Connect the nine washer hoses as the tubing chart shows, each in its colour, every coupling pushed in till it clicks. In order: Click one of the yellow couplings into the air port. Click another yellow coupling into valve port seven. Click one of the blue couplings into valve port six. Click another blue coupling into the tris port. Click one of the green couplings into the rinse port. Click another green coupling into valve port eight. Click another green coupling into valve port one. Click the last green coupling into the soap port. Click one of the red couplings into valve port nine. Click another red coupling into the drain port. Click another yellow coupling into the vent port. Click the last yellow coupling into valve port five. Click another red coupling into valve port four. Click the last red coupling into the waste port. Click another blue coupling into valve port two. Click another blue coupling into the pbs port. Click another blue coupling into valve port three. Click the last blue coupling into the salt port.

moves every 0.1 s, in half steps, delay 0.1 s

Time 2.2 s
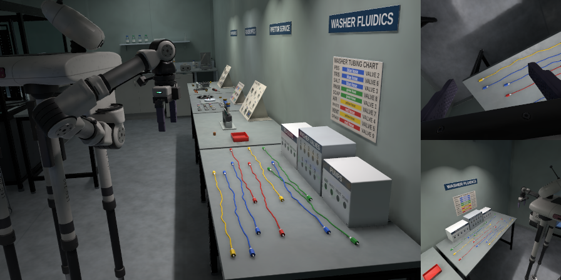C516 R463567525500600501519499598110e392548486

hold
R498490502499498496500e487490506
R493472505498496488500e465474516
R488450512496494477500e454474519
R483432515495492469500e459488513
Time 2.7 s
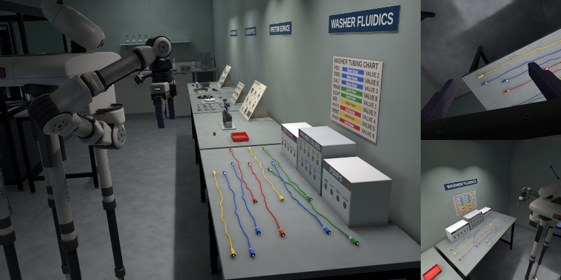C516 R461561526509600499517499599110e386544489

R483424515495490467500e466500507
R483422515496490465500e473504504
R483420517496488465500e477506502
R483420519498488465500e481506503
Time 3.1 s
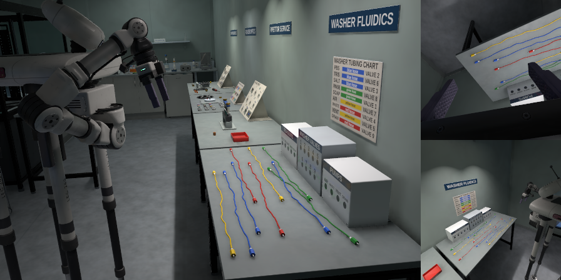C516 R458545530534594497509500600110e380545490

R483420519498490465500e484506501
R483418519498490463500e488504500
R483426517499490467500e503508494
R486440514500492474500e522514488
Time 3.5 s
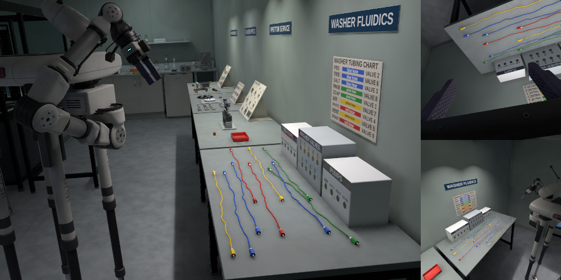C516 R453528534557582499501500600110e378546490

R490456511501494482500e533510487
R495470507500496488500e530506491
R497484504499498492500e519506493
R498494502
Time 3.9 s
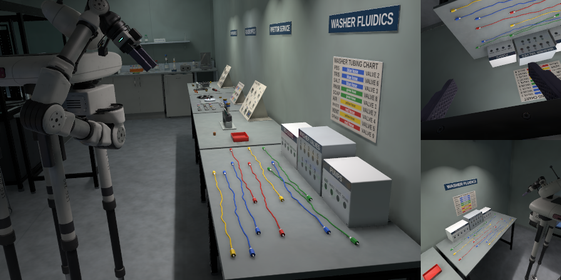C516 R452521535566575501498500600110e384547488

hold
hold
hold
Re513502496
Re530506493
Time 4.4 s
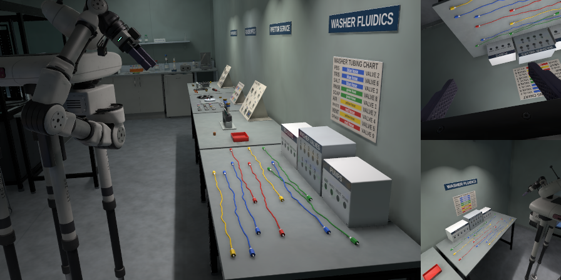C516 R452521535566575501498500600110e385547487

R502500500
hold
hold
hold
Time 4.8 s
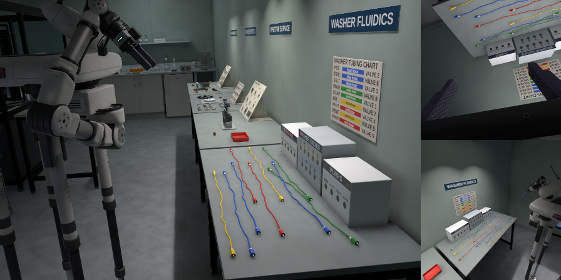C516 R452521535566575501498500600110e388548487

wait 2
B503504505
B510511517
B518521531
B525529542
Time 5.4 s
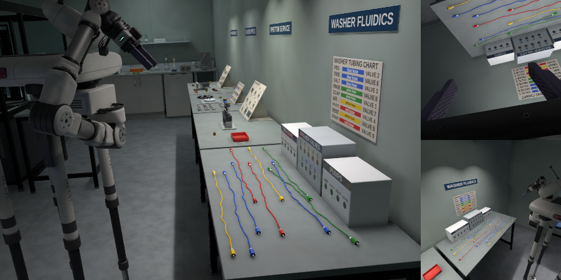C516 R455521541566575503495500600110e396548492

B530535549
B532538553
B531537553
B528533548
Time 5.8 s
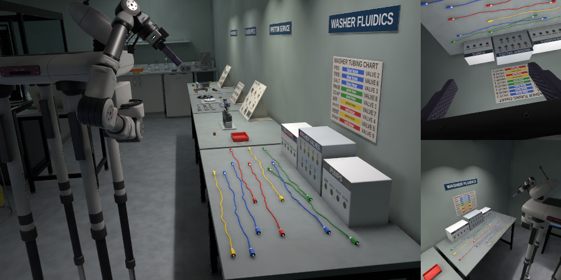C516 R476521571565575513481500598110e424548515

B522527539
B515519526
B507509512
hold
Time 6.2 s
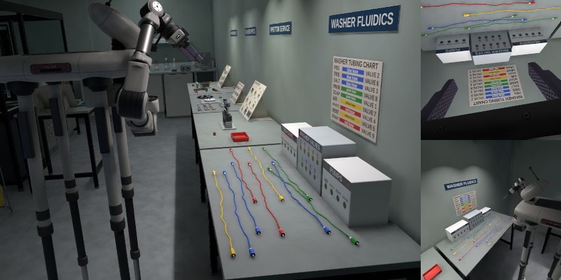C516 R486521594563576519471501596110e438548529

hold
hold
hold
hold
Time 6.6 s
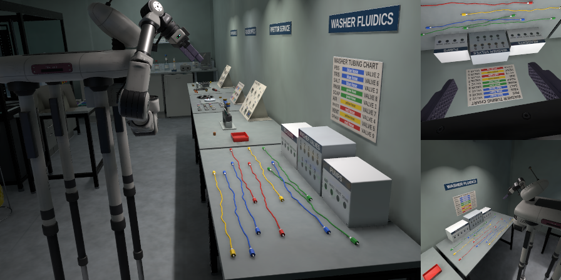C516 R486521593563575519471500596110e437548529

hold
hold
hold
R497500493517520505460e468500497
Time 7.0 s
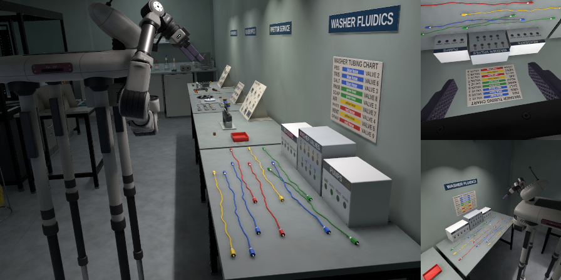C516 R486521593563575519471500596110e438548529

R494502485535540512460e456502495
R491502478552558519460e468508495
R490502476563570521500e485516493
R491502472567576523460e491522490
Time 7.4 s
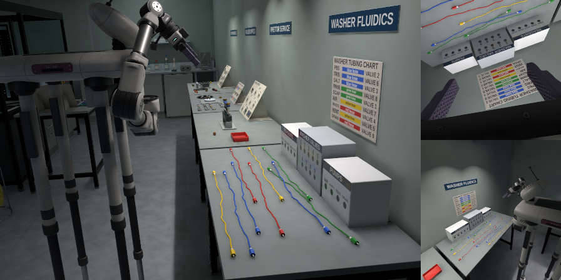C516 R485521590562576521503471596091e431550528

R491502472567576523460e485520491
R491502472569576522460e481522491
R490502474569576522500e485524491
R490500474568576520500e483522493
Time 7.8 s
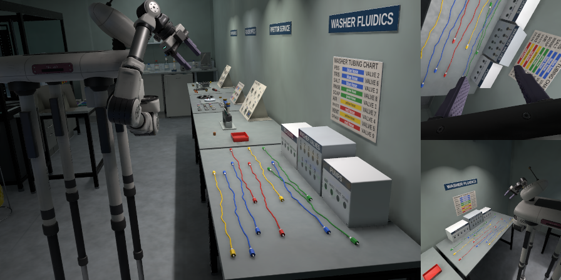C516 R482522584562574525560435546055e428554526

R491500472566576519500e479520494
R491500472566576519500e470518495
R491502472567574521500e456514499
R492502472565572521500e420506505
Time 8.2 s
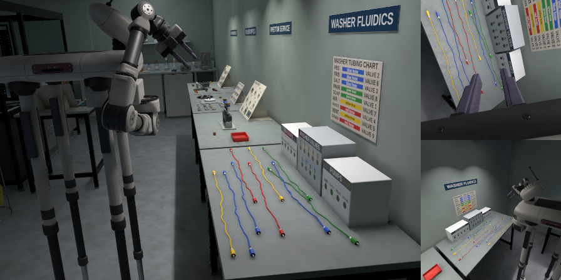C516 R480522579565572525576437484030e421558525

R493502470564572519500e402498514
R491502472564574519500
R491502472564574519500e432500517
R492500474552564515500e473506506
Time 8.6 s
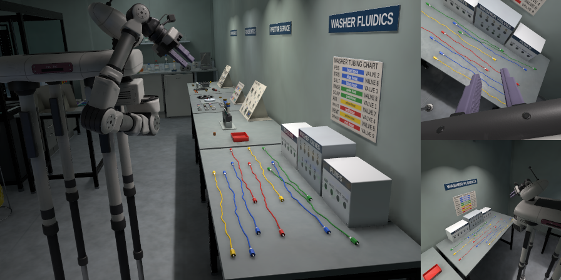C516 R478522573568570523557470423030e403558528

R495502481539548511500e496508499
R498502489521526506500
R498500498508510503500
R500498500
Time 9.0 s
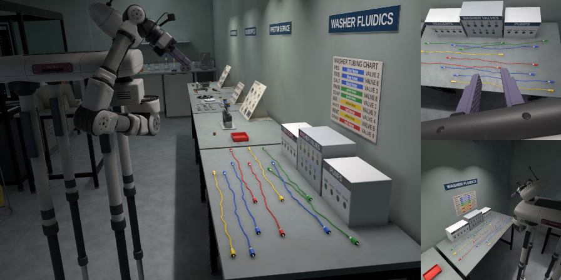C516 R477522569569569520533495406030e402559528

hold
hold
hold
Re511504496
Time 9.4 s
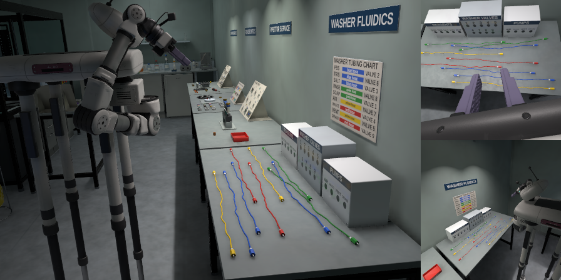C516 R478522569569569520532495406030e402558528

Re535510488
Re556516481
Re566518481
R500500502e565516485
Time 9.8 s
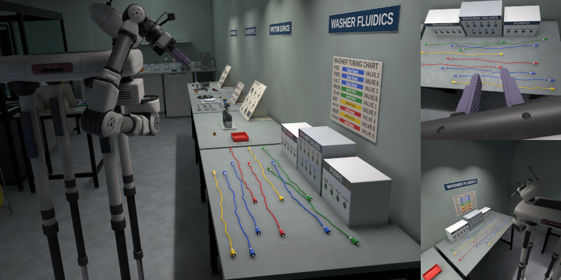C516 R478522569569569520532495406030e412561525

R508506503500502500500e569516487
R527520507500508500500e575522488
R553538513500518500500e566520493
R576556519500526500500e502508498
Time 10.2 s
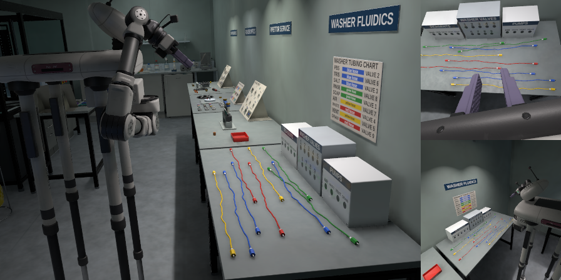C516 R483526570570569516526495404030e426565523

R588566521500532500500e436482507
R590572519500534500500e443470511
R590574519502534500500
R592576522502534500500
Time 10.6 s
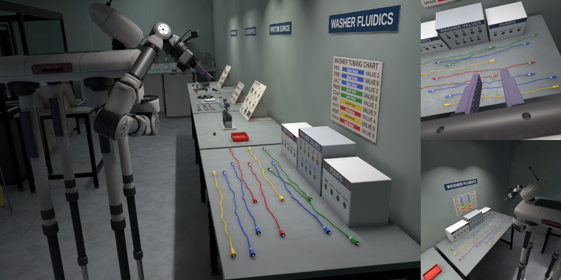C516 R502541575572570499503496400030e419561524

R589580523502536500500
R581582524500538498500e547460510
R577584523500540498500e563458513
R575588523500540498500e574452521
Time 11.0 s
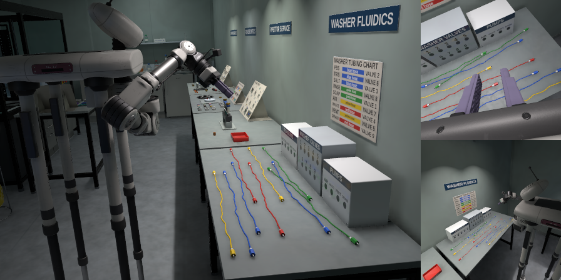C516 R520558580568570480475496403030e429552527

R571592524500542500500e584446528
R569592524502544498500e614472531
R569590524502544498500e628484538
R569592526502542498500e626484550
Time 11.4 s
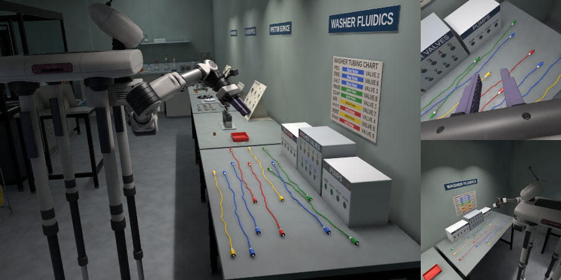C516 R535577585559570461447498415030e451546533

R567592525500544500500e622486559
R565592525500544498500
R565592525500544498500
R559596524502546498500
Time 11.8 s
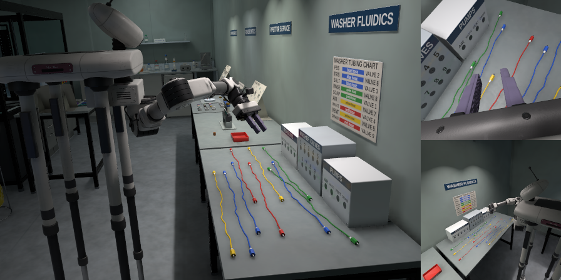C516 R551599591542570443421498439030e477546546

R553600525502548498500e607538577
R544606528502550498500
R534608528500550498500e586556577
R524614526500550500500e573546583
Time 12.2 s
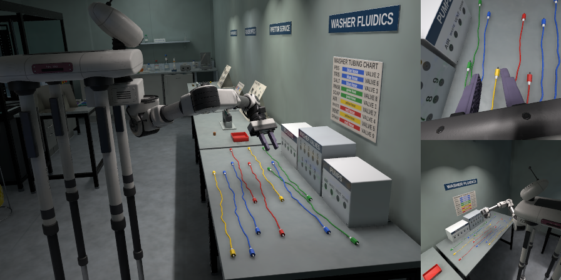C516 R559619596523571433406499467030e498556562

R519608519500544498500e558532579
R513590508502532498500e538534551
R508570499502520498500
R503550492
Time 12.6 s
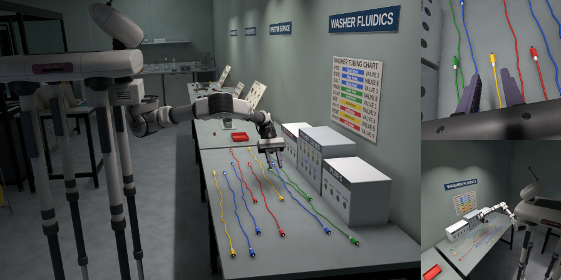C516 R562639599506571429400500492030e507564574

R501530492500502500500
hold
hold
hold
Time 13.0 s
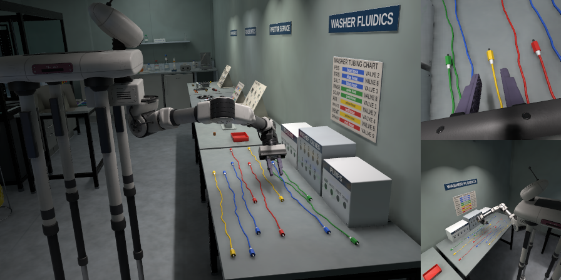C516 R562642598505571429400500493030e507566574

hold
R502510486
R503522472
R503534456
R505542448500498500500
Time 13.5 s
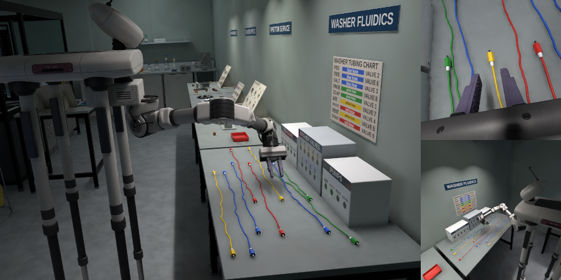C516 R562645594505571429400500493030e506568571

R506546442
R505544444502498500500
R504542454
R503540470
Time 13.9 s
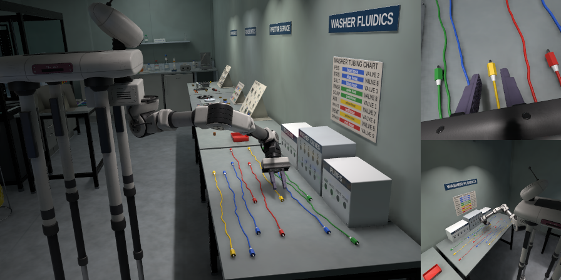C516 R563655582506571430400500492030e504572566

R502532486
R501522496
hold
hold
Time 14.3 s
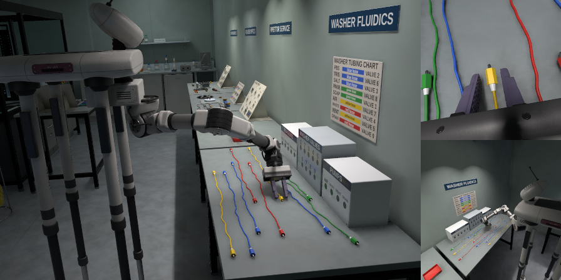C516 R563661579506571430400500492030e504575565

hold
R500500500500498500470
hold
hold
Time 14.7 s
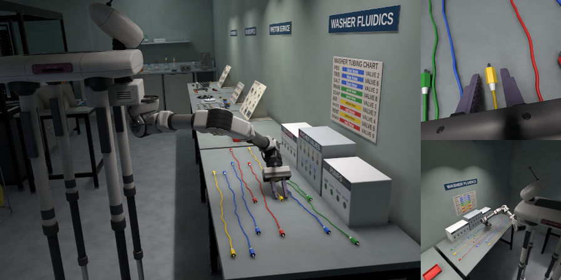C516 R563661579506571430400500491020e504575565

hold
hold
hold
R500486502
R501462506500498500500
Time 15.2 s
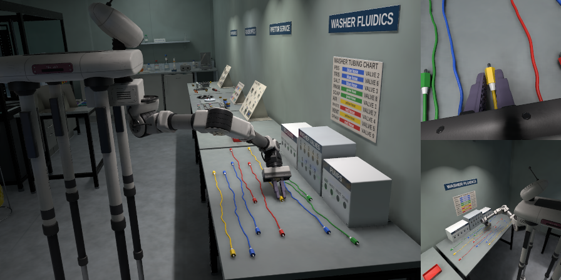C516 R563659579507571430400500490014e504574565

R505444505500484500500
R514438498500464500500
R522446490500450500500
R527460486500446500500
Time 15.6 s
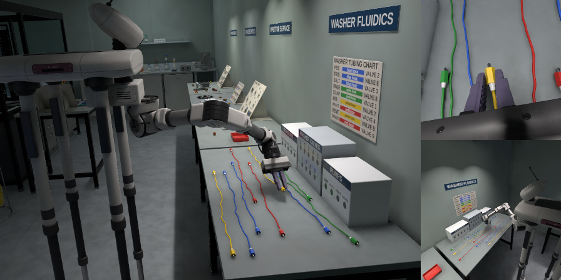C516 R566648579522571433405500469014e499563560

R527476484500444500500
R525484484500444500500e450486447
R523488484500444500500e445500440
R523490484500444500500e444496446
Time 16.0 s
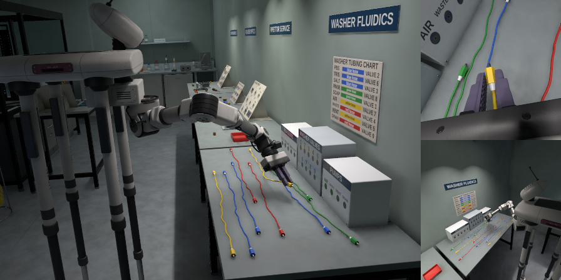C516 R572643575549571450429500430014e489559550

R525492484500444500500e443486454
R525494484500444500500e443492456
R525496484500444500500e440512449
R525496486502444500500e443516454
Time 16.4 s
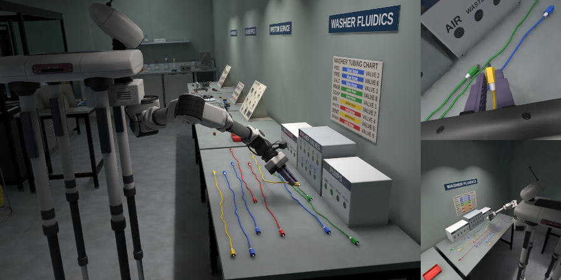C516 R577642572564571470458499409014e477558540

R529498487502444500500e454500470
R531500487502442500500e465504478
R534504490500448500500e484504489
R540508491500460500500e504504501
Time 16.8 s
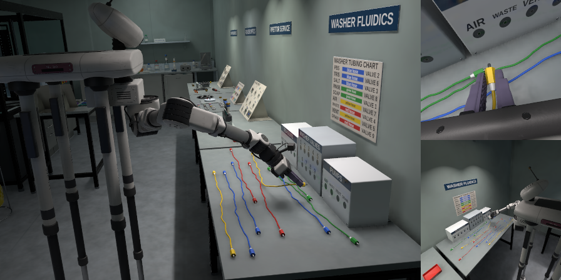C516 R583642570570571498497500400014e470559536

R541512497500474500500e517510507
R535512500500486498500e517520505
R520510501e512520502
R508504501500500500500e508512501
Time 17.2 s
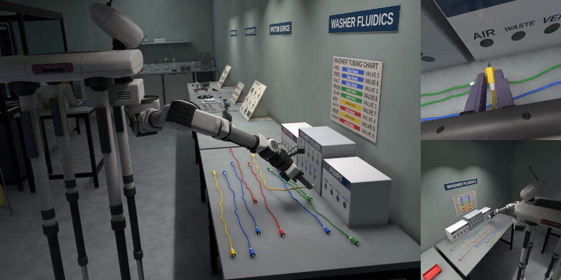C516 R590645569570571507510500400014e473562537

hold
R500500500
hold
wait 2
R518500499500500498500
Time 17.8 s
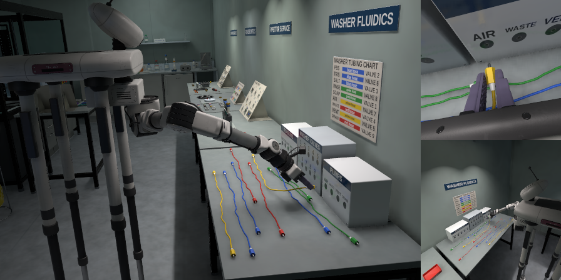C516 R590645569570571506509500400014e474563537

R536502500501500494500
R540502501
R534500502
R526498502
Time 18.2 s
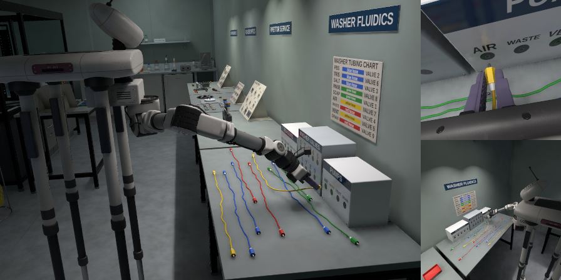C516 R599645569572569507510500400014e478566539

R522500504
R522500502
R524500502
R526500500
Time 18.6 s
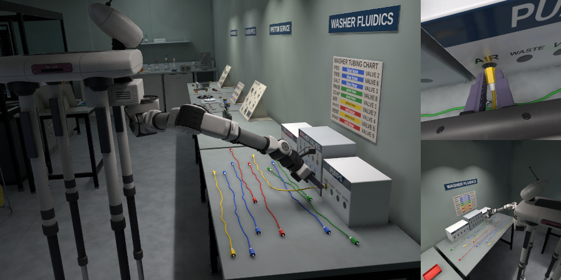C516 R601645570571570507509500400014e481566541

R526500500e516500513
R520500501
R518500501
R510500500
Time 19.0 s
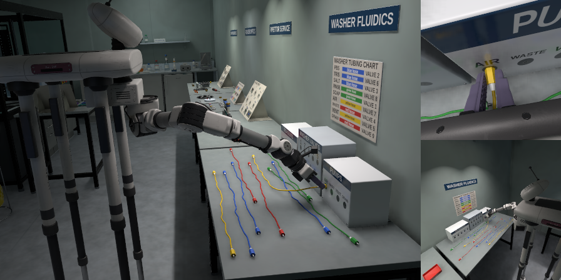C516 R602645570570571507509500400014e483565543

R500500498
R500500500
R500500500
hold
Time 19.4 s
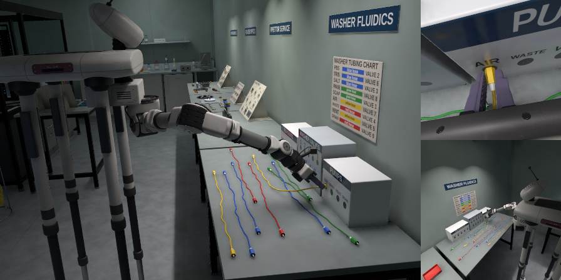C516 R602645570572569507509500400014e482566542

hold
hold
hold
R498500498
hold
hold
R498500498500500500530
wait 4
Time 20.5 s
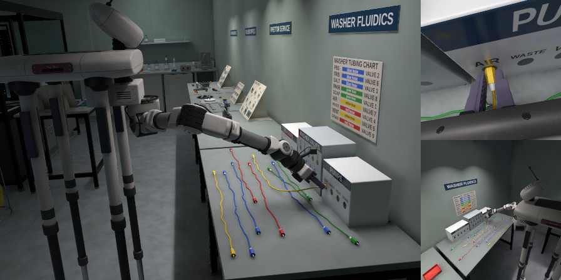C516 R602645569572569507510500400027e481566541

hold
hold
hold
R492490501
R479472503500498500500
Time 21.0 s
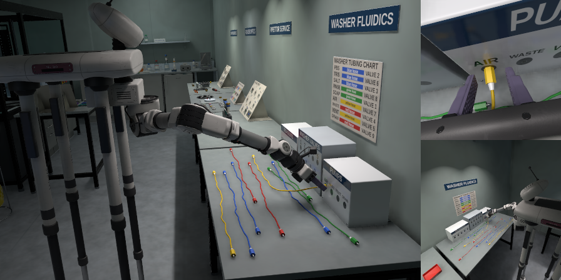C516 R601644570572569507510500400044e481565541

R464456520500492500500
R451450551500482500500e464462486
R448458578500472500500e468476486
R455474598500466502500e485484495
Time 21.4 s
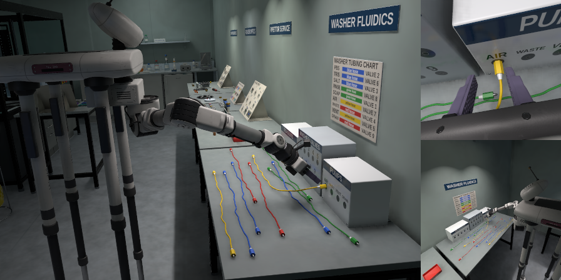C516 R592635579571569515521500402044e474558538

R462488607500462502500e503488507
R465492612500460502500
R463494609500462500500
R463494611502462500500
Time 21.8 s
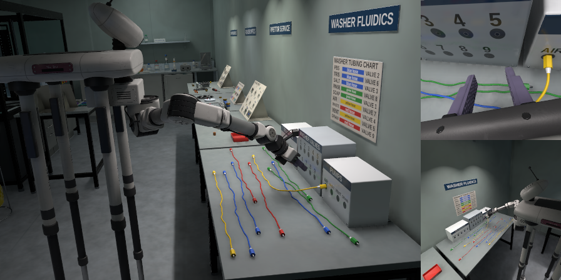C516 R585633599565570531544499410044e475557540

R463494611502460502500
R465494610500460502500
R463494609500462500500
R463492609500462500500
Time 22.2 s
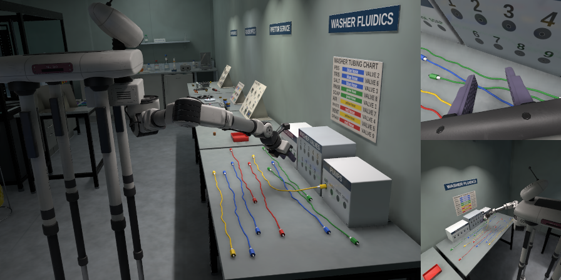C516 R578631622553570548568500426044e480562542

R464492607500462502500
R464494607500462502500
R462494607500462500500
R462494605500462500500
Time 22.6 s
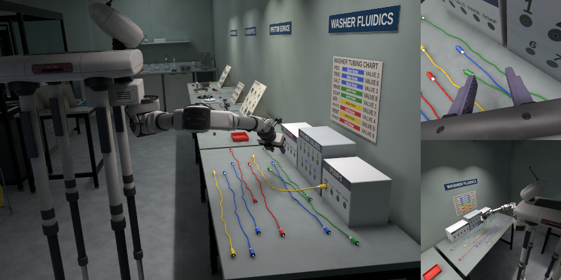C516 R570630645537570561585500448044e489569547

R462494605500462500500
R462494605500462500500
R462492605500462500500
R462492605500462502500
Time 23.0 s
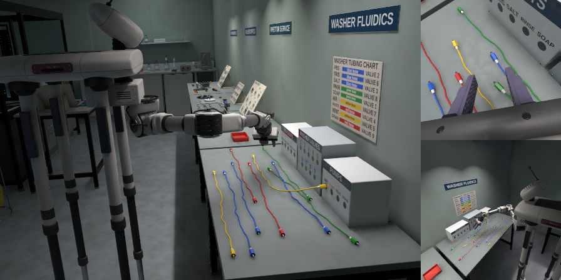C516 R561628670517570569597500477044e499576557

R462496605500462502500
R462502603500462500500
R466510592500468500500
R476520573500478500500
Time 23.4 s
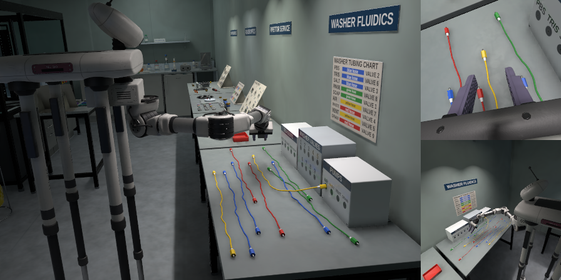C516 R554628690499571571600501501044e509582573

R485526550500486500500
R493526527
R496520512
hold
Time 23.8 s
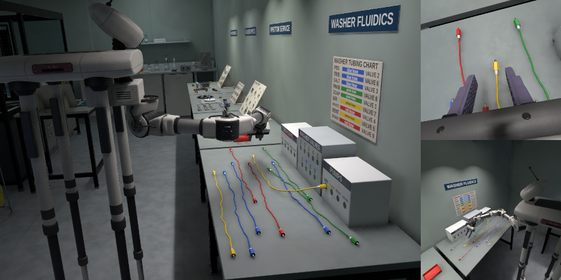C516 R551633699492571570600501510044e512586580

R500502500
hold
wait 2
R500516510500502498486
R500534522500504498500
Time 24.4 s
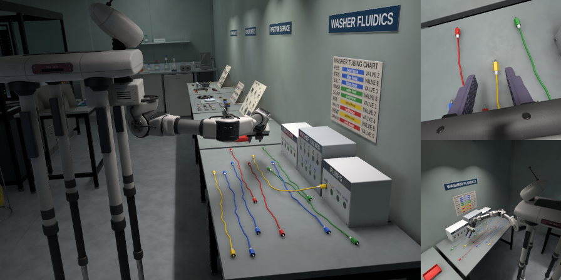C516 R551634699493571570600501509044e512586580

R498554534500506500500
R499566540500510500500
R499572542500510500500
R499570542500510500500
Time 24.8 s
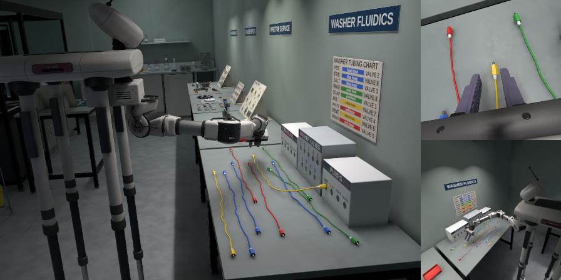C516 R551648708498571571600500503030e514591587

R500564535500508500500
R500552522500506498500
R500538510
R499524504
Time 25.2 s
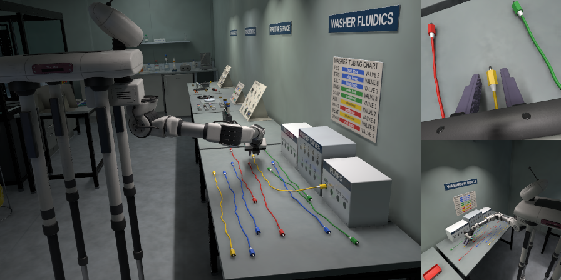C516 R551659713501571571600500499030e515596592

R500512500
hold
hold
R500502500498500500470
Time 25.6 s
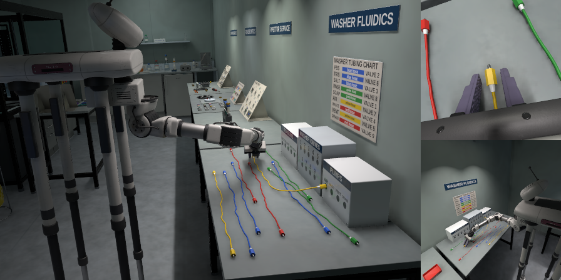C516 R551661713501571571600500499030e514596592

hold
hold
hold
hold
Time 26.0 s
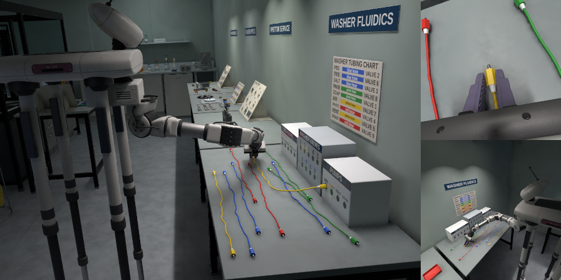C516 R551661713501571570600500499014e515596593

hold
R503488496
R502464490500502500500
R507442471502510500500
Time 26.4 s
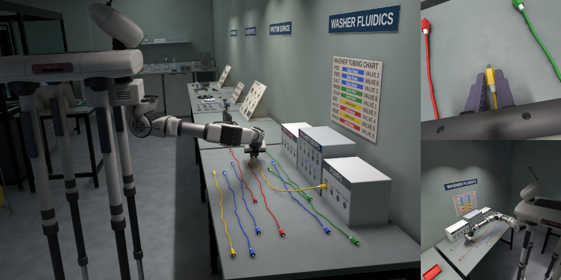C516 R551658712502571570600500498014e515594591

R516432442500522500500
R528440416500536500500
R535462398500546500500e472390435
R539482391500552500500e468390448
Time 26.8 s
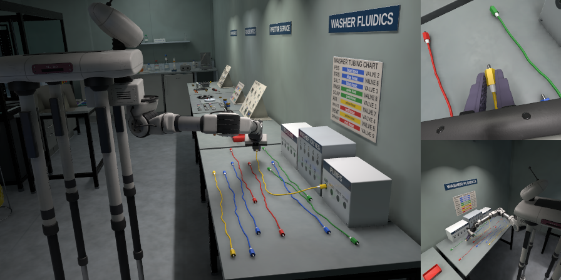C516 R558646693522571567595499470014e511576578

R537492391500554502500e465428445
R537496391500556502500e463486431
R539498387500558500500e464524427
R542496385502558500500e460538424
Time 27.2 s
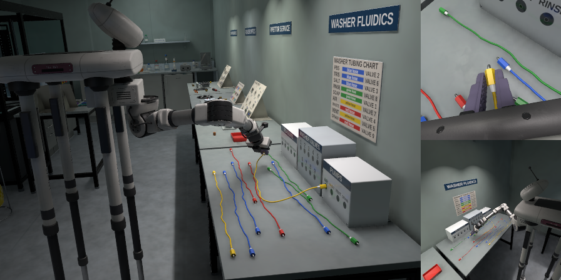C516 R564645672544571555579499438014e503569565

R542496383502558500500e462538437
R540496383500558500500e464532447
R540496381498558500500e469526458
R540496381498558500500e473522467
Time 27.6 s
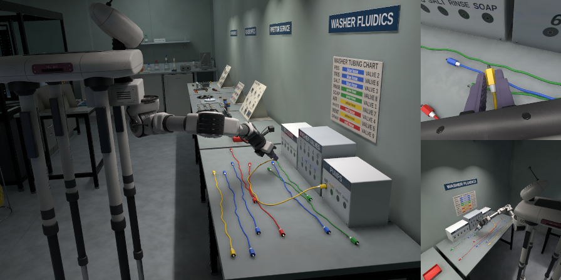C516 R573644647562571533547500411014e495576552

R544500384500556500500e480518476
R549506401500550498500e492516488
R553514428500536500500
R547518461498522500500
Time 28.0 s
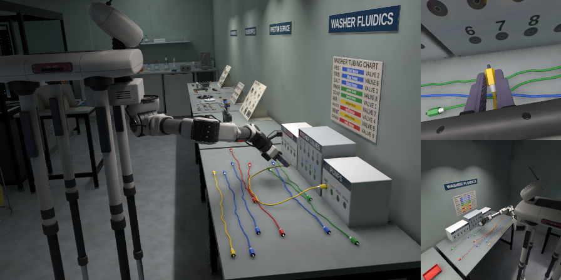C516 R583645626570571510513500401014e493579549

R537518486
R525512498
hold
hold
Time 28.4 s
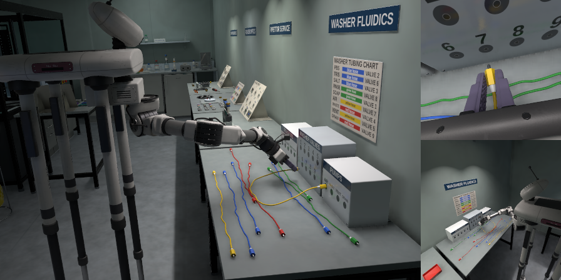C516 R588647624570571506509500400014e495582552

hold
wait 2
R502498502
hold
hold
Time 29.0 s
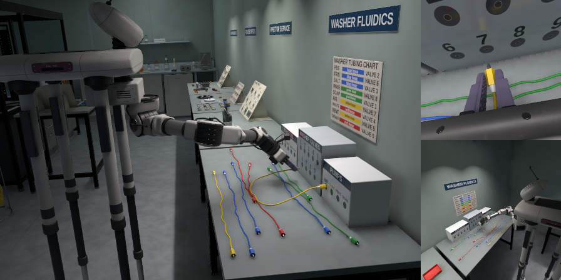C516 R588647625570571506509500400014e495581552

hold
R514504500500500498500
R528506501501502496500
R530504501
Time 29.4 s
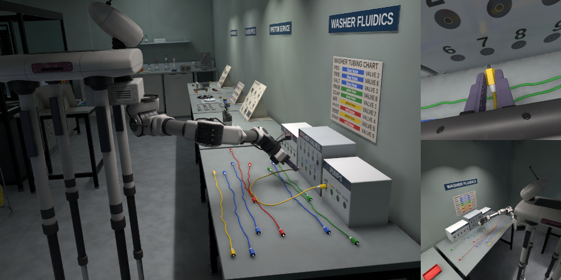C516 R591648625571570506509500400014e496583553

R526500502
R520498501
R520500501
R522500502
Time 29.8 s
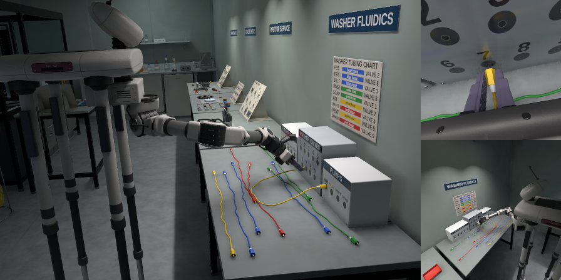C516 R596648625571570506508500400014e498583555

R526500502e510498512
R526502502e510498514
R526502502e507500509
Re507502505
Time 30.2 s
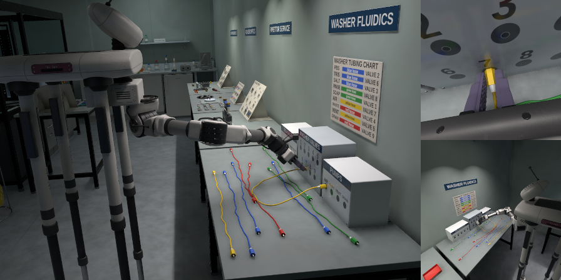C516 R597648625570571505508500400014e499582557

R518502501
R510502500
R500502498
R498502500
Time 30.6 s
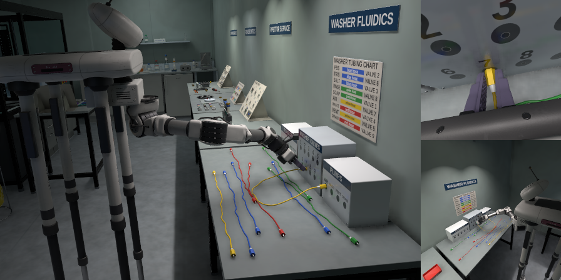C516 R597648625571570506508500400014e499582557

hold
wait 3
R500502500500500500516
hold
hold
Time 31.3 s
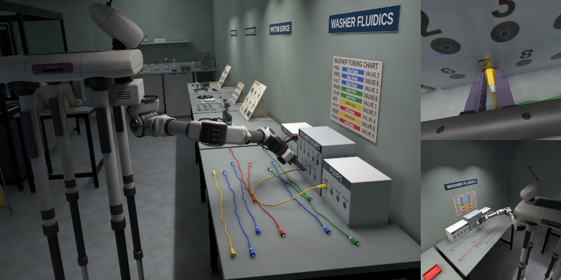C516 R597648625572569506508500400014e499583556

hold
hold
R500498500
R492486497
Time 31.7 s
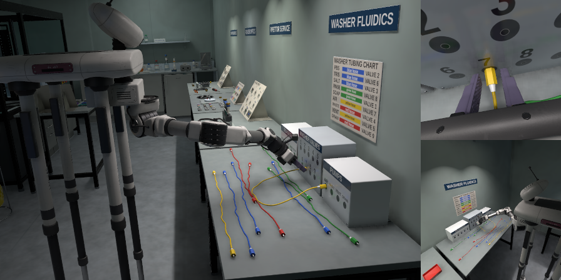C516 R597648625572570506508500400030e499583556

R477466494
R468448474500510500500
R468434440500528500500e472456471
R477440409500542500500e472458473
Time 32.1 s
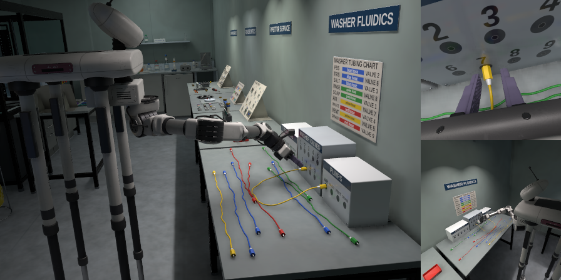C516 R592638619572569499499500400030e494577551

R490456389500552500500e477468480
R498476378502558502500e484482487
R501488376502562502500
R501494374500562500500
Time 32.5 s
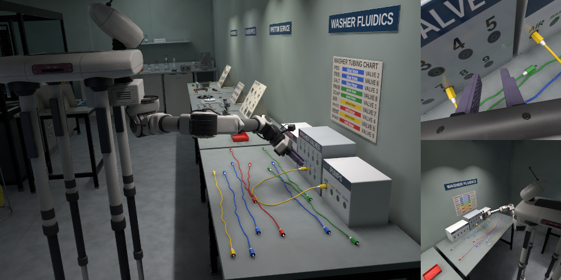C516 R590632595565570472460500408030e490573548

R498498378500560500500
R496502378500560500500
R496506380500560500500
R496512380500560500500
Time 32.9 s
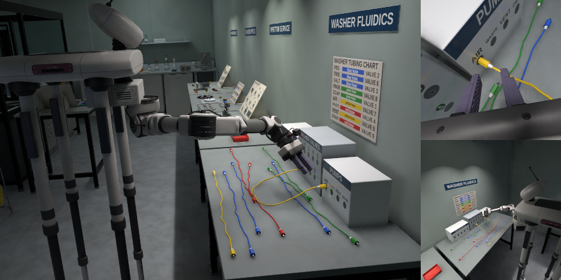C516 R589632569547571447425501434030e490574547

R496518382500560500500
R495526384500560500500
R495536386500558500500
R496546402500548500500
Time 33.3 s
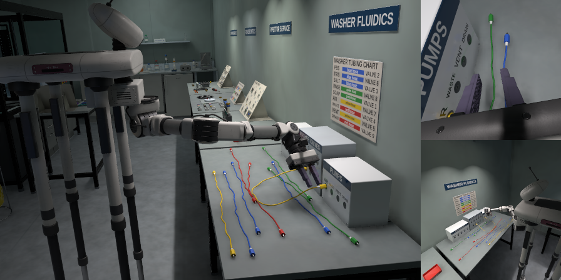C516 R588638544521571433404501471030e494580551

R496550426498532500500
R500544453498518500500
R500536474
R502522488
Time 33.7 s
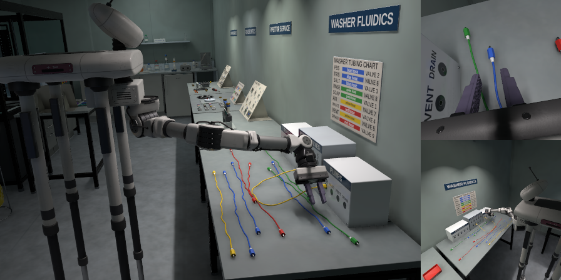C516 R587647533509571430401500488030e496586554

R501510496500500500500
hold
R502500500
hold
hold
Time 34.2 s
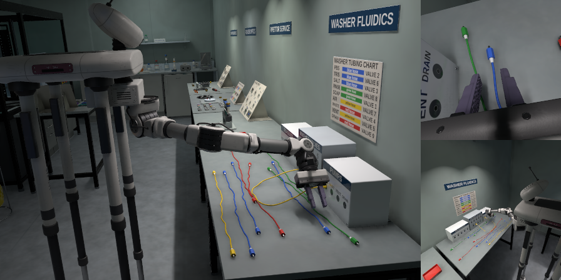C516 R587648532509571430401500488030e497587554

R501508484
R504518464500498500500
R506530442
R507538432500496500500
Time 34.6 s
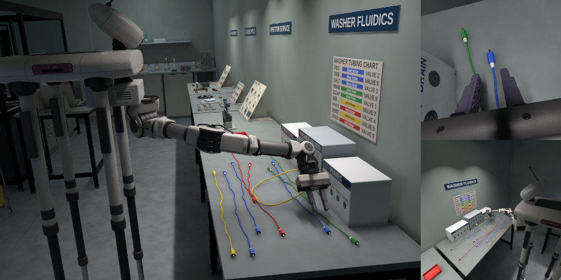C516 R588652525509571430401500487030e496589553

R506540440
R505538456
R504532478
R501522494
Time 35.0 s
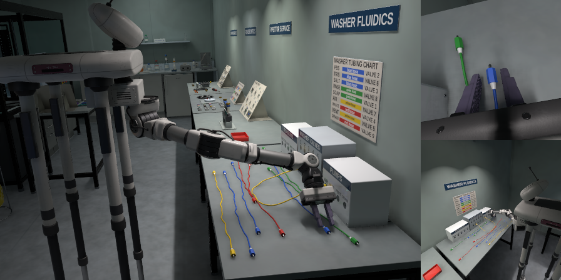C516 R589660516510571430401500486030e496594554

R500510500
R500504500
hold
hold
R500500500500498500470
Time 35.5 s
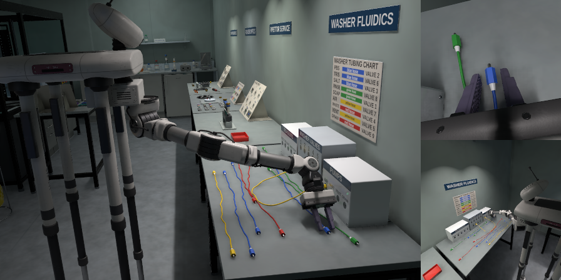C516 R589661516510571430401500486030e496595555

hold
hold
hold
hold
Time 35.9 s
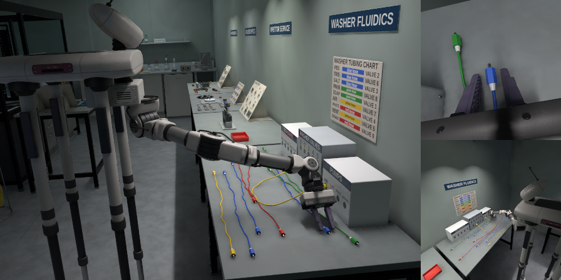C516 R589661516511571430401500485017e496595554

hold
R500496502
R499474508
R497448518500498500500
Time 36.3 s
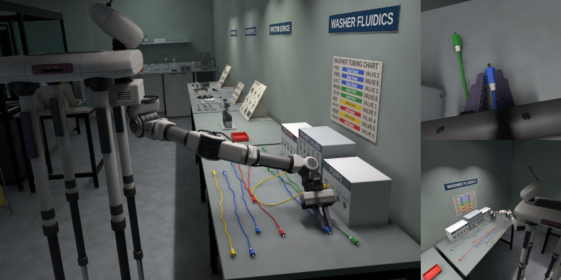C516 R589658517511571430401500485014e496593554

R495426542500490500500
R493420568500480502500
R492432594500468502500
R492452610500460500500
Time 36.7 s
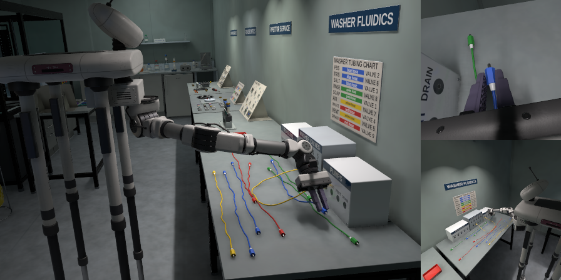C516 R588644530520571432404500471014e491583547

R490468618500456500500e473458477
R490478622500456502500e484468487
R489486626502454502500e489478492
R491492628502452500500
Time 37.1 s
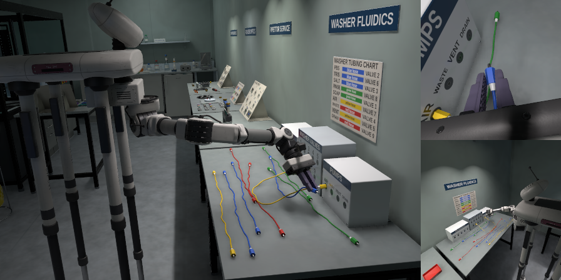C516 R586638555541570442419500442014e487576544

R489496628502452500500
R489496628500454500500
R489498628500454500500
R488498630500452502500
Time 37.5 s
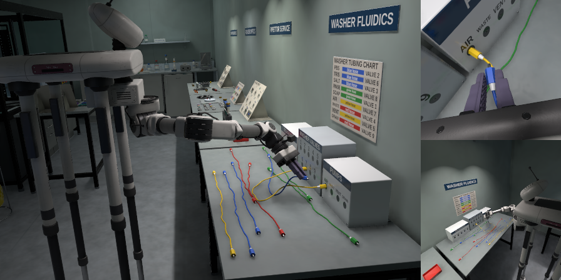C516 R584637582558570459443500418014e487575545

R487502628500452502500e516494515
R487504628502454500500e519492519
R484510629502454500500
R484518629502454500500
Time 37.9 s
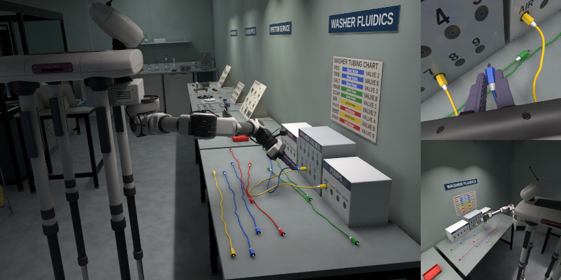C516 R581638613569571484478500402014e491574549

R489524626500454500500
R496530619500456500500e534518538
R510532595500466500500
R528532564502478500500
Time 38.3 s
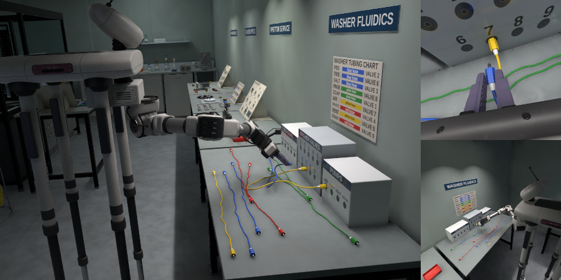C516 R581644633571571502504499400014e498578556

R533526532502488500500
R529516511
R516506503
hold
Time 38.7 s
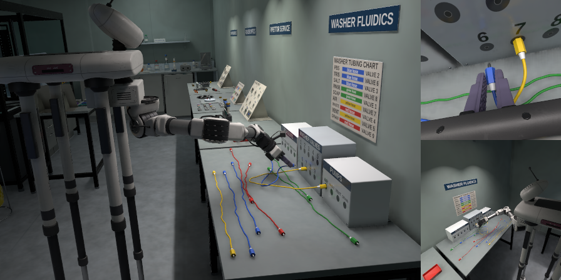C516 R587648638570571507509500400014e501581560

hold
hold
hold
R514500500501500496500
R528500501501500492500
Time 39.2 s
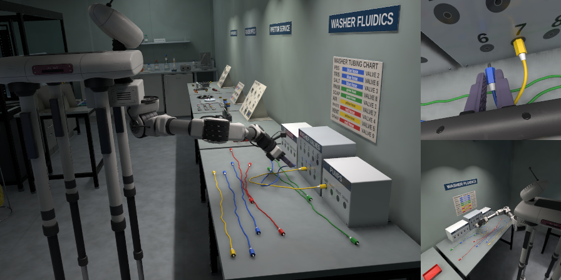C516 R588648638572569507509500400014e501582560

R530502501
R526500502
R522500502e508496512
R520500501e508496512
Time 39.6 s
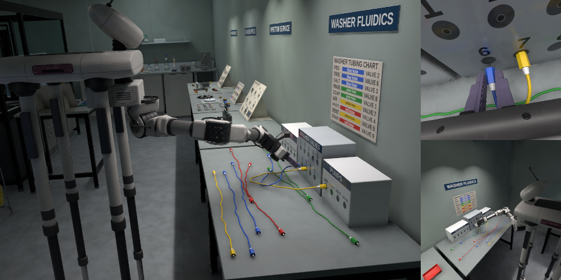C516 R593648638573568507509500400014e503583562

R520500501e508498512
R524500502
R526500502
R528500501
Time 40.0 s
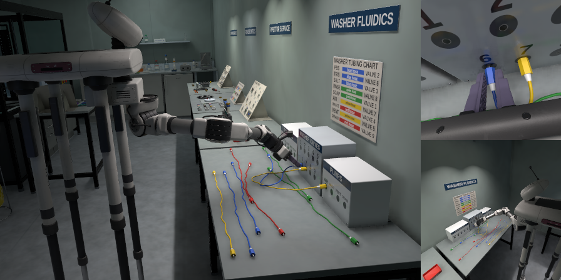C516 R596648638572569507509500400014e504582564

hold
R518500501
R510500500
R502500498
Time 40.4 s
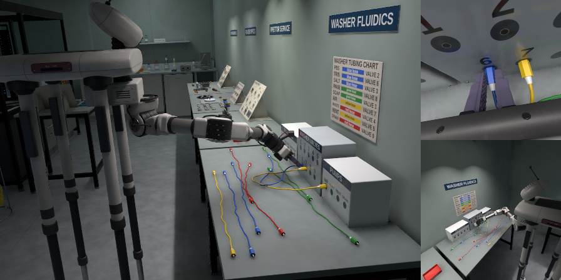C516 R596648638571570507509500400014e504582564

R500500500
hold
hold
R500500500500500498530
hold
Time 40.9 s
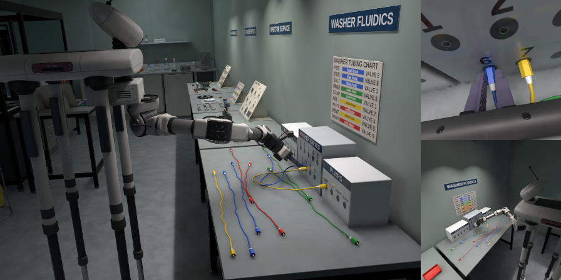C516 R596648638573568507509500400014e504583563

hold
hold
hold
hold
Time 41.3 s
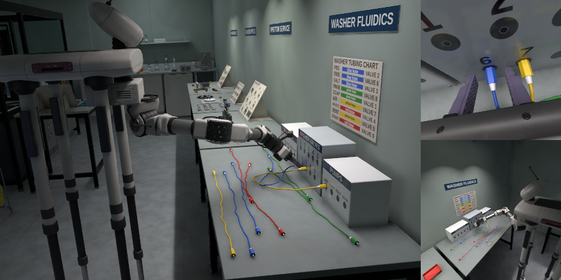C516 R596648638573568507509500400044e503583563

R494490501
R479470503500496500500
R467454515500484502500
R462446534498466502500e483446481
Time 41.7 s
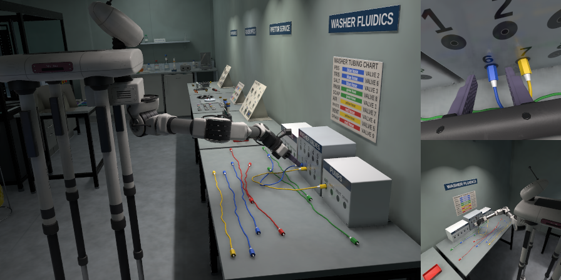C516 R592642640572568510514500401044e502579561

R465452551498452502500
R470464558500446502500
R476474559500446502500
R480478559500444502500
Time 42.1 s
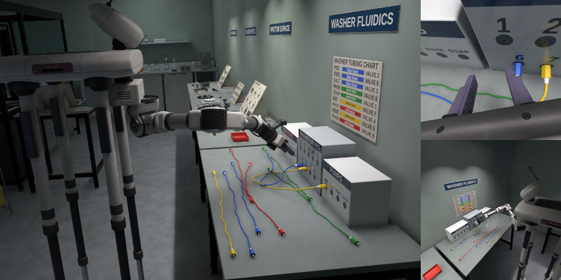C516 R585633653562569538553499415044e499569559

R482480560500444502500
R484482556500446502500
R484484556500446502500
R484482558500446500500
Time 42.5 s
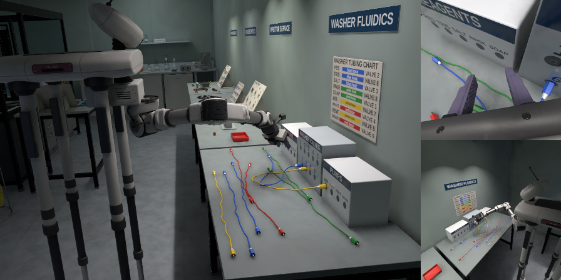C516 R582630663544570556579500438044e501566563

R480486558500446500500
R480486558498444500500
R478490557498444500500
R478494559500444500500
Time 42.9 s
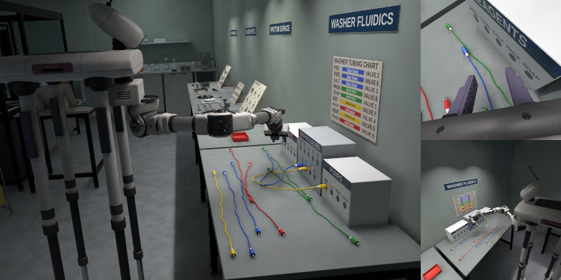C516 R578627675519570568596500474044e507580569

R481502554500450502500
R484510548498460500500
R488518536498472500500
R494522523500486500500
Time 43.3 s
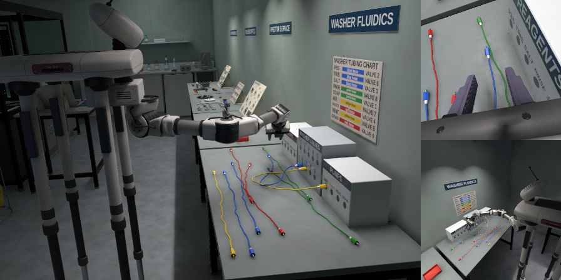C516 R574629685497571571600500504044e512588581

R500520510
hold
hold
hold
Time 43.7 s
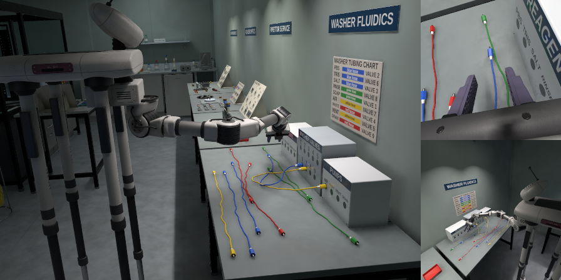C516 R574631687496571571600500505044e512589582

R500512512500500500480
R497524528500502500500
R496538546
R495546554500504500500
R494552558
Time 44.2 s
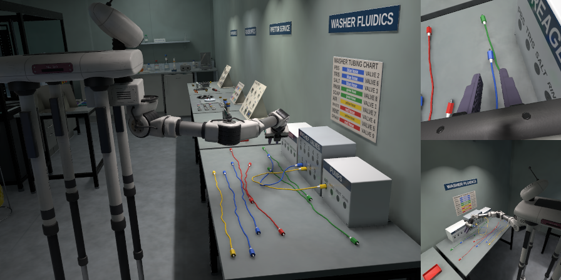C516 R574637694497571571600500504024e514592588

R494552560500504498500
R496550560500504498500
R494550558
R496546548500502500500
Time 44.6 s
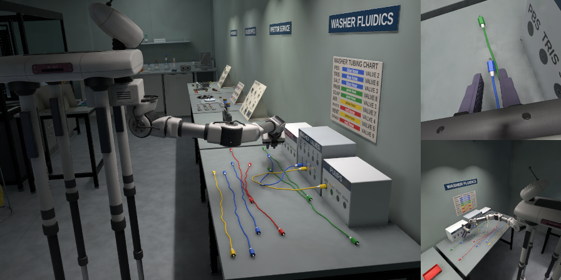C516 R573648706499571571600500502024e515597598

R498540536500502500500
R499532518
R499522506
R494512501
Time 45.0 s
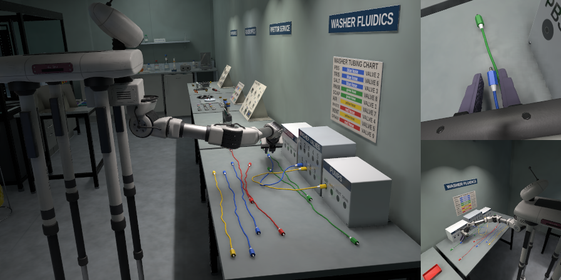C516 R572656712499571571600500501024e515601603

R488504500
R484500499
R484500499
R488500500
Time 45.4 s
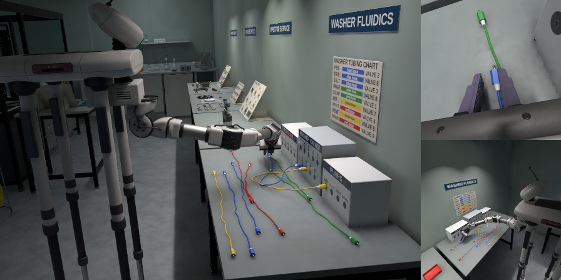C516 R570657713499571571600500501024e515601601

R492500499
R494502499
R498504500
R500510500
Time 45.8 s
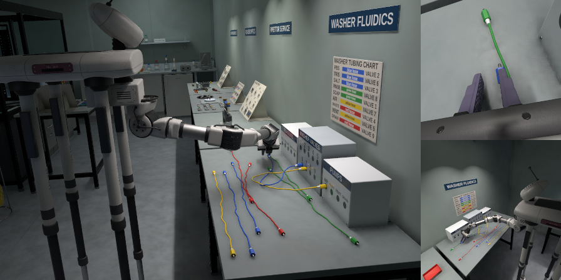C516 R568657713499571571600500501024e515601600

R500514500
R500516500
hold
hold
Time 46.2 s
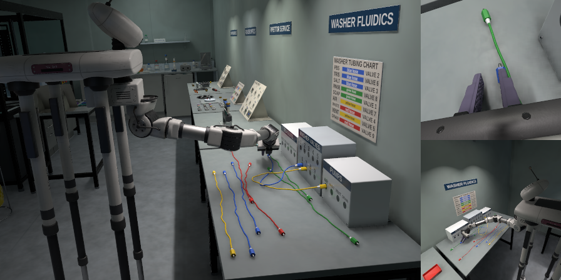C516 R568657712500570571600499501024e515601600

R499496496498500502512
R500474488
R501450470
R500438451
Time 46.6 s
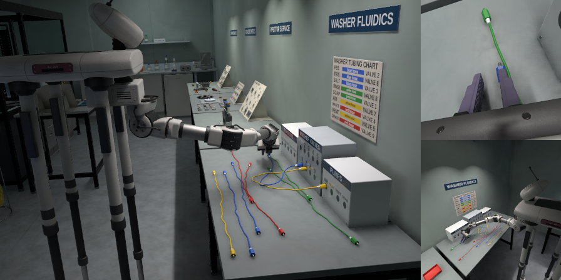C516 R568654711499571571600500501024e515598597

R501450445
R500470449
R500486462
R500492474
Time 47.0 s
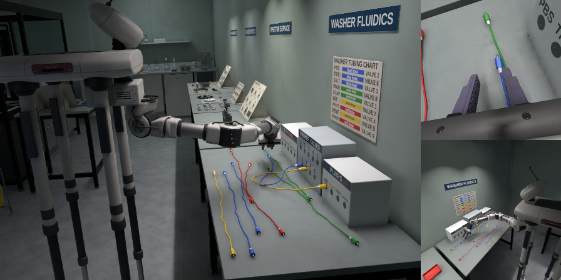C516 R568645700500571571600500501036e513594587

R500496488
hold
hold
R503512517500502500488
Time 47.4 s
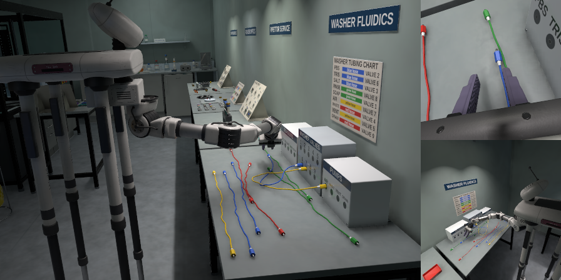C516 R568644698500571571600500501036e513594586

R508522534
R511536553
R516544562
R515544557
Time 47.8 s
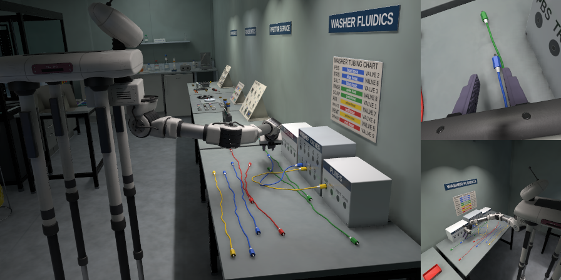C516 R570650706500571571600500500030e515598596

R511538542500502500500
R506530523
R502524511
R495514503
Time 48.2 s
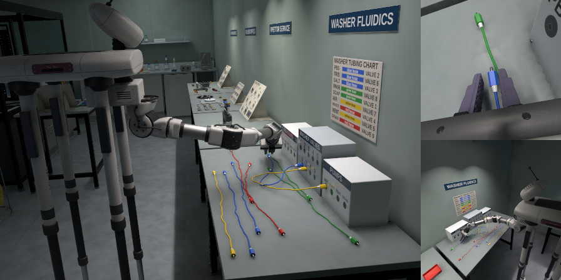C516 R572658713500571571600501500024e515602604

R490506500
R486500498
R484498499
R486500500
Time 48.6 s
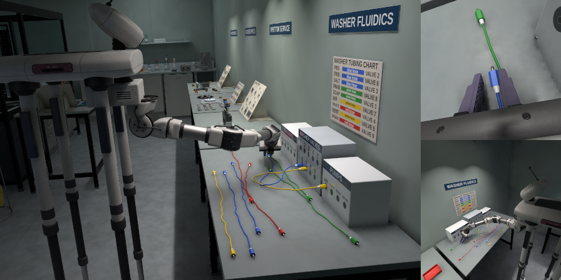C516 R570659713500571571600500499024e515602602

R490502500
hold
R498506500
R498512500
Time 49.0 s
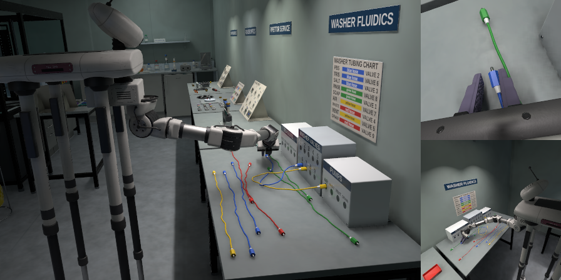C516 R568659713500571571600500499024e515602601

R498516500
R498516500
hold
hold
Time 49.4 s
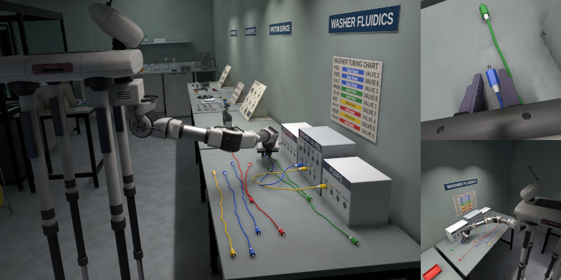C516 R568661713500571571600500499024e515603601

hold
R500502500500500500476
hold
hold
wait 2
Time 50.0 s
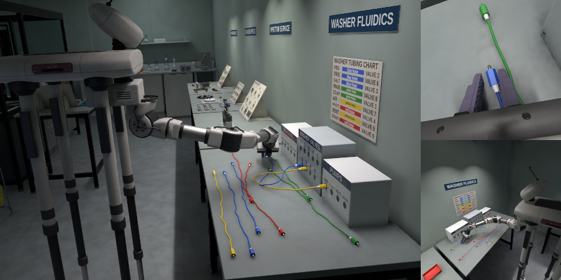C516 R568661713500571571600500499015e515603601

R502502500
R502488498
R503462492500504500500
R504440488500518500500
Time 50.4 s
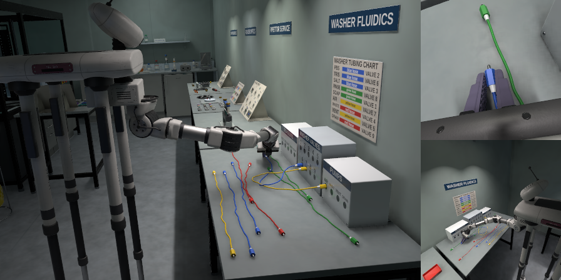C516 R568658713501571571600501498014e515601600

R506434487500538500500
R508446489500550500500
R508464491500550500500e503382496
R505478493500546500500e499388516
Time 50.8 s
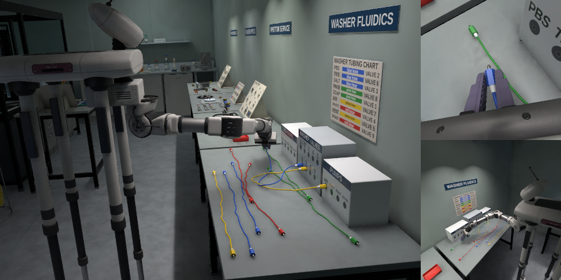C516 R570646710526571566593500464014e516581595

R505484495500546500500e497424518
R505488495500546502500e498472510
R507490495502548500500
R509492493500554500500
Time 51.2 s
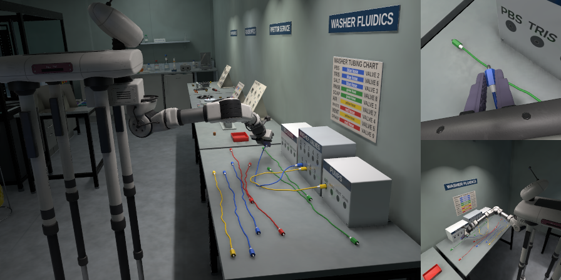C516 R571644709543571555579500439014e516572597

R509490493500560500500
R511492494502562498500e506512537
R512494492500562498500e505500554
R516498490500562500500e503492565
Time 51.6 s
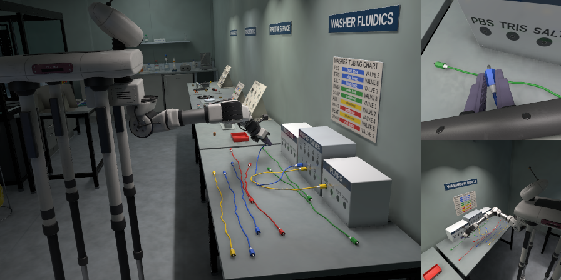C516 R573642707563571533546500411014e517574605

R520500491500560500500
R527506494500550500500
R531510497500536500500
R531514499500520500500
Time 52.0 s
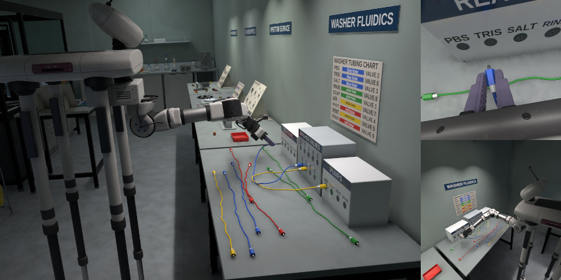C516 R578643706570571509512500401014e517575617

R524512500
R514506500
R504502501
hold
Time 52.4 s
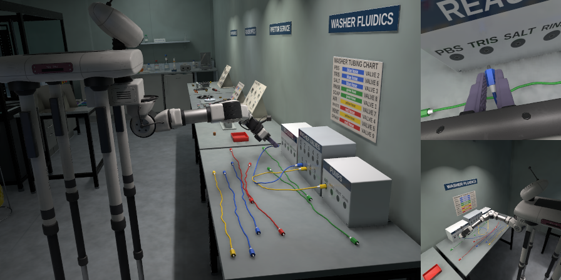C516 R581645706570571506509500400014e517577620

hold
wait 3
R514502500500502498500
R528504501501502496500
R530504501
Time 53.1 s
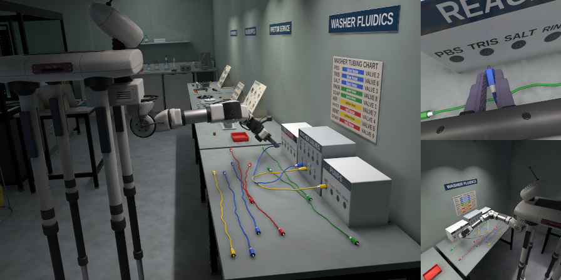C516 R584645706571570506508501400014e517578621

R524502502
R520498501
R520498503
R522498504
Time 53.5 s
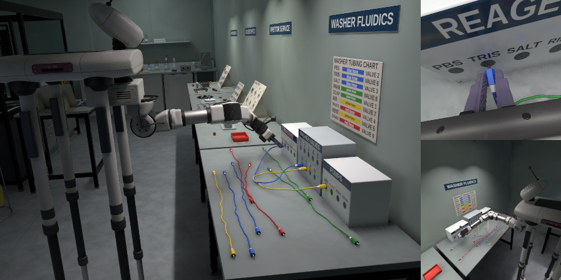C516 R588646707571570506508501400014e517579622

R526500502
R526500502
R526502502
hold
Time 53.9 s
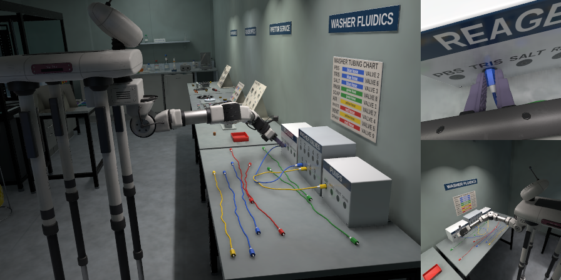C516 R591645707570571505507500400014e517580624

hold
R508502499
R500502498
R498502500
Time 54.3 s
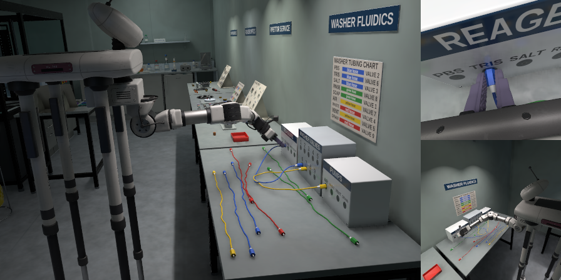C516 R590646707571570506508501400014e517580623

hold
hold
R500502500500500500516
hold
hold
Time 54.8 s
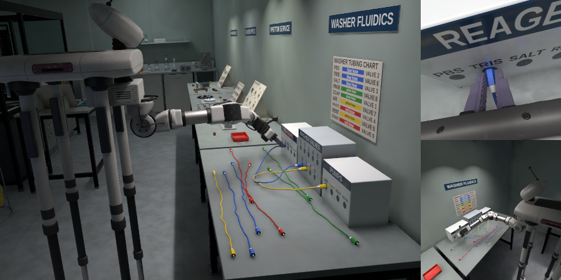C516 R590646707572569506508501400014e517580623

hold
hold
hold
R490488496500498500500
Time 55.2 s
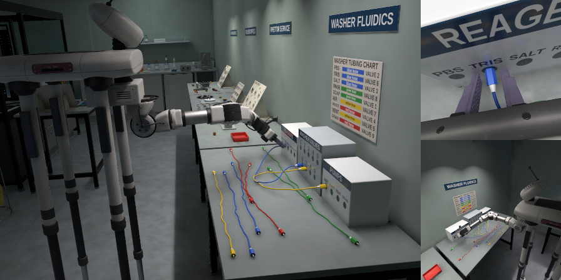C516 R590646707572570506508501400030e517580623

R475468492500496500500
R466456476500482500500e502456441
R461458453498462502500e497448396
R465474433498446502500e490456366
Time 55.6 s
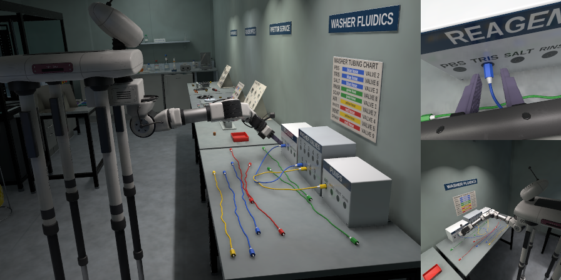C516 R584638702570570516522500402030e517572610

R473490429500440502500e481470363
R480500428500438502500e473478374
R481508430500438502500e466472391
R485508435500442502500e465464417
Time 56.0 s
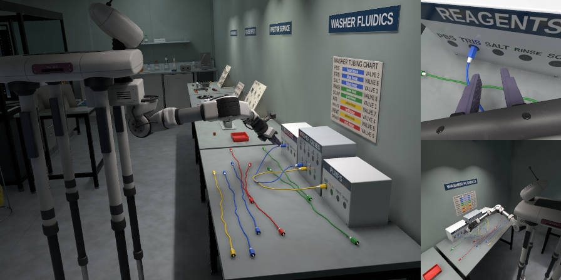C516 R579637687557570543561500421030e511566584

R487508443500452502500e471464444
R490504452500460500500e477478458
R492504454500462500500e481522446
R492506452500462500500e480586426
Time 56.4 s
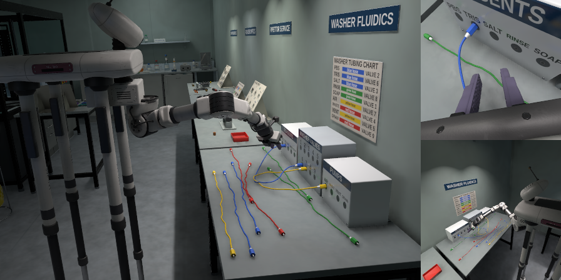C516 R576638675538571560584500446030e506563573

R488506451500458500500e476622423
R485506445500454500500e476620439
R484506437498448500500e473602457
R481508430498440500500e481586479
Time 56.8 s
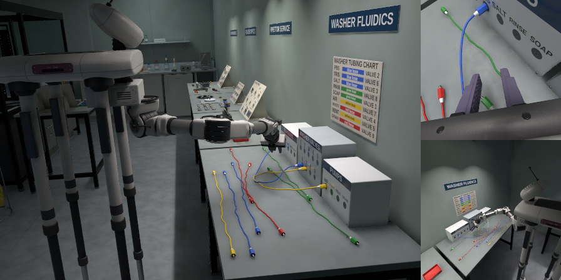C516 R573639664519571568596500473030e501586559

R478514425500438500500e491564494
R479522432500442502500
R483528446500450500500
R485532467498464500500
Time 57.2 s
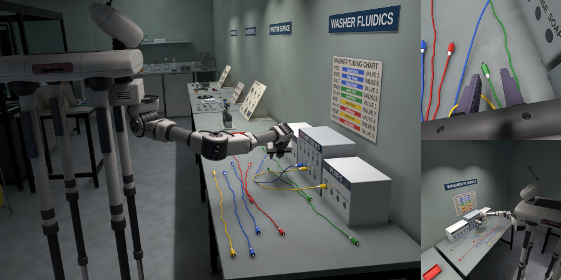C516 R569643650491570571599500514030e500597559

R492534488498480500500
R496528501
hold
hold
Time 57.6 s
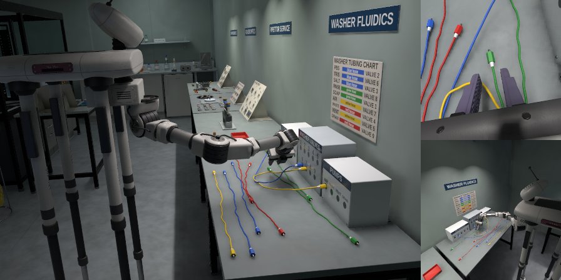C516 R568648649484570569597500522030e500600561

R500500500
hold
R499504506
R497512520500498500500
R492522537
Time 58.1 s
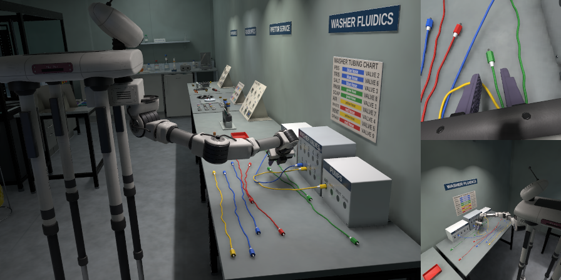C516 R568649650485571569597500522030e501600562

R489532553498498502500
R488536557498496502500
R490538547
R493536529
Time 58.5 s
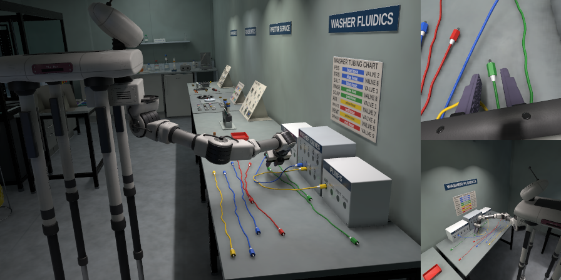C516 R565656661482571568597501525030e504604569

R496528513
R499518504
hold
R500504500
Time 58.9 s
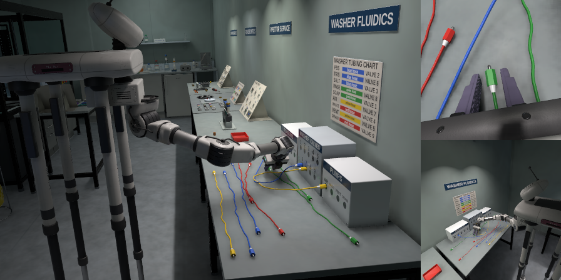C516 R565661663482571568597501525030e504606570

hold
hold
R500504500500500500470
hold
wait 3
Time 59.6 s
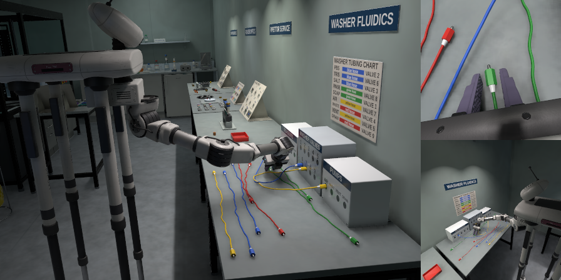C516 R565661663482571568597500525015e504606570

hold
R500492500
R501468496500504500500
R507444497500516500500
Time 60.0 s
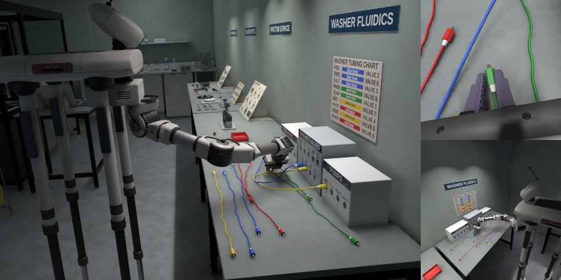C516 R565658663483571568597500524014e504605569

R511436506500536500500
R513444516500552500500
R514460523502560500500
R514474523502560500500e494426477
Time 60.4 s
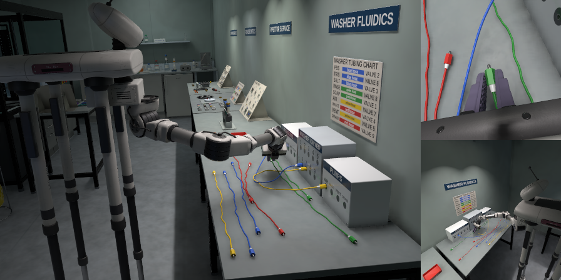C516 R568647666506571570600501491014e501595561

R515482521500558500500e503406492
R513486520500556498500e510394512
R509490520500552500500e513392531
R507490517502546500500e513424533
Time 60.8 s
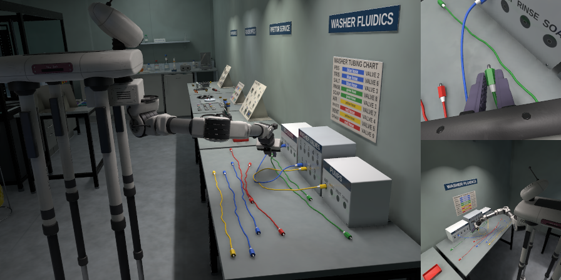C516 R571644670534571562588500452014e503574563

R507494517502546502500e511488520
R511494518500552500500e515528519
R515494521500558500500e523544532
R519492521500562498500e527546543
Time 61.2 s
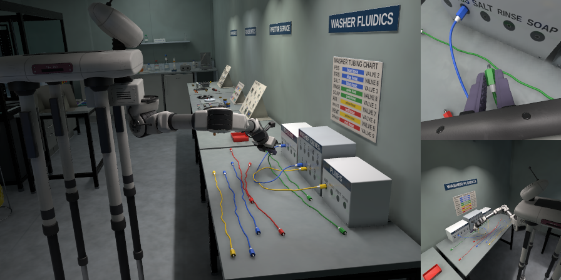C516 R572643674553572546565501424014e506576568

R519494519500562498500e532528562
R521498520500564498500e534506577
R525502518500560498500
R530506517500550500500
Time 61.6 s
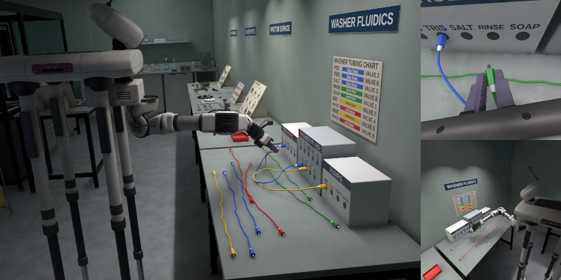C516 R577642678568571519526501404014e513580583

R533510512500538500500
R529514507500522500500
R524512502
R514506500
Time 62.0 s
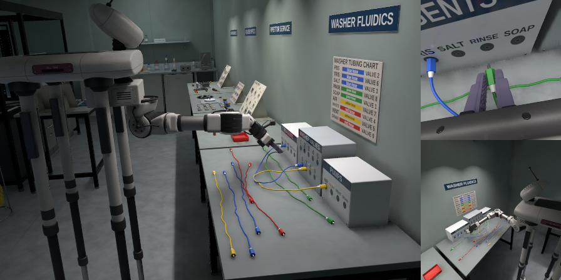C516 R583645680570571506509501400014e515583592

R504502501
hold
hold
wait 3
R514502498500500498500
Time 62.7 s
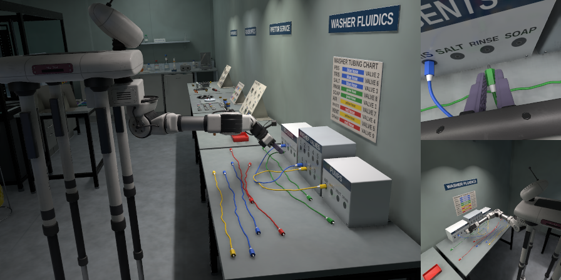C516 R583645680570571507509501400014e515583592

R529504499501500496500
R530504501
R526500502
R520498503
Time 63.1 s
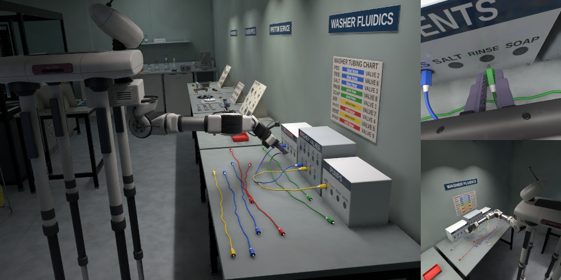C516 R589646680571570507509501400014e516584594

R518498501
R522500502
R528500503
R526500502
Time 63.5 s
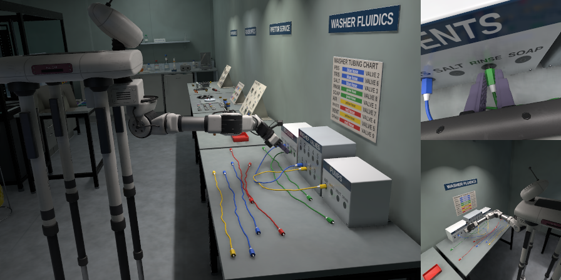C516 R592645680570571507509501400014e516585596

R526502502
R520502501
R518502501501500496500
R510502500
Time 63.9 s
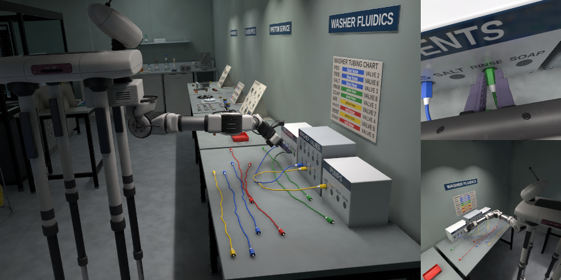C516 R593645680570571506508500400014e516585597

R500502498e499492494
R498502498e501492496
Re500496500
hold
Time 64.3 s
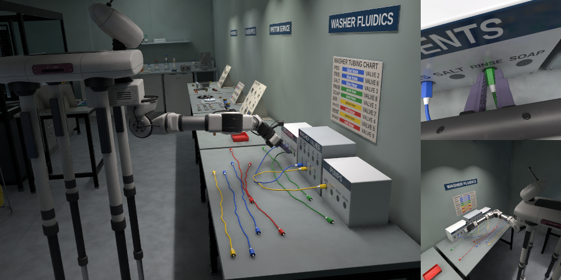C516 R593645680572570507509501400014e516584596

hold
R500500500500500500530
hold
hold
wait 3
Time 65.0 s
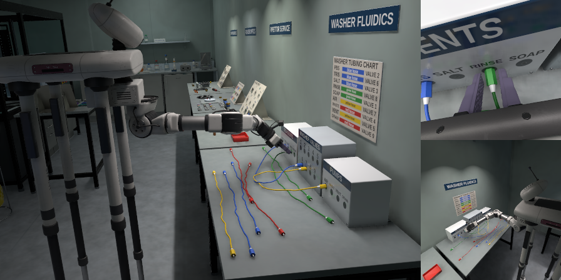C516 R593645680572570507509501400039e516584596

R500500500
hold
R498498500
R487482496
R474462487500502500500
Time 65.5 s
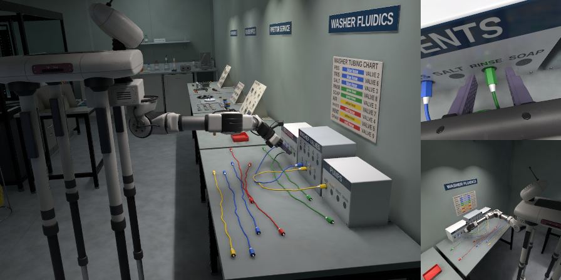C516 R591643680572569507509501400044e516583595

R467450458500508500500
R468450428500516502500
R479464405500520502500
R489478395498522500500
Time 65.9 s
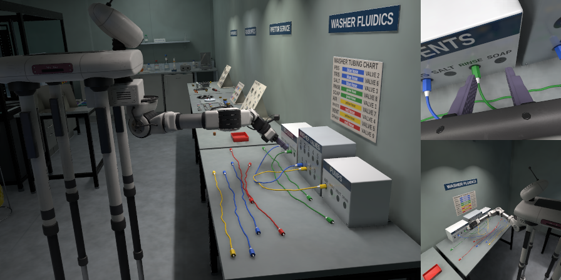C516 R585634667572570500499501400044e513577584

R497488388498524500500
R499490386500526502500
R501490387500526502500e471484442
R499492388500524500500e469484444
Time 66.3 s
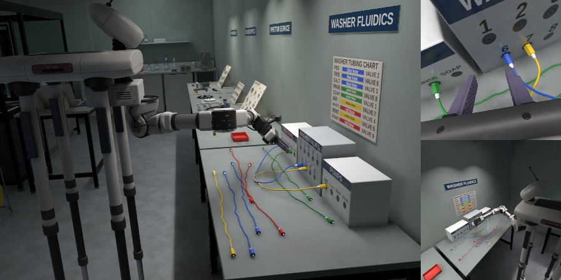C516 R585632643570570487482500402044e507574570

R499492388500524500500e467484446
R499492388500524502500e465490445
R499490388500524502500e464492449
R499490388500524500500e463490453
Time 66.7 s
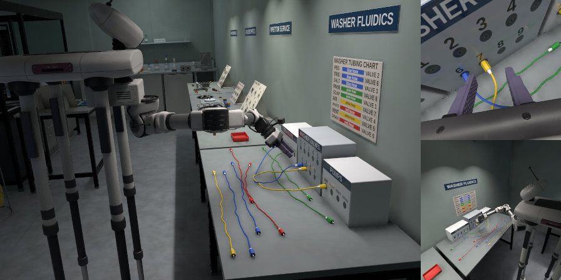C516 R584630620567570475465500406044e499572558

R497492388500526500500
R496492390500524500500
R498490390500524502500
R499490388500524502500
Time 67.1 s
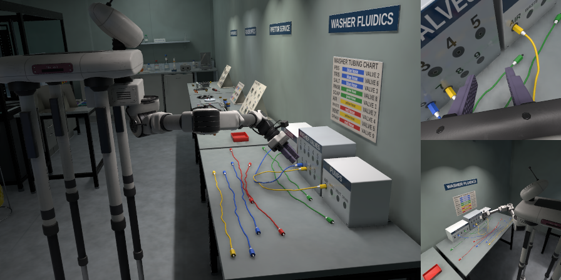C516 R583628593560571463447500415044e491570549

R496490390498524500500
R496490390498524500500
R496490390500524500500
R498492390500524500500
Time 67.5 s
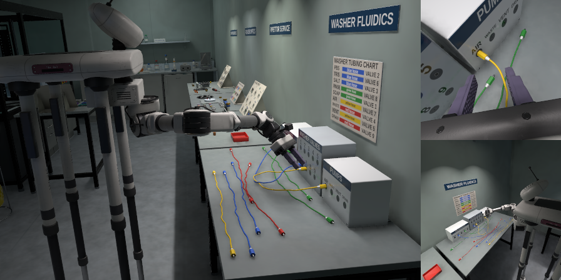C516 R582626573554571454435500424044e483569542

R498496390500524500500e475492482
R500502392500524500500e478496484
R503512411500518500500
R505526436500512500500
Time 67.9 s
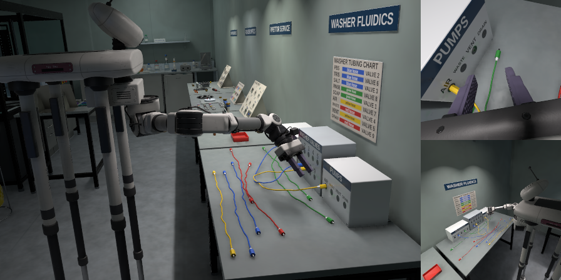C516 R582626551545571446423500436044e479569539

R506528463
R505524483
R503514494
hold
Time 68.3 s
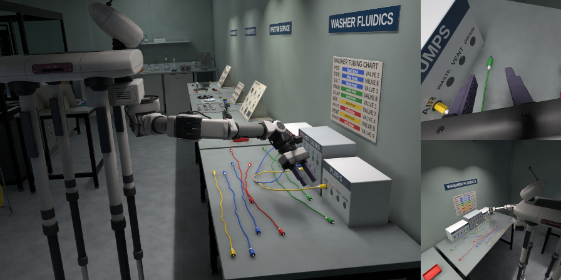C516 R583631546544571445422500438044e479572538

hold
hold
R507512493500504500486
R517528485500508500500
R524544476500510500500
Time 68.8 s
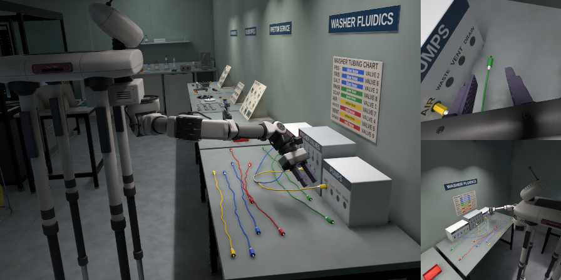C516 R584633545543571444421500439044e480574539

R531552473500512500500
R534556469500512500500
R534558469500512500500
R532558469500514500500
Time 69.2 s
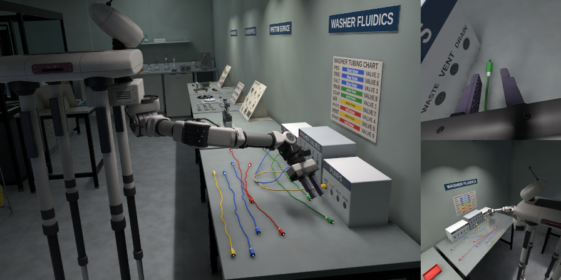C516 R590644539538571441416500446030e487582544

R531556471498512500500
R524552476498510500500
R517546485
R507534493500502498500
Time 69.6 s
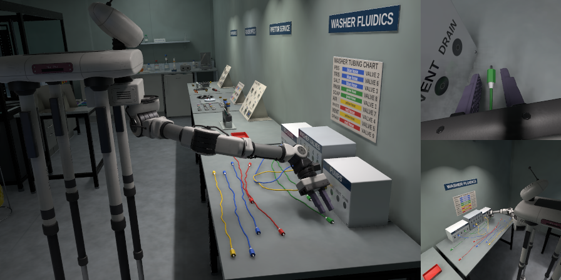C516 R596656533532571437411499454030e493590550

R502522498
R500510500500500500500
hold
hold
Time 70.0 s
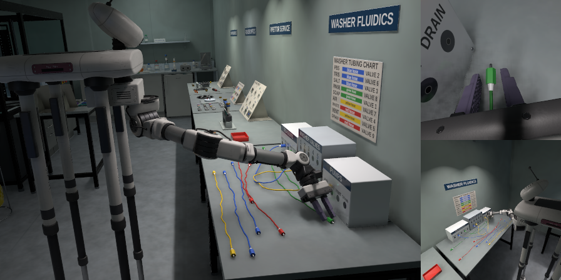C516 R597660532532571437411499454030e494592551

R500500500500500500470
hold
hold
hold
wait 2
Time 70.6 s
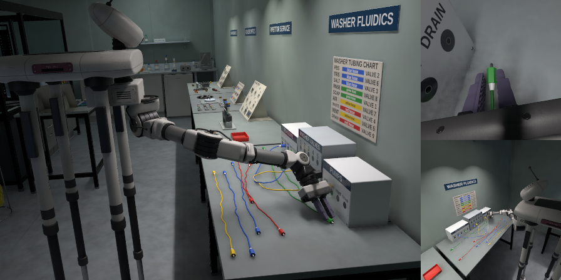C516 R597660532532571437411499454015e494592551

R500496500
R497474506
R492450513500498500500
R481428527500492500500
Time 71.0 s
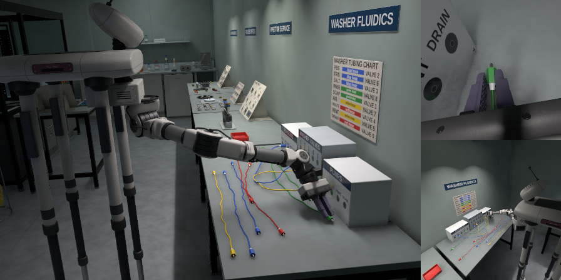C516 R596655534533571437412499453014e493589549

R468420545500484500500
R455430565500474500500
R446448580500464502500
R448466593500458502500e449458463
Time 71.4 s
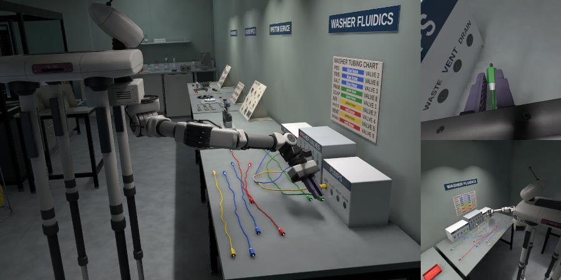C516 R587640546544570444421499438014e483579541

R454478604502454502500e458464473
R461488611502450502500
R468494616502448500500
R474498617502446500500
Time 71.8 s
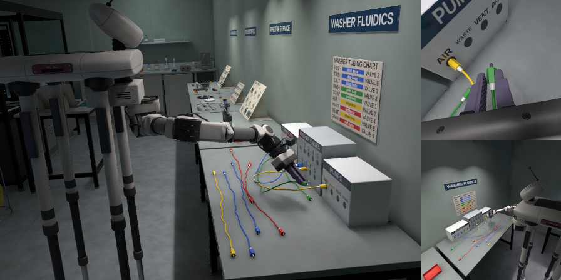C516 R579637569560571462448499415014e476573536

R480502620500446500500
R490508622500446500500e511498508
R500516622502448500500e524502516
R515528614502452500500e536512524
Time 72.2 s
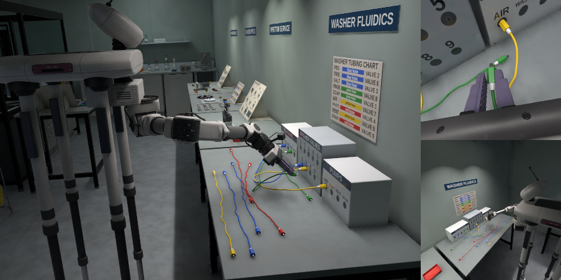C516 R577638594570571488483499401014e478573537

R531536605500456500500
R542538576500468500500
R547534544500482500500
R541524521502492500500
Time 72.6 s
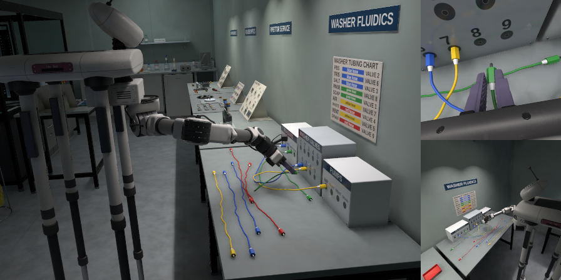C516 R585645611570571504507499400014e487578544

R529514507
R514508500
hold
hold
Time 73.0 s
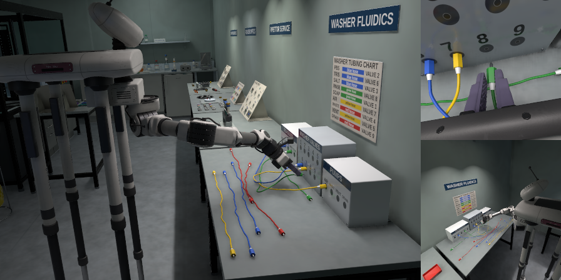C516 R589648612570571506508500400014e489580546

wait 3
R514498500499492494500
R528496503500484488500
R528498503502488490500
R524500502
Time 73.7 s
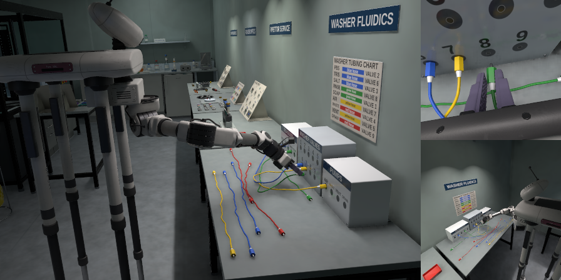C516 R593647612573567510515499401014e489582545

R522498502e512492512
R520498503e512490512
R520498501
R526498502
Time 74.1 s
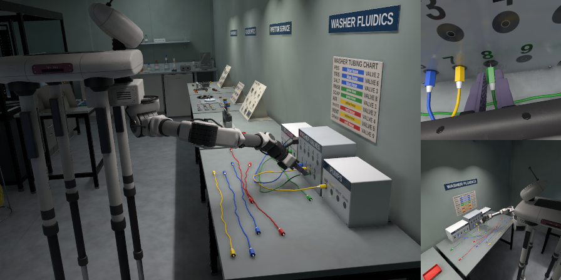C516 R596647613573567511515500401014e491580547

R530498501
R530496501
R530494503
R528494503
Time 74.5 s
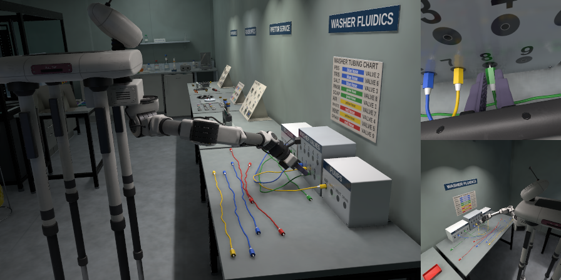C516 R597648612571570511515500401014e492580549

R520494503
R510494502
hold
R510494504
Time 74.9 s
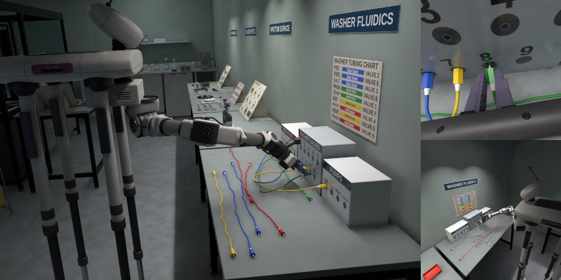C516 R597648612572568511515500401014e491581548

hold
hold
R500494502
R490494500
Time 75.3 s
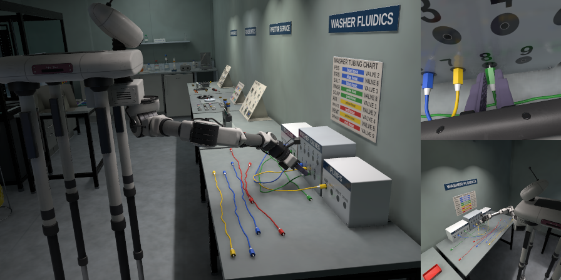C516 R596647612573567511515499401014e491581548

R476496500
R465498500
R468500497
R476502498e489494490
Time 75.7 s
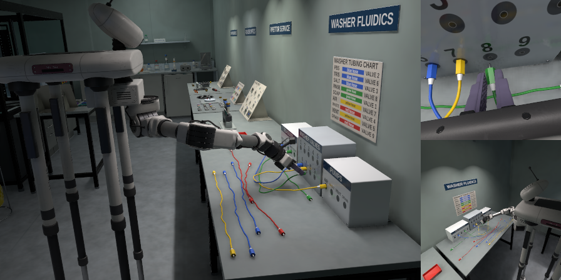C516 R591647612574566511516499401013e487582544

hold
R496500499
hold
hold
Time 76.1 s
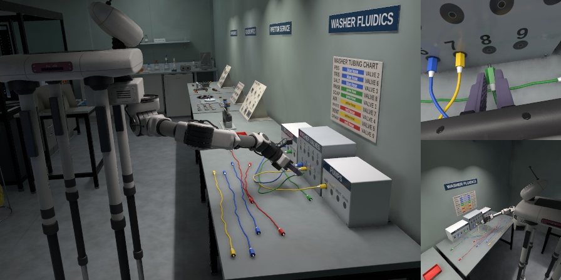C516 R589647612574567511515500401013e486581543

R514498500499502508500
R526496500498506514500
R528496503498506510500
R522498502
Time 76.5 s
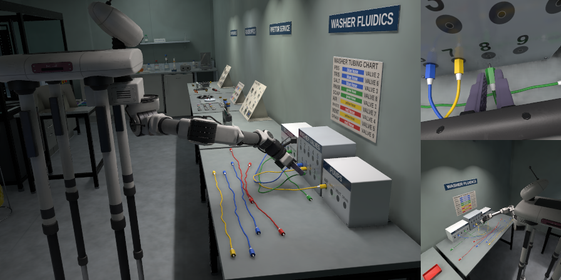C516 R593647612570571509513500401013e491578547

R518500501
R518500501
R522500502
R526498502500500500500
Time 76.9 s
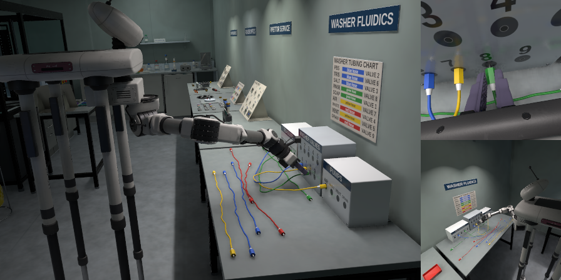C516 R597647612569572508512500401013e493578549

R526498502
R526498502
R526498502
R518500501
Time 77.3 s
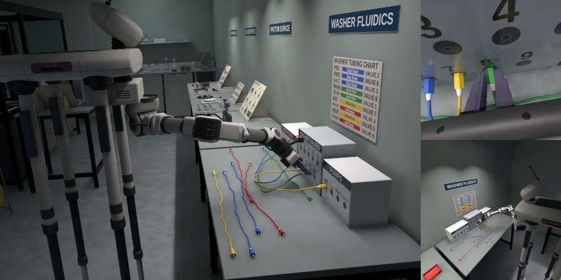C516 R598647612568573508512500401013e494577551

R510500500
R500500500
R500500500
R500500500
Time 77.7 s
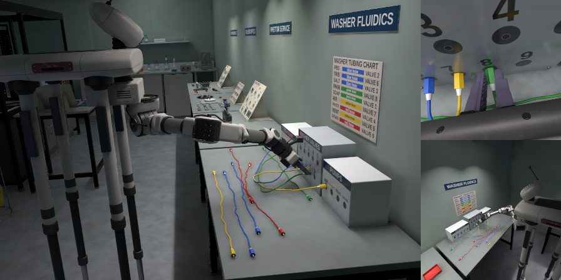C516 R598647612569572508512500401013e493578550

hold
hold
R500500500500500500517
hold
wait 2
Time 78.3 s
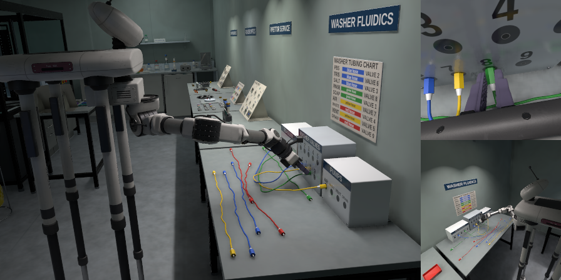C516 R598647612569572508512500401023e493578550

hold
hold
R492490497500502500500
R477472492500508500500e488476490
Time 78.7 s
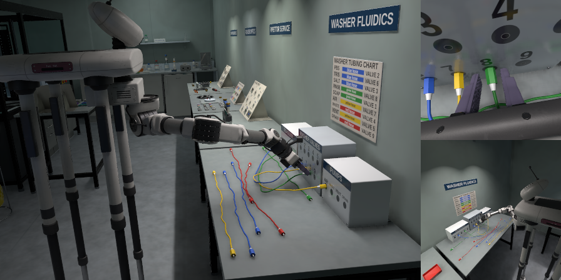C516 R597646612569572508512500401030e493578550

R470464485500522498500e489474492
R471474477500542498500
R477490470500556500500
R483502471500560500500
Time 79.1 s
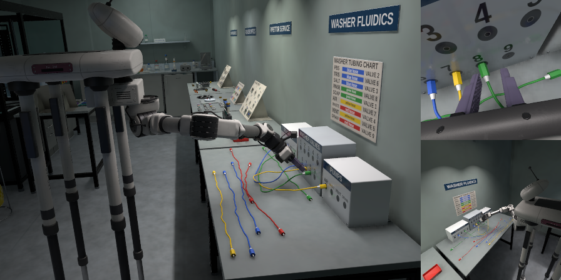C516 R591641607569571486480500402030e492575549

R487508471500560500500
R487510469500560500500e534510538
R487512471500560500500
R489514472500560500500
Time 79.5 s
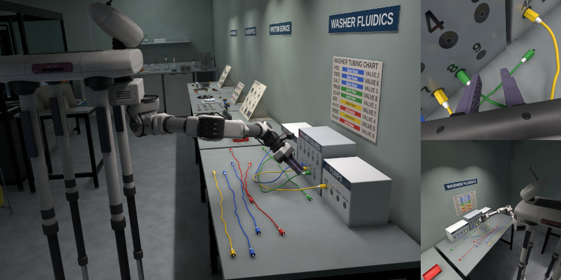C516 R588643601559571462445500416030e499578556

R488518474498562500500
R488518474498562500500
R488516478500554500500
R489514482500544500500
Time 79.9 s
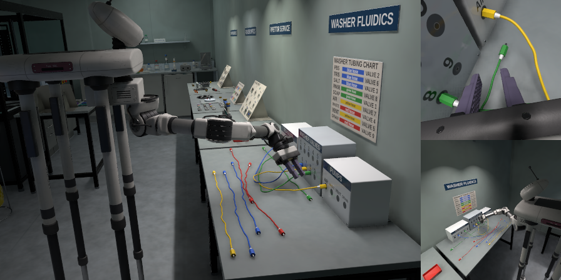C516 R586646596537571440415500447030e505583566

R492510487500534500500
R495506491498524500500
R497504495498514500500
hold
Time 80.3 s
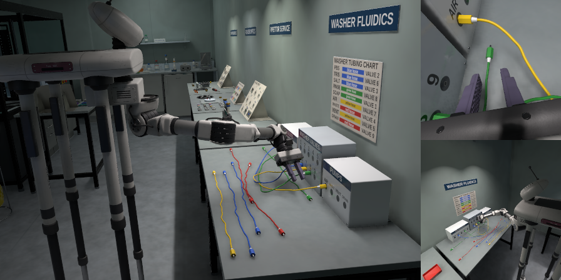C516 R584648594525571434407500464030e508586570

hold
hold
R507508481500498500500
R517520462500496500500
R524530443500496500500
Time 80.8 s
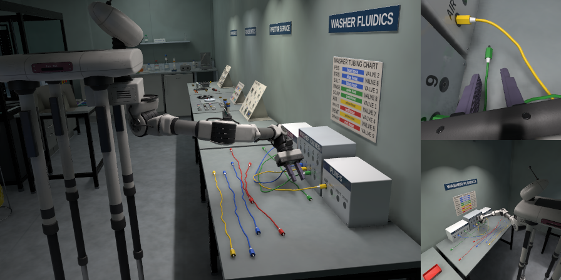C516 R585649591525571434407500464030e507587569

R527536438502494500500
R524540441500494500500
R518540456
R510532477
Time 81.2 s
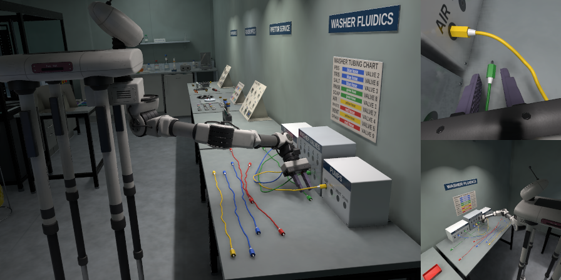C516 R590657579528571435408499460030e505590566

R503524492
hold
R500504500
hold
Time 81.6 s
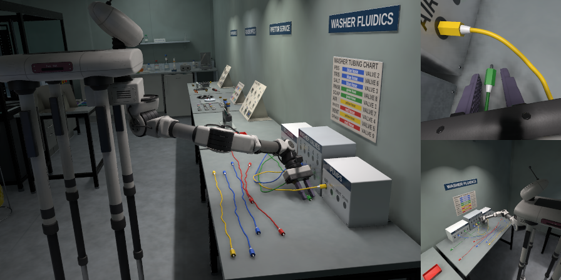C516 R591661577528571435408500460030e505592566

hold
R500500500502498500470
hold
R500500500500500500500
hold
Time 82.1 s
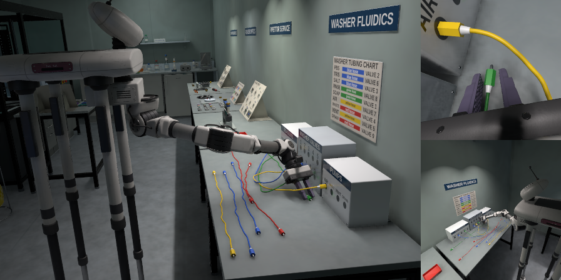C516 R591661577528571435408500460014e504592565

hold
hold
R499488504
R497464508
R494440523500492500500
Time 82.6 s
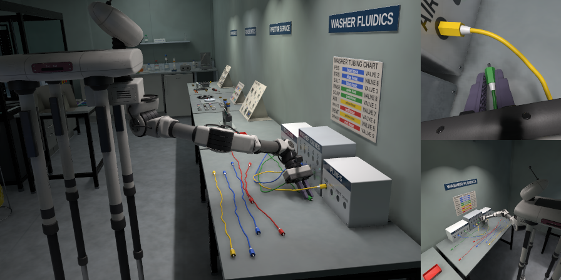C516 R591659578528571435409500460014e504590565

R488424547500478500500
R484424570500466500500
R482436584500456500500
R482452594500448500500
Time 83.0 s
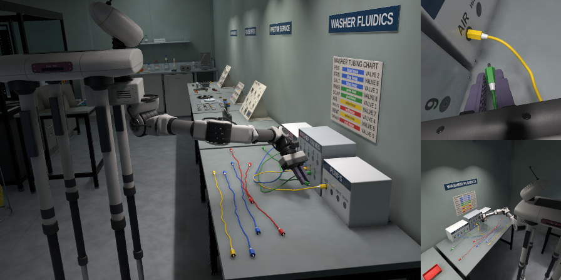C516 R588644589540571442417500444014e502581561

R482462596500444502500
R481466598500444502500
R481468598500444500500
R479468598502446500500e491474492
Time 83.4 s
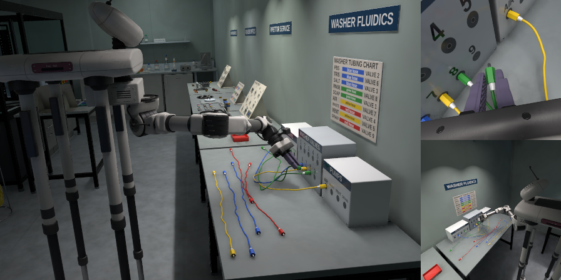C516 R585636610560571462446500416014e500575559

R477468598502446500500e492472497
R481468600500444500500
R485470601500444500500
R497482591500450502500
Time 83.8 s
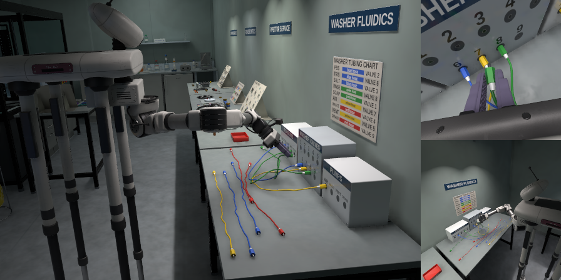C516 R580628633570571492489500401014e499570559

R514494571502462500500
R527504547502476500500
R529510523
R519510505
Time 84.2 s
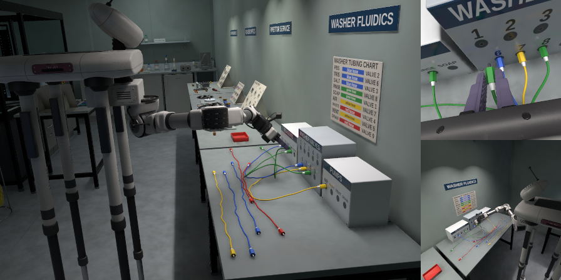C516 R584628644570571506508500400014e502571562

R510506500
hold
R500500500
hold
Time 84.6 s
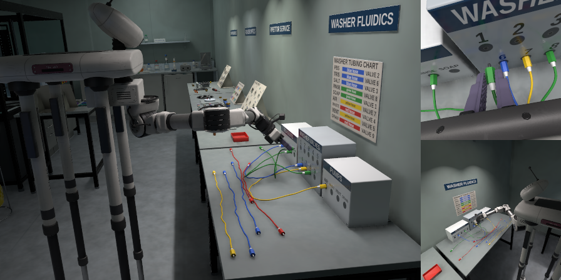C516 R586629644570571506508500400014e502572563

R508498501500500498500
R522498502501498492500
R528500503500498490500
R526500504
R524500504
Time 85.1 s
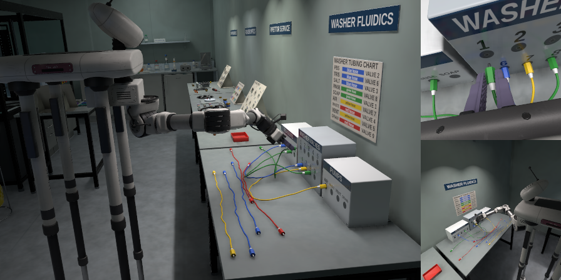C516 R590629644573568507509500400014e503574564

R520500501e506496511
R520500501
R522500502
R526500502
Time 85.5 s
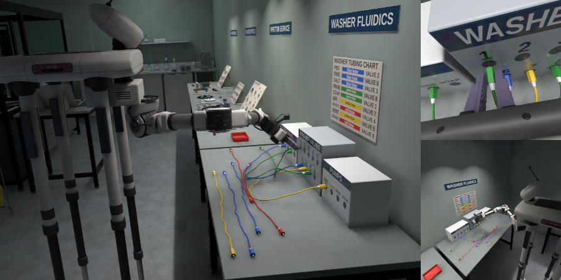C516 R594629645573568506509500400014e505573566

R526500502
R524500502
hold
R514500500
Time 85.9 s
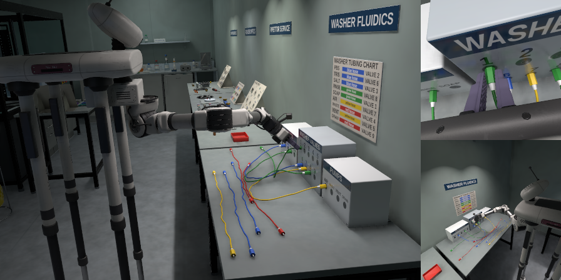C516 R595629645572569506509500400014e505573567

R504500501
R498500500
hold
hold
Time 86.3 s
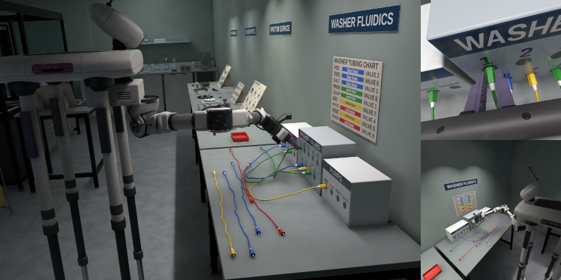C516 R595629645573568506509500400014e505573566

hold
hold
hold
hold
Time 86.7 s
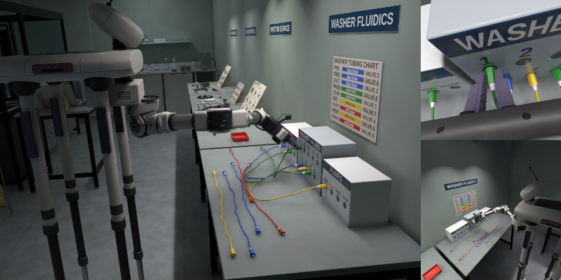C516 R595629645573568507509500400014e505574566

hold
hold
hold
hold
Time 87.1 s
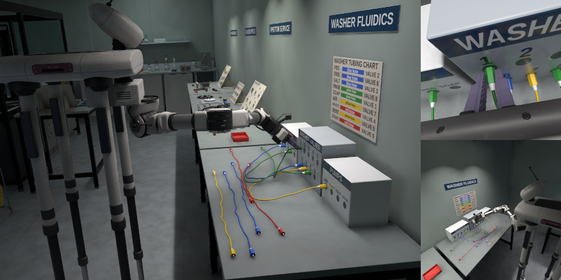C516 R595629645574567507509500400014e505574566

hold
hold
R498500500500500500530
hold
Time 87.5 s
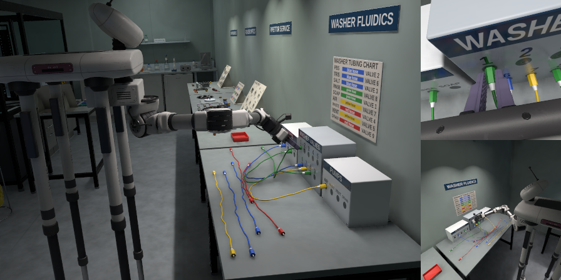C516 R595629645574567507509500400014e505574566

hold
hold
hold
hold
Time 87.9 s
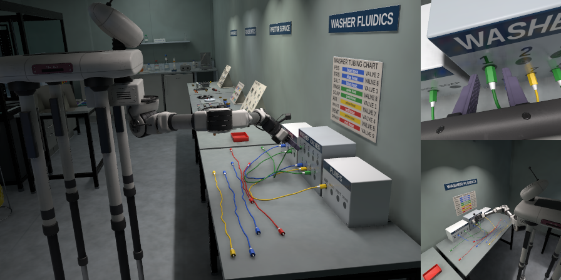C516 R595629645574567507509500400044e505574566

R496492501
R481474503
R467460517500492500500
R455458549500476502500
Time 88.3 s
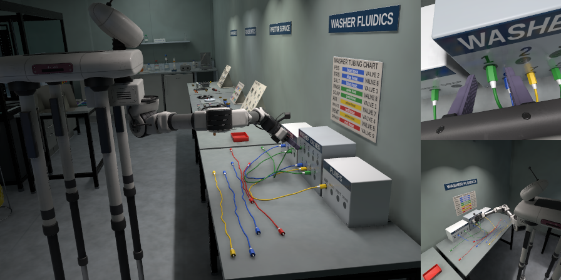C516 R592626645573567507510500400044e503571565

R453468583500460502500e499474506
R462484605500450502500
R469498614500446502500
R472508617500446502500
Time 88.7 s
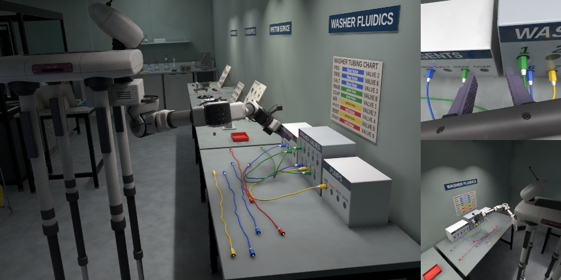C516 R583620667566568531543500410044e505568568

R473510615500446502500
R471510615500446502500e524508549
R471508615500446502500
R471508615500446500500
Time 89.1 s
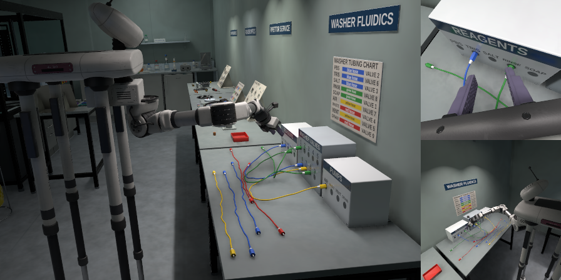C516 R578622688551569551571500430044e511570579

R471508613500446500500
R471508611498446500500
R469512610498446500500
R469516610498446500500
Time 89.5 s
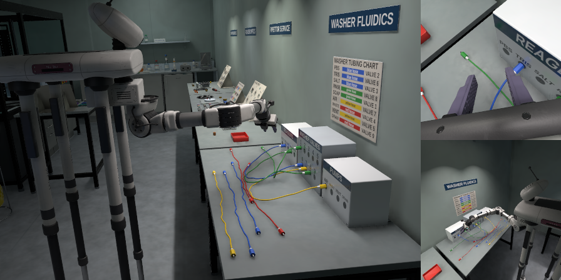C516 R571624715523570567594500467044e516579596

R473522599498452500500
R481528578500466500500
R487532555500478498500
R495530532
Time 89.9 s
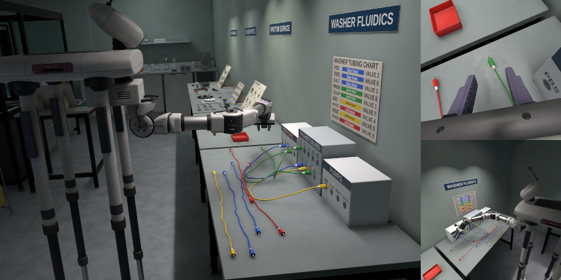C516 R567629731505571570600501492044e517589614

R500522514
R501512504500500500500
hold
hold
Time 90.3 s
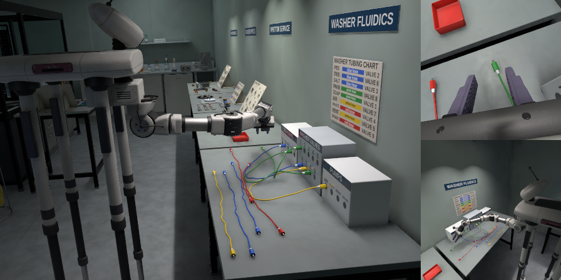C516 R567633734504571571600500495044e517590616

R500516510500500500486
R503534521500498500500
R504556535500496500500
R507568542500494500500
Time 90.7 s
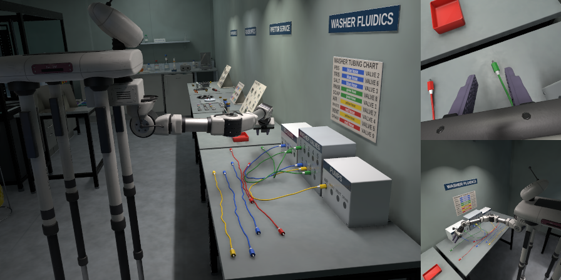C516 R567638737503571571600500496030e516594622

R505572545500494500500
R505570543500496500500
R504564535500498500500
R504556525500498500500
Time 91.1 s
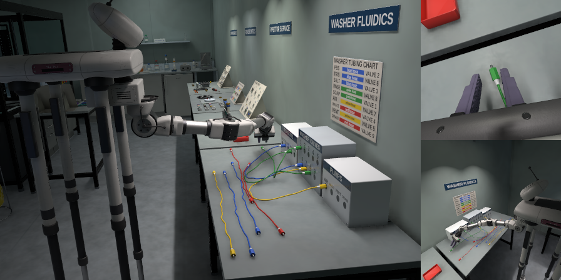C516 R568655747499571571600501500030e512602636

R504540513
R501528504500500498500
hold
hold
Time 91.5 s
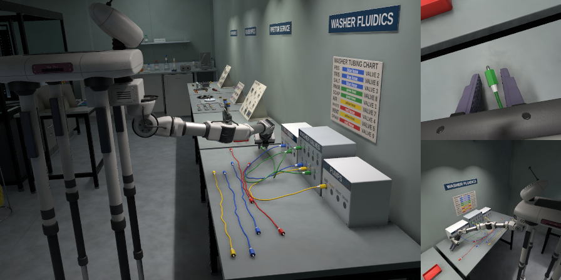C516 R568661749499571571600500501030e510605640

R500500500
hold
R500500500500500500470
hold
hold
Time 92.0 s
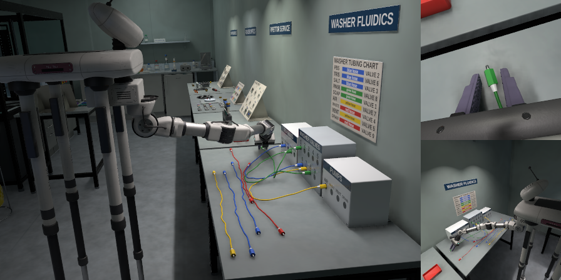C516 R568661749500571571600500501027e510605640

hold
hold
hold
R500496498
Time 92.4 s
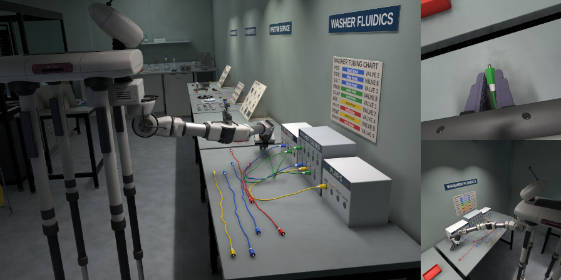C516 R568661749500571571600500501014e510605640

R499474494
R501448484500502500500
R504422464500512500500
R508412442500526500500
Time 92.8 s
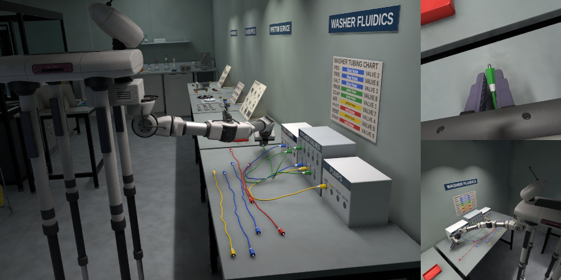C516 R569651745502571571600500497014e514600632

R510424418500540500500
R510446402502550502500
R512466393502556502500
R512476393500558502500e495414410
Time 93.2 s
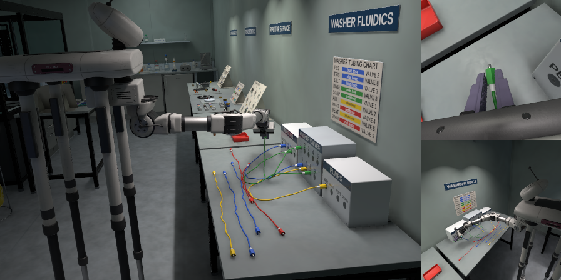C516 R571638725527570566593499463014e517583607

R510484392500560502500e489434423
R510490390502560502500
R512494391502560502500
R513496389500562502500
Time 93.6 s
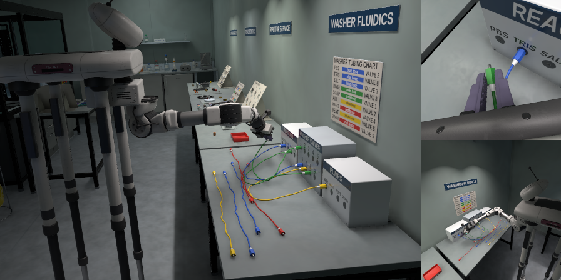C516 R573635702551570549569500428013e514574590

R513500389500562500500
R513506389500560500500e488500462
R513518389500560500500e491502472
R516530393500558500500
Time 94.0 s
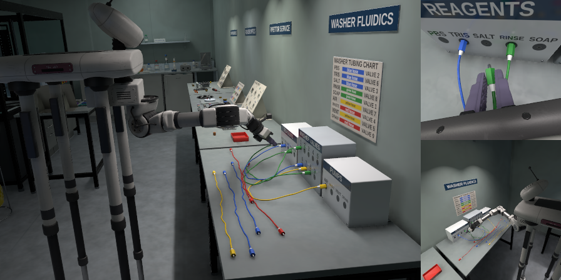C516 R576637678567570523532501405013e512574581

R530536418500546502500
R543536450498530502500
R540528478498516502500
R529520495500506500500
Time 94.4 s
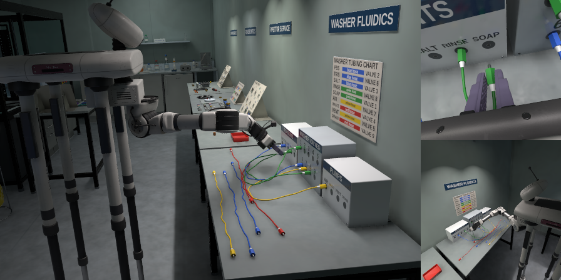C516 R583644666570571506508500400013e512579581

R516508501
hold
hold
hold
hold
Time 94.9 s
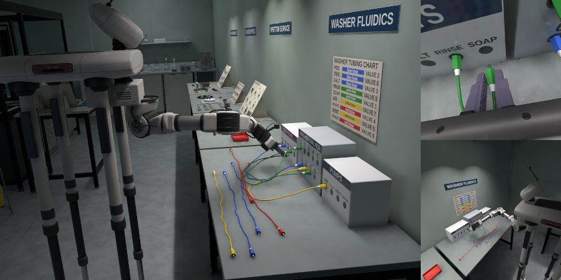C516 R585645666571571506508500400013e512580581

hold
R514502502500500498500
R526502504501500496500
R528502505
R524500504
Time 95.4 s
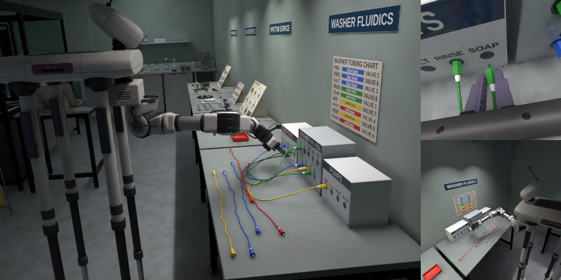C516 R589645667572570506508500400013e513581583

R520498503
R520498501
R522500502
R526500502
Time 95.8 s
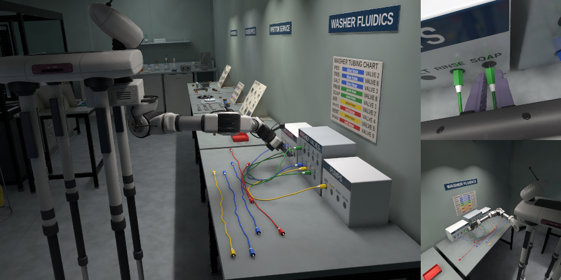C516 R592645667571570506508500400013e513581585

R526500502
R526500502
hold
hold
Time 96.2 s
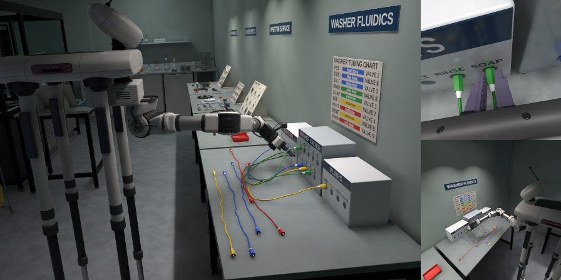C516 R594645667570571506508500400013e514582586

R508500501e500496500
R500500500e499496496
R498500500e499498496
hold
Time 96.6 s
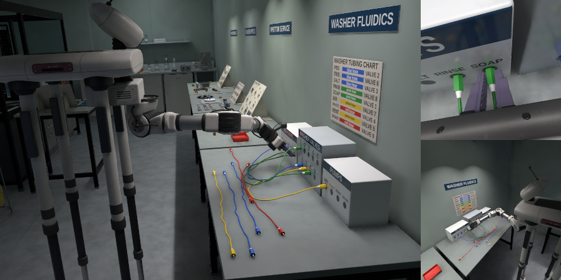C516 R594645667572570506508500400013e514581585

hold
R500500500500500500516
hold
hold
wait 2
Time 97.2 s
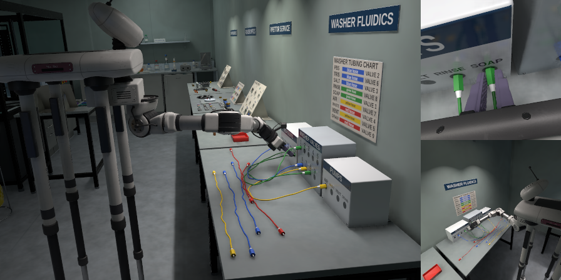C516 R593645667572569506508501400026e514581585

hold
R490488498
R476468496
R462446485500508500500
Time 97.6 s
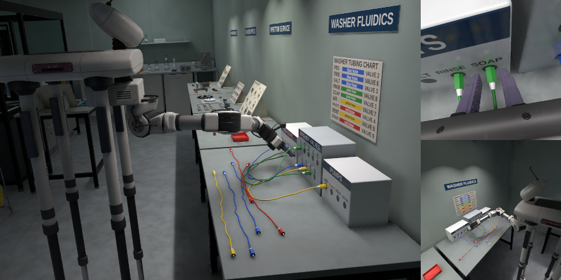C516 R591642667572569507508501400029e513579584

R449428467498520500500
R442420448500532500500e484442475
R441424427500544500500
R443438415500554502500
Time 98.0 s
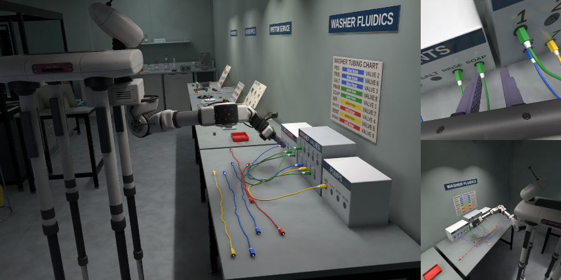C516 R580627657572569491487501401029e510569578

R442456411500558502500
R440476409500560502500
R438490408500560502500
R436498408500560502500e488478486
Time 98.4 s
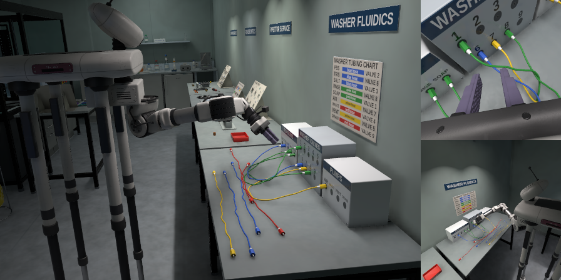C516 R567620638561570464448501414029e507564574

R436506408500560502500e485462491
R434512408500560500500e483454495
R434522410500562502500e484470487
R434534412500560502500e484478485
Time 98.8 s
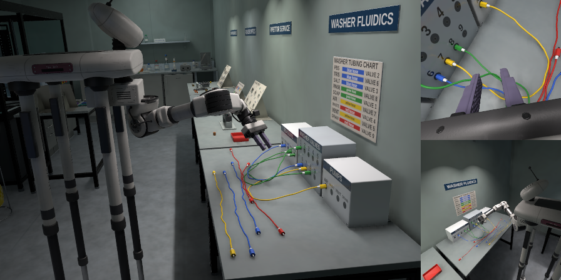C516 R553622620541570442417501444029e504557571

R433548414500560502500e488498478
R435562418500556502500e490506478
R442578425502550502500e493512481
R454578435500540500500
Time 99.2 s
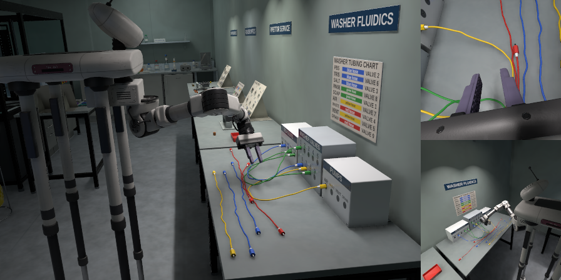C516 R538637601512571430401500484029e501557567

R470568452500528500500
R483554469500516500500
R493538481
R498524489
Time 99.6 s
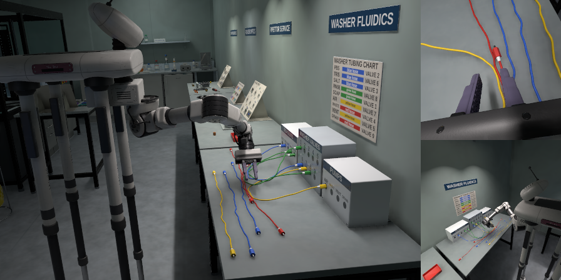C516 R535648595505571429400500494029e501563563

R501510496
hold
hold
R500500500502500500470
hold
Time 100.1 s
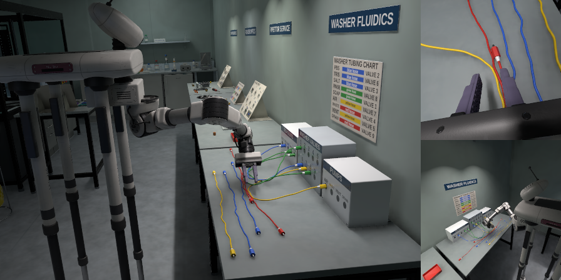C516 R535648594505571430400500493029e501564563

hold
hold
hold
hold
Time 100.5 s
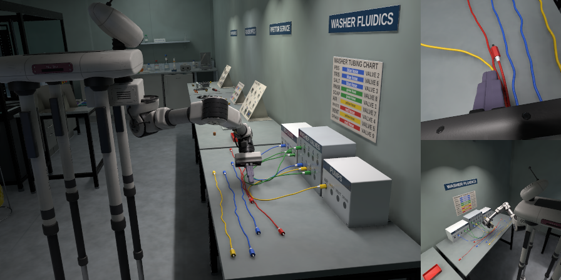C516 R535648594505571430400500494000e501564563

R500502490
R499508471500498500500
R498514451500494502500
R497518431500492502500
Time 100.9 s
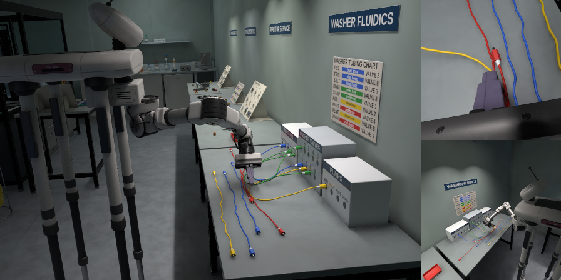C516 R535650589506571430400500492000e498564559

R497520420500490500500
R496522416500490500500
R496524428500492500500
R497530445500494500500
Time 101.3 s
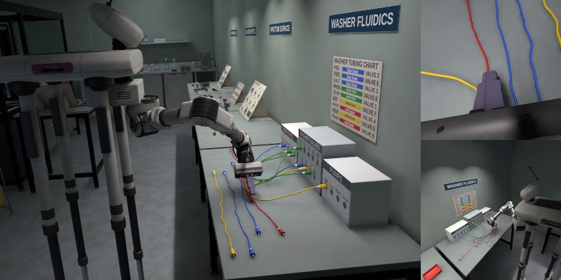C516 R534655572510571430401499485000e490562550

R498530465500496500500
R499528484500498500500
R500520498
R502510502
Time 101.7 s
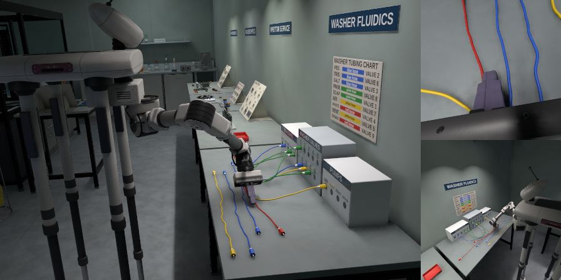C516 R534660568511571431401499483000e488565548

hold
hold
R500500500500500500534
hold
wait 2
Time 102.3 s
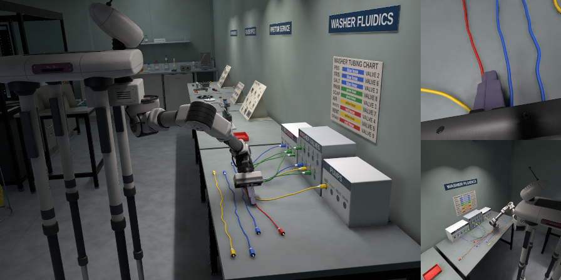C516 R534661568511571431401499483006e489565548

hold
hold
hold
hold
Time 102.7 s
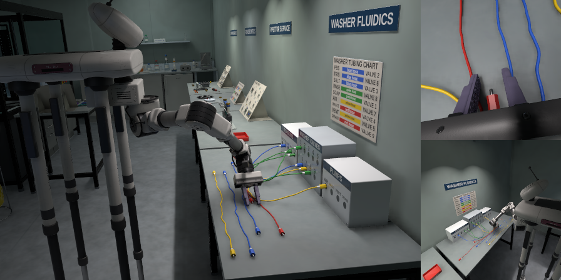C516 R534661568511571431401499483034e489565548

R500500502
R499500508
R499500518
R500500524
R499500528
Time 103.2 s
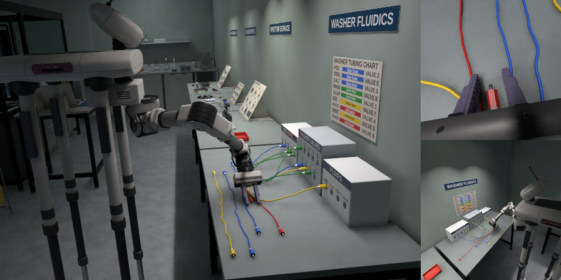C516 R534661572511571431401499483034e490566549

R497498530
R495500530
R496500524
R497500516
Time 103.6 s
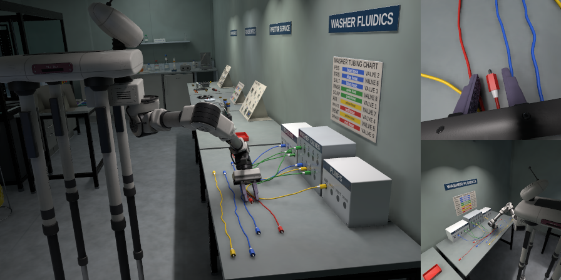C516 R533661577511571431401499483034e493567552

R499502508
R500504502
hold
hold
R500504500500500500466
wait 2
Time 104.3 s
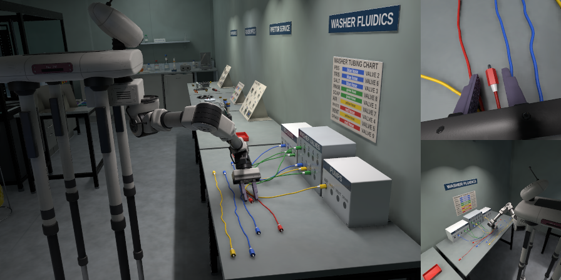C516 R533661578512571430401500483034e494567553

hold
hold
hold
R502488502
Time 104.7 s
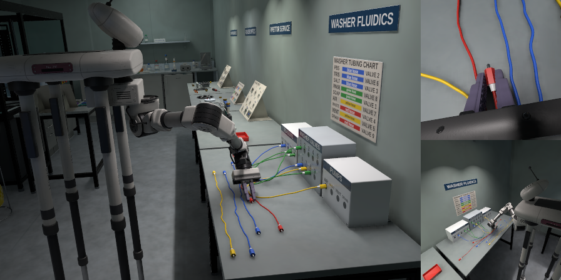C516 R533661578512571430401500483014e494567553

R501466506500498500500
R514444514500486500500
R535436522500468500500
R554444527500454500500e484462497
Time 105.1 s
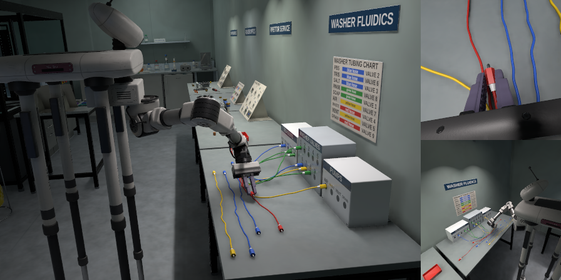C516 R537651581519571432404500472014e492560553

R562462527500448500500e482486487
R565478523500446500500e481496483
R563488521500446500500e478508474
R563492523500444500500e476514472
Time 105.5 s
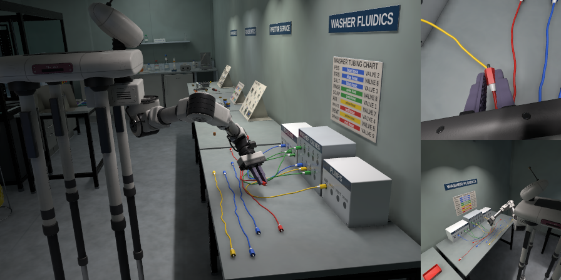C516 R550645586543571444421499438014e488558550

R563496523500444500500
R563498525500444500500
R561496524500446498500
R561498522502446498500
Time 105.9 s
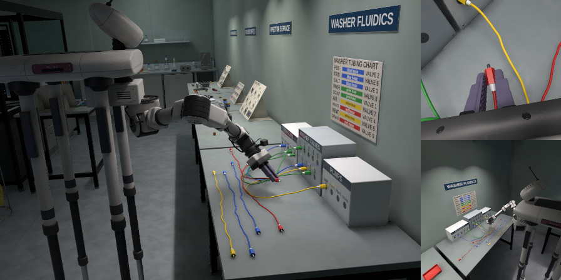C516 R565644591563571468456499410014e484558546

R563500525502444500500
R567500525500444500500
R571504526500444500500e497512493
R571508524502452500500e505526495
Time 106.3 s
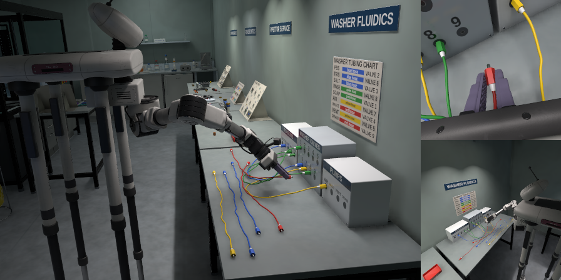C516 R579644597570571495494499400014e482559544

R568514520502464500500e515524505
R557514514500476500500e522516514
R539514507e520512514
R522512504e513508508
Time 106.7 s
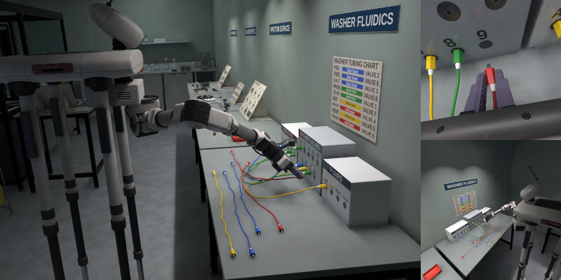C516 R589647599570571505508499400014e486563546

Re506504503
hold
hold
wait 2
R516498499501500496500
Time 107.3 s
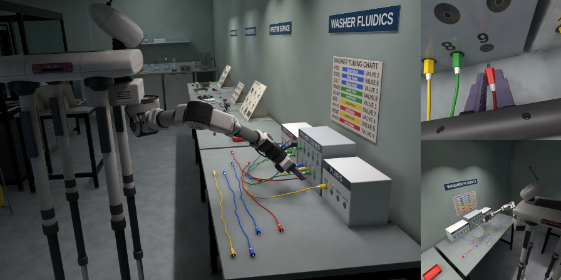C516 R590648599570571505508499400014e487564546

R529498499
R531500499501500496500
R526500500
R522498502e514498514
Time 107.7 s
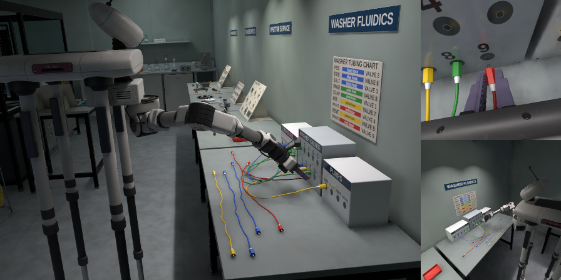C516 R595648599572570505508499400014e489566548

R520498501
R520500501
R526498502
R526498500
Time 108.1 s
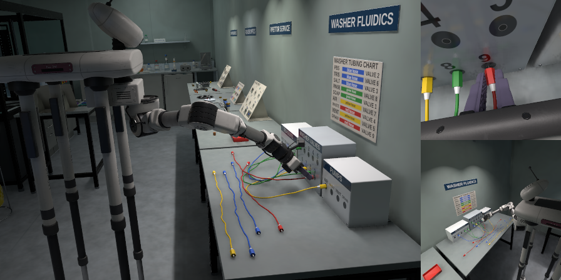C516 R598647599571570505508499400014e491565551

R526498500
R518498499
hold
R508498499
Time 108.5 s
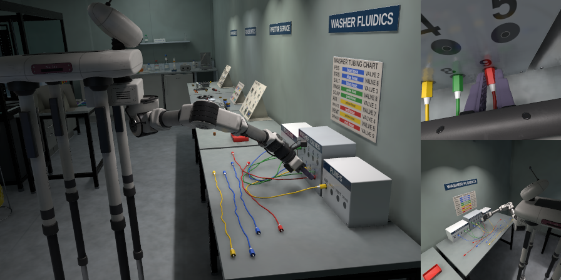C516 R600647600570571505508500400014e492565552

R500498498
R498498498
hold
hold
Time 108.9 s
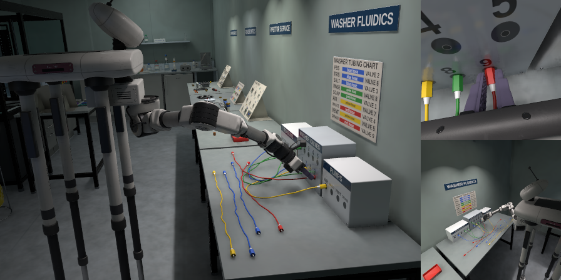C516 R600648600572570505508499400014e491566550

R500498498500502500530
hold
hold
R498498498500500498500
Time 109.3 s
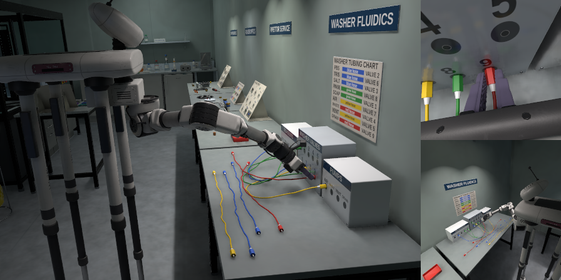C516 R600647599571570505507499400024e492566551

hold
hold
R491490503
R477470502500498500500e483468493
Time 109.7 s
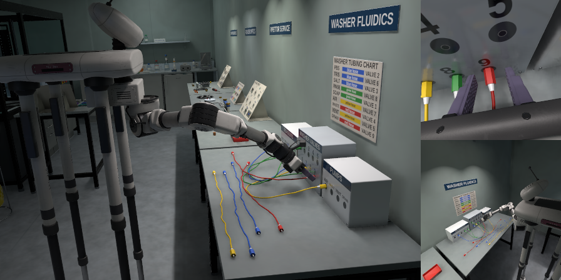C516 R599647599572569505507500400044e491566550

R459450515500492500500e473452489
R443440539500482502500e461460477
R438442565500472502500e465470480
R440452581500466500500e474488484
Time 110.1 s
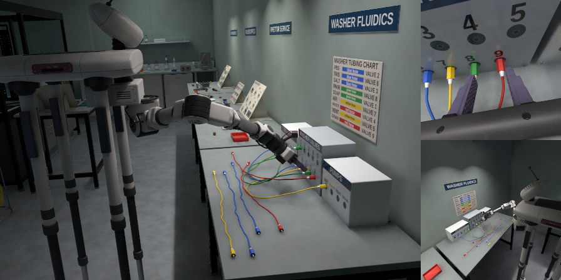C516 R588635607571570513519500402044e484557546

R444464594500462500500e484504485
R445472596500460502500e493508491
R445476596500460502500e503494505
R445480596502460500500e505496505
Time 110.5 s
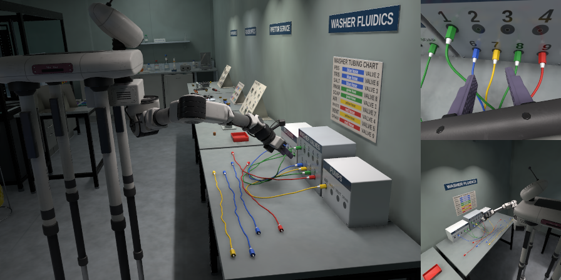C516 R577628626564570532545499411044e482557545

R445486596502460500500e511508506
R444490594500460502500e516504513
R444492592500460502500e519492519
R444490592502460500500e522490524
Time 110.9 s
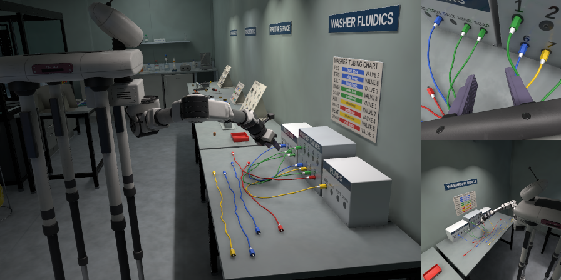C516 R565625647552570549569500428044e485557547

R444492592502460500500e526496527
R442492592500460500500e532508530
R442494592500460502500
R442496592500460502500
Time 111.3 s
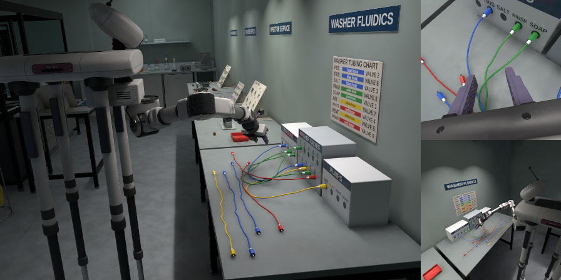C516 R553624666535570562587500451044e491558553

R442498590500460500500
R442500590500460500500
R442504590500462500500
R442510590500462500500
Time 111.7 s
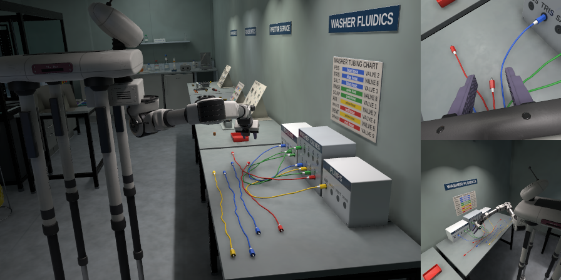C516 R541624685516570569597500478044e501565562

R442516590500460500500
R442522590500460502500
R450530581500466502500
R463536563500476500500
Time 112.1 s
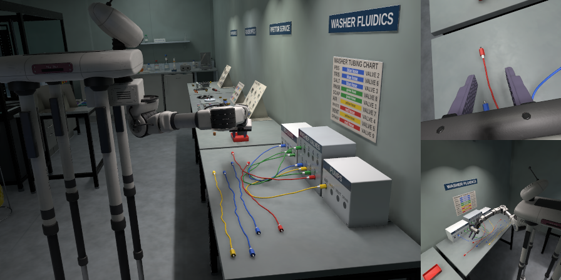C516 R529628704495571571600501506044e510576576

R477536543500486500500
R488530524500494500500
R496522512
hold
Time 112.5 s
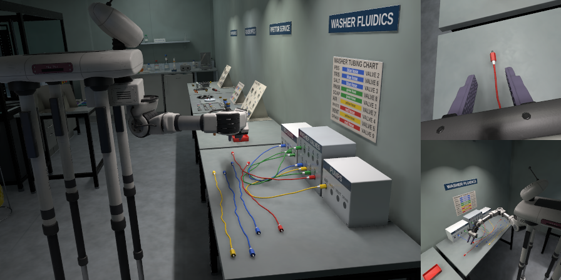C516 R526635710491571570599501512044e513580582

hold
hold
hold
R500514514500502498486
R497532532
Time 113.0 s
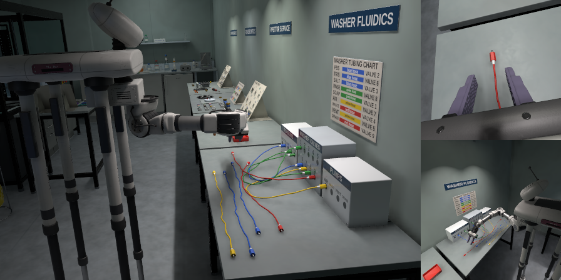C516 R526636711492571570599500511044e513580583

R494548550500504500500
R494560558
R494564562500506500500
R494564562500506498500
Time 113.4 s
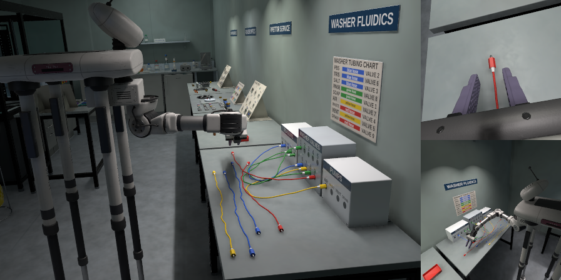C516 R525646721493571570600501510030e516584595

R495558552500504498500
R496552536500504500500
R499538518
R501524506
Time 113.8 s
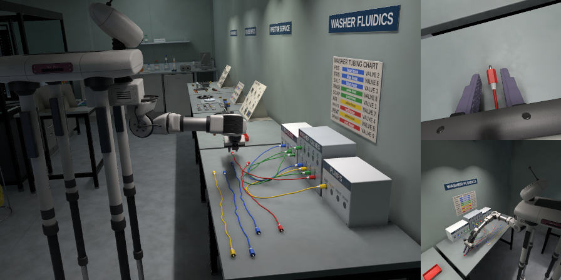C516 R524659731495571570600500506030e517589605

R500514500
hold
hold
R500500500500500500470
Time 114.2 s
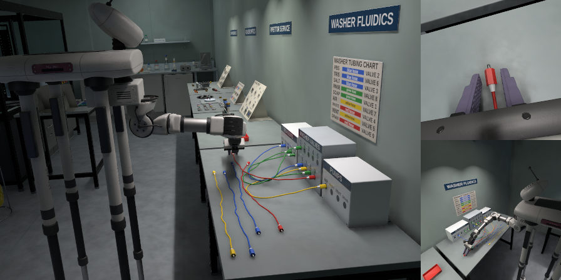C516 R524661731496571571600500506030e517590605

hold
hold
hold
hold
hold
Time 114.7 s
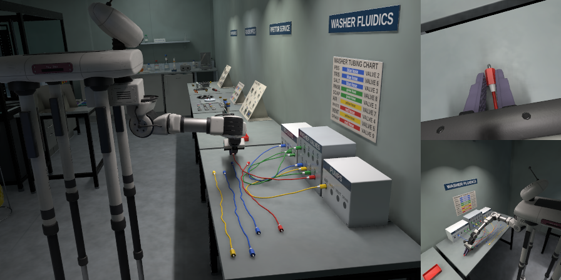C516 R524661731496571571600500506014e517590605

R500496498
R501474494
R505450485
R511432459500506500500
R519428434500512500500
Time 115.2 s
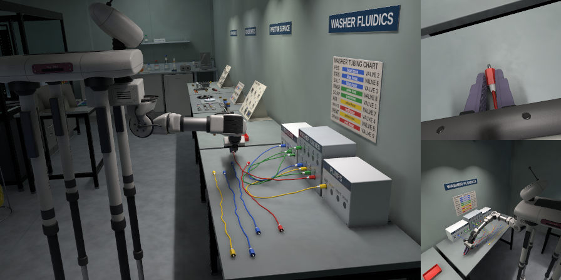C516 R525652727497571571600500504014e517584600

R527440411500518500500
R533460400500522500500
R536472395500524500500
R536478393500524500500
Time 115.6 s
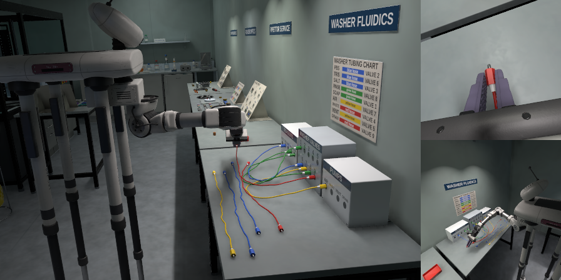C516 R531642710507571571600499491014e512573581

R537482391500524500500e456466411
R537484391500524502500e451466417
R537486391500524502500e447474418
R537488391500524500500
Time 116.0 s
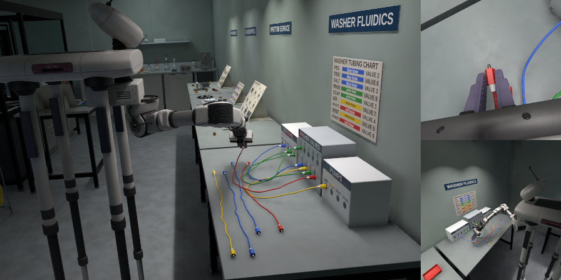C516 R538638686519571568596500473014e501567563

R539490391500524500500
R539492391500524500500
R539494389498526500500
R537498389498526500500
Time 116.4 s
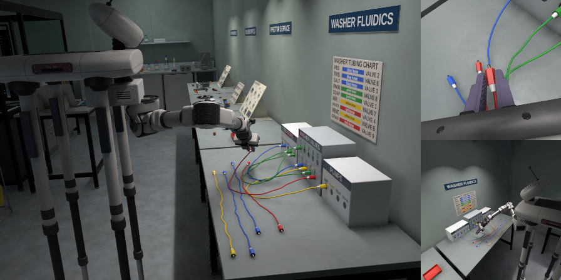C516 R546636663531570564590500457014e488564548

R537498389500524500500e439486451
R537498387500524500500
R537498387500526500500
R537498389500526500500
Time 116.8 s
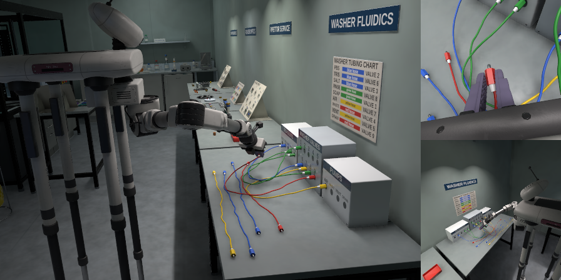C516 R554636639542571557581500441014e476562538

R539496387500524500500
R539496387498524500500
R537498387500526500500
R537498387500526500500
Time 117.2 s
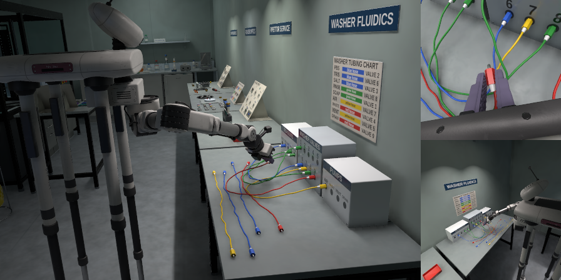C516 R562635615552571548569500427014e465563532

R537498387500526500500
R535496386498524500500
R535498386498524500500
R537500387500526500500
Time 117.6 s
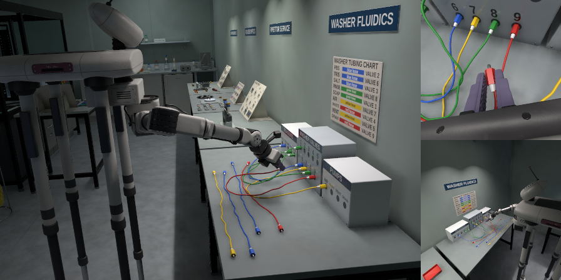C516 R570634588560571537552500415014e458565528

R537504387500526500500
R535508386500526500500
R535510386500526500500
R536512384498526500500
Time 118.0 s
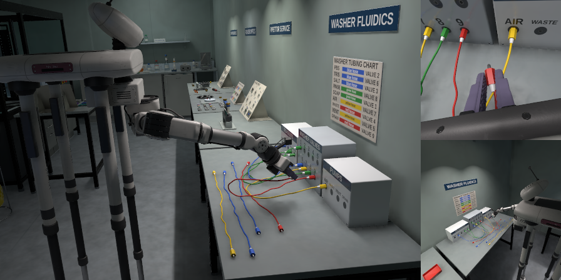C516 R577636564566571525535500406014e455568527

R536512384498524500500
R535514386500524500500
R541516389500524500500
R546520398498524500500
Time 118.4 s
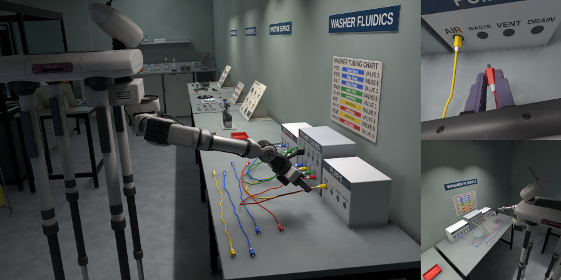C516 R584638542569571515521501402014e458574527

R551522425498518498500
R551522452498512498500
R542518479
R531514495498504500500
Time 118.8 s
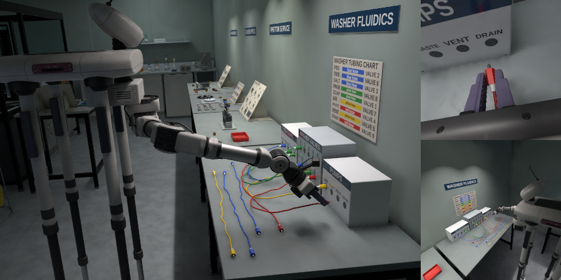C516 R594643528570571507509500400014e466580530

R516508503
R506502501
hold
hold
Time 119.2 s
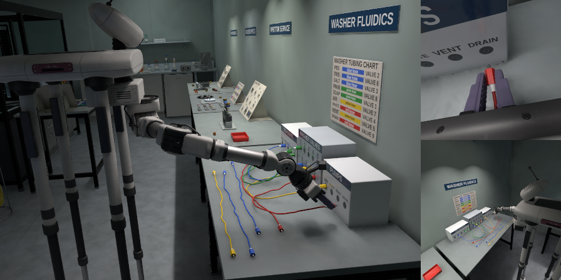C516 R597645528571571505508500400014e468581531

R514500502500500498500
R526500504501500496500
R528502505
R522500504
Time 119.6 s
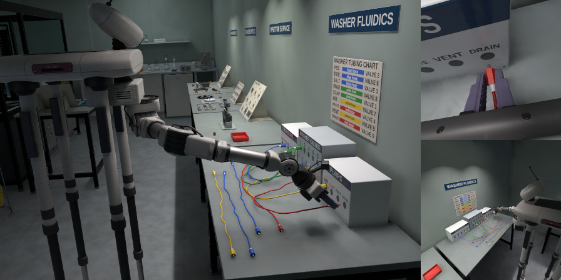C516 R601645529572569506508500400014e471583533

R518500501
R520500501
R522500502
R526496504
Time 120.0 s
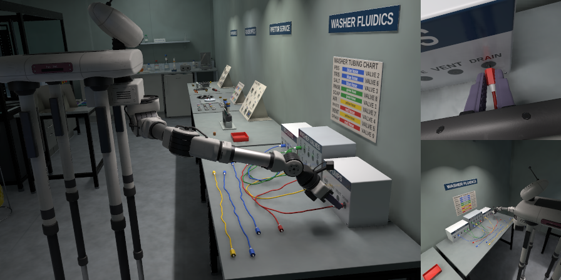C516 R604645529571570506508500400014e475584535

R526496502
R526496502
hold
R516496503499500494500
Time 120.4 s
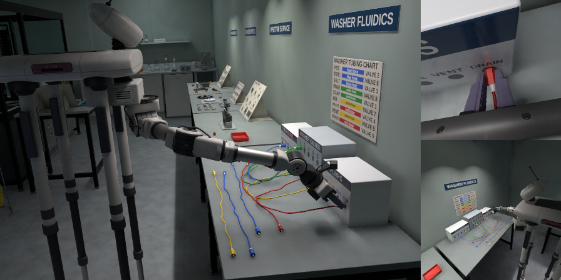C516 R605645529570571506508500400014e477585536

R508496501
R500496500
R498496502
hold
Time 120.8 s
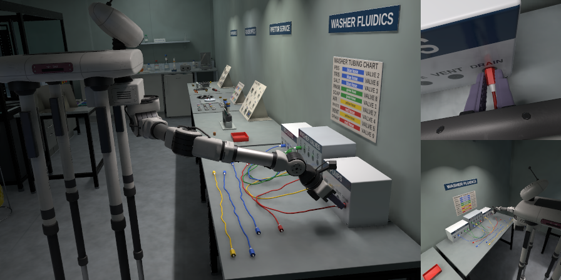C516 R605645529571570505508499400014e476584535

hold
R500498500500500500500
hold
hold
hold
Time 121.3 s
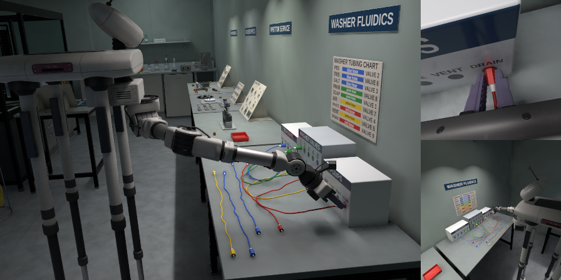C516 R605645529571570505508499400014e476584536

R498498500500500500516
hold
hold
hold
hold
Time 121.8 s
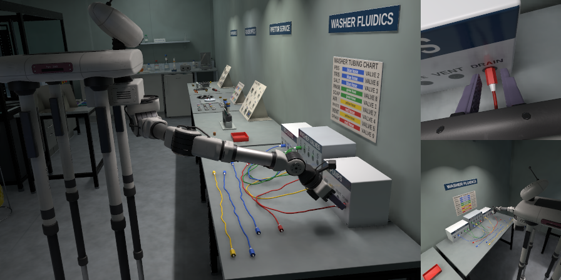C516 R605645529571570505508499400030e476584535

R486486500500500498500
R466464496500502498500
R437452487500514500500
R412458481502528500500
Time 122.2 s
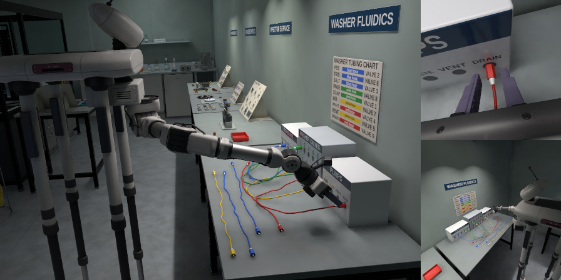C516 R598639528572569502504499400030e469576532

R402476479502536500500e430398484
R406496480502540502500e432444484
R412506481502542502500e431496476
R403508475502548502500e425516473
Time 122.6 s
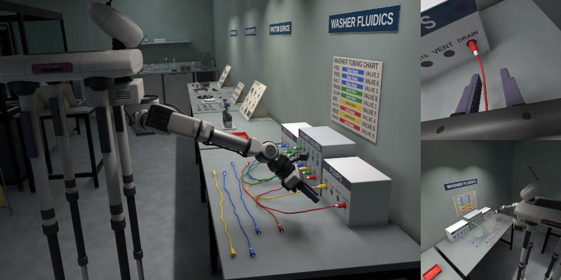C516 R578636523569570482476500403030e454563528

R391506472500554500500e425514477
R383506470500558500500e434506485
R383508470500560500500e443500490
R381510470500560500500e450498494
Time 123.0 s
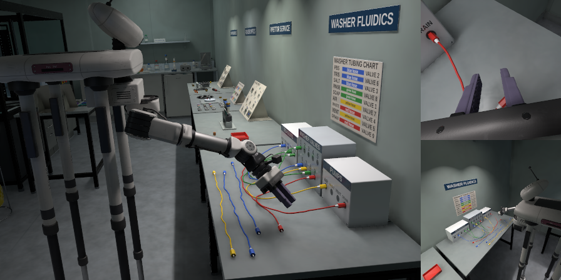C516 R551638517555570454435500424030e439564524

R379510472500560500500
R377508473502560502500
R377510473502560502500
R377514473500560502500e464502498
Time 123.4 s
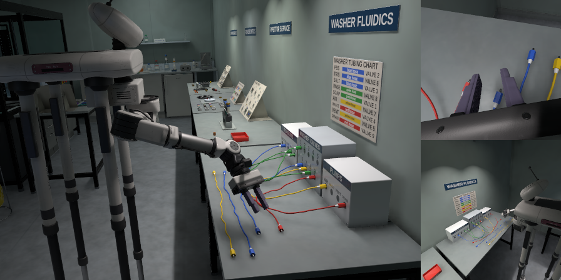C516 R526639512531570436410501457030e429565523

R381518472500556502500e466506498
R405526474500546502500e476502498
R431536476502534500500e492502501
R465536482502520500500
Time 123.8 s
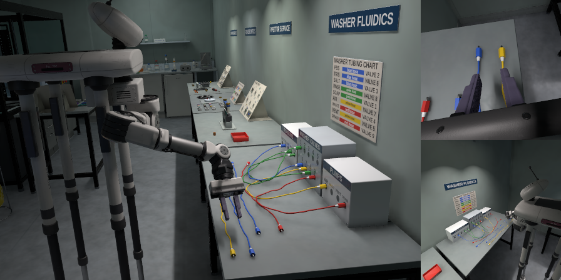C516 R509644507512571430401501483030e424565523

R486528486
R497516493500502502500
R500506498
hold
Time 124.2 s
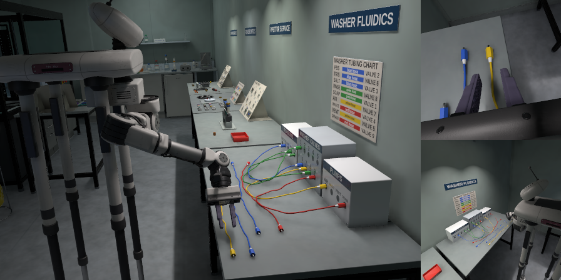C516 R507648505509571430401500487030e424567523

hold
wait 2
R501508482500502500500
R504516462500504500500
R507524444500504500500
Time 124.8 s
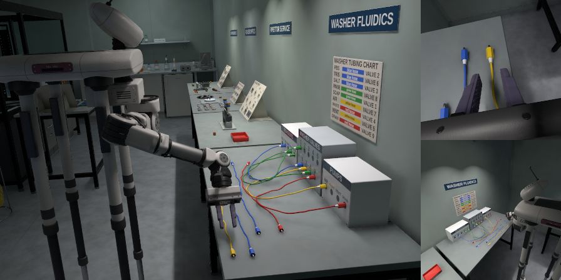C516 R507649503508571430401500488030e424569522

R509530435500506500500
R506534440
R505534456498504500500
R504530478
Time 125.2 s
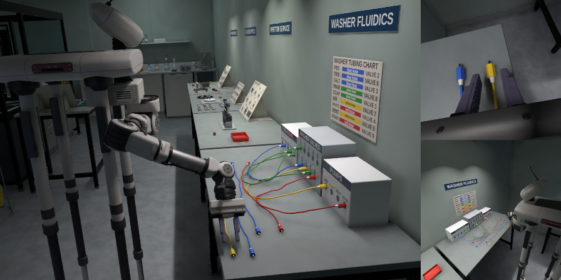C516 R508656491506571430400500492030e426574522

R501522494
R500510500
hold
hold
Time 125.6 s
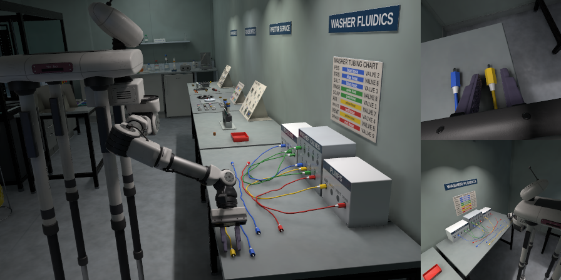C516 R509660489505570429400500492030e427576521

R500500500500500500470
hold
hold
hold
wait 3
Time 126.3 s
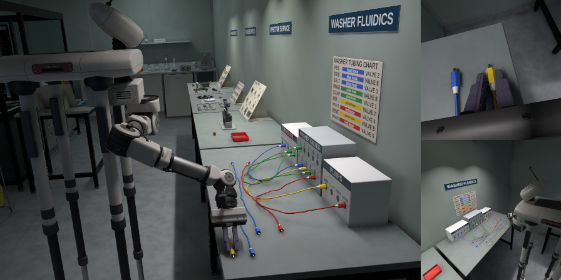C516 R509660489505570429400500492014e426576521

hold
R501486504
R502460511500498500500e495468503
R520440524502488500500e497452506
R550430541500472500500
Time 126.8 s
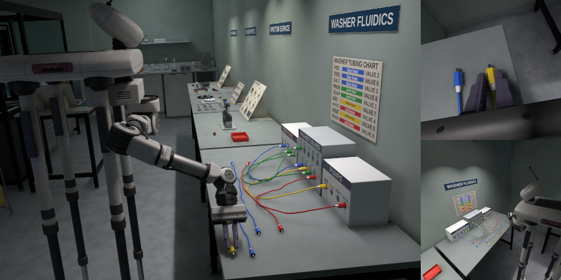C516 R509654490507570429400500491014e426571522

R579440558500456500500
R597464563500444500500
R605484564500440500500
R607492565500438500500e534492504
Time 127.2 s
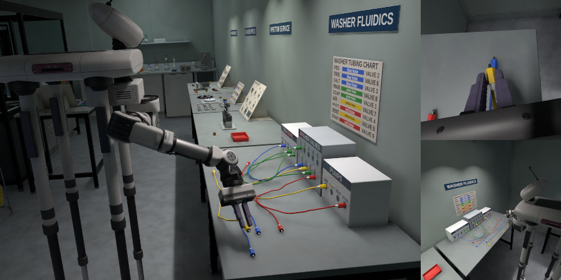C516 R526644502529571435409500459014e430565523

R608494567500438500500e540490505
R606494567500438500500
R604494566502438500500
R604496568502438498500e547496508
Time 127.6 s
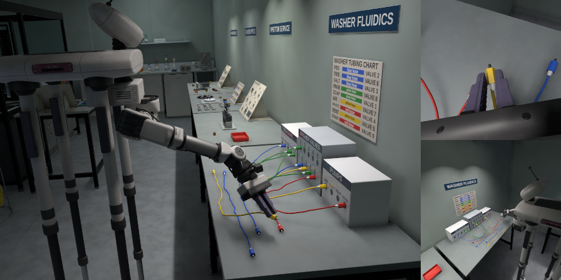C516 R549642516554571454436499423013e439564524

R604496568500438498500e559486514
R602496570500438500500e566480519
R595496563500442500500e575474527
R584500553502452500500e576476531
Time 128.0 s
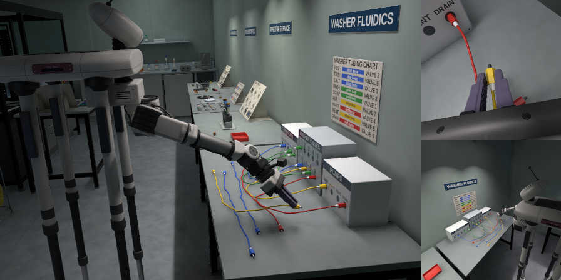C516 R571642530568571482475500403013e453560528

R578500544500460498500e572488530
R575504539500466498500e555534513
R570510530500474500500e544564503
R558516520500484500500e536560504
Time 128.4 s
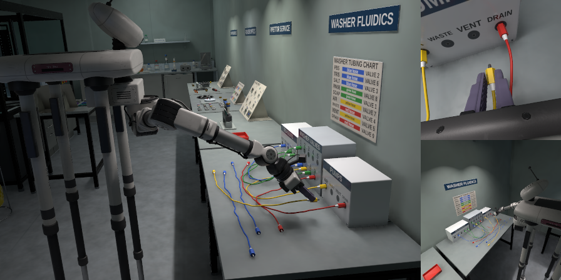C516 R589643540570571504505501400013e465565532

R541514509e531540507
R524510504e519518507
Re508506503
hold
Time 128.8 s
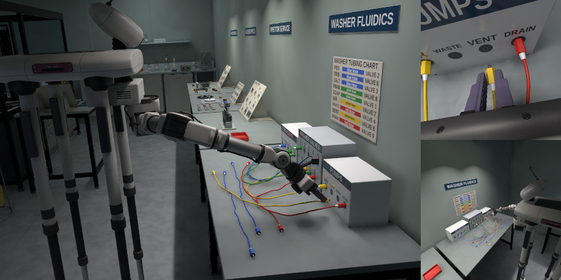C516 R595645542570571506508500400013e470571533

hold
R502500500
R514498502501500494500
R524496504500498490500
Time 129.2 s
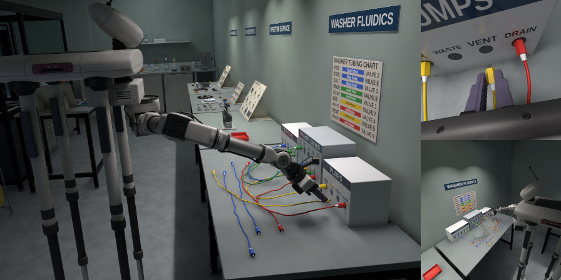C516 R597645542572569506508500400013e470571533

R526496502499498492500
R522498502501500496500
R520500503
R520500503
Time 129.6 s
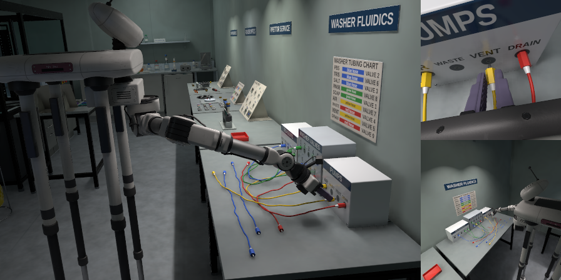C516 R601644542574567506508500400013e473574534

R522498502
R524498502
R526498502
R528496503
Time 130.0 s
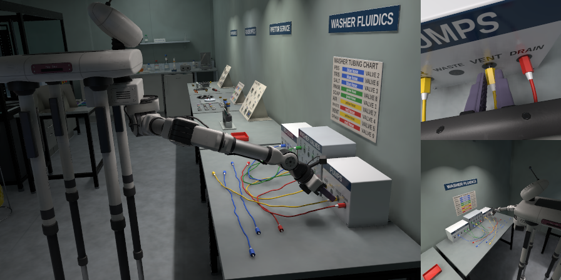C516 R602645542572569506509500400014e475576535

R528496503
R526496502
R518494501
R510494502
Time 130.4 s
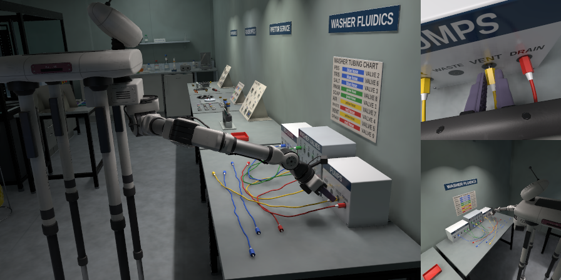C516 R603645542572569506509500400014e475576535

R508496501
hold
hold
R500496502
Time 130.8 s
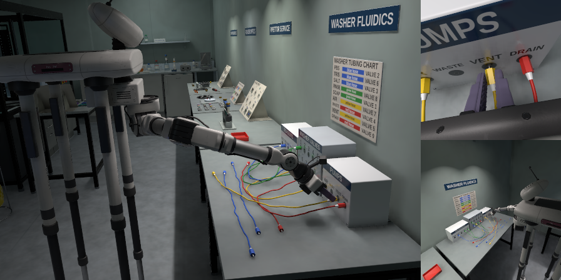C516 R603645542573568506508500400014e475575535

R488496500
R474498498
R464498498
R468498497
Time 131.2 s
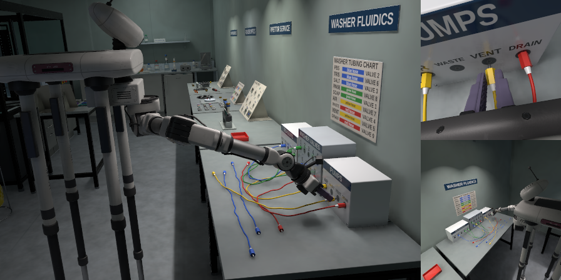C516 R598644542574567506508500400014e471572533

R476502498
hold
hold
R500500502
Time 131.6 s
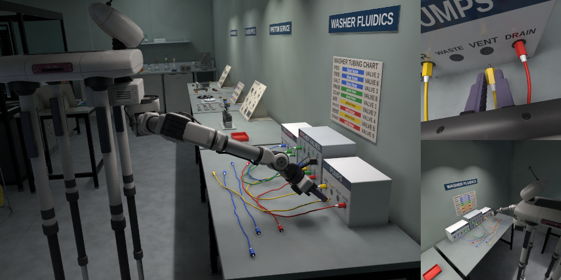C516 R595644542574567506508500400014e469571532

hold
hold
R514502500500500502500
R526502500499500504500
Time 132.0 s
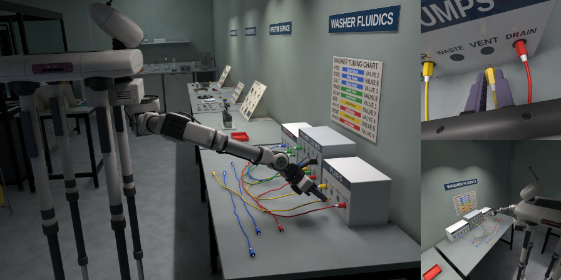C516 R596644542574567506508500400014e469571533

R528502503499500504500
R524500502
R520500501
R520500499
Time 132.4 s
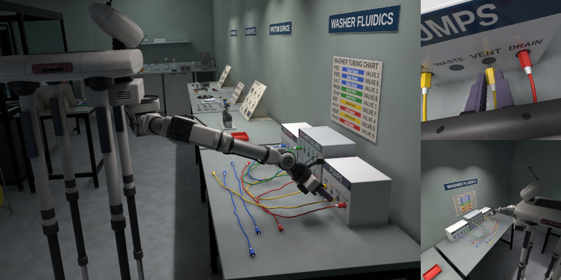C516 R601645542573568506508500400014e474574535

R522500502
R524500502
R528498503
R532496501
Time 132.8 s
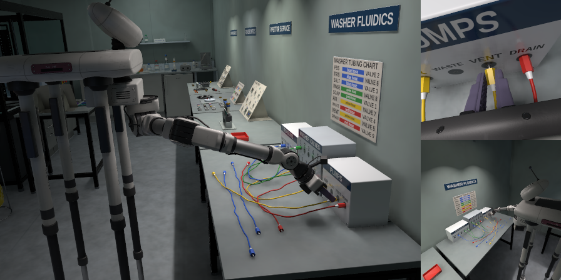C516 R602645542570571506509500400014e476576536

hold
hold
R518490501
R510490502
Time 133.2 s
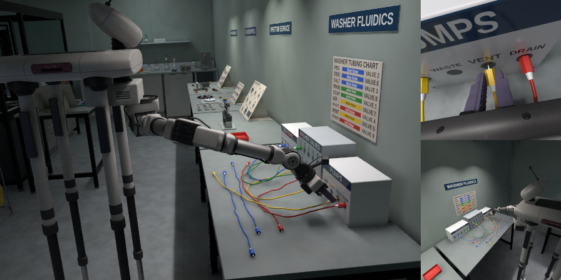C516 R603646542570571506509500400014e476576536

R508490501
hold
hold
R504492501
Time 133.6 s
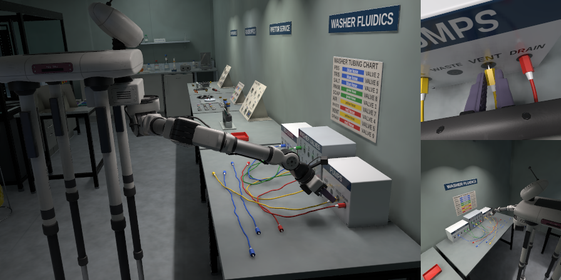C516 R603646542571570506508500400014e476575536

R496492499
R492494501
R492496501
hold
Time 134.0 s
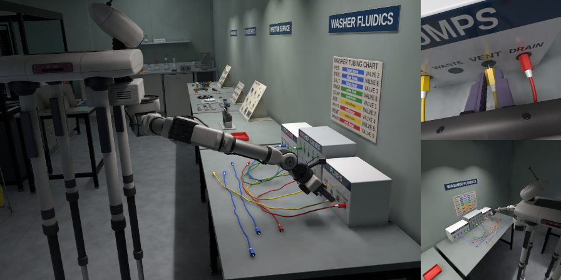C516 R601645542573568506508500400014e474574535

hold
hold
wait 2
R504500499
R506500499
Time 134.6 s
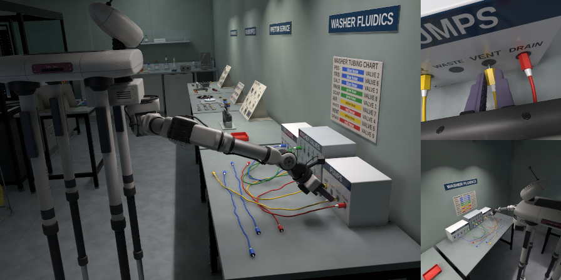C516 R602645542573568506508500400014e474574535

R506500501
R506498501
R506498501
R508498501
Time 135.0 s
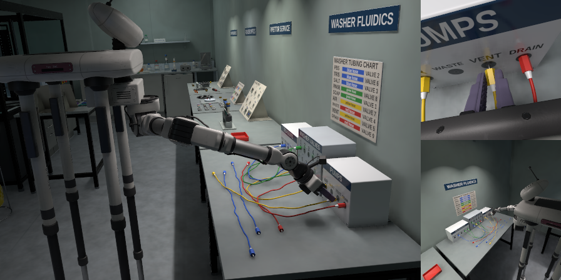C516 R602645542572569506508500400014e475575535

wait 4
R506500501
R506498503
R506496501
hold
R506496499
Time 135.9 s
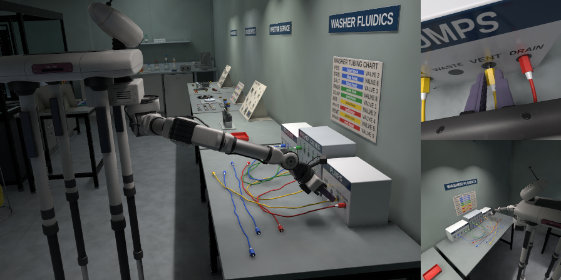C516 R602645542572569506508500400014e475575535

R506498499
hold
R507498497
R507500497
R506502499
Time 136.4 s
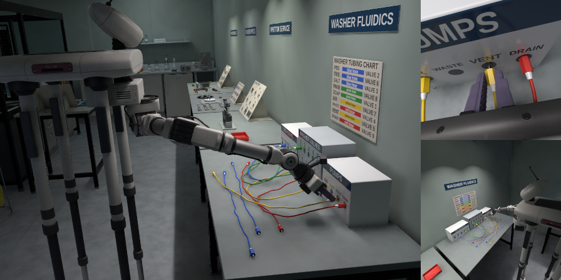C516 R602645542572569507509500400014e475575535

hold
R506502501
hold
R506502503
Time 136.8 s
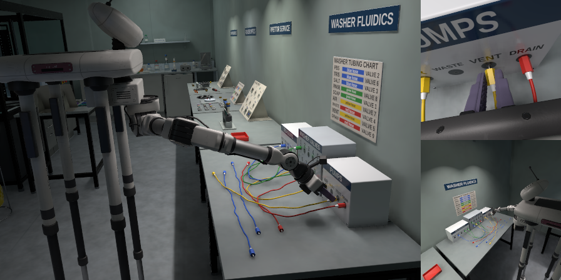C516 R602645542572569506509500400014e475575535

hold
R505500505
hold
R505498505
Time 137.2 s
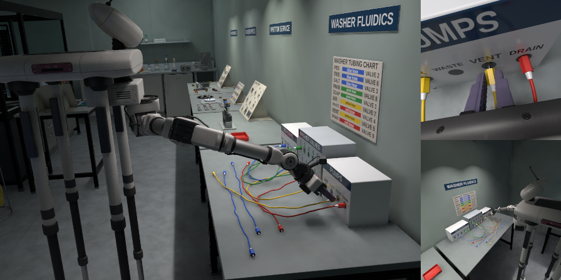C516 R602645542572569506508500400014e475575535

R505496505
R506494503
hold
R508494503
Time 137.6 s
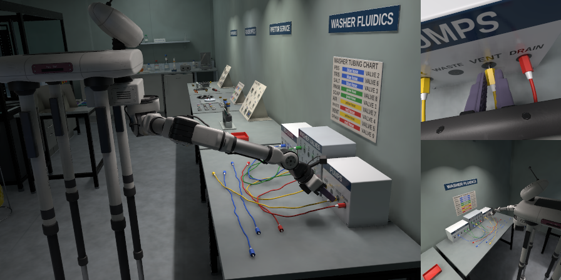C516 R602645542572569506508500400014e475574535

R508492501
R506492499
hold
R509494497
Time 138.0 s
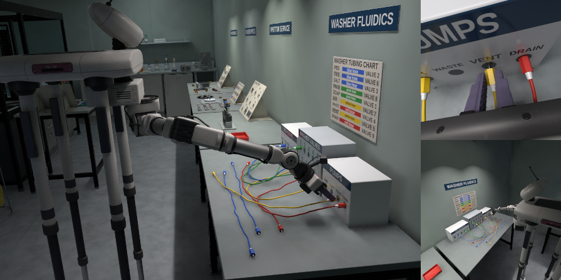C516 R602645542571570506509500400014e475575535

R509496495
R507496495
R507498493
R507500493
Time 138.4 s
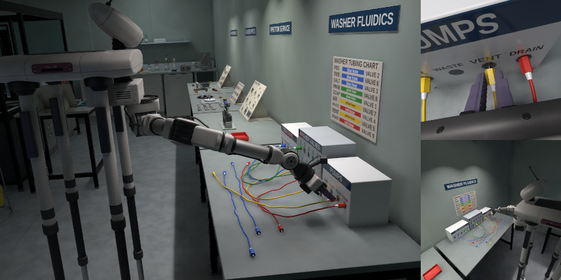C516 R602645542572569507509500400014e475576535

R507502493
R507504493
R507506493
R505508493
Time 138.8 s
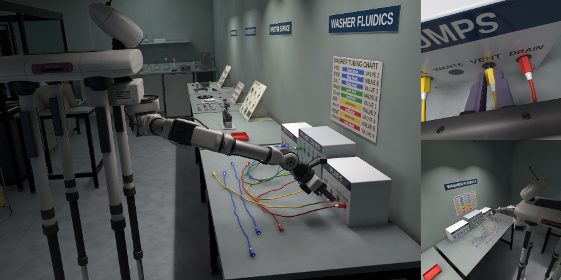C516 R602645542572569507509501400014e475576535

R505508495
hold
R507504497
R504502499
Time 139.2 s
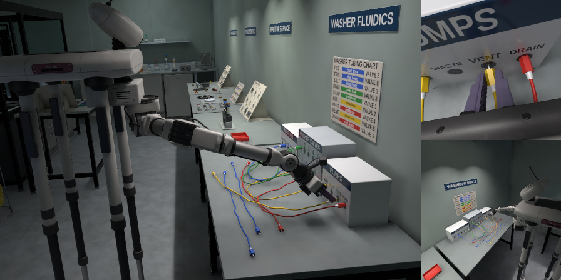C516 R602646542573568507509500400014e475576535

R504498499
R507500497
hold
R508500499500502498500
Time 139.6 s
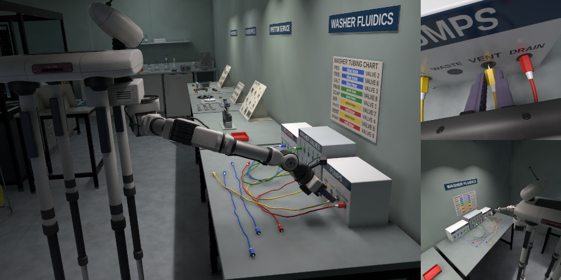C516 R602646542572569507509500400014e475576535

R506500499502502498500
hold
R506498501
R506496503
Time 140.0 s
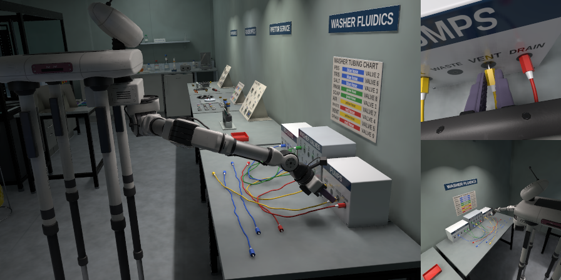C516 R602646542572569507508501400014e475576535

R505494505
R505492507
R507488507
R507486509
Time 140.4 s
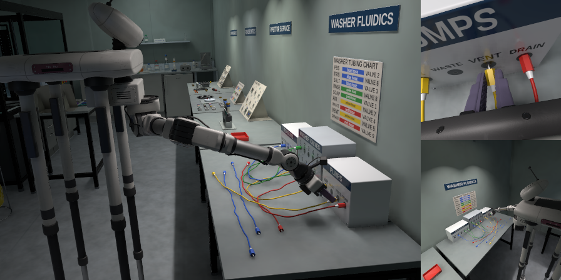C516 R602645542572570506507501400014e475575535

R507486509
R507486509
hold
R507488507
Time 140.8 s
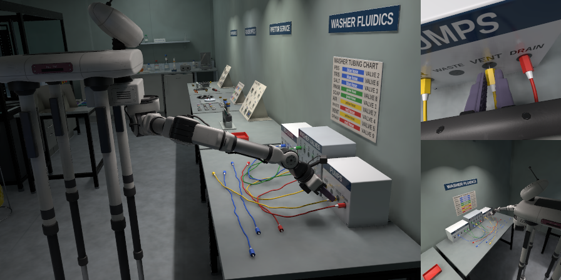C516 R602644542571570505507501400014e475574536

hold
hold
hold
R507496505
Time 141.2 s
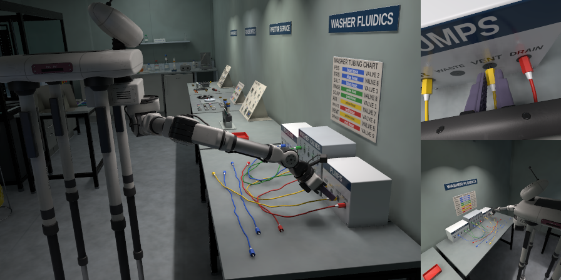C516 R602644542572570506507501400013e475574536

R508496503
R508496501
R508498501
R508498499
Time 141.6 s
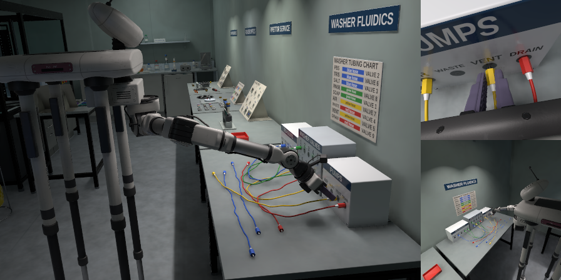C516 R602644542572569506508501400013e475575535

R507500495
R506500499
R506500501
hold
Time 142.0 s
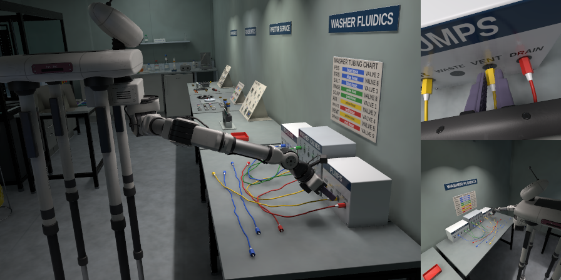C516 R603644542572569507508501400014e475575535

R506500501502500498500
hold
R506500501
R506500501500500500500
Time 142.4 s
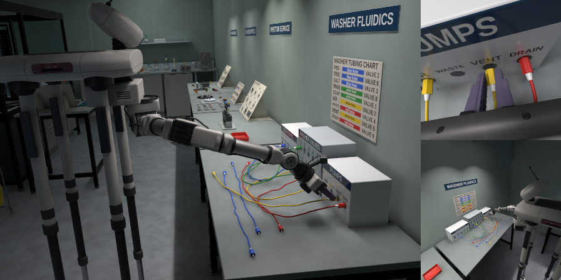C516 R603644542572569508508502400014e475576535

R508500501
R510500502502500500500
hold
R512500502500500500500
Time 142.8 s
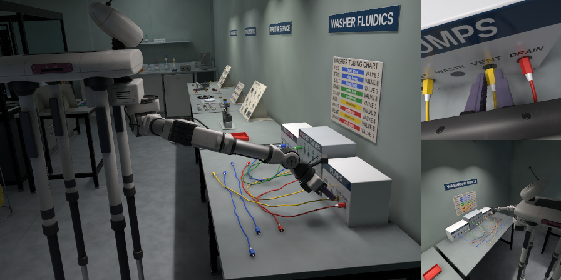C516 R603644542571570508508503400014e475577535

hold
R514500502500500500500
R514502502500498500500
R516502503500498500500
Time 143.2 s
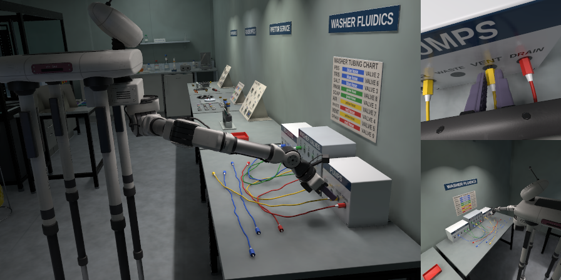C516 R603644542570571508509503400014e476577536

R515502505500500500500
R517502505500500502500
hold
R515502505502498502500
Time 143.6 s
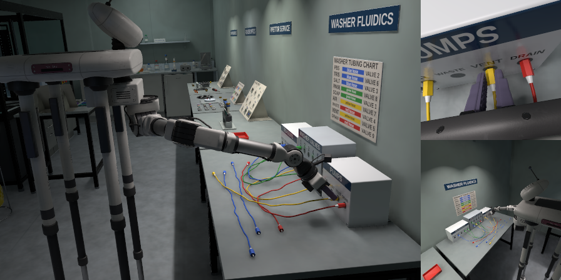C516 R604644542567573508509503400014e478577537

R512500504
R513500504500500500500
R515500505500500500500
R517500505500500502500
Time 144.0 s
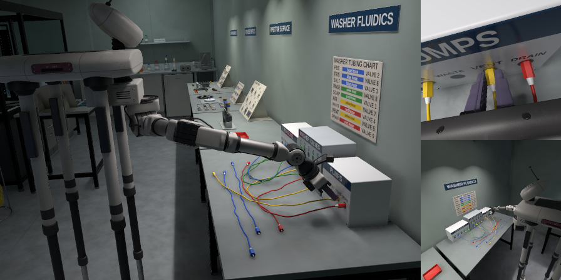C516 R604644543565576509509503400013e479577538

hold
R517500505500500500500
R517500505500500500500
R517500505500500500500
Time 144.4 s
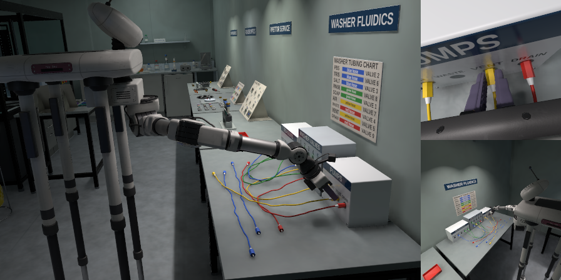C516 R604644543562578508509503400013e481577539

R519500505500500498500
hold
hold
hold
R502504500500500500500
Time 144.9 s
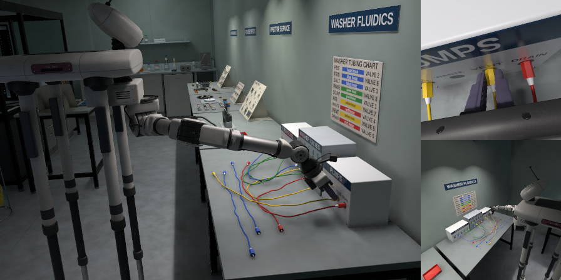C516 R604644543560579508509504400013e482577540

hold
hold
hold
hold
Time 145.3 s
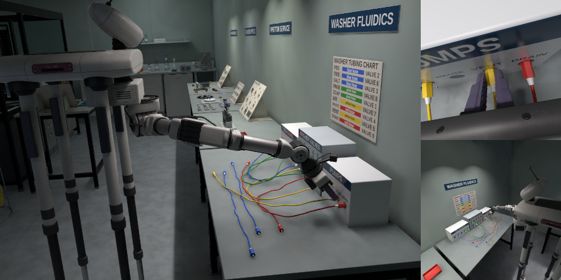C516 R604644543560579508509503400013e481577540

R500502500
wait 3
R500502500500500502530
hold
R500502500500500500500
hold
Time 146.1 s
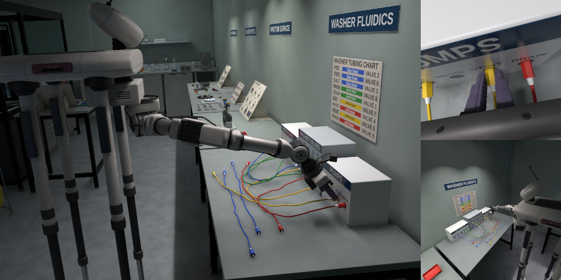C516 R604644543560580508509503400013e481577539

hold
hold
R500498500
hold
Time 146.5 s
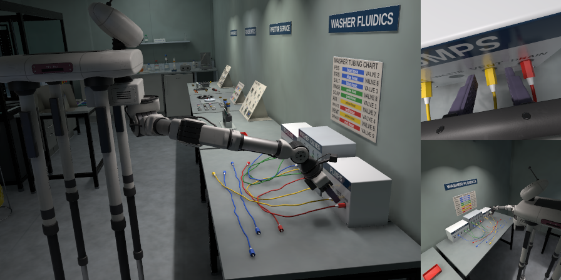C516 R604645543560579508509504400043e481577539

R494492499
R480476501
R460460509500494500500
R434454529500482498500
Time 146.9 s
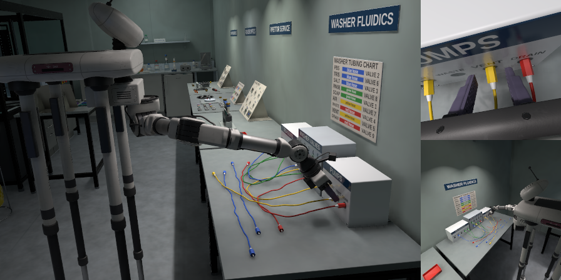C516 R601641543560579508509503400043e477572537

R416462553500472498500
R411478570500464498500
R416490579500460498500
R419498582502460498500
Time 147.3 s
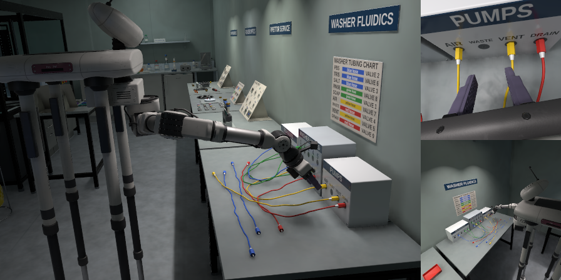C516 R582634557558578523533502406043e462568529

R419502582502458498500
R419502582502458498500
R419502582502458498500
R417502581502458498500
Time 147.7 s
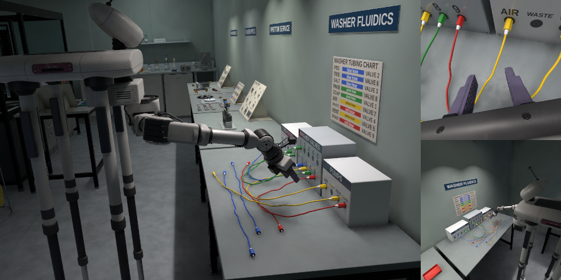C516 R568634571552577537556502417043e451572525

R417500581502458498500
R417500581502460498500
R417500581504460499500
R415502581504458499500
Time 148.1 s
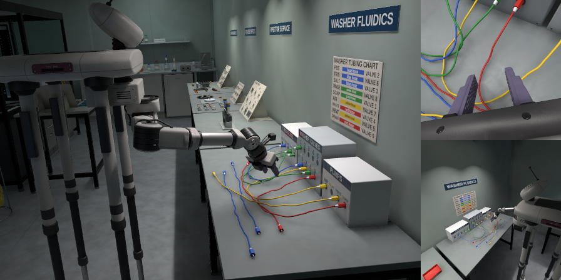C516 R551634588540576551578501437043e445576523

R416502579504458499500
R416500579504458499500
R416500579504458499500
R416500579504458499500
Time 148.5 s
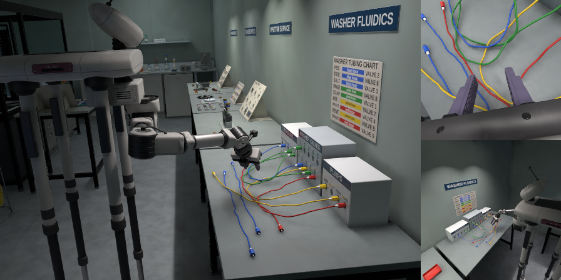C516 R531634607522574564594501466043e442582522

R416500577504460499500
R416500577502460500500
R416502577502460500500
R414506577504460501500
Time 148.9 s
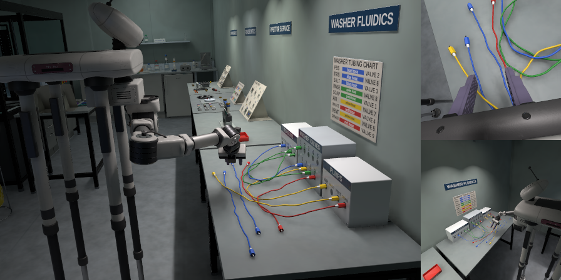C516 R515634622506573569600500491043e445585523

R421512572504462501500
R439522561504470501500
R460528544502482500500
R479528527502492500500
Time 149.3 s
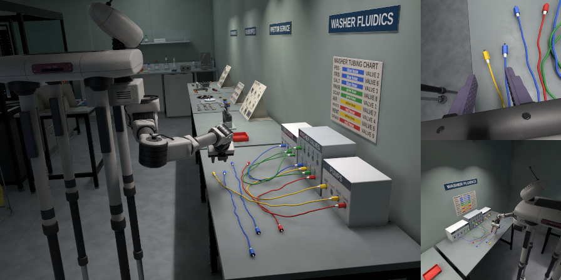C516 R501638636489571570599500515043e452589525

R491522515
R497512506
hold
hold
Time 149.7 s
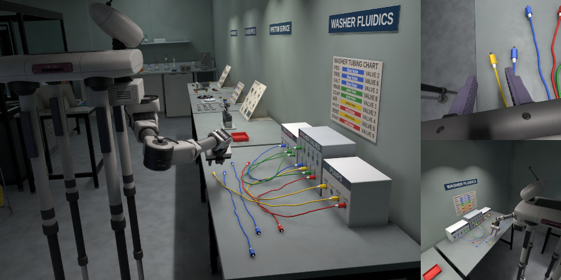C516 R499641639488570570598500517043e453591525

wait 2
R502500500
hold
R502500500
hold
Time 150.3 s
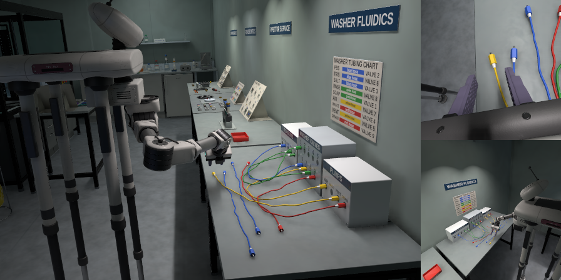C516 R499641639488570570598500517043e453591525

hold
R498512512500498500486
R496524524500496500500
R494536537498494500500
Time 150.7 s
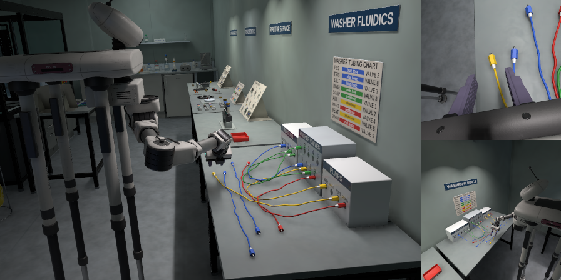C516 R499644641486570570598500519039e456592526

R492544545498494500500
R491548551500494500500
R494546550500494498500
R496544538500496498500
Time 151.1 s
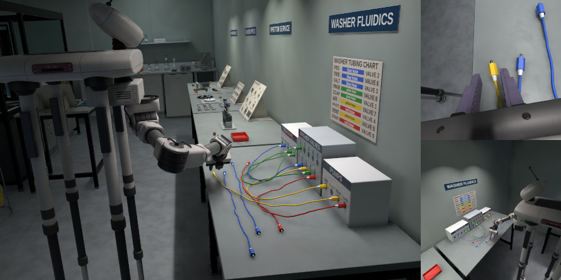C516 R497653651483571569597500523029e467596532

R496540524500498500500
R498532512
R500520502
R500510500
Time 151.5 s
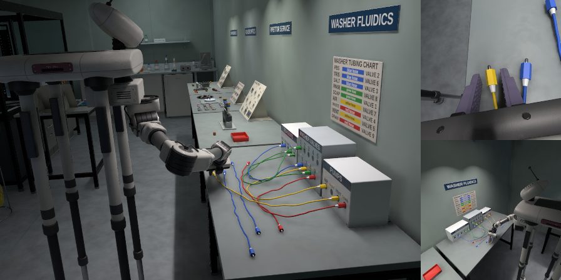C516 R497660655483571568597500524029e471600534

hold
R500502500
hold
R500502500500498500470
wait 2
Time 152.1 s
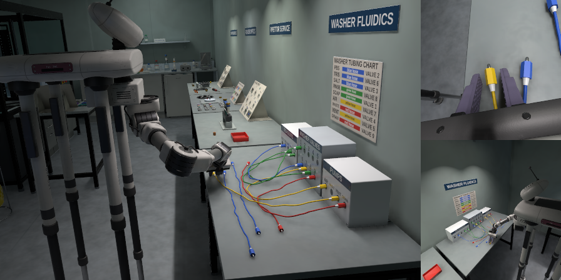C516 R497660654482571569597500525029e470600534

hold
hold
hold
R498498500
R501476494500502500500
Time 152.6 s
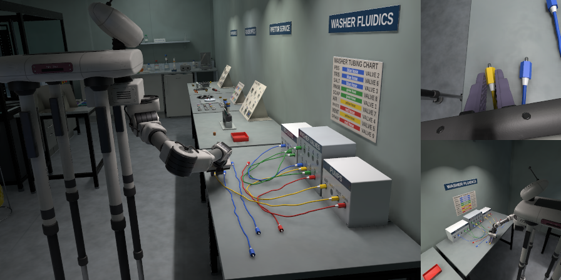C516 R497660654482571568597500525014e471600534

R511448486500506500500
R534428469500516500500
R558424455500530500500
R580436445500544500500
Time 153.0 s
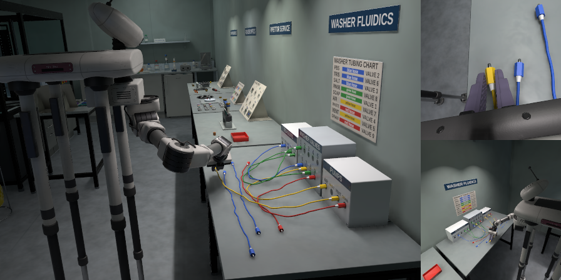C516 R502649650488571569599500517014e465592530

R595454439500554500500
R604468434500558500500
R607472433500560500500
R605474430500560498500
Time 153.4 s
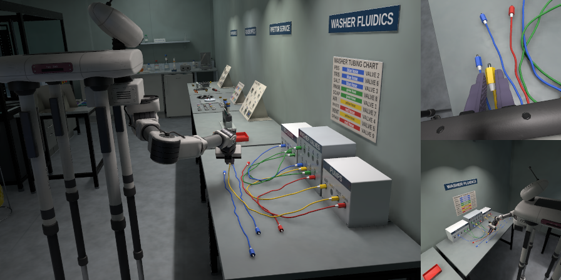C516 R522640636515571569598500478014e457583526

R605474430500560498500
R603474428500560498500
R604474426500560500500
R604474426500560500500
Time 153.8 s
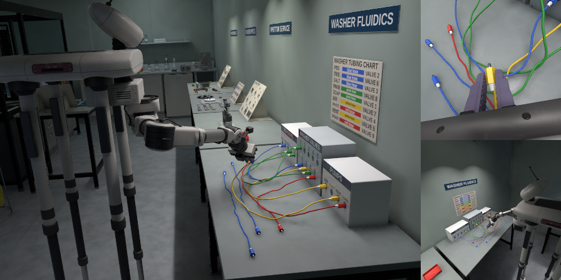C516 R543634621543571556579500439014e456571527

R603474428498560500500
R601474428498562498500
R602474426498562498500
R604478426498558498500
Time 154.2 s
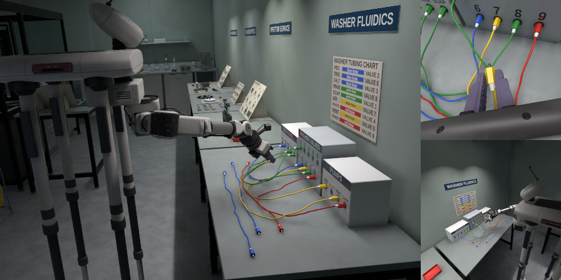C516 R567628604564571529540500408014e463567530

R605484432498554500500
R591496451500542500500
R574508472498526500500
R553514489498514500500
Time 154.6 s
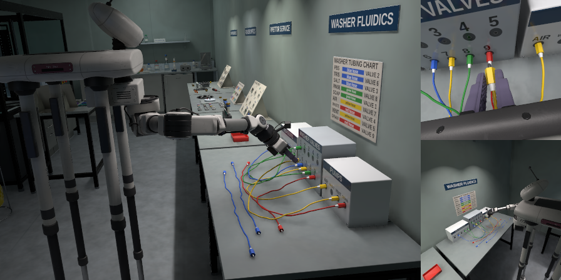C516 R585626593570571509513501401014e474570535

R535514498
R516510501
hold
hold
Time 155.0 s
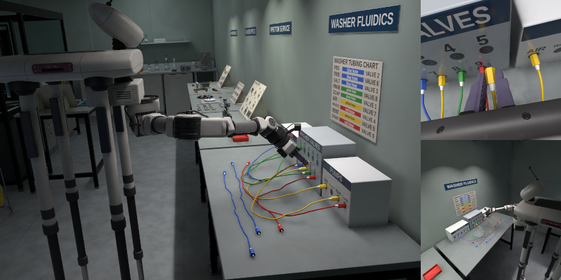C516 R591628592570571506509500400014e478572537

hold
hold
R514502502500500498500
R526502502501498496500
R526502502501498496500
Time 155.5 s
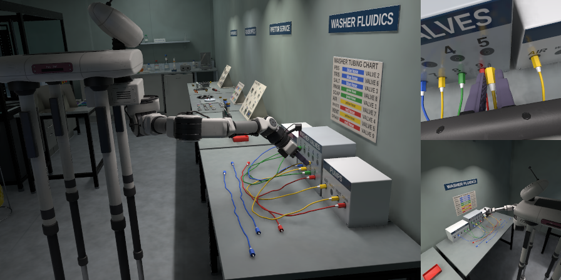C516 R594629593571570507509500400014e479573538

R522500502
R520498503
R520498503
R520500503e516496513
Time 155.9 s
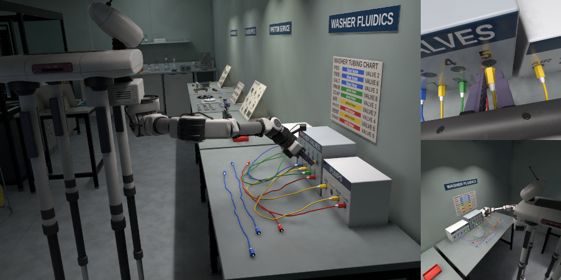C516 R598629593571570507509500400014e482574540

R524498502
R526500502
R526500502
hold
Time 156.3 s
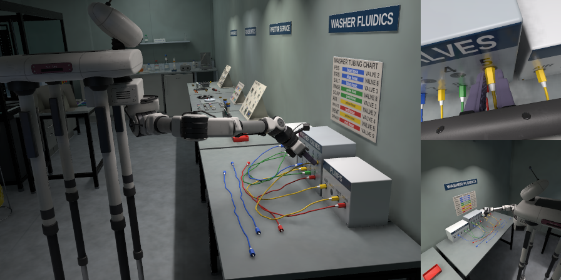C516 R600629593570571507509500400014e484573542

hold
R508500501
R500500500
R498500502
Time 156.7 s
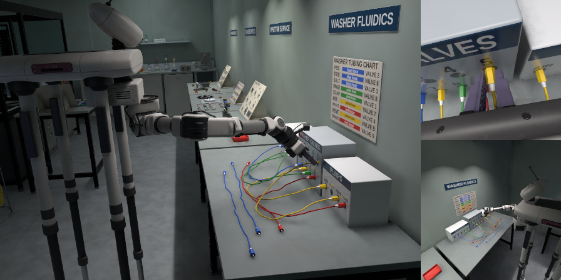C516 R600629593571570507509500400014e483573541

hold
hold
R498498502500500500516
hold
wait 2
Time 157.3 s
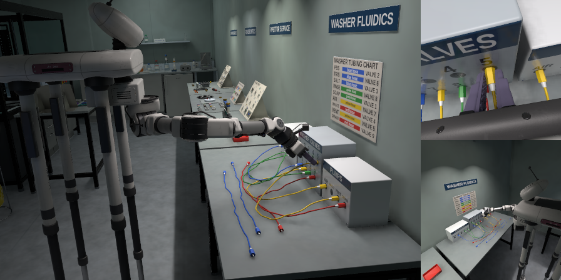C516 R600629593571570506509500400014e483573541

R498500500
hold
R498498500
R484480499
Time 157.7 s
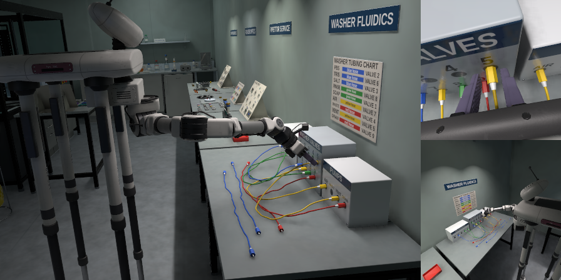C516 R599629593571570507509500400030e483573541

R466464507500496500500
R442464529500484500500
R428476557500470500500
R427496573500464500500e470486483
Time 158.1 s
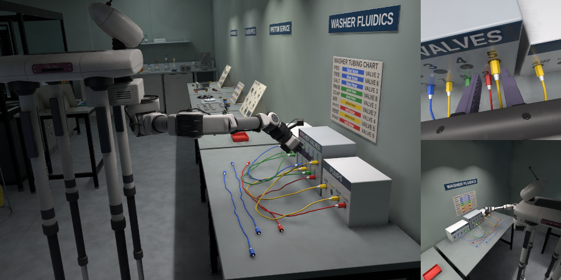C516 R590622597571570512517500401030e476569537

R432512580500462502500
R437522583500460502500
R439526583500458502500
R440526581500458500500
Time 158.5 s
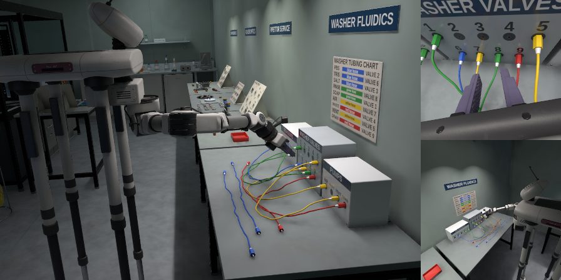C516 R577625614565570531543500410030e474569535

R438526581500460500500
R438526581502460502500
R438526581502460502500e515506509
R438526579500460502500
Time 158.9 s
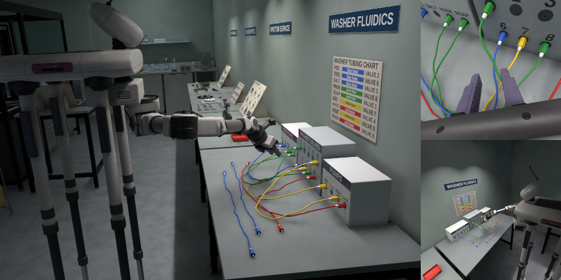C516 R564630631552570548568500427030e476571536

R436526578500460500500
R436524578500460500500
R436526578500460502500
R436530578500460502500
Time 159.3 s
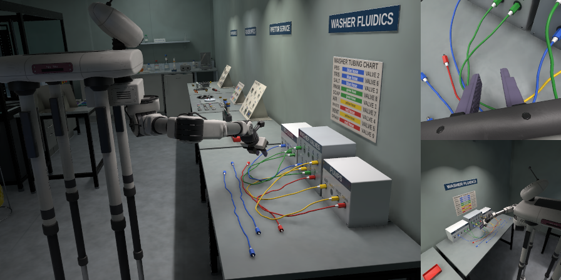C516 R551635648536570561586500449030e482575540

R440536577500462500500
R452540567500470500500
R469540552500480500500
R484536532500488500500
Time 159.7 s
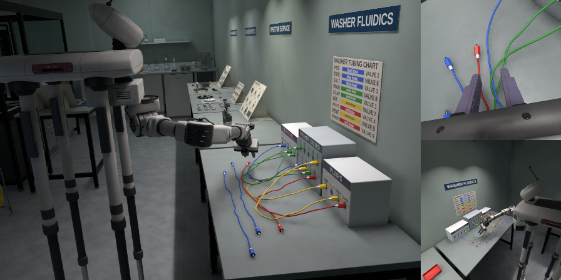C516 R539643663520571568596500472030e489582546

R495528517
R499516506
hold
hold
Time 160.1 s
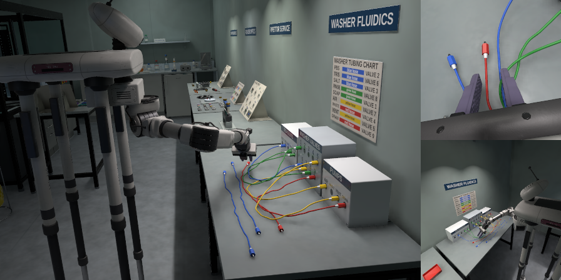C516 R538648667518571569597500475030e491585547

R504500515500502500500
R507500532500506500500
R508500550500508500500
R508500558500508500500
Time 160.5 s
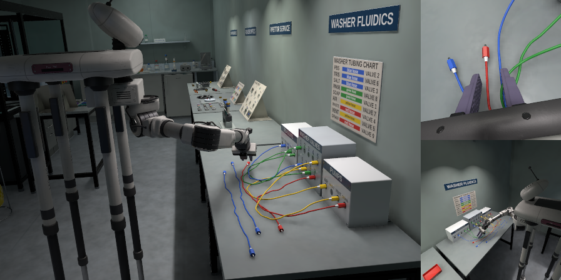C516 R539648671519571568596500473030e495584552

R509500564500510500500
R510504562500510500500
R506524548500508500500
R505542529
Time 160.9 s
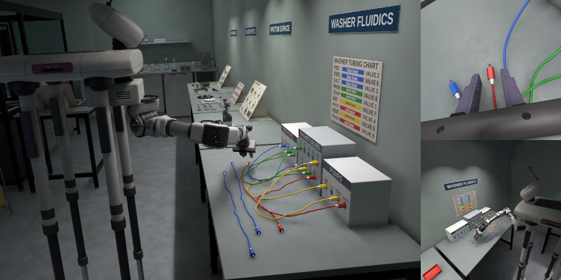C516 R541649684524571567594500467030e502588562

R502548512500502500500
R501544504e503524509
R500534500
R500520500
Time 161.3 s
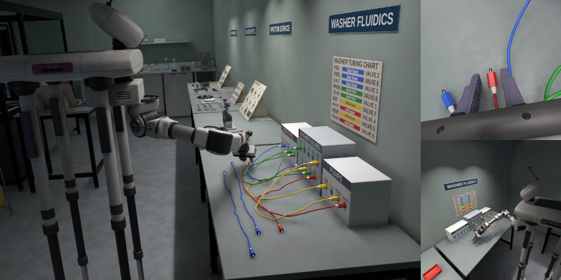C516 R542659687524571566594500465030e503594564

R500510498
hold
hold
hold
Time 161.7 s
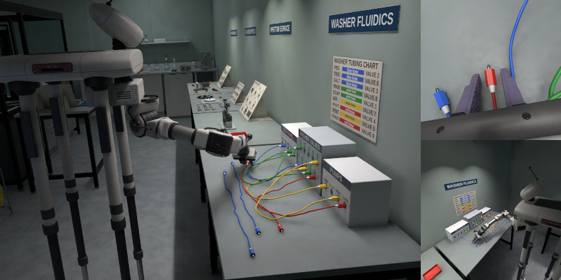C516 R542661687525571566594500465030e503595564

R500500500500500500470
hold
hold
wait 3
R498486498
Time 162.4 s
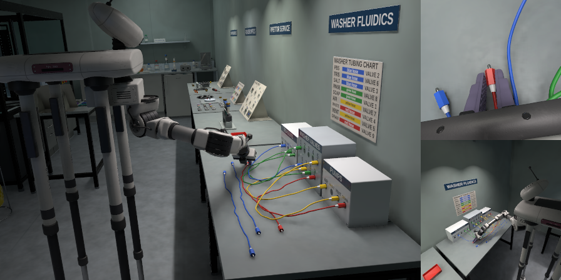C516 R542661687525571566594500465014e503595564

R497464491500502500500
R504442474500506500500
R516426454500514500500
R530428432500524502500
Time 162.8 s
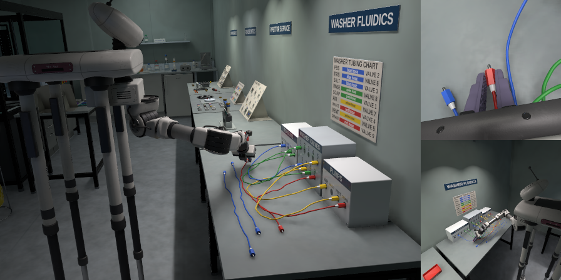C516 R542652683527571565593500462014e501589559

R540442418500532500500
R548458411500536500500e458480450
R550468409500538500500e461484453
R552474409500538500500e462488461
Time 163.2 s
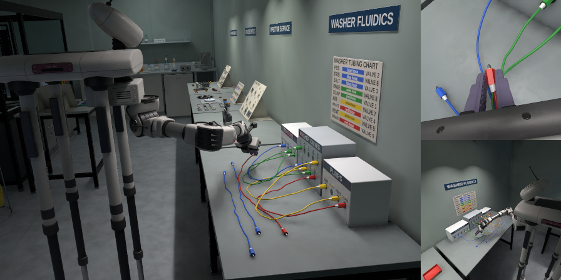C516 R551640665541571557581500441014e492584548

R550476409500538500500
R550474407500540500500
R550474407500540500500
R550476407498538500500
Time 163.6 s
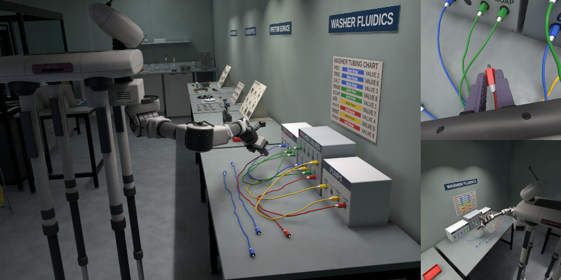C516 R561635646555571544561501421014e484583541

R550474405498538500500e477484482
R549474405498540500500e477482482
R548474407500538498500e482486487
R552478407500538498500
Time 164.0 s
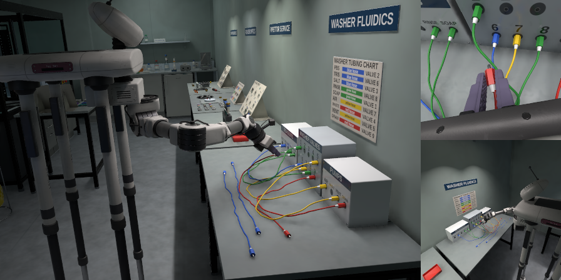C516 R571630626565571526537500407014e479580538

R558478406500538500500
R560490421500534500500
R560500445498524500500
R551510472498514500500
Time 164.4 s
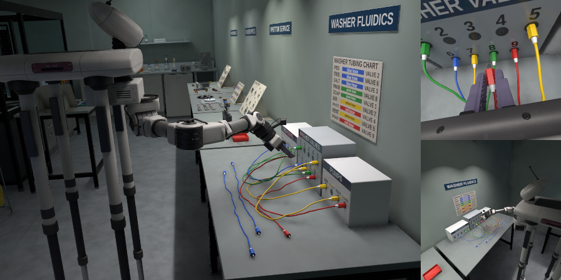C516 R583626608570571509512501401014e480580538

R536512490
R521508497
R510504502
hold
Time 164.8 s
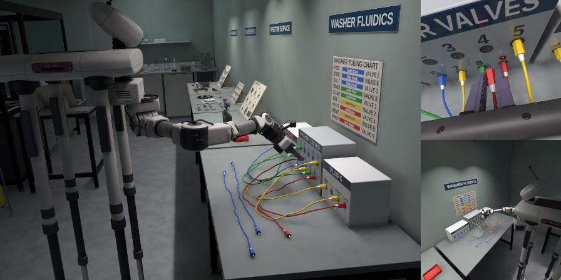C516 R590628605570571506508500400014e483581541

hold
hold
hold
R512500500500500498500
R526502500501500496500
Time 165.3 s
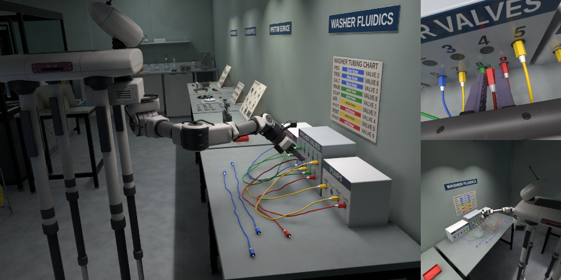C516 R591628605571571506508500400014e484581541

R528502503501500496500
R524502502e512498510
R520500501
R518498501
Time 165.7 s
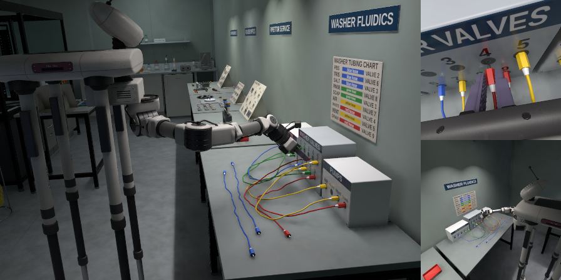C516 R596629606572569506508500400014e486582543

R520500501
R524498502
R526498502
R526500502
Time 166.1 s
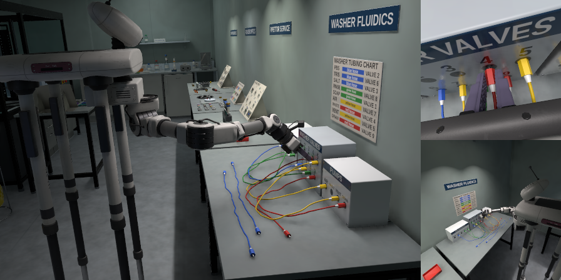C516 R599629606571571506508500400014e489581545

hold
hold
R508500499
R500500500
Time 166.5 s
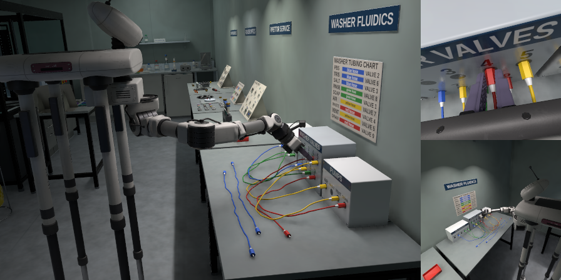C516 R599629606571571506508500400014e489581545

R498500500
hold
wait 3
R496498499
hold
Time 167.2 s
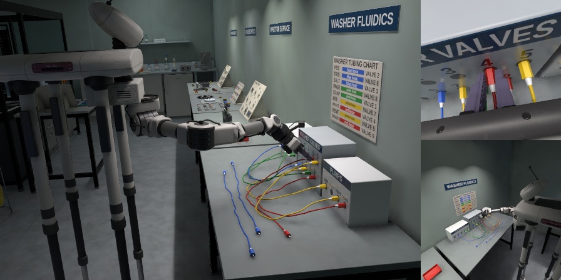C516 R599629606572569506508500400014e488582545

hold
R500500500
hold
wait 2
R498500500500500500530
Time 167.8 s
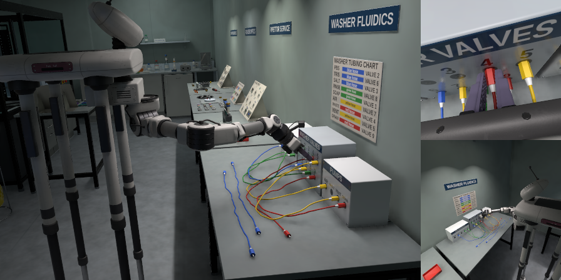C516 R599629606572569506508500400014e488582545

hold
hold
hold
hold
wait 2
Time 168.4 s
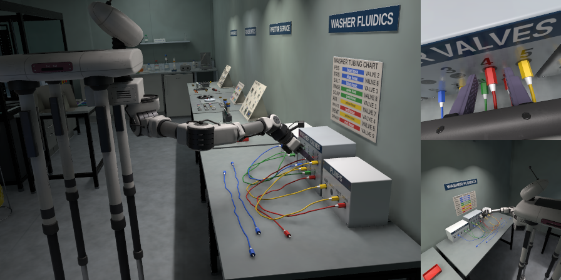C516 R599629606572569506508500400044e488582545

hold
R494490499
R480470497500502500500
R462456483500510500500
R443454456500526500500
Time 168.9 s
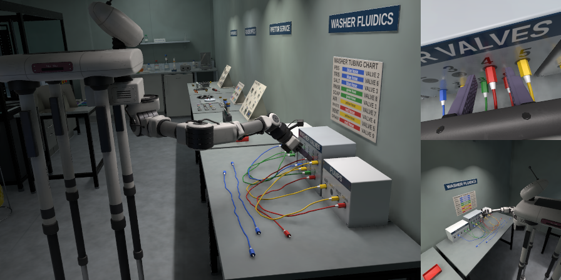C516 R596625605572569505507500400044e485579542

R434466432500542500500
R439482419500552500500
R445496416500554502500e474484484
R450504414500556502500e480486486
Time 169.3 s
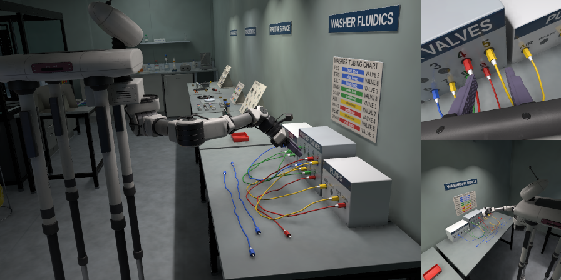C516 R581619589569569480472500404044e478575537

R450506414500556500500e484492489
R448508414500556500500e485494491
R448508414500556502500e487498492
R447508416500558502500e491500494
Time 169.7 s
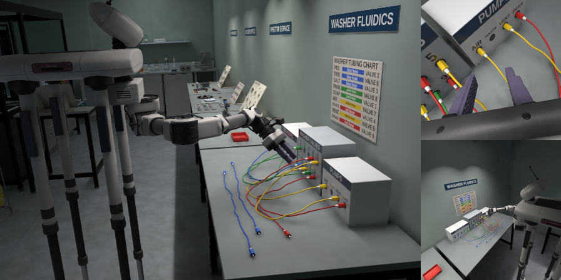C516 R570620571556570455437500422044e474574535

R445508418500558500500
R443508417500556500500
R443510417502556502500e487480494
R445516416502556502500e488462498
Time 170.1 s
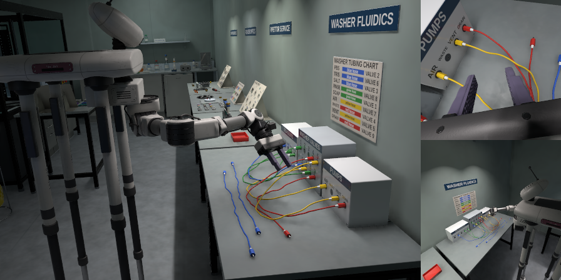C516 R560621556537570439414501449044e471573533

R449520420500552502500e490460500
R461530433500542500500e494468501
R474532451500528500500e497474504
R487528469500514500500e500490502
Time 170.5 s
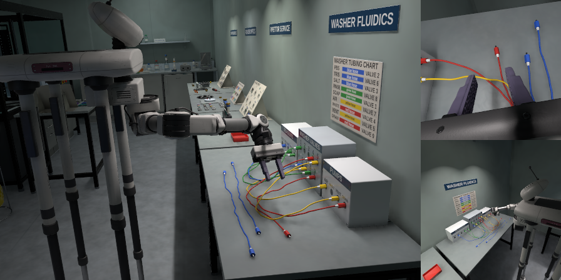C516 R550627540513571430402500483044e469566533

R496522485
hold
hold
hold
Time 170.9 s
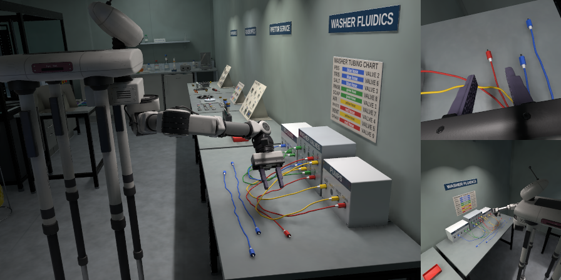C516 R549630538511571430401500485044e469567533

hold
R500502500
R502504500
R502504500
hold
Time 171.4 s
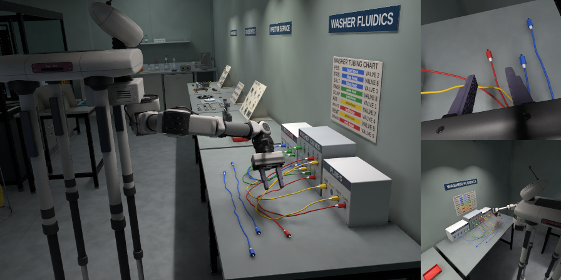C516 R550631538511571430401500485044e469567533

R500502500
hold
R500500500500500500486
R501508492
R506522479500498500500
R508538463500496500500
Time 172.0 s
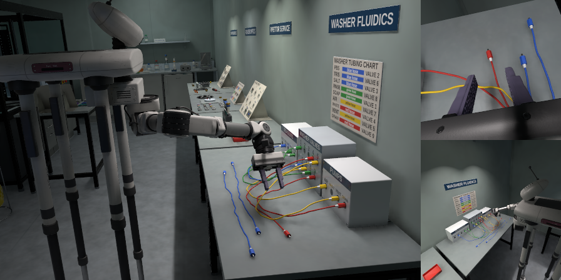C516 R550633536512571430401500484030e469568533

R513552449500494502500
R514558443500494502500
R514560441500494500500
R514560441500494500500
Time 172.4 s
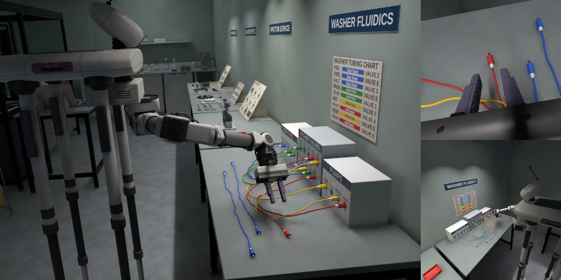C516 R552643526513571430402499481030e467574531

R514560441500494500500
R513556449500494500500
R510552463
R506540479500496498500
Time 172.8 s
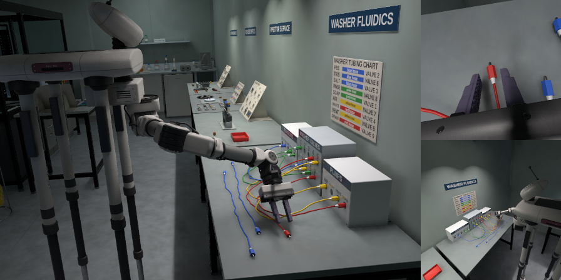C516 R555655515515571431403499477030e467581530

R503530492
R500516498
hold
hold
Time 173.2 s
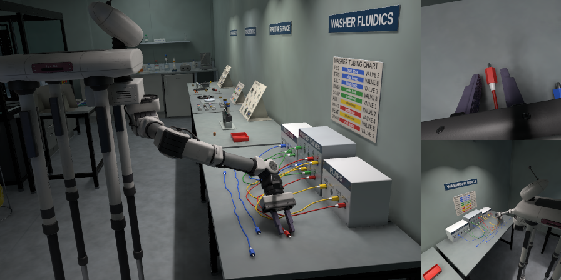C516 R556661513517571431403500476030e466583530

R500500500500500500470
hold
hold
hold
hold
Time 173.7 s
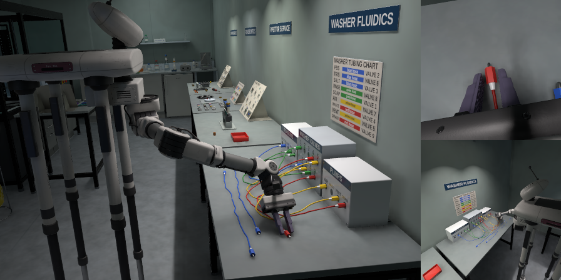C516 R556661513517571431403500476015e466583530

hold
hold
R499484504
R500460510500498500500
R510440526500484500500
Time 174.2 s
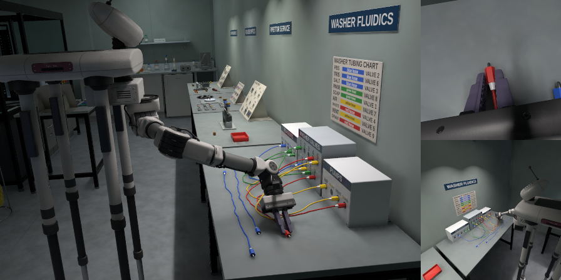C516 R555659514517571431403500476014e466581530

R527432545500462500500
R539442557500448502500
R545460558500444502500
R545478556500442500500e481474495
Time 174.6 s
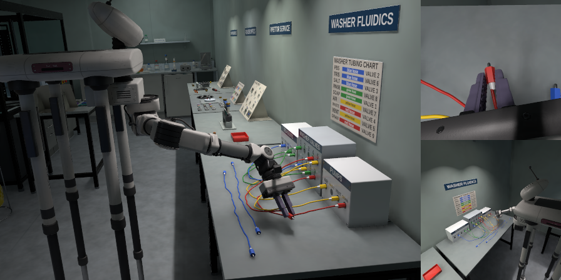C516 R562646523535571439414499450014e462573529

R545486556502440500500e481480495
R543490558502440500500e485486495
R543492558502440500500e490488498
R543494558500440498500e494488499
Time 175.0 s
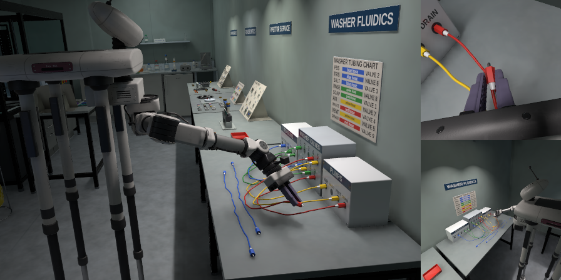C516 R572643537559571462447499415014e459569528

R545494558500440498500
R547496559500440500500
R551500559502442502500
R554504554502448500500
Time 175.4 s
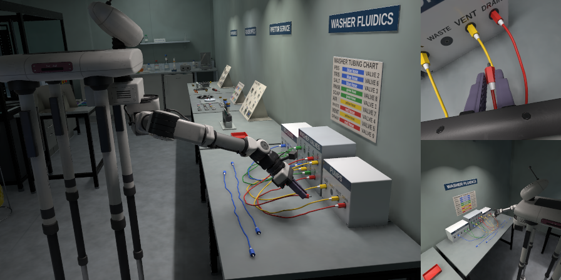C516 R581642547569571487483499402014e462565530

R556510542500460500500
R548512526500476500500
R536512514500488500500e535506518
R522510504e521506510
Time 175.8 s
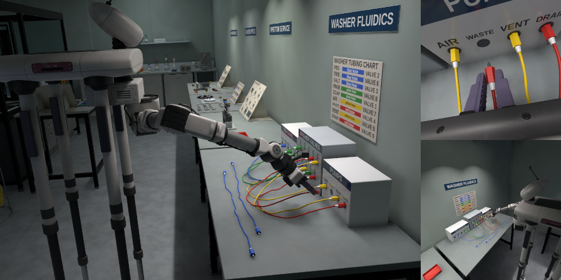C516 R592644555570571505508500400014e471565535

hold
hold
hold
hold
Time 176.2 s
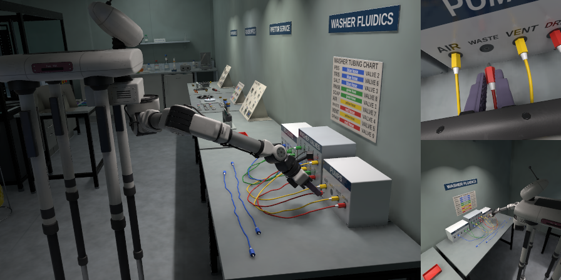C516 R594645556570571506509500400014e473565535

hold
R514502500501500496500
R528502503501500494500
R530502503
R526500504
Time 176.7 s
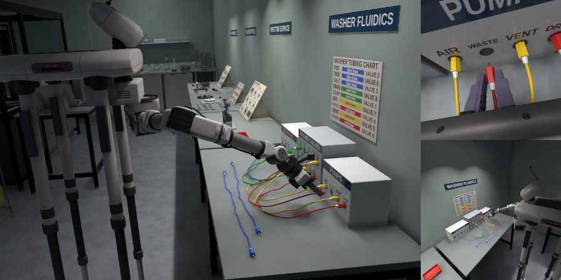C516 R597645556572569506509500400014e475567536

R520500501
R520498501
R522500502
R526500502
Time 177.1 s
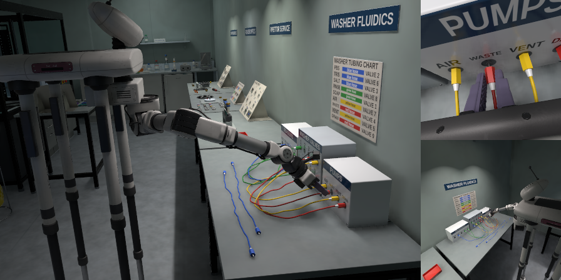C516 R601645556571570506509500400014e478569538

R526500502
R528500503
hold
R518500501
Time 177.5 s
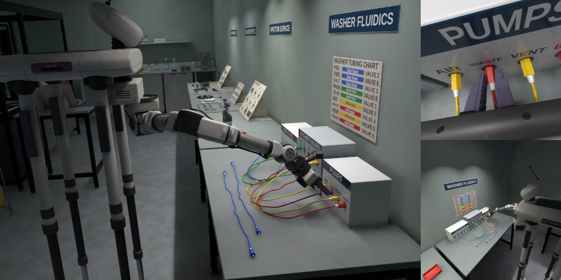C516 R603645556570571506509500400014e479570539

R510500500
R502500500
R500500500
hold
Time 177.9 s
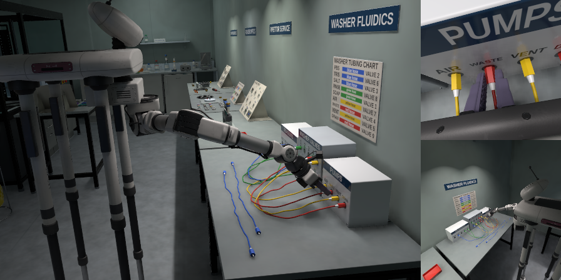C516 R603645556571570506508500400014e479569538

hold
R500500502500500500516
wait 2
R500500500
hold
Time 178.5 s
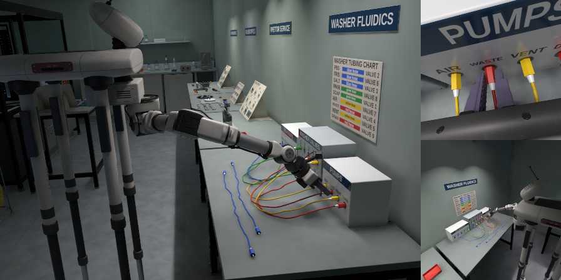C516 R603645556572570506509500400026e479569539

hold
R490490498500502500500
R476472496500504500500
R453460492500512500500e459462481
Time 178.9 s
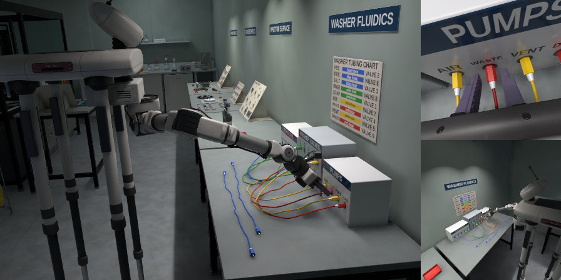C516 R600643556572570505507500400030e477567538

R430462484500528500500e440474470
R417472478500544500500e435490465
R415484476500552500500e448502473
R419496476500556500500e461506479
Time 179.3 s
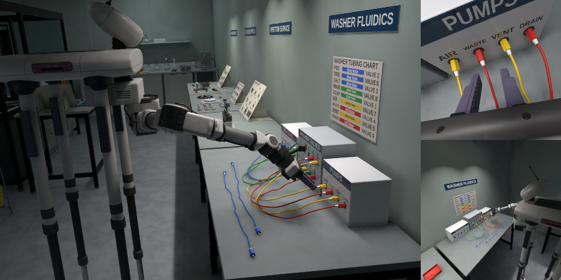C516 R584636552570570485480500402030e464563531

R421504475502558500500e476506488
R421506475502558500500
R419508476500558500500
R419508476500558502500
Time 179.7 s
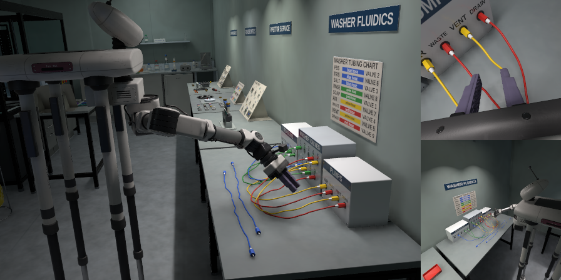C516 R567637547559570459442501419030e460565529

R419508476500558502500e506498503
R417510478500558502500
R416510480500558502500
R414512479502558502500e508504501
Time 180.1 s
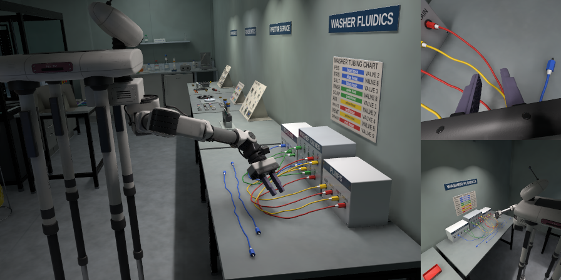C516 R550639543537570439414501449030e460565529

R415516477502558502500e510500504
R421522477500554502500e506506501
R435530477500546502500
R455536480500532502500
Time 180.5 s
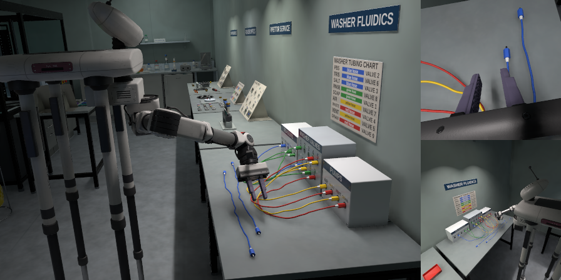C516 R534643538512570430401501484030e461567529

R476534484500518502500
R492524488
R499512496
hold
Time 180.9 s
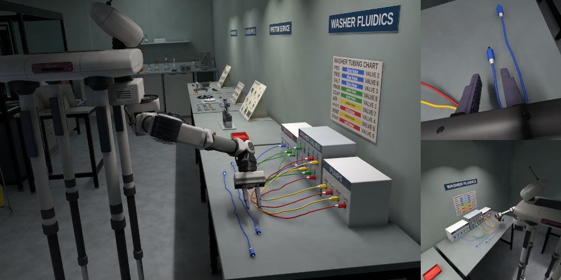C516 R531648536506570429400500492030e461570529

hold
hold
R501510482
R502520464
R503530444502498500500
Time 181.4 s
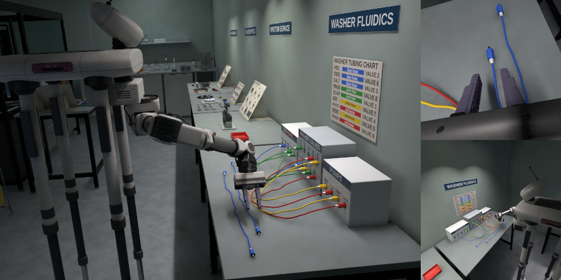C516 R531650532506570429400500492030e460571528

R505534434
R504538440
R503538456500498500500
R502532478
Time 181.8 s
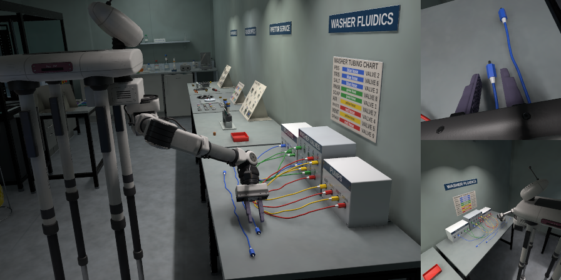C516 R532657521506571430400500491030e456575526

R501522494
R500512500
hold
hold
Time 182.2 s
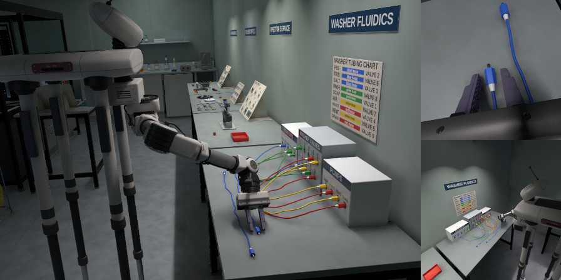C516 R532661519507571430401500490030e456577526

R500500500500500500470
hold
hold
hold
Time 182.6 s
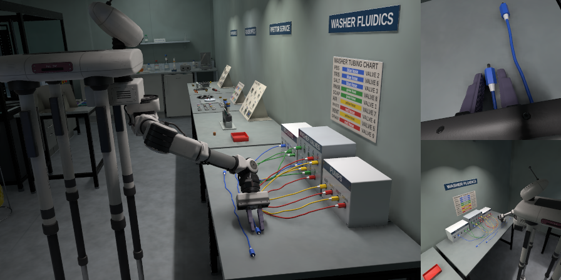C516 R532661519507571430401500490015e456577526

hold
hold
R499488504
R500462510
R507438530500492500500
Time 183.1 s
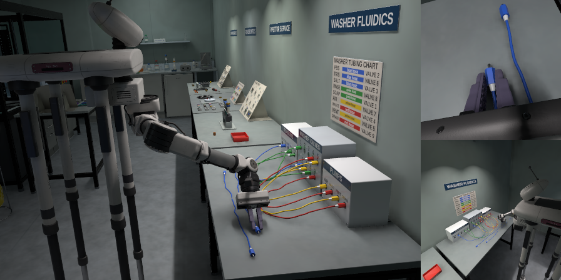C516 R532656521507571430401500489014e456575526

R519424556500482500500
R533430581500470500500
R542450598500462500500
R549466608500456500500
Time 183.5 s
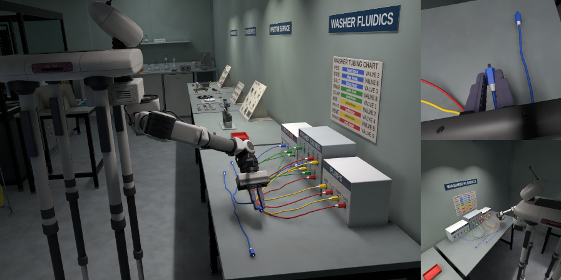C516 R538644536521571433405500470014e458566528

R552474612500454500500e537478518
R552476614500452500500e541478523
R552478614502452500500
R550478614502452500500
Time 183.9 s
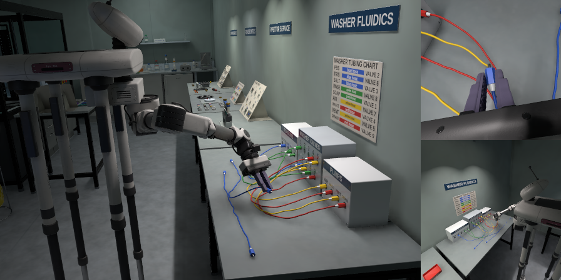C516 R549638560542571444420500440014e467562533

R550478614500452500500
R549478616500452500500
R549478616500452500500e542488529
R549476616500452500500e541486531
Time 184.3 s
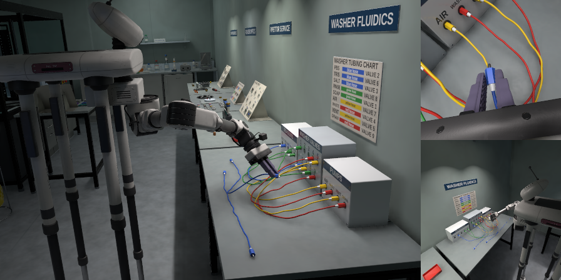C516 R560634584559571461446499416014e476560539

R547476617502452500500e539490531
R545478617502452500500e539496531
R545478617500452500500e539496533
R547480615500454500500e542500538
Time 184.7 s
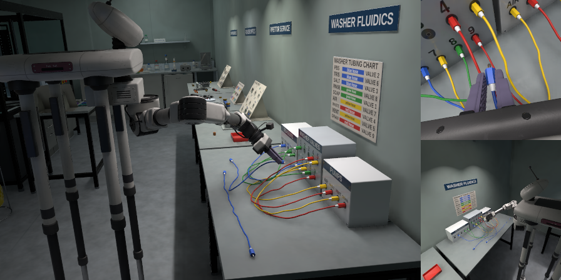C516 R571628612569571487482499402014e484559546

R552482614502454500500e544504540
R556490599502460498500e542508540
R557502570500472498500
R550512541500484500500
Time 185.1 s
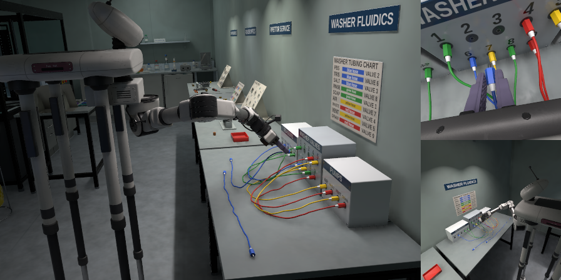C516 R582627629570571504506499400014e493560554

R538514517
R522510502
R509506497
hold
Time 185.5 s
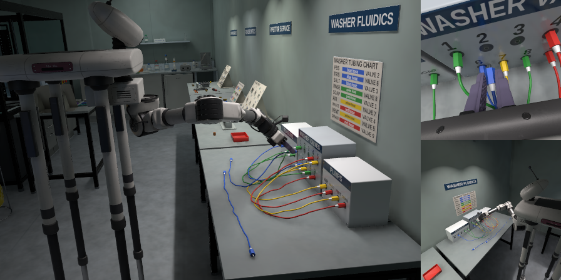C516 R587629631570571506508500400014e496562557

hold
R500500500
hold
hold
hold
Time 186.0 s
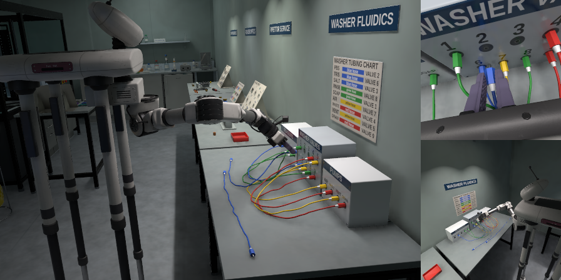C516 R587629631570571506508500400014e496563557

R516500503501500496500
R530500503501500492500
R532500503
R524498502
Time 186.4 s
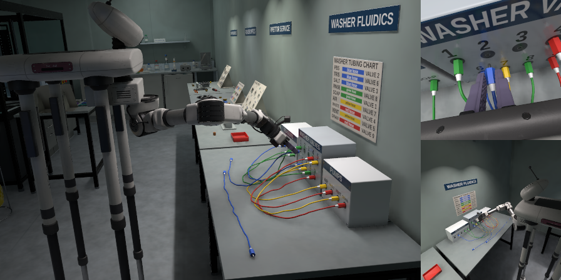C516 R592629632572569506508500400014e498565558

R520498501
R520500503
R522500502
R524500502
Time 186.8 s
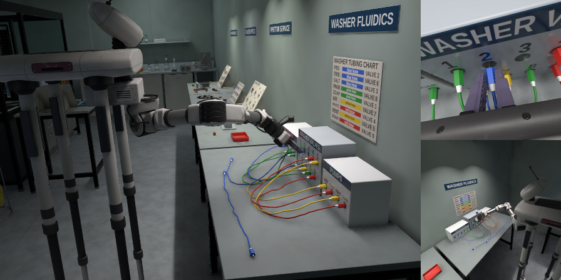C516 R595629632572569506508500400014e499565560

R526500502
R526500502e506496511
R520500501e505498507
R518500501
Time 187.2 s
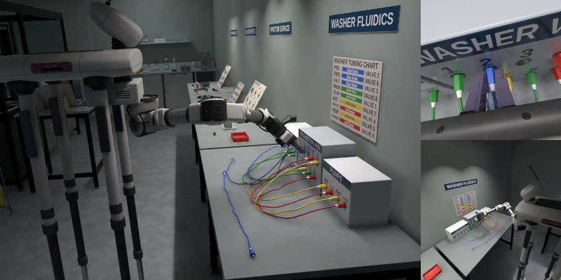C516 R597629632571570506508500400014e500564562

R510500502
R500500500
hold
R500500500
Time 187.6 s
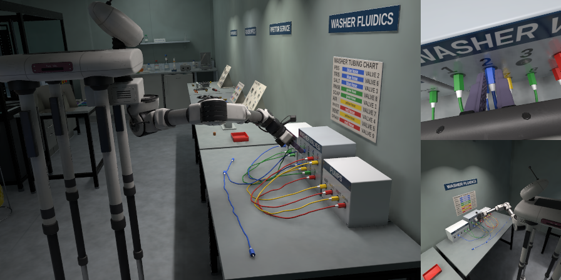C516 R597629632572569506508500400014e500565561

hold
hold
R500500502500500500530
hold
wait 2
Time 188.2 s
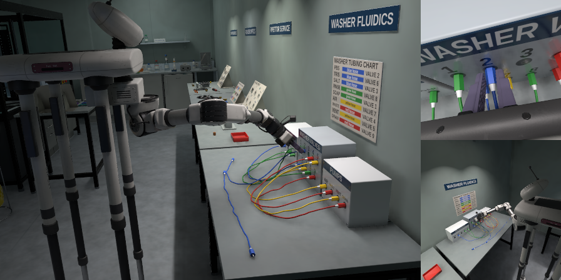C516 R596629632572569506508500400031e500565561

hold
hold
R490490498500498500500
R476470500
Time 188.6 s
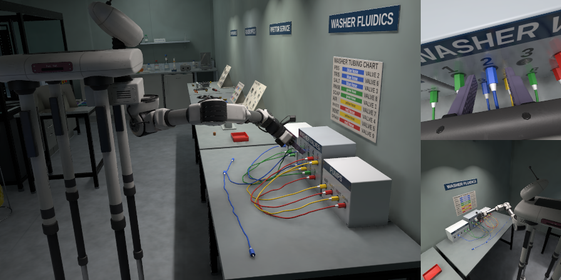C516 R596629632572569506508500400044e499564560

R450458510500486500500
R422462529500468500500e460460463
R410476544500454500500
R408492553500446502500
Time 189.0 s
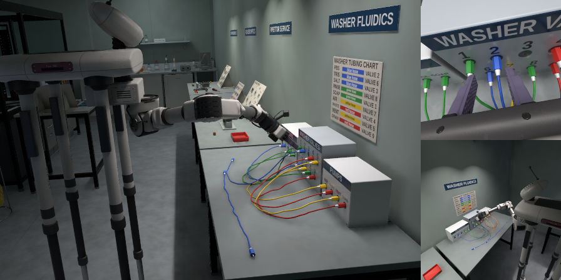C516 R582621638570569520528500404044e492557554

R413506556500442502500
R415512559500440502500e476506474
R415514557500440502500e484516477
R413514556500440502500
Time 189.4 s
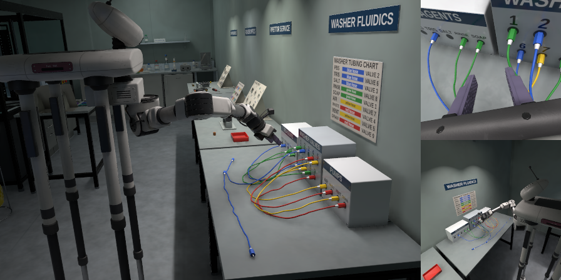C516 R566622648557569544561499421044e486558548

R413514556500442502500
R413514556500442502500
R414514554500442502500
R412514552500440502500
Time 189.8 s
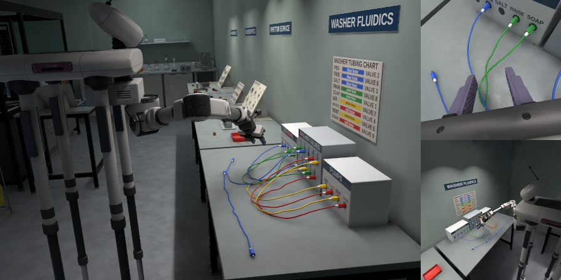C516 R545625661531570564590500457044e486560547

R412518554500440502500
R412522554500442500500
R420528551500448500500
R438534542500458502500
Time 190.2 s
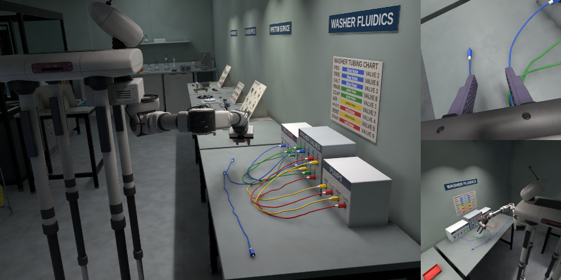C516 R529629671506571571600500492044e492574549

R460534532500474502500
R480530521500488500500
R492522511
R499510504
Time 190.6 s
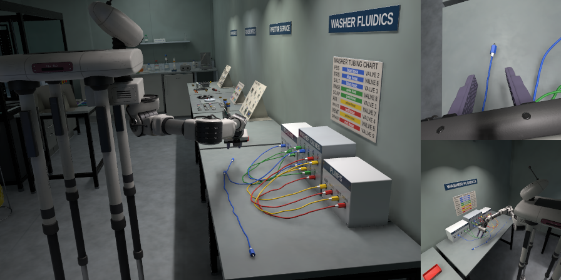C516 R522636677493571570600500509044e495580552

hold
hold
hold
R500510514500502500486
R501524529500506500500
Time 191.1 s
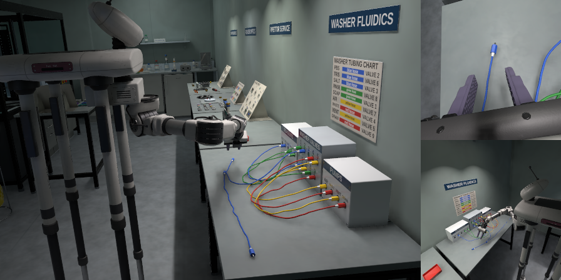C516 R522636678494571571600500509044e496580553

R500536547500510500500
R501542557500514500500
R500546561500514500500e539496557
R500546561500514500500e538502561
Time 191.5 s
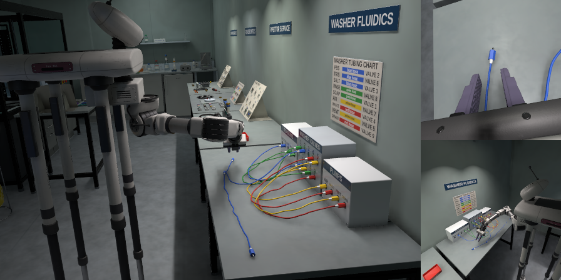C516 R522644688499571571600500501030e504579564

R498548560500514500500
R498546559500514500500
R500546547500512500500
R501542531500508498500
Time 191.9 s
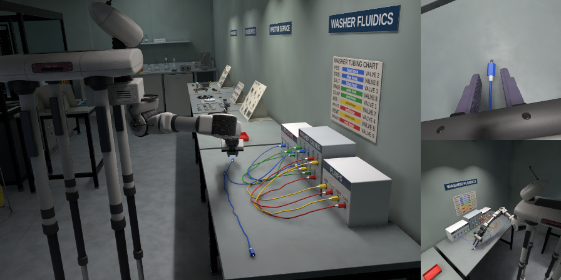C516 R522654701505571570600501492030e510584576

R502532514
R499520506
R500510500
R500504500
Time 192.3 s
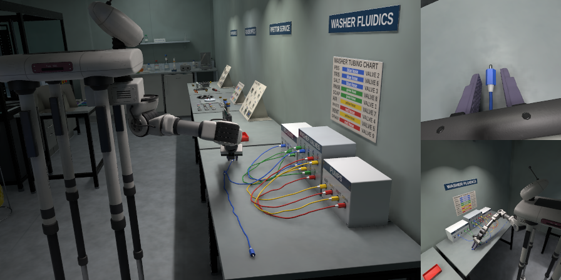C516 R522660704508571570599500489030e510590577

hold
hold
R500500500500500500470
hold
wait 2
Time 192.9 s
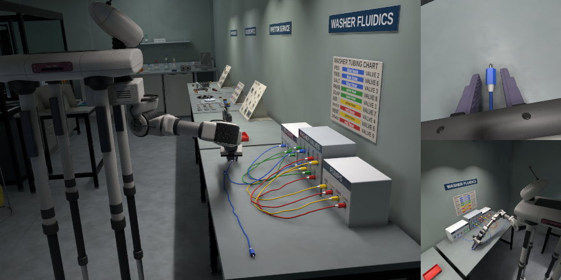C516 R522661704508571570599500489029e510590577

hold
hold
R500486498500502500500
R503462494
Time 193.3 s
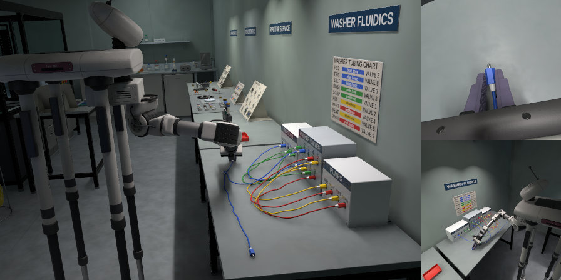C516 R522660704508571570599500489014e510590577

R517440497500514500500e497468491
R542430505500534500500e500484498
R564438517500548500500
R573458524500556500500
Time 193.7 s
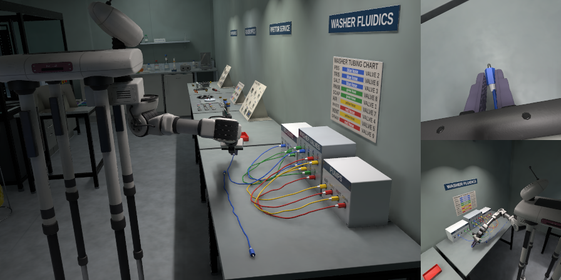C516 R528648704519571568596500473014e511587577

R577476527500558500500
R576486529502560498500
R576490529500560498500e518526576
R574492529500560498500e518514586
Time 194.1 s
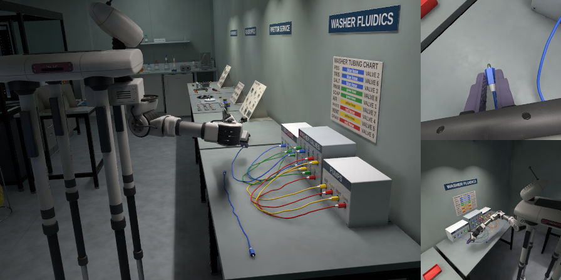C516 R546643710548571552573501432014e514594590

R574492529500558498500e515506592
R575494527500558498500
R577496527500560498500
R582498528500560500500
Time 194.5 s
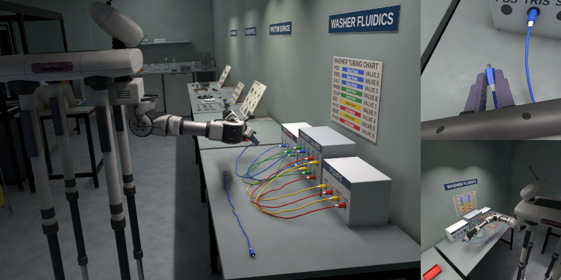C516 R560641714564571531543501410014e517595610

R581504524498552500500
R574510519498538500500
R559514512500522498500
R541514507500510498500
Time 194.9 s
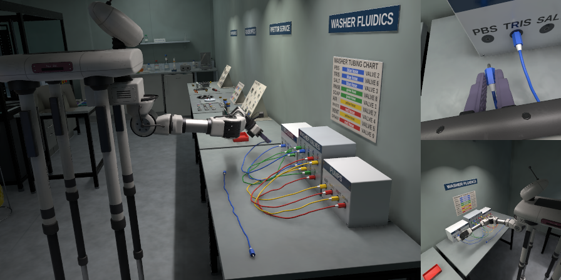C516 R577643719570571507510500400014e515596628

R524510502
R510504502
hold
hold
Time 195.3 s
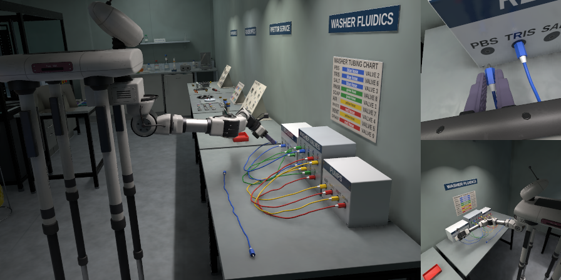C516 R580644719571571506508500400014e515596629

R514508500500500498500
R526512500501500496500
R528510501
R522504502
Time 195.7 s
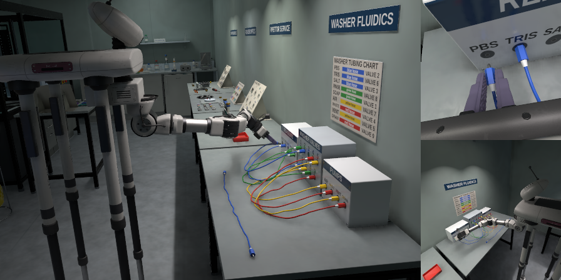C516 R585646719572569506508500400014e514597631

R518500503
R518500503
R522500502
R528500503
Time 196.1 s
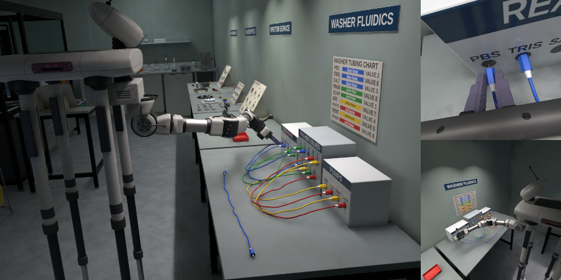C516 R587646720572570506508500400014e514597633

R528502503
R528502503
hold
hold
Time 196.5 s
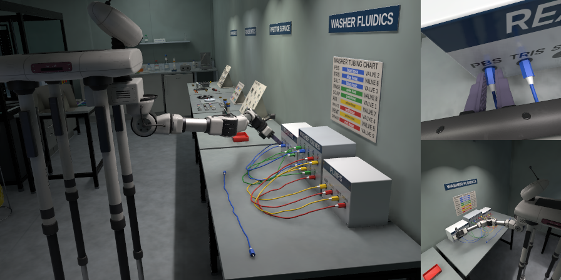C516 R589646720570571506508500400014e513596634

R510502502
R502502500
R500502500
hold
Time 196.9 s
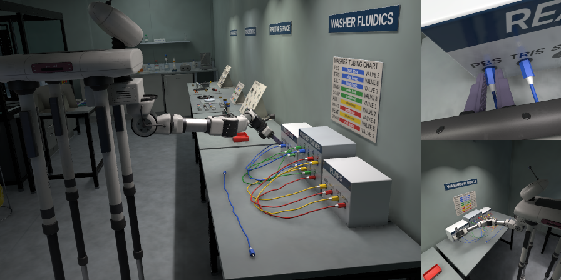C516 R589646720572570506508500400014e514597633

hold
R502502500500500500516
hold
hold
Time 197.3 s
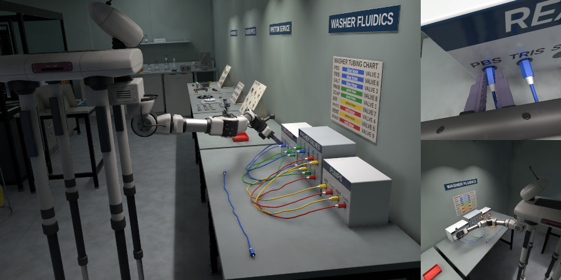C516 R589646720572570506508500400023e514597633

hold
R496496499
R484480497
R469464491500496500500
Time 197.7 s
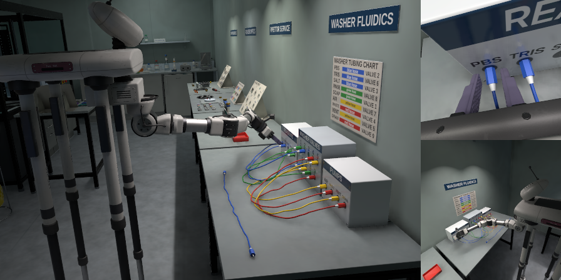C516 R587644720572569507509501400030e514596632

R448458473500488500500
R433460454500478500500
R427476437500470500500e510486380
R429492429498466502500
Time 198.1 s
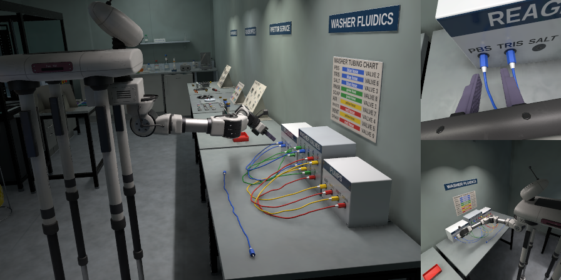C516 R575637711571569517523501403030e517593613

R431504426498464502500
R433506426500462502500
R434508424500462502500
R432508424498462502500
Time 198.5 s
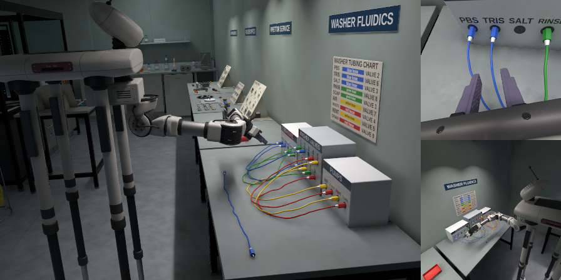C516 R559637694562569536550500414030e513593586

R431508426498462502500
R431508426500462502500e448486388
R432508424499460504500e439476390
R432508424500460502500e431468391
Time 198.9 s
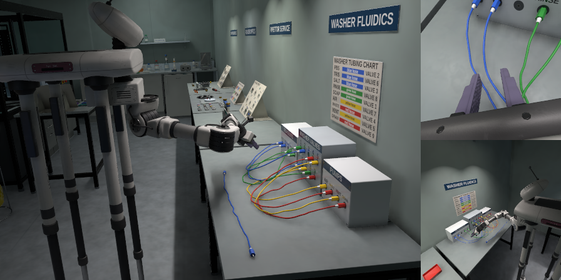C516 R546638680551570550570500428030e503591562

R432506424500462502500
R430506423500462502500
R430506423500462502500
R430506423498462502500
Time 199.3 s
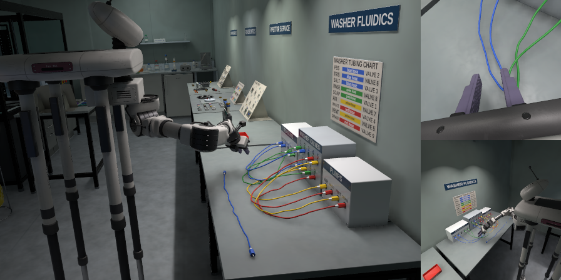C516 R532639665536570562586500450030e486581543

R434506424498462502500
R435506426500464502500e425416461
R437510427500466502500e419474454
R435514426500464500500
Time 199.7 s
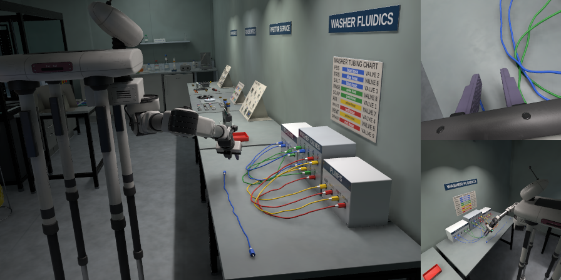C516 R518641649519571568596500473030e470567534

R443522442500466500500
R456530460500474502500
R474534484500484502500
R490530498
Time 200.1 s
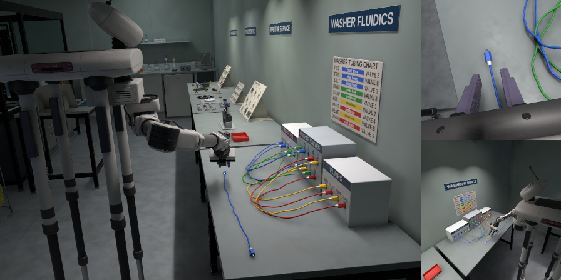C516 R508646640506571570600500492030e458578527

R497518504
hold
hold
R501508518
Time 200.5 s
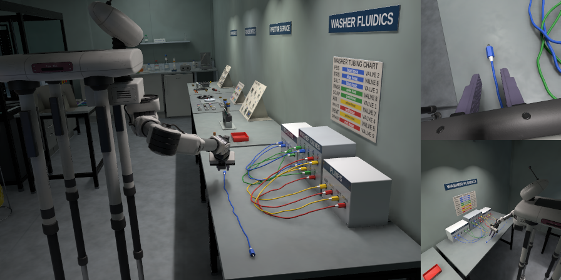C516 R508649641505571570600500492030e459579527

R504516539500498500500
R506526558
R507532566
R506534560
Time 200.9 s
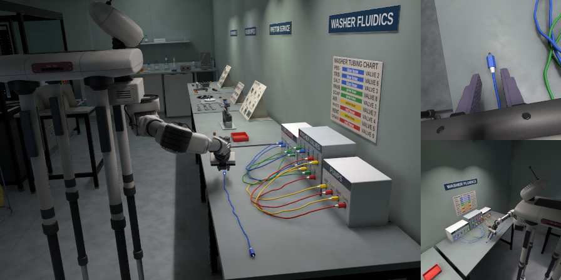C516 R509654652504571570600500493030e473579534

R503534543
R502530523
R501522508
R500512500
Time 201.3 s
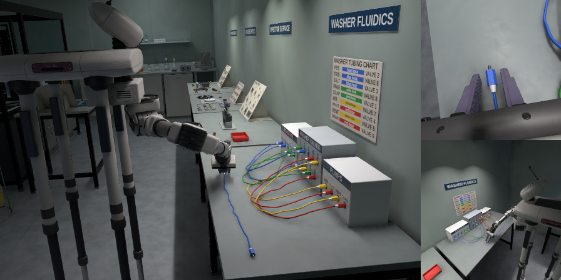C516 R510660658504571570600500493030e480582538

hold
hold
R500500500500500500470
hold
hold
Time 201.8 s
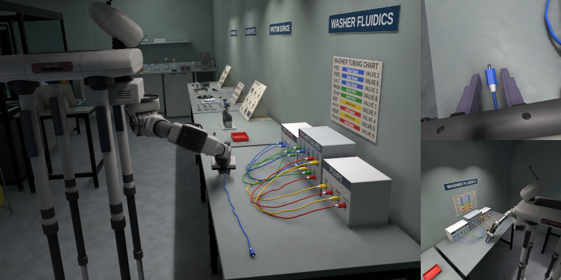C516 R510660658505571570600500493026e480582538

hold
hold
hold
R501488496
R501464492
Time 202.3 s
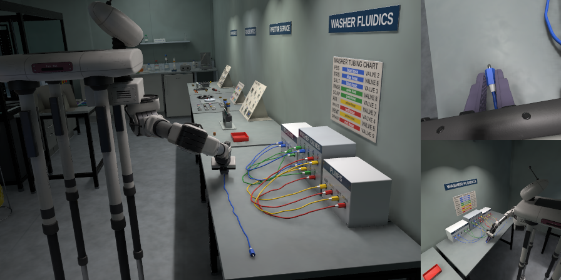C516 R510660658505571570600500493014e480582538

R517440483500508500500
R540424470500522500500
R564426460502536500500
R583440455502546500500
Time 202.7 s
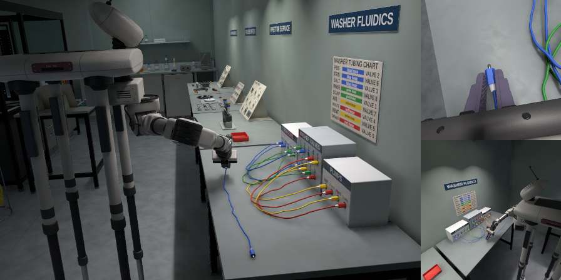C516 R515647653512571569599500483014e473571535

R597454453500554500500
R601464452500556498500
R601470452500556498500
R602470450500558500500
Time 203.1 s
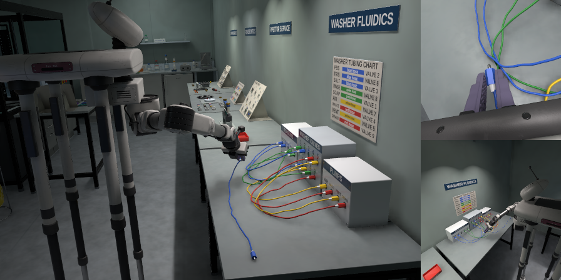C516 R538637641540571558582500443014e471565534

R600470450500558500500
R598470450500558498500
R598470448498558498500e528522513
R598470448498556500500e537506522
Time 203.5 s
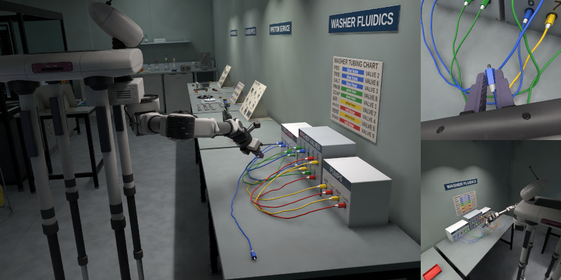C516 R556632632558571540556501417014e474572535

R600474448500556500500e546502530
R604478451500554500500
R596486459498546498500
R581500475498532500500
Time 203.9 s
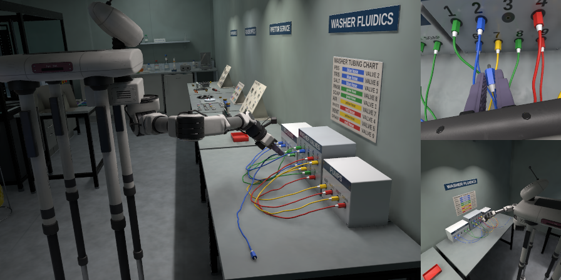C516 R579626620570571512517501401014e484573542

R561510488500518500500
R541514497500508500500
R522512500
hold
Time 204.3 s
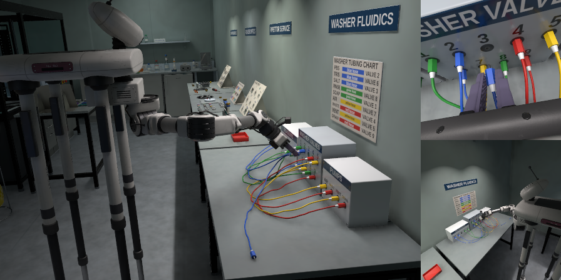C516 R589628618570571506508501400014e490575547

hold
hold
hold
R514504500500500498500
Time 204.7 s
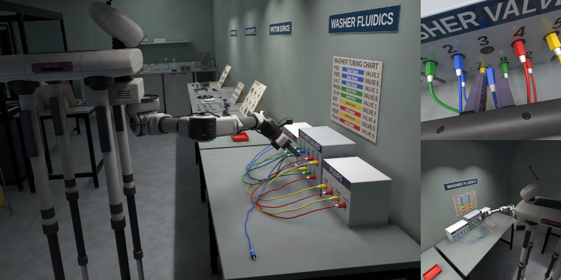C516 R589628618570571506509500400014e490575547

R526506500501500496500
R528504501
R524500502e512496512
R520498501
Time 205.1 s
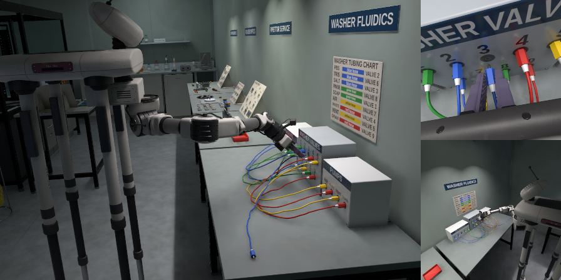C516 R594629618572570507509501400014e492576549

R520498503
R520500503
R526500502
R526502502
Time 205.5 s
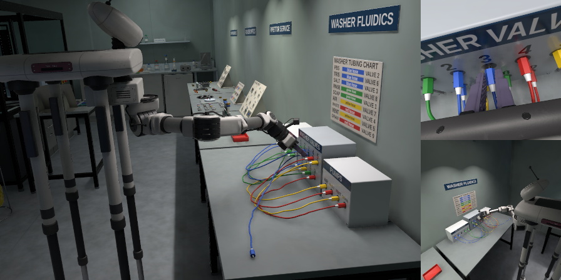C516 R598629619571570506509501400014e494576551

R526502502499500496500
hold
hold
R508502499
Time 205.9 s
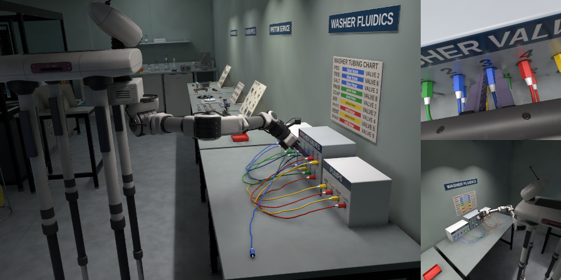C516 R598629619571571506508500400014e495576552

R500502500
R498502500
hold
hold
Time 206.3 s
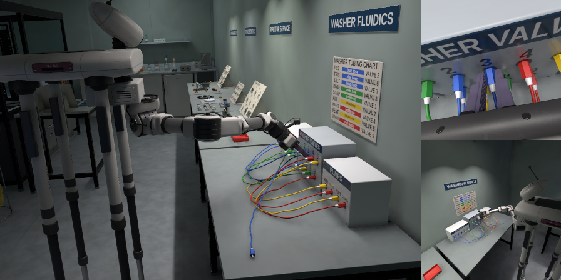C516 R598629619572569506508500400014e494577551

hold
R500500500500500500530
hold
hold
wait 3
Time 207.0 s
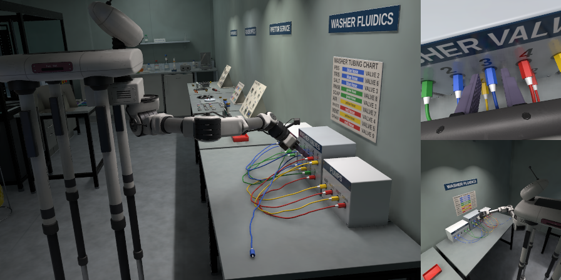C516 R598629619572569506508500400044e494577551

R496498499
R484482497
R469464489500504500500
R449458463500514500500
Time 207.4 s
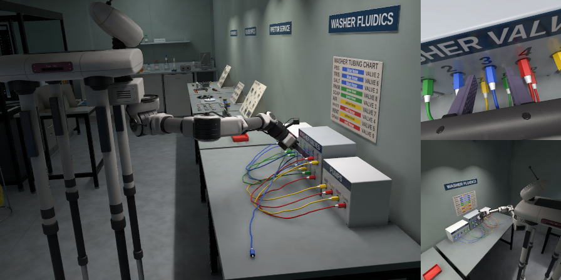C516 R596626618572569506508500400044e492574549

R435466438502524502500e452466459
R435482418502532502500
R438498410500536500500
R443508407500540500500
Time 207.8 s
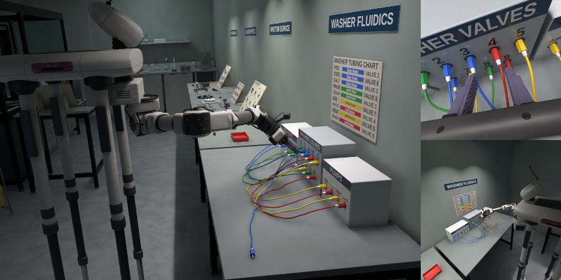C516 R583620605572569493490500401044e481570540

R445512408500540502500
R445514408500540502500
R445516406500540502500e454494472
R445516408500538502500
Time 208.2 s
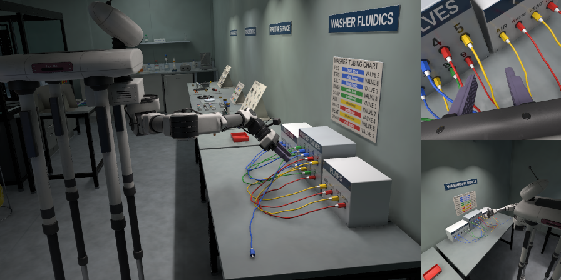C516 R570623586567570473462500407044e471570534

R443514407500538500500
R442514409500540500500
R442512409500540502500
R442512409500540502500
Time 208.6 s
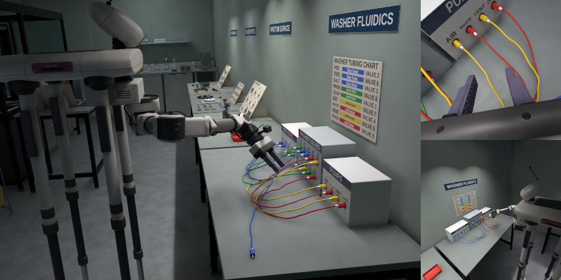C516 R558626566556570456438501422044e461570529

R442514409500538502500
R442514411500538500500e456498484
R442512411500538500500
R440510411500538502500
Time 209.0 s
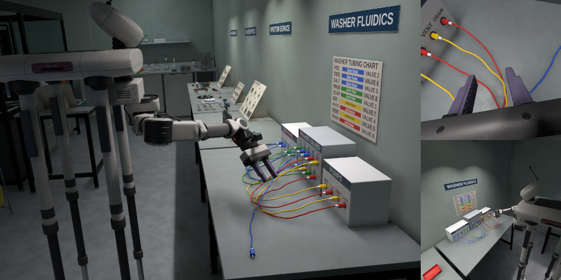C516 R544629545540570441417501445044e451571525

R440512411500540502500
R440514413500540500500
R440514413500538500500
R440518411500538500500
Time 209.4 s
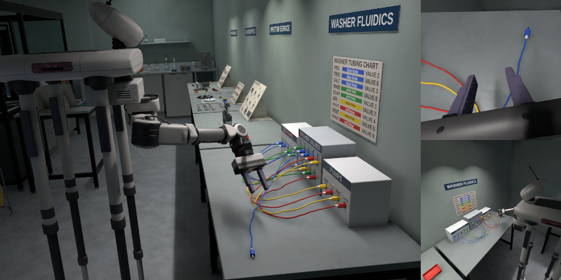C516 R531631526521571433405500470044e442572523

R444524413500536502500
R455530428500530502500
R471532446500520500500
R485532467500510500500
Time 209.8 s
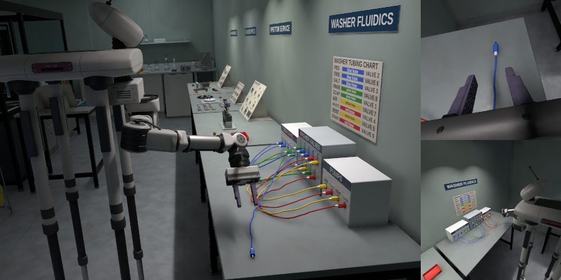C516 R522636512507571430400500490044e436576522

R495526483
R499514492
R500506498
hold
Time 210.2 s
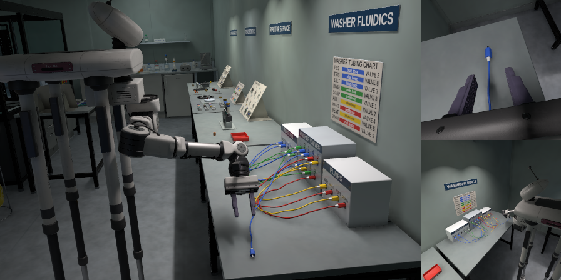C516 R521641509505571430400500493044e435578522

hold
R502510486500502500486
R505522468500504500500
R508536451500508500500
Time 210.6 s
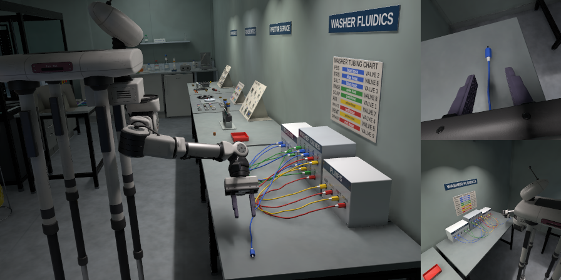C516 R521643507504571430400500494044e436579522

R510544441500510500500
R509548435498508498500
R509546437498508498500
R507544448500506500500
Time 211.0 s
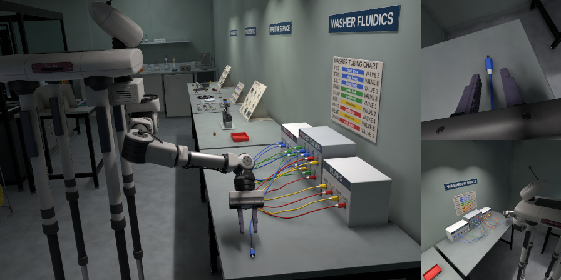C516 R523652494500571429400500500030e438585522

R506542465500504500500
R503534482
R501522494
R500510500
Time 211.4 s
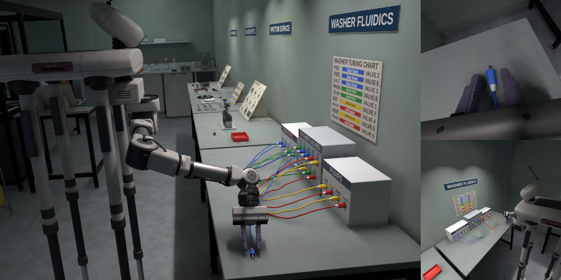C516 R524660488498571429400500503030e440589522

hold
hold
R500500500500500500470
hold
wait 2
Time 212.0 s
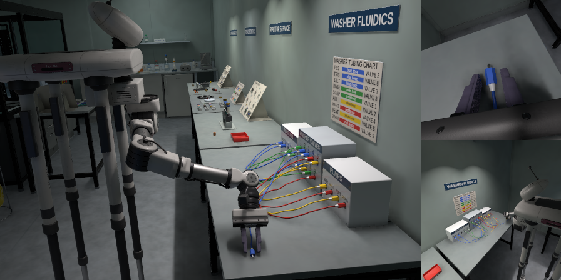C516 R524661488498571429400500503030e440589522

hold
hold
R502496502
R501476506
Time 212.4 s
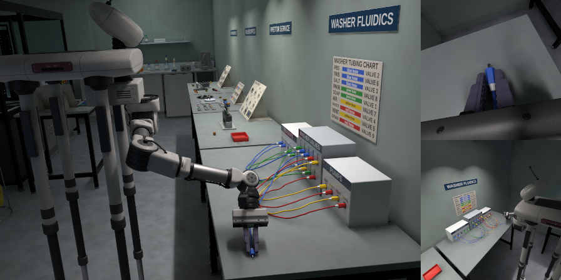C516 R524661488498571429400500503014e440589522

R502452514
R506432536500496500500
R511422557500490500500
R518428576500484500500e502452500
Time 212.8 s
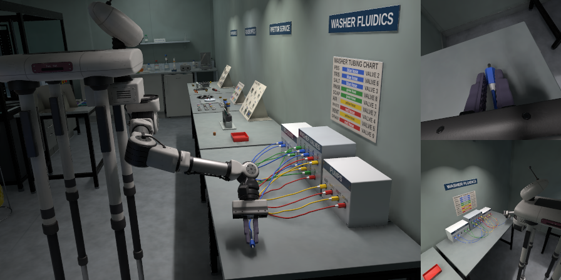C516 R525648495501571429400500499014e439582522

R522442589500480500500
R524454597500476500500
R526460600500476502500
R527462602500476502500
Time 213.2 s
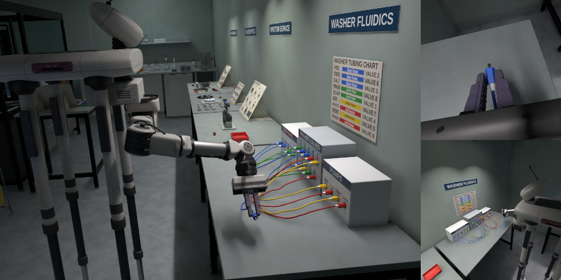C516 R529638512511570430401500485014e442575523

R527464602500476500500
R527466604502474500500
R527470604502474500500
R527478606500474500500
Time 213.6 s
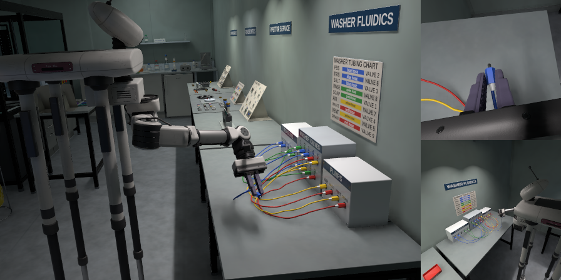C516 R536629537525571434406500465014e449572525

R526484608500474500500
R528488608500474500500
R528492610500474500500
R528496610500474500500
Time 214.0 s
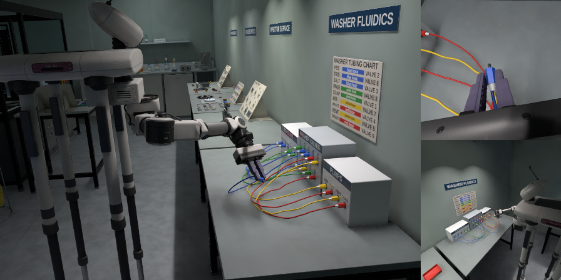C516 R541626557536570439414500450014e461571529

R528498610502474500500e566494531
R528498610502474500500
R526496610500472500500
R526496610500472500500
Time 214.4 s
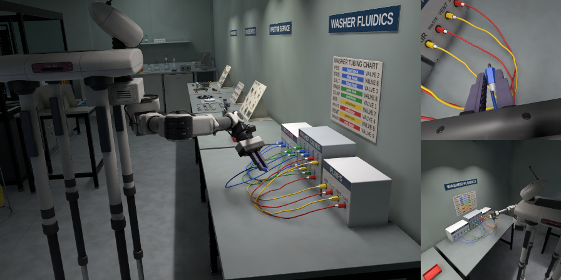C516 R547626580547571447425500434014e476570536

R528496612500472500500
R528498612500474500500
R526498612500474500500
R526496610502472500500
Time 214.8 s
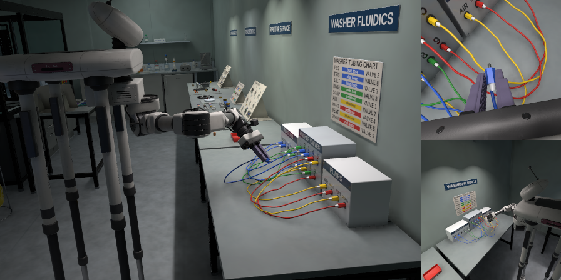C516 R553625604556571456439499421014e490571548

R526496612502472498500
R526498612500474498500
R526502612500474500500
R526506612500472500500
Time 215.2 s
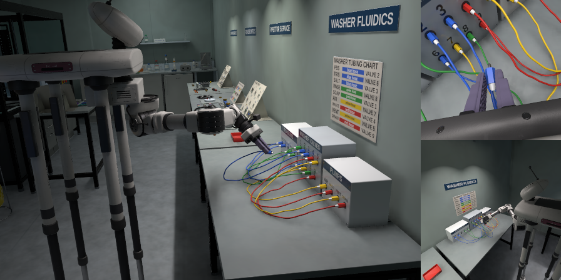C516 R559625627564570468456500410014e501572561

R524510612500472500500
R524518610500474500500
R524524610502474500500
R524528608502474500500e529514566
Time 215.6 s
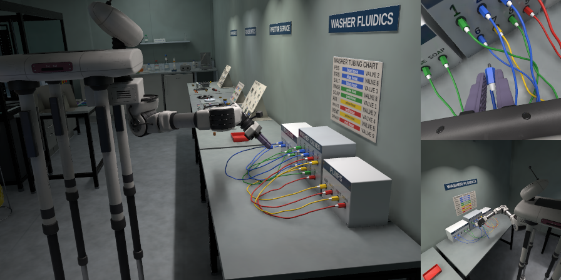C516 R565628654568571483476500403014e510574576

R522530607500474498500e527514569
R522532607500474498500e525520569
R523536605500474500500e519522566
R529536602502474500500
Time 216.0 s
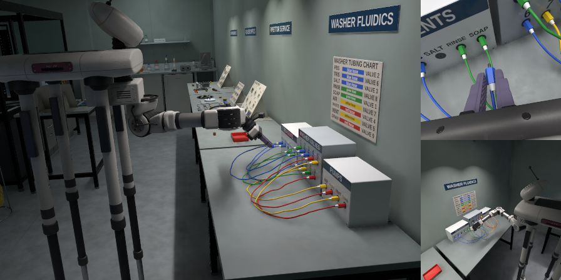C516 R569634673570571494492499400014e515578591

R537538595502476500500
R542536574500482500500
R543530548500488498500
R537522522
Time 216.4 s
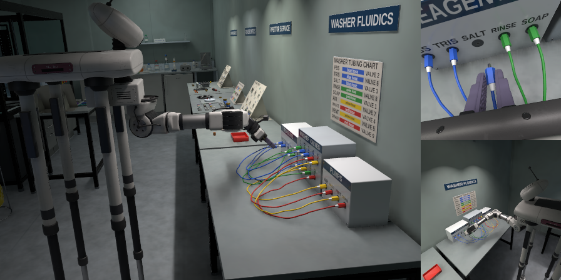C516 R578643692570571505508499400014e517584603

R528514505
R516508499
hold
hold
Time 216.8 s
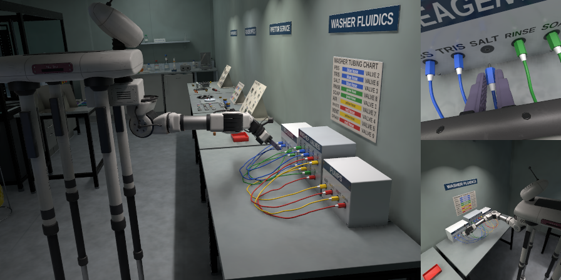C516 R582645693571570506508500400014e517585605

hold
R514502498500500498500
R526504500501500496500
R528502503
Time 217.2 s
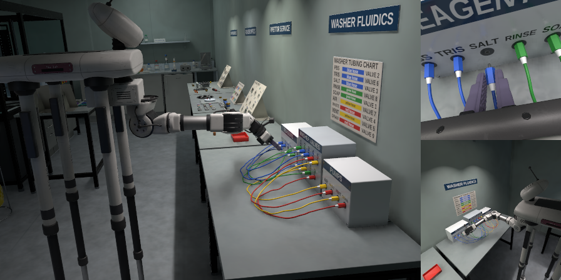C516 R585645693572570506508500400014e517586605

R522500502
R520498501
R520498501
R522500502
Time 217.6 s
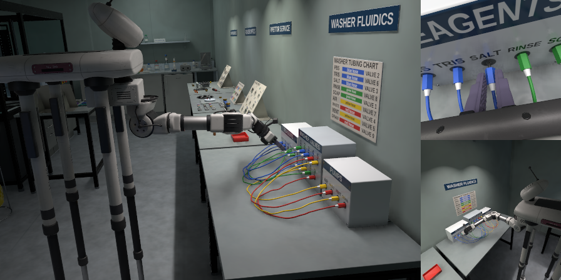C516 R589645694572569506508500400014e517586607

R524500502
R526500502
R526500502
R518500501
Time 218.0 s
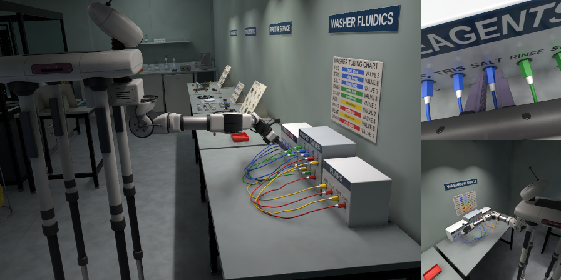C516 R591645694571571506508500400014e517586608

hold
R508500499
R500500500
R498500500
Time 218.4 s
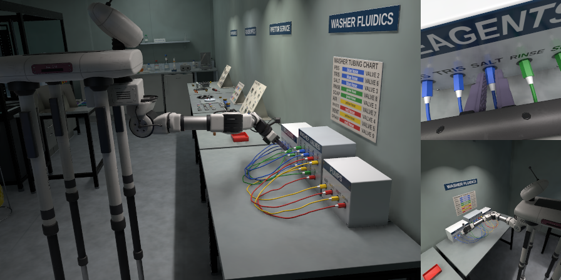C516 R591645694571570506508500400014e517587608

hold
hold
R500500500500500500516
hold
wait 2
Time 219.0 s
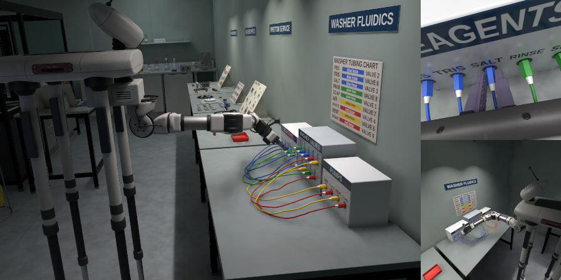C516 R591645694572569506509500400015e517587608

R498500500
hold
R492490497
R481470495e500476488
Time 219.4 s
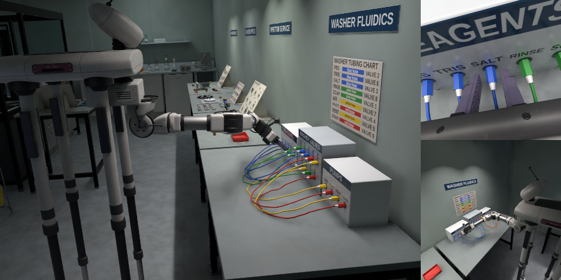C516 R590645693572569506509500400030e517586607

R470448483e500460474
R465430466497502504500
R471422444497504506500
R479422432497504508500
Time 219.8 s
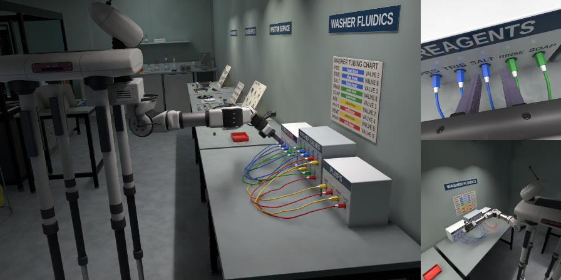C516 R584631687571570505507499400030e516577599

R487428423497504508500
R491432419497504508500
R494432416496504510500
R494432416496504510500
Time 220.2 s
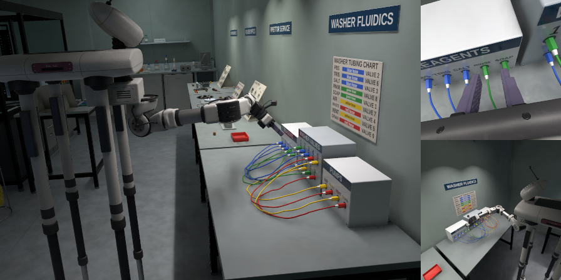C516 R581616670567574502505498400030e512568585

R494432416496506510500
R494432416496506510500
R496432416497504508500
R494434416497504508500
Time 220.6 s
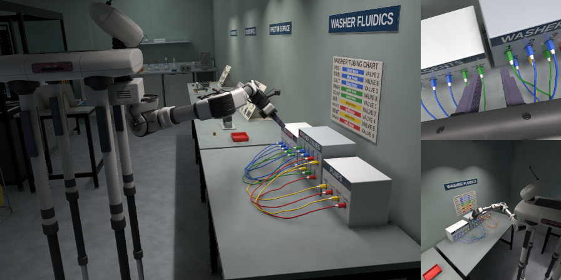C516 R580602652562578498502496400030e505560572

R494432418496506510500
R494432418496506510500
R494432418497504508500
R494432416497504508500
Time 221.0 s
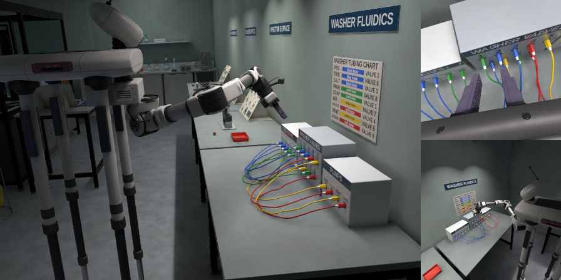C516 R578587635557582494499494400030e497553563

R495438424497506508500
R496450439497506508500
R497464455
R499474467499502504500
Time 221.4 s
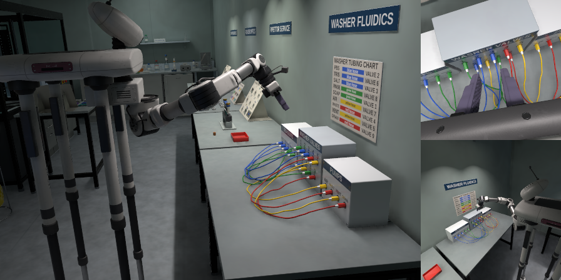C516 R577576622553584491497492400030e492549558

R497484479
hold
hold
hold
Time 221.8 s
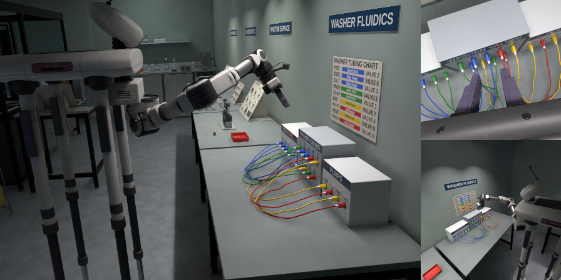C516 R576574619552585491496492400030e491548557

hold
hold
hold
hold
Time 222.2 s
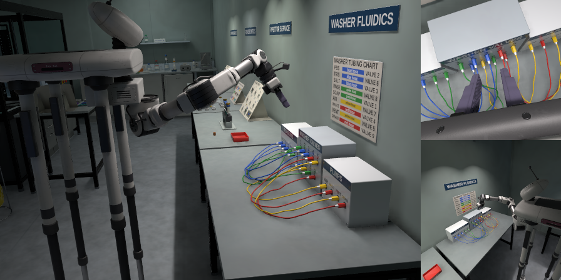C516 R577574619552585491496492400030e491548558

hold
hold
hold
hold
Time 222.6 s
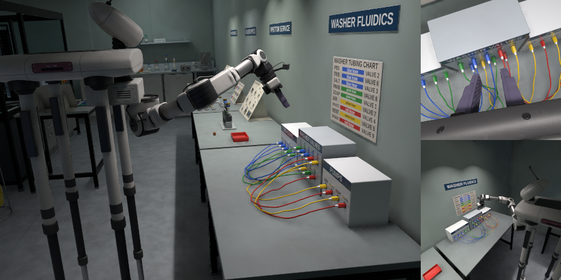C516 R577574619552585491496492400030e491548558

done
